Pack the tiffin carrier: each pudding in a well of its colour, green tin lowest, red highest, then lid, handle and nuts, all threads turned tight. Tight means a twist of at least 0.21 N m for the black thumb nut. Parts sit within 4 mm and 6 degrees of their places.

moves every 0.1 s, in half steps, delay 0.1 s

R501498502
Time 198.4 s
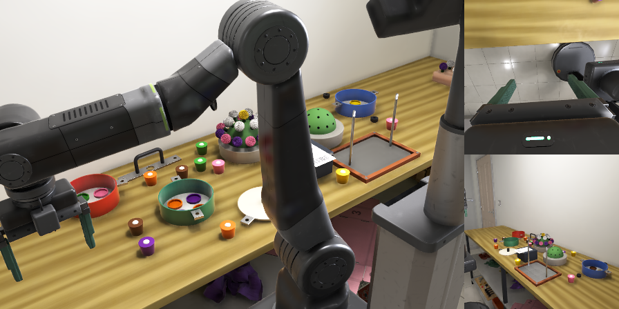C531 R418633398500600500581500558110e506549412

B500497500
B499490500
B498481499
R506498502 B498471499
B498462499
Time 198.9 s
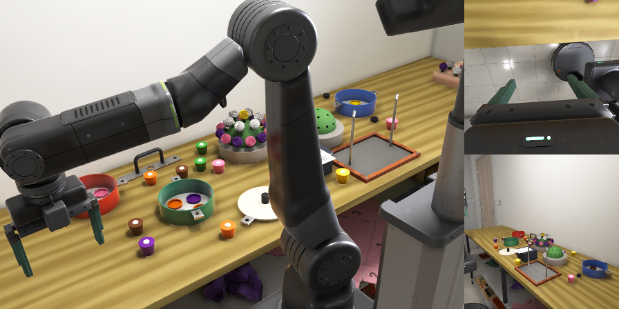C531 R423633401500600500581500558110e510549415

B497454498
B496448498
B495443498
B495438498
B495435498
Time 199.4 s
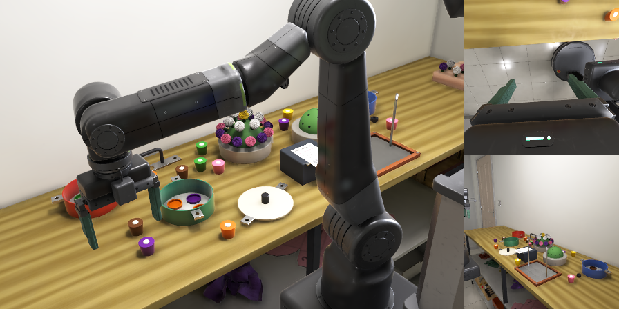C531 R448633417500600500582500557110e533549428

B495434498
B495434497
B495435497
B495438498
B496442498
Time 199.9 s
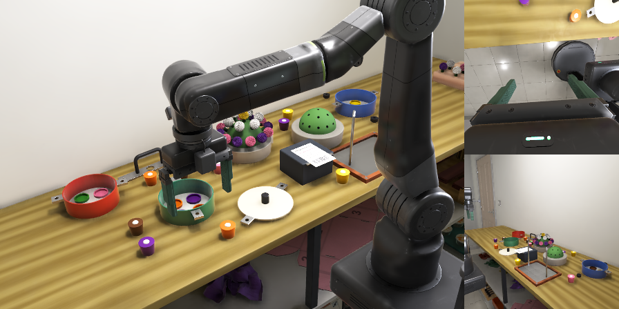C531 R479633436500600500582500557110e564549447

B496447498
B497454498
B497462499
B498470499
B498479499
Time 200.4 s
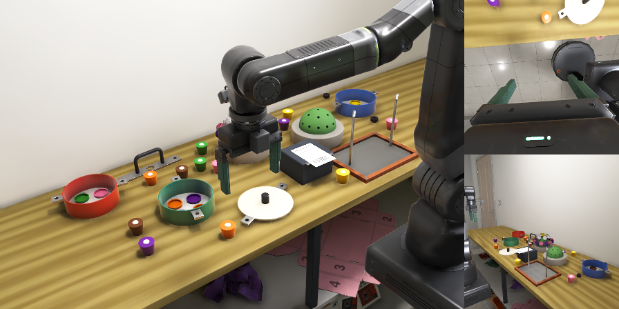C531 R502632450500600500583500556110e589549462

B499489500
hold
hold
hold
hold
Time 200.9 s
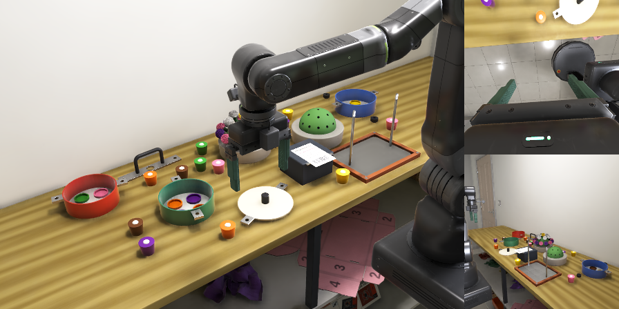C531 R505633452500600500583500556110e594549465

R503498503
hold
hold
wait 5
R503498503
hold
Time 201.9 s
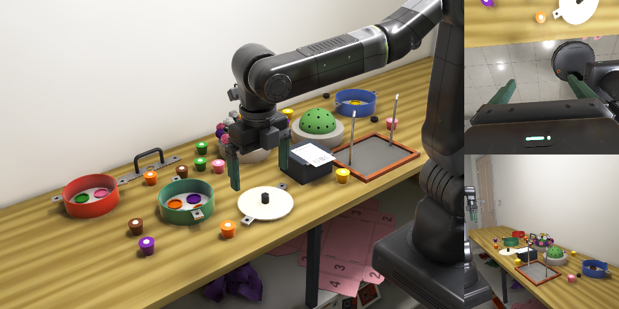C531 R505633452500600500583500556110e594549465

hold
hold
R496516513500498500460
R489536526500494500460
R479558538500492500460
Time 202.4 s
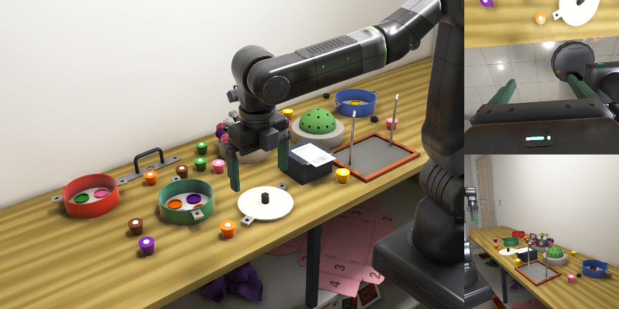C531 R505635454500600500582500557110e593549465

R475572547500490500500
R473578553500490500500
R472580555499490502460
R471582554499490502478
R471582554500488500500
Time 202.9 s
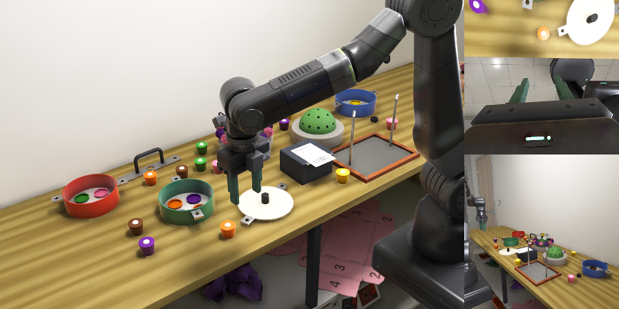C531 R497656468500600500576500565050e580553465

R471580554502488501500
R472580555501490502500
R473578553499490502500
R474572549499490502500
R479558538502492501500
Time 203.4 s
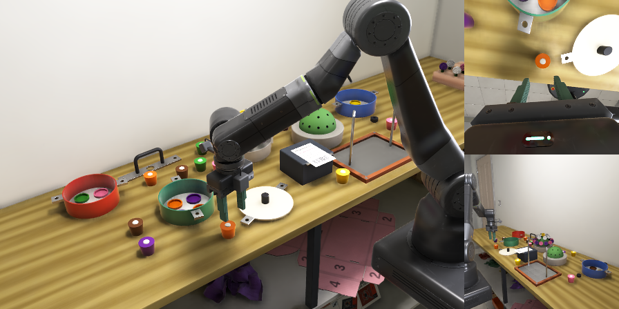C531 R488679482500600499569500573050e561561469

R488540528502494501500
R494520513
hold
hold
hold
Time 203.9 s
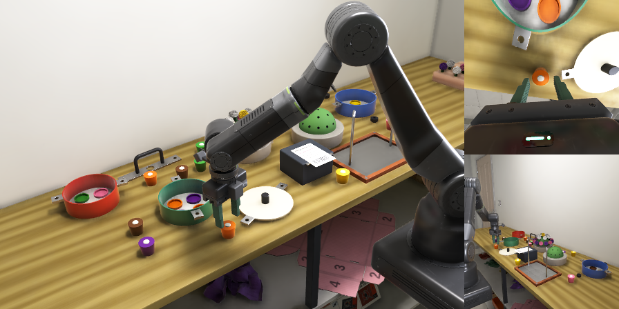C531 R486687487500600500566500575050e553566472

hold
hold
hold
hold
R502498499
hold
hold
R502498501
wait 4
R500508500
R500520500
R500528500
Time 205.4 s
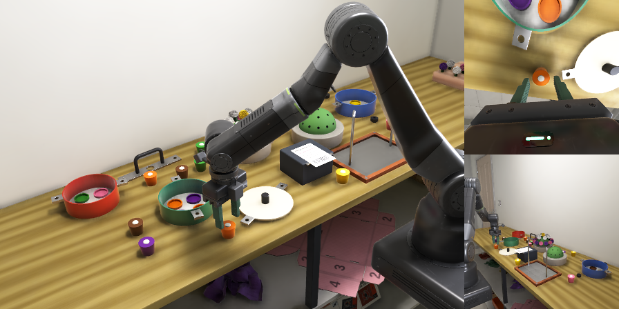C531 R485688487500600500566500575050e553567471

R502528501
R502524501
R502516501
R502508501
hold
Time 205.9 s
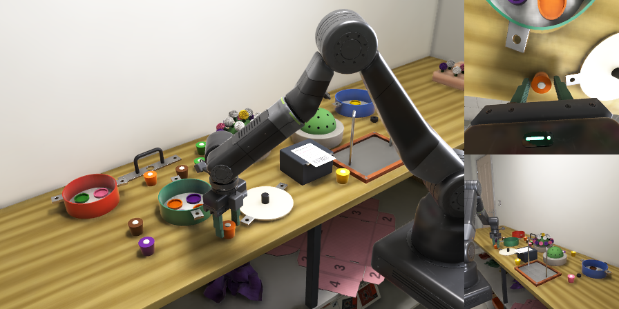C531 R485694487500600500566500575050e549570471

hold
hold
R502498499500500500497
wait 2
R502498501500500500497
hold
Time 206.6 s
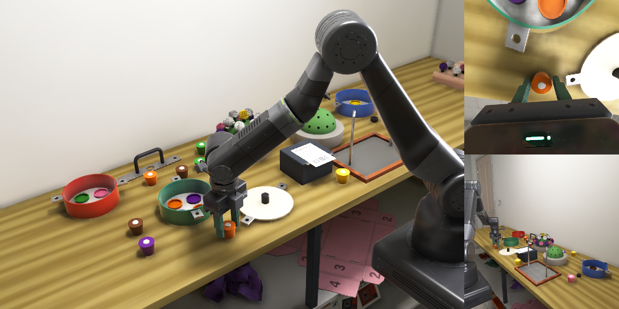C531 R485695487500600500566500575047e548570471

R502498501500500500497
hold
R502498501500500500497
hold
R502498501499500502497
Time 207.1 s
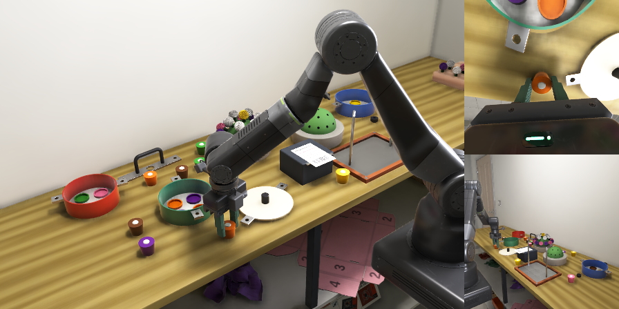C531 R485695487500600500566500575039e548570471

hold
R504498499500500500500
R502488501
R499468502
R492446514500496500500
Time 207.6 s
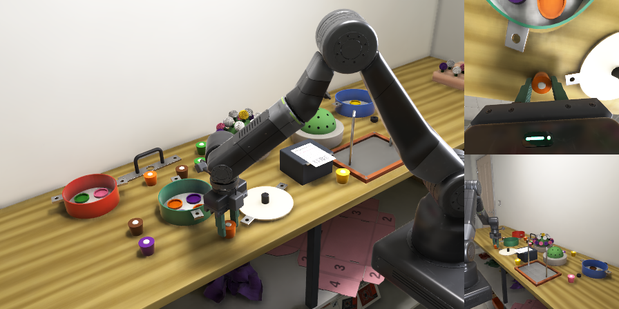C531 R485694487500600500566500575038e549569471

R478434533500492500500
R463434550500490500500
R453446564500486500500
R449468571500484500500
R448490575500484500500
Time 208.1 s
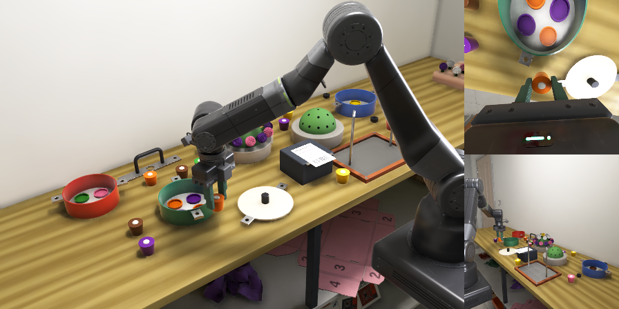C531 R477678498500600500560500580038e551568476

R455504566500486500500
R465508551500490500500
R479504530501494502500
R495500511
hold
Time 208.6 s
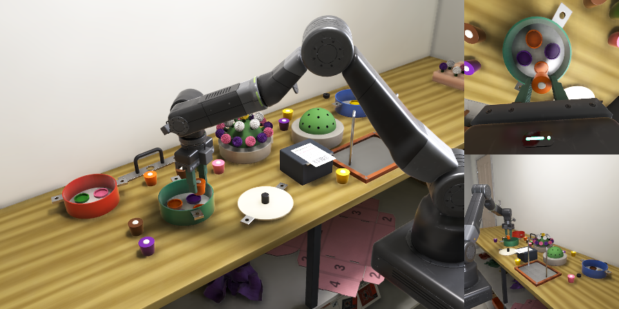C531 R466678513500600500550500586038e543576484

R502498499500500500500
hold
hold
hold
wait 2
R502514499
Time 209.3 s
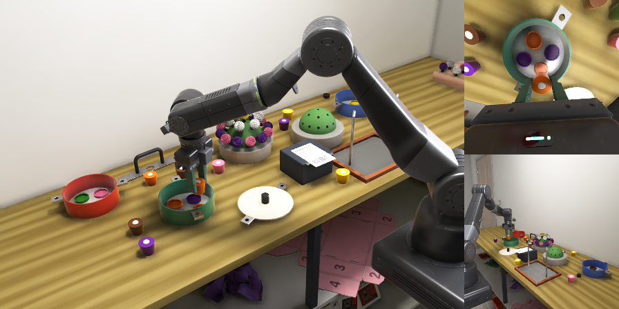C531 R466678513500600500550500587038e543576484

R501534498
R501548498
R502550499
R502542499
R502530501
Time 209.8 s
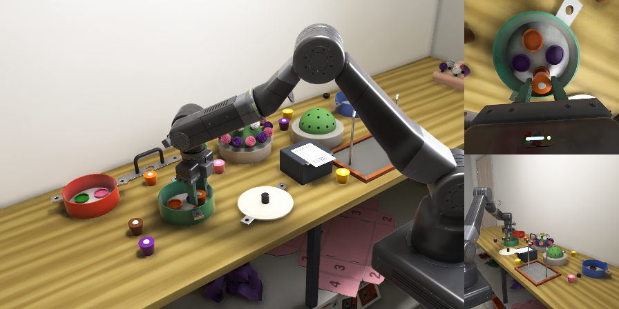C531 R466689513500600500550500587038e539580485

R504518501
R502510501
R502504499
hold
hold
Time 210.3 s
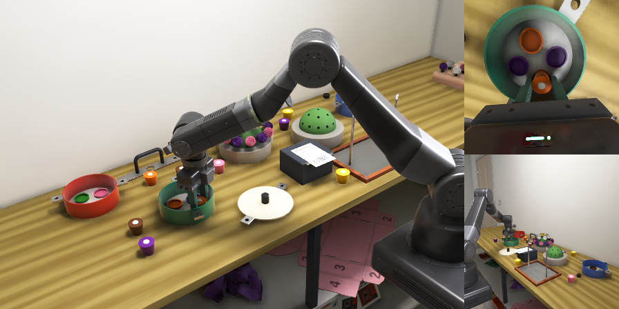C531 R466694513500600500550500587038e537582485

hold
R502498499500500500512
hold
hold
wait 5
R502478501
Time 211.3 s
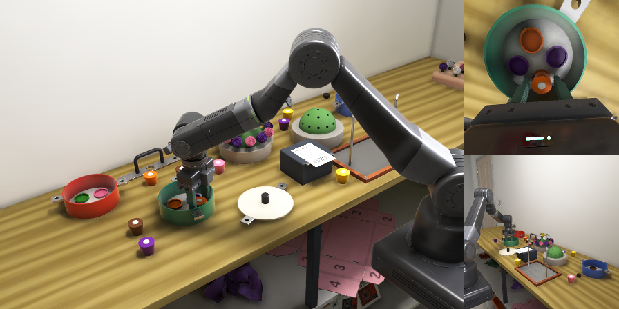C531 R466694513500600500550500587050e537582485

R502456501
R497432497501498502500
R486420492
R460428481504498507500
R436450470507498512500
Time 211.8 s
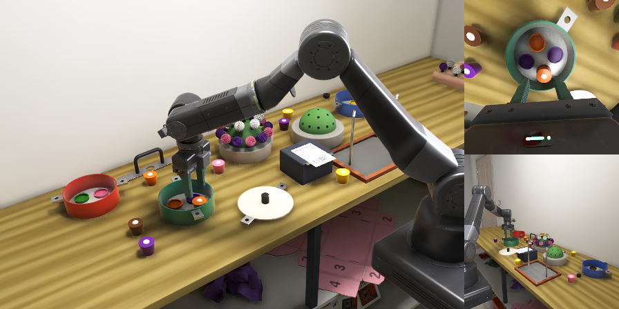C531 R463678512498600501549500587050e541577484

R423482464507498512500
R417510461506496514500
R416524460508496517500
R416526460508496517500
R421532464508496515500
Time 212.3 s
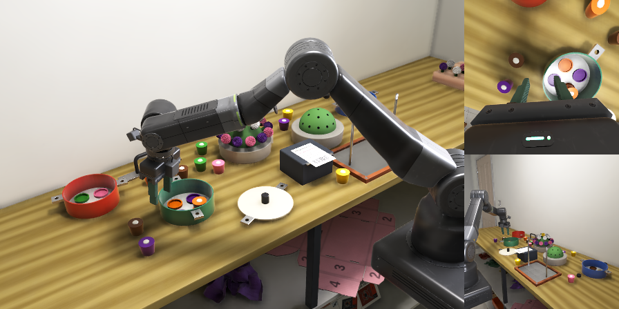C531 R440678502485599508547500588050e534584477

R430534468506496514500
R447530475505498512500
R465524484504498509500
R484512489
hold
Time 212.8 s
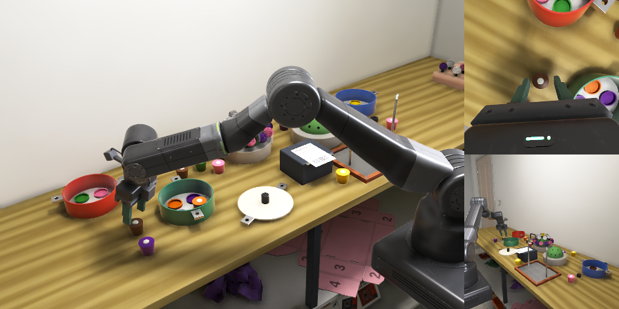C531 R424686495476596512544500590050e524597472

R502496501
hold
hold
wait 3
R502508499
R502518499
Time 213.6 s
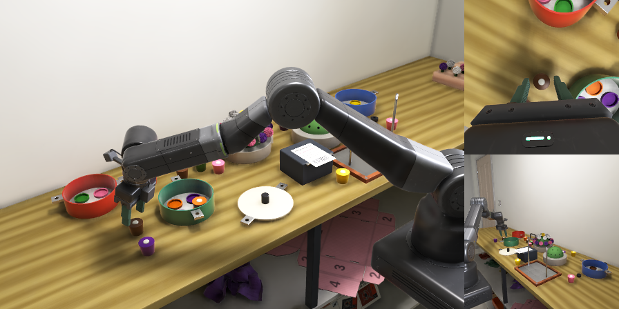C531 R424686495475596512544500590050e524597472

R502526499
R502528499
R502524499
R502516501
R504506501
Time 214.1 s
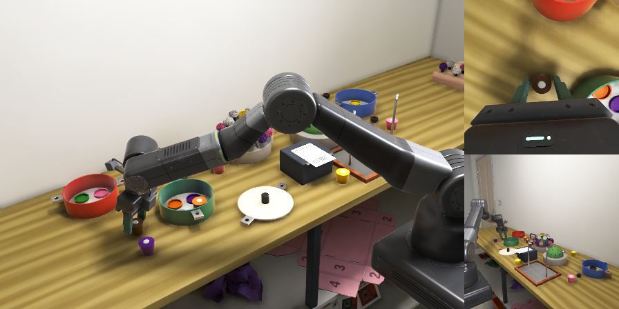C531 R424693494475596512544500590050e522600472

hold
R502496499
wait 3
R502498501500500500497
hold
hold
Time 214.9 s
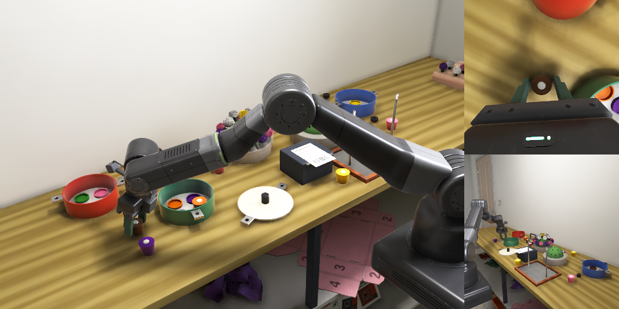C531 R424695494475596512544500590050e522601472

hold
R502496499500500500497
hold
R502498499500500500497
hold
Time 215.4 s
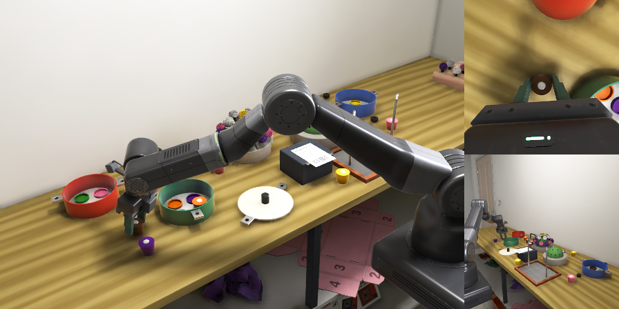C531 R424694494476596512544500590044e522601472

R502498501500500500497
hold
R504498501500500500497
R504498499
R504484499
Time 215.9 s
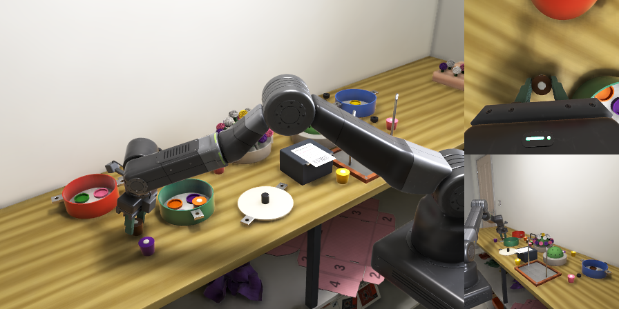C531 R424695495476596512544500590038e522601472

R504464501
R513440512
R530424527
R548426544
R563444559
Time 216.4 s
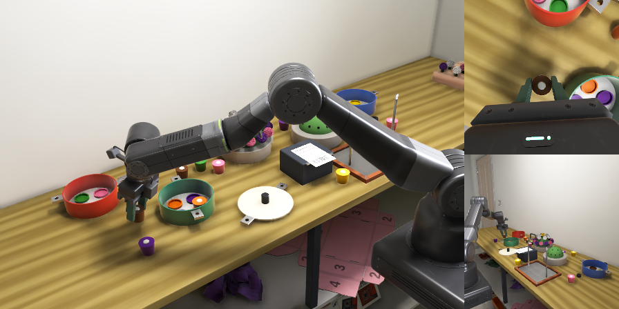C531 R427683498476596512544500590038e526594473

R570462569
R574472570
R574476570
R573476572
R575474573500498500500
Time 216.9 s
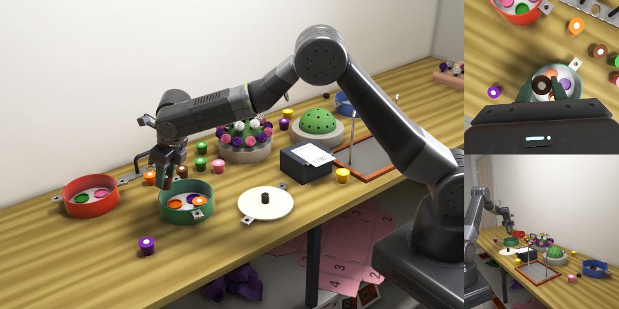C531 R446673516475596512544500590038e540578482

R575474573
R575474573
R573476572
R573476572
R573476572
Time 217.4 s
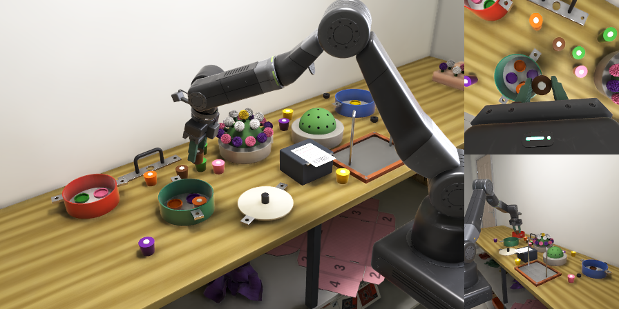C531 R466666537475596511543501590038e554568491

R575476573
R575474573
R575474573
R573474572502498501500
R574478570
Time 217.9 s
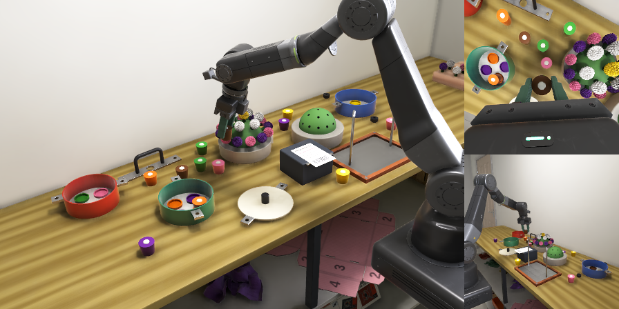C531 R486660557475596511543501590038e566562498

R576476571
R575478573
R575482575
R575490573
R575496573
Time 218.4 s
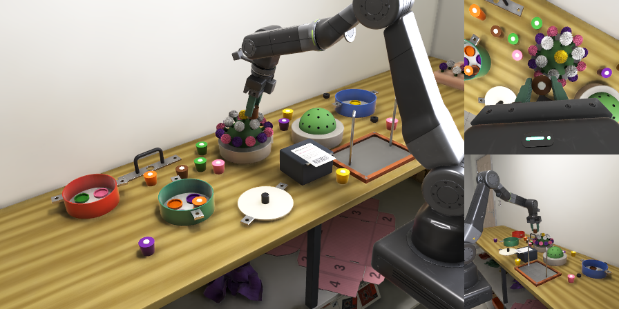C531 R507654578475596512542500591038e575560505

R573504572
R573512572501498498500
R573518572
R573518572
R575518573
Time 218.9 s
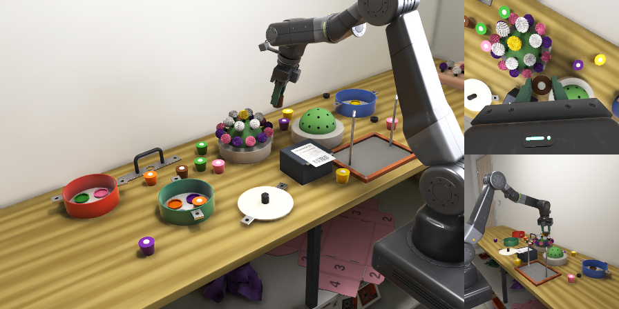C531 R527657598475596511541500591038e581562516

R573518572
R573518572
R574518570
R574520570500498500500
R572520572
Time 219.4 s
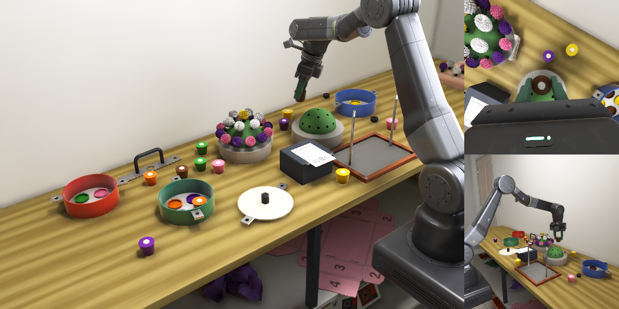C531 R548662619475596511541500591038e586568530

R573520572
R572520570
R572522570
R572524570
R572524570502500501500
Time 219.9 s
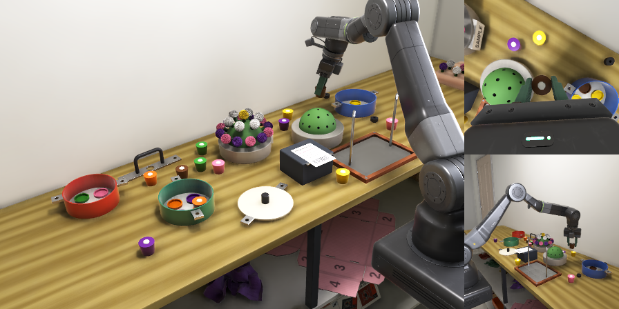C531 R568668639475596510540501592038e593579546

R570522569
R570522569
R568522569
R559520558
R545514541500498500500
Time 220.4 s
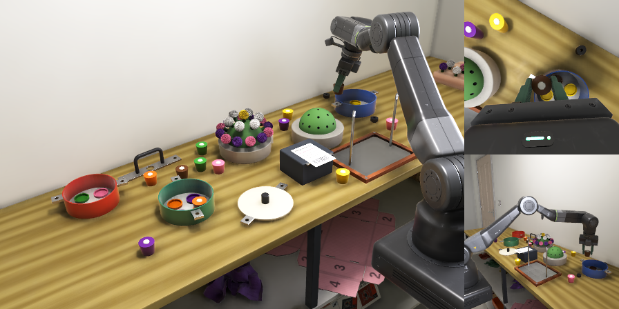C531 R588675660475596511540500592038e601597562

R527506524
R510502509
R501498498
hold
hold
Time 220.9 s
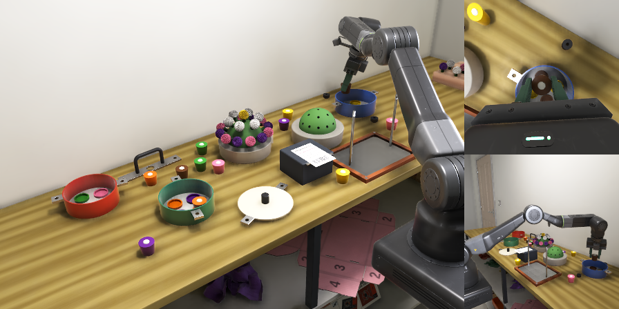C531 R594678666474596510539501592038e604606568

hold
hold
R495496496
hold
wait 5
R502516494
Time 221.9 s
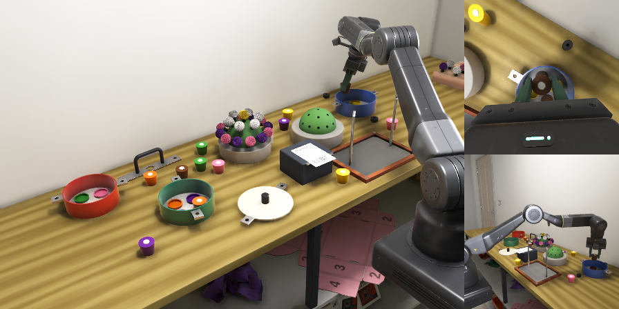C531 R594678666474596510539501592038e604606568

R502536494
R502548494
R499550496
R499542498
R499530498
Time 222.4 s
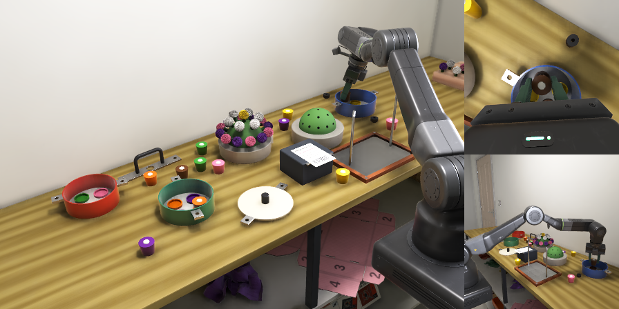C531 R594688665474596510539501592038e604608569

R501518498
R501512496
hold
R499500498
hold
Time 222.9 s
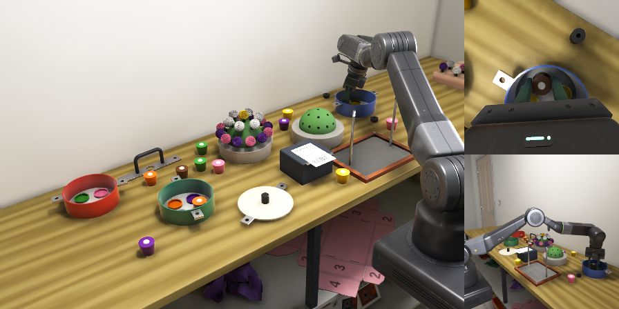C531 R594694665474596510539501592038e604610570

hold
R499498498502500501512
hold
hold
hold
hold
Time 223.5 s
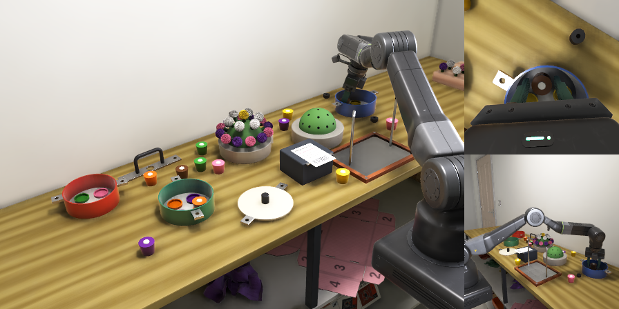C531 R594694666474596511539500592050e604610570

hold
R501476498
R499452498
R493428494501504498500
R480420490499506498500
R454430485499514498500
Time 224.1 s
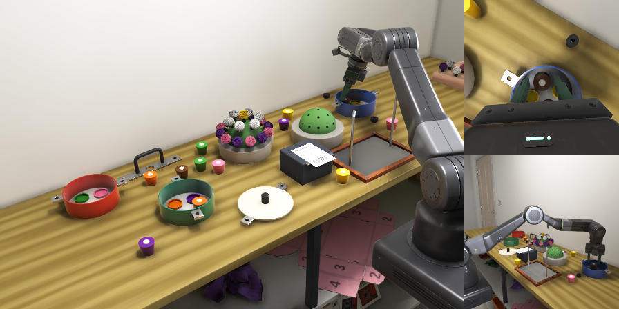C531 R594685665475596511540500591050e604606568

R431452479497522495500
R414482472497524495500
R410510471497526495500
R410524471495528495500
R410526471495528495500
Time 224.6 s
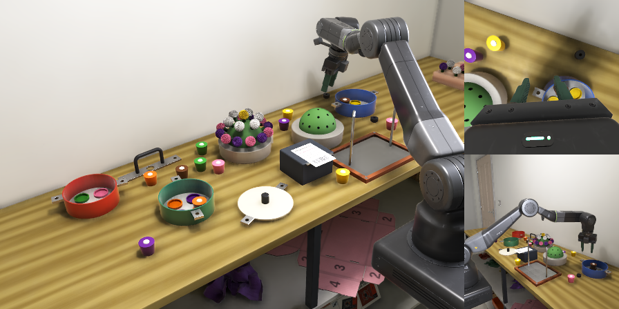C531 R575675660481597513557500582050e593598561

R409524471495526495500
R411524469495526495500
R412526472497526497500
R418524473497524497500
R437518479497520497500
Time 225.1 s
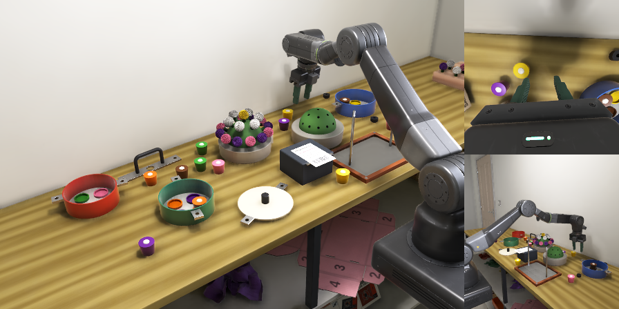C531 R550683652489599513577500564050e577601558

R457514484496514499500
R477506492
R495500496
hold
hold
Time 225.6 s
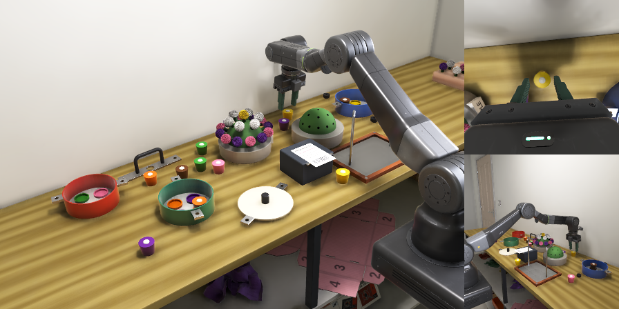C531 R539687649492599511583500555050e571605557

hold
hold
hold
R503498497
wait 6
R501508498
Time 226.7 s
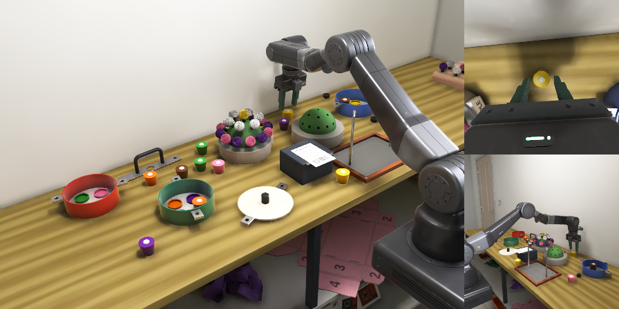C531 R540686649492599511583500556050e571604557

R500520500
R498528499
R499528498
R501522496
R501514498
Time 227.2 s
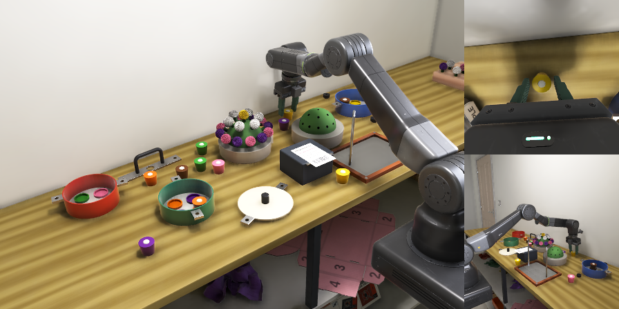C531 R539693649492599511583501556050e570607558

R501506498
R501502498
hold
hold
R501498498501500498497
hold
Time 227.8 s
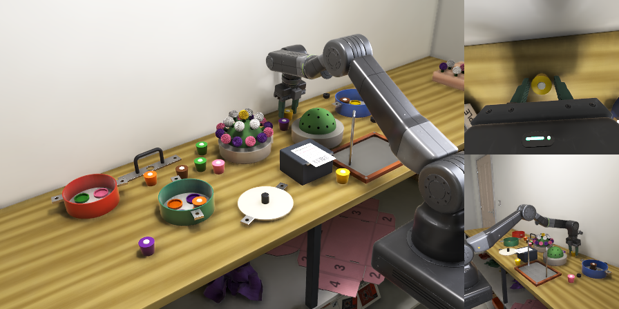C531 R539695649492599511583500556050e570608558

hold
hold
R501498498501500502497
hold
R501498498500500500497
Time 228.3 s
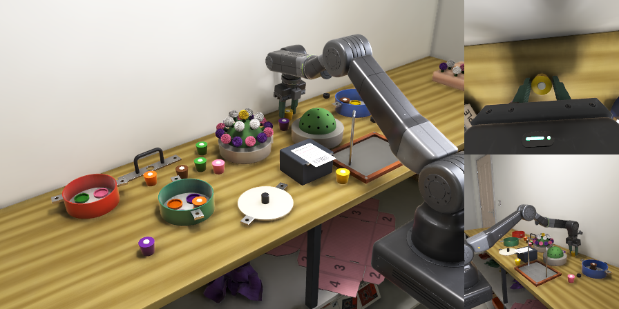C531 R539695649492599512583500556044e570608558

R501498498
R501498498500500500497
hold
R501498498500500500497
hold
R501494496
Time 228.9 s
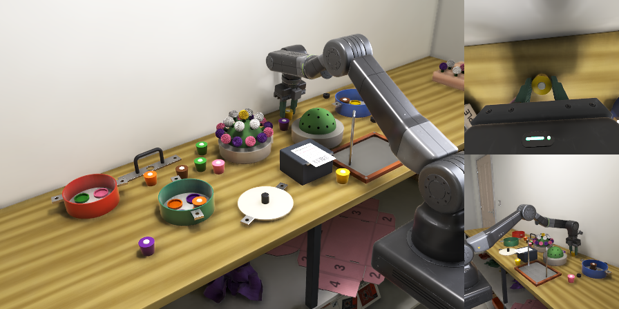C531 R539695649492599511583500556038e570608558

R505474497500502500500
R511452499500504500500
R537436502500512500500
R568436502500522500500
R592452505500528500500
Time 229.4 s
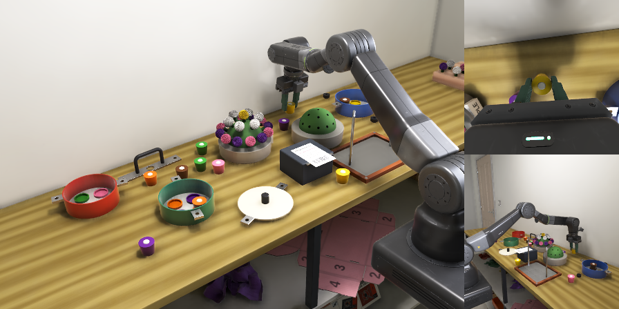C531 R543686650493599512586500552038e573603557

R602472505500532500500
R608484507500536500500
R609484505500536500500
R609482505501536498500
R609484505501536498500
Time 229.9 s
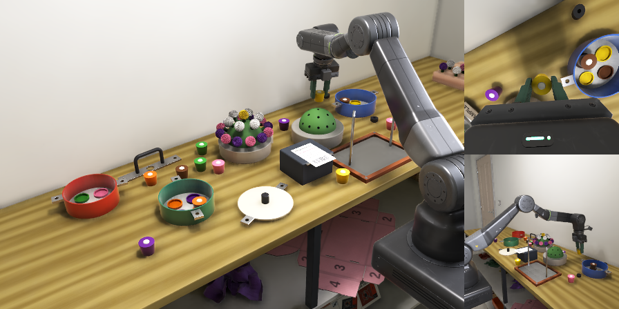C531 R571678652496599513597501523038e587593556

R607494505500534500500
R600504505500532500500
R580508503500526500500
R556506501501518498500
R527502499501510498500
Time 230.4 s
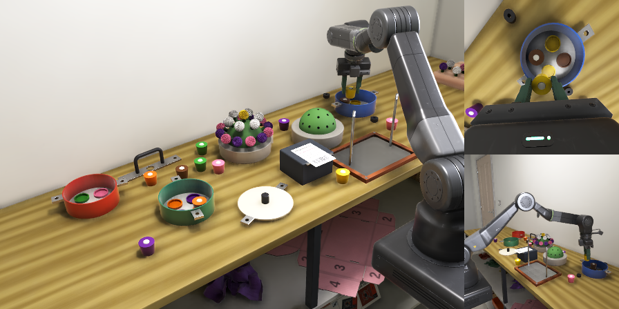C531 R599677654501599514600501492038e599590557

R507500498
hold
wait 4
R497496497
hold
hold
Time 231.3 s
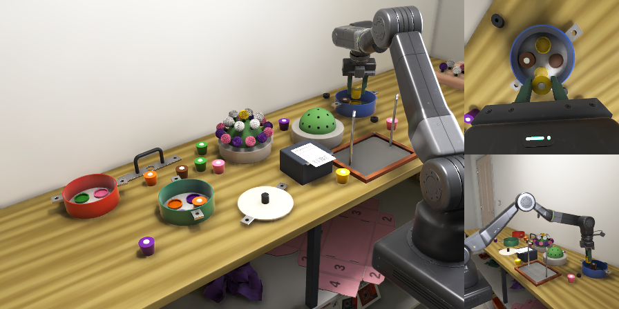C531 R602678654502599514599500487038e600590558

hold
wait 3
R499516498
R499534498
R499548496
R501550496
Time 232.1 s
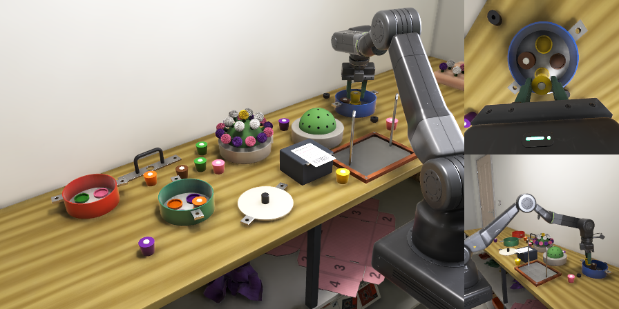C531 R602683654502599514599500487038e600592559

R501542498
R499530498
R499518498
R499510498
R501504498
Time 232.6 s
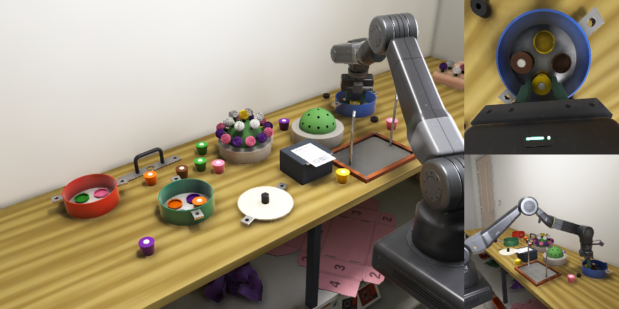C531 R602693654502599514599500487038e600596561

hold
hold
R499498496
hold
R499498498500500500512
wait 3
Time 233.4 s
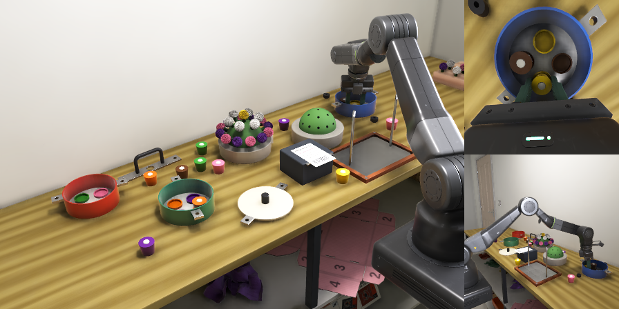C531 R602694654502599514599500487038e600596561

hold
hold
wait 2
R501474498
R499448496
R491424489502496501500
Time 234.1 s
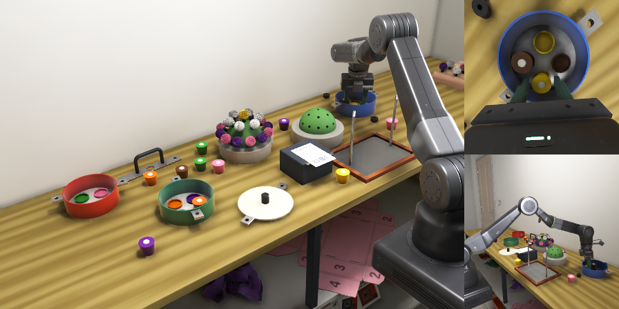C531 R602690654502599514599500487050e600595561

R478414482502492501500
R457426461502482501500
R437448441502474501500
R428462430502468499500
R428470424502466499500
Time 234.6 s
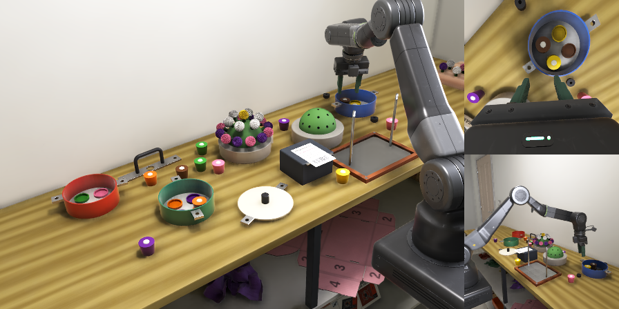C531 R591672644499599516600500503050e597582550

R428474422502466501500
R431472421502466501500
R435474420504464501500
R440476417503464503500
R458484412501466502500
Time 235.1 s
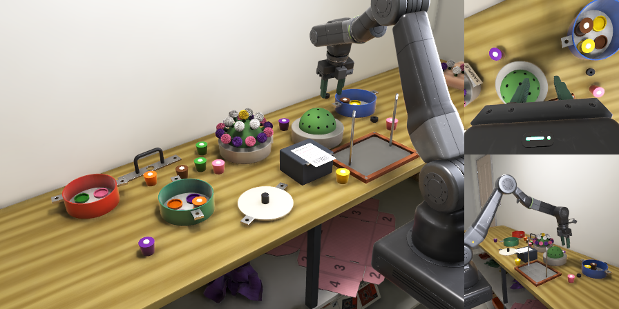C531 R572665622493598518593500537050e592568532

R476492408501466502500
R487496403501464502500
R490496400502464501500
R493496398501464502500
R493496398501464502500
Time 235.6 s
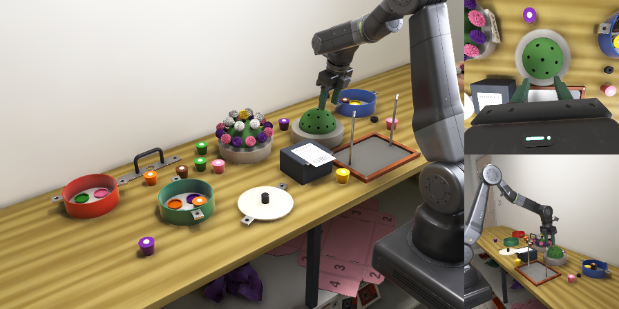C531 R566663596486598517575500566050e595557513

R495494399501464502500
R493494398501464502500
R493496396501464502500
R495498399501464504500
R499498400499466504500
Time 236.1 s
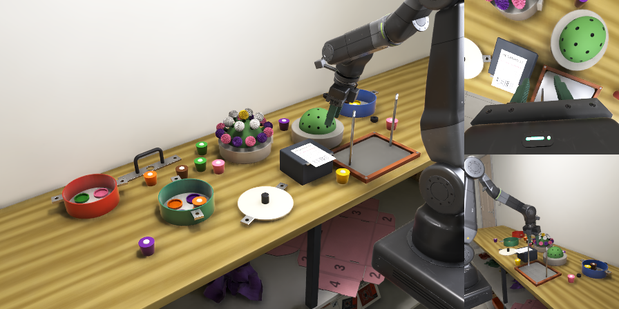C531 R564663568478597513548499588050e602549493

R504504404499468502500
R514528413499470502500
R519556424499474502500
R516578450499484502500
R509588475499492502500
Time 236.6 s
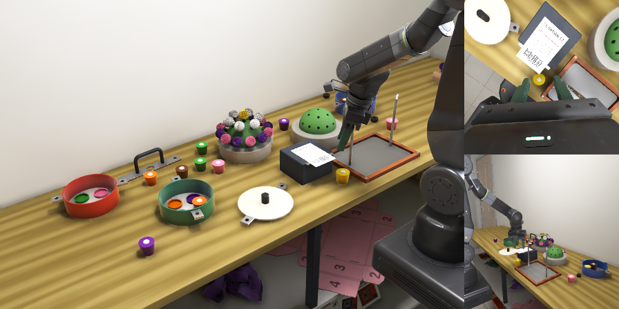C531 R567671544473596506522500598050e609547481

R505576491
R502554499
R500526500
R501506498
hold
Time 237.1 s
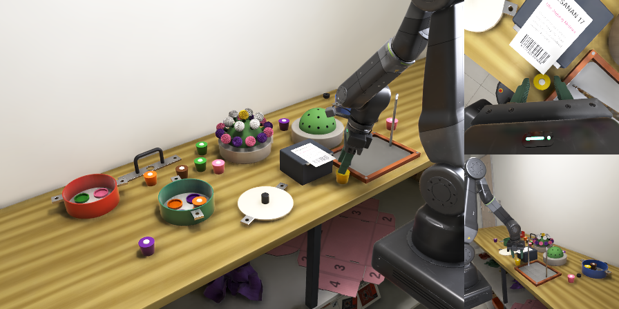C531 R567686542473596505520500598050e599550494

hold
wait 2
R499500502
hold
hold
R502500501
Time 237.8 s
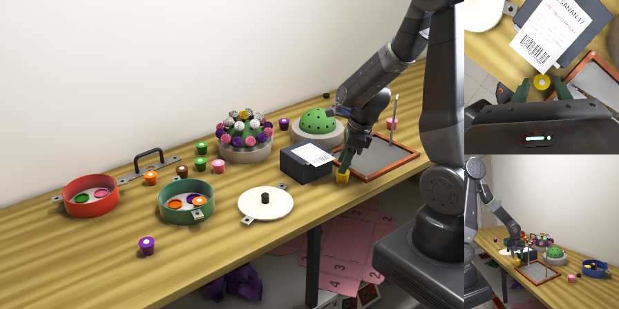C531 R567686542473596505520500598050e599550494

hold
hold
hold
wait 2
R501510498
R501520498
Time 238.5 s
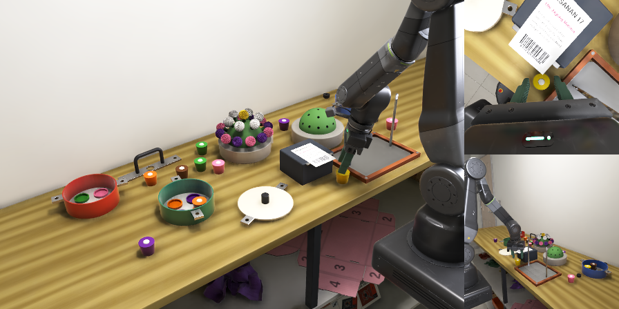C531 R568687543473596505520500598050e599550494

R499526498
R500530500
R500526500
R500516500
R501508498
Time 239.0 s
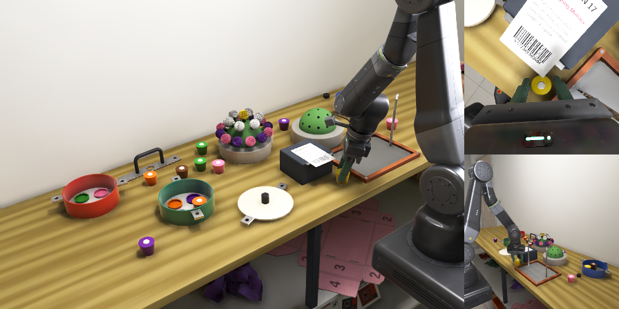C531 R567694542473596505520500598050e594553501

hold
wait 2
R500498500500500500497
hold
hold
R502500499500500500497
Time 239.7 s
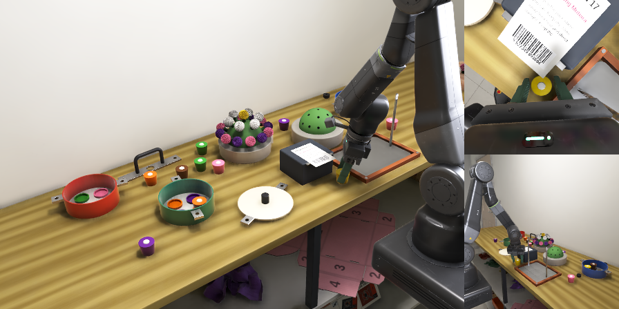C531 R567694542473596505520500598047e593553502

hold
R500498500500500500497
R500498500
R501500498500500500497
R501500498
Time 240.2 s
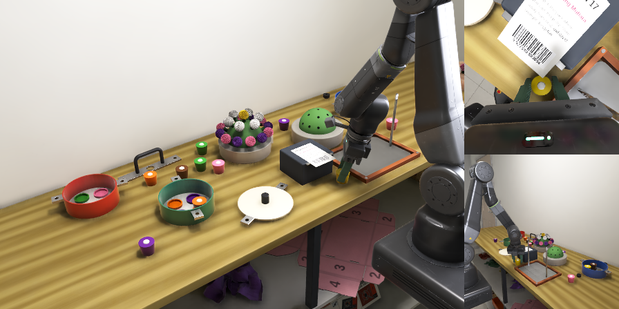C531 R568694542473596505520500598041e593553502

R501500498500500500497
hold
hold
R503486497
R509464490
R512436487
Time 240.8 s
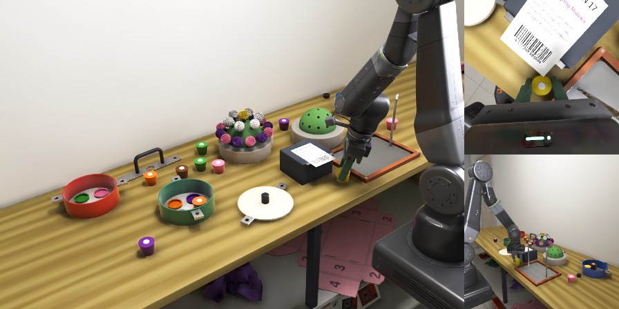C531 R568692542473596505520500598038e594552500

R511410489
R505396495
R502392501500502500500
R495396517500506500500
R486404542500512500500
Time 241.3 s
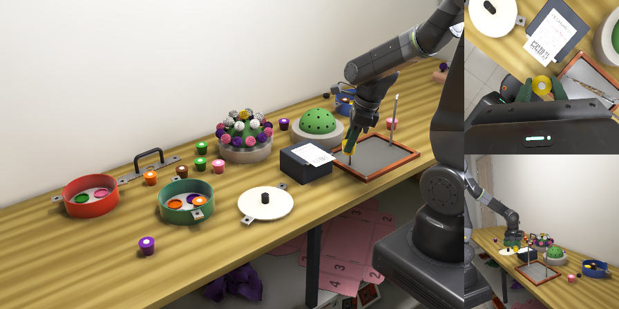C531 R570666541473596506521500598038e612546477

R481428569500520500500
R481462592500528500500
R487490606500532500500
R496506611500534500500
R503514611500536500500
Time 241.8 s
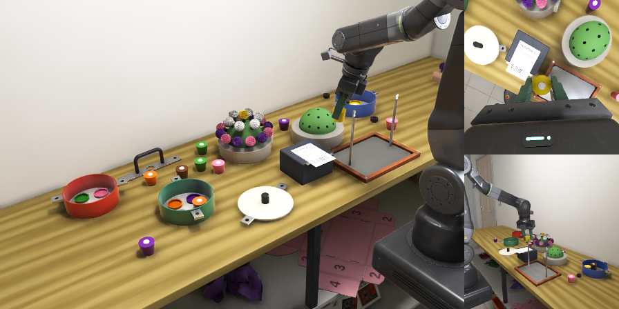C531 R566653564475596512544500590038e610547481

R503516609502538501500
R503516609502538501500
R505516609502536501500
R505516609502536501500
R505514609502536501500
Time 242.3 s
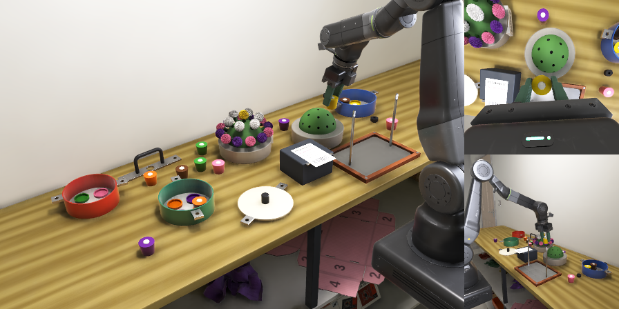C531 R567658595481596519572500569038e599552504

R508514608500536500500
R512516605501538498500
R527518599502536499500
R547522592502534501500
R561524587502534501500
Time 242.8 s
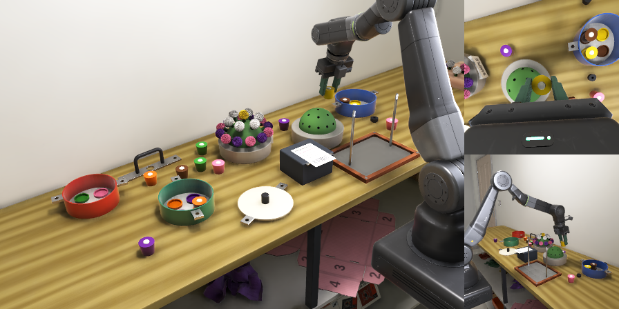C531 R572662624489596525592500540038e593564526

R563526586502534501500
R564526584502536501500
R564524584502536501500
R564524584502534501500
R564526584501534498500
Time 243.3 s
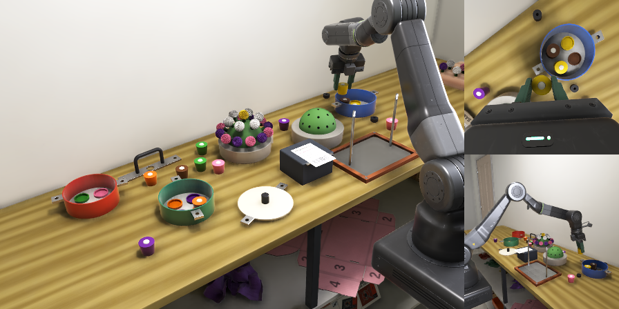C531 R590670649497596527600501507038e596577545

R562526584501534498500
R561524581502532501500
R554520569502528501500
R539514552502522499500
R523506531502514499500
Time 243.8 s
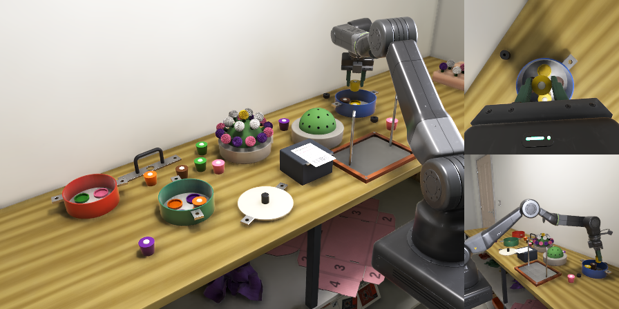C531 R606677671506596526597500477038e601599563

R509500511
hold
hold
hold
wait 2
R499496496
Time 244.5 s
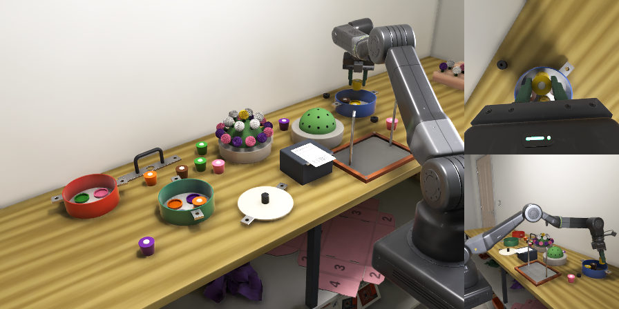C531 R608678674507596527596500474038e601605567

hold
hold
R499498498
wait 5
R499514496
R499534496
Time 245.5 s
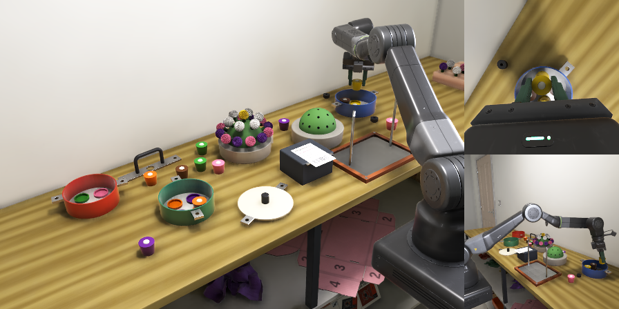C531 R608678674507596527596500474038e601604567

R499548498
R501550498
R501542498
R501530498
R499518496
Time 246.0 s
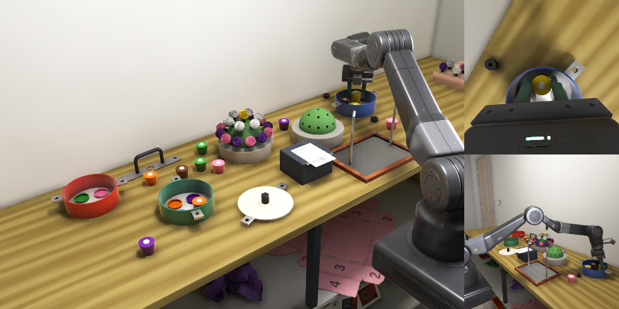C531 R608691674507596527596500474038e601608569

R499510498
hold
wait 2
R499498496500500500512
hold
hold
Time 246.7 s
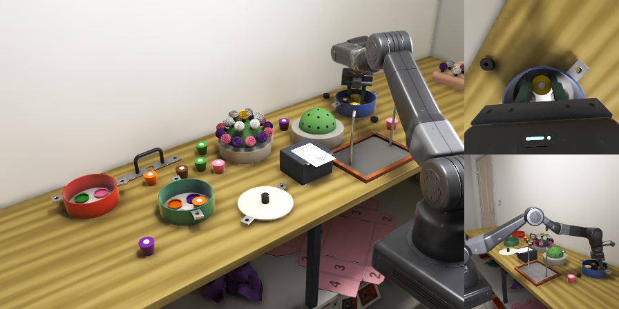C531 R608693673507596527596500474038e601609569

R501498498
hold
hold
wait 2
R499476498
R497450497
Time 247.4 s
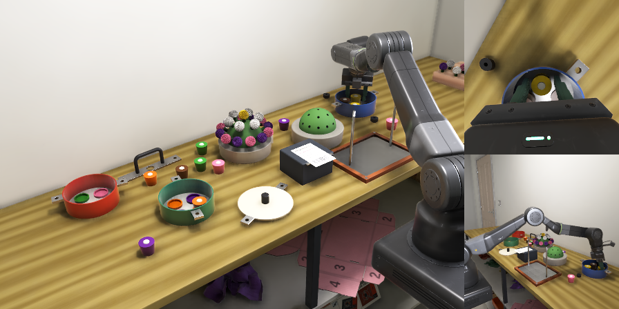C531 R608693673507596527596500474050e601610569

R491426493500498500500
R480418484498496501500
R455430469496490501500
R431454456492484500500
R416484450489480501500
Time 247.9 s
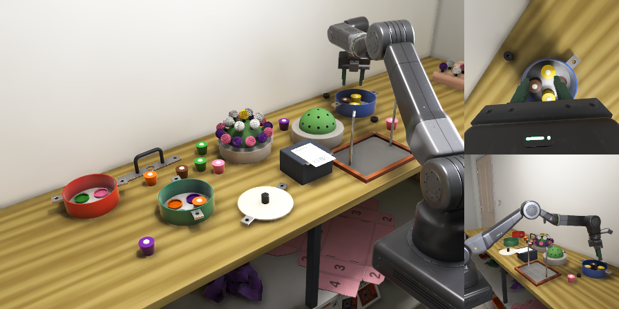C531 R600675669505597525598500479050e599601564

R411506446491480502500
R410514444491480502500
R412514444489480501500
R414514445489480501500
R412514444489480501500
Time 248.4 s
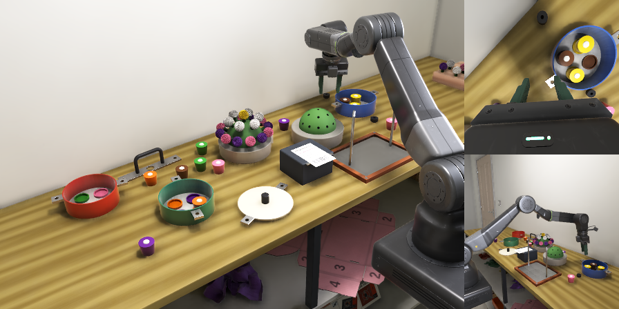C531 R576677655501599516600500498050e589594557

R412514444490480499500
R414516445492480500500
R414516445490480499500
R414514445490480499500
R415516446490480497500
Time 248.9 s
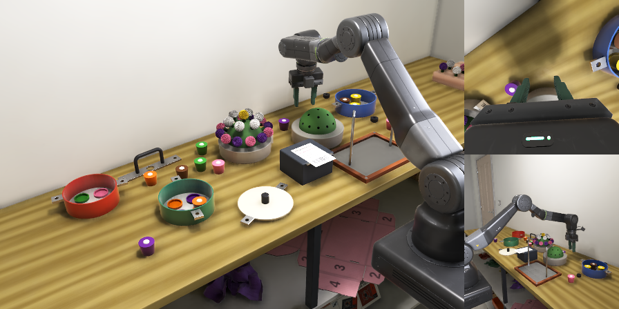C531 R551682640499600506598500518050e577593552

R423518450492480498500
R438516460494486500500
R458512472496490501500
R481506486498494499500
hold
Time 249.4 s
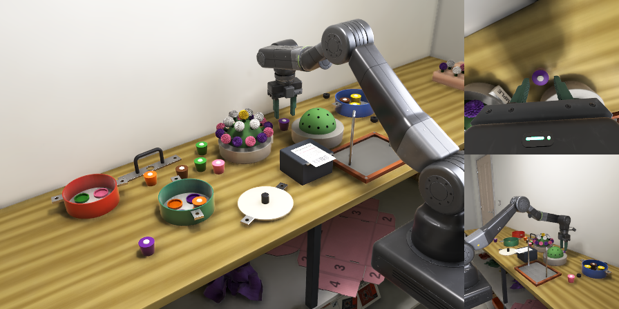C531 R534686629500600500595500532050e567595548

hold
hold
R501498498
hold
R502498499
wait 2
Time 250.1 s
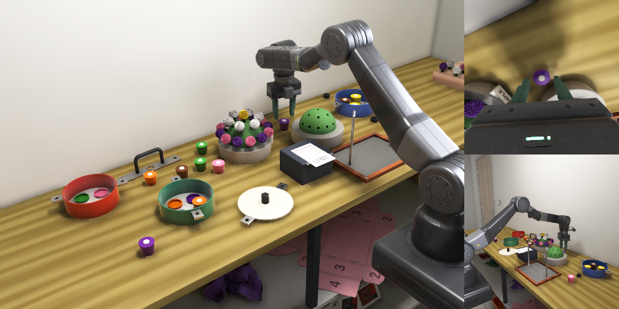C531 R534686629500600500595500532050e567595548

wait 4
R501510498
R501520498
R501526498
R501528498
R501524498
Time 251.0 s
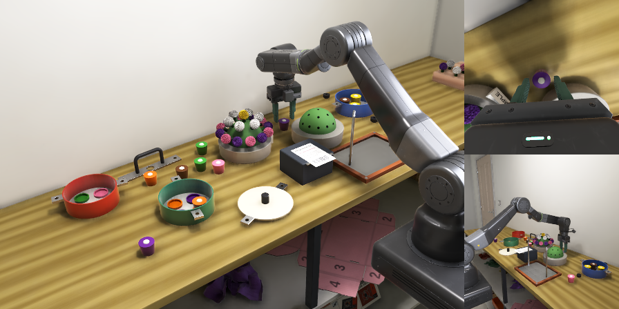C531 R534690629500600500595500532050e566597549

R501516498
R501508498
hold
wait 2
R502498499500500500497
hold
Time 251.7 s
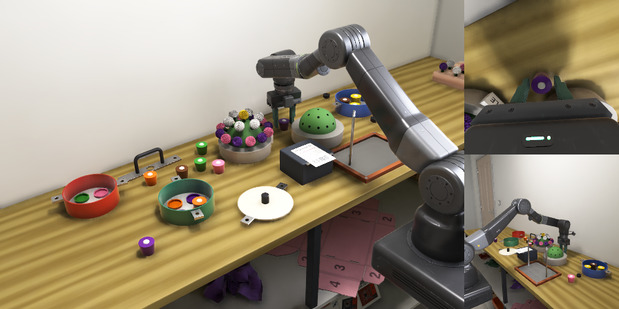C531 R534695629500600500595500532050e566599550

R501498498
R501498498500500500497
hold
R501498498500500500497
hold
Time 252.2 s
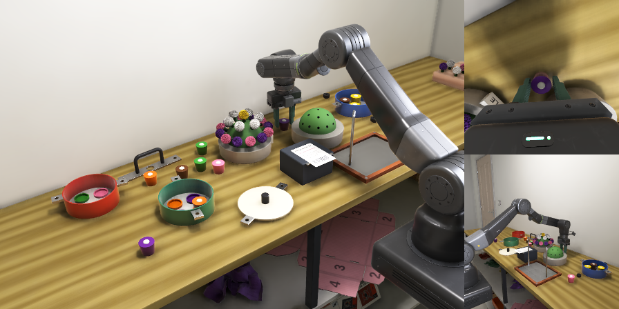C531 R534695629500600500595500532041e566599550

R501498498500500500497
hold
R501498498500500500497
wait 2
R501486498
R499464496
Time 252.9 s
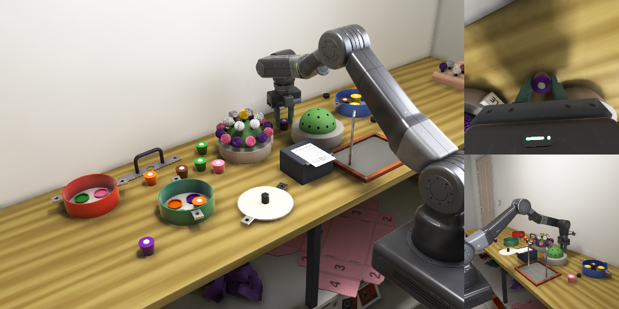C531 R534695629500600500595500532038e566599550

R496436491500502500500
R490412483500504500500
R479402469500504500500
R470406457500506500500
R461414446500508500500
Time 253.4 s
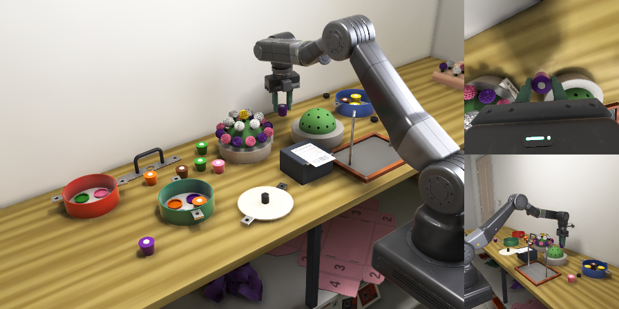C531 R532676626500600500595500530038e567590544

R457420438500510500500
R453430431500510500500
R450444426500512500500
R445456421500512500500
R440466415500512500500
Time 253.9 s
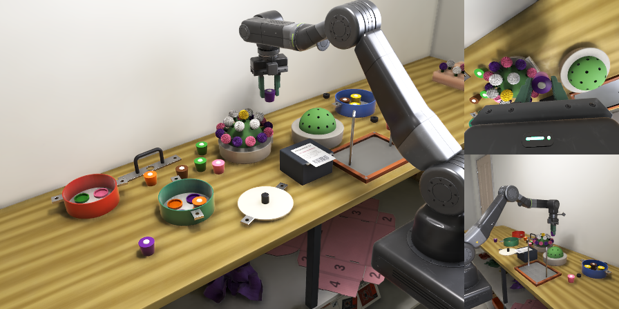C531 R519656608500600500598500520038e565578530

R439478413500514500500
R439490413498514501500
R439502413498514501500
R441514413500514500500
R441524413500512500500
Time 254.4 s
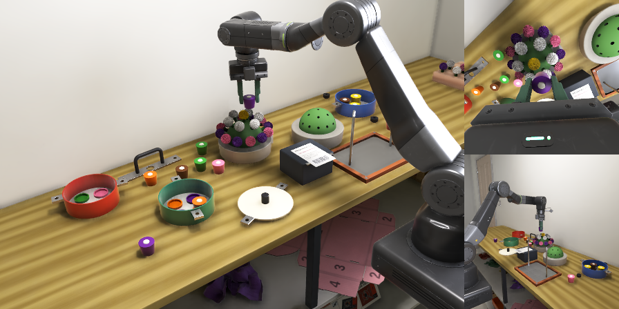C531 R502652584500600500600500507038e561572516

R442530416499512502500
R444534418499514502500
R444536418500514500500
R444538416500512500500
R444538418499512502500
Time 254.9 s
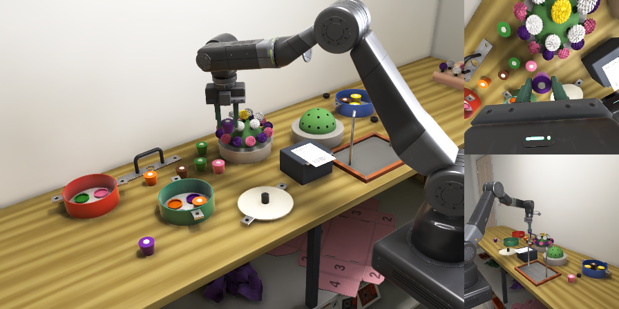C531 R485661561500600500600500494038e553573505

R444538418499512502500
R446538419500512500500
R445538421500512500500
R445538421499512502500
R455532431499512502500
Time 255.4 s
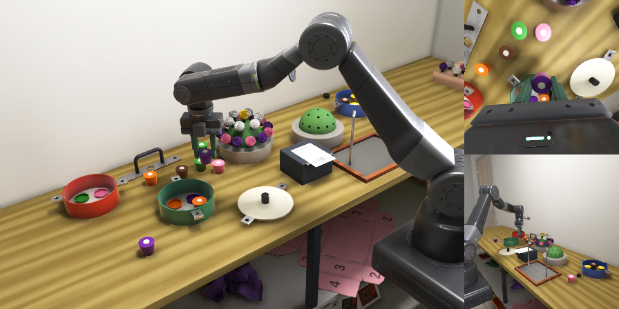C531 R469672538501600501598499483038e543578496

R466522449499508502500
R481514470500504500500
R494504486
hold
R502496501498500501500
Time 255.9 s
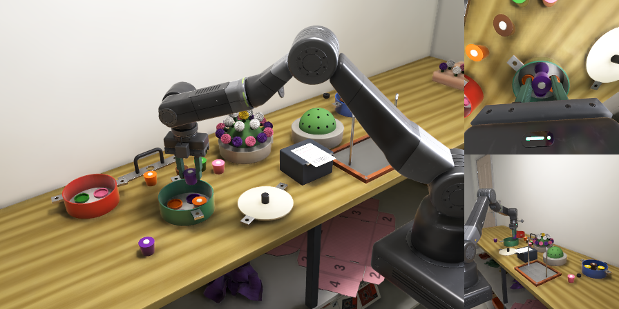C531 R460678526501600501597500476038e537582491

hold
hold
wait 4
R504498499
R506498502
hold
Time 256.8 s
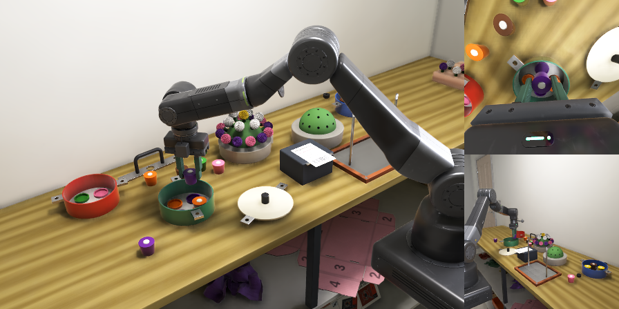C531 R460678526500600499597500476038e538582491

hold
hold
R504514499
R504534499
R504548501
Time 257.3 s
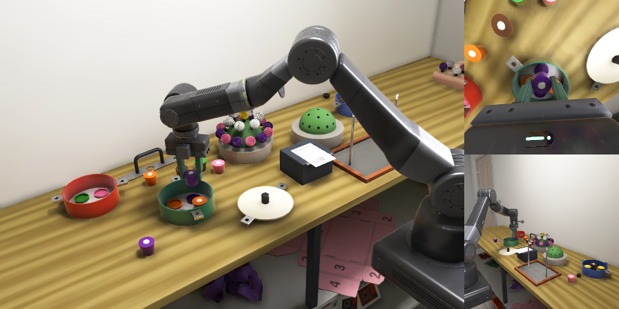C531 R461681526500600500597500476038e537582491

R502552501502500501500
R502542499
R502528499
R502518499
R504512499
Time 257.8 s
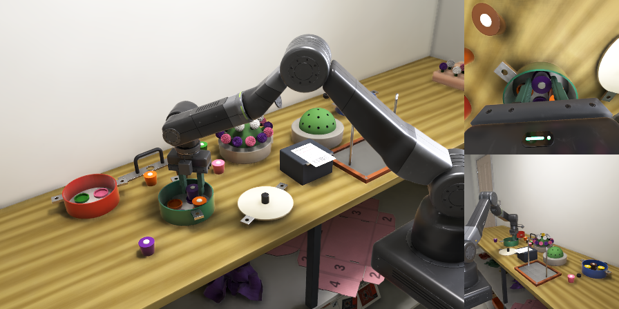C531 R461692526500600500597500476038e534587492

hold
R502500501
hold
hold
R502498499500500500512
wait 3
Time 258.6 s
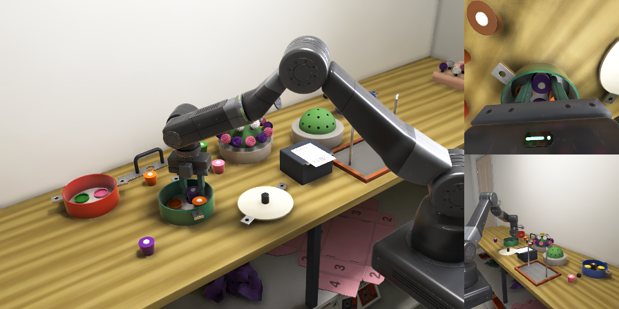C531 R461694526500600500597500476041e533588492

R502498501
hold
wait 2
R502478499
R502454501
R500430506
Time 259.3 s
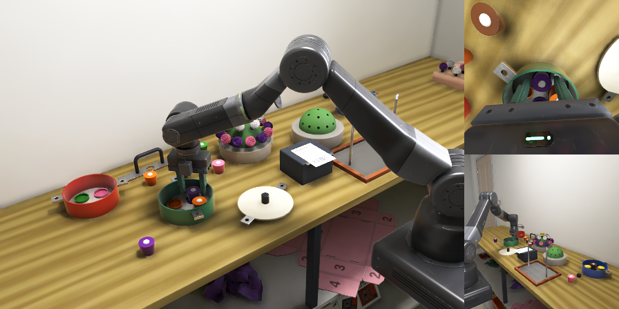C531 R460691526500600500597500476050e534587492

R497418518
R488430544500498500500
R477452568
R474492580500498500500
R474524580500496500500
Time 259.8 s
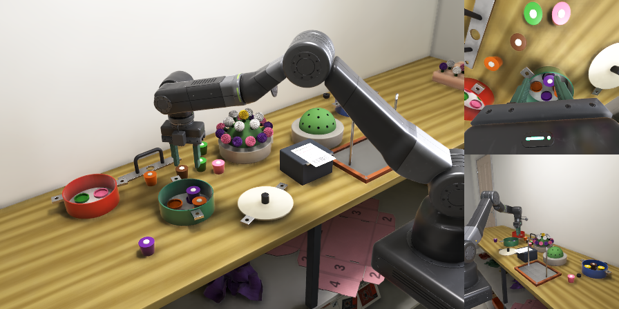C531 R456674538500600500597500477050e535586496

R475544576500496500500
R479548569
R486540552499498502500
R490526535
R495510517
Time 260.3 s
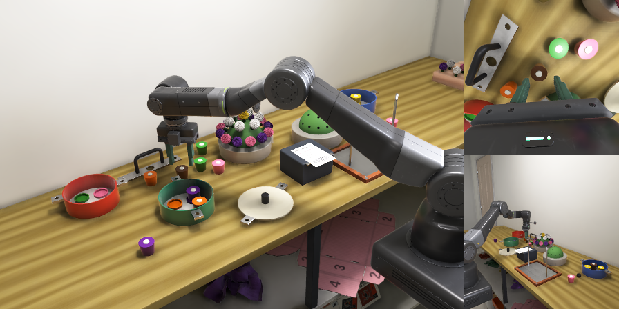C531 R450686556500600499598500480050e527604507

R501502504
R502498501502500501500
hold
R502498499
hold
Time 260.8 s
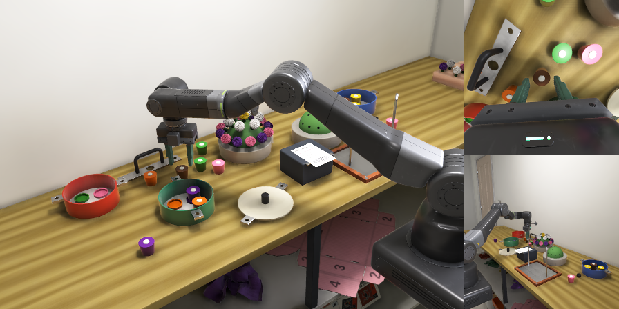C531 R450687558500600500598500480050e526607509

hold
hold
R502506499
R502516499
R502526499
R502530499
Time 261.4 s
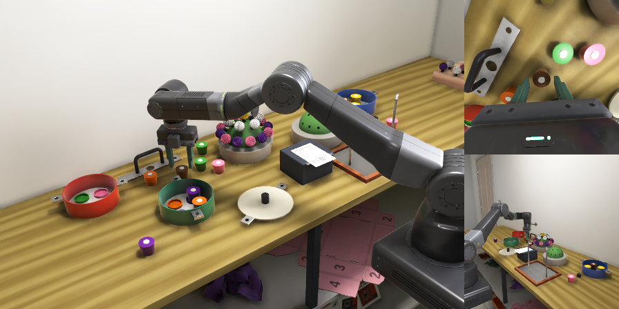C531 R450689558500600500598500480050e526608509

R504524499
R504514499
R502506501
hold
hold
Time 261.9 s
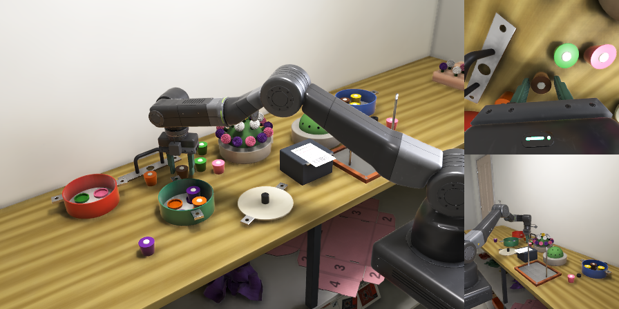C531 R450695558500600500598500480050e525610509

hold
R502496499500500500497
hold
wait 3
R502498501500500500497
hold
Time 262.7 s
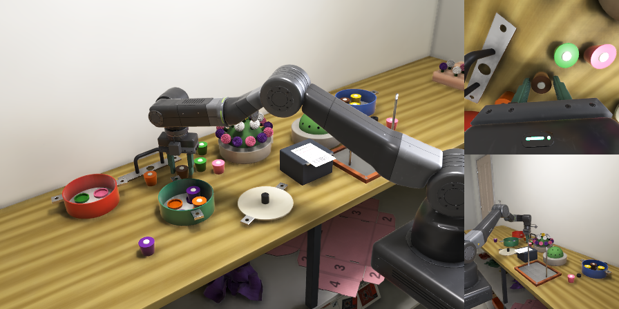C531 R450695557500600500598500480047e525610509

R504498499500500500497
R504498499
R502498499499500502497
hold
R502498501500500500497
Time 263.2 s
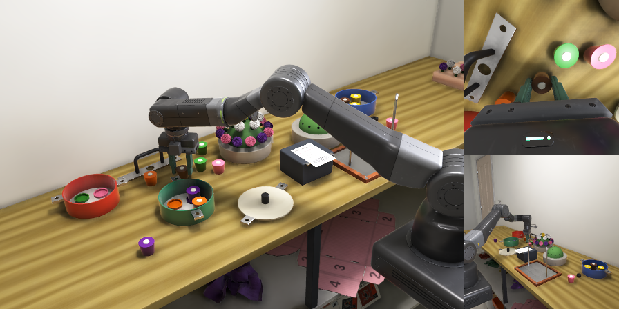C531 R450695557500600500598500480039e525610509

hold
hold
R504484499
R506462500
R520440510500496500500
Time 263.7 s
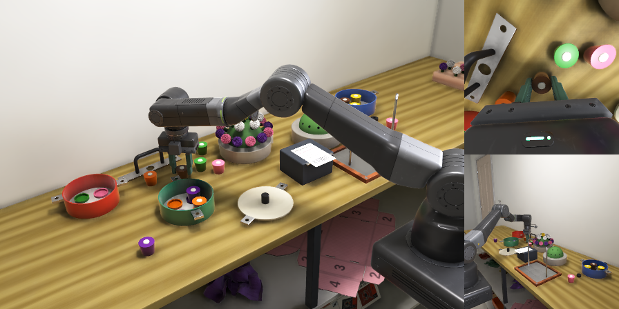C531 R450694558500600500598500480038e525609509

R543428524500488500500
R558424537500484500500
R568424539500484500500
R572426541500482500500
R573428543500482500500
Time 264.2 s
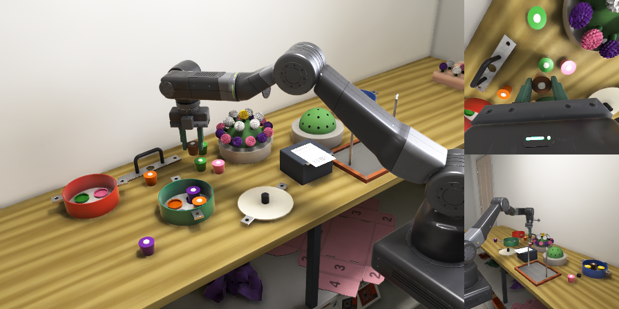C531 R461675565500600500600500491038e534595511

R573430543500482500500
R573430543500482500500
R577438546501480498500
R584454550501478498500
R589466554500478500500
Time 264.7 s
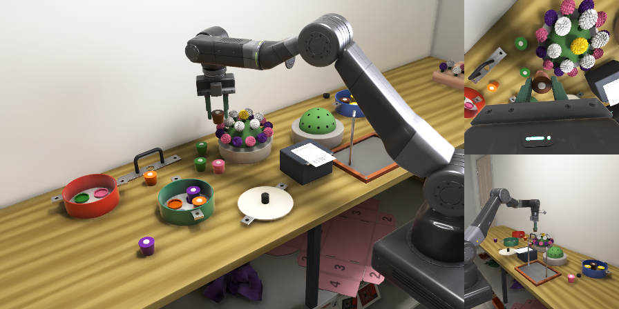C531 R481656577500600500600500509038e549582515

R591470554500478500500
R593480555500476500500
R593496555500476500500
R593508555500478500500
R591516554501478498500
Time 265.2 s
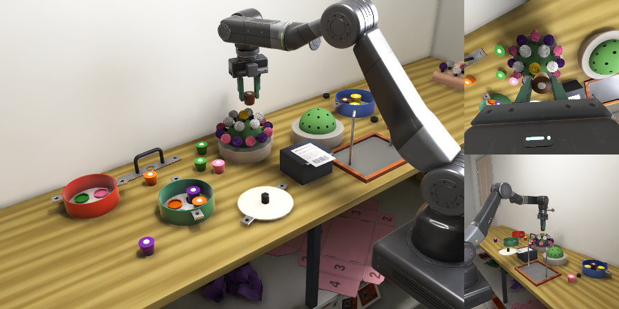C531 R506651593499600500595501531038e562574521

R591520554501476498500
R590522556500476500500
R591522554500476500500
R591522554502478501500
R591520554502478499500
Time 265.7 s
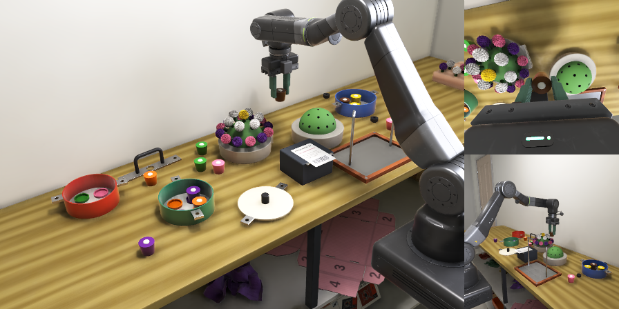C531 R531657608500600499585501552038e572573529

R591520554501476498500
R589520554500476500500
R589522554500476500500
R589522554500478500500
R589520554500478500500
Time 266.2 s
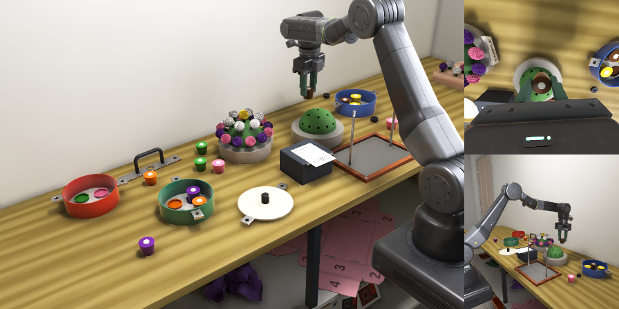C531 R556663624500600500571501570038e582577539

R591520552502476499500
R591522552502476499500
R589522554500476500500
R589520554500478500500
R589520554502478499500
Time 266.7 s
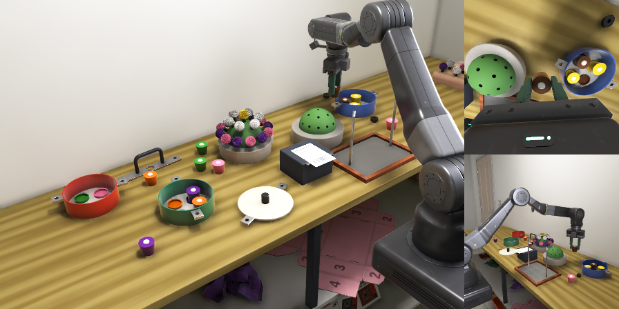C531 R582669640500600499554501584038e592585551

R589520552502476499500
R588520551500476500500
R585520553500478500500
R573518545502482501500
R556514532502486501500
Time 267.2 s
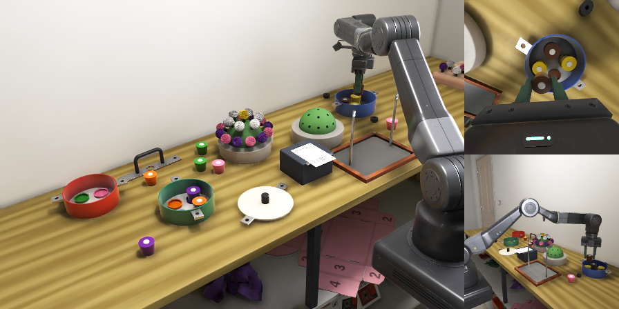C531 R607676655500600499534501594038e603599564

R535506518501490498500
hold
hold
R499496498
hold
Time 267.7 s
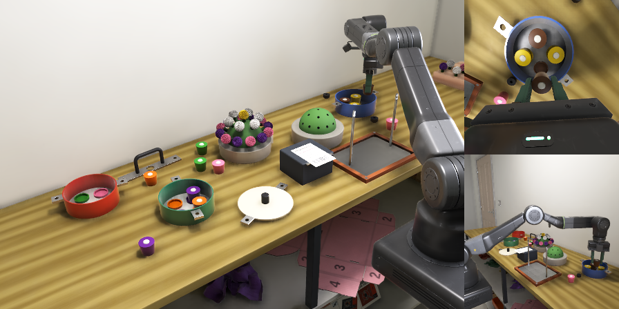C531 R615678660500600500526500596038e607607568

hold
hold
hold
R495496495
hold
hold
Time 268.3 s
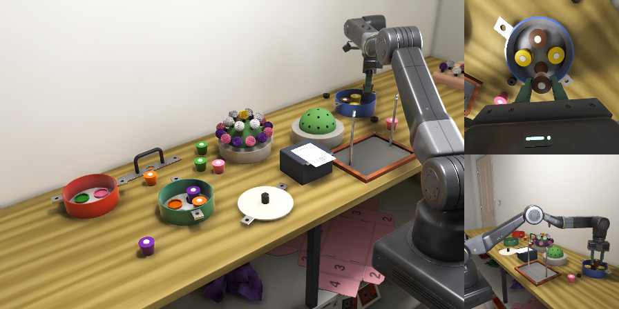C531 R615678660500600500526500596038e607606568

hold
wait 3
R499516498
R497536497
R499548498
R499550498
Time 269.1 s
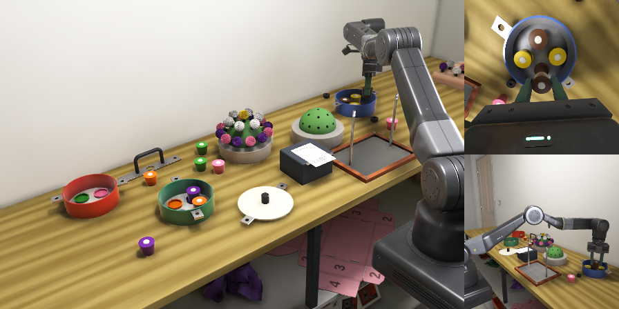C531 R614682660500600500526500596038e607607569

R501544496
R499530498
R499516498
R499510498
R501504498
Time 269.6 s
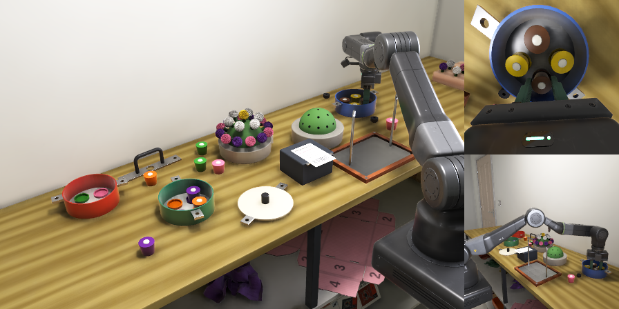C531 R614693660500600500526500596038e606611570

hold
hold
R499498496
hold
hold
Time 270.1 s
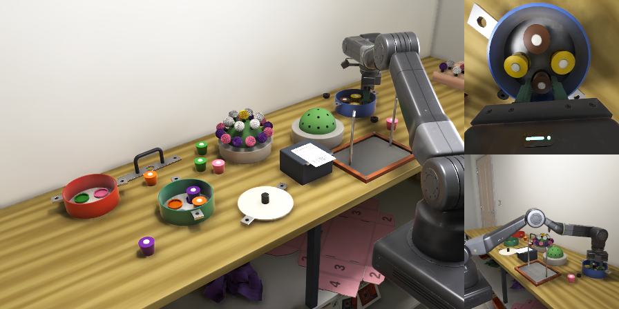C531 R614694660500600500527500596038e606611570

R501498498500500500512
hold
hold
R499498498
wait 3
R501474498
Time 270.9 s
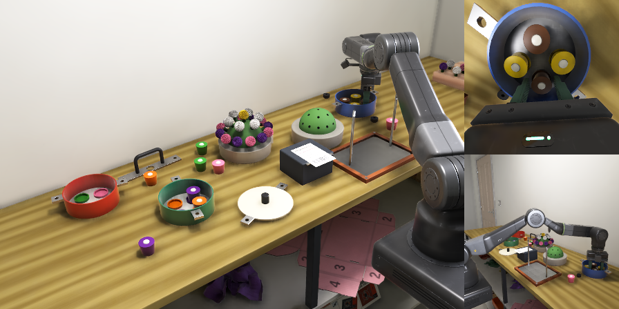C531 R614694660500600500527500596050e606611571

R502446494
R505420483
R509412467500498500500
R517434438500496500500
R526468412500496500500
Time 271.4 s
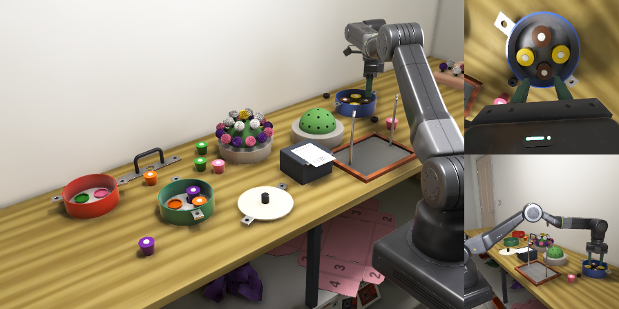C531 R615679657500600500526500597050e607601566

R532504401500496500500
R531530403500496500500
R529542404500494500500
R527542408
R523532425500496500500
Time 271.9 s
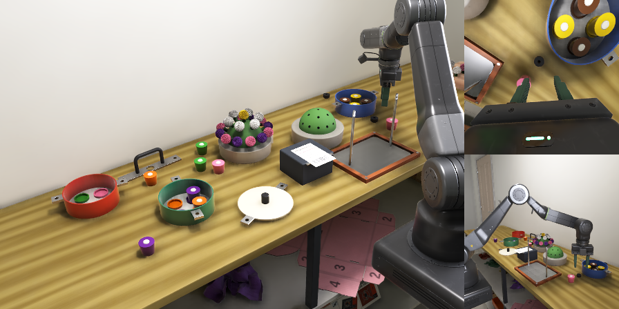C531 R624681631500600501521500598050e612579550

R514522448
R507510473
R503502490498500499500
hold
R499498498
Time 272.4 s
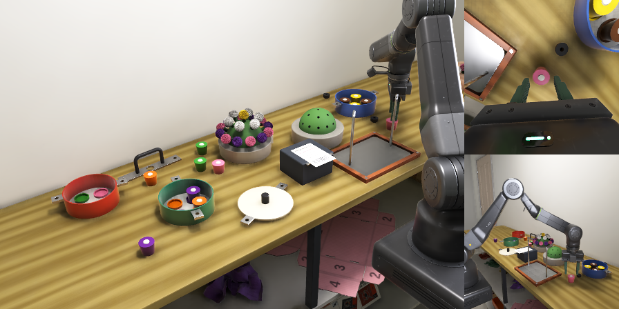C531 R627687620500600500520500598050e613575545

hold
hold
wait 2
R499508498
R499518498
R499526498
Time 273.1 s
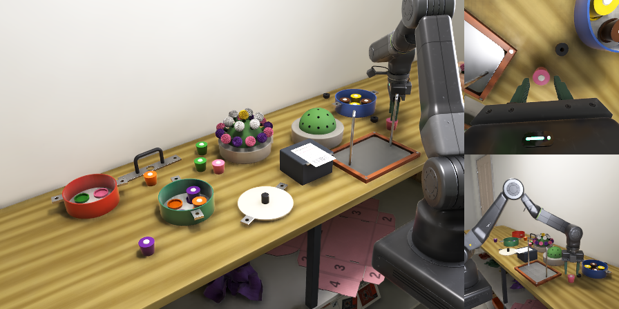C531 R627687620500600500520500598050e613575545

R499530498
R499524498
R499514498
R499506496
hold
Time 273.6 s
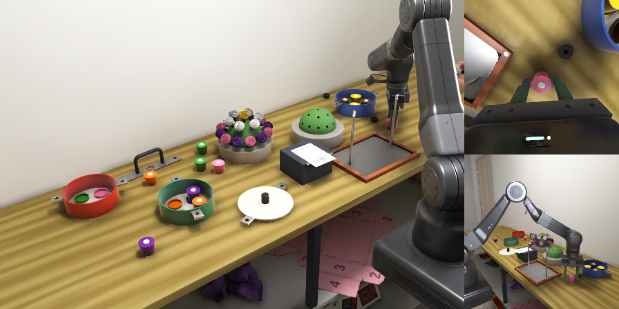C531 R627694620500600500520500598050e613578548

R501498498
hold
hold
hold
R499498498500500500497
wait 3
R501498498500500500497
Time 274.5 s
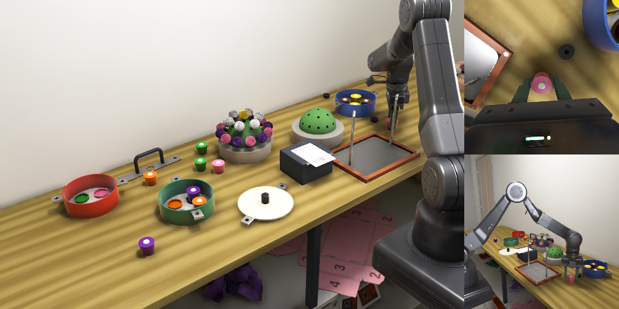C531 R627695620500600500520500598047e613578548

hold
R501498498502500501497
hold
R499498498500500500497
hold
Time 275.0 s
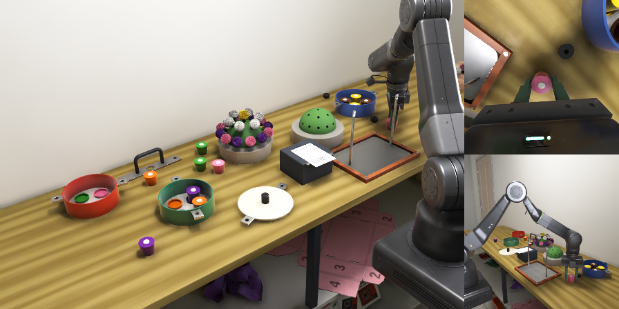C531 R627695620500600500520500598039e613578548

R499498498500500500497
hold
R499488498
R497468497
R483446493500496500500
R461432491500490500500
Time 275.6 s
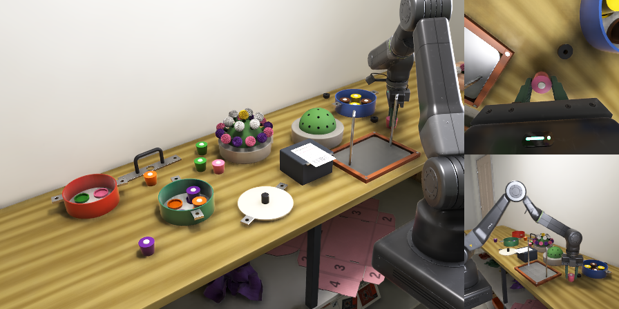C531 R627692620500600500520500598038e613577547

R441430488500486500500
R428434484500482500500
R422436483500480500500
R422436483500480500500
R424438483500482500500
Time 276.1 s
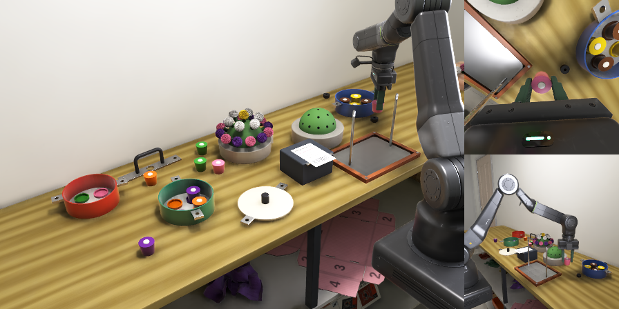C531 R610674617500600500505500600038e606568536

R423440485500482500500
R433450486500484500500
R451462489500488500500
R473476493499494502500
R488488497
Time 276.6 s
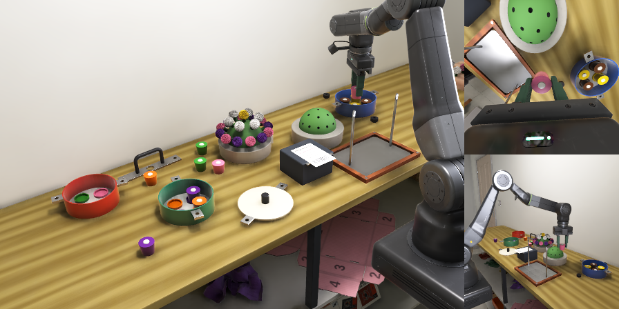C531 R592659613500600500490500599038e599564528

hold
R501500498500500500500
hold
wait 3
R502498499
hold
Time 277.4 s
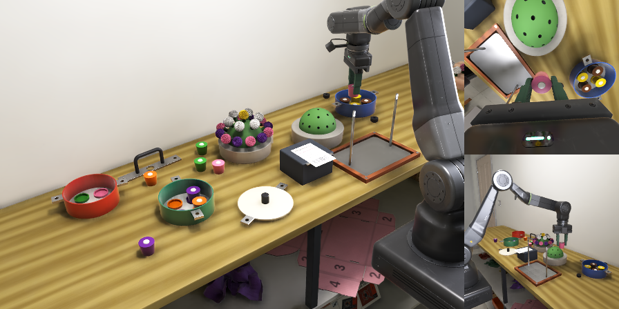C531 R590658613500600500489500599038e599564528

hold
hold
B500502500
B500509500
R499498496 B501518500
B501528500
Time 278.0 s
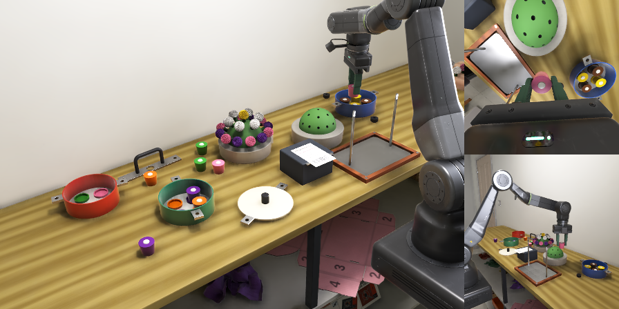C531 R590658613500600500489500599038e598564527

B502537499
B502544499
B502550499
B502556500
B502561500
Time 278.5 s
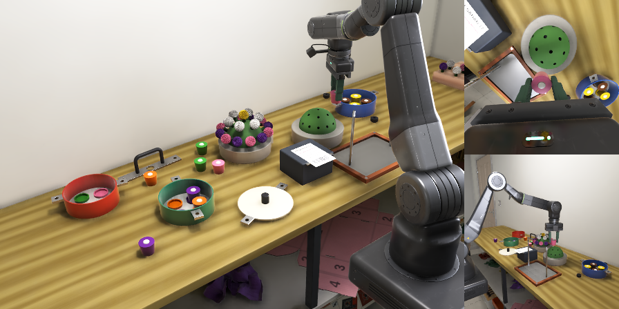C531 R571658601500600500489500599038e580563516

B503565499
B503567499
B503567499
B503566499
R501498498 B503564499
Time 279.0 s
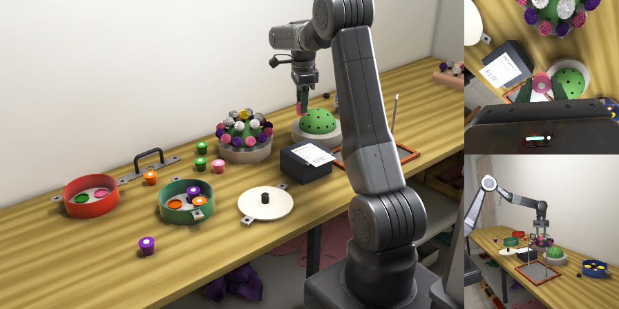C531 R541658582500600500489500599038e549564497

B502561499
B502556499
B502550500
B502544500
B501536500
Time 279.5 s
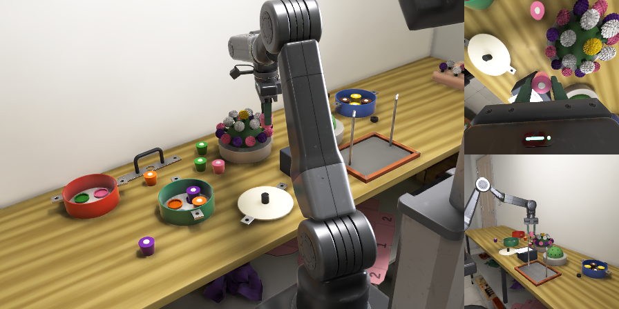C531 R513658565500600500490500599038e521564480

B501528499
B501519500
B501509500
hold
hold
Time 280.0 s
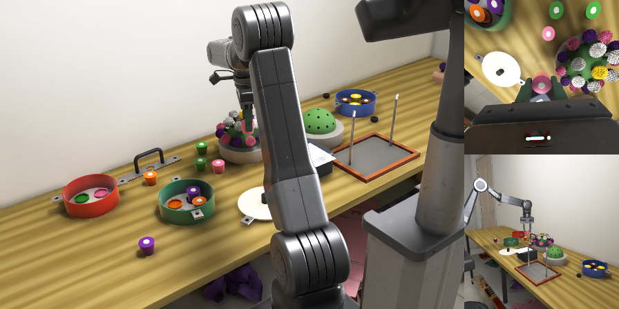C531 R501658558500600500490500599038e510564473

hold
hold
R495498496
R479502494500494500500
R455506490500488500500
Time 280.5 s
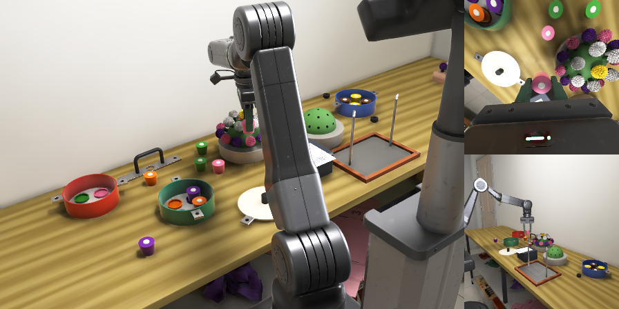C531 R502658558500600500490500599038e510564473

R430512485500484500500
R410514481500478500500
R402516479500476500500
R400516479502476501500
R400516479502476501500
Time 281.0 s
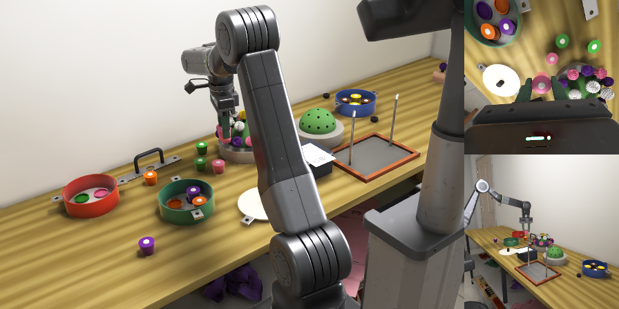C531 R481662555500600500473501596038e501565473

R400516481500476500500
R400518481500476500500
R400516481499476502500
R400516479499476502500
R400516479500474500500
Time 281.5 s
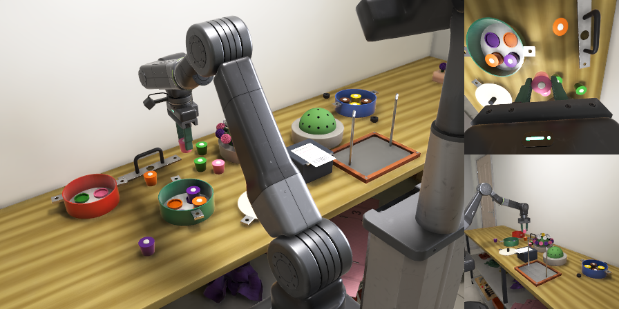C531 R453667550500600500451500587038e487570472

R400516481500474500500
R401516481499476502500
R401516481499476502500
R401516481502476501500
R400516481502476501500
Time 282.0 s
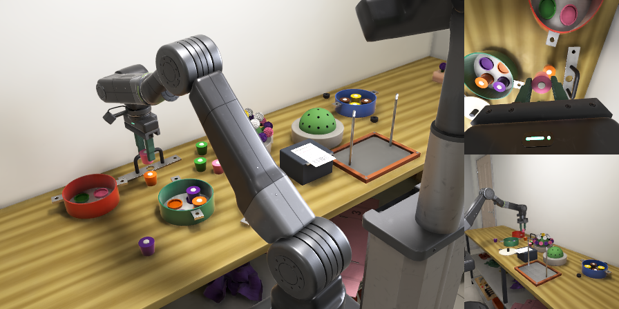C531 R425672544500600499432501573038e472579473

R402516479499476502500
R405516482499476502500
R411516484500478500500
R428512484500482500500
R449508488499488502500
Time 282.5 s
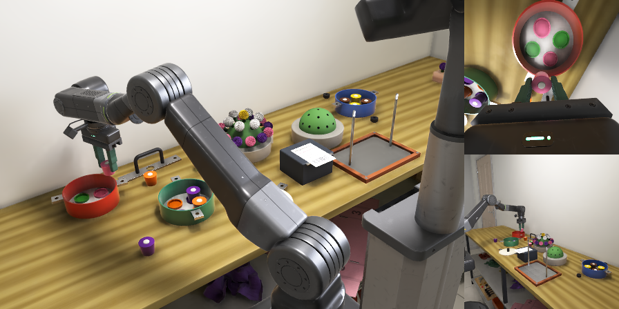C531 R397677540501600500417501555038e456593472

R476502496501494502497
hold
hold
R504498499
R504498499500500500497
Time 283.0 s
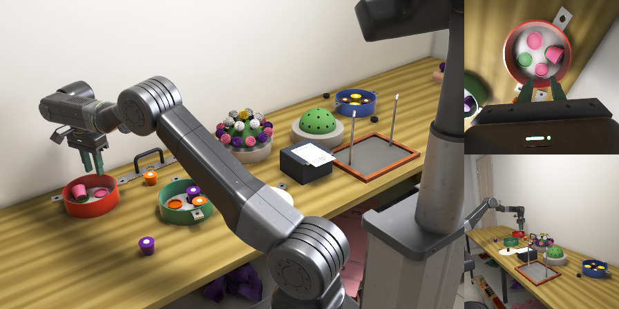C531 R390678538500600500414500550033e452598472

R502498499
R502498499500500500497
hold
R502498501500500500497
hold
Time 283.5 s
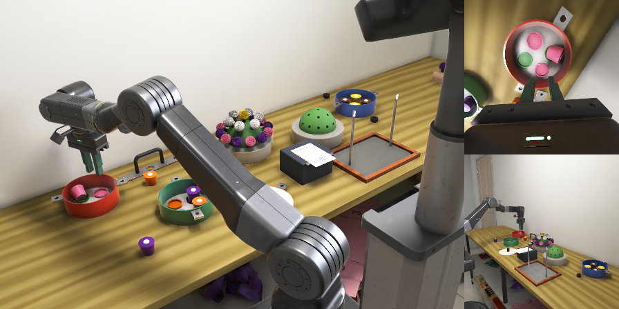C531 R390678538500600500414500550027e452598472

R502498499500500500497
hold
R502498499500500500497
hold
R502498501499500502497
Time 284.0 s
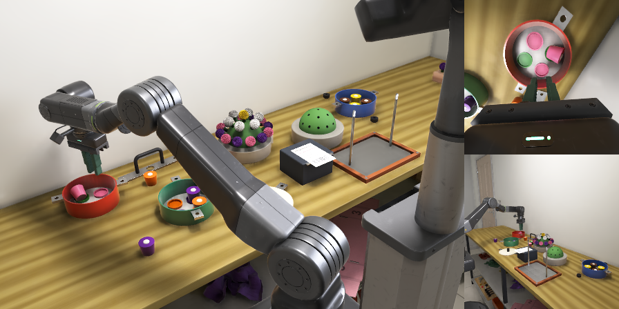C531 R390678538501600500414500550018e452598472

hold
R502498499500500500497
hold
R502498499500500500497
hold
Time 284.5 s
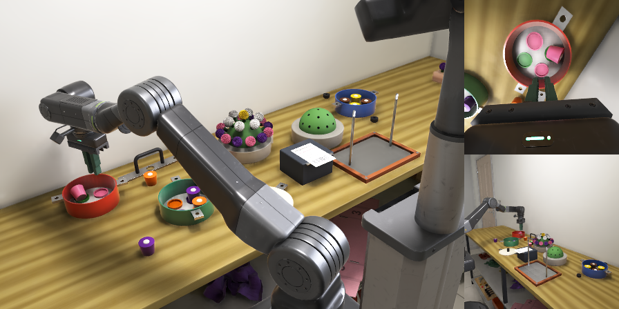C531 R390678538500600500414500550012e452598472

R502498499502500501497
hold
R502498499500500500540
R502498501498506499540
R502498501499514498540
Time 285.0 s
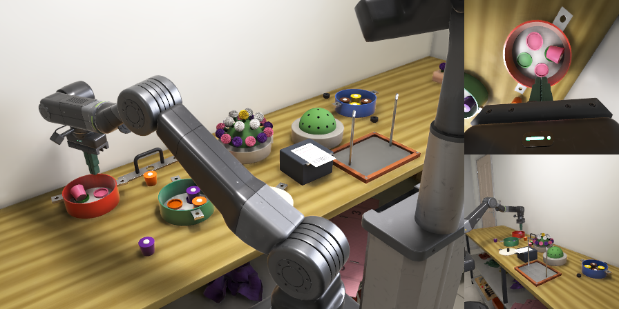C531 R390678538500600501414500550001e452598472

R501500498499522496531
R499500496497530495500
R499500498495534495500
R501500498495536495500
R501500498495536495500
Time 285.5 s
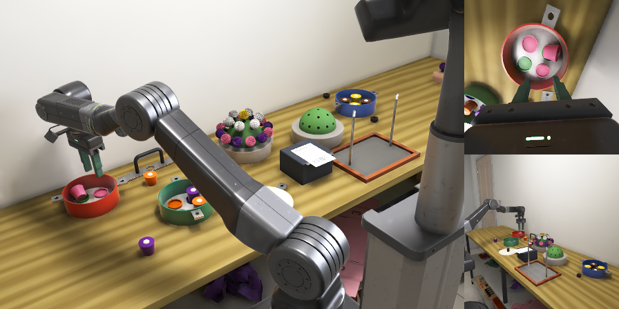C531 R389678538504600498428505569046e450602473

R499498498495534495500
R497500495495534495500
R497500495495536495500
R499498498495536496500
R499500498493536496500
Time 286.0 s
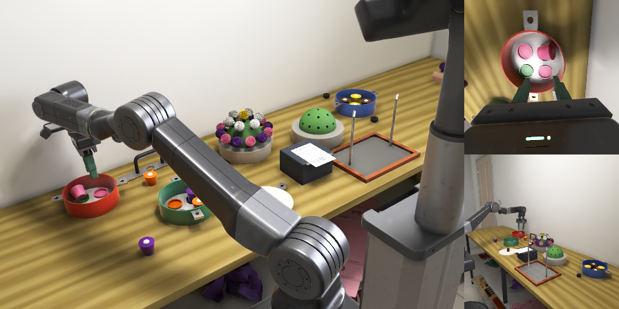C531 R388679537508599491456512589046e447609475

R497500495493536496500
R497502495492534498500
R497498495492534498500
R497500495494536498500
R497500497494536500500
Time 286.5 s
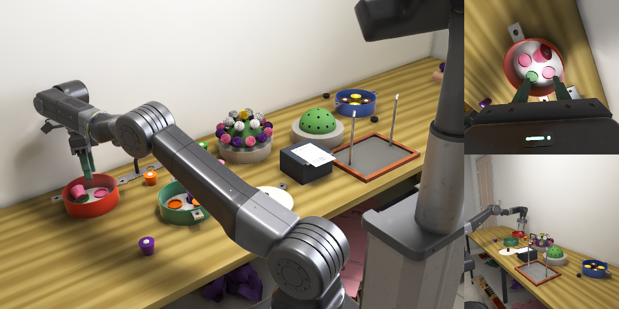C531 R387679536506598482489519598046e446616478

R497498497492536500500
R497498497492534500500
R495500496492534500500
R495498496494536500500
R495500496493536502500
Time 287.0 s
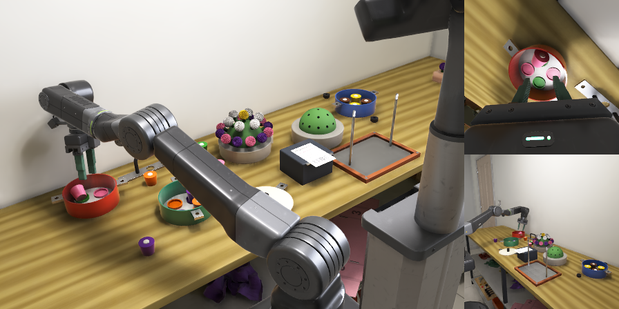C531 R385680536499596474523526594046e447618481

R495498496493534502500
R497500497493534502500
R495498496493534504500
R495498496493534504500
R496498499495528503500
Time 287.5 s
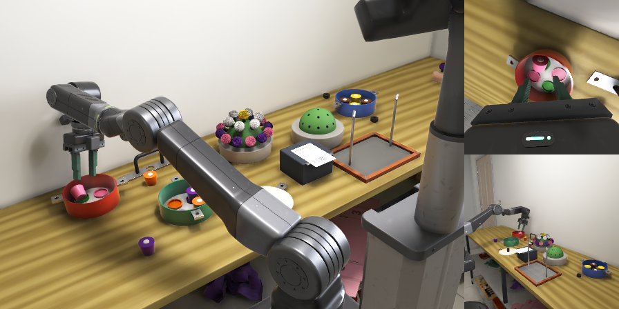C531 R383680535488594469552532579046e450613482

R498498499497520503500
R499498498498512501500
hold
hold
hold
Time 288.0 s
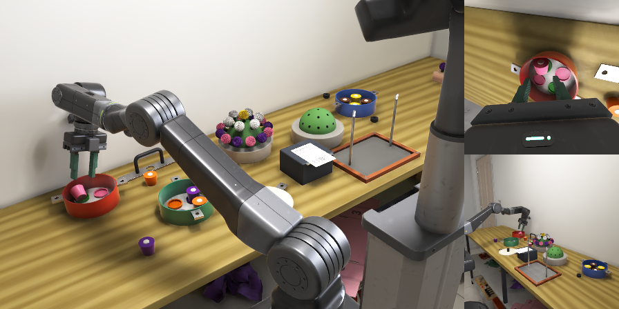C531 R382680535481593469564536568046e452610482

hold
hold
R504498501
R506498502
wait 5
R497510497500502500500
R489524495
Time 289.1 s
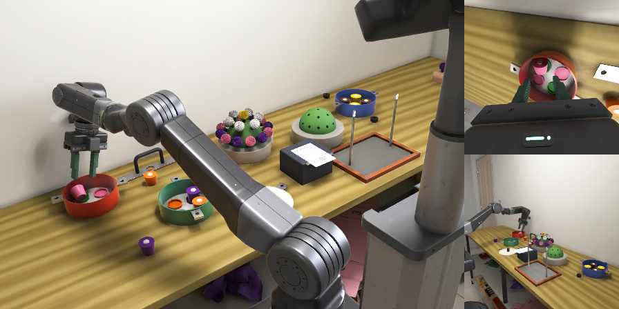C531 R382680535481593469564536568046e452610482

R487534494
R487534494
R489530495
R491526495
R495518496
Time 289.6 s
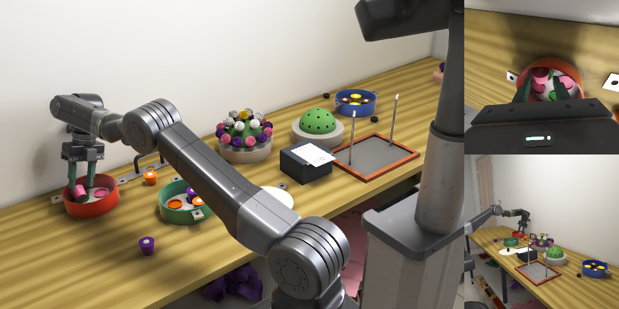C531 R378689534481593469564536568046e449616482

R497512497
R499508498
R501504498
hold
R502498501
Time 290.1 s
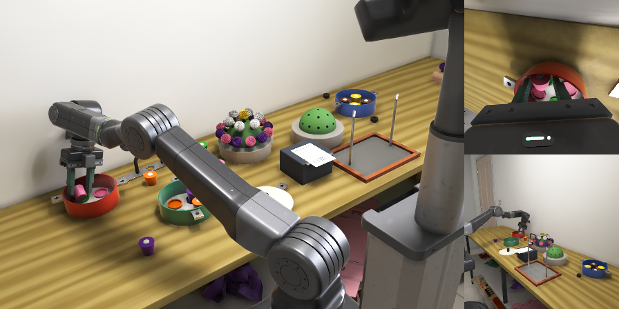C531 R377693533481593469564536568046e448618482

hold
hold
R502498499
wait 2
R502498499501500502497
hold
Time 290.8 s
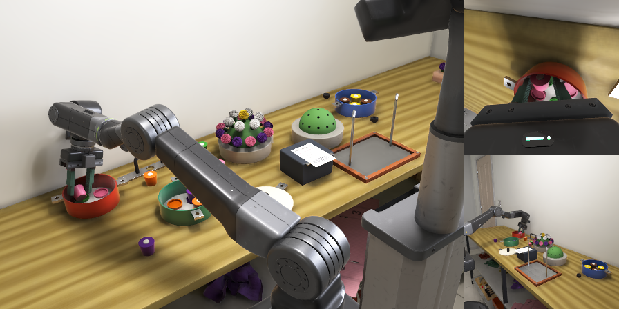C531 R377693534481593469564536568046e448618482

R502498499500500500500
R502500499500500500497
R502498499500500500500
R502496499500500500497
hold
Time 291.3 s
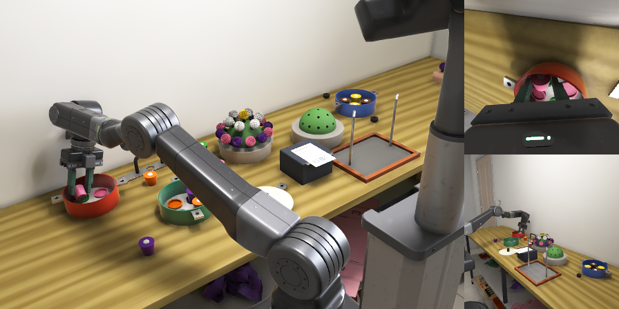C531 R377692534480593469564536568038e448617482

R502498499500500500497
hold
R502498499500500500497
R506490500
R514472502500500500497
R520454503
R523446506
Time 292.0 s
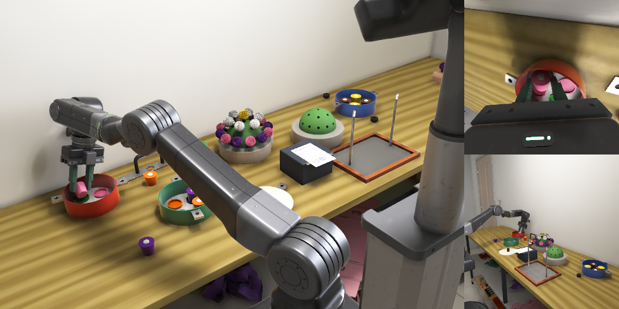C531 R378689534481593469564536568037e449616482

R521450506504506501500
R518462503509516505500
R514476502515524506500
R512486503517528507500
R508490502519530505500
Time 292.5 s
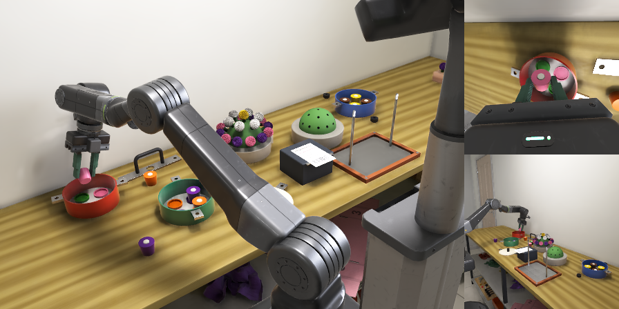C531 R383679535474595480572533561037e455601478

R508492502521532506500
R508492500522530504500
R510492503522530504500
R508492502522530504500
R510494503520530501500
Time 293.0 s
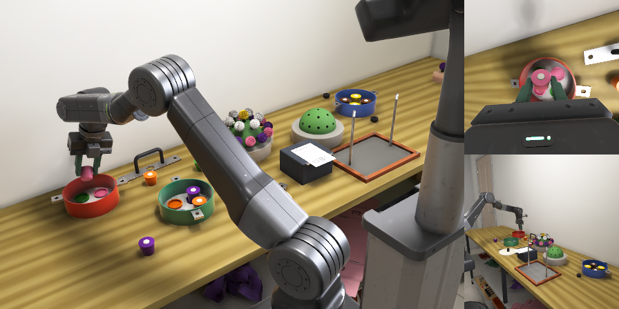C531 R385677536468594508586526543037e460586468

R510496503521528500500
R508496502521528498500
R510496503521530498500
R510496503521528498500
R508496502521528498500
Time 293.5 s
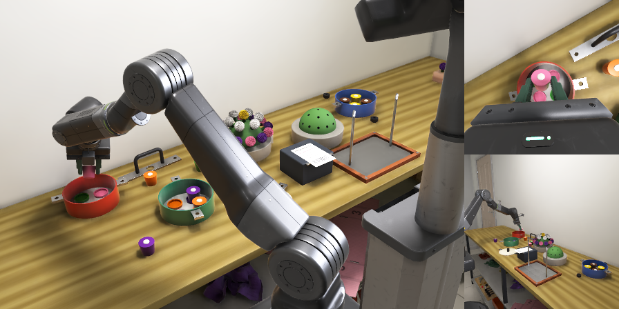C531 R387677537475590535596518522037e460581460

R508498502521528498500
R510500503522528496500
R510498503521528493500
R508498502521526493500
R508500502521526493500
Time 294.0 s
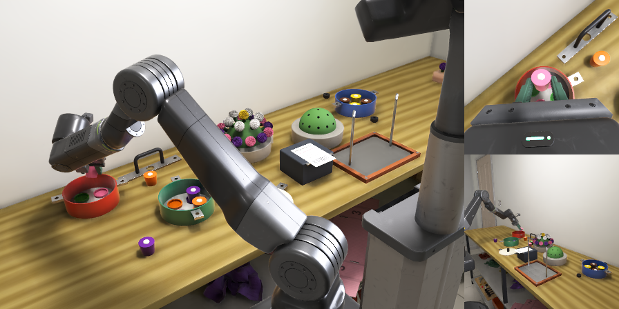C531 R388677538491582557599511499037e456582456

R510502503521528491500
R510500503520526489500
R510500503520526489500
R510500503520526489500
R508502502515522490500
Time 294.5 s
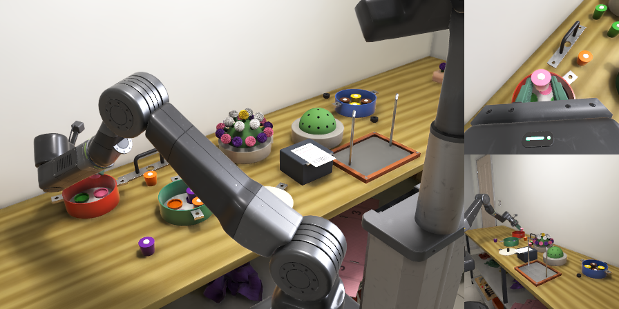C531 R390677539515569571597504475037e448589455

R508500502513518491500
R508500502508514492500
hold
hold
R502496499502500501500
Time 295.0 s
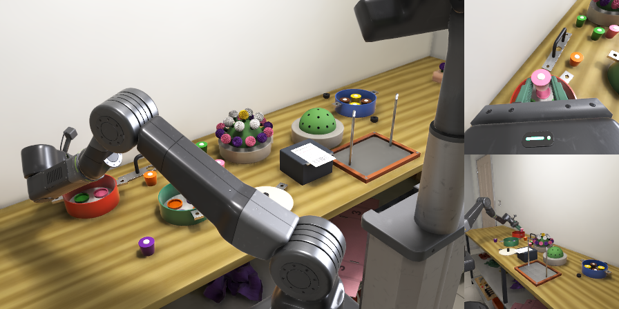C531 R391678539529562573593500464037e442597455

hold
hold
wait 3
R504512499
R504530499
R502544501
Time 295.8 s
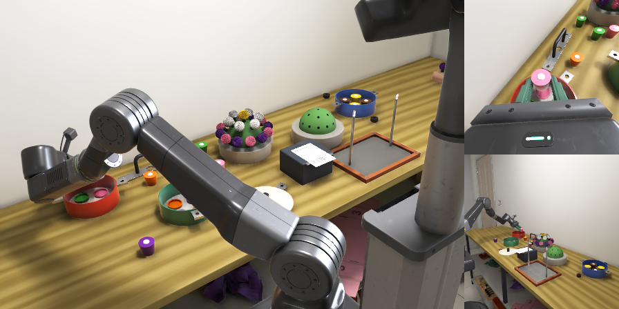C531 R391679539529561574593500463037e442598455

R502548501
R502540501
R502530499
R502520499
R502512499
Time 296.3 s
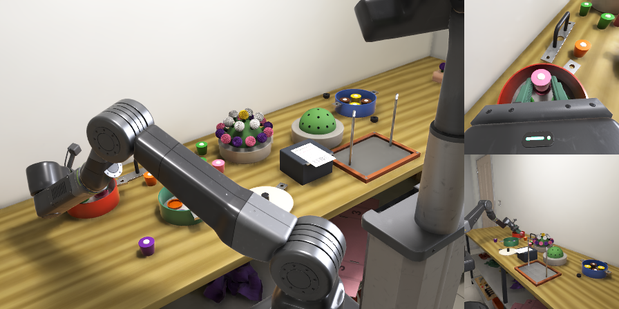C531 R391691539529561574593500463037e439604457

R504506499
R504502499
R502500501
hold
hold
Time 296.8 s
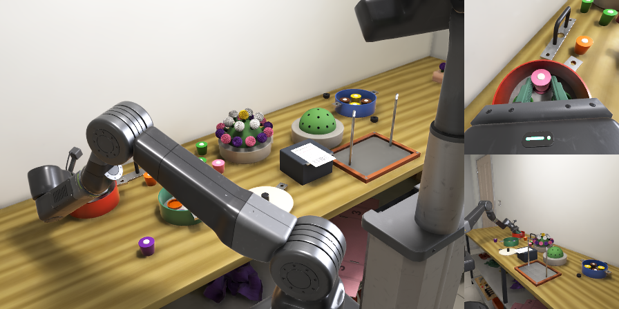C531 R391693539529561574593500464037e439605457

hold
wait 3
R502500499499500502513
hold
hold
hold
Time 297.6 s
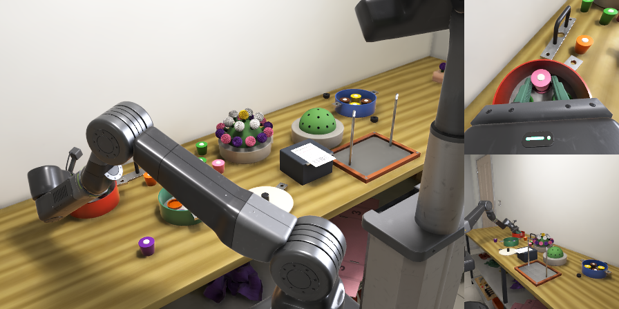C531 R391693539528561574593501464049e439605457

hold
hold
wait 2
R502474501
R504448501
R506424500498498499500
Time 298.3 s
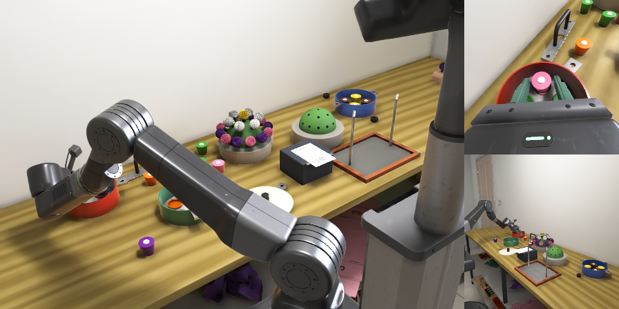C531 R391689539528561574593501463050e439604457

R512410503496496501500
R532418513489488503500
R554440523482480505500
R565472528478476506500
R567498529478474506500
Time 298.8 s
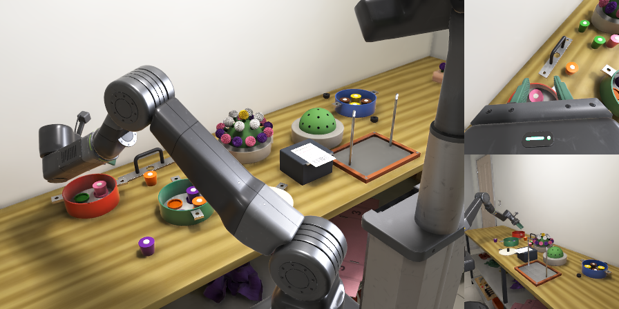C531 R399670543518570569597500475050e451587456

R567512529476474506500
R567516527474474503500
R568516525475474501500
R568516525475474501500
R570516525475474499500
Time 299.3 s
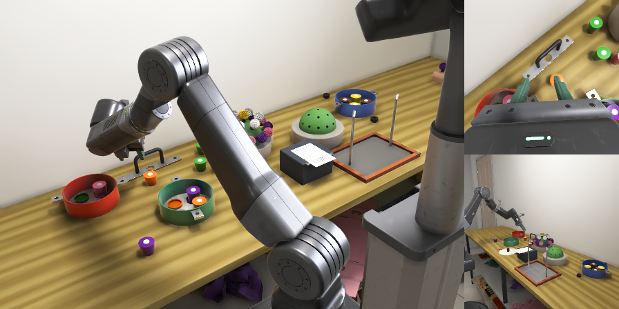C531 R418674551500585553600500500050e468575462

R570518525476474497500
R570516525476474496500
R570516525474474495500
R570514524475472493500
R570514524477472492500
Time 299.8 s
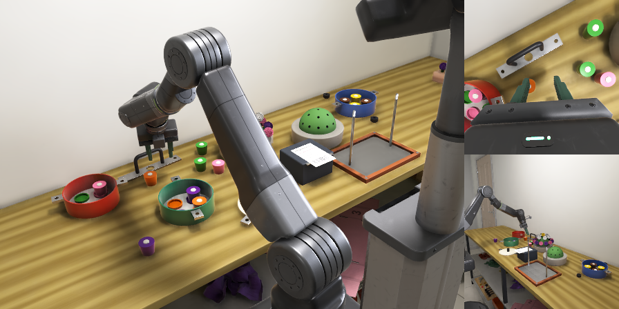C531 R437680558492595530597501525050e478574471

R572514524477474492500
R574516525476474489500
R572518524478474490500
R566518522480476490500
R555514517484480489500
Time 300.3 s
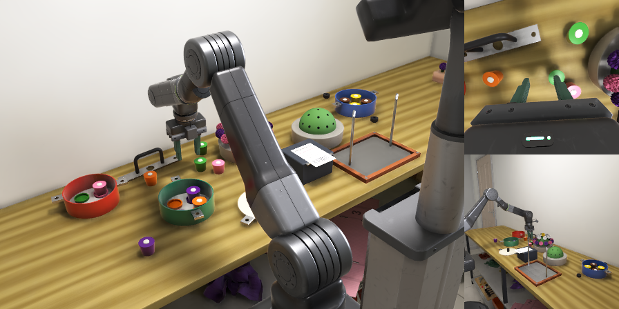C531 R457684565495600507588501548050e485579483

R539512511490486491500
R520506503495494496500
hold
hold
hold
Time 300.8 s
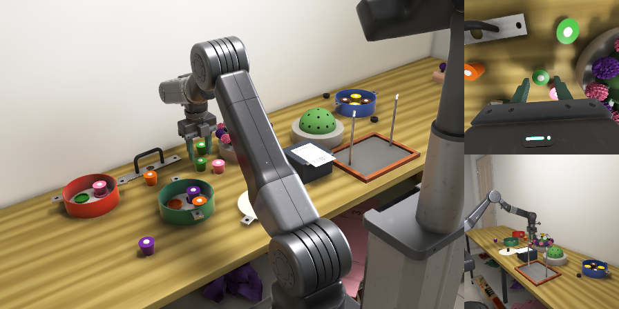C531 R464687568499600500583501556050e487584489

hold
hold
R498498499
hold
R499500498
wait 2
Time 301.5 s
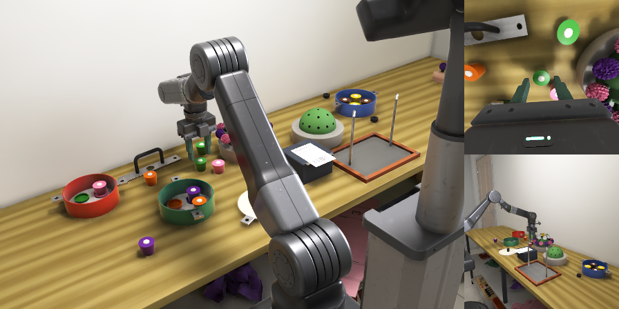C531 R463687568499600500583501555050e487584489

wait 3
R501506498
R501516498501500498500
R501526498
R501530498
R501524498
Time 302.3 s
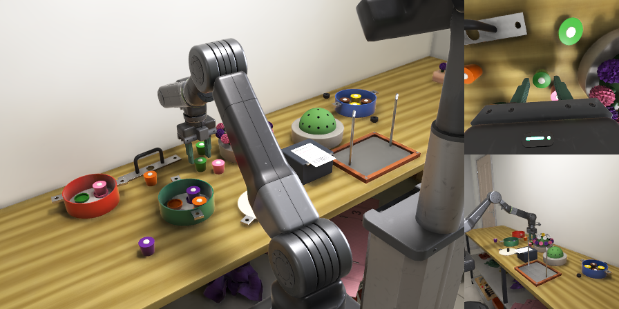C531 R463690568500600500583500555050e486586490

R501514498
R501506498
hold
hold
R501498498500500500497
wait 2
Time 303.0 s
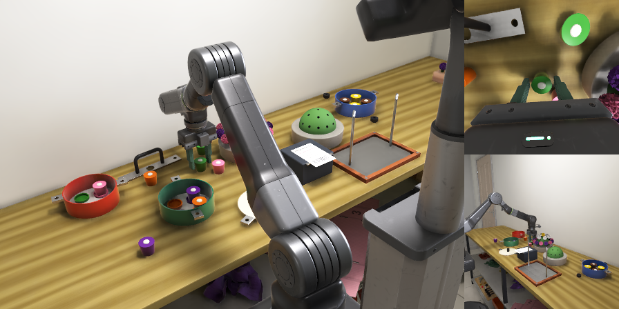C531 R463695568500600500583500555050e486588492

hold
R501500498500500500497
hold
R501498498500500500497
hold
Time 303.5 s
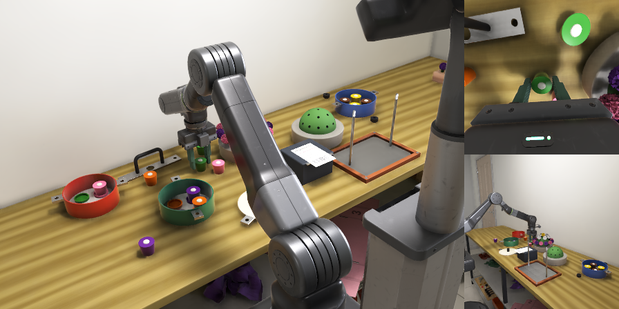C531 R463695568500600500583500555044e486588492

R501498498500500500497
hold
R501498498502500501497
hold
R501494498
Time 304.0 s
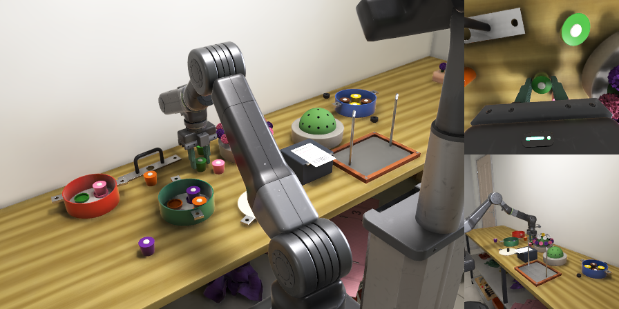C531 R463695568500600500583500555038e486587492

R499478498
R495456495500498500500
R476440483500494500500
R455436469500492500500
R433454457500488500500
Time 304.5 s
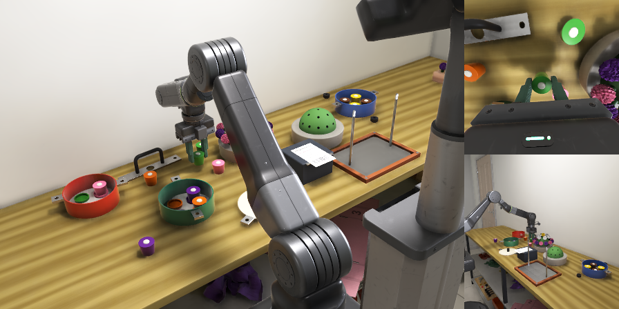C531 R461686566500600500582500557038e486584488

R421476449500484500500
R415488446500484500500
R416488444500484500500
R416488444499482502500
R415490446499482502500
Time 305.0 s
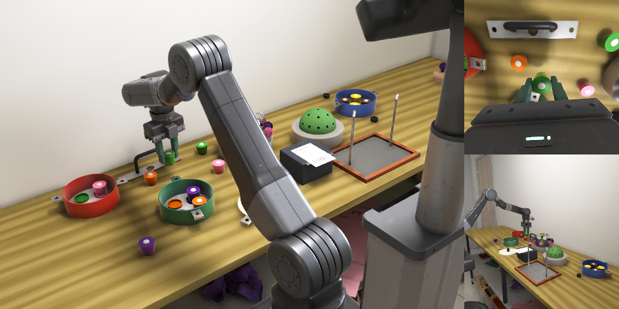C531 R439679553500600500573499568038e477580478

R415490446500484500500
R415490446498484499500
R418490444500484500500
R417490446500484500500
R419496447499484502500
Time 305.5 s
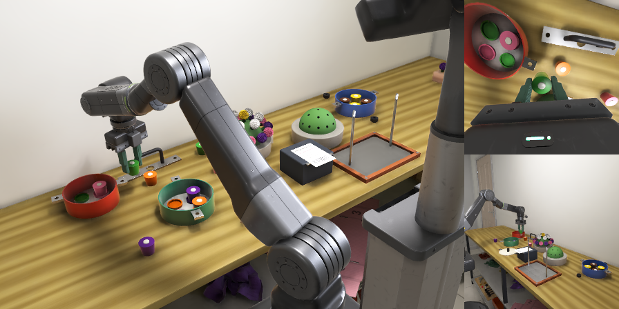C531 R415677538500600500561500579038e467581470

R425506450499486502500
R440508461500488500500
R460506472500492500500
R483502487499496502500
R497500495
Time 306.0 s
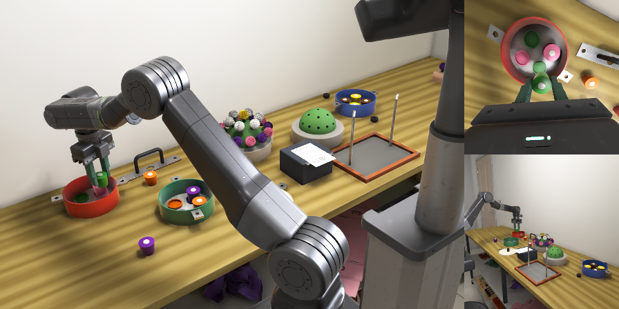C531 R396678526501600500551499586038e457586464

hold
hold
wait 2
R504496501
R506496502
hold
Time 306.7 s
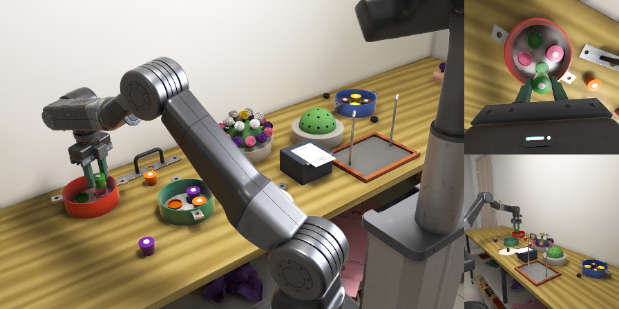C531 R396678526500600500551500586038e457586464

hold
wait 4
R502516501
R502536501
R502548501
R502550499
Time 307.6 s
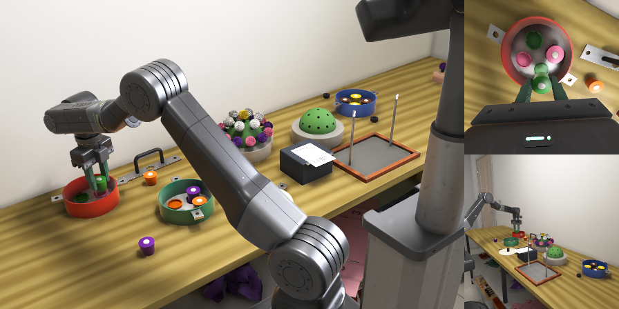C531 R396682526500600500551500586038e456587465

R502544499
R502530499
R502518499
R502512499
hold
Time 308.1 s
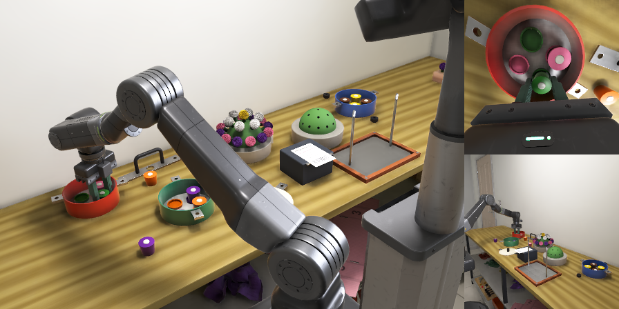C531 R396693526500600500551500586038e454591467

hold
R502498501
hold
R502498501500500500512
hold
R502498499
hold
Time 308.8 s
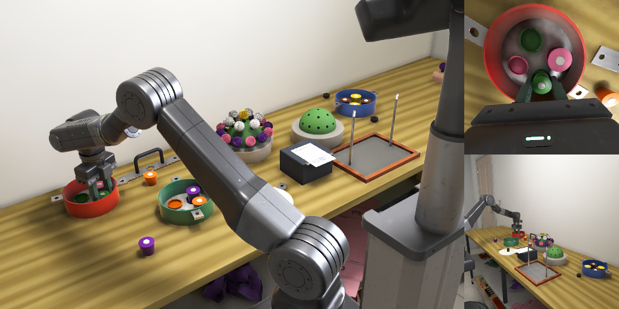C531 R396694526500600500551500586038e453592467

hold
hold
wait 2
R502476499
R504452501
R509428507
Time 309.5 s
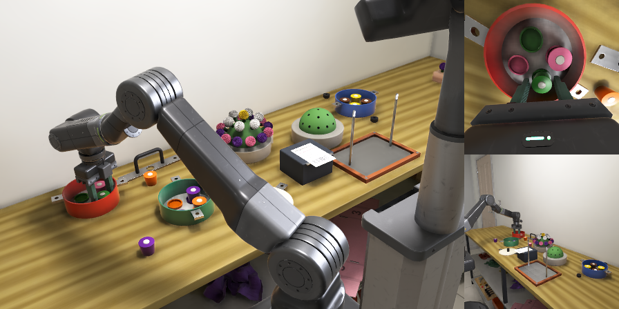C531 R396692526500600500551500586050e454591466

R519418515
R538430535500498500500
R557454555
R569482567500498500500
R572502570
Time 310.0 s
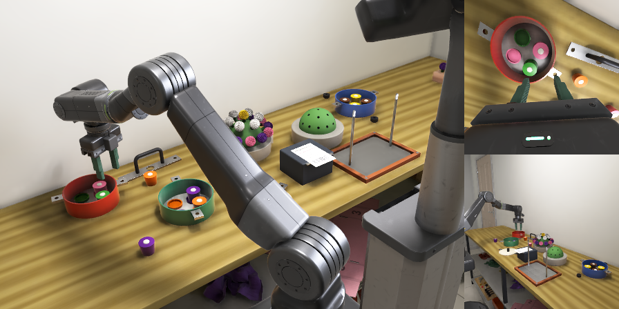C531 R404674534500600500550500587050e461584468

R572512570500498500500
R572514572
R572514570500498500500
R572512570
R572512570502498501500
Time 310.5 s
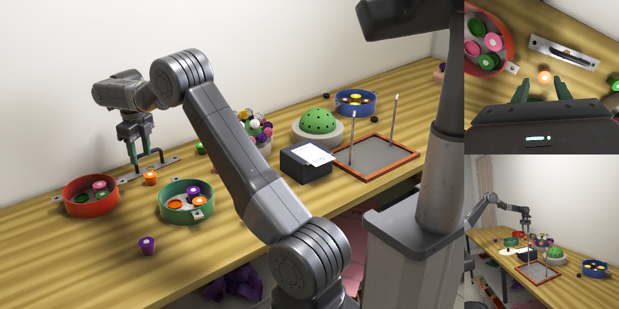C531 R423677553500600499548501588050e469587479

R572514570502496499500
R572512570
R572512570500498500500
R572512570
R570514569500498500500
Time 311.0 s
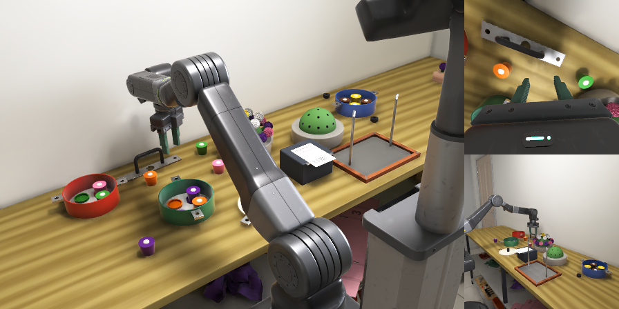C531 R443681573500600500546500589050e477594492

R569514567
R563516563502498501500
R551516549
R535514532
R517506515
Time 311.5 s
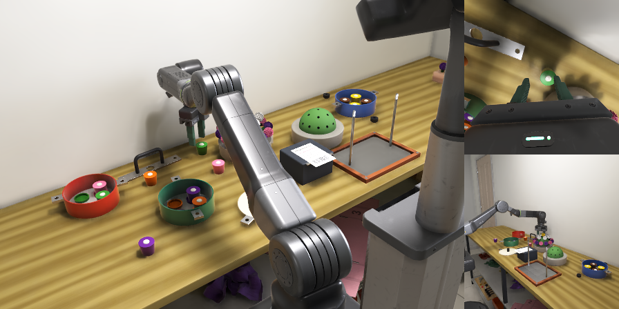C531 R461686591499600500544500590050e485605504

hold
hold
hold
hold
hold
R499498496
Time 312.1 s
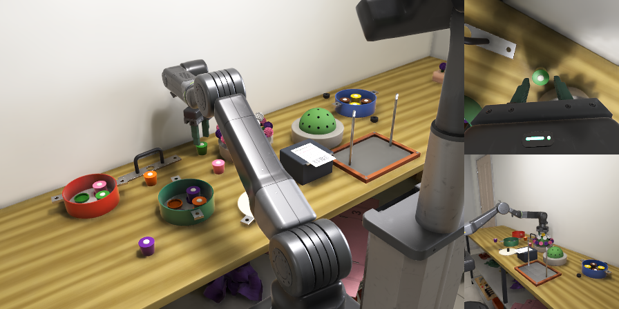C531 R463687594500600500544500590050e486607506

R497498495
hold
hold
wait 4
R501508498
R501518498
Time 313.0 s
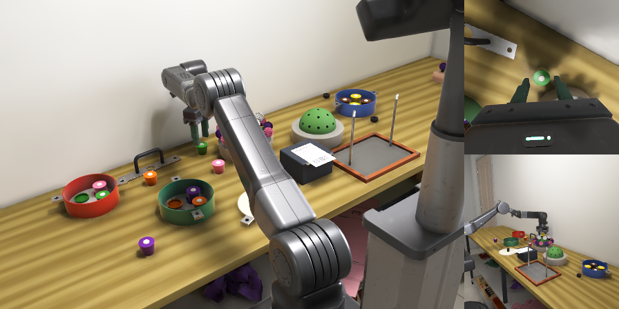C531 R463687593500600500544500590050e485607505

R501526498
R501528498
R501524496
R499516496
R499506498
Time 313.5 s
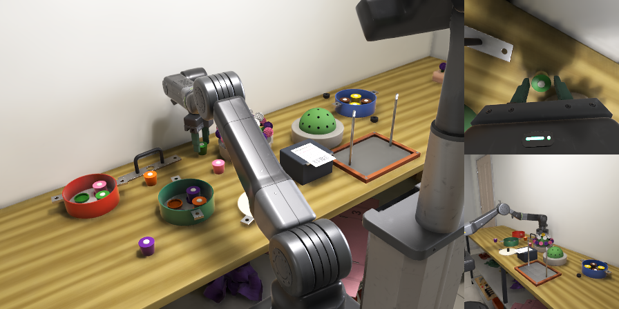C531 R463694593500600500544500590050e485609506

hold
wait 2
R501498498500500500497
hold
hold
R501498498500500500497
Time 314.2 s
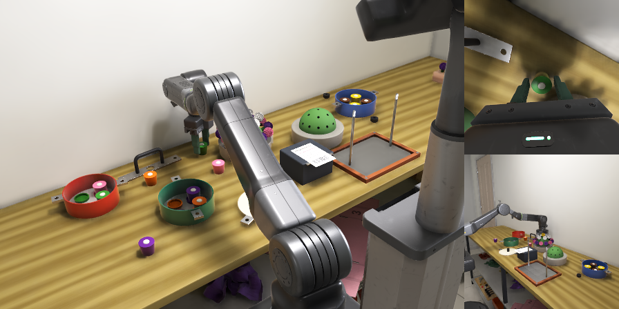C531 R463695593500600500544500590048e485610507

hold
R501498498500500500497
hold
R501498496500500500497
hold
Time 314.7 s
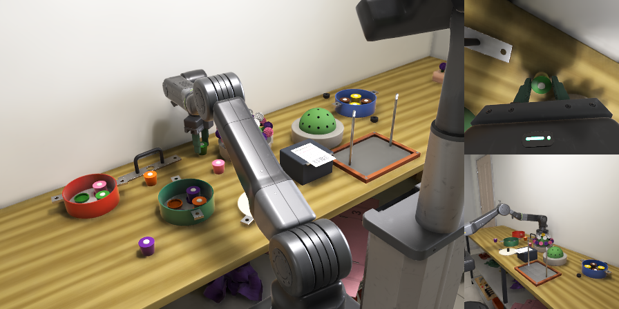C531 R463695593500600500544500590042e485610507

R501498498500500500497
hold
hold
R499486498
R497466495
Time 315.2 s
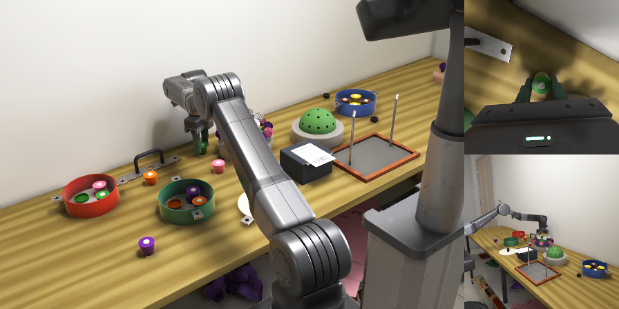C531 R463695593500600500544500590038e485610507

R485446486
R462434471500498500500
R441436457
R429446447501498498500
R424456444
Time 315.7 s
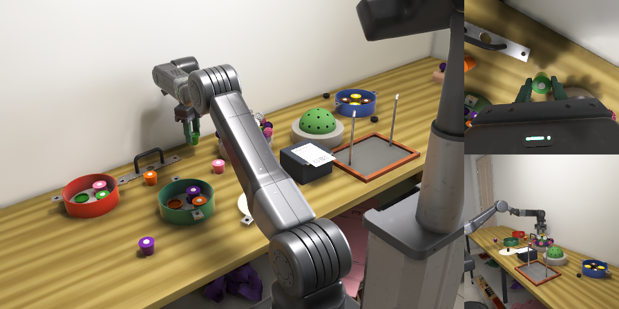C531 R455681588500600500544500590038e482603501

R421460441500498500500
R421470441
R417482440499498502500
R416494437
R416496437500498500500
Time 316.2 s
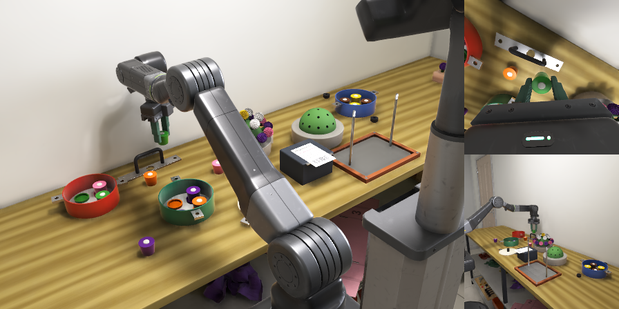C531 R433672572500600500542500591038e472595490

R418498438
R417502440500498500500
R417506440
R417510440499498502500
R418514438
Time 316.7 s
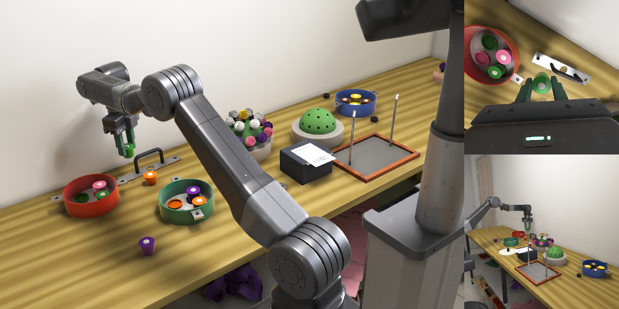C531 R409673555501600500541500591038e461596481

R418514438500498500500
R419512440500496500500
R422512443
R433510450
R450508461
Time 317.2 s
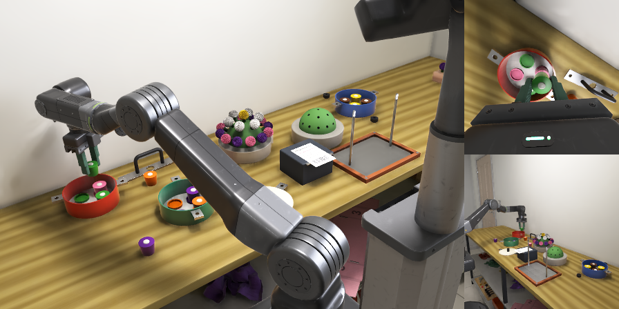C531 R385677538501600500538500592038e449603473

R471504476
R490500491
R501496498499498502500
hold
hold
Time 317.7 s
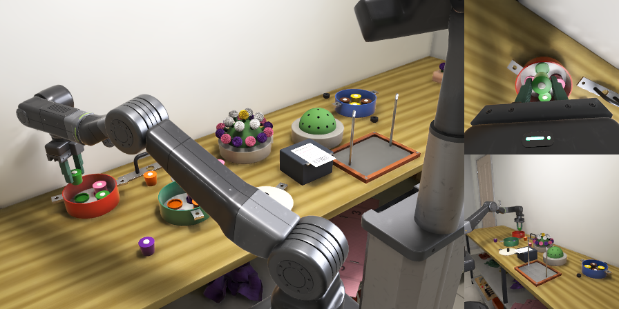C531 R377678533500600500538500593038e445607470

hold
hold
R506498502
hold
hold
hold
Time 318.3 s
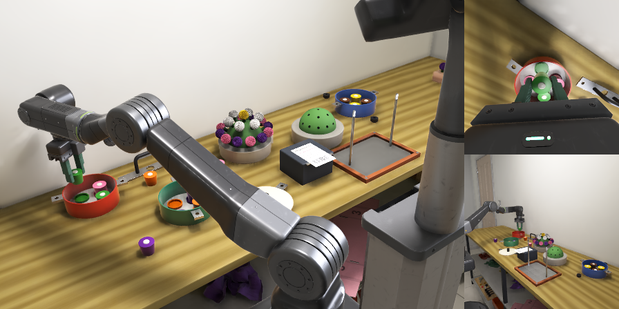C531 R378678533500600500538500593038e445607470

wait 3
R502514499
R502534501
R502548501
R502552501
R502542499
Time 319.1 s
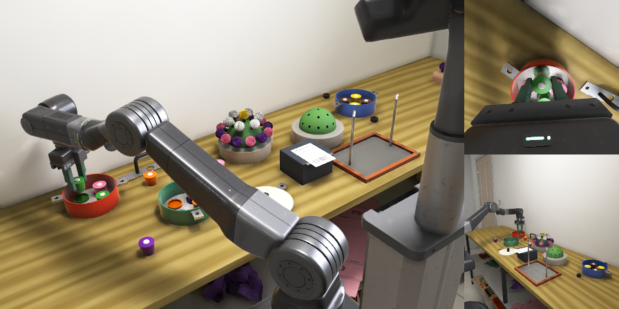C531 R378687533500600500538500593038e444609471

R502530499
R502518499
R502512499
hold
hold
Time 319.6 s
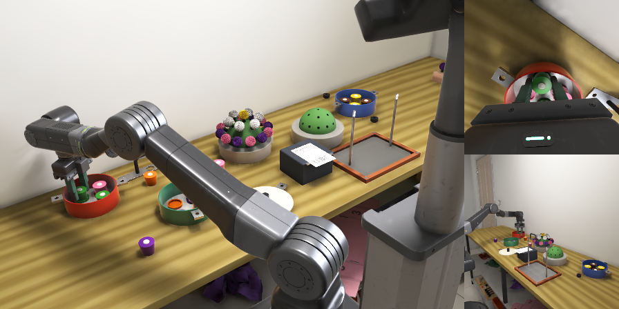C531 R378694533500600500538500593038e443611471

R502500501500500500512
hold
hold
hold
hold
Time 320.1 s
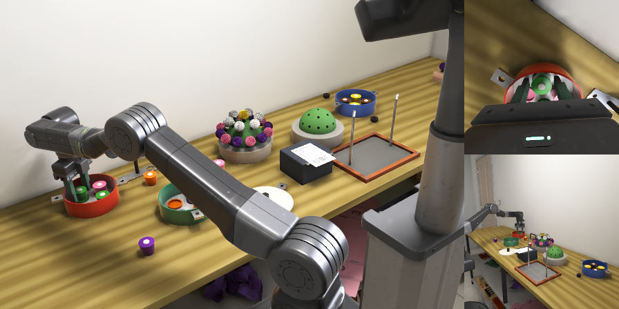C531 R377694533500600500538500593050e443612471

hold
R504472499
R505446497
R511422489500506500500
R523414477500512500500
R543432458500522500500
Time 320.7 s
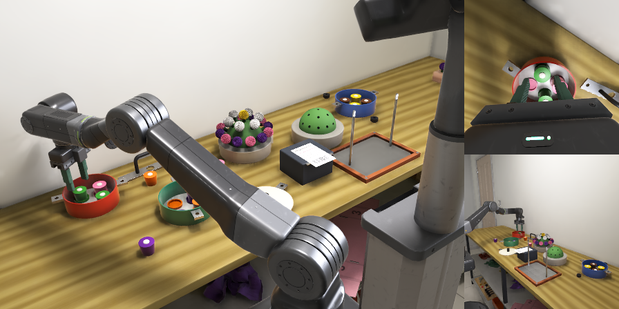C531 R379681532500600500541500591050e445606470

R560462442500532500500
R568488434500536500500
R571506432500536500500
R571516430500538500500
R569516430500538500500
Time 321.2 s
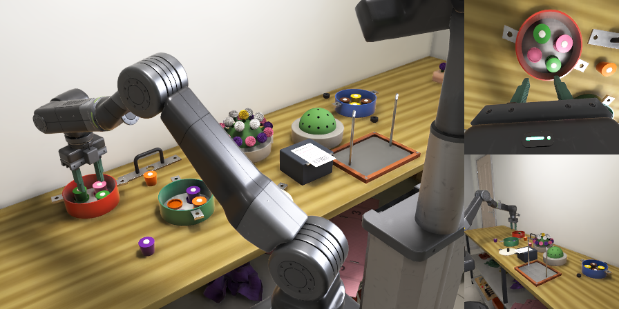C531 R396676515499600500567500574050e458582459

R569514432498536499500
R571514432498536499500
R571516432500538500500
R569514430501538498500
R569514430499536498500
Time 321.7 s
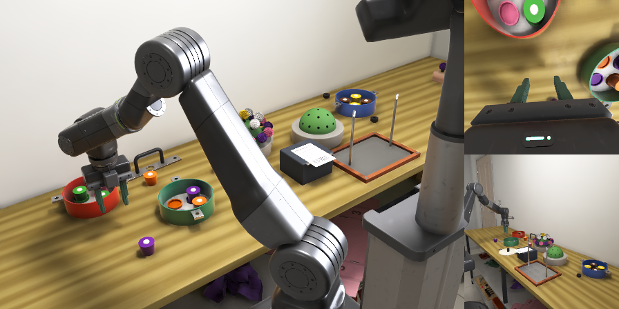C531 R414681496500600501589500545050e470567448

R569516432498536499500
R568516434500536500500
R565516437500534500500
R552514448500528500500
R537512465498520499500
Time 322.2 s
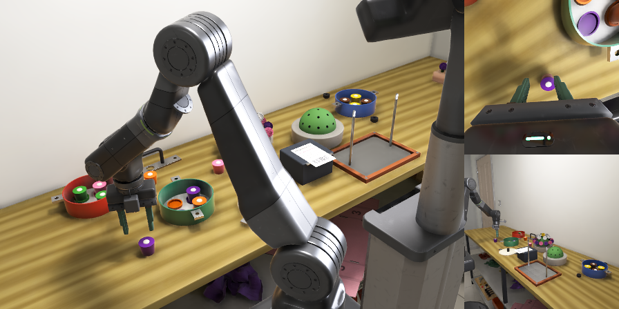C531 R432685478500600501599500513050e480559438

R519506483498510499500
hold
R501498498
hold
hold
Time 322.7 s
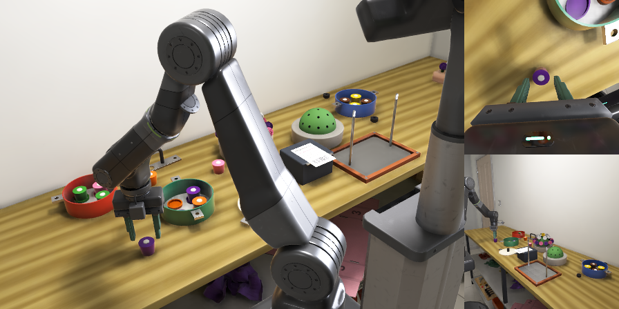C531 R436687474500600500600500506050e482558436

hold
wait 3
R502510501
R502520501
R502526501
R502528501
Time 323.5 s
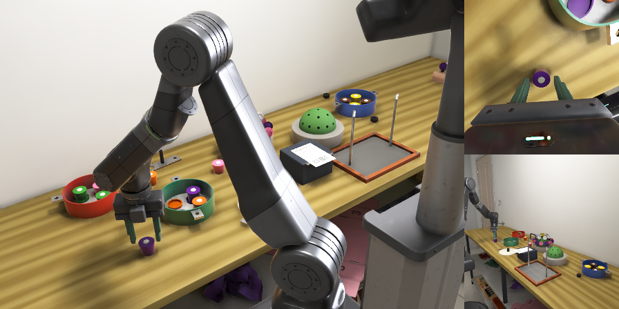C531 R436690474500600500600500506050e480558437

R502524499
R502518499
hold
hold
hold
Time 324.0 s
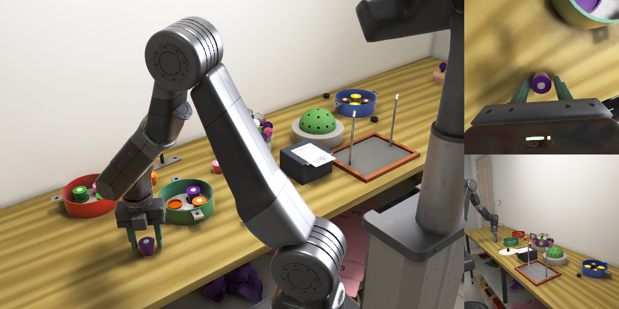C531 R436695474500600500600500507050e476561439

R502500501500500500497
hold
hold
R502498499
R502498499500500500497
hold
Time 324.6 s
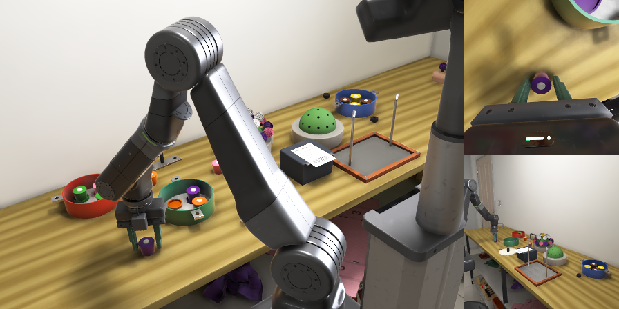C531 R436695474500600500600500506047e476561439

R501498498502500501497
hold
R502498501499500502497
hold
R502500501500500500497
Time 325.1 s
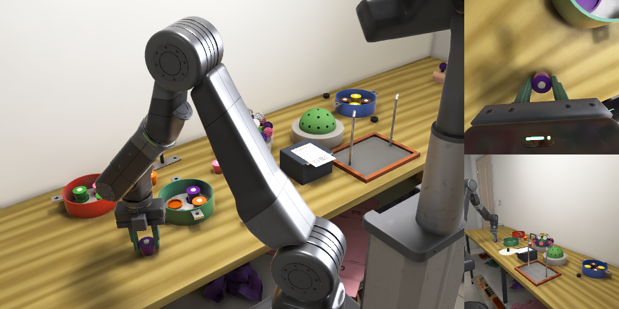C531 R436695474500600500600500506039e477561439

hold
R502486501
R503464503
R514444518500508500500
R525434544500518500500
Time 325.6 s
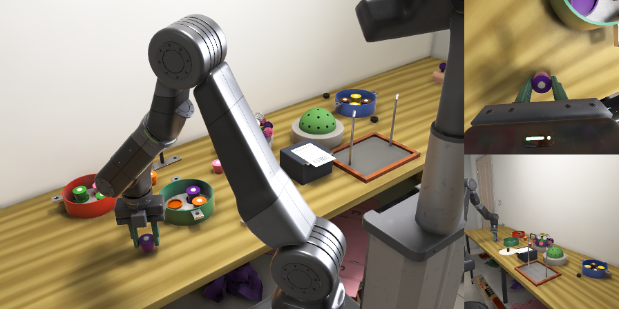C531 R436691475500600500600500507038e479559438

R537438568500526500500
R546452581500532500500
R548470588500534500500
R550488590500534500500
R544502581500530500500
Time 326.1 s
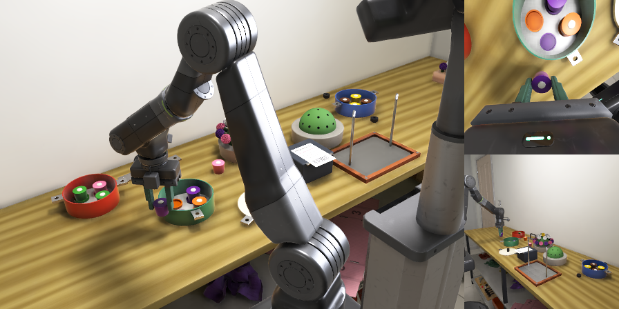C531 R446677493500600500598500481038e490556442

R533508561502524501500
R521506537502516499500
hold
hold
hold
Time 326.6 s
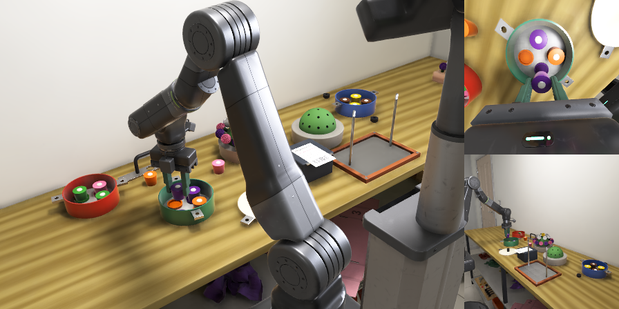C531 R453678508500600500593500462038e491558450

hold
hold
R501500498
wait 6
R501516498
R501536498
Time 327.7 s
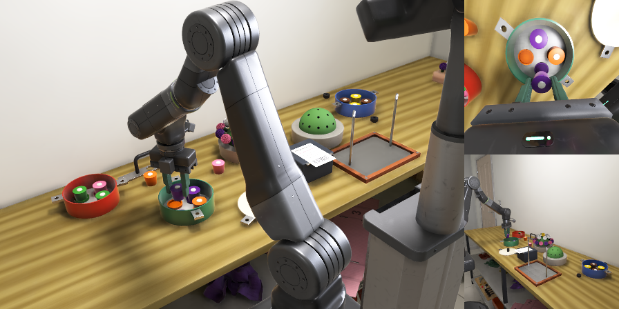C531 R453679508500600500593500463038e491558450

R501548498
R501550498
R501542498
R502530499
R502520499
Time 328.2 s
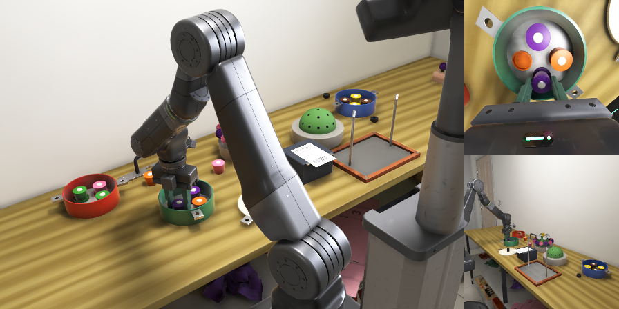C531 R453691508500600500593500463038e485562455

R502512499
R502506499
hold
hold
R501498498
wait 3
R502498501500500500512
hold
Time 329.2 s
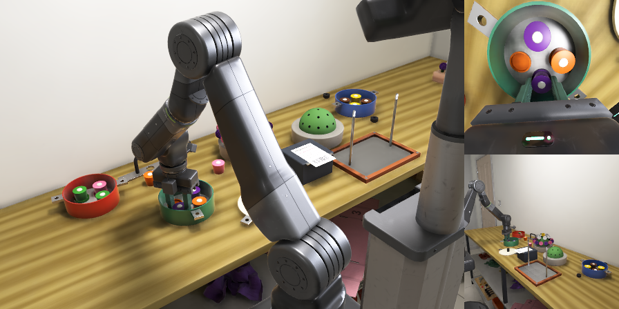C531 R453694507500600500593500463038e483563457

hold
hold
hold
hold
R502478499
R502454499
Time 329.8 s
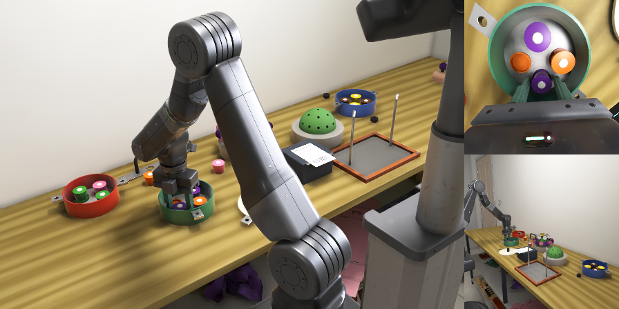C531 R453693508500600500593500463050e483564457

R505432505
R511420520
R522430548500502500500
R532456571
R539490583500504500500
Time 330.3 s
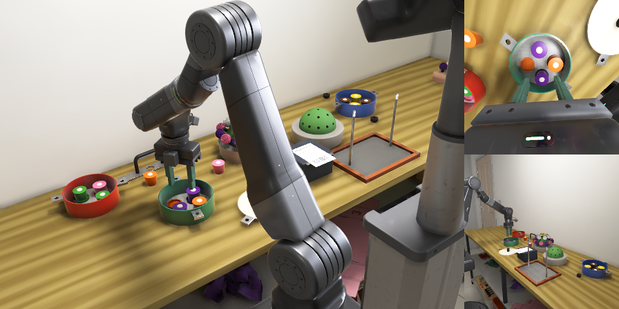C531 R456675515500600500592500462050e492558452

R540514588500504500500
R540524590500504500500
R540526590
R542526588500504500500
R541526586
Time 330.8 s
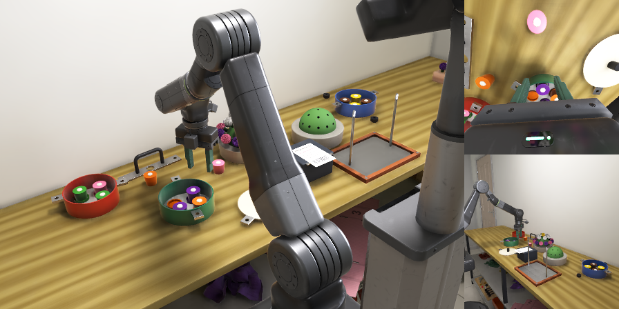C531 R467680540500600499591500459050e492565468

R539526583502504501500
R536524579
R530518564
R521512545502502501500
R511504520
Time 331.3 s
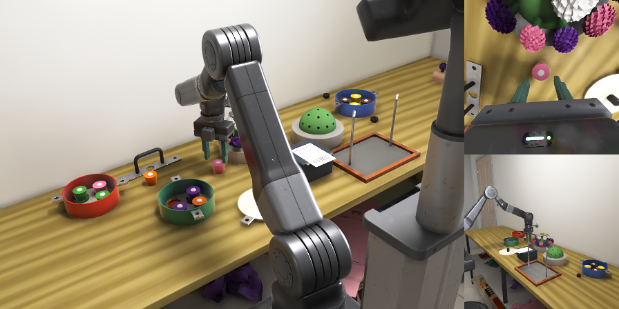C531 R477686562500600500590500456050e494576485

R503500503
R499498498501500498500
hold
hold
hold
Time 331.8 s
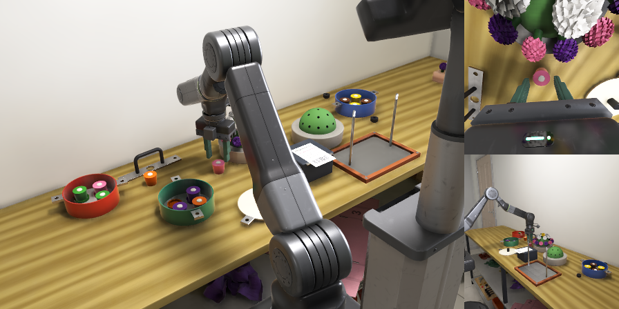C531 R477687563500600500590500456050e494578487

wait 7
R499506498
R499516498
R501526498
R501530498
R501524498
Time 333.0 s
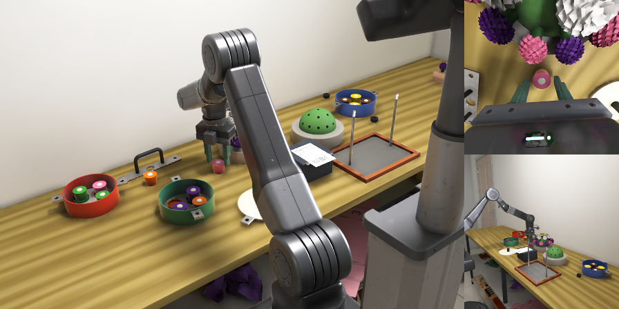C531 R477691563500600500590500456050e494580488

R501516498
R501506498
hold
hold
R501498498500500500497
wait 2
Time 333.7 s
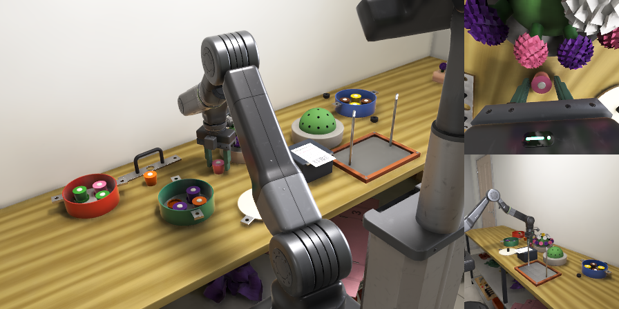C531 R477695563500600500590500456050e493581490

hold
R501498498500500500497
hold
R501498498502500501497
hold
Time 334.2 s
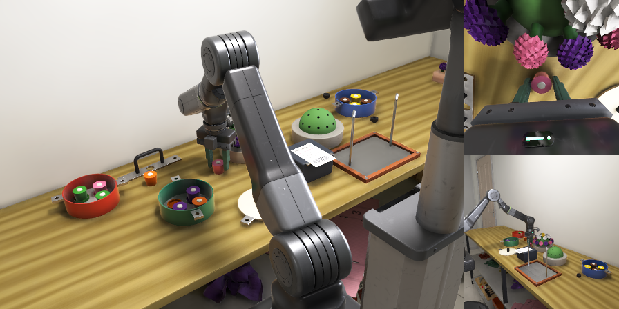C531 R477695563500600500590500456044e493581490

R499498498500500500497
hold
R501500498500500500497
hold
R501488498
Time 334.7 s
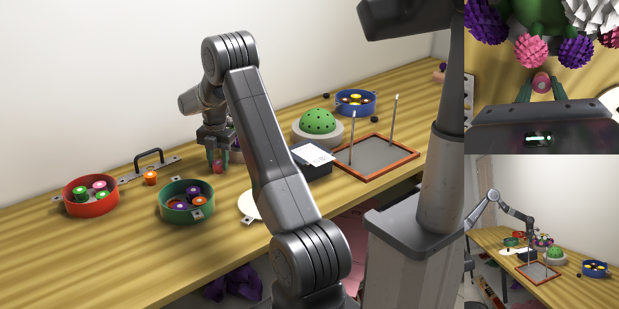C531 R477695563500600500590500456038e493581489

R499468498
R484446491
R460436479
R436444468500498500500
R419466461
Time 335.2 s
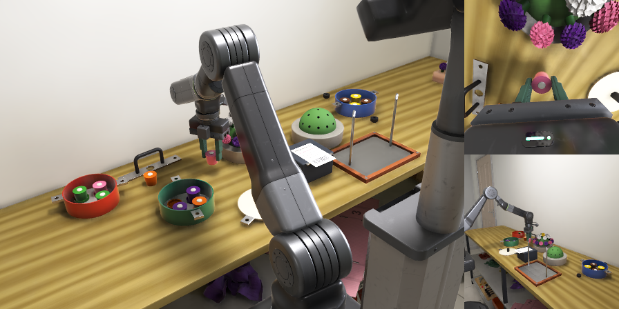C531 R471683560500600500590500456038e493577484

R410482459500498500500
R406488456
R406488456500498500500
R408490456
R408492456499498502500
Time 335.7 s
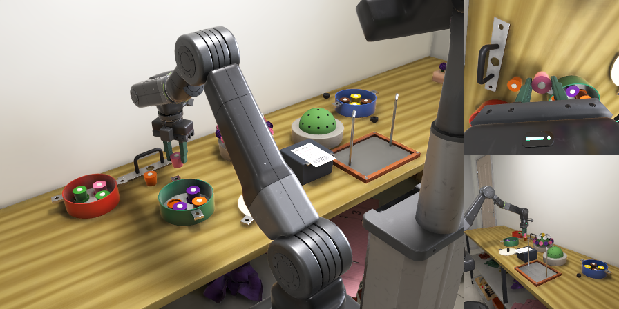C531 R446678549501600500591500458038e482575476

R408492456499498502500
R408492456500498500500
R410492457500498500500
R408492456499498502500
R408492456499498502500
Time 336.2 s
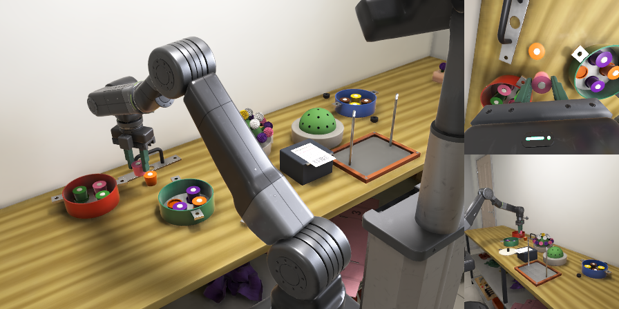C531 R420677537500600500591500459038e471578469

R408494458
R410500457500498500500
R412504457
R414506460499498502500
R425506465499498502500
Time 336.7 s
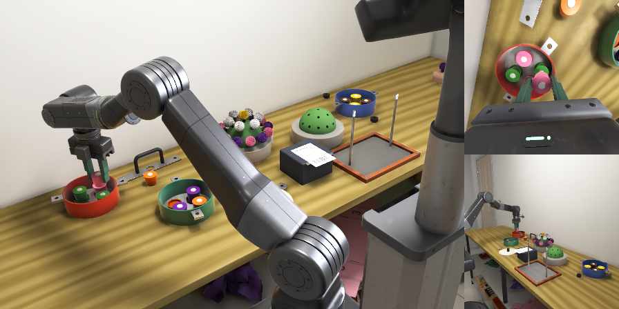C531 R394677525500600500592500461038e457585464

R445506472
R469502483500498500500
R489500493
hold
hold
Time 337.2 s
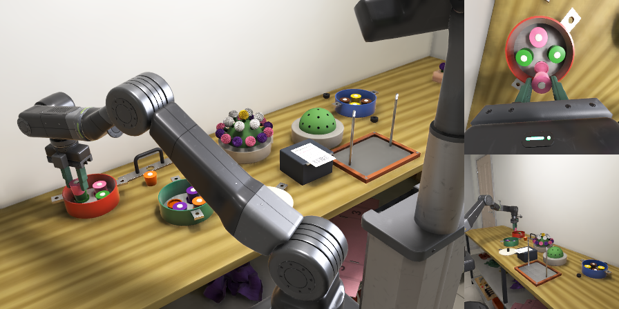C531 R383678520501600500593499462038e450592462

hold
hold
hold
R504496501
R506496502
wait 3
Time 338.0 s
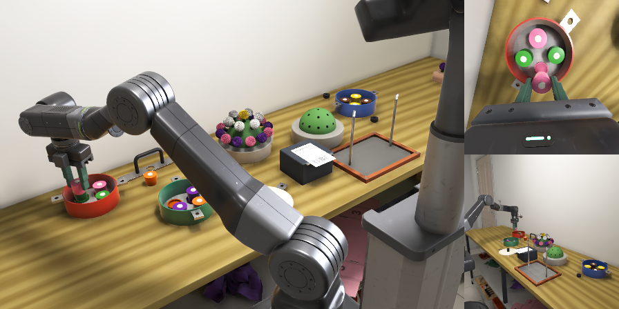C531 R383678520500600500593500462038e450592462

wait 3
R502516501
R501536502
R501548502
R502550501
R502542499
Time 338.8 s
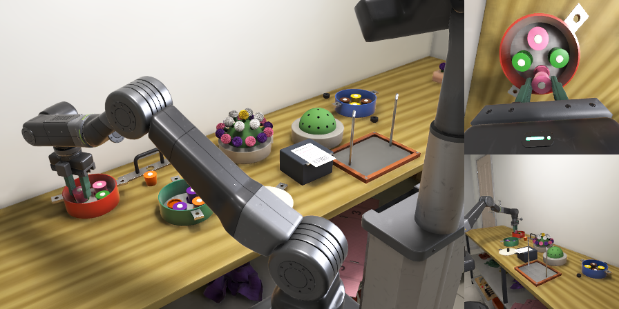C531 R383687521501600500593499462038e449595463

R504530499
R502520499
R502512499
hold
hold
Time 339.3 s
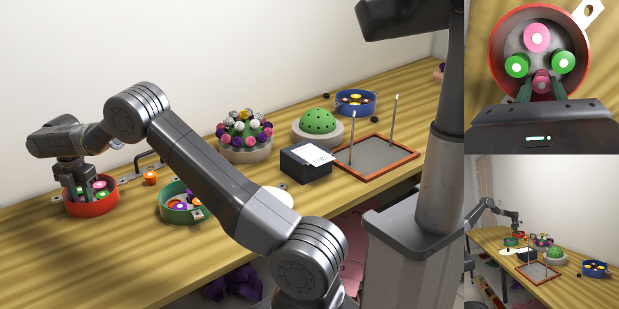C531 R383694520500600500593500462038e447598464

R502500501500500500512
hold
hold
hold
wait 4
R502480499
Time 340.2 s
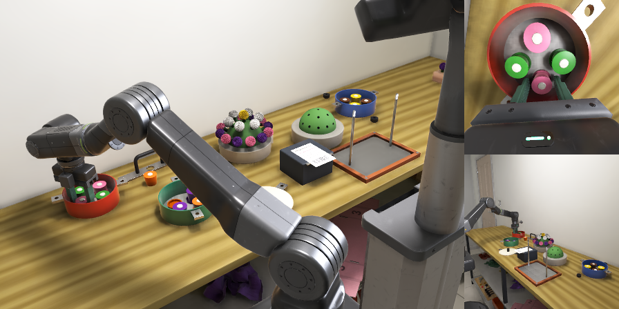C531 R383694520500600500593500462050e447598464

R502458499
R502440499
R502434499
R502440499
R502456501
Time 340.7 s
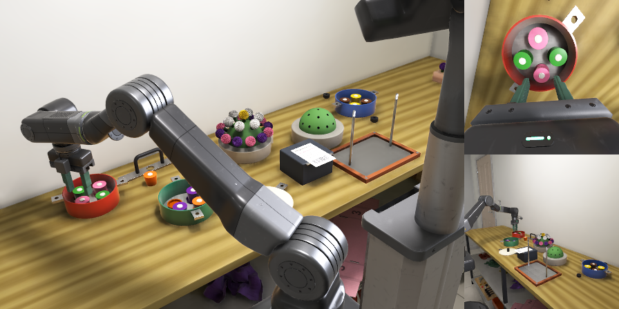C531 R383681520500600500593500462050e449593462

R504478501
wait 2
R502498499
hold
B500494500
B500483500
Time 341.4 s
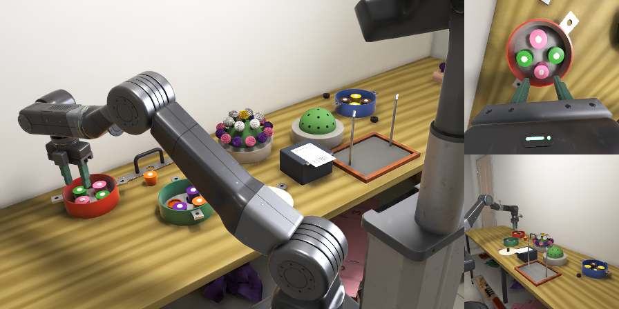C531 R383677520500600500593500462050e450592462

B500470500
B500459500
B500450501
B500444501
B500440501
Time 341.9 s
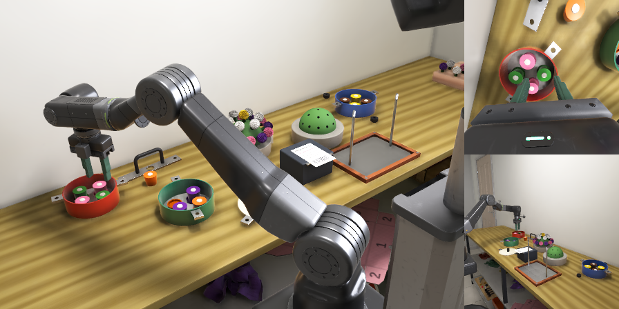C531 R398677530500600500593500462050e465591472

B500437500
B499437500
B499440501
B500446501
B500453500
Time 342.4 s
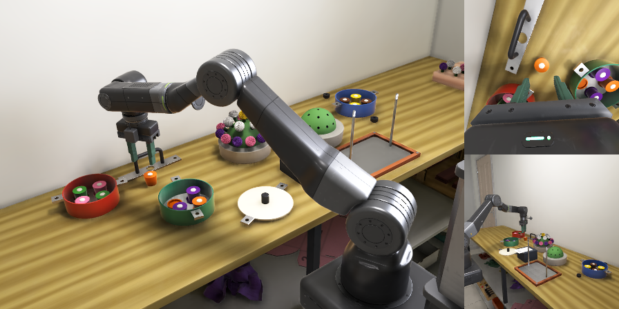C531 R427677549500600500593500463050e494592490

B500462500
B500473500
B500485500
hold
hold
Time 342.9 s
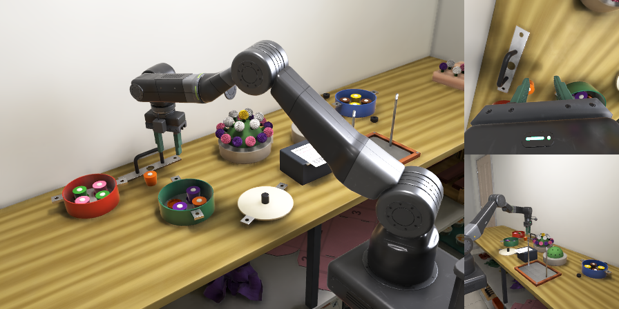C531 R442677559500600500593500463050e509592501

hold
hold
hold
R499500498500492500500
R493504494500484500500
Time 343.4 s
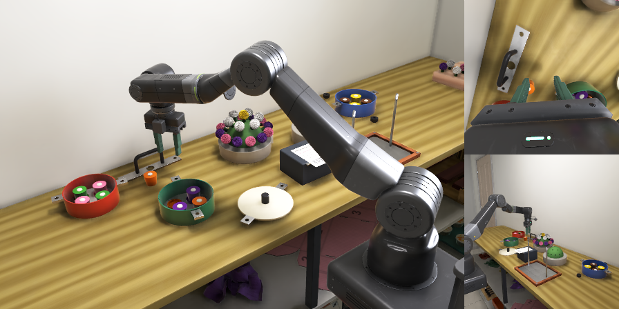C531 R442677559500600500593500463050e509592501

R488508492500474500500
R484510491500468500500
R482512489500464500500
R483510487499464502500
R482508489499464502500
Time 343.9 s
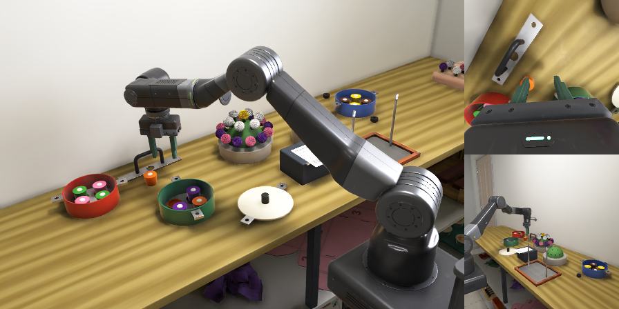C531 R438680557501600500599499488050e506595500

R484510491500464500500
R484512489500464500500
R482510489499464502500
R482510489499464502500
R482512489500464500500
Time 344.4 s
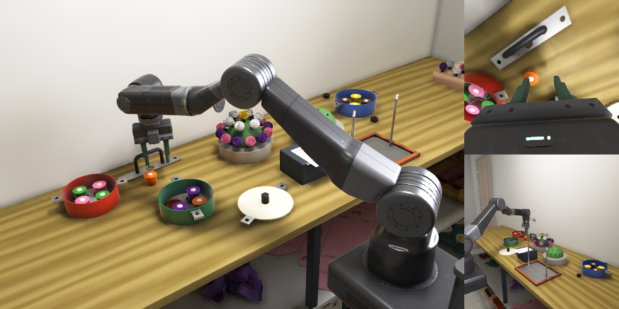C531 R432683554500600500597500523050e503599499

R482510489500464500500
R484510489500466500500
R489508493502474501500
R493504496502482501500
R497500497
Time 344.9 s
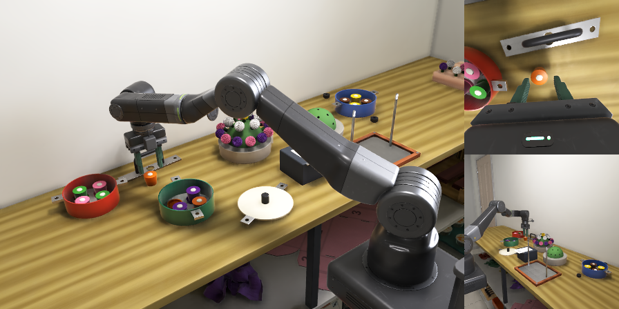C531 R427686551500600500585500552050e499604498

R501498498499498502500
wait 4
R502498499
hold
hold
hold
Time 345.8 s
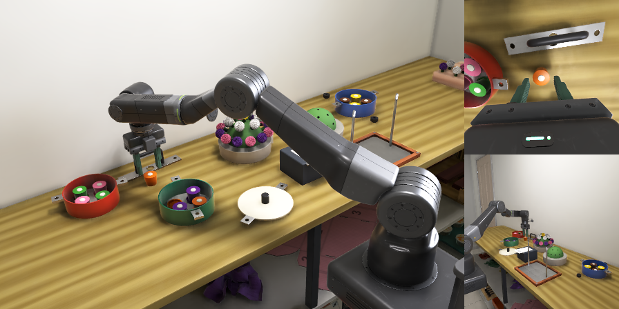C531 R426687551500600500583500556050e499604498

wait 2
R501508498
R501518498
R502526499
R502528501
R502524501
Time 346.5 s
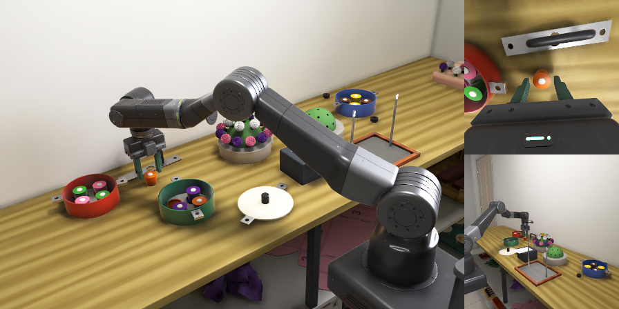C531 R426691551500600500583500556050e498605498

R502516499
R504506499500500500500
hold
R502498501
hold
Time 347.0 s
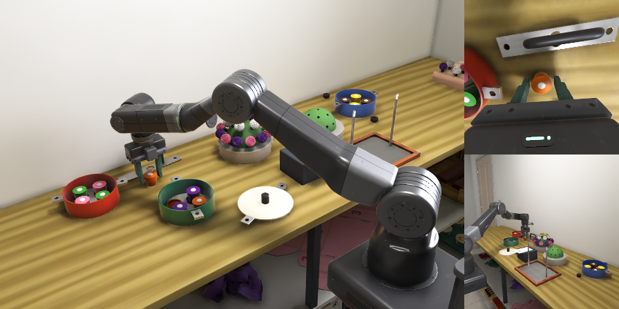C531 R426695551500600500583500556050e498607498

R502498499500500500497
hold
hold
hold
R502498501500500500497
hold
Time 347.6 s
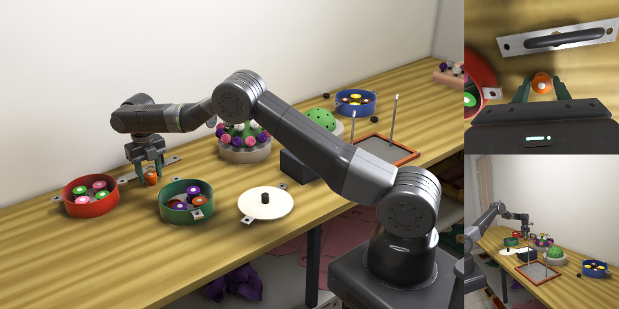C531 R426695551500600500583500556045e497607498

R502498499500500500497
hold
R502498499500500500497
hold
R502498501500500500497
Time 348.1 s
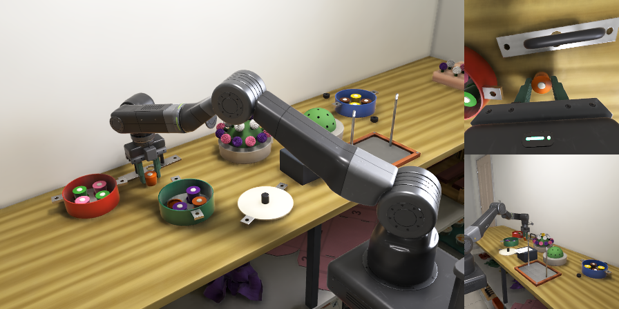C531 R426695551500600500583500555039e497607498

hold
R504494499
R505474497
R508450492500496500500
R523436469500486500500
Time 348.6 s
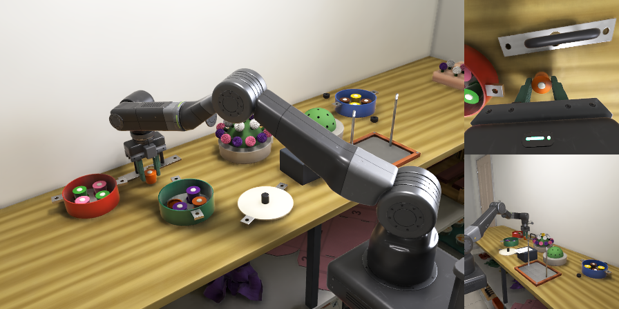C531 R426691551500600500583500556038e498606498

R540432447500476500500
R551440429499470502500
R557456420500466500500
R560478417500464500500
R559496421500466500500
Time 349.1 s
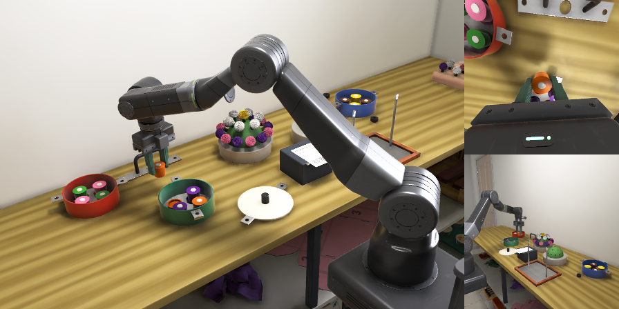C531 R438677533500600500565500576038e509584488

R549504437498472499500
R533506455498480499500
R517504478501490498497
hold
R504498499
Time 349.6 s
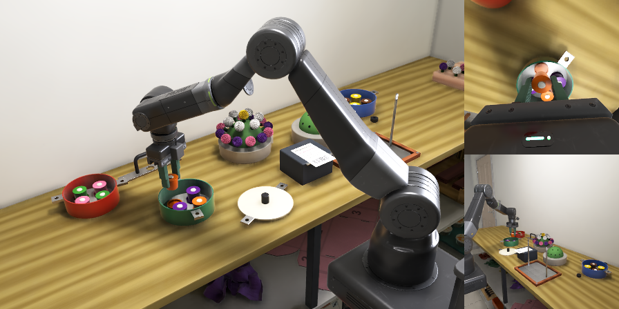C531 R447678521500600500550500587038e517574480

hold
hold
hold
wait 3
R502514501499500502500
R502534501
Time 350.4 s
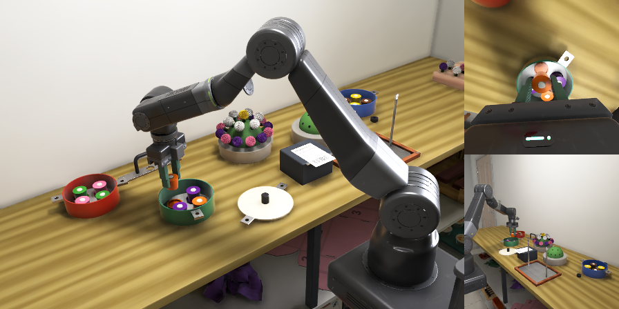C531 R447678521500600500550500587038e517574479

R502548501
R502552501
R502542501
R502530499
R502518499
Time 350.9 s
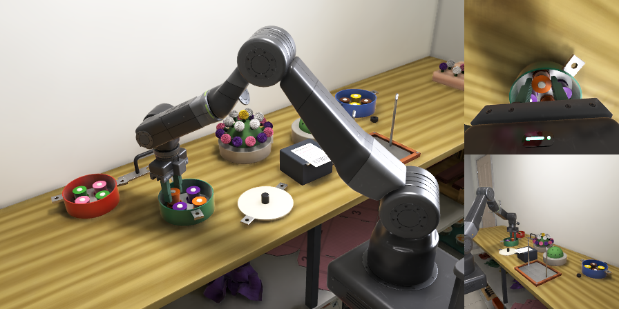C531 R447691521500600500550500587038e512578481

R502510501
R502504501
hold
hold
R502502499500500500512
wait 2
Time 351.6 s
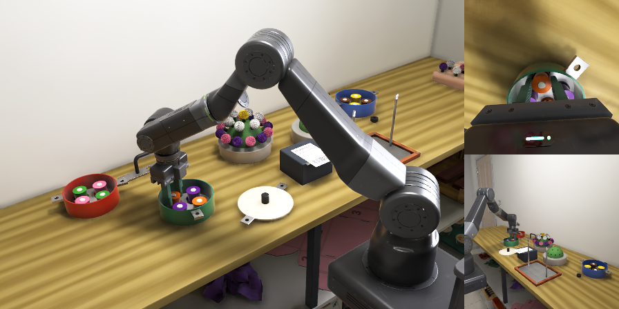C531 R447693521500600500550500587038e511580482

hold
R504486499
R504468501
R502458501
R502458501
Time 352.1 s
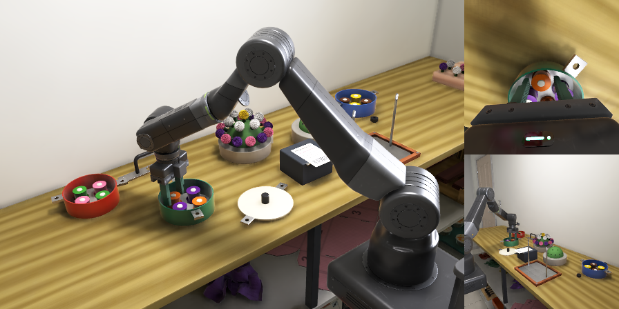C531 R447691521500600500550500587050e512579481

R502470499
R502486499
hold
hold
R512494501500508500470
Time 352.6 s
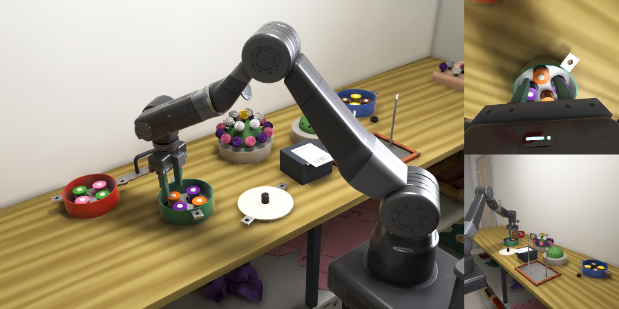C531 R447685521500600500550500587050e515576480

R524490503500516500500
R538488504500524500500
R546486505500530500500
R548484505500532500500
R550486506500534500500
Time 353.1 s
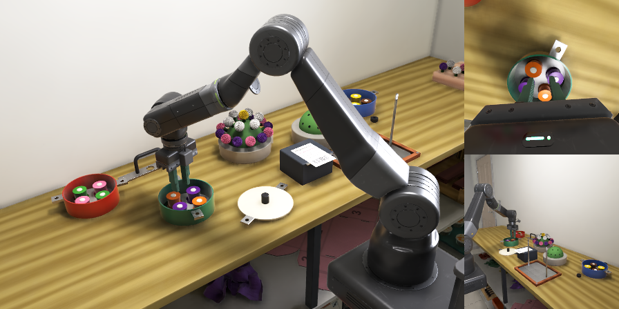C531 R455682522500600500564500577021e520572480

R552494506500534500500
R552500506500534500500
R548504505500534500500
R546504505500532500500
R538504504500524500500
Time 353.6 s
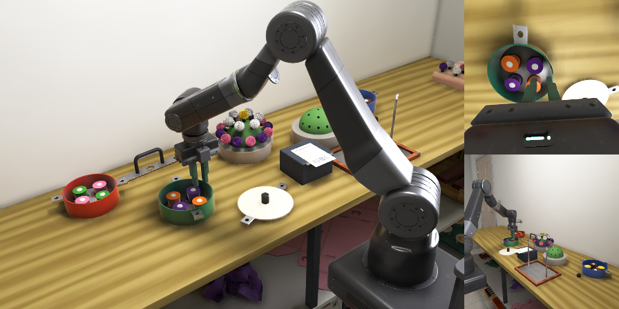C531 R468682523500600500586500552020e528566480

R526502503500516500500
R515502500500508500500
R506500500
hold
hold
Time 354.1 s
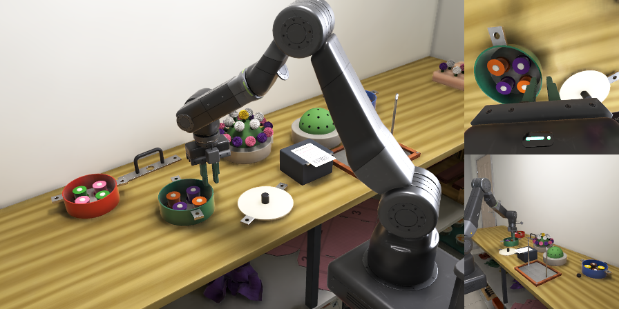C531 R474683524500600500592500540020e530565481

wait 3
R502508499
R502520499
R502538499
R502548499
R502538499
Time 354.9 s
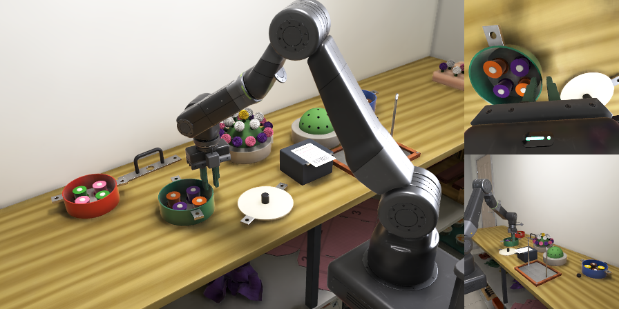C531 R474688524500600500592500540020e528566482

R502520501
R502508501
hold
R502498499
hold
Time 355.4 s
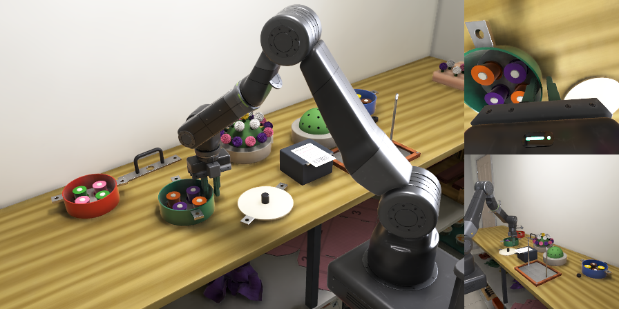C531 R474694524500600500592500540020e525569483

R502498499500500500480
hold
hold
hold
R502494501
R504474501
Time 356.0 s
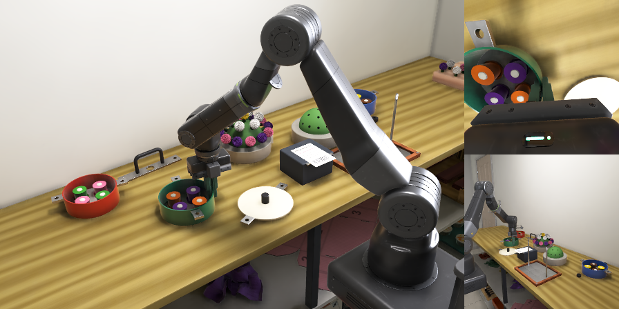C531 R474694524500600500592500540004e525569483

R509450505500498500500
R533436517499486502500
R556430530499476502500
R574434539499470502500
R581446545499466502500
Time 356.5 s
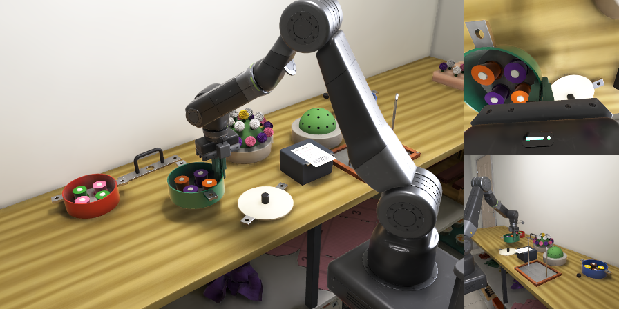C531 R482679529500600500586500551004e534563482

R584452548500464500500
R584452548500464500500
R585452546500464500500
R585452546499464502500
R585452546499464502500
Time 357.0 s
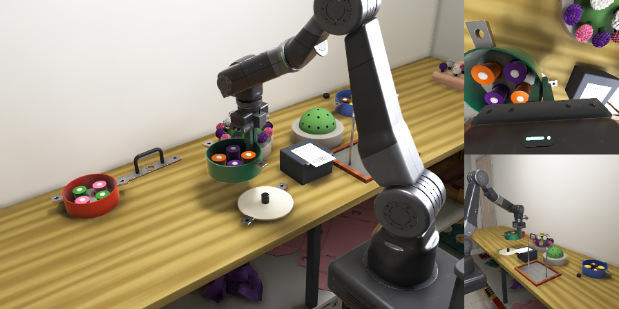C531 R505667542500600500563500578004e551555483

R587452547500464500500
R585452546500462500500
R584452548500462500500
R584452548500464500500
R585452546498464499500
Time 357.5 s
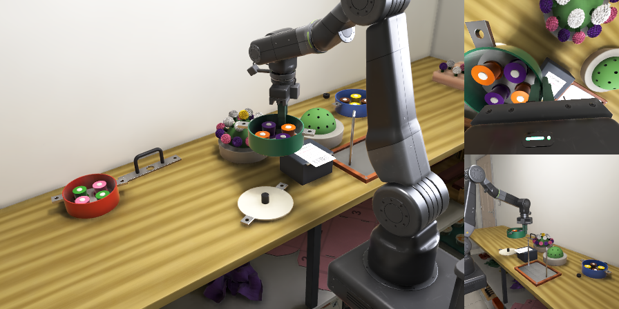C531 R529654556500600500531500595004e564552482

R585454546498464499500
R584454548500464500500
R582454548500464500500
R583456546500464500500
R585470546500464500500
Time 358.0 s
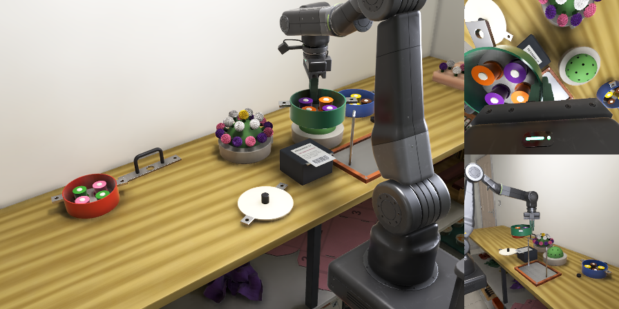C531 R552642569500600500496500600004e572551484

R585486546498464499500
R582496548498464499500
R582500548500464500500
R583504546501464498500
R578510540499466498500
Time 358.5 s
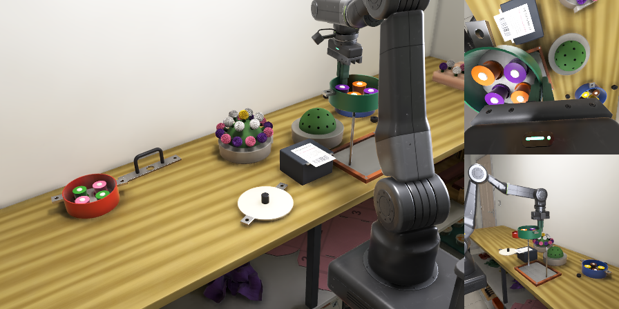C531 R575639582499600500461499592004e577553492

R562512532498474499500
R544512522500482500500
R522506510
R506498500499498498500
hold
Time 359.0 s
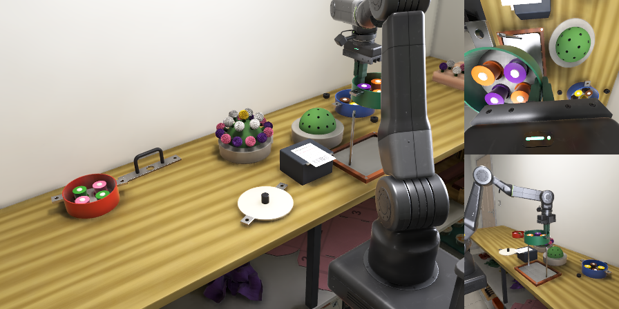C531 R588643590499600500445499583004e581556501

hold
R499498498
hold
R497498495
R495498495
hold
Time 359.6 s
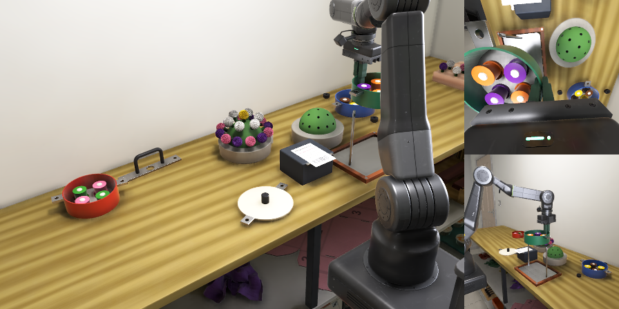C531 R587643589500600500445500583004e580556501

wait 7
R501494496
hold
hold
hold
R499504496
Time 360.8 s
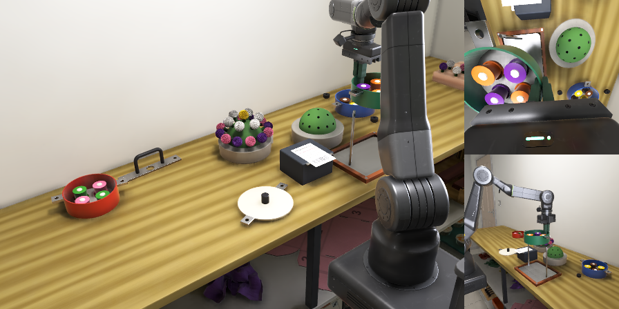C531 R587643589500600500445500583004e580556501

R499516496
R499532496
R501540496
R501536496
R499528496
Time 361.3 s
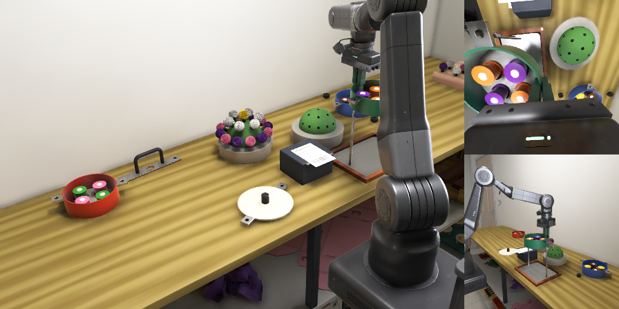C531 R587650589500600500445500583004e580557503

R499520496
R501514496
R501510496
R499508496
hold
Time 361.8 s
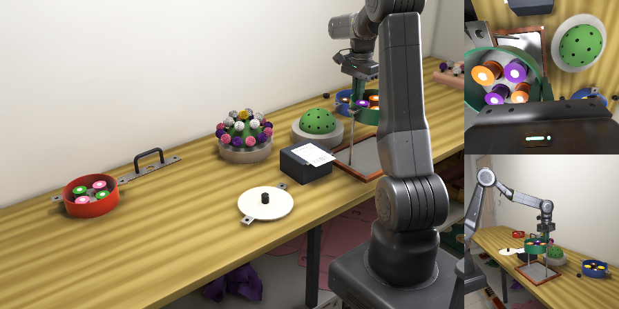C531 R587656589500600500445500583004e580558505

hold
hold
R501496498
hold
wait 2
R499518496
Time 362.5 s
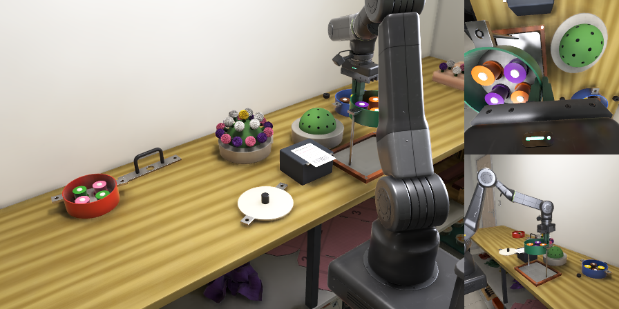C531 R587657589500600500445500583004e580559506

R499542496
R501562496
R501574496
R499580498
R499578498
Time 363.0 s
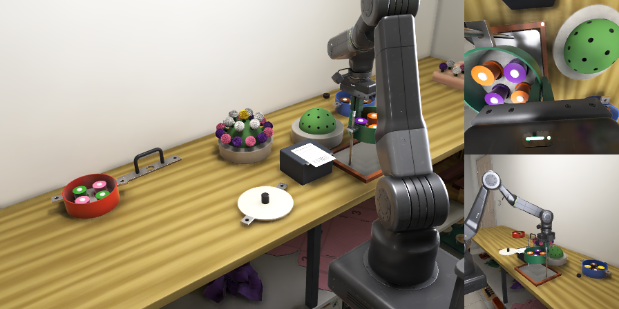C531 R587673589499600500444500583004e579562511

R501570496
R502560494
R499542496
R499528496
R501512498
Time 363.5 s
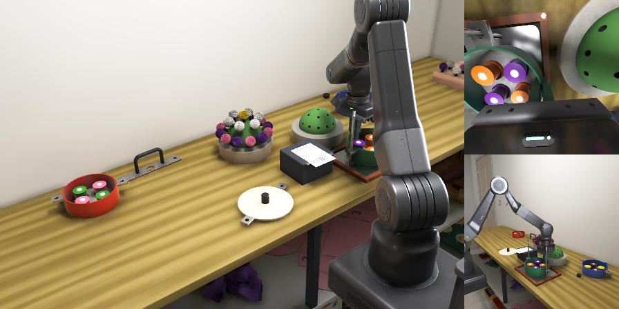C531 R587691589500600500445500583004e578568521

R501500498
hold
hold
R499500496500500500516
hold
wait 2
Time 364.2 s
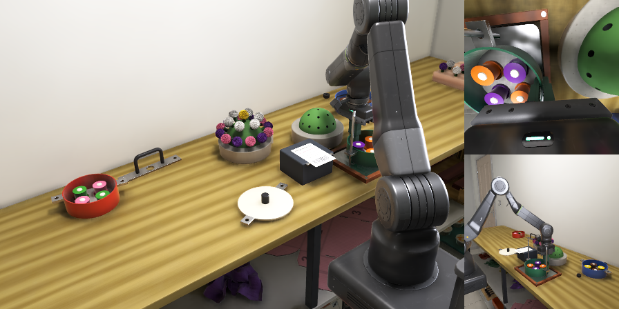C531 R587692589500600500445500583016e578569522

hold
hold
R501474498
R500446500
R503422503
R506410514
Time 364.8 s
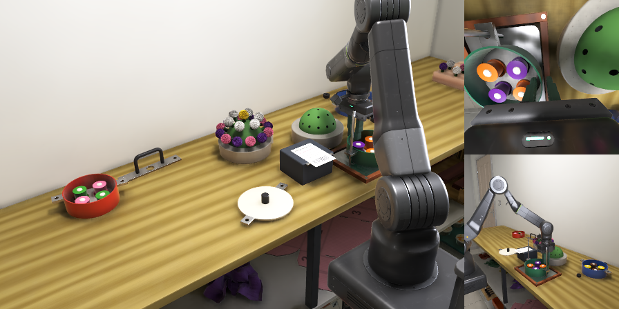C531 R587686589500600500445500583020e578567519

R519422543500502500500
R533448569
R541484584500502500500
R543512591500504500500
R543526593500504500500
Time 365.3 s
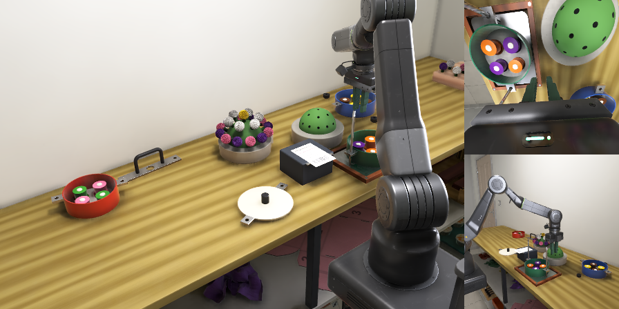C531 R594670603500600500446500584020e582569522

R545526591
R544526589502504499500
R544526589
R541526590502504501500
R541524586
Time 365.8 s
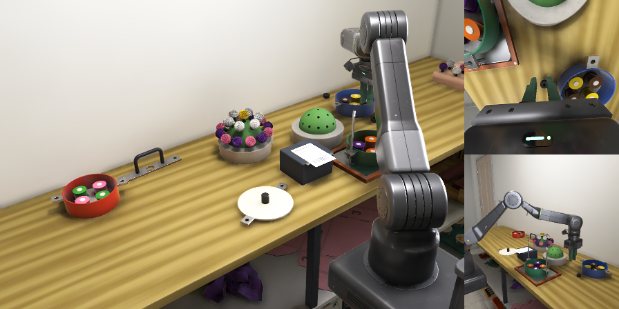C531 R606678630500600499449501586020e588591543

R533518567
R523512546502502499500
R510504524
hold
R499496498500500500500
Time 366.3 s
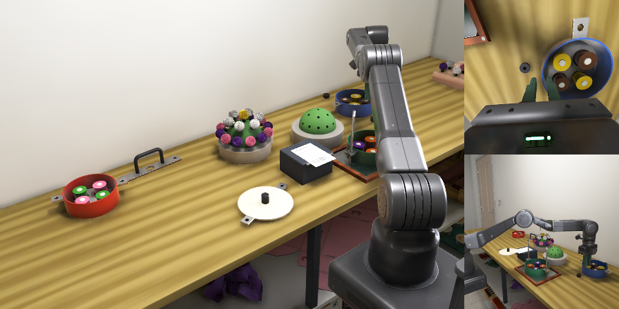C531 R614683646500600500451500587020e592614556

hold
hold
hold
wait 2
R499506498
R499518498
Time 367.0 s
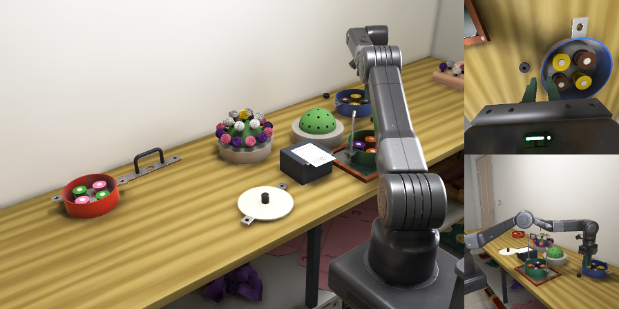C531 R614683646500600500451500587020e592615557

R499538498
R499548498
R501538498
R501520496
R499506496
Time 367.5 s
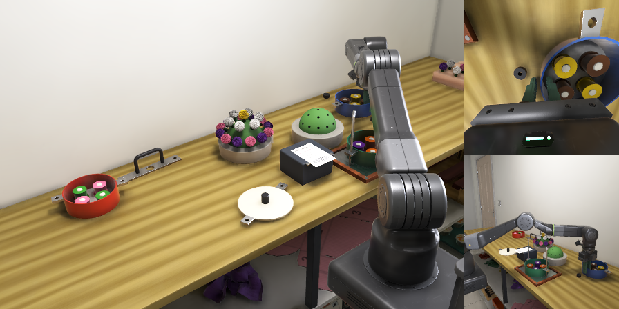C531 R614693646500600500451500587020e592618558

R499500498
hold
hold
R501496498502500501480
hold
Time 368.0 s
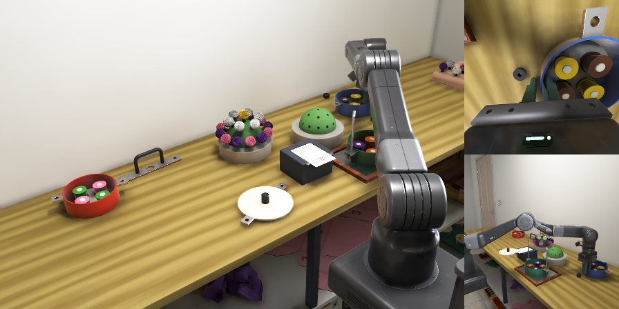C531 R614694646500600500451500587020e592618558

R499496496500500500500
hold
R499498498
hold
R499494498
R499474496
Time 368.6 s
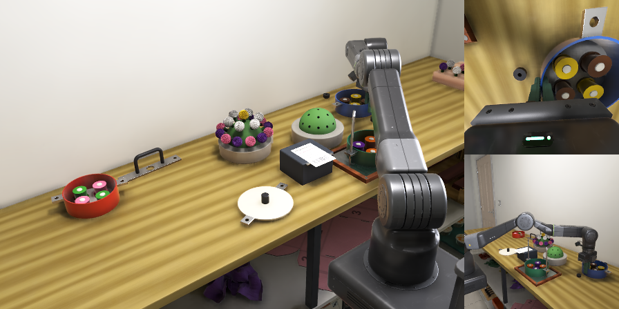C531 R614694646500600500451500587004e592618558

R495450488
R487430465
R480422438502498501500
R479424417
R482434408502498501500
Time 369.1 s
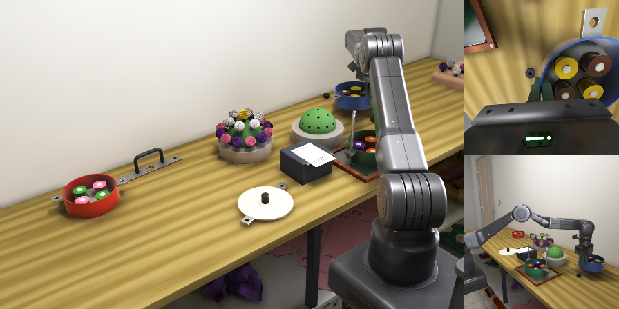C531 R611681639500600499450501587004e590602551

R483438404
R482438406501498502500
R482438406
R484440406500498500500
R484440406500498500500
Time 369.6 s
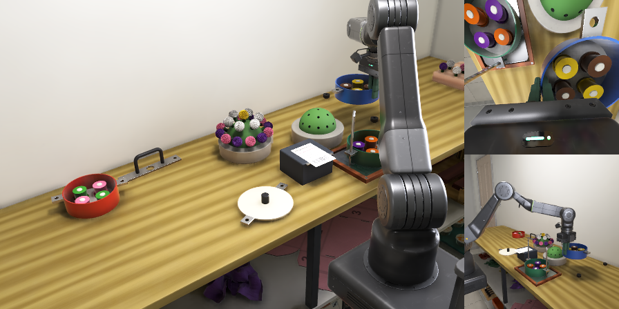C531 R607664613500600500448500586004e588574528

R482438406500498500500
R482438406502498501500
R485440405501498502500
R493442405499498502500
R504448404500498500500
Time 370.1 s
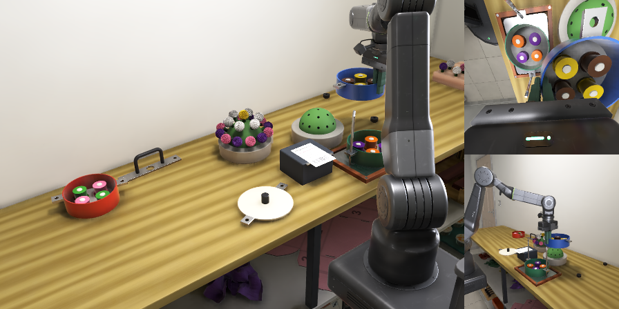C531 R602649587500600500447500585004e585557502

R517468401502498501500
R523488401501498502500
R522498421499498502500
R517500447500498500500
R507500473
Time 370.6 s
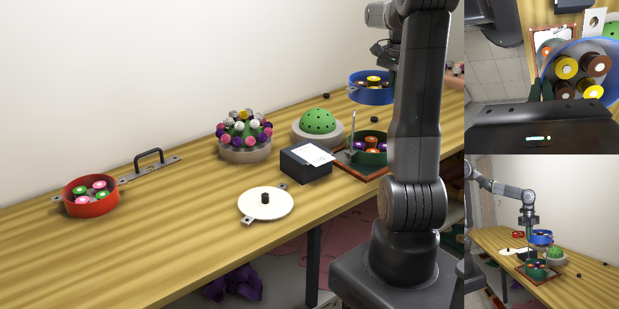C531 R607642562500600500445500583004e586549478

R501498490
hold
hold
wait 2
R499496502
hold
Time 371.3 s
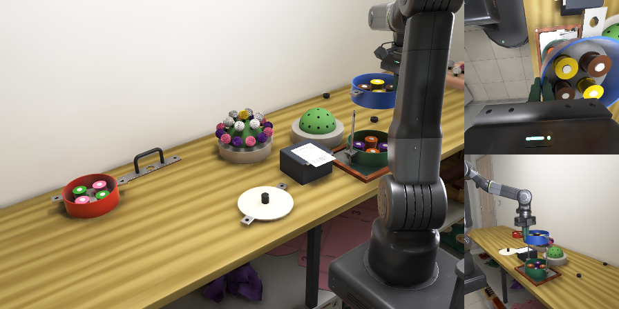C531 R608643558500600499444501583004e586548476

hold
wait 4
R498506499504500501500
R498518499
R499532498
R499540498
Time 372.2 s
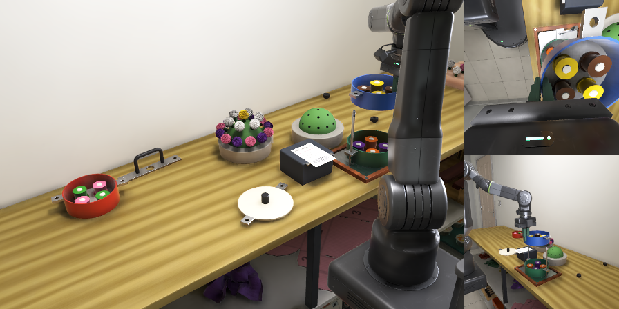C531 R608645559500600500444500583004e586548476

R498538499
R498530499
R499520498
R499512498
R501510498
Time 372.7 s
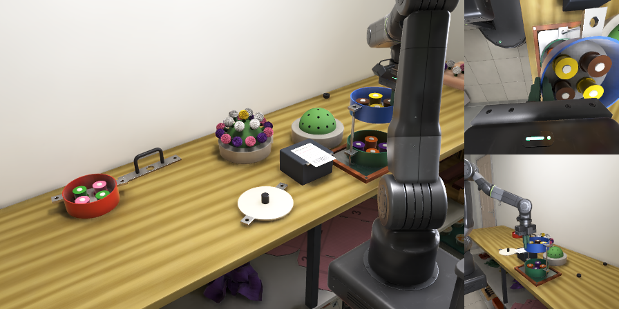C531 R608655558500600500444500583004e587549481

R501510498
hold
hold
hold
hold
hold
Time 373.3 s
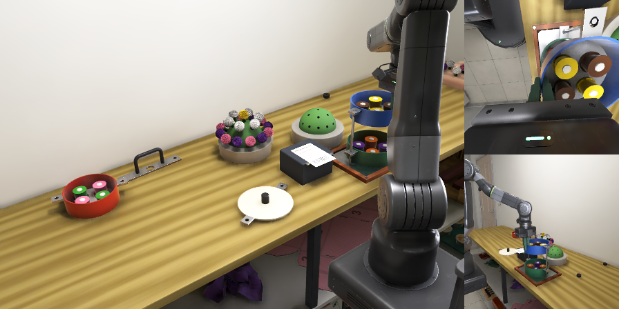C531 R608657558500600500444500583004e587550482

R498516499
R498536499
R498556499
R499564498
R499560498
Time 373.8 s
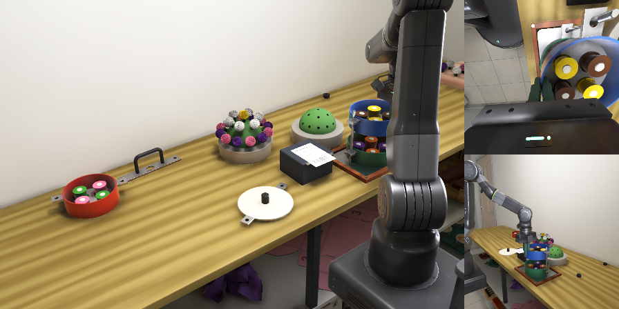C531 R608667559500600500444500583004e587551487

R499548498
R499534498
R499522498
R499510498
hold
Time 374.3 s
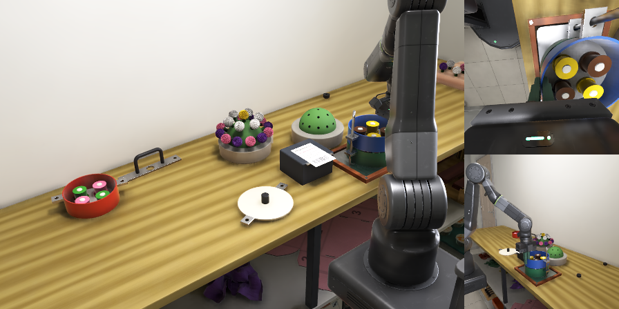C531 R608679558500600500444500583004e588554496

hold
R498500499500500500516
hold
hold
hold
hold
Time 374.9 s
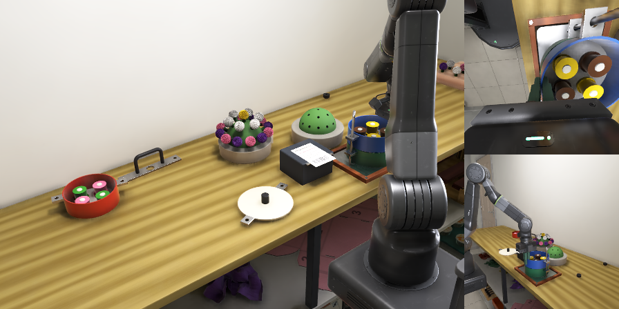C531 R608679559500600500444500583004e588554496

hold
R501498498
hold
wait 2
R499474498
R499448498
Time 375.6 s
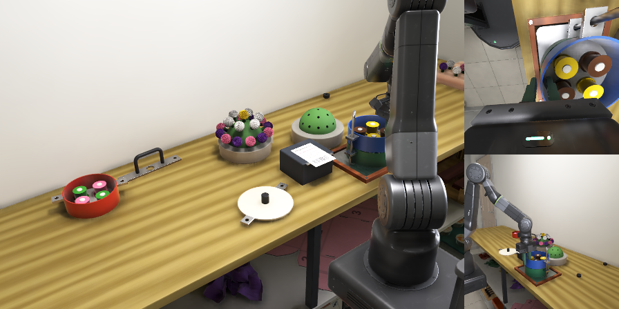C531 R608678559500600500444500583020e588554496

R493422496
R481408495
R454412487498502501500
R426426482497502503500
R412436480499502504500
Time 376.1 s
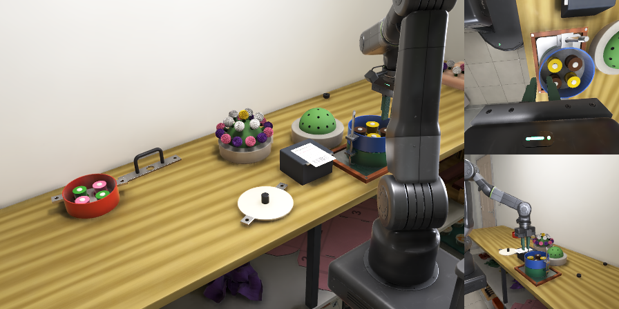C531 R600656557499600500445500584020e585549482

R408446479499502504500
R403468477497502503500
R394490477497502503500
R392506477497504503500
R393516475496504505500
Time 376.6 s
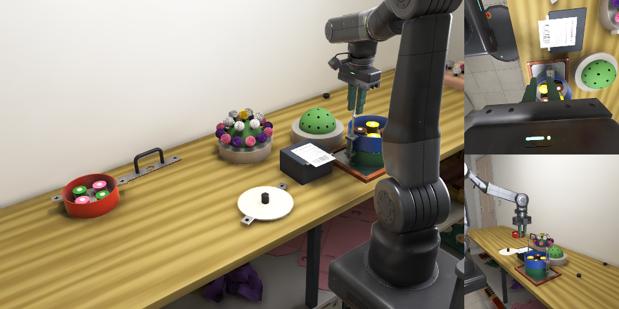C531 R573647551497600498447500585020e582547470

R392522477
R394524477498502506500
R392522477498504506500
R393522475496504505500
R392522477
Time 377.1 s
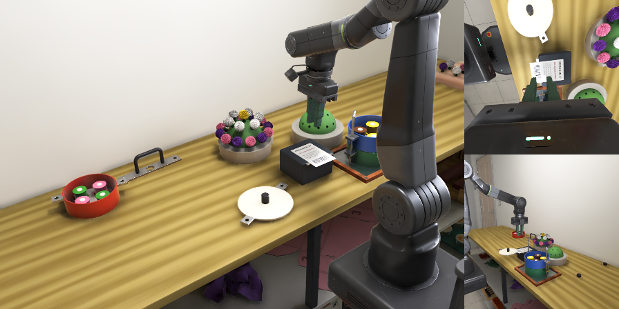C531 R544652545493600496450500586020e577548471

R394522477499502504500
R392524477498504506500
R392524477498504506500
R394522477498502506500
R394522477496502505500
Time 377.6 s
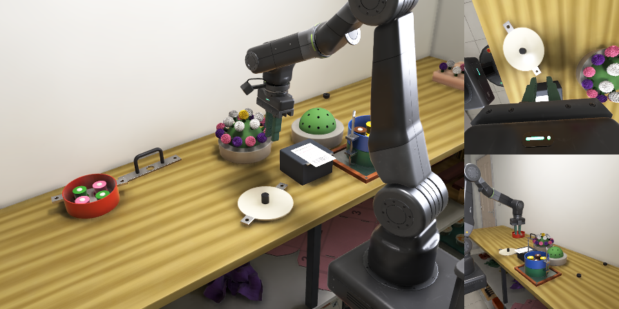C531 R514658538490599495452500588020e566550476

R394522477496502505500
R394522477498504506500
R394522477
R394522477499502504500
R394522477496502505500
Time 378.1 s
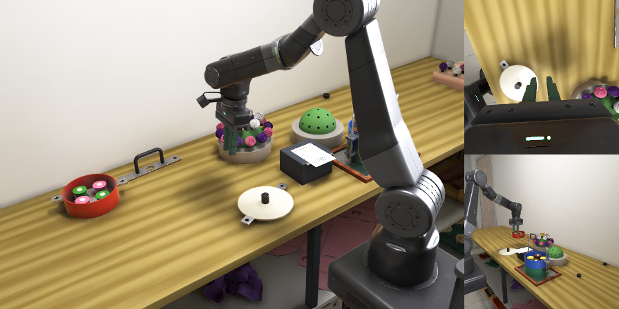C531 R485664532487599493454500589020e550555480

R395520475498504506500
R397520476498504506500
R397520476498502506500
R396520478498502506500
R396518478498504506500
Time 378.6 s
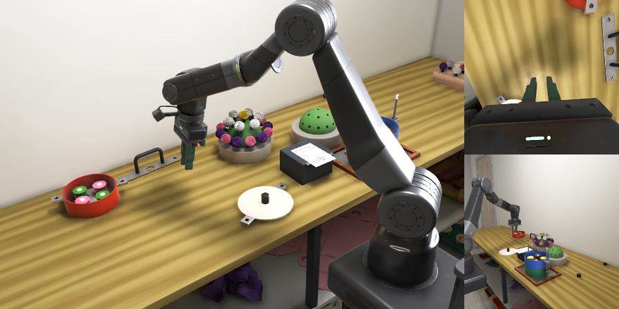C531 R455670525483598492456500590020e532564482

R396518478
R398520478499502504500
R398520478498502506500
R398518478498504506500
R397518476498504506500
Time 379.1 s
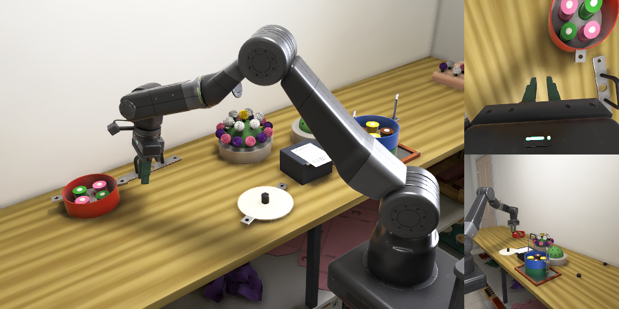C531 R426676519479597491459500591020e513578482

R397518476498502506500
R400518479498502506500
R406516480498502506500
R426512484499502504500
R449508488
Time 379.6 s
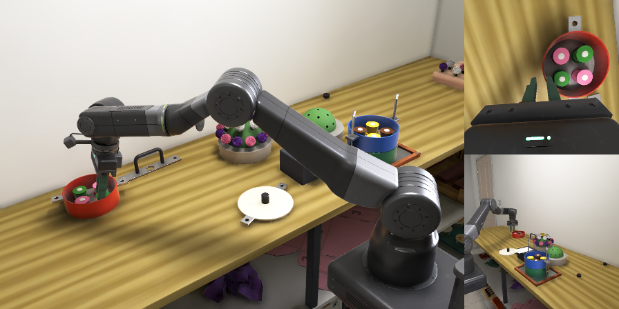C531 R397681513476596490461500592020e495599481

R475502493
hold
hold
R502498501499500502500
hold
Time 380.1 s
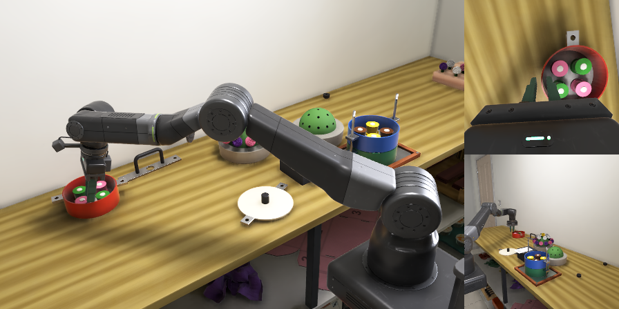C531 R392682512475596490461500592020e491608480

hold
R504498499
hold
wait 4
R504496501
hold
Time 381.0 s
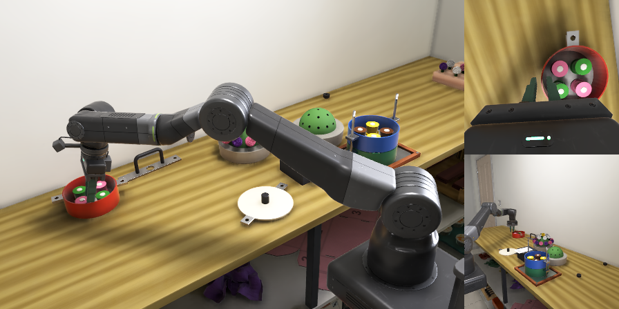C531 R392682512475596490461500592020e491607480

hold
R504498499
hold
hold
R502506499
R504518499
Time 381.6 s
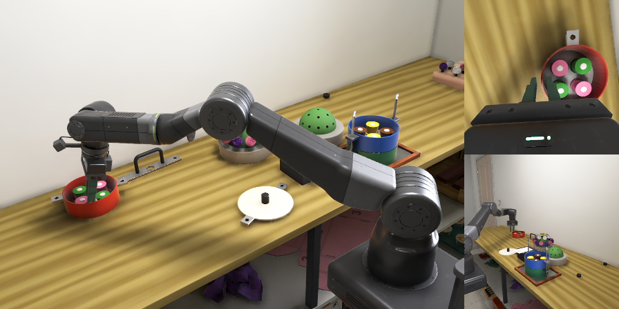C531 R393682512475596490461500592020e491607480

R504538499
R502550499
R502540499
R502518499
R504504501
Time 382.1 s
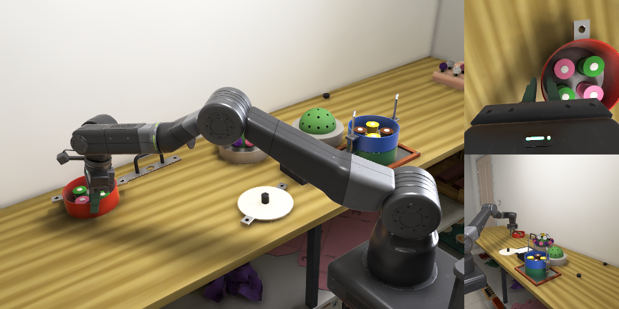C531 R393692512475596490461500592020e489610480

hold
R502498501
R502498499
R502498499500500500480
hold
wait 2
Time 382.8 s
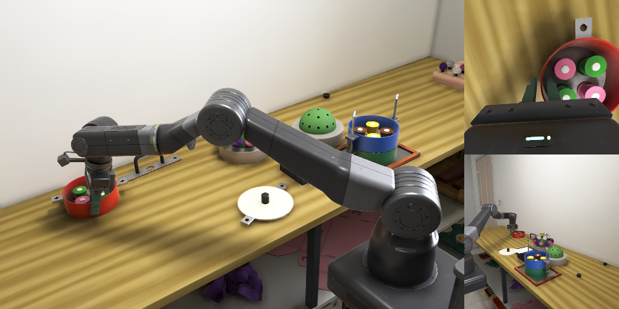C531 R393693512475596490461500592020e489611481

hold
hold
R502494499
R504476499
R512452501
R535432508
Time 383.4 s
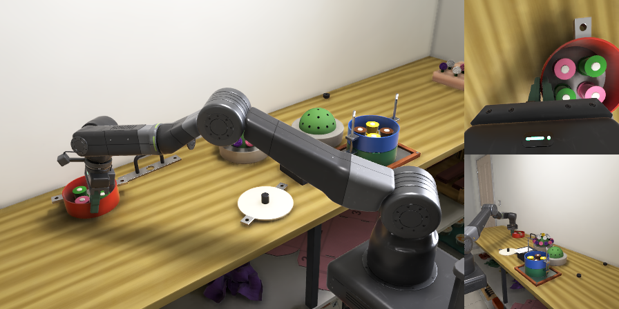C531 R393692512475596489461500592004e490610481

R561428513501498502500
R584442519
R596462520502498501500
R602472522502496499500
R602472520
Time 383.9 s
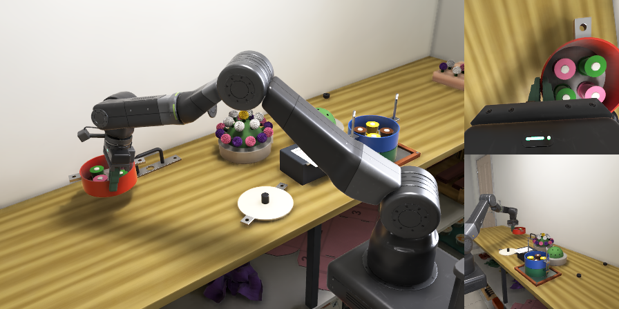C531 R410677516474596489460500592004e503589482

R602472522500498500500
R602470522500498500500
R602472522502498501500
R602472522502496501500
R600472521
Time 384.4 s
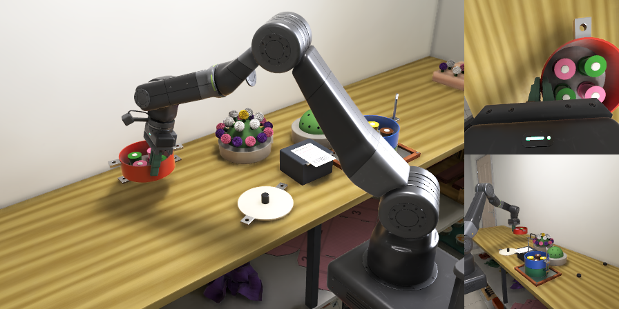C531 R438670522475596488458500591004e522571483

R600470521502498499500
R602472522502498499500
R602472522502496501500
R602472522
R602472522502498501500
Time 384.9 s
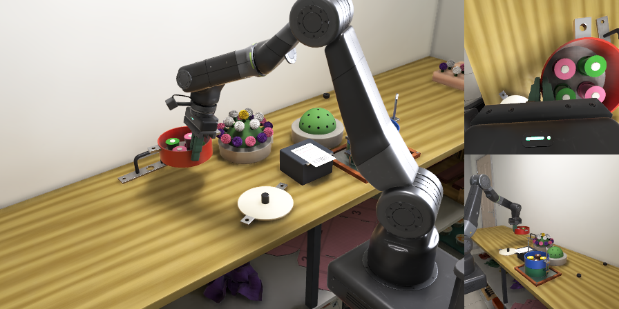C531 R466664528475596487455500589004e541559482

R600472521500498500500
R600472521500496500500
R602472522
R602472522502498499500
R600472521502498499500
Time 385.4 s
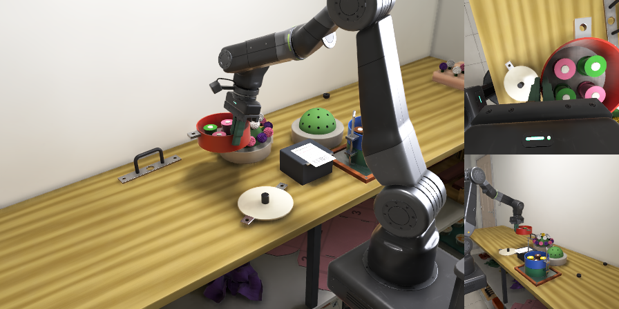C531 R494657534475596486453501588004e558552479

R600472521502496501500
R600472521
R600472521502498501500
R600472521502498499500
R602472522502496499500
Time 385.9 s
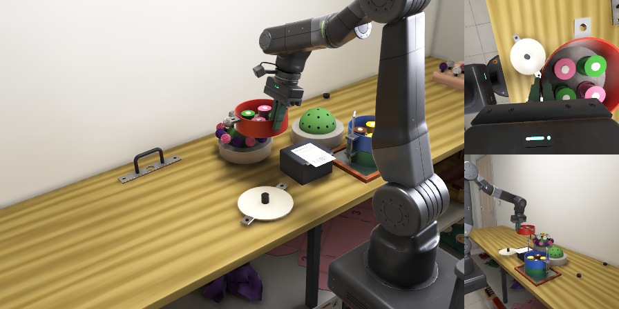C531 R522650539476596486451500587004e572549474

R602472522
R599474523502498501500
R599474523502498501500
R599472523500496500500
R599472523
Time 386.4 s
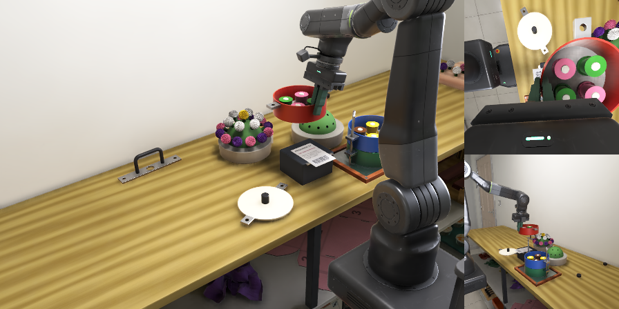C531 R550643545476596486449500586004e579547471

R599476523502498499500
R602484522502498499500
R601490524
R603496524502496501500
R603498524
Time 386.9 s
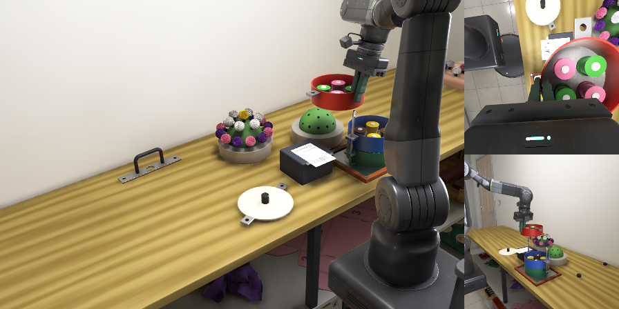C531 R578638551477596485447500585004e584548474

R599506523
R592512521501498498500
R572514516
R551512512502498501500
R526504505
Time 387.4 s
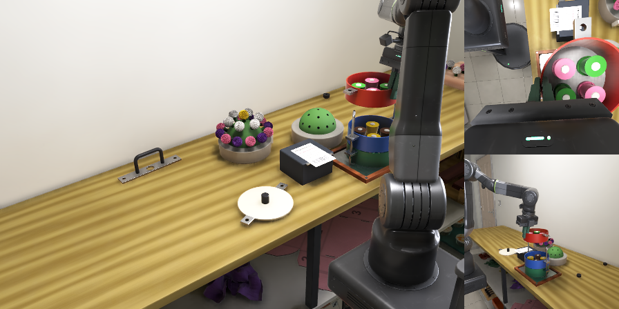C531 R604641557477596484445501583004e589550484

hold
hold
hold
hold
hold
R496498499
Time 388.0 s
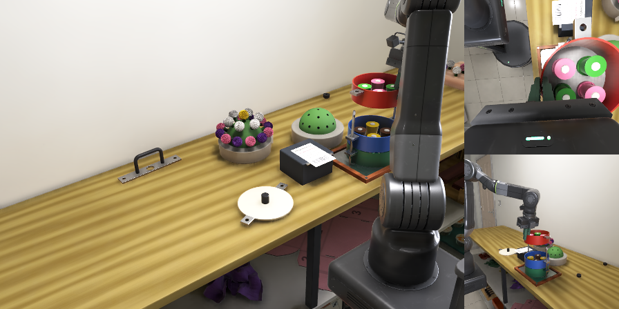C531 R607642558477596484444500583004e590551486

R494498498
hold
hold
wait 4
R499506498
R499516498504500501500
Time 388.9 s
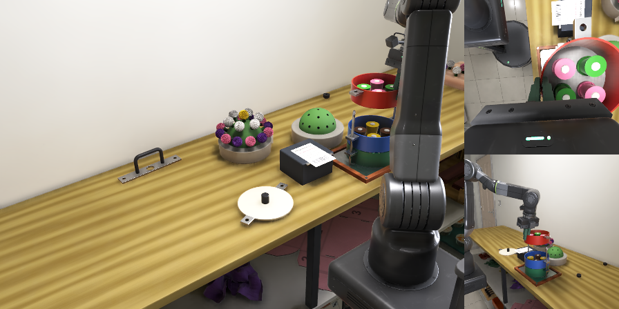C531 R607642558477596484444500583004e590551486

R499530498
R499540498
R499540498
R498530499
R499520498
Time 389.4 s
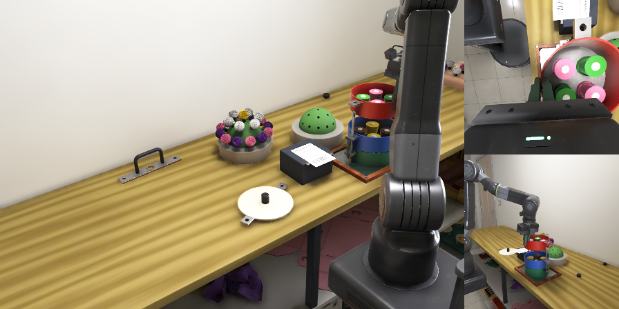C531 R606651558477596485444500583004e591552489

R499512498
R501510498
R501510498
hold
R498498499
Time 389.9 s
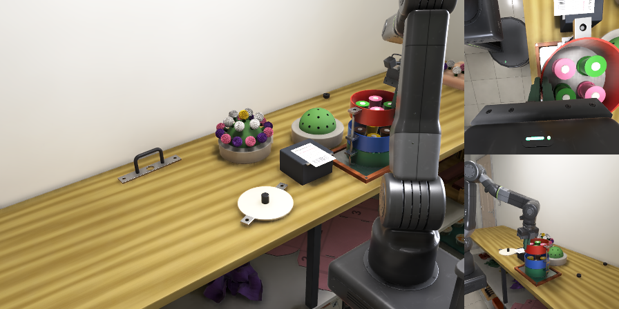C531 R607656558477596485444500583004e591552492

hold
hold
hold
R499518498
R499536498
R499536498
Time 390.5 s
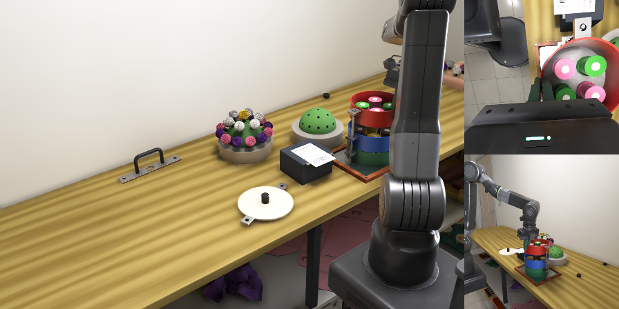C531 R607658558477596485444499583004e591553493

R498526499
R499514498
R499502498
hold
hold
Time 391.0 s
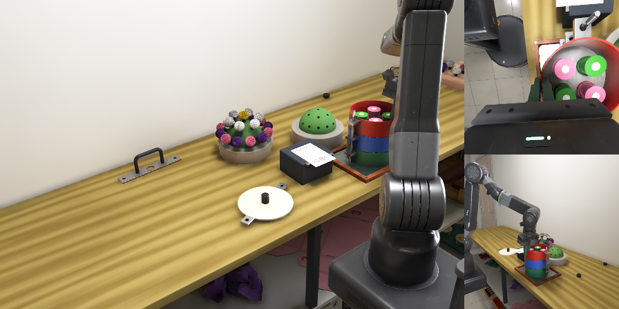C531 R607665558477596485444500583004e592554496

R499500498500500500531
hold
hold
hold
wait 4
R498474499
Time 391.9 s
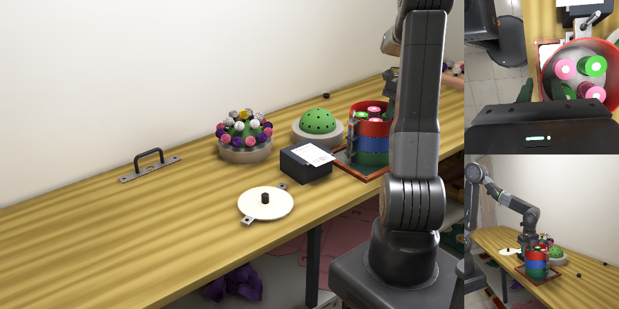C531 R607665558477596485444500583035e592554496

R498446499
R491422493
R480410488501500498500
R452422478501498496500
R426450467504496495500
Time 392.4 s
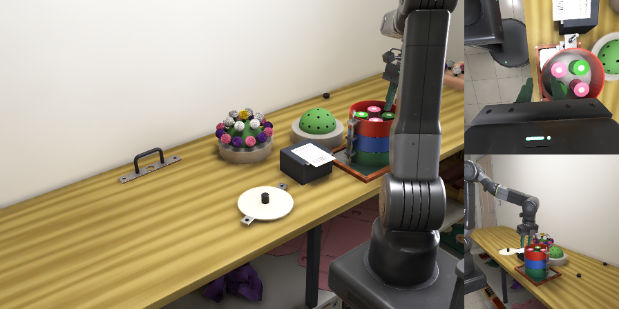C531 R604649557478596486444500583035e590551487

R411494461504496495500
R410528459504498495500
R409544460504498495500
R409546460504498495500
R411546461505498495500
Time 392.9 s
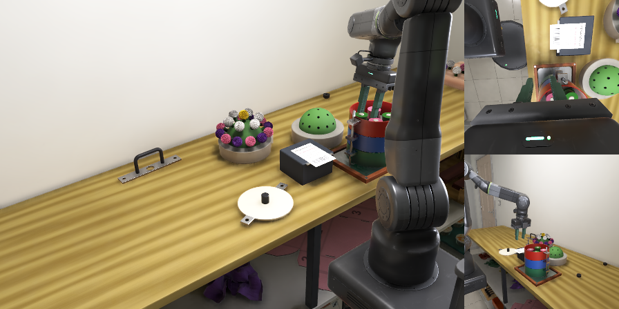C531 R581649547484598488442500581035e583548473

R411546461505496495500
R411546463504496495500
R411546463504498495500
R411548463505498495500
R411548463505498495500
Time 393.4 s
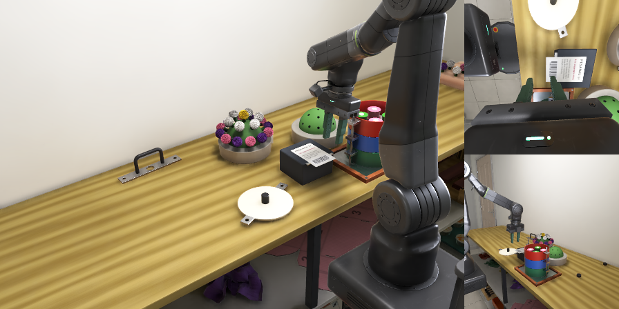C531 R556662536490599492440501580035e579547470

R409546462505498495500
R409546462505496497500
R411548461503496497500
R411548463504498495500
R410546465505498495500
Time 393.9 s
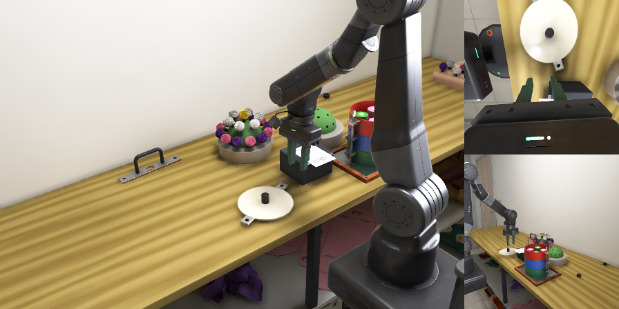C531 R531676526496600496437500578035e567549474

R416544466505498497500
R433534471503498497500
R453524481
R475512491500498500500
hold
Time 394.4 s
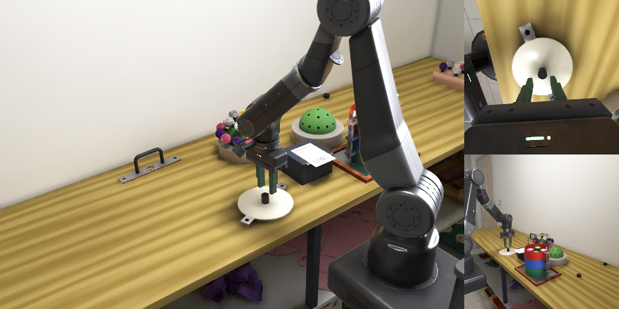C531 R511686517500600500436500577035e550554476

hold
hold
R502500499
hold
hold
hold
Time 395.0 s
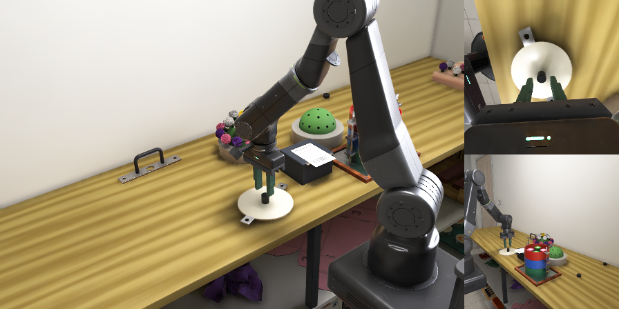C531 R510687517500600500436500576035e549555477

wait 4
R504498501
hold
hold
hold
R502510501
R504520501
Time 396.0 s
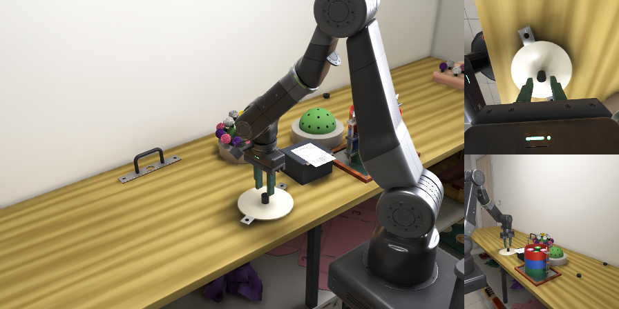C531 R511687517500600500436500576035e549554477

R502528501
R502530499
R502524499
R502516501
R502508501
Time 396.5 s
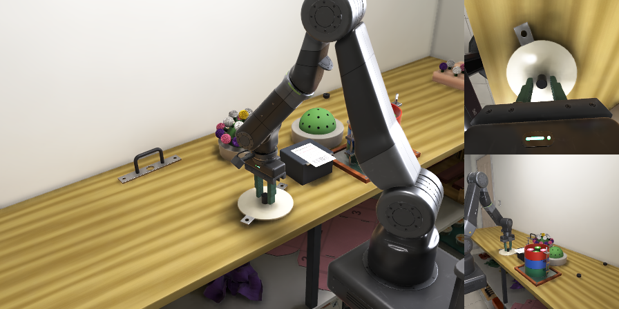C531 R511694517500600500436500576035e544557480

hold
hold
R501498498
R501498498502500501465
hold
R502500501500500500500
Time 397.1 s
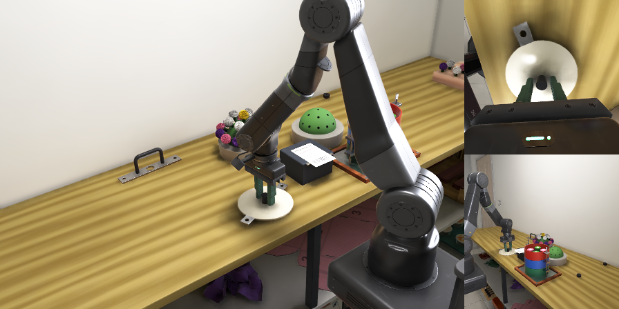C531 R511695517500600500436500576035e543558480

hold
hold
hold
R501494498
R501474498
R502448501
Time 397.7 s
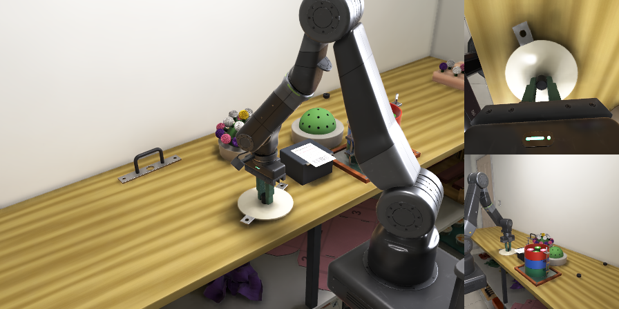C531 R511695518500600500436500576020e543558480

R510422503
R520406510500502500500
R541410526500506500500
R562424540500508500500
R574434547500508500500
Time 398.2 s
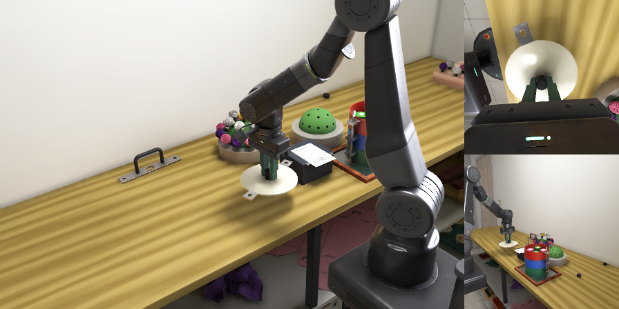C531 R516674520500600500437500578020e560550472

R578438548500510500500
R577440550501510498500
R577440550501510498500
R577440550501510498500
R577440550500510500500
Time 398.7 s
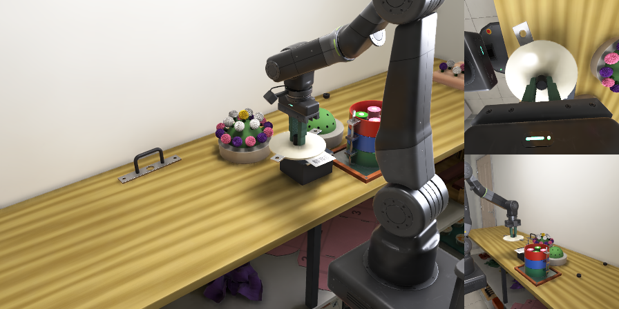C531 R536657534500600500444500583020e575547467

R579442551500510500500
R583446554501510498500
R584458556501510498500
R588470557501510498500
R591478560501510498500
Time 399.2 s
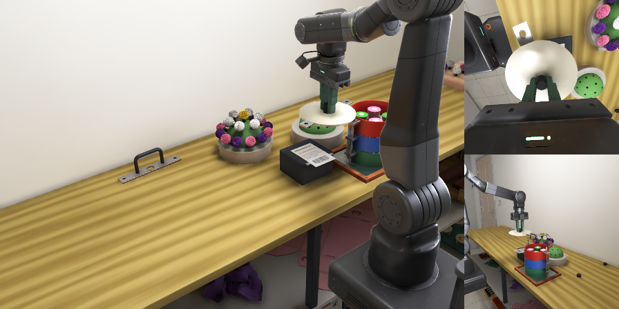C531 R559642548499600500453500588020e580547466

R591482560501512498500
R591484560501512498500
R591488560501510498500
R588504557502510501500
R579520551502510501500
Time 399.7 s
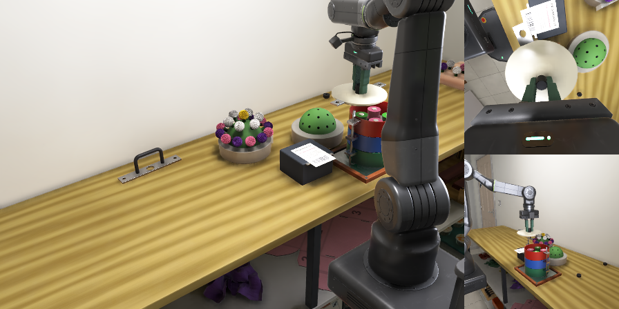C531 R584636565500600500462500592020e582548477

R558532537501508498500
R533536522
R514524510
hold
hold
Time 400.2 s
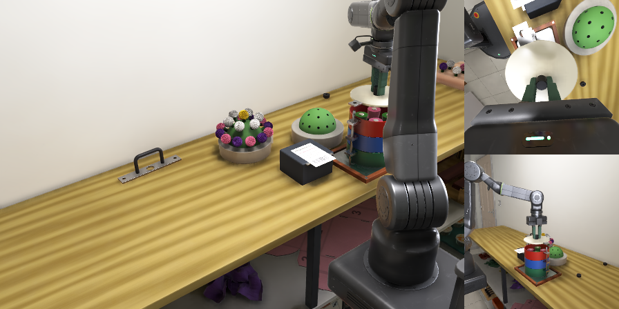C531 R598644574500600500467500594020e584551489

hold
hold
hold
R497498497
hold
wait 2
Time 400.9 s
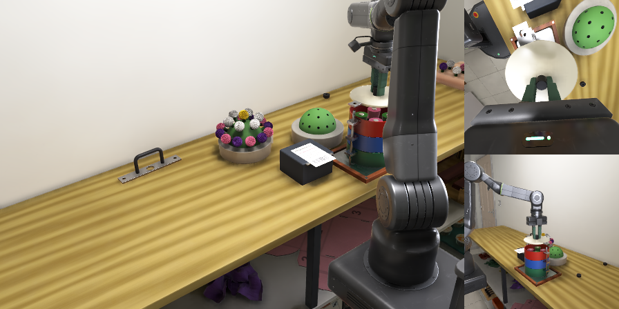C531 R597644574500600500467500594020e584551489

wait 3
R499500498
R501504496500502500500
R501508496
R501510498
R501508498
R501508498
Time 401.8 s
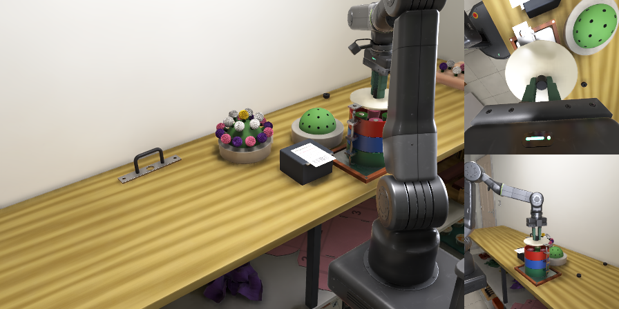C531 R598646574500600500468500595020e584552489

R499508498
R499508498
R499508498
R499508498
R499508498
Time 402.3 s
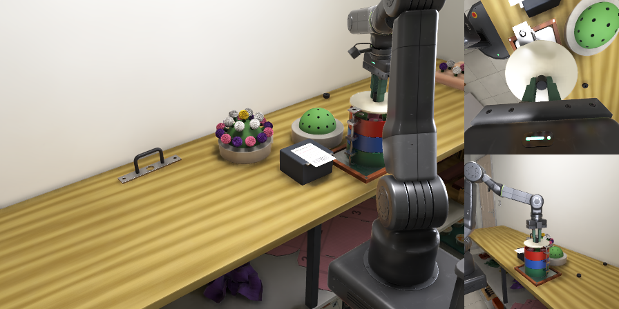C531 R598649574500600500468500595020e584552490

R501508498
R501508498
R499508498
R499508498
R499508498
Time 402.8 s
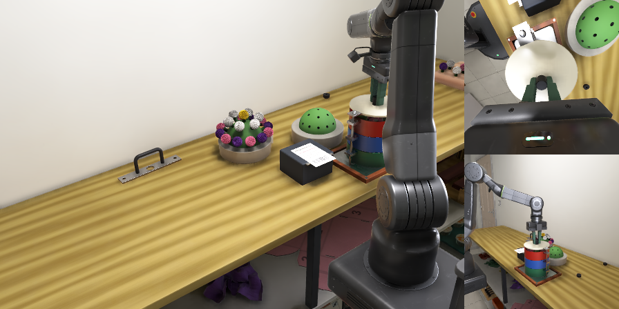C531 R598652574500600500468500595020e584552492

R501508498
R501508498
R499508498
R499508498
R499508498
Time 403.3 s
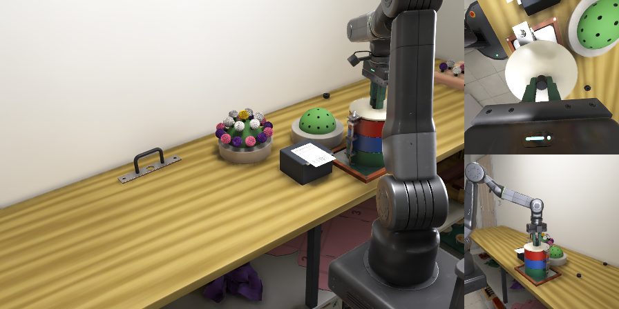C531 R598655574500600500468500595020e584553493

R501508498
R501506498
R499498498
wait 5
R501498498500500500514
hold
hold
hold
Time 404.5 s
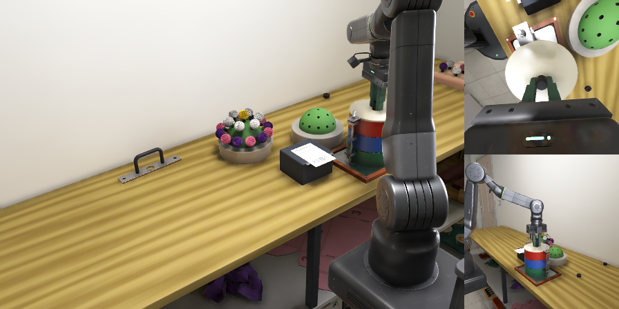C531 R598655574500600500468500595020e584553493

hold
R499500498
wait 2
R499474498
R496446499
R482424497502498501500
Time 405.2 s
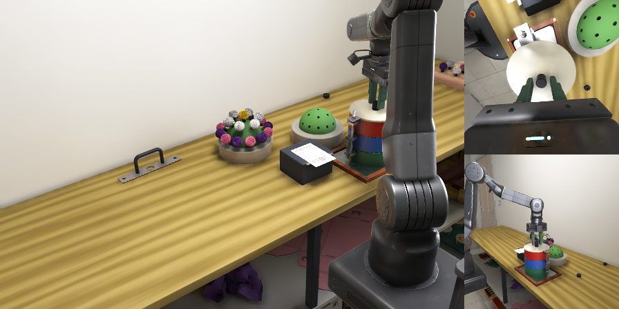C531 R598652574500600500468500595034e584553492

R464418496
R433440496502496501500
R405474497504494501500
R395502498504494501500
R393520497503496503500
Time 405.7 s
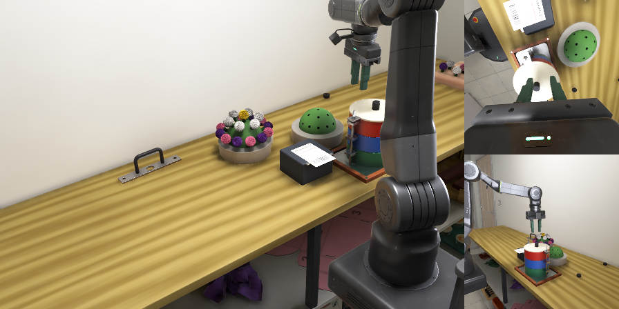C531 R580638574500600503464497593034e581550484

R393526497505496504500
R393526497505494504500
R393526497503494503500
R395528498503494503500
R395526498505494504500
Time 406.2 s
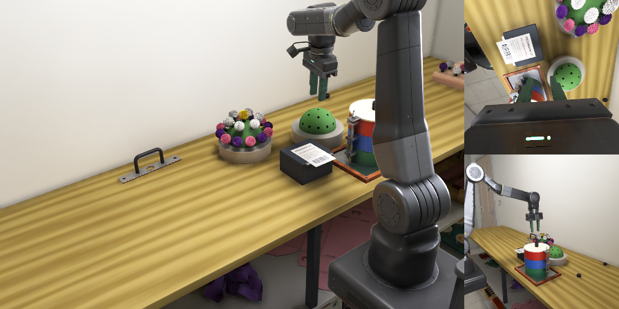C531 R551645573498600506460493591034e573551486

R395526498505494504500
R395526498505494504500
R395526498505496504500
R395526498503496503500
R395526496503494503500
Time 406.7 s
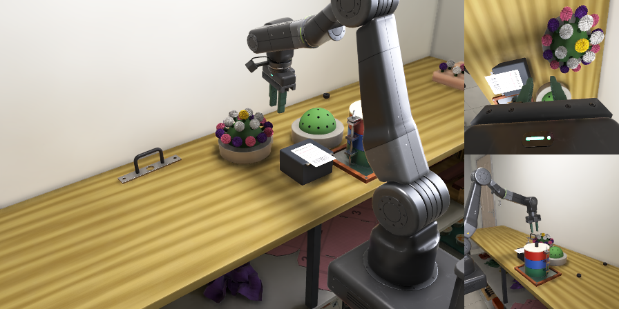C531 R521652573495599511456488589034e561555490

R395524498505494504500
R395524498505494504500
R395526496503494503500
R395526496503494503500
R395526498505494504500
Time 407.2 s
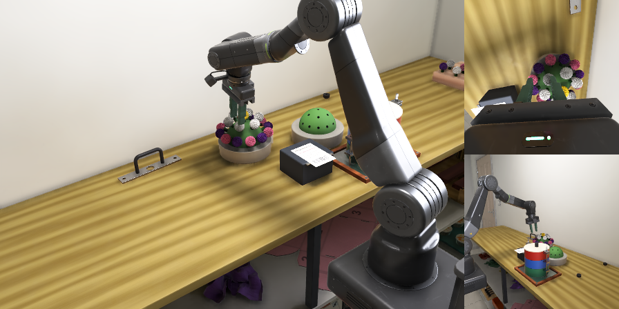C531 R491660573493599513451485586034e545562496

R395526498505494504500
R397526497505494504500
R397526497503494505500
R397526498503496505500
R397526498505496504500
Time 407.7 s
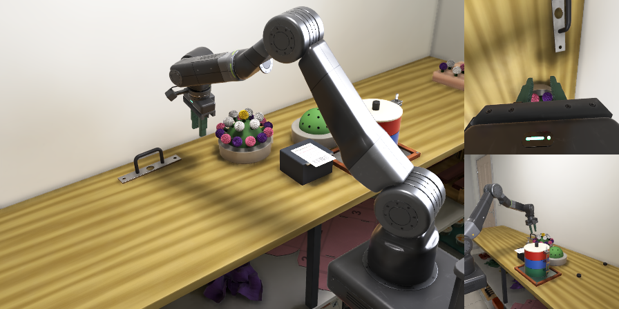C531 R461668572489598517447480582034e527574499

R395526498505494504500
R395524498503494503500
R399524499503494505500
R405524499505494505500
R424518498
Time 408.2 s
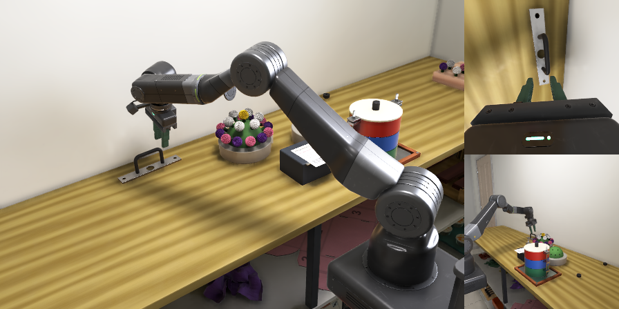C531 R431675572486597519443476579034e509593502

R449512498501498502500
R475504499501498502500
hold
hold
hold
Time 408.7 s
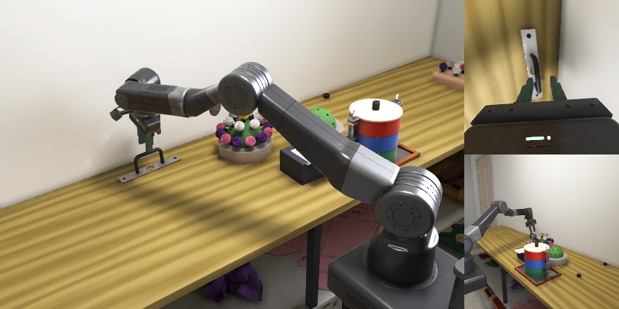C531 R421678572485597521442474577034e501604502

hold
hold
R504498501
R506498502
R506498502
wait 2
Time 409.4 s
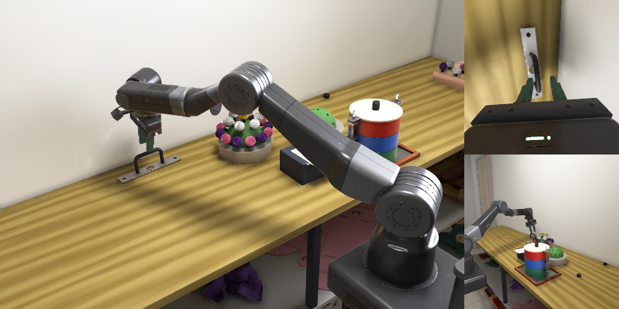C531 R422678572485597521442474577034e502604503

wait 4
R502506499
R502516499
R502526499
R502530499
R502526499
R504516499
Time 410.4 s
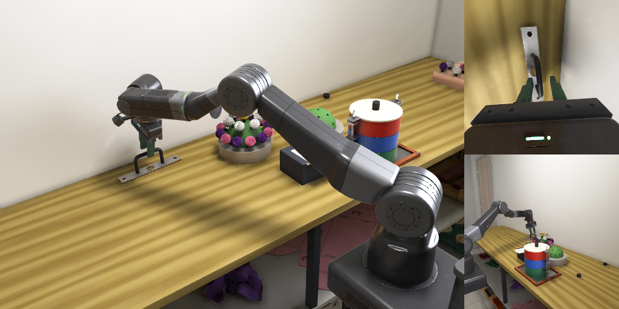C531 R422684572485597521442474577034e501606503

R504506499
hold
hold
R502496501500500500465
hold
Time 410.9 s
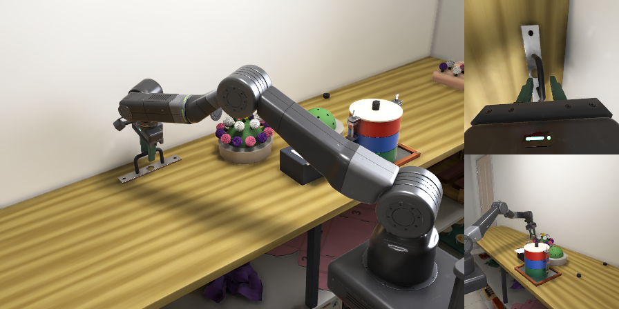C531 R422686572485597521442474577034e500606503

hold
R502498499
hold
hold
hold
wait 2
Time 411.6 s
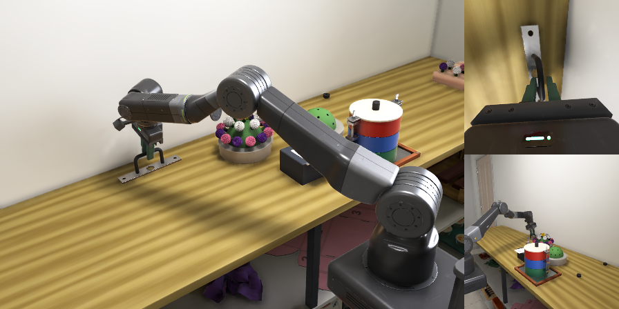C531 R422686572485597521442474577011e500606503

hold
R502494499
R504476499
R511454497
R533438486
R554432476
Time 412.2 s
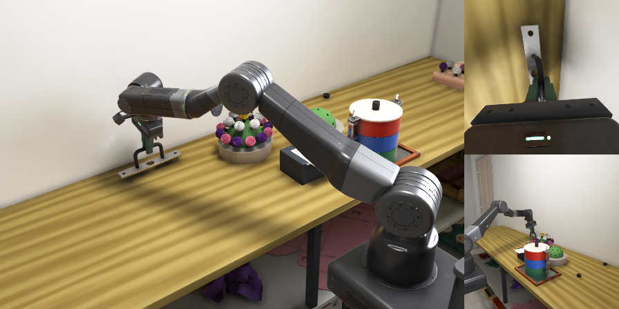C531 R423680572485597521442474577011e502604502

R573434468
R583446463500502500500
R587452462
R587452462
R585452461
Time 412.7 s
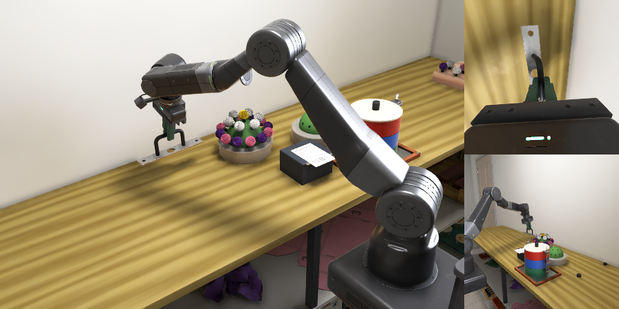C531 R444665562484596521443473578011e518579494

R585452461500502500500
R587452462
R587452462
R587452462499502498500
R587452462
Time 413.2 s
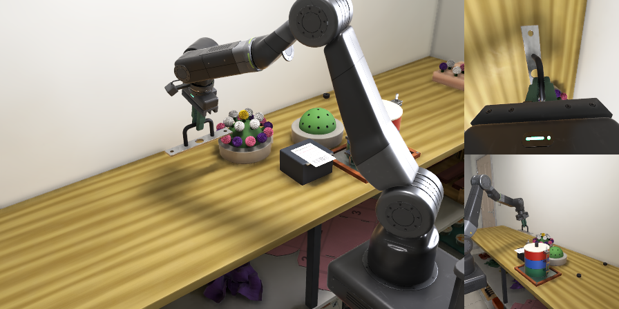C531 R468652552484596522444473578011e539561483

R585452461
R585452463500502500500
R585454463
R579456464
R562464471
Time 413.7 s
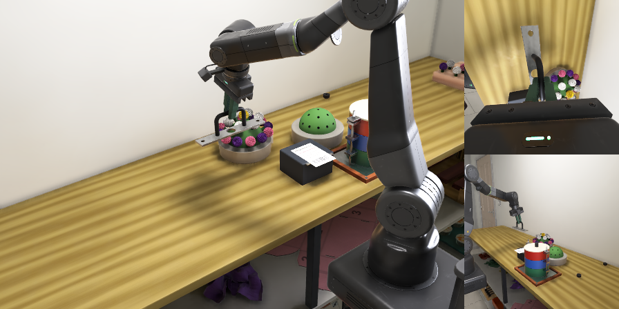C531 R491639541485596522445474579011e561550471

R545476481
R523488492
hold
hold
hold
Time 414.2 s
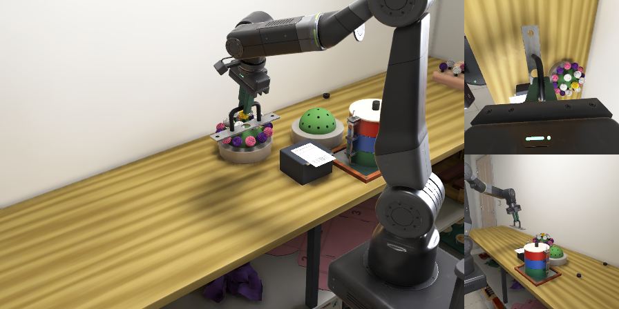C531 R499635538485597521445474579011e571548465

hold
R501498498
hold
R500498500
R500498500
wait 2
B500498500
B500490500
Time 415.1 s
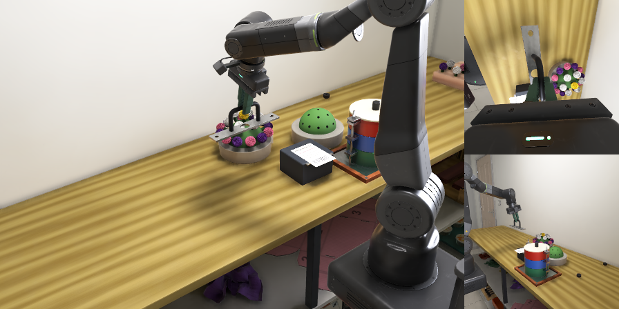C531 R499635538485597521445474579011e571548465

B500479500
B500468500
B500459500
B500451499
B500445499
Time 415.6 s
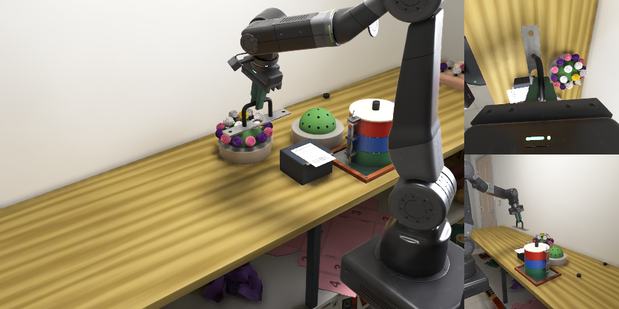C531 R510635545485597522445474579011e582548473

B500440500
B501436500
B501435499
B500436499
B500438500
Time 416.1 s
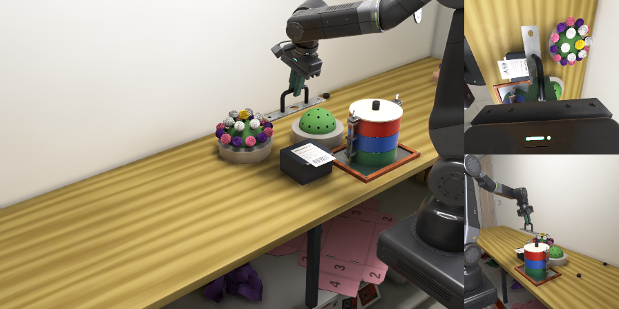C531 R538635564485597522445474579011e610548492

B500442500
B500448500
B500455500
R499498498500502500500 B500464500
B500474499
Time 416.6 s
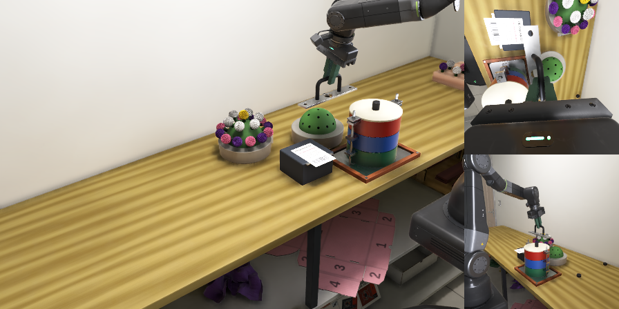C531 R564635582485597521445474579011e636548509

B500484499
hold
hold
R501496496 B500500500
R519486491
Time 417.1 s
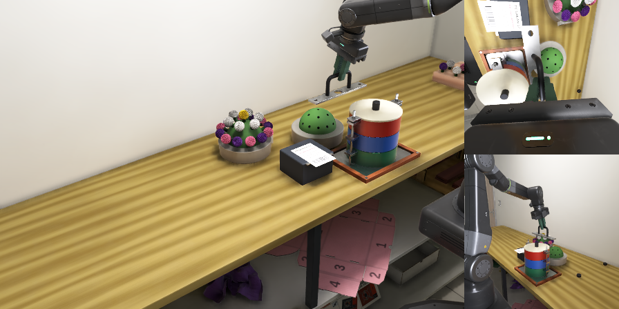C531 R571635586485597521446474580011e642548513

R542472483
R564458472
R579458464
R585486461
R583520463500502500500
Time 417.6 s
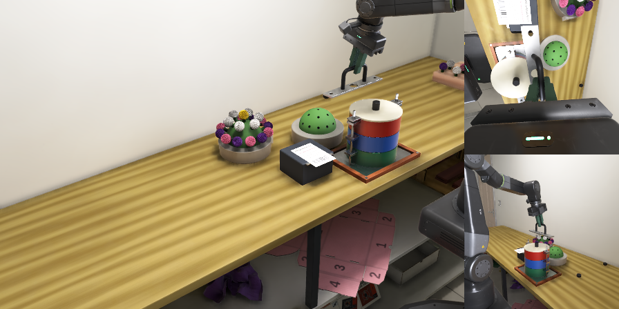C531 R583627580485596522446474580011e655546505

R557538474
R531540486
R512526495
R502508499
hold
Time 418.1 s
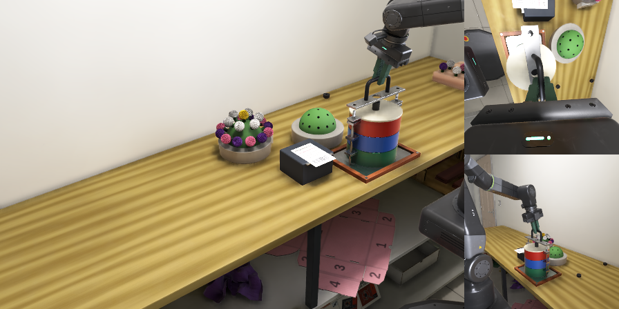C531 R597635574485596522446474580011e665547498

hold
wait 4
R502502501
R501506502
R501508502
R500508500
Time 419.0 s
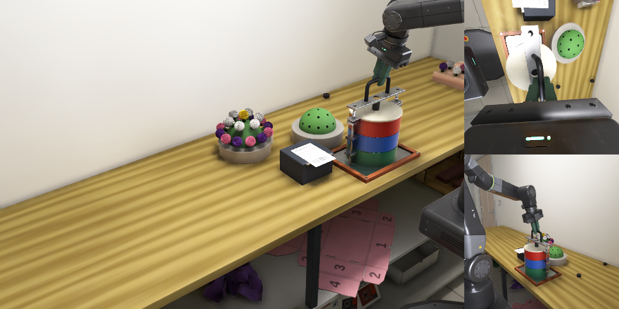C531 R597636575485596522446474580011e664547499

R501508498
R501510498
R500510500
R500508500
R502508501
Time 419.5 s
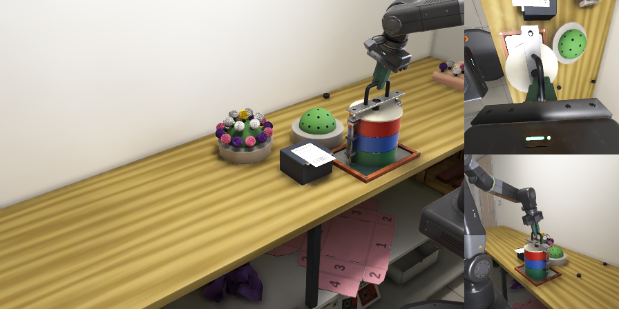C531 R597639575485597522446474580011e663547499

R502508501
R500508500
R500508500
R500510500
R500510500
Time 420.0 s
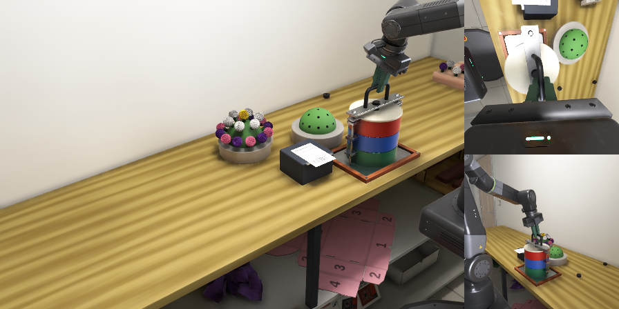C531 R597641575485597522446474580011e662547500

R500508500
R500506500
R500508500
R500508500
R500498500
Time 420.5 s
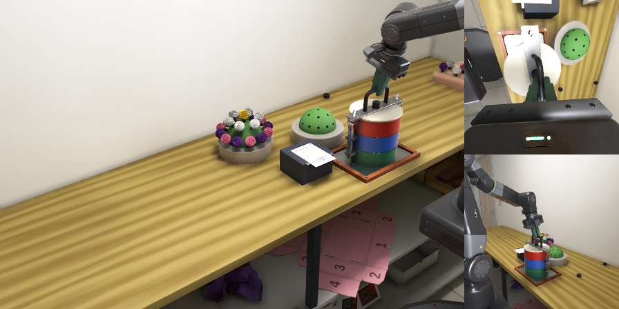C531 R597644575485596522446474580011e661546501

hold
hold
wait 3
R502500499500500500524
hold
hold
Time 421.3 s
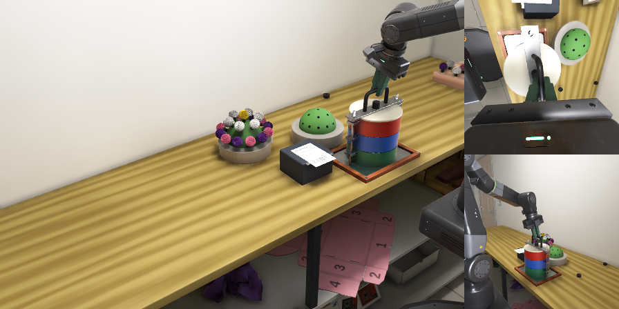C531 R597644575485597522446474580011e661546501

R500500500
hold
hold
hold
hold
R500478500
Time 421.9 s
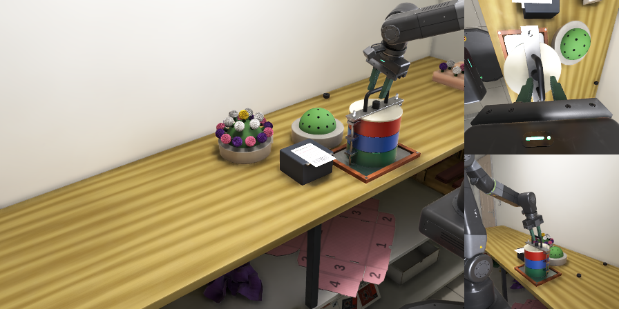C531 R597644575485597522446474580035e661546501

R501454502
R504432509498500499500
R508422523497500497500
R515436552495500496500
R523466575493500494500
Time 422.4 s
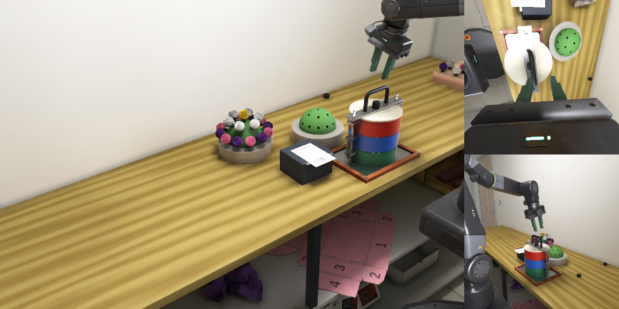C531 R598628579486597520446476581035e664547498

R525510582491500493500
R524546577491500493500
R521570566493500496500
R519578557495500496500
R519580553495500495500
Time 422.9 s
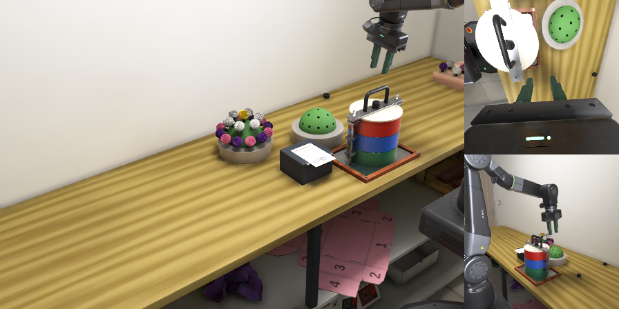C531 R605637599491599512445485582035e650547513

R519582553497500495500
R518582555497500497500
R518580555495500496500
R519580553495500496500
R519580553495500496500
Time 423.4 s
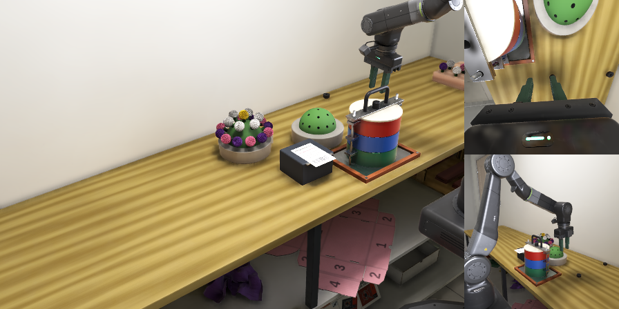C531 R610660615495600507444492583035e639552534

R519580553495500495500
R519580553495500495500
R517578552497500497500
R518572548497500497500
R515556537497500497500
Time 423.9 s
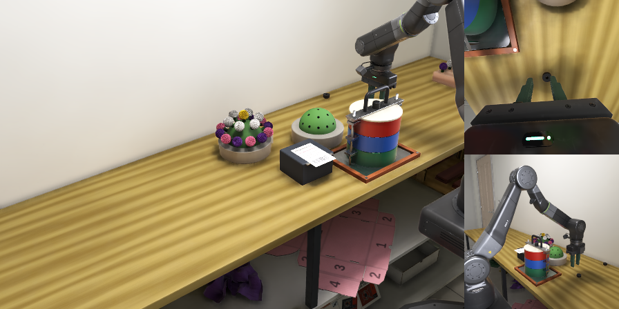C531 R614683630499600501444498583035e631564557

R510538525
R505518512
hold
hold
hold
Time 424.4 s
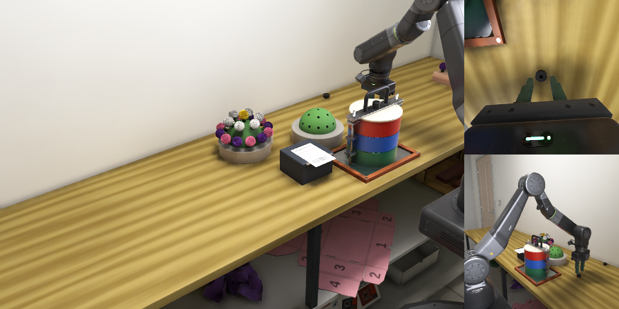C531 R616690635500600500444500583035e629570566

hold
hold
R499498498
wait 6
R501508496
R500518494
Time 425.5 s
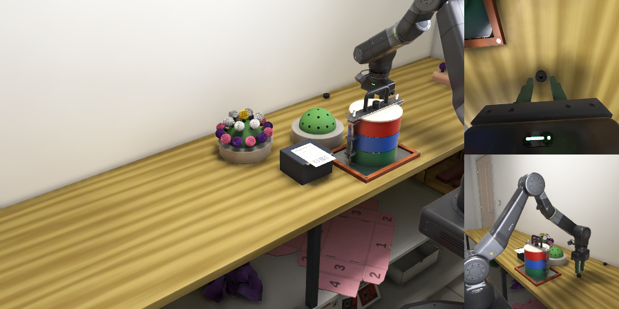C531 R616690635500600500444500583035e629570566

R499524496
R501526498
R501522498
R501516498
hold
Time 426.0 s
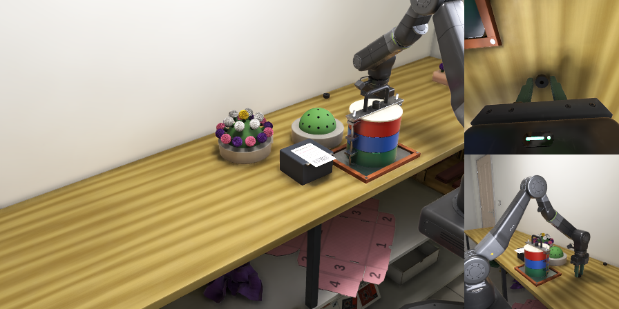C531 R616697634500600500444500583035e627573569

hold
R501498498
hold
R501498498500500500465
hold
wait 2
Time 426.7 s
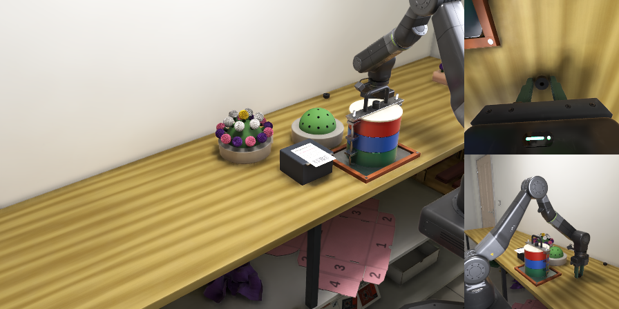C531 R616698634500600500444500583029e627574570

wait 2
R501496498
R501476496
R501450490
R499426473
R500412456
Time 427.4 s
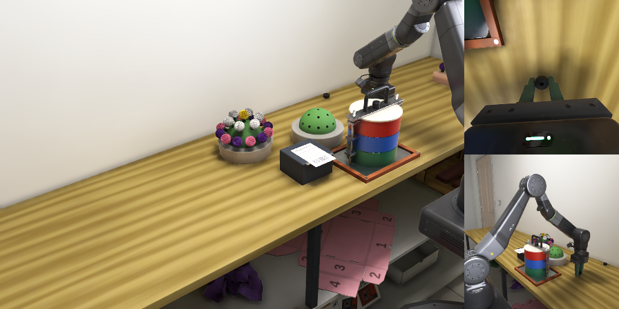C531 R616692634500600500444500583027e629571566

R500404446
R501404444
R500404446
R500404446
R501404444
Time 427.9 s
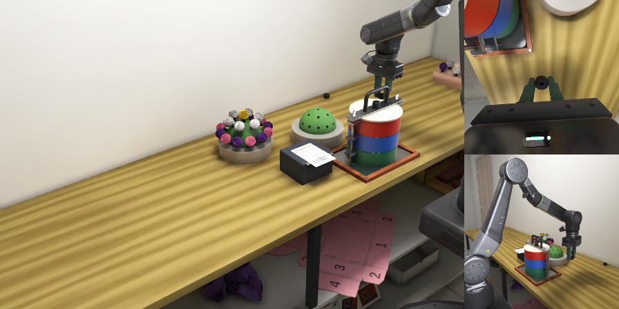C531 R616667620500600501444499583027e636557545

R501406444
R502410440
R502420432
R500452417
R500486409
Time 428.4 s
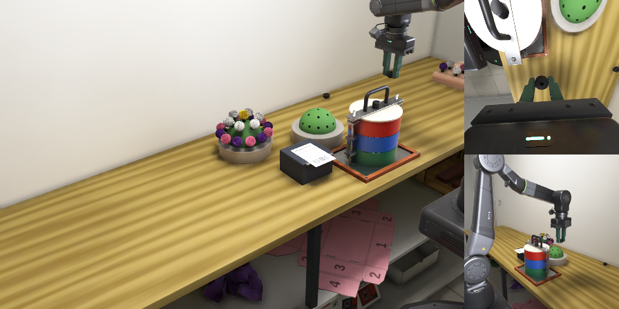C531 R616642604500600501444499583027e646548523

R500506423
R502514447
R501512473
R500504492
hold
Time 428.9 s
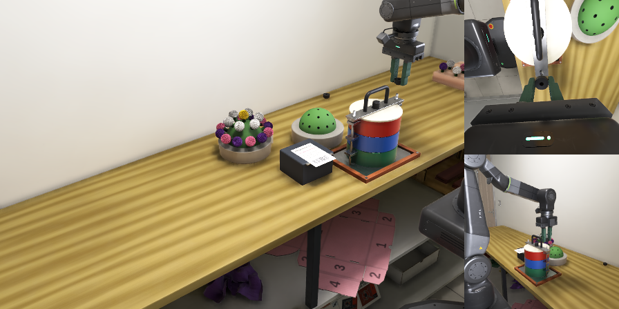C531 R617642586500600500444500583027e653547509

hold
hold
hold
R500500500
hold
R500500500
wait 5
R500502500
R502506501
R502508501
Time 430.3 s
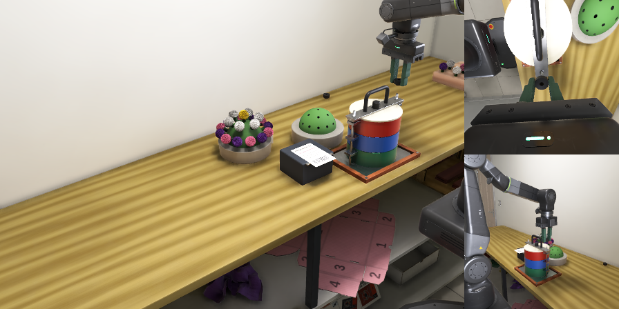C531 R616642586500600500444500583027e652547510

R500510500
R500510500
R500510500
R501510498
R501510498
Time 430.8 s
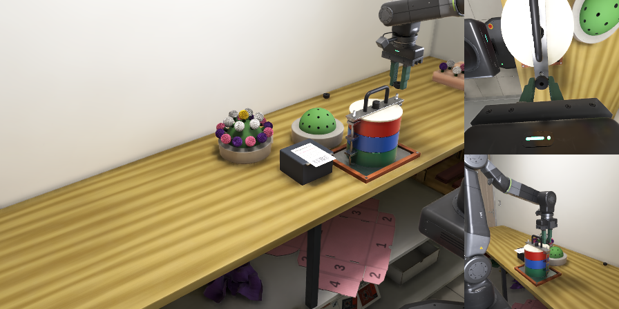C531 R617645587500600500444500583027e652547511

R501510498
R500510500
R500510500
R502510501
R502510499
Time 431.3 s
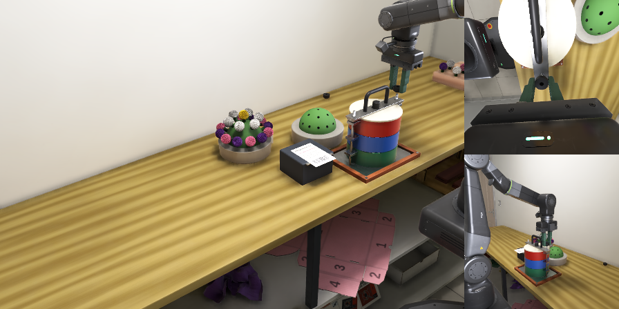C531 R616648587500600500444500583027e651547512

R501510498
R498510499
R500512500
R501510498
R501508498
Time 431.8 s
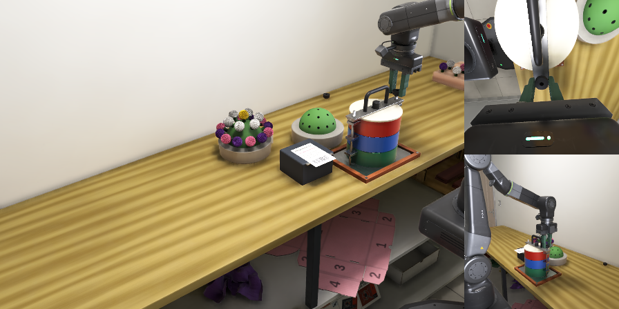C531 R617651587500600500444500583027e650547513

R500510500
R500510500
R500500500
hold
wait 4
R500500500500526500500
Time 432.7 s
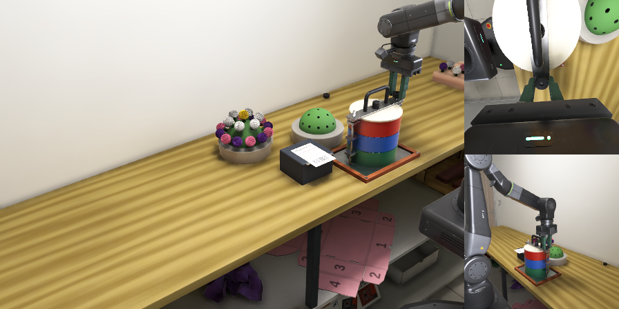C531 R617653586500600500444500583027e649547514

R500500500500556500500
R500500500500580500500
R500500500500596500500
R500500500500602500500
R500500500500604500500
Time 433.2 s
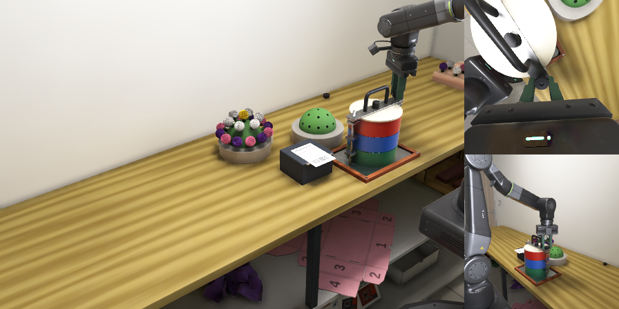C531 R617653587500600500498500600027e649547514

R500500500500604500500
R500500500500604500500
R500500500500604500500
R500500500500604500500
R500500500500604500500
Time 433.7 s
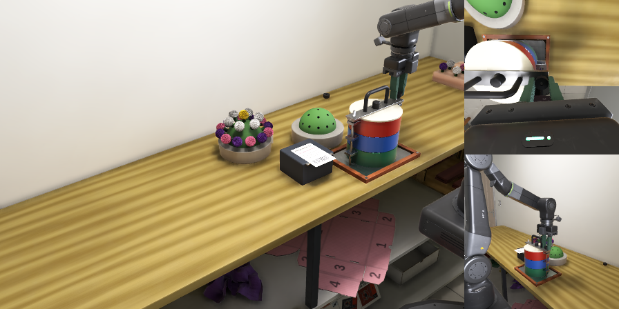C531 R617653587500600500583500556027e649547514

R500500500500604500500
R500500500500606500500
R500500500500606500500
R500500500500604500500
R500500500500604500500
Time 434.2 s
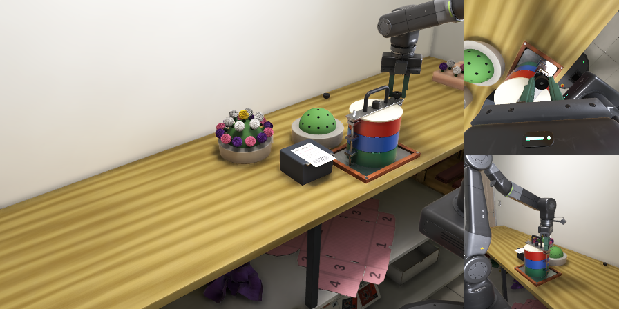C531 R617653587500600500591500459027e649547514

R500500500500604500500
R500500500500604500500
R500500500500604500500
R500500500500604500500
R500500500500604500500
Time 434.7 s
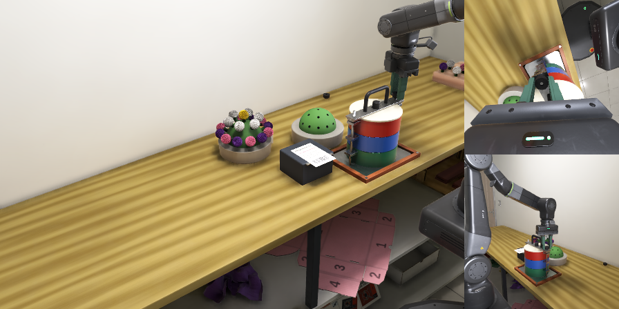C531 R617653587500600500515500401027e649547514

R500500500500602500500
R500500500500586500500
R500500500500564500500
R500500500500536500500
hold
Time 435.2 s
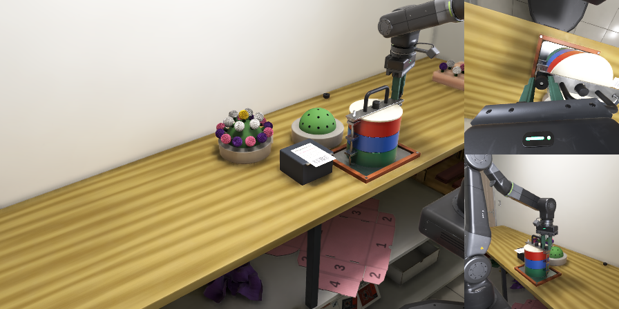C531 R617653586500600500436500423027e649547514

hold
R500500500500500500510
R500500500500500500508
hold
hold
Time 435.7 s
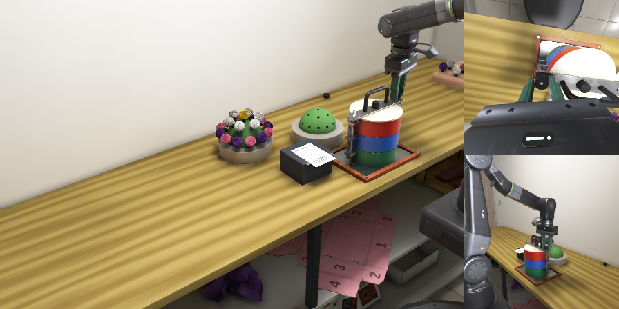C531 R617653587500600500432500427037e649547514

R501500498500496500500
R502500499500474500500
R502498501500446500500
R500498500500420500500
R501500498500402500500
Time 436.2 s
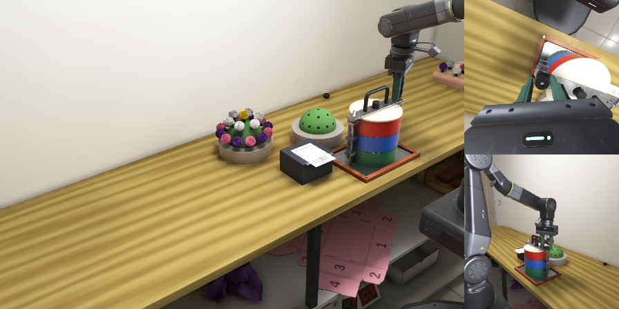C531 R617653587500600500456500410035e649547514

R501500498500394500500
R500500500500392500500
R500500500500392500500
R501500498500392500500
R501498498500392500500
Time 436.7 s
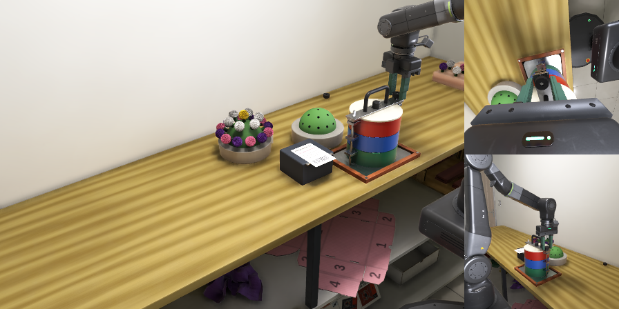C531 R617653587500600500553500415035e649547514

R500498500500392500500
R500500500500392500500
R500500500500392500500
R501500498500392500500
R501500498500394500500
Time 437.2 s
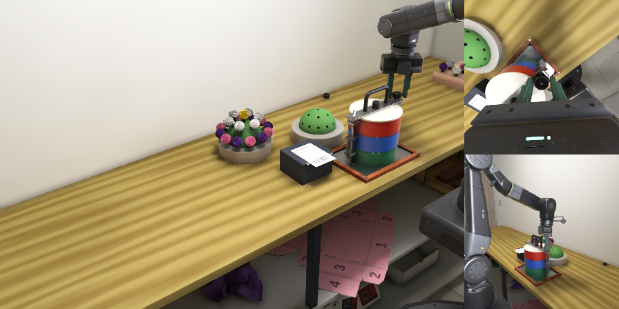C531 R617653587500600500600500503035e649547514

R501498498500394500500
R500498500500392500500
R500500500500392500500
R500500500500392500500
R502500499500392500500
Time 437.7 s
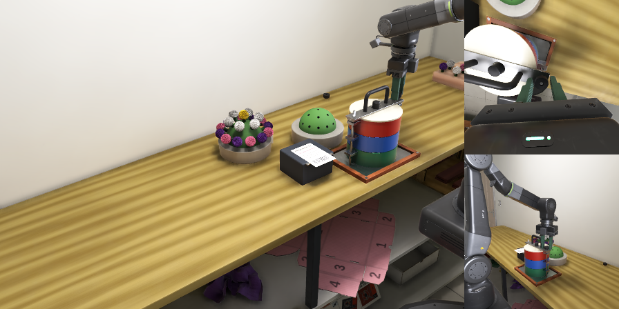C531 R617653587500600500548500588035e649547514

R502500499500392500500
R500500500500392500500
R500498500500392500500
R500498500500392500500
R501500498500392500500
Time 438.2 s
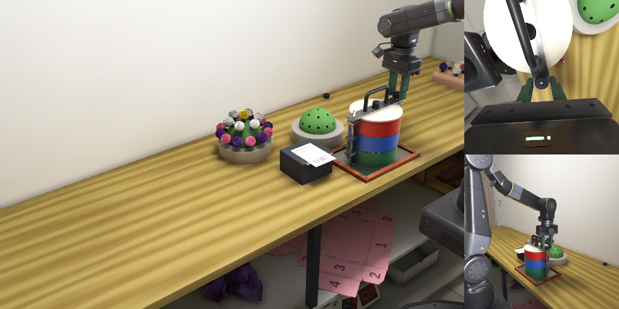C531 R617653587500600499449500586035e649547514

R501500498500392500500
R500500500500394500500
R500500500500394500500
R500500500500396500500
R501498498499410502500
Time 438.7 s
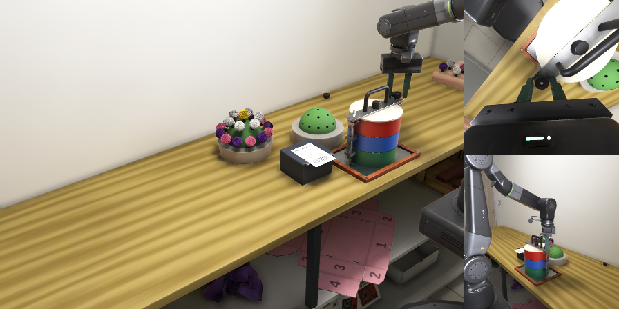C531 R617653587501600500400501501035e649547515

R501498498499432502500
R500500500502464501500
R500500500
R501498498500498500500
hold
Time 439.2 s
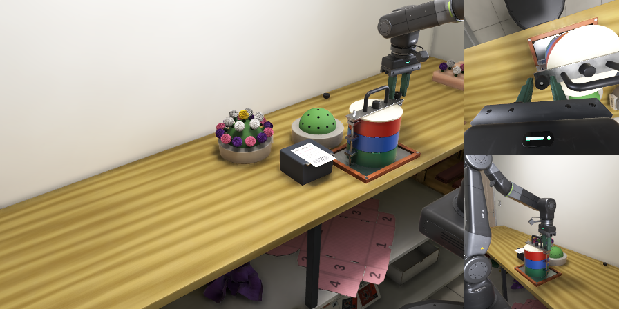C531 R617653587500600500408500460035e649547514

hold
R500500500500502500465
hold
R500500500500500500500
hold
hold
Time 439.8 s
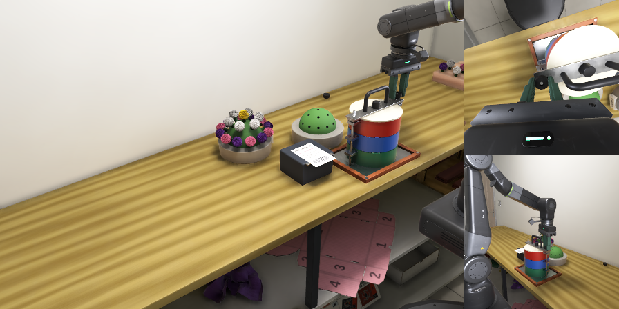C531 R617653587500600500408500460025e649547514

hold
R502500499500504500500
R502500499500526500500
R502500499500554500500
R501500498500580500500
R501500498500598500500
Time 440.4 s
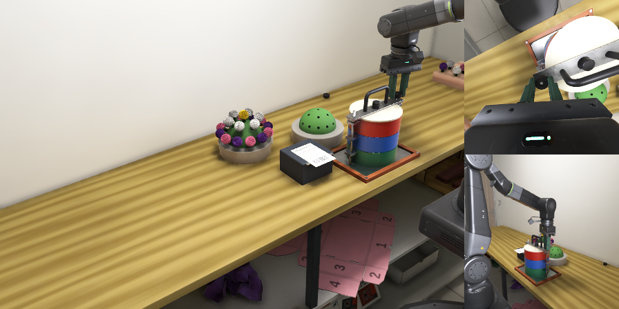C531 R617653587500600500402500480025e649547514

R501500498500606500500
R501500498500608500500
R501500498500608500500
R501500498500608500500
R500500500500608500500
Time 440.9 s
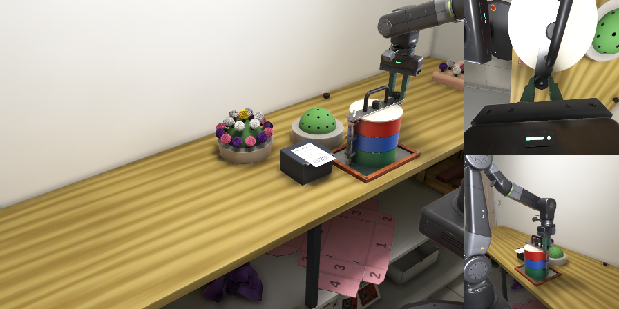C531 R617653587500600500430500571025e649547514

R500500500500608500500
R500500500500608500500
R500500500500608500500
R500500500500608500500
R500500500500608500500
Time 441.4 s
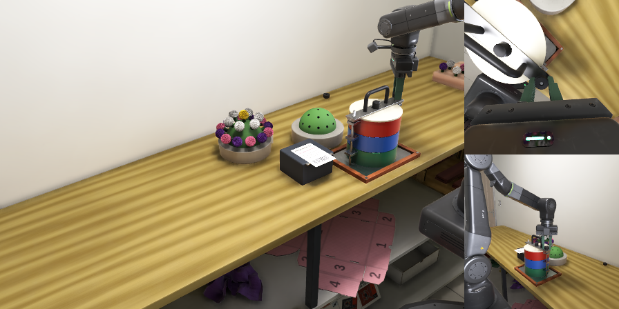C531 R617653587500600500526500597025e649547514

R500500500500608500500
R500500500500608500500
R500500500500608500500
R500500500500608500500
R502500501500608500500
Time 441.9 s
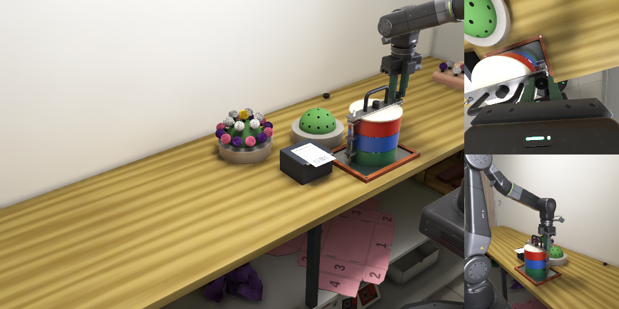C531 R617653586500600500596500527025e649547514

R502500501500608500500
R502500501500608500500
R502500501500608500500
R502500501500608500500
R502500501500608500500
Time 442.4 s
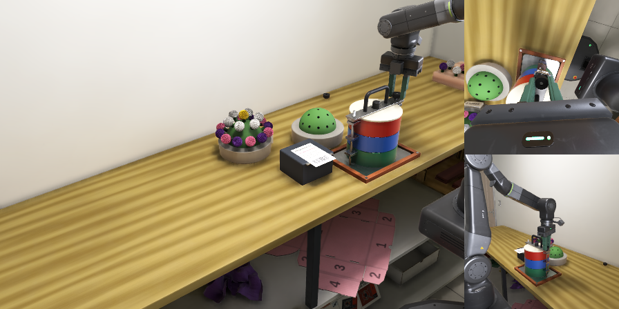C531 R617653586500600500572500431025e649547514

R502500501500608500500
R502500501500608500500
R502500501500608500500
R502500499500604500500
R502500499500588500500
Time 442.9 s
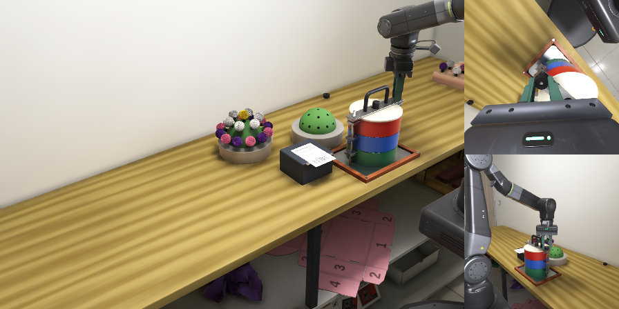C531 R617653587500600500477500403025e649547514

R502500499500568500500
R502500499500538500500
hold
hold
R502500499500500500510
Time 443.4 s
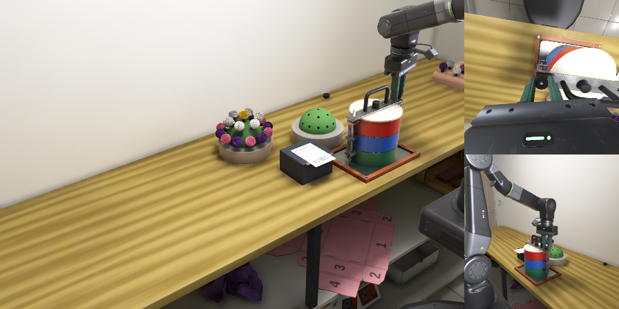C531 R617653587500600500431500427025e649547514

hold
hold
hold
hold
hold
R500500500500494500500
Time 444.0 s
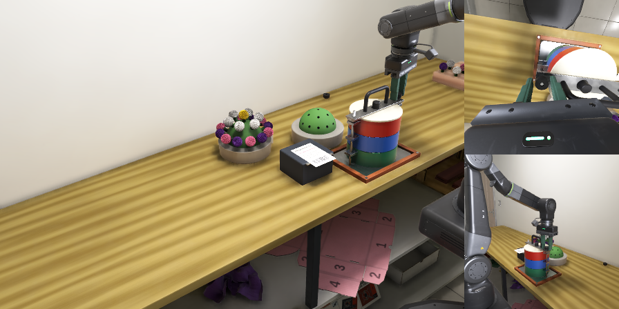C531 R617653587500600500431500427035e649547514

R500500500500472500500
R500498500500446500500
R501498498500420500500
R501500498500402500500
R500500500500394500500
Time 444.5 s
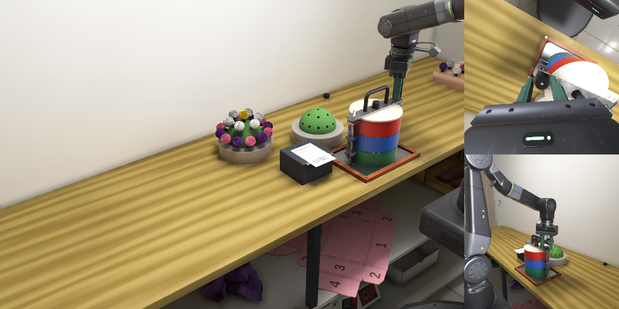C531 R617653587500600500464500407035e649547514

R500500500500392500500
R501500498500392500500
R501500498500392500500
R500498500500392500500
R500498500500392500500
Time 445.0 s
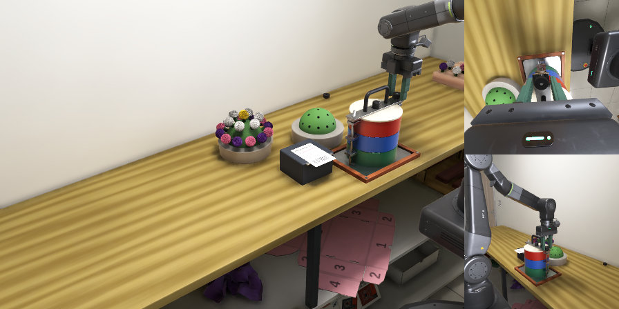C531 R617653586500600500562500421035e649547514

R500500500498392499500
R501500498498392499500
R501500498500392500500
R501500498500392500500
R500500500500392500500
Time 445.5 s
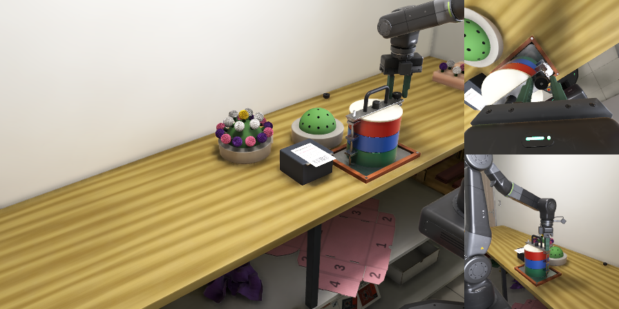C531 R617653587500600500599500514035e649547514

R500498500500392500500
R500498500500392500500
R500500500500392500500
R501500498500392500500
R502500499500392500500
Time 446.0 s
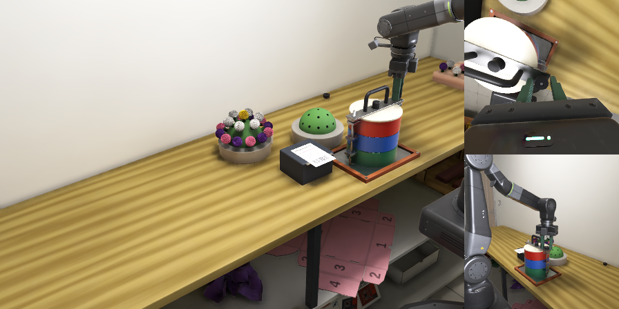C531 R617653587500600500538500592035e649547515

R502500499500394500500
R500500500500394500500
R500498500500392500500
R500498500500392500500
R501500498500392500500
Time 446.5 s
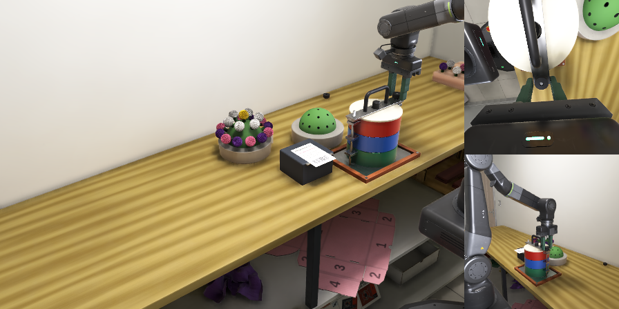C531 R617653587500600500440500580035e649547514

R501500498500392500500
R500498500500392500500
R500498500500394500500
R501500498500412500500
R501500498500434500500
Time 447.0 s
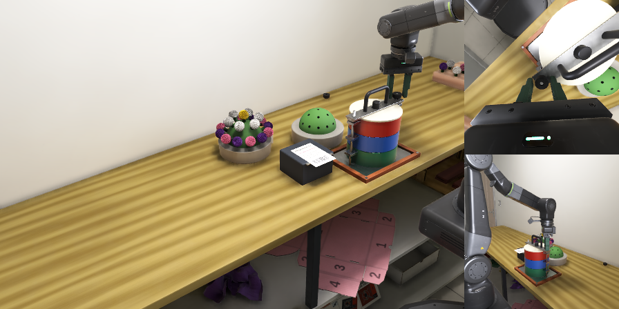C531 R617653587500600500401500489035e649547514

R500500500500462500500
hold
hold
hold
R501498498500500500465
hold
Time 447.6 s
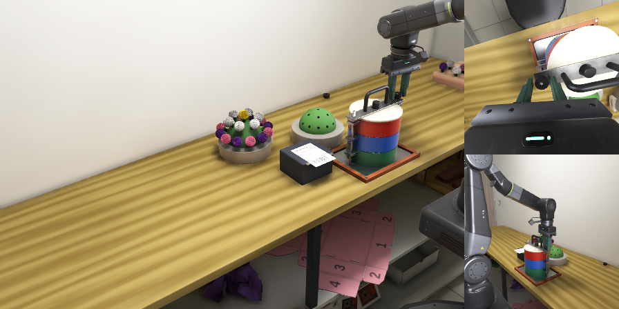C531 R617653587500600500409500459035e649547514

hold
hold
R500500500500516500500
R500500500500540500500
R500500500500568500500
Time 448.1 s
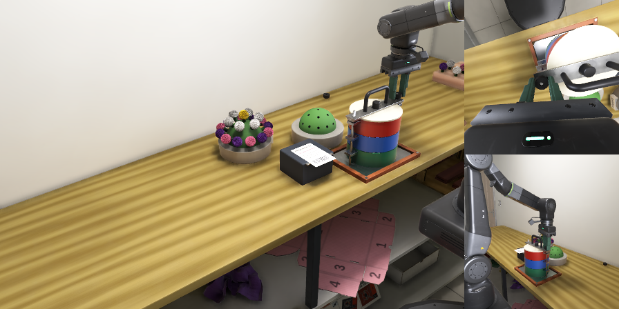C531 R617653586501600500407501463027e649547514

R500500500500592500500
R500500500500604500500
R502500501500606500500
R502500501500608500500
R502500501500608500500
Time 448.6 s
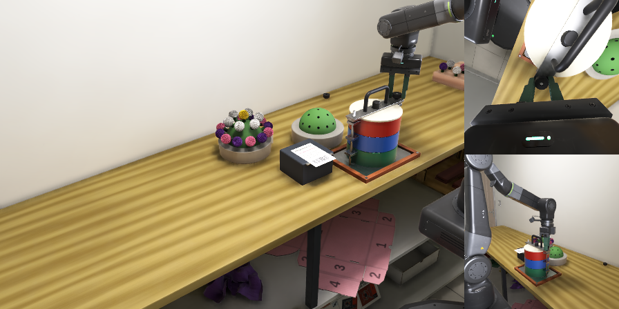C531 R617653586500600500411500546027e649547514

R502500501502608501500
R502500501502608501500
R502500501500608500500
R502500501500608500500
R502500501500608500500
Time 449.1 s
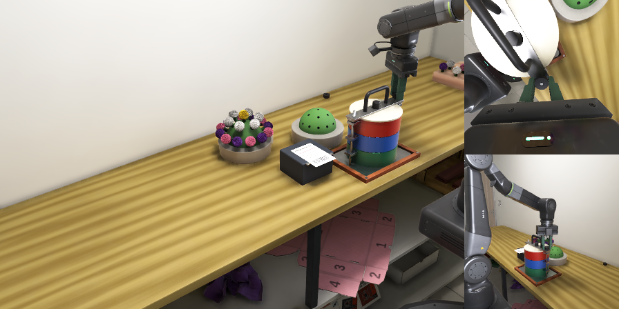C531 R617653587500600500495500600027e649547514

R502500499500608500500
R502500499501608498500
R502500499501608498500
R502500499500608500500
R502500499500608500500
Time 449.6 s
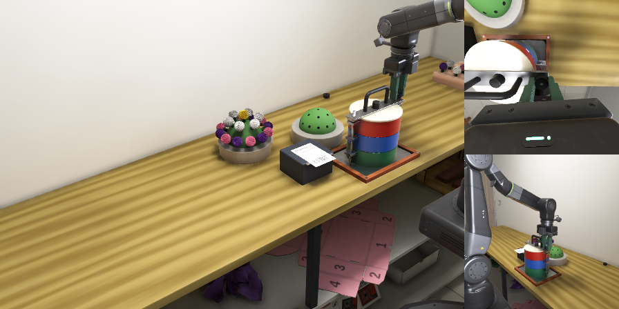C531 R617653587500600500583500555027e649547514

R502500499500608500500
R501500498500608500500
R501500498501608498500
R501500498501608498500
R501500498500608500500
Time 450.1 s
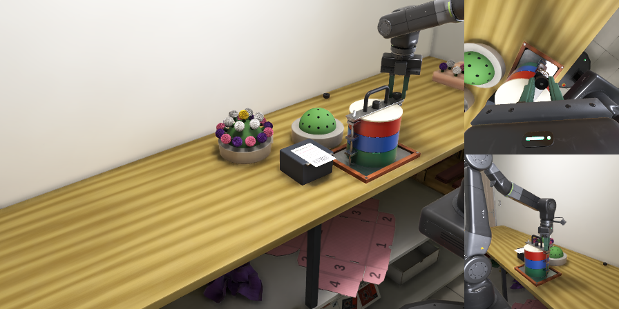C531 R617654587500600500590500456027e649547514

R500500500500608500500
R500500500500608500500
R500500500500608500500
R500500500500608500500
R500500500500608500500
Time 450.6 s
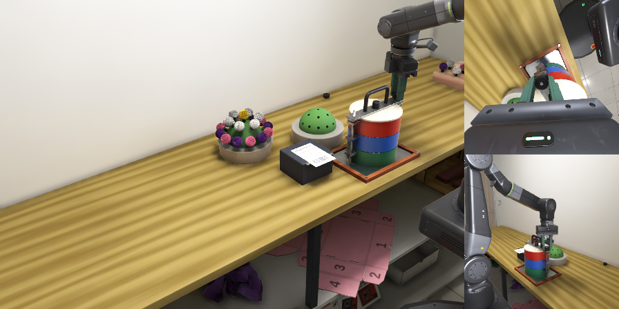C531 R617654587500600500508500400027e649547514

R500500500500598500500
R500500500500578500500
R500500500500552500500
R500500500500524500500
hold
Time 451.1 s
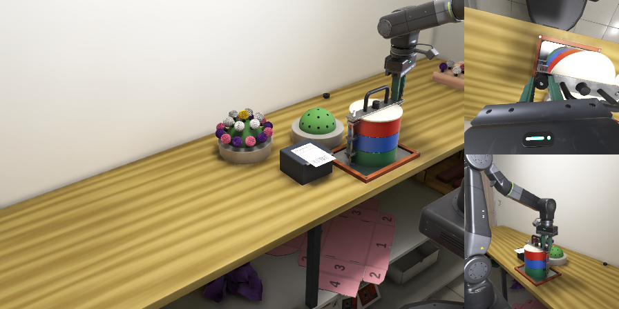C531 R617654587500600500434500425027e649547514

hold
R500500500500498500510
R500500500500498500508
hold
hold
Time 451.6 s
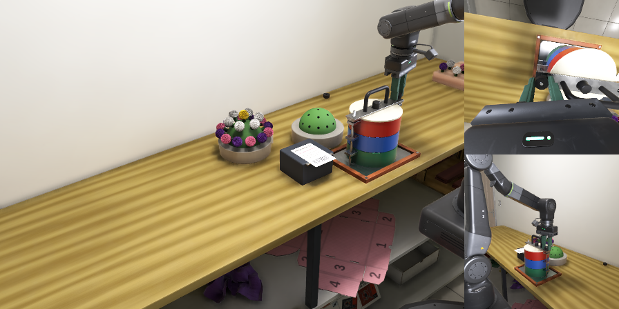C531 R617654587500600500432500427027e649547514

hold
hold
R501500498500496500500
R501500498500474500500
R501500498500446500500
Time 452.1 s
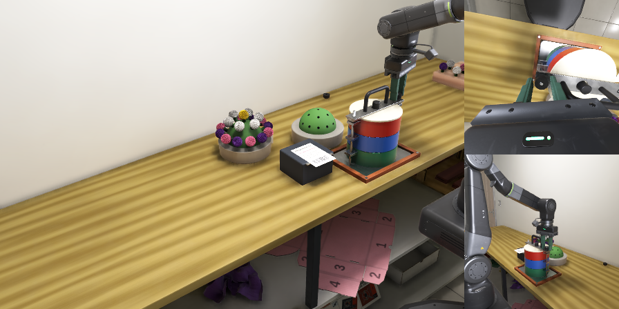C531 R617654587500600500435500424035e649547515

R502500501500420500500
R502498501500402500500
R500498500500394500500
R501500498500392500500
R501500498500392500500
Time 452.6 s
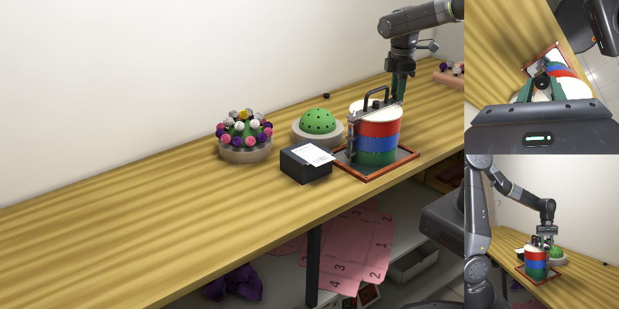C531 R617654587500600500515500401035e649547514

R501500498500392500500
R500500500500392500500
R500498500500392500500
R500498500498392499500
R501500498498392499500
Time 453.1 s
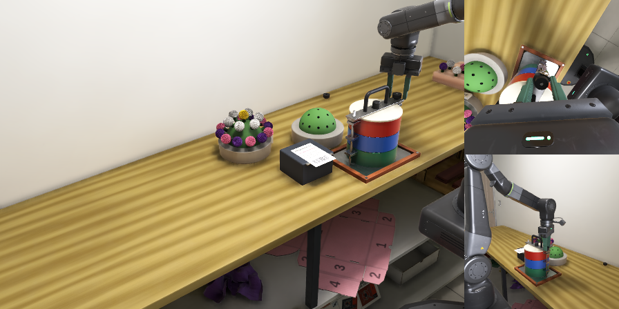C531 R617654587500600500593500463035e649547514

R501500498500392500500
R500500500500392500500
R500500500500392500500
R500500500500392500500
R501498498500392500500
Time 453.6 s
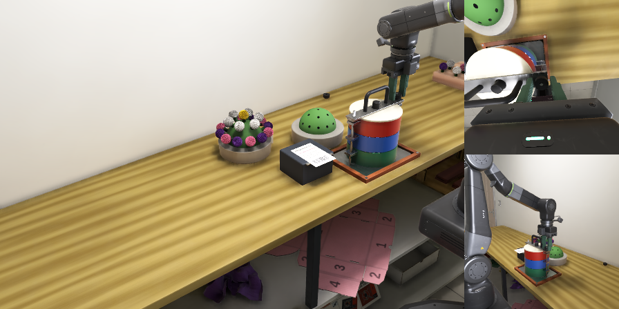C531 R617654587500600500579500561035e649547515

R501498498500392500500
R501500498500392500500
R502500501500392500500
R502500501500394500500
R500500500500394500500
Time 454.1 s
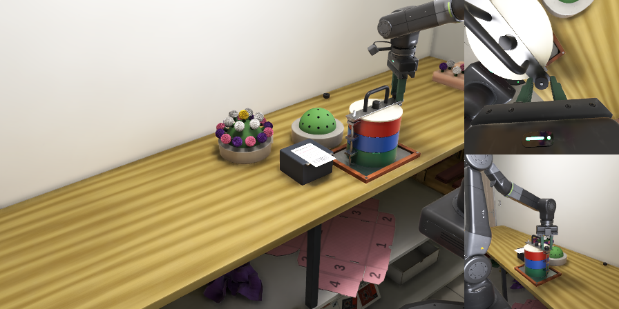C531 R617654587500600500487500599035e649547514

R501500498500392500500
R501498498500392500500
R501498498500392500500
R500500500500392500500
R500500500500392500500
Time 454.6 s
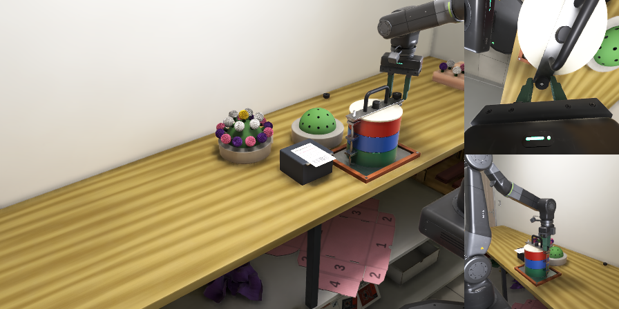C531 R617654586500600500408500539035e649547514

R500500500500396500500
R501498498500412500500
R501498498500432500500
R500500500500462500500
hold
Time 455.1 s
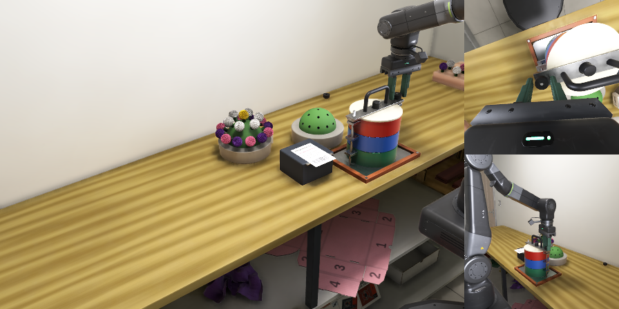C531 R617654586500600500408500460035e649547514

hold
hold
R501498498500500500465
hold
hold
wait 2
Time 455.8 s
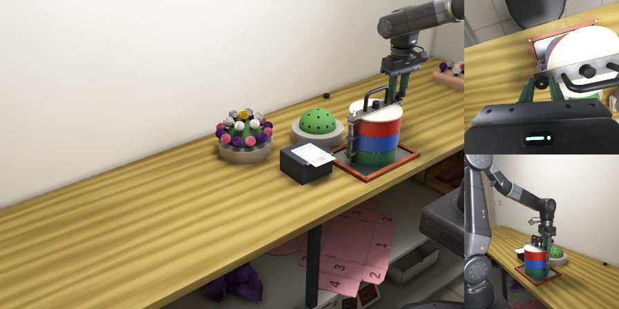C531 R617654587500600500409500459025e649547514

hold
R500500500500514500500
R500500500500540500500
R500500500500568500500
R500500500500592500500
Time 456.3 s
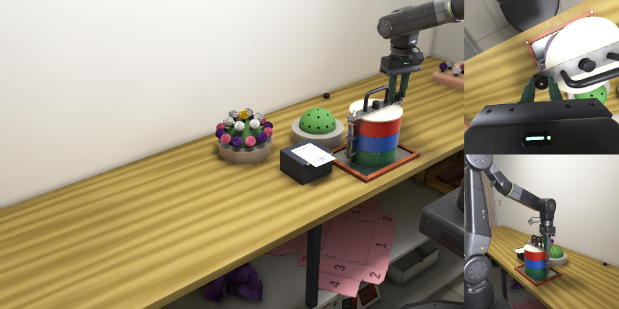C531 R617654587500600500402500479025e649547515

R500500500500604500500
R500500500500606500500
R502500501500608500500
R502500501500608500500
R500500500500608500500
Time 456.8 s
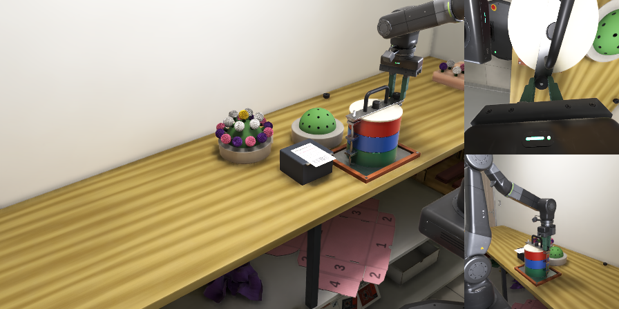C531 R617654587500600500429500571025e649547515

R500500500500608500500
R500500500500608500500
R502500501501608498500
R502500501501608498500
R502500501501608498500
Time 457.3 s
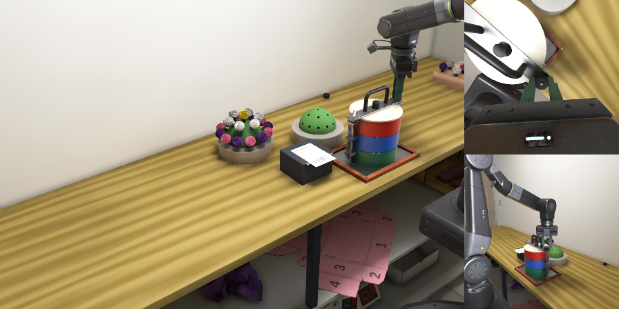C531 R617654587500600500525500597025e649547515

R502500501501608498500
R502500499501608498500
R501500498501608498500
R501500498501608498500
R502500501500608500500
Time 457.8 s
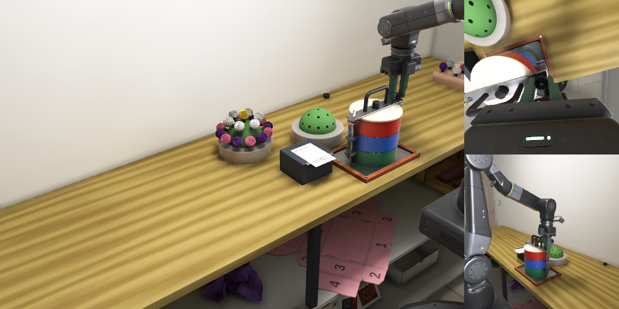C531 R617654587500600500596500527025e649547514

R502500501500608500500
R500500500501608498500
R501500498500608500500
R501500498500608500500
R500500500500608500500
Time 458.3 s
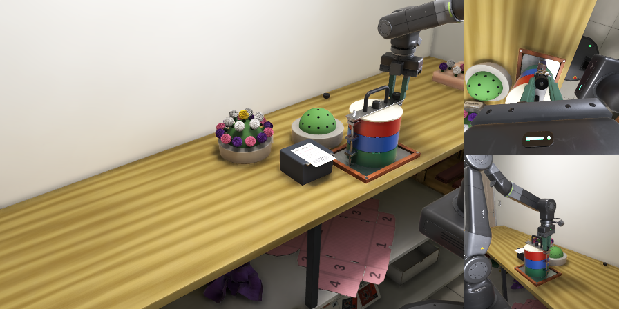C531 R617654587500600500572500431025e649547514

R500500500500608500500
R500500500500608500500
R500500500500608500500
R500500500500608500500
R500500500500598500500
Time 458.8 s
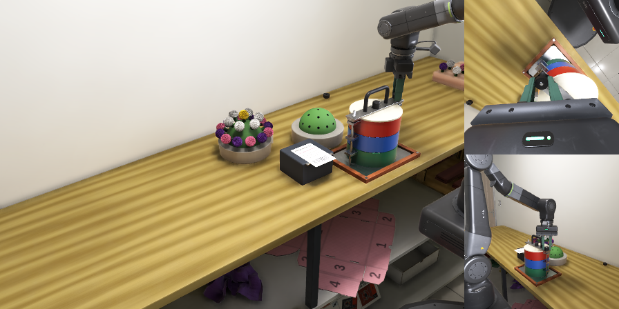C531 R617654587500600500477500403025e649547514

R500500500500578500500
R500500500500552500500
R500500500500524500500
hold
hold
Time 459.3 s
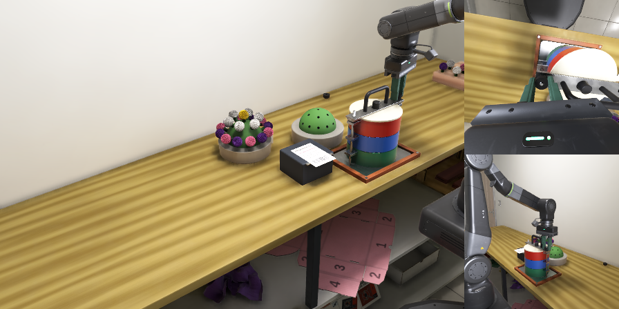C531 R617654587500600500432500427025e649547515

R500500500500500500510
hold
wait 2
R501500498500496500500
R502500499500476500500
R502500499500452500500
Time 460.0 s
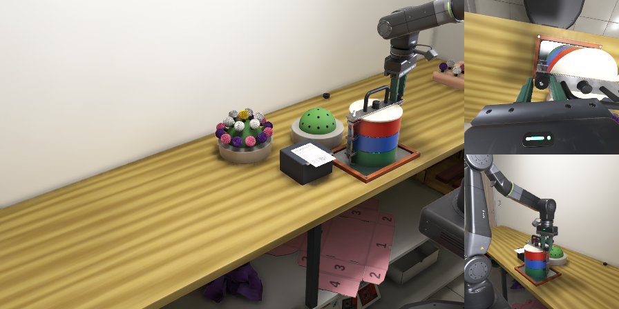C531 R617654587500600500433500426035e649547515

R500500500500428500500
R500500500500412500500
R501498498500406500500
R501498498500406500500
R500500500500404500500
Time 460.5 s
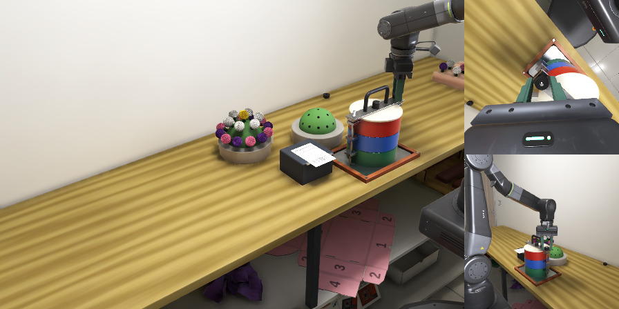C531 R617654587500600500496500400035e649547514

R500500500500404500500
R501500498500406500500
R501500498500404500500
R500500500498404499500
R500498500498406499500
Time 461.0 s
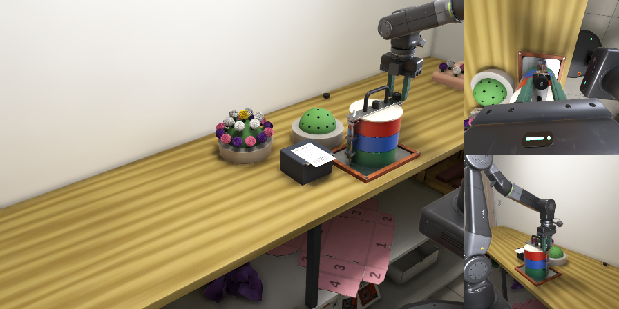C531 R617654586500600500577500436035e649547514

R500498500500404500500
R501500498500404500500
R501500498500406500500
R500500500500408500500
R502498501500422500500
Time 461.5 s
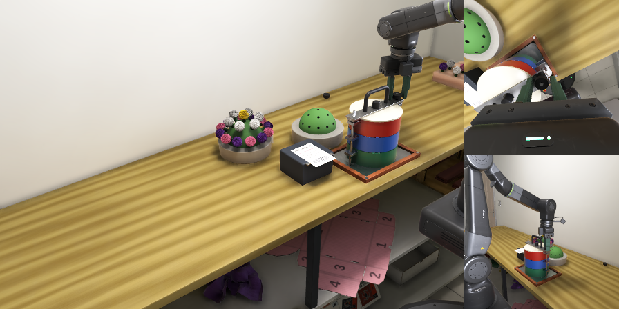C531 R617654587500600500597500522035e649547515

R501498498500440500500
R501500498500466500500
hold
hold
hold
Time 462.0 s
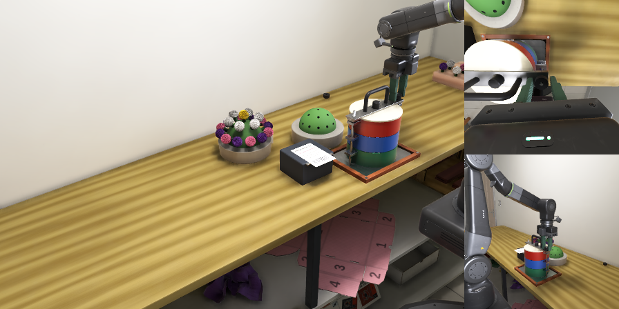C531 R617654587500600500577500563035e649547515

R500498500500500500465
hold
hold
R501500498
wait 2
R501500498500514500500
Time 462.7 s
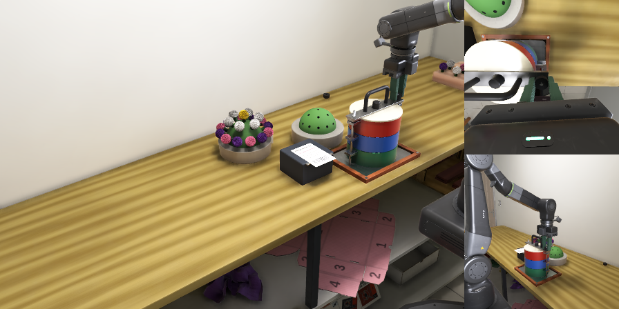C531 R617654587500600500577500564026e649547515

R501500498500536500500
R501500498500560500500
R501500498500580500500
R501500498500592500500
R501500498500596500500
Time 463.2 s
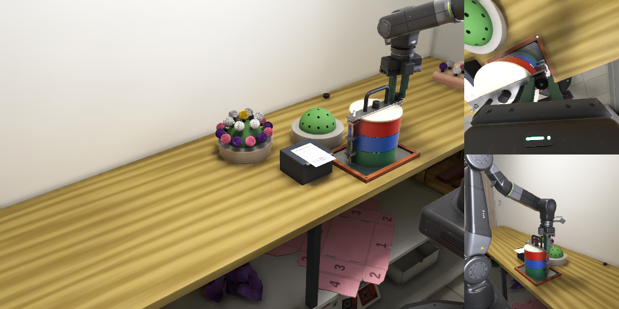C531 R617654587500600500599500517026e649547515

R501500498500596500500
R501500498500594500500
R501500498500594500500
R501500498500596500500
R501500498500596500500
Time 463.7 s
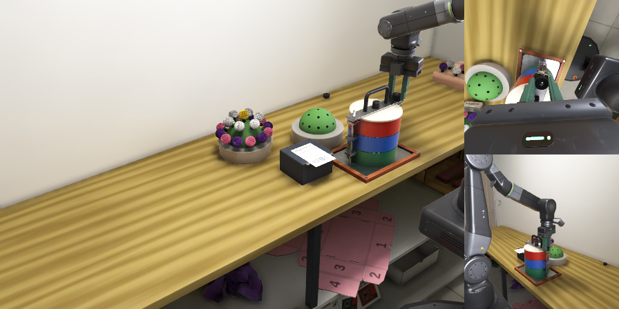C531 R617654587500600500573500432026e649547514

R501500498500596500500
R501500498498596499500
R500500500498594499500
R500500500500594500500
R500500500500596500500
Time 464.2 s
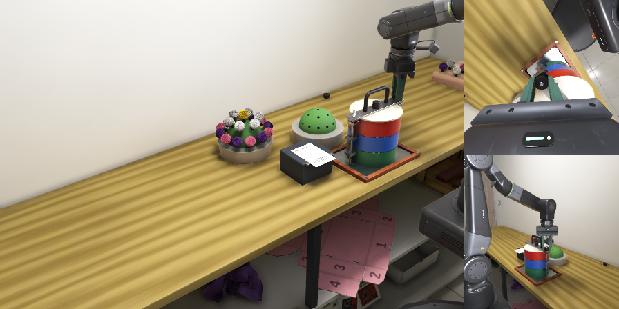C531 R617654587500600500490500400026e649547515

R500500500500588500500
R500500500500570500500
R500500500500546500500
R500500500500520500500
hold
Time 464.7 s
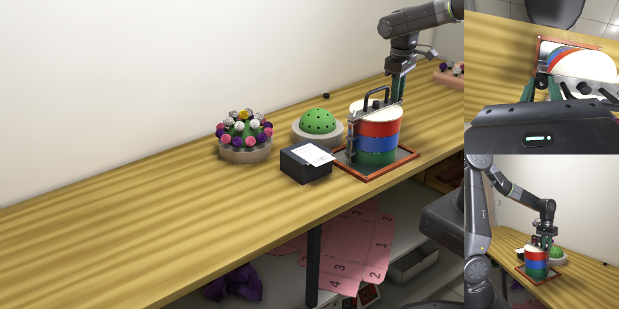C531 R617654587500600500433500426026e649547515

hold
R500500500500500500510
R500500500500500500509
hold
hold
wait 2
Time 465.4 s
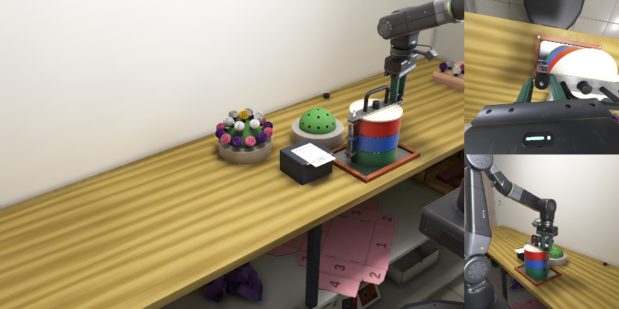C531 R617654587500600500432500426035e649547515

R501500498500496500500
R501500498500482500500
R501500498500464500500
R500498500500444500500
R502498501500432500500
R502500499500428500500
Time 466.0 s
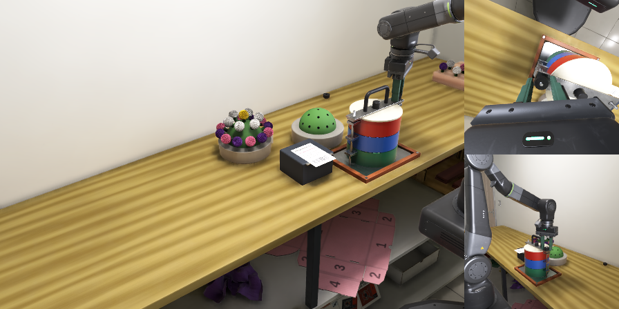C531 R617654587500600500454500411035e649547515

R501500498500428500500
R500500500500438500500
R500500500500454500500
R500500500500476500500
R501498498500492500500
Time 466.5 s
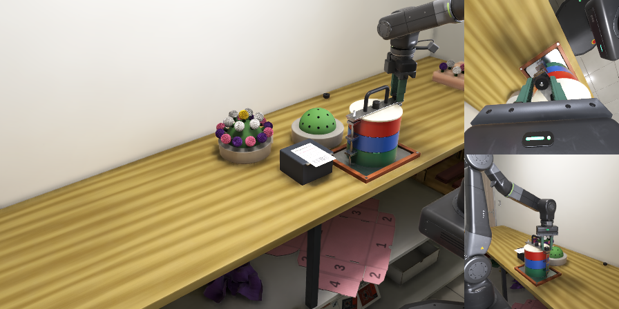C531 R617654587500600500513500401035e649547515

hold
hold
R500476500
R499450502
R496428513500492500500
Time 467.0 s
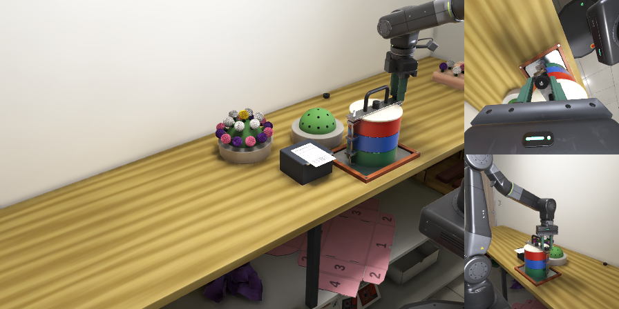C531 R617652587501600500516500401035e649547514

R491420531501482498500
R486442550502472494500
R483472562502466494500
R479500567502464494500
R479520567504464495500
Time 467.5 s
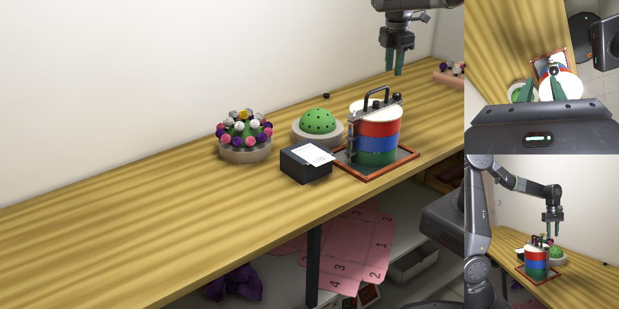C531 R614636597503600501536500407035e648547517

R481532567504464495500
R481538567504464495500
R481540567505462495500
R481540567505462495500
R480538565505464495500
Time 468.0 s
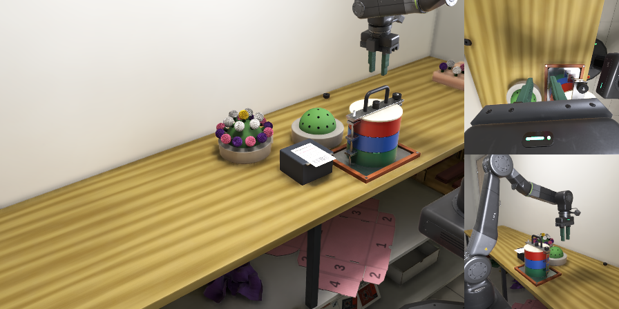C531 R608645616507600506566499425035e637552534

R480538565507464496500
R480538565507464498500
R480538565507464498500
R479538567507464498500
R479538567507464498500
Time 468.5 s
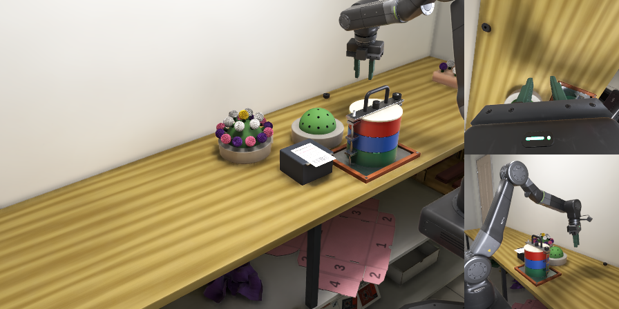C531 R602656635508599513588500453035e628560549

R479538567507464498500
R480538565506462500500
R480538565508462500500
R479538567508464500500
R478538566508464500500
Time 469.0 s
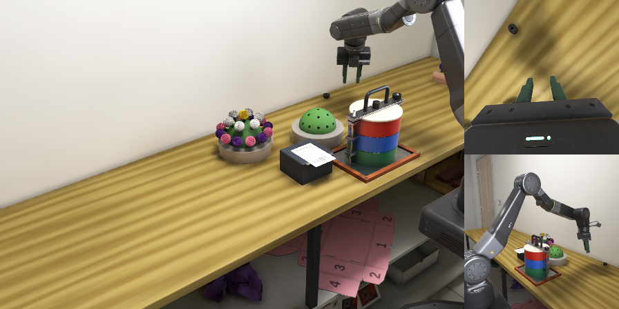C531 R596667654503598521599500487035e622571563

R478538564508464500500
R478536564508464500500
R476536564508464502500
R478538564506464502500
R478538564506464502500
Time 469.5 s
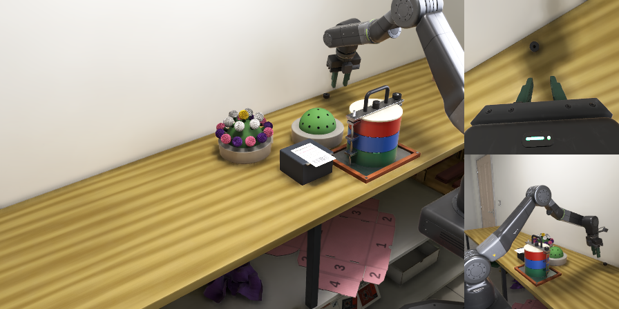C531 R590678673494596527598500522035e618584576

R476538564507464504500
R478534558507466504500
R483526545505472504500
R487518532503480503500
R493508517502490501500
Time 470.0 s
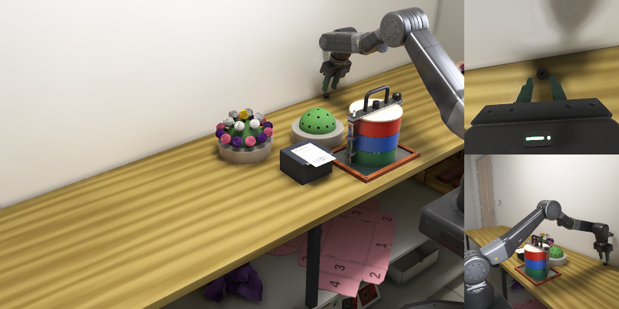C531 R584689690483594528586500552035e616601589

hold
R501496498502500501500
hold
hold
hold
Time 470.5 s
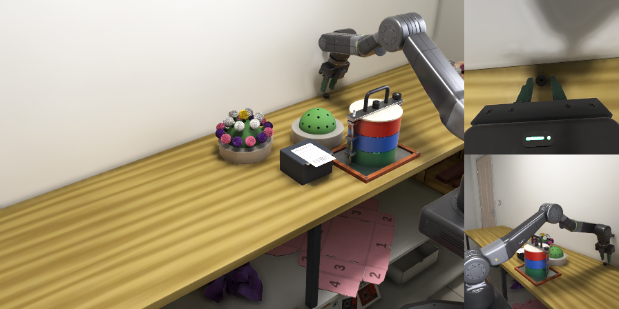C531 R583690692481594528583500556035e616604591

hold
R501498496
R501496496
R501496496
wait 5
R499506498
R499516498
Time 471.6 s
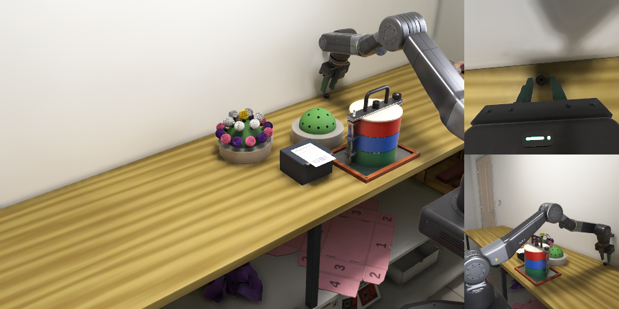C531 R583690692481594528583500556035e616603590

R499524498
R499526498
R501522498
R501514498
R501506498
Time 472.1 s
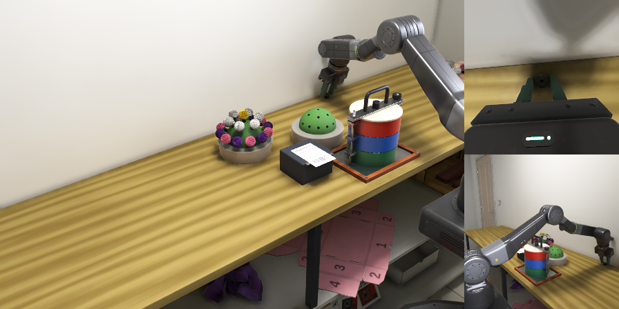C531 R583696692481594528583500556035e615606592

hold
hold
hold
R501496498500500500465
hold
hold
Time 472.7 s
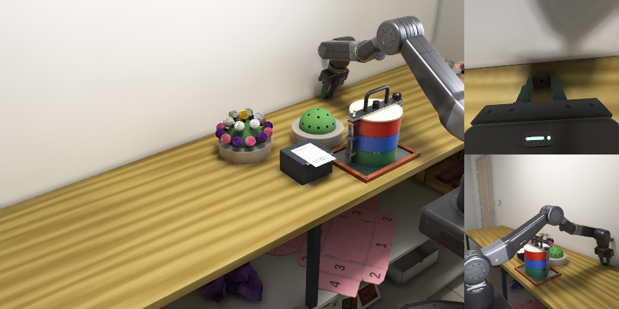C531 R583697692481594528583500556034e615607592

hold
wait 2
R501486498
R499466496
R500446479500494500500
R499436452500484500500
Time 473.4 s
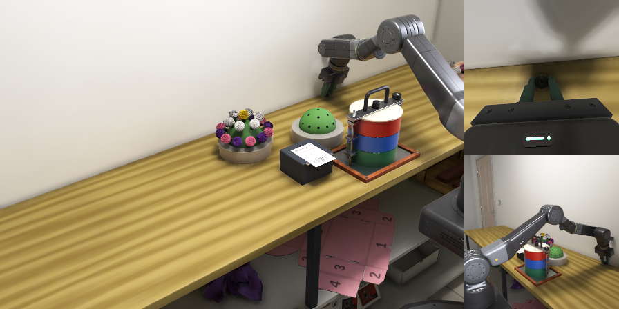C531 R583694692481594528583500556027e616605591

R497436429500476500500
R495446412500470500500
R494454403500466500500
R494454401498466499500
R496454401498466499500
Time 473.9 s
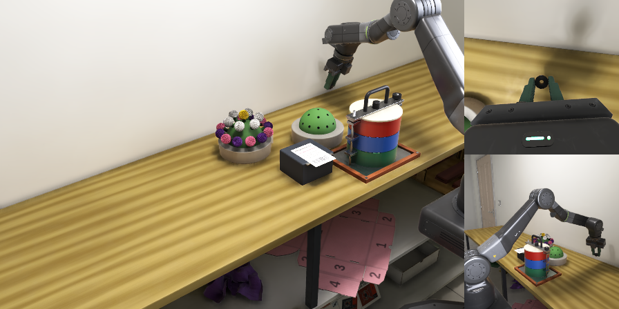C531 R582678672475594524568500574027e620584577

R496456403498466499500
R496456401498468499500
R496456401500468500500
R496456401500466500500
R496456401498466499500
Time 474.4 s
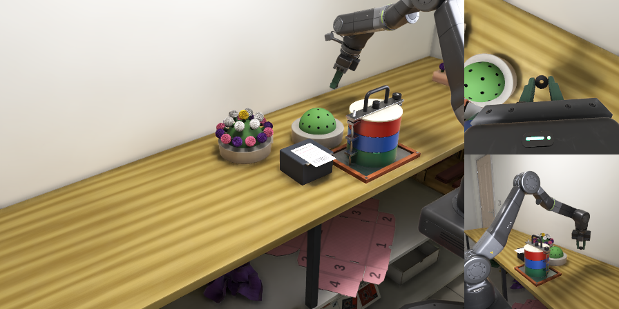C531 R580666645469594515541499591027e625567559

R497456404498466499500
R497454404498466499500
R498454402500466500500
R498456402500466500500
R498456402498468499500
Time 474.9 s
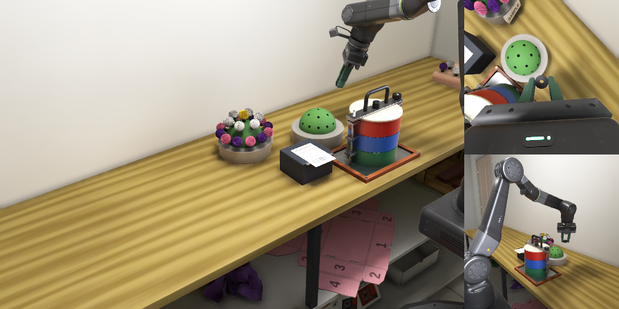C531 R580654618466594504510499600027e632555540

R498456402498468499500
R498456402498466499500
R498454402498466499500
R498456402500466500500
R499460400500466500500
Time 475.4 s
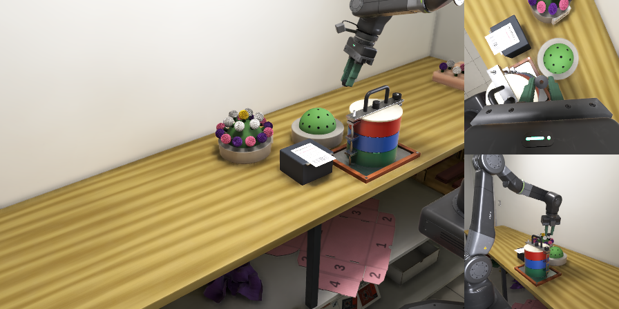C531 R579642591467594493478500597027e641549522

R500476402498466499500
R499502406498468499500
R498518418498472499500
R500522440499480502500
R501518465499488502500
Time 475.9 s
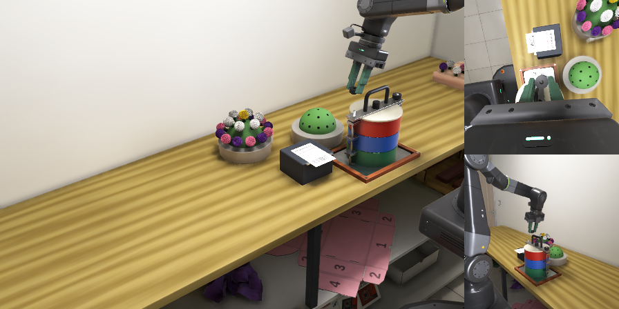C531 R578639565471594483449500586027e650547510

R500508485
hold
hold
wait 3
R501500502
hold
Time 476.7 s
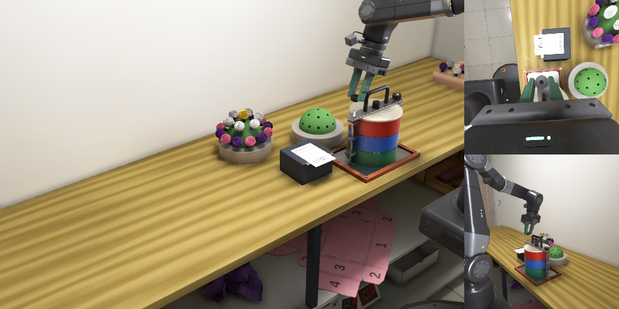C531 R578641561471594481445500583027e651547508

hold
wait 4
R500502500
R500506500
R501508498
R501510498
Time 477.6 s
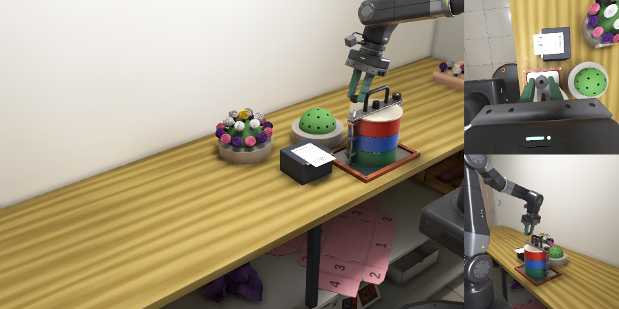C531 R578642561471594481445500583027e650547509

R501510498
R500510500
R502510501
R502510501
R500510500
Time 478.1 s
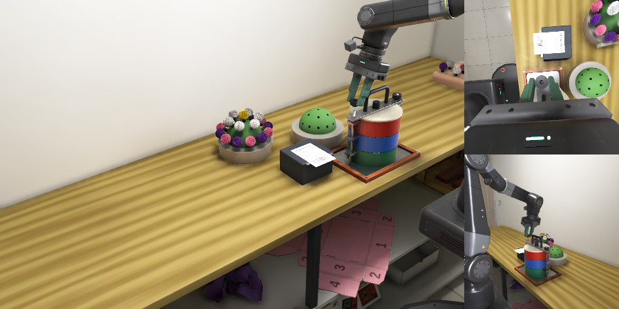C531 R578645561471594481445500583027e649547510

R500510500
R502510501
R502510499
R501510498
R500510500
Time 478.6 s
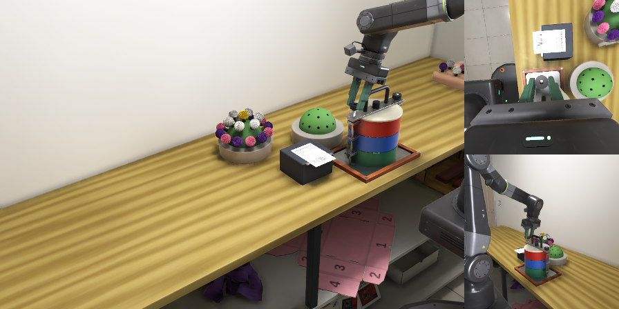C531 R578648561471594481445500583027e648547511

R500510500
R500510500
R502510501
R502510499
R501510498
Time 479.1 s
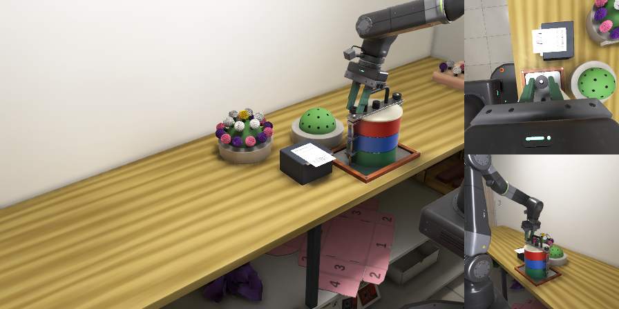C531 R578651561471594481445500583027e647547512

R500510500
R500500500
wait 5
R500500500500500500510
R500500500500500500508
hold
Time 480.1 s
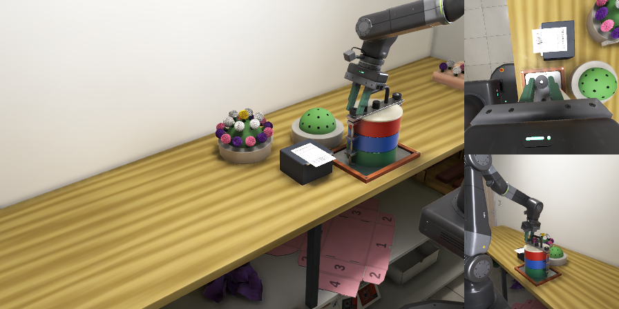C531 R578652561471594481445500583027e646547512

hold
R502500501501498498500
R502500499503494497500
R502500499504488495500
R502500499507482489500
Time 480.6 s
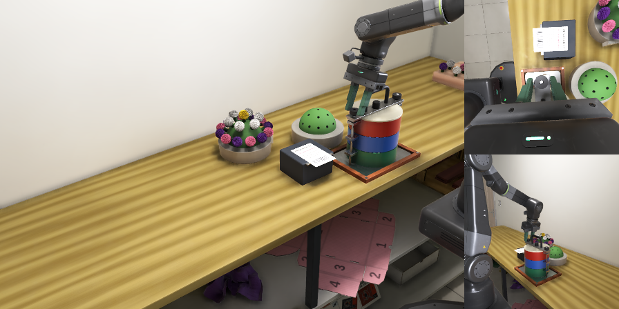C531 R578652561474595481442500581035e646547512

R500500500510476488500
R501500498512474487500
R502500499514472487500
R502502501514472487500
R502502501516472488500
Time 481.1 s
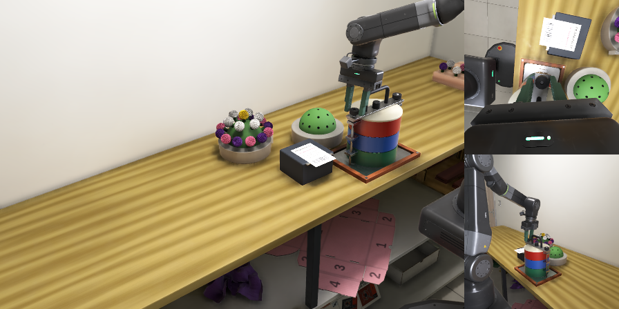C531 R578652561489599487424500565035e643548513

R500500500515472490500
R500500500513474491500
R502500501512480493500
R502500501509486496500
hold
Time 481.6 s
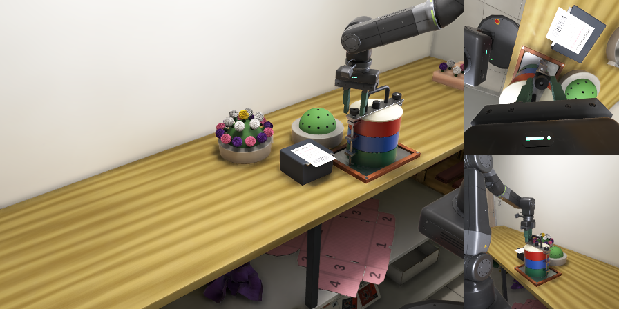C531 R578653561500600499411500546035e641548512

hold
R500500500500478500500
R500500500500456500500
R502498501500436500500
R502498501500422500500
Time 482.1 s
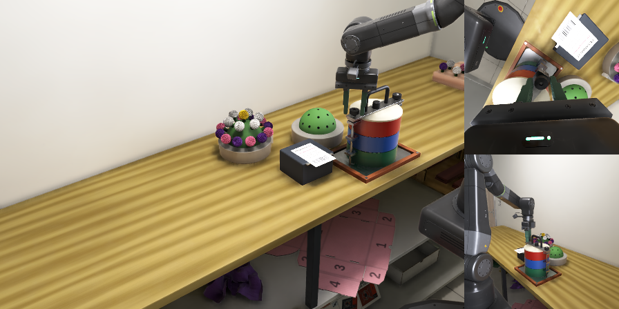C531 R578653561500600500403500523035e641548512

R500500500500418500500
R501500498500416500500
R502498499500416500500
R502498501500418500500
R500500500500430500500
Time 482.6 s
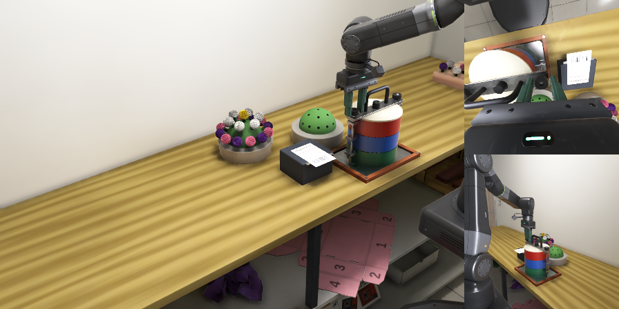C531 R578653561500600500416500446035e641548512

R500500500500448500500
R502500501499472502500
hold
R502498499500500500500
hold
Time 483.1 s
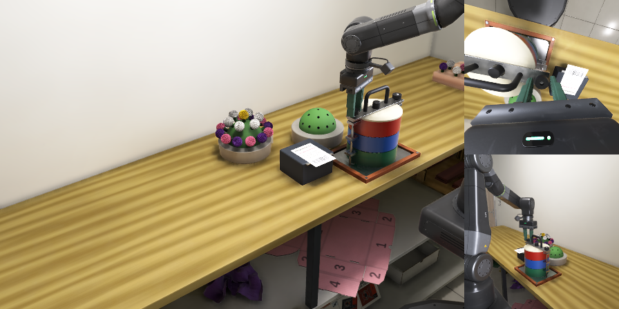C531 R578653561500600500438500422035e641548512

R500500500500500500465
hold
hold
hold
hold
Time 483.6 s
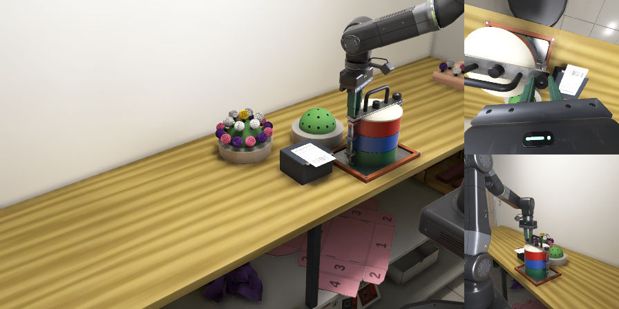C531 R578653561500600500438500422025e641548512

hold
R502498499500504500500
R502498499500526500500
R502498499500554500500
R502498499500580500500
R502498499500598500500
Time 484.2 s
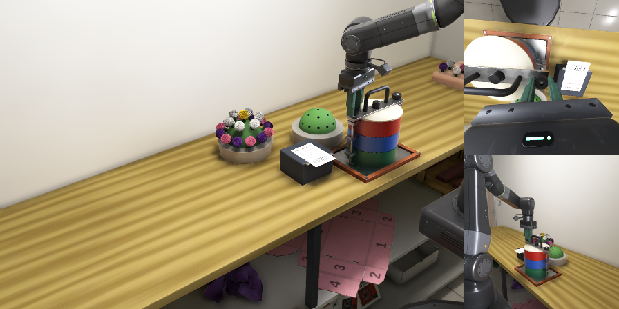C531 R578653561500600500423500437025e641548512

R502498499500606500500
R501498498500608500500
R501498498500608500500
R501498498500608500500
R501498498500608500500
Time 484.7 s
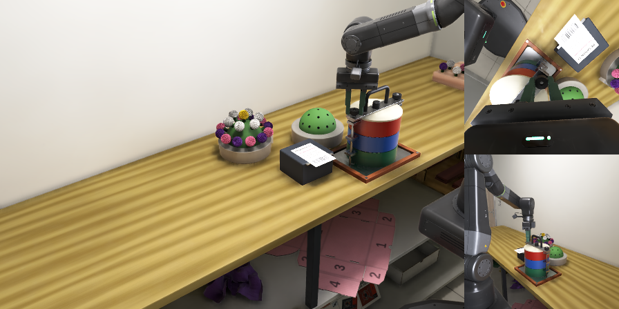C531 R578653561500600500405500530025e641548512

R500498500500608500500
R500498500500608500500
R498498499500608500500
R498498499500608500500
R498500499500608500500
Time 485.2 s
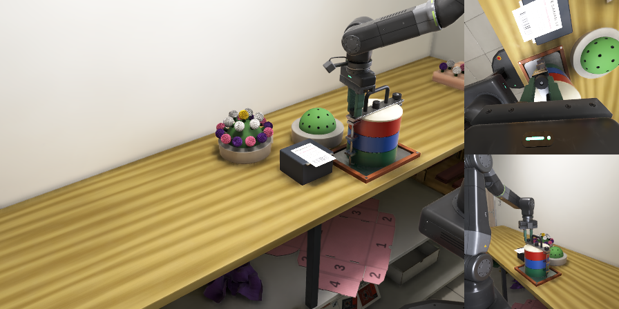C531 R579653561500600500478500598025e641548512

R498500499500608500500
R499500502500608500500
R499500502500608500500
R499500502500608500500
R499500502500608500500
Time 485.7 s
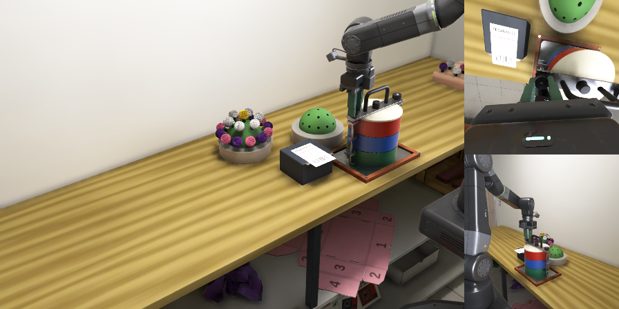C531 R579653561500600500573500568025e641548512

R499500502500608500500
R499500502500608500500
R499500502500608500500
R501500502500608500500
R501500502500608500500
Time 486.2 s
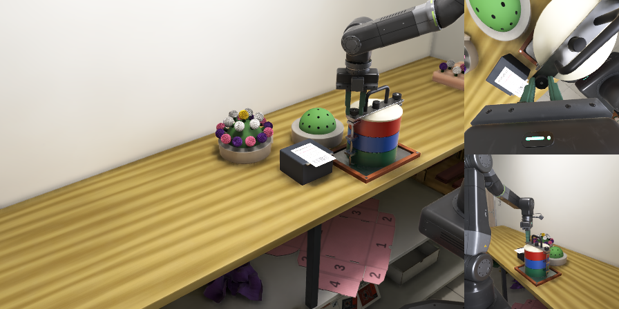C531 R578653561500600500596500472025e641548512

R501500502500608500500
R501500502500608500500
R502500501500608500500
R502500501500604500500
R502500501500588500500
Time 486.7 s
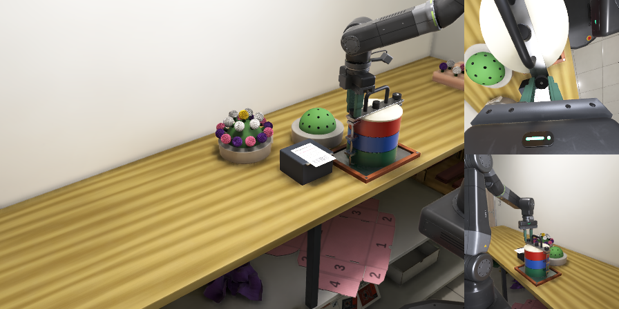C531 R578653561500600500524500403025e641548512

R502500501500568500500
R502500501500538500500
hold
hold
R502498501500500500510
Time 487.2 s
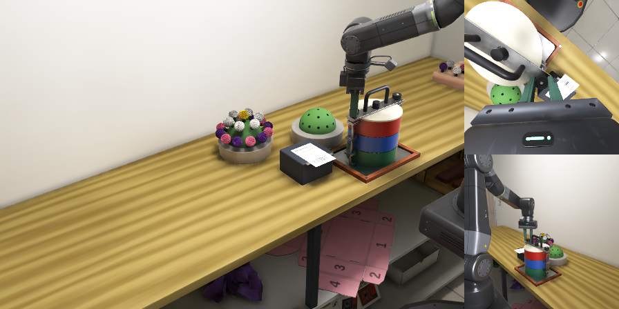C531 R578653561500600500473500404025e641548512

hold
hold
hold
R502500499500496500500
R502500499500474500500
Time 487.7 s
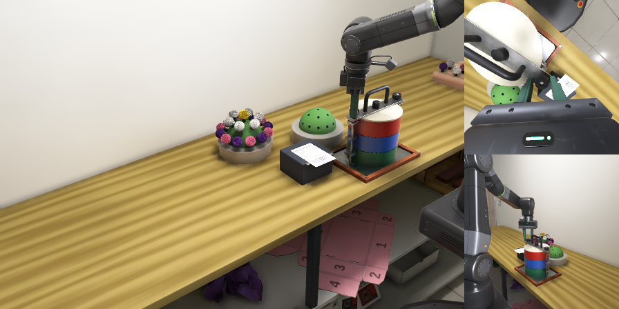C531 R578653561500600500473500404035e641548512

R500500500500446500500
R500500500500420500500
R502500501500402500500
R502498501500394500500
R502498501500392500500
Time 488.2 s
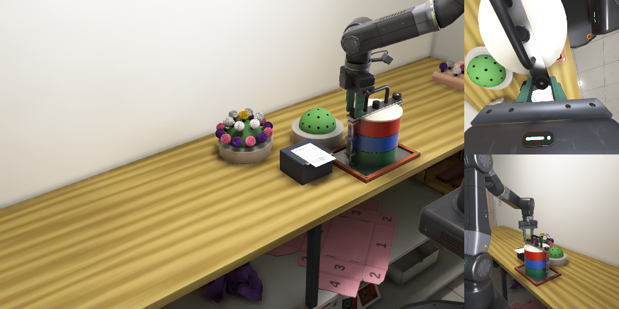C531 R578653561500600500540500408035e641548512

R501500498500392500500
R501500498500392500500
R502500501500392500500
R502498501500392500500
R502498501500392500500
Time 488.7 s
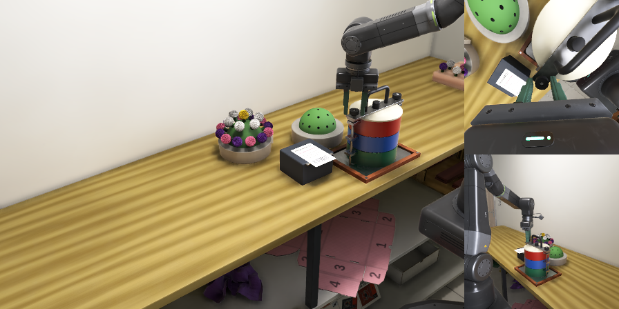C531 R578653561500600500599500489035e641548512

R501500498500392500500
R501500498500392500500
R502500501500392500500
R502500501500392500500
R502500501501392498500
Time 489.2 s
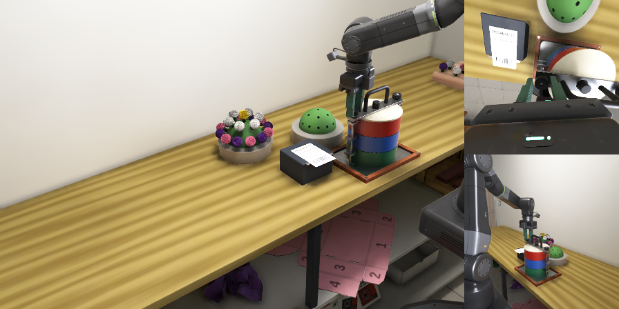C531 R578653561500600500560500580035e641548512

R500498500501392498500
R500498500500392500500
R502500499500392500500
R502500499500392500500
R500498500500392500500
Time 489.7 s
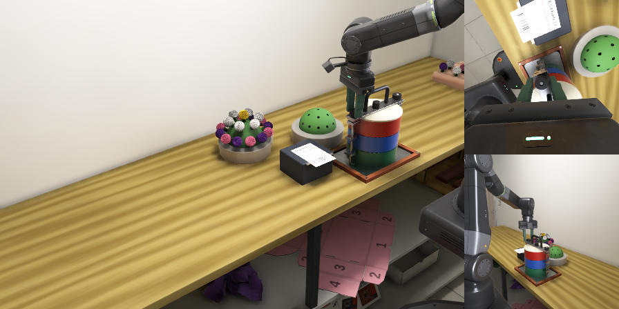C531 R578653561500600500461500592035e641548512

R500498500500392500500
R502500501500392500500
R502500501500394500500
R502500501500394500500
R501500498500392500500
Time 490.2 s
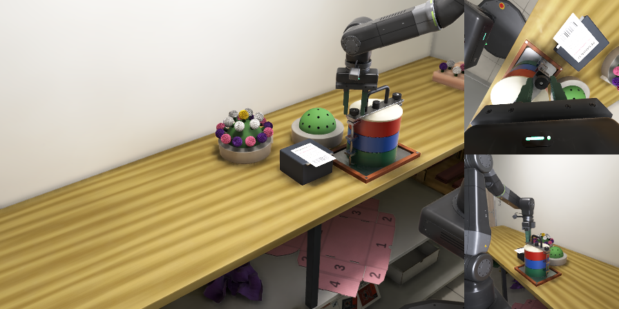C531 R578653561500600500401500514035e641548512

R501498498500392500500
R502498501500394500500
R502500501500412500500
R502500501500434500500
R500498500500462500500
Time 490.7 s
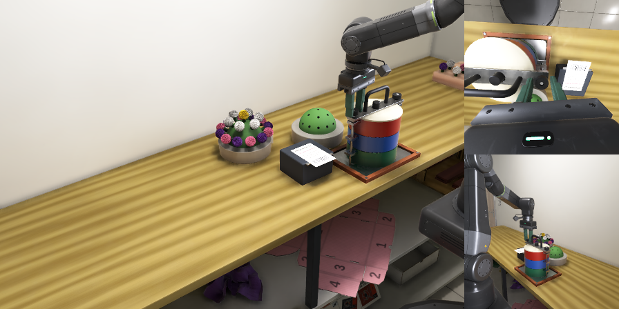C531 R578653561500600500430500429035e641548512

hold
hold
hold
R502500499499500502465
hold
hold
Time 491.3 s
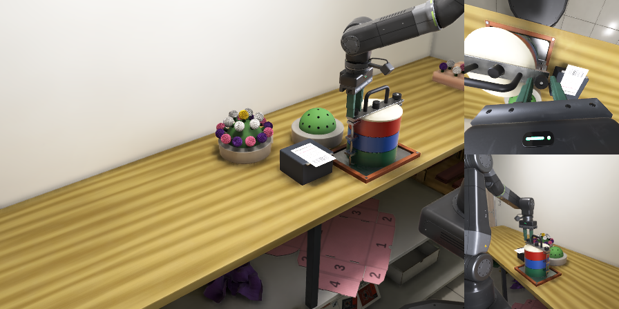C531 R578653561500600500438500422035e641548512

hold
hold
hold
R500500500500516500500
R500500500500540500500
R500500500500566500500
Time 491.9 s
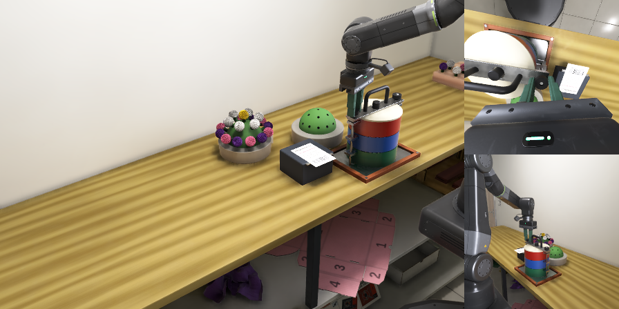C531 R578653561500600500431500428027e641548512

R500500500500590500500
R502500501500604500500
R502500501500608500500
R500500500500608500500
R500500500500608500500
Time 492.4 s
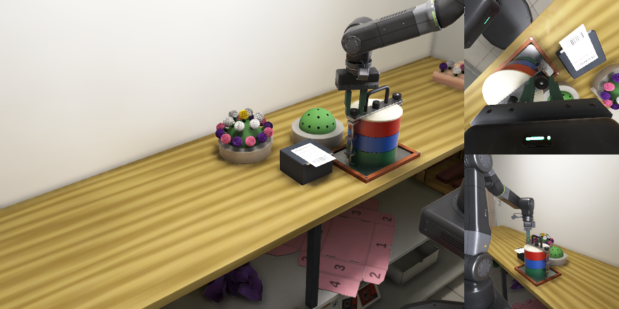C531 R578653561500600500401500510027e641548512

R500500500500608500500
R500500500500608500500
R500500500500608500500
R500500500500608500500
R500500500500608500500
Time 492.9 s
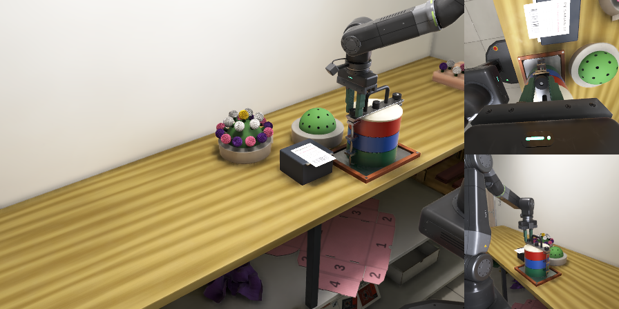C531 R578653561500600500458500591027e641548512

R500500500499608502500
R500500500499608502500
R500500500500608500500
R500500500500608500500
R500500500500608500500
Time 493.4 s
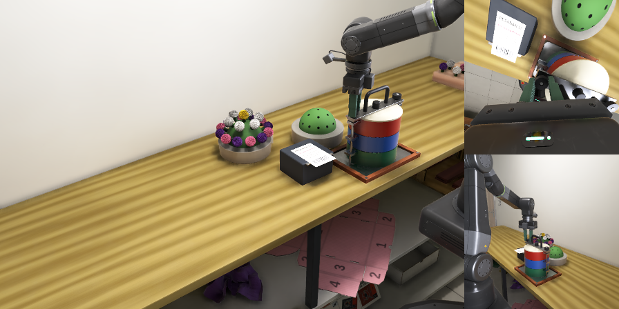C531 R578653561500600500557500582027e641548512

R500500500500608500500
R500500500500608500500
R500500500500608500500
R500500500500608500500
R500500500500608500500
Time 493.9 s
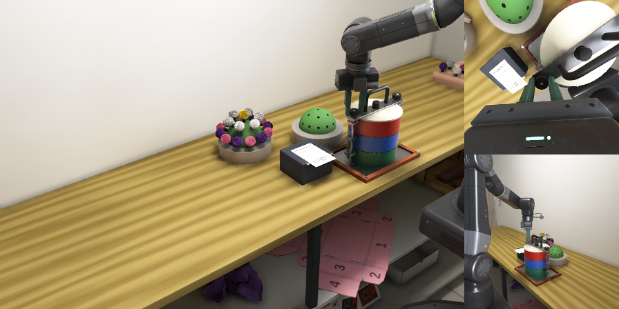C531 R578653561500600500600500492027e641548512

R500500500500608500500
R500500500500608500500
R500500500500608500500
R500500500500608500500
R500500500500608500500
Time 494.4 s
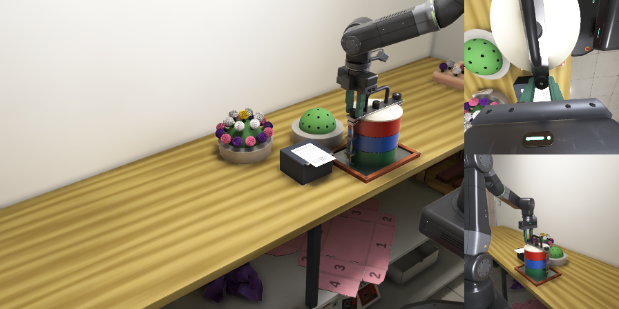C531 R578653561500600500544500410027e641548512

R500500500500596500500
R500500500500578500500
R500500500500552500500
R500500500500524500500
hold
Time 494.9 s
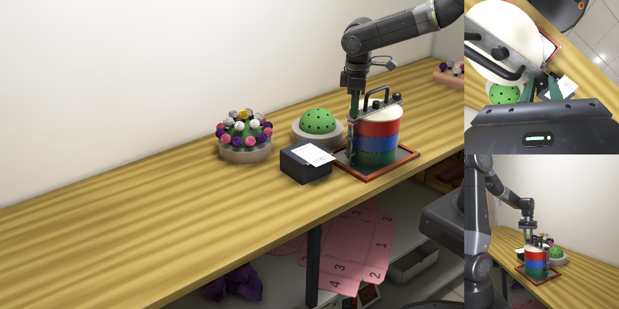C531 R578653561500600500474500403027e641548512

hold
R500500500500500500510
R500500500500500500508
hold
R502500501
R502500501500494500500
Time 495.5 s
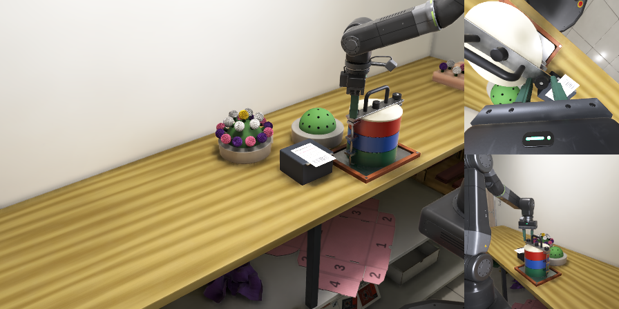C531 R578653561500600500473500404037e641548512

R502500499500472500500
R502498499500446500500
R502498501500420500500
R500500500500402500500
R500500500500394500500
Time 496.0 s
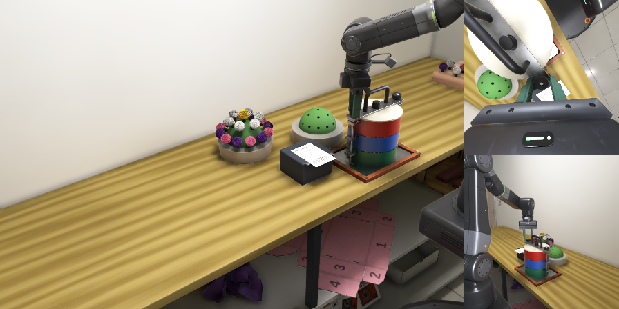C531 R578653561500600500512500401035e641548512

R502500501500392500500
R502498501500392500500
R502498499500392500500
R501500498500392500500
R500500500500392500500
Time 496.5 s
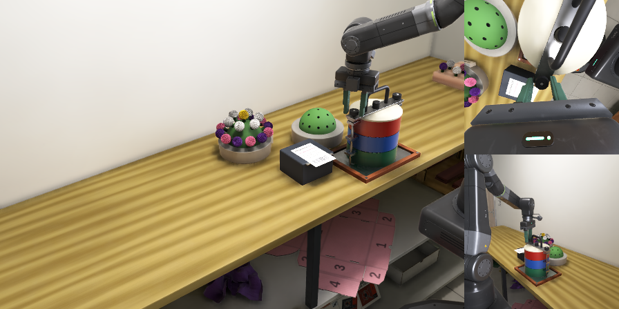C531 R578653561500600500591500459035e641548512

R502500501500392500500
R502500501500392500500
R502498501500392500500
R500498500500392500500
R501500498500392500500
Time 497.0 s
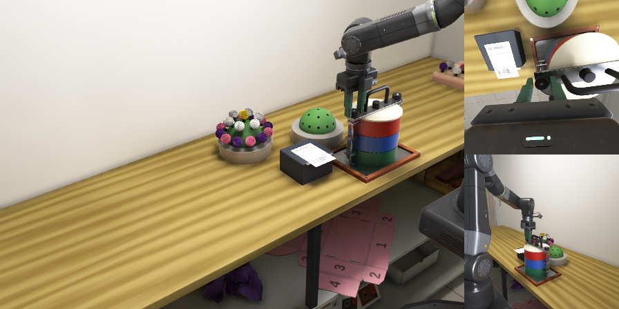C531 R578653561500600500581500558035e641548512

R502500499500394500500
R502500501500394500500
R502500501500392500500
R500498500500392500500
R500498500500392500500
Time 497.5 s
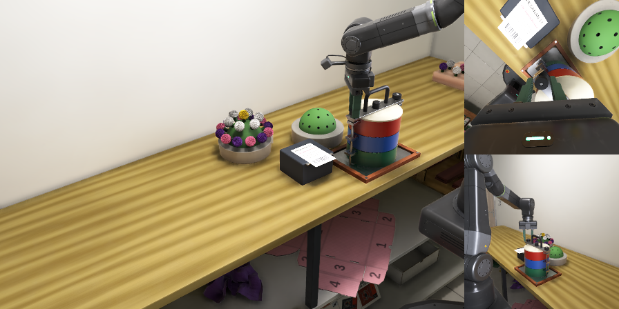C531 R578654561500600500491500600035e641548512

R502500499500392500500
R502500499502392501500
R502498501502392501500
R500498500500392500500
R500500500500392500500
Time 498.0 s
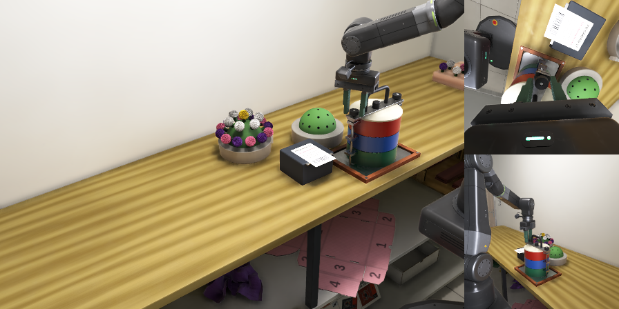C531 R578653561500600500410500543035e641548512

R502500501500392500500
R502500499500392500500
R500500500500396500500
R500498500500412500500
R502498501500432500500
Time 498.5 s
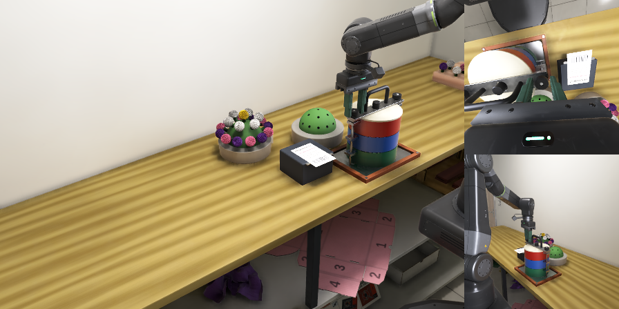C531 R578654561500600500417500445035e641548512

R502500499500462500500
hold
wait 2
R502498501500500500465
hold
hold
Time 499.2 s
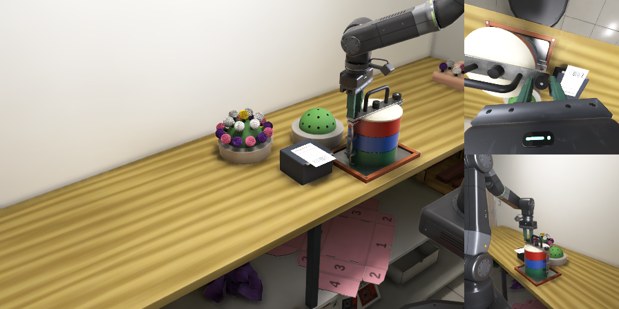C531 R578653561500600500438500421035e641548512

R500500500
hold
hold
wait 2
R502498501500516500500
R502498501500540500500
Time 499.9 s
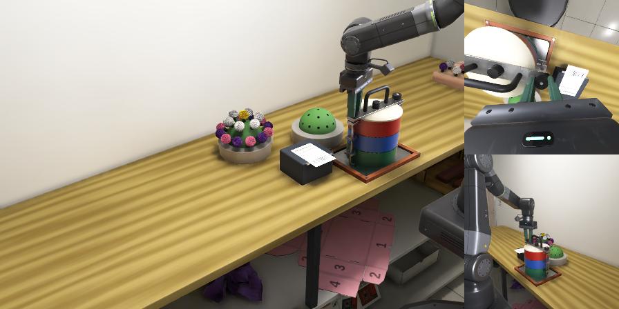C531 R578653561500600500438500421025e641548512

R502498501500568500500
R502498499500592500500
R502498499500604500500
R501498498500606500500
R501498498500608500500
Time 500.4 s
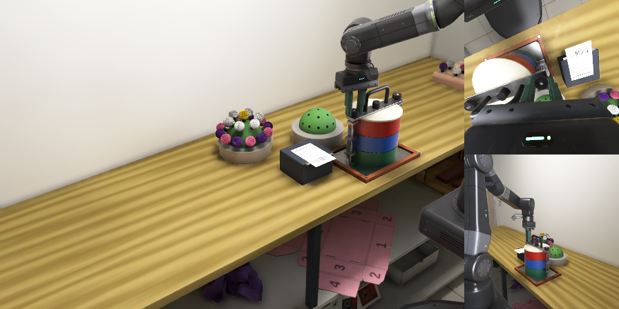C531 R578654561500600500402500479025e641548512

R500498500502608501500
R500500500502608501500
R500500500500608500500
R500500500500608500500
R500500500500608500500
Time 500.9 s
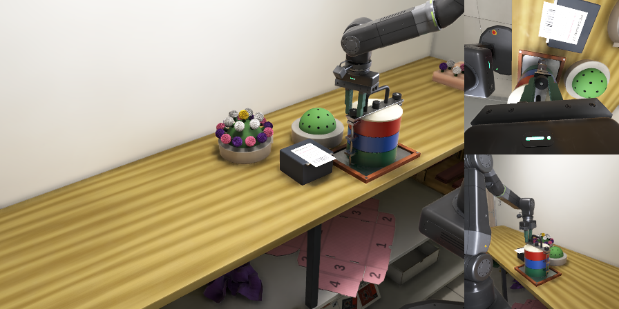C531 R578654561500600500432500574025e641548512

R500500500500608500500
R500500500500608500500
R500500500500608500500
R500500500500608500500
R500500500500608500500
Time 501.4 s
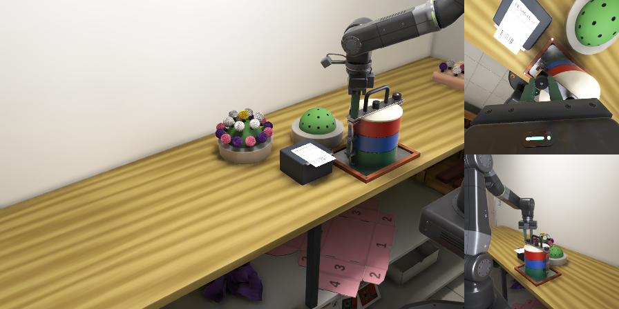C531 R578654561500600500529500596025e641548512

R500500500500608500500
R500500500500608500500
R500500500500608500500
R500500500500608500500
R501500502500608500500
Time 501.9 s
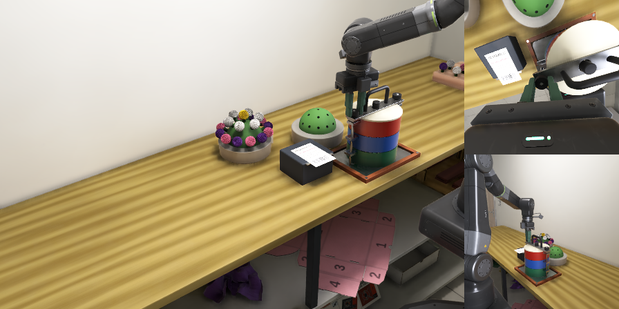C531 R578654561500600500597500523025e641548512

R502500501500608500500
R502500501500608500500
R502500501500608500500
R502500501500608500500
R502500501500608500500
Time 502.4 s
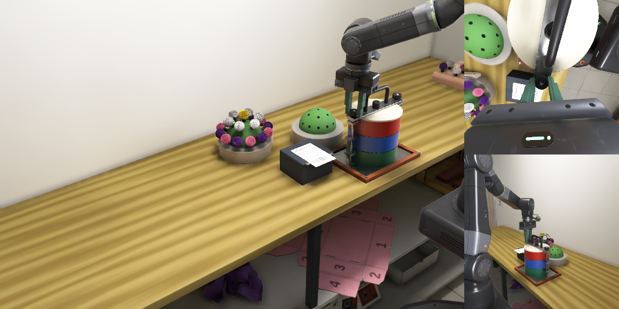C531 R578654561500600500569500428025e641548512

R502500501500608500500
R502500501500598500500
R502500501500580500500
R502500501500552500500
R502500501500522500500
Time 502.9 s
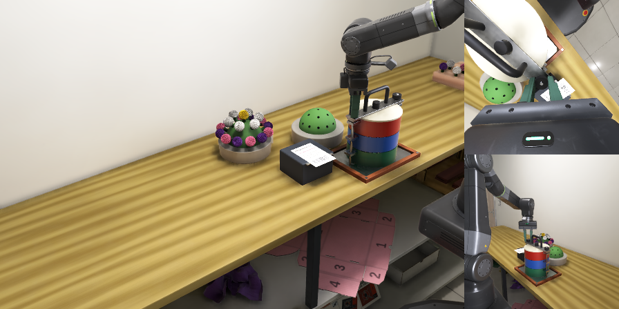C531 R578654561500600500483500401025e641548512

hold
hold
R502500501500500500510
hold
hold
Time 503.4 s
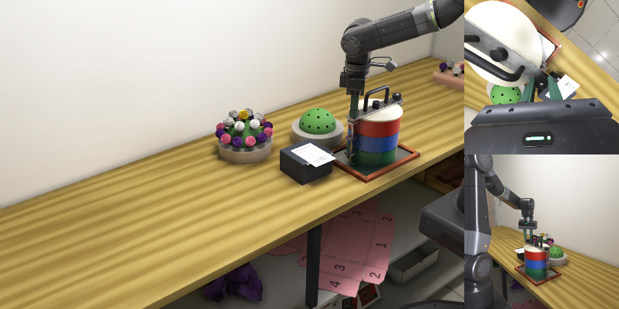C531 R578654561500600500473500404027e641548512

hold
R501498498500496500500
R501498498500474500500
R502498501500446500500
R502500501500420500500
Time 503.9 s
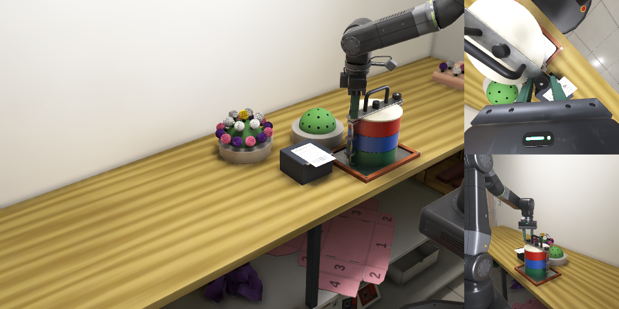C531 R578654561500600500487500401035e641548512

R500500500500402500500
R500500500500394500500
R502498501500392500500
R502498499500392500500
R502500499500392500500
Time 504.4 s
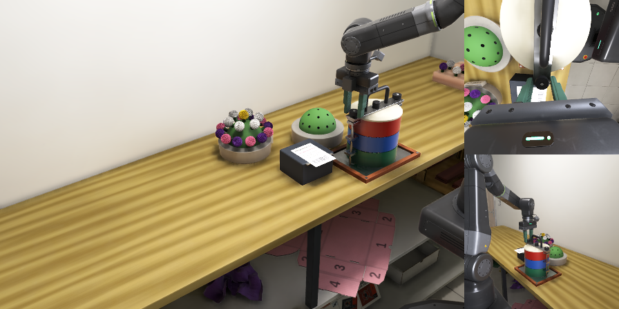C531 R578654561500600500574500433035e641548512

R500500500498392499500
R500500500498392499500
R502500501500392500500
R502498501500392500500
R502498499500392500500
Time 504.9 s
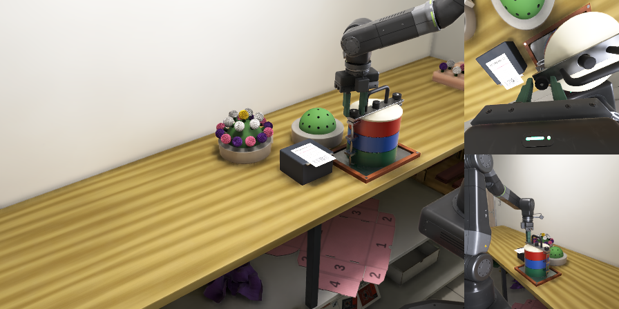C531 R578654561500600500595500530035e641548512

R501500498500392500500
R500500500500392500500
R502500501500392500500
R502498501500392500500
R502498501500392500500
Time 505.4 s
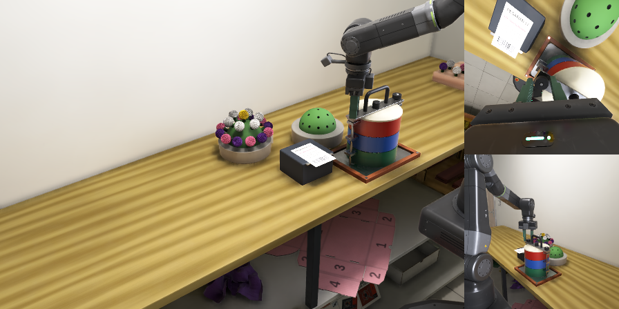C531 R578654561500600500523500597035e641548512

R500500500500392500500
R501500498500392500500
R502500499500392500500
R502498501500392500500
R502498501500394500500
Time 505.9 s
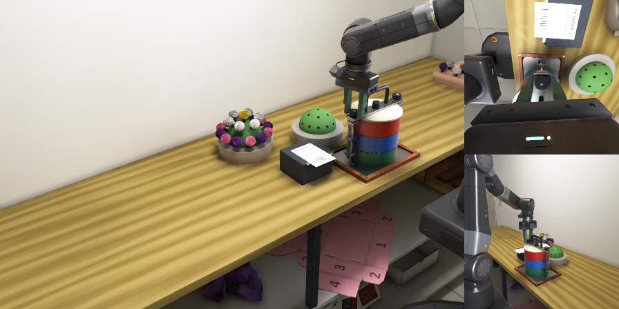C531 R578654561500600500427500569035e641548512

R500500500500394500500
R500500500500392500500
R502500501500392500500
R502498499500392500500
R502498499499394502500
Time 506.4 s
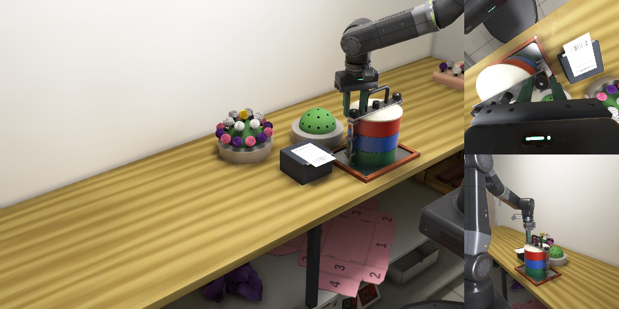C531 R578654561501600500404501473035e640548512

R500500500499412502500
R500500500500434500500
R502500501500462500500
R502500501500488500500
hold
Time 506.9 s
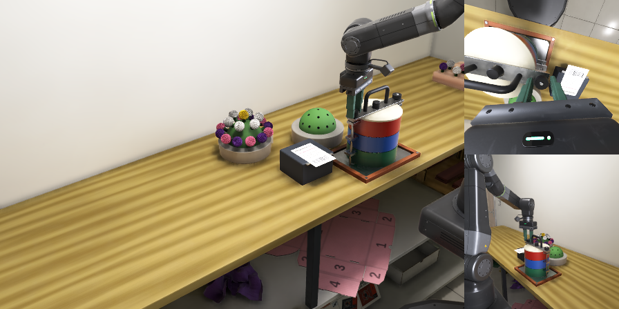C531 R578654561500600500438500421035e641548512

hold
R501498498500500500465
hold
hold
R502500501
hold
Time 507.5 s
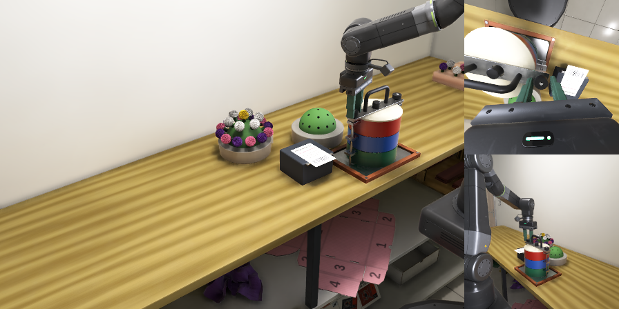C531 R578654561500600500438500421029e641548512

hold
R502500501500516500500
R502500501500540500500
R502500501500568500500
R502500501500592500500
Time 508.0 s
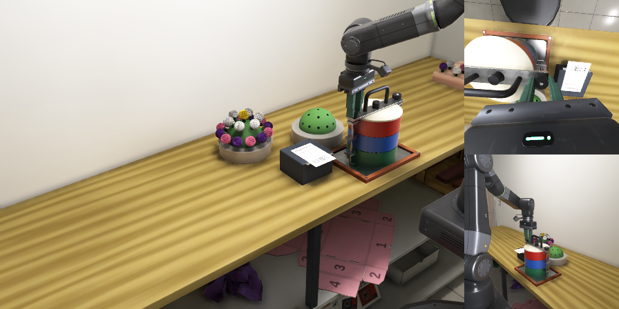C531 R578654561500600500423500437027e641548512

R502500501500604500500
R502500501500606500500
R502500501500608500500
R500500500500608500500
R500500500500608500500
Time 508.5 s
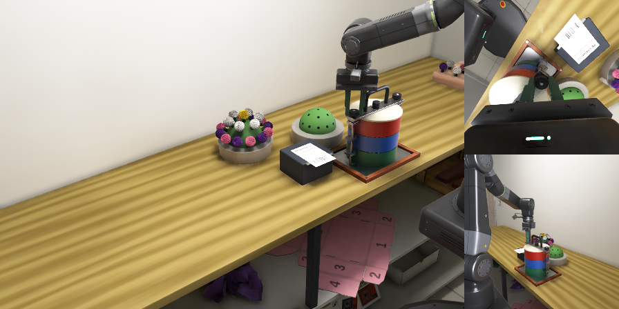C531 R578654561500600500405500531027e641548512

R500500500500608500500
R500500500500608500500
R500500500500608500500
R500500500500608500500
R500500500500608500500
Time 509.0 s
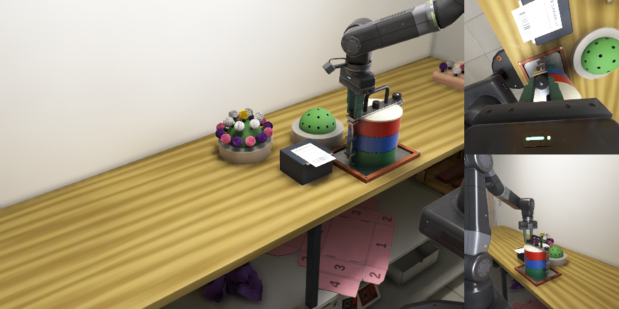C531 R578654561500600500478500598027e641548512

R500500500500608500500
R500500500500608500500
R500500500500608500500
R500500500500608500500
R500500500500608500500
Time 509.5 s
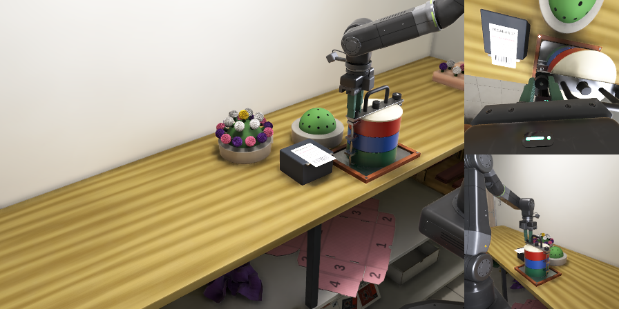C531 R578654561500600500573500568027e641548512

R502500501500608500500
R502500501500608500500
R502500501500608500500
R502500501500608500500
R502500501500608500500
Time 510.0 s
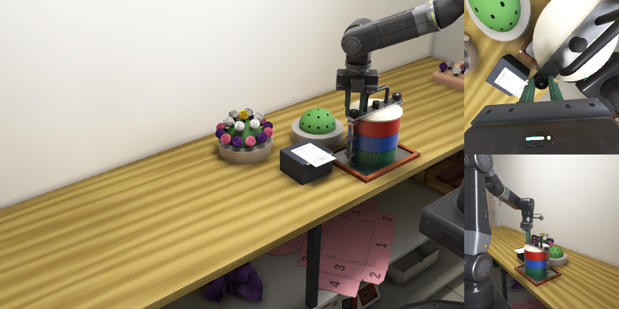C531 R578654561500600500596500472027e641548512

R502500501500608500500
R502500501500608500500
R502500501500608500500
R502500501500608500500
R502500501500598500500
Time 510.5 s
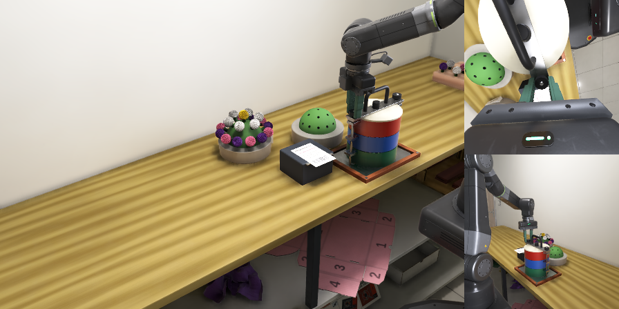C531 R578654561500600500524500403027e641548512

R502500501500580500500
R502500501500552500500
R502500501500522500500
hold
hold
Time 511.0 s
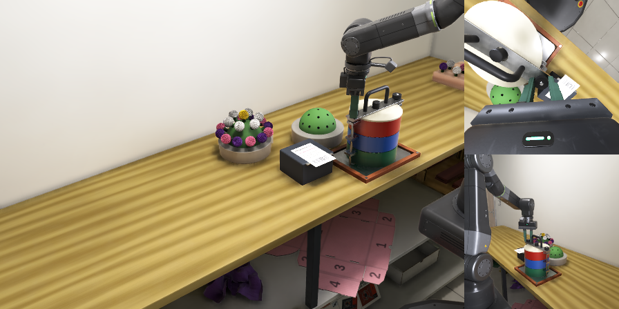C531 R578654561500600500473500404027e641548512

R502500501500500500510
R502500501500500500508
hold
hold
R500500500500496500500
R501498498500474500500
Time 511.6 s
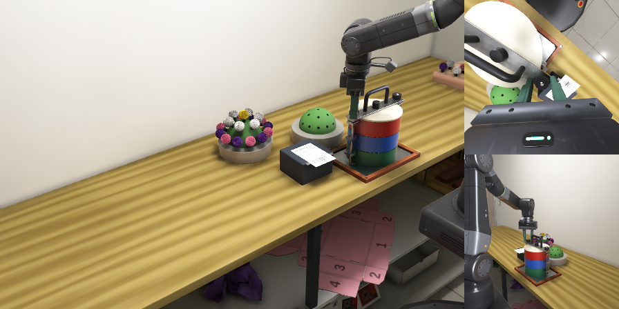C531 R578654561500600500473500404035e641548512

R502498499500448500500
R502500501500424500500
R500500500500408500500
R500498500500400500500
R502498501500398500500
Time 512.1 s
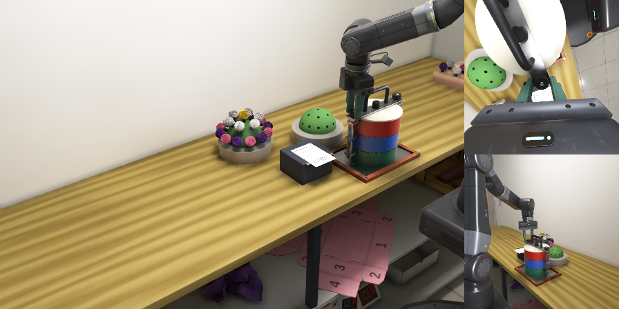C531 R578654561500600500537500407035e640548512

R502500501500398500500
R502500499500398500500
R502500499500398500500
R500500500500398500500
R500498500500398500500
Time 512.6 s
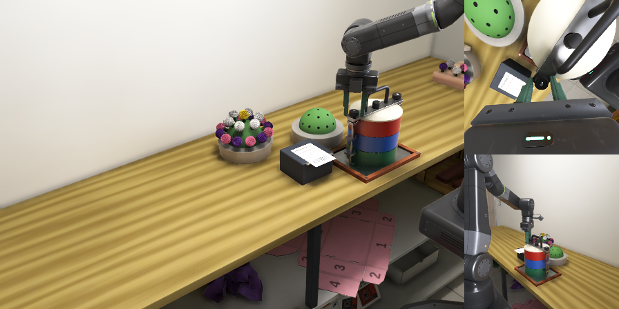C531 R578654561500600500598500479035e641548512

R502498501500398500500
R502500501500398500500
R500500500500398500500
R501500498500398500500
R502500499501398498500
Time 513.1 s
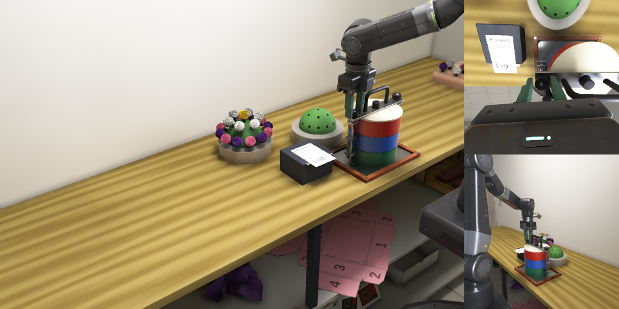C531 R578654561500600500571500570035e641548512

R502498501501398498500
R500498500500400500500
R502500501500416500500
R502500499500436500500
R502500499500464500500
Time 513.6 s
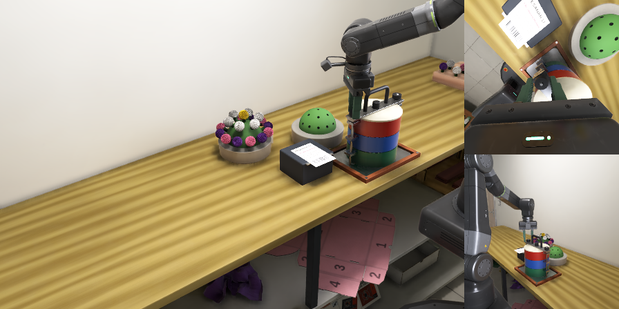C531 R578654561500600500491500600035e641548512

hold
R500498500
hold
R502500501500500500465
R502500501
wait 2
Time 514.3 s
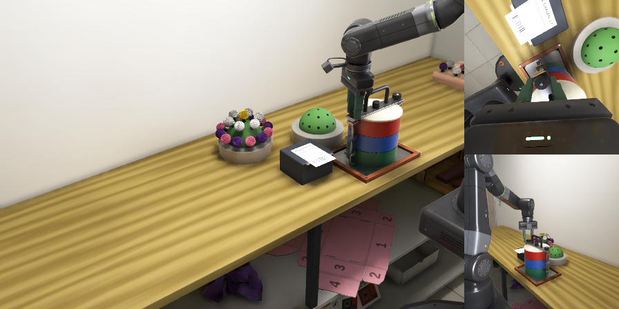C531 R578654561500600500481500598035e641548512

hold
hold
R500500500500504500500
R500500500500524500500
R500500500500550500500
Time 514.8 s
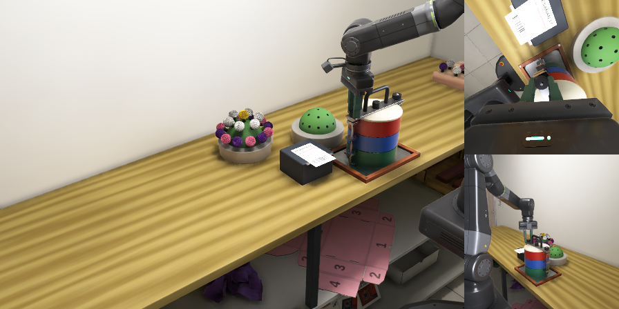C531 R578654561500600500482500598025e640548512

R500500500500574500500
R500500500500590500500
R500500500500598500500
R502498501500600500500
R502498501499598502500
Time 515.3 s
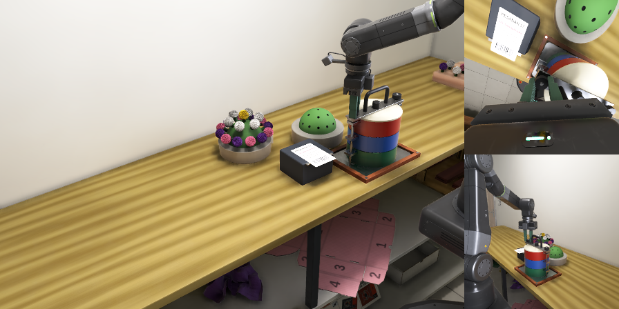C531 R578654561500600500551500586025e640548512

R502498501500598500500
R502498501500600500500
R502498501500600500500
R502498501500600500500
R502498501502600501500
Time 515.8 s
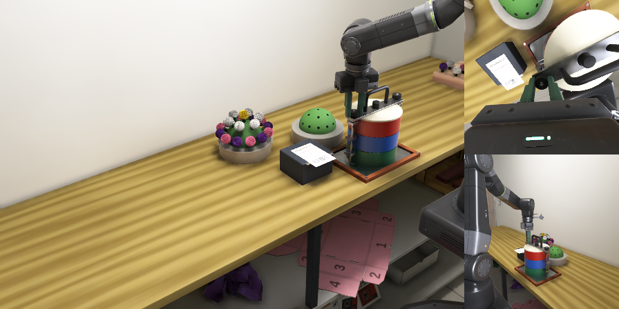C531 R578654561500600500600500508025e640548512

R502498501502600501500
R502498501500598500500
R502498501500584500500
R502498501500564500500
R501498498500538500500
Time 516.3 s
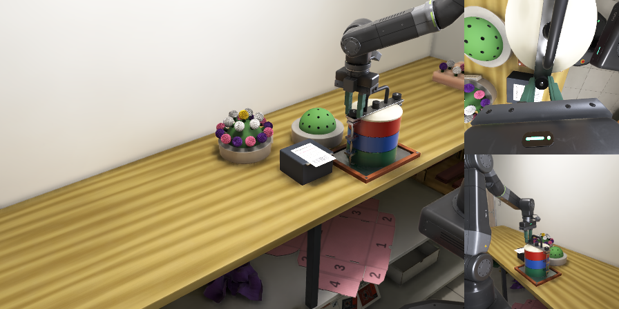C531 R578654561500600500570500428026e640548512

hold
hold
hold
hold
R500498500500522500500
R500498500500540500500
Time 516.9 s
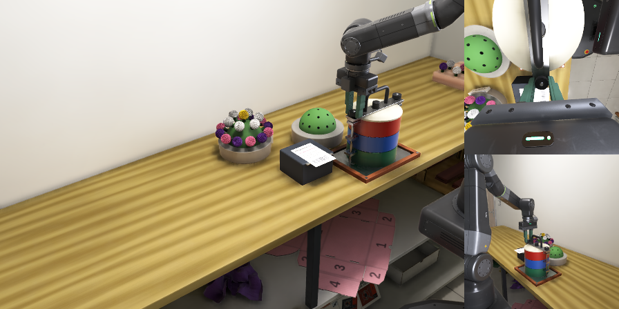C531 R578654561500600500558500418026e640548512

R502498501499546502500
R502500501501544502500
R502500501500528500500
hold
hold
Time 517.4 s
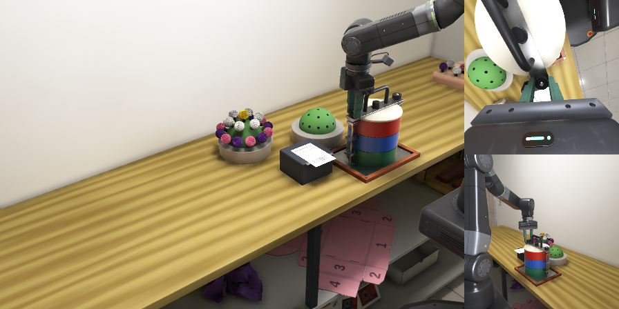C531 R578654561500600500526500403026e641548512

hold
hold
R500500500500520500500
R500500500500538500500
R502500501500544500500
R502498501500542500500
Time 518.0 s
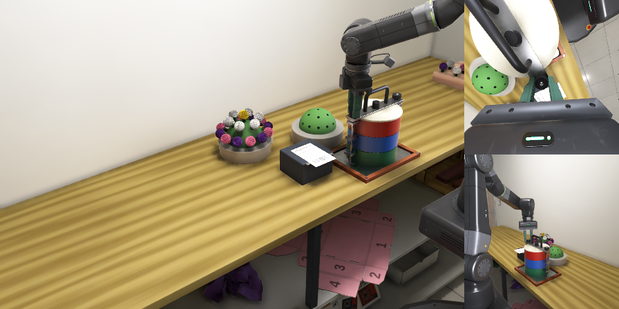C531 R578654561500600500511500401026e640548512

R502498501500528500500
hold
hold
R500500500502504501500
hold
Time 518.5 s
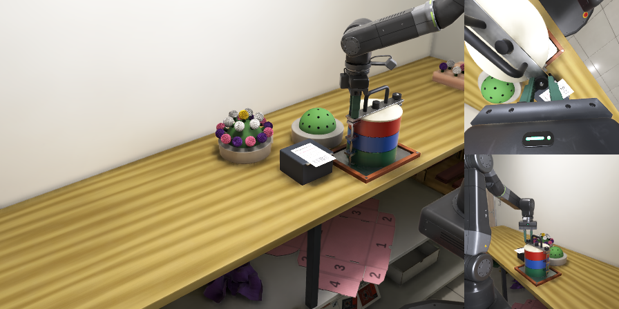C531 R578654561500600500492500400026e641548512

hold
R500498500500502500510
R500498500500502500509
hold
hold
R502500499500498500500
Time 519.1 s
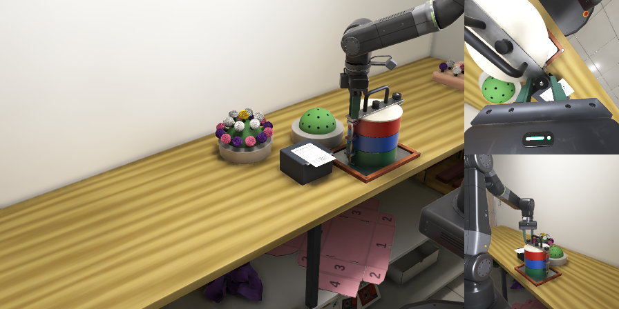C531 R578654561500600500491500400035e641548512

R502500499500476500500
R502500501500450500500
R502500501500440500500
R502500501500444500500
R502498501500466500500
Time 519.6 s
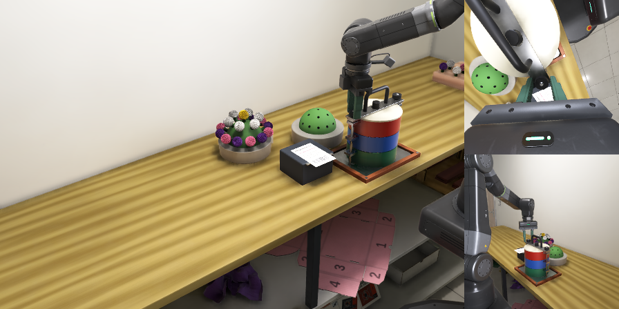C531 R578654561500600500522500402035e641548512

hold
R501500498
R501500498500500500500
R502496501
R502474501
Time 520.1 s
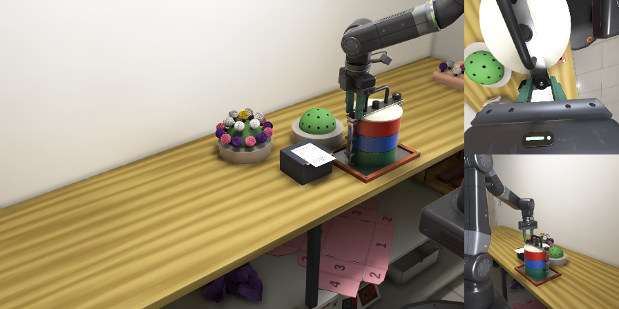C531 R578654561500600500537500407035e641548512

R502452501
R511432505500490500500
R523426515500480500500
R535442522500472500500
R542464528500466500500
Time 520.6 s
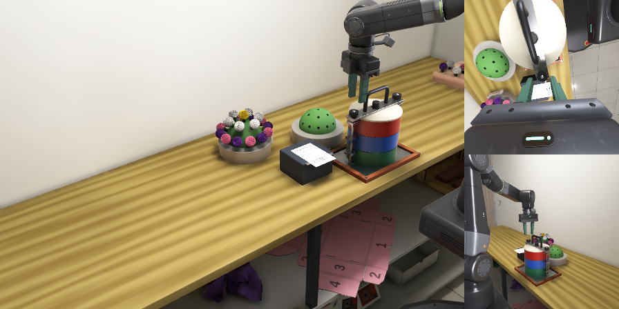C531 R581640563500600500544500410035e647547509

R544482529500464500500
R544492529500462500500
R544496529501462498500
R546496529501462498500
R546496529500462500500
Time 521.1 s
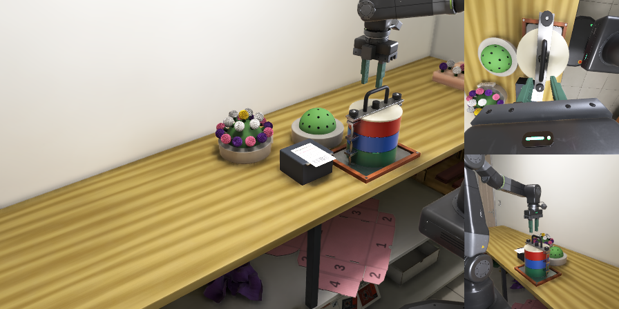C531 R593635571500600500572500431035e653546507

R544496529500462500500
R544498529501462498500
R544500529501464498500
R544506529500464500500
R544516529500462500500
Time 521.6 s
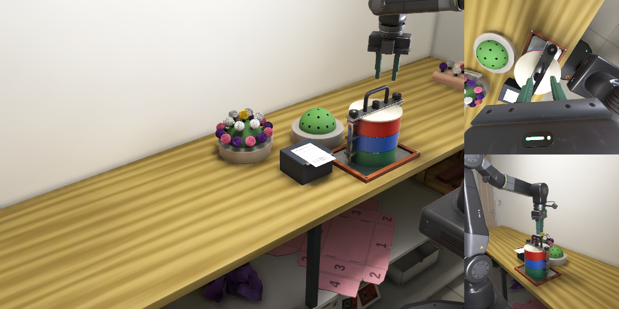C531 R605634579500600500592500461035e654546507

R544530529500462500500
R540540528502466501500
R528544518502476499500
R516542509501486498500
R508526502500492500500
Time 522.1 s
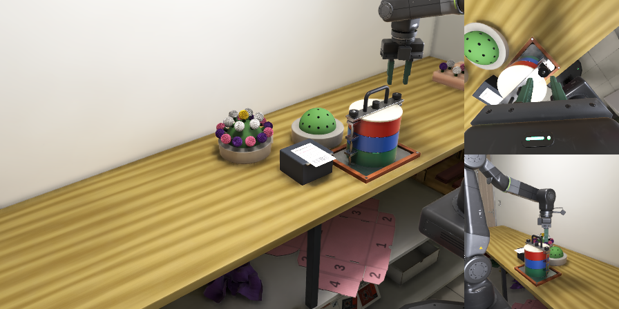C531 R616643586500600500600500492035e652547510

R502508501
hold
hold
hold
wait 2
R500510500
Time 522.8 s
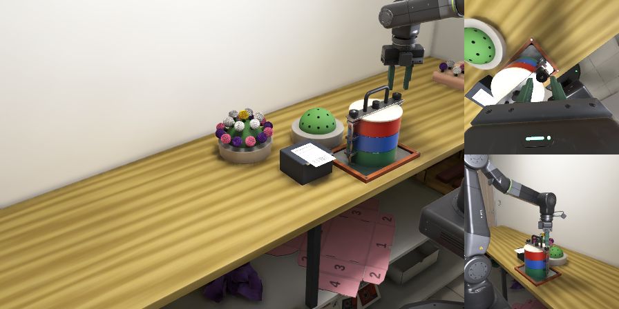C531 R617647587500600500600500495035e651547511

R500520500
R500526500
R500526500
R502522501
R502516499
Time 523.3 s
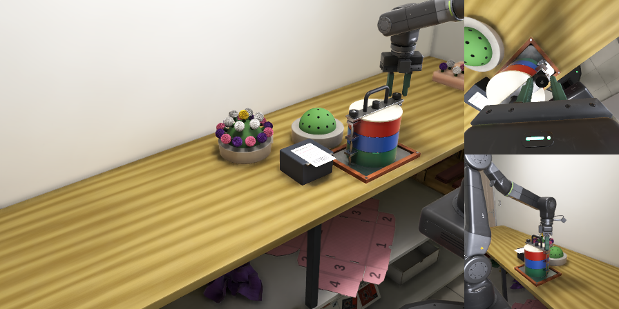C531 R616653587500600500600500495035e650547514

R501508498
hold
hold
R500498500500500500465
hold
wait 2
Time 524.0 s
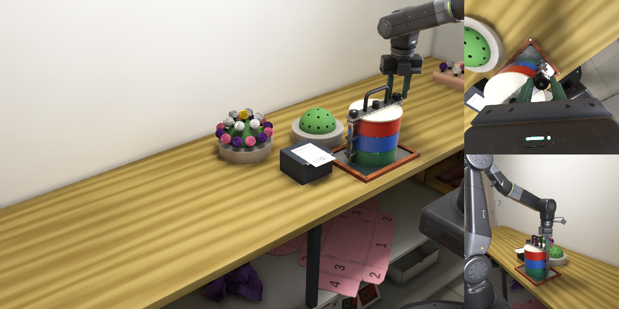C531 R617654587500600500600500495029e649547515

hold
hold
R501500498500504500500
R501500498500524500500
R501500498500548500500
R501500498500570500500
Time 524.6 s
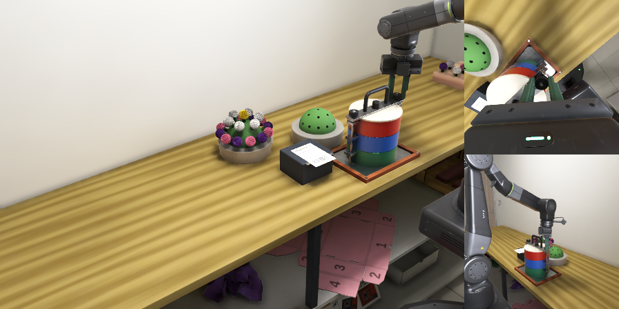C531 R617654587500600500599500483026e649547515

R501500498500588500500
R500500500500594500500
R500500500500592500500
R500500500500578500500
R498500499500560500500
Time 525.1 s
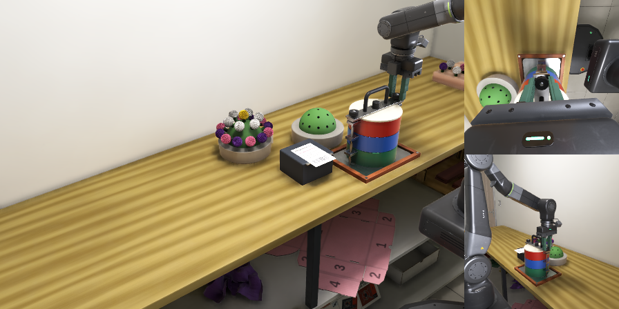C531 R617654587500600500556500417026e649547515

R498500499500532500500
R498500499500512500500
hold
hold
hold
R500500500502520501500
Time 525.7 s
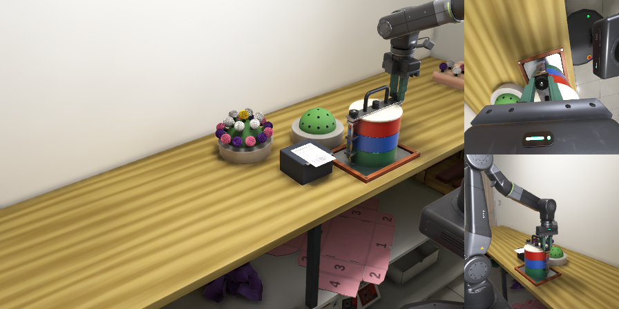C531 R617654587500600500538500407025e649547515

R500500500502540501500
R500500500500546500500
R500500500500544500500
R500500500500530500500
hold
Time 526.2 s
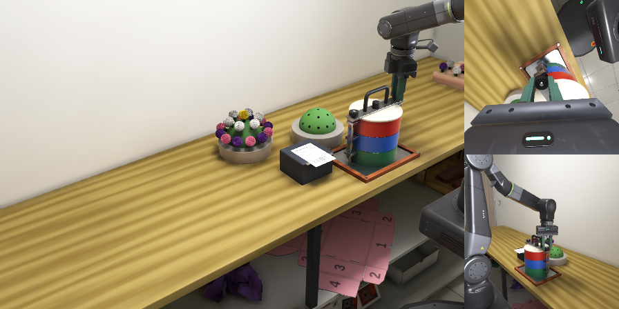C531 R617654587500600500510500400025e649547515

hold
hold
hold
R499500502500522500500
R499500502500542500500
R499500502502548501500
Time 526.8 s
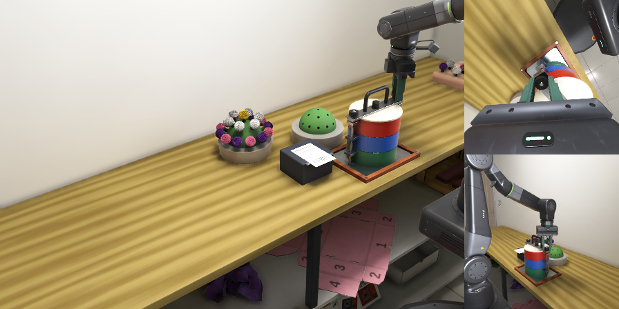C531 R617654587500600500499500400026e649547515

R499498502502546501500
R499498502500528500500
R500498500500510500500
hold
hold
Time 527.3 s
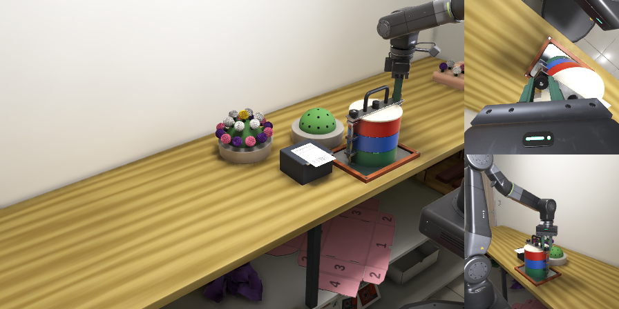C531 R617654587500600500470500405027e649547515

hold
R500500500502520501500
R500500500502540501500
R502500501500546500500
R502498501500544500500
R500498500500526500500
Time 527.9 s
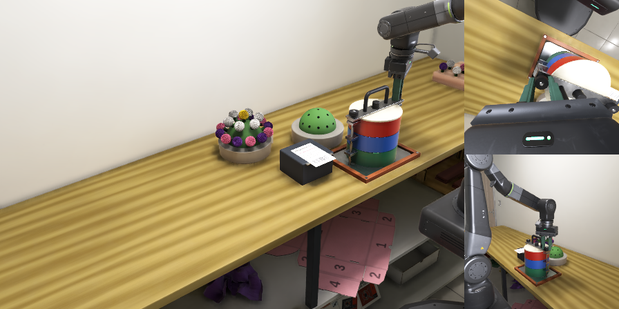C531 R617654587500600500448500414026e649547515

R499500502500508500500
hold
hold
hold
R500500500500502500515
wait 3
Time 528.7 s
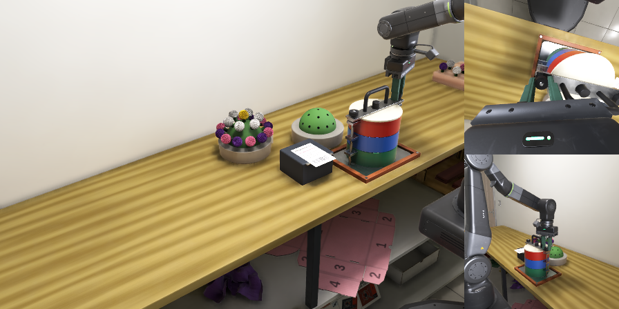C531 R617654587500600500439500421025e649547515

hold
hold
R500488500
R500470500
R502448499
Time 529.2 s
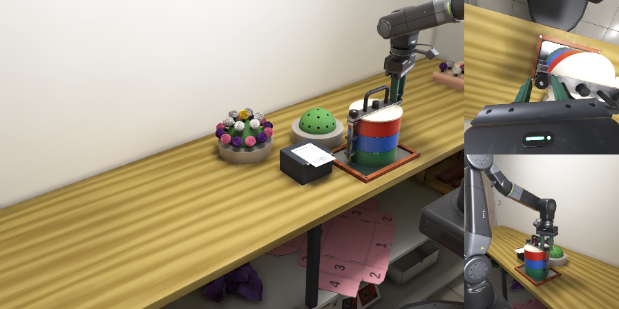C531 R616653587500600500438500421040e649547514

R503426497
R506420487
R514430471
R523440453
R529446441
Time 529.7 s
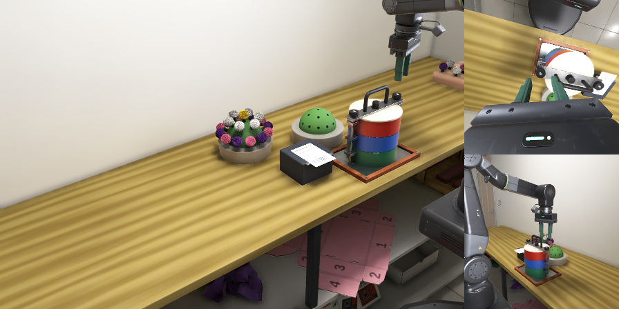C531 R618635584500600500438500421040e656546505

R528454443
R522466458
R513480475
hold
hold
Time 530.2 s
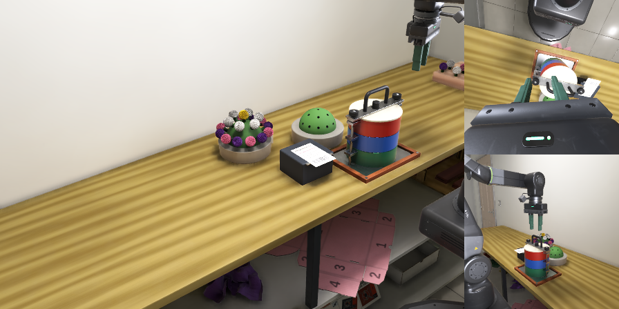C531 R624624571500600500438500421040e667548491

hold
hold
hold
hold
hold
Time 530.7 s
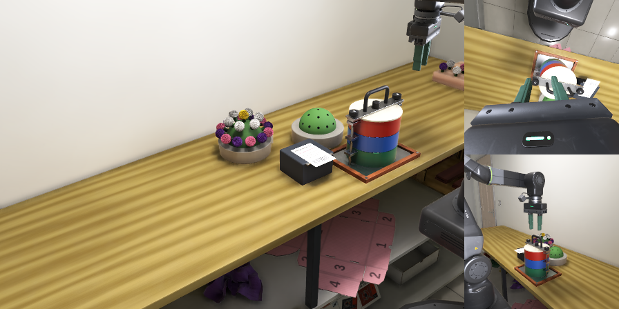C531 R624624571500600500438500421040e667548491

hold
hold
hold
hold
hold
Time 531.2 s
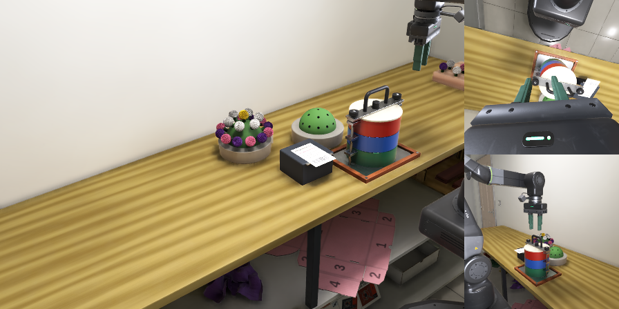C531 R624624571500600500438500421040e667548491

done
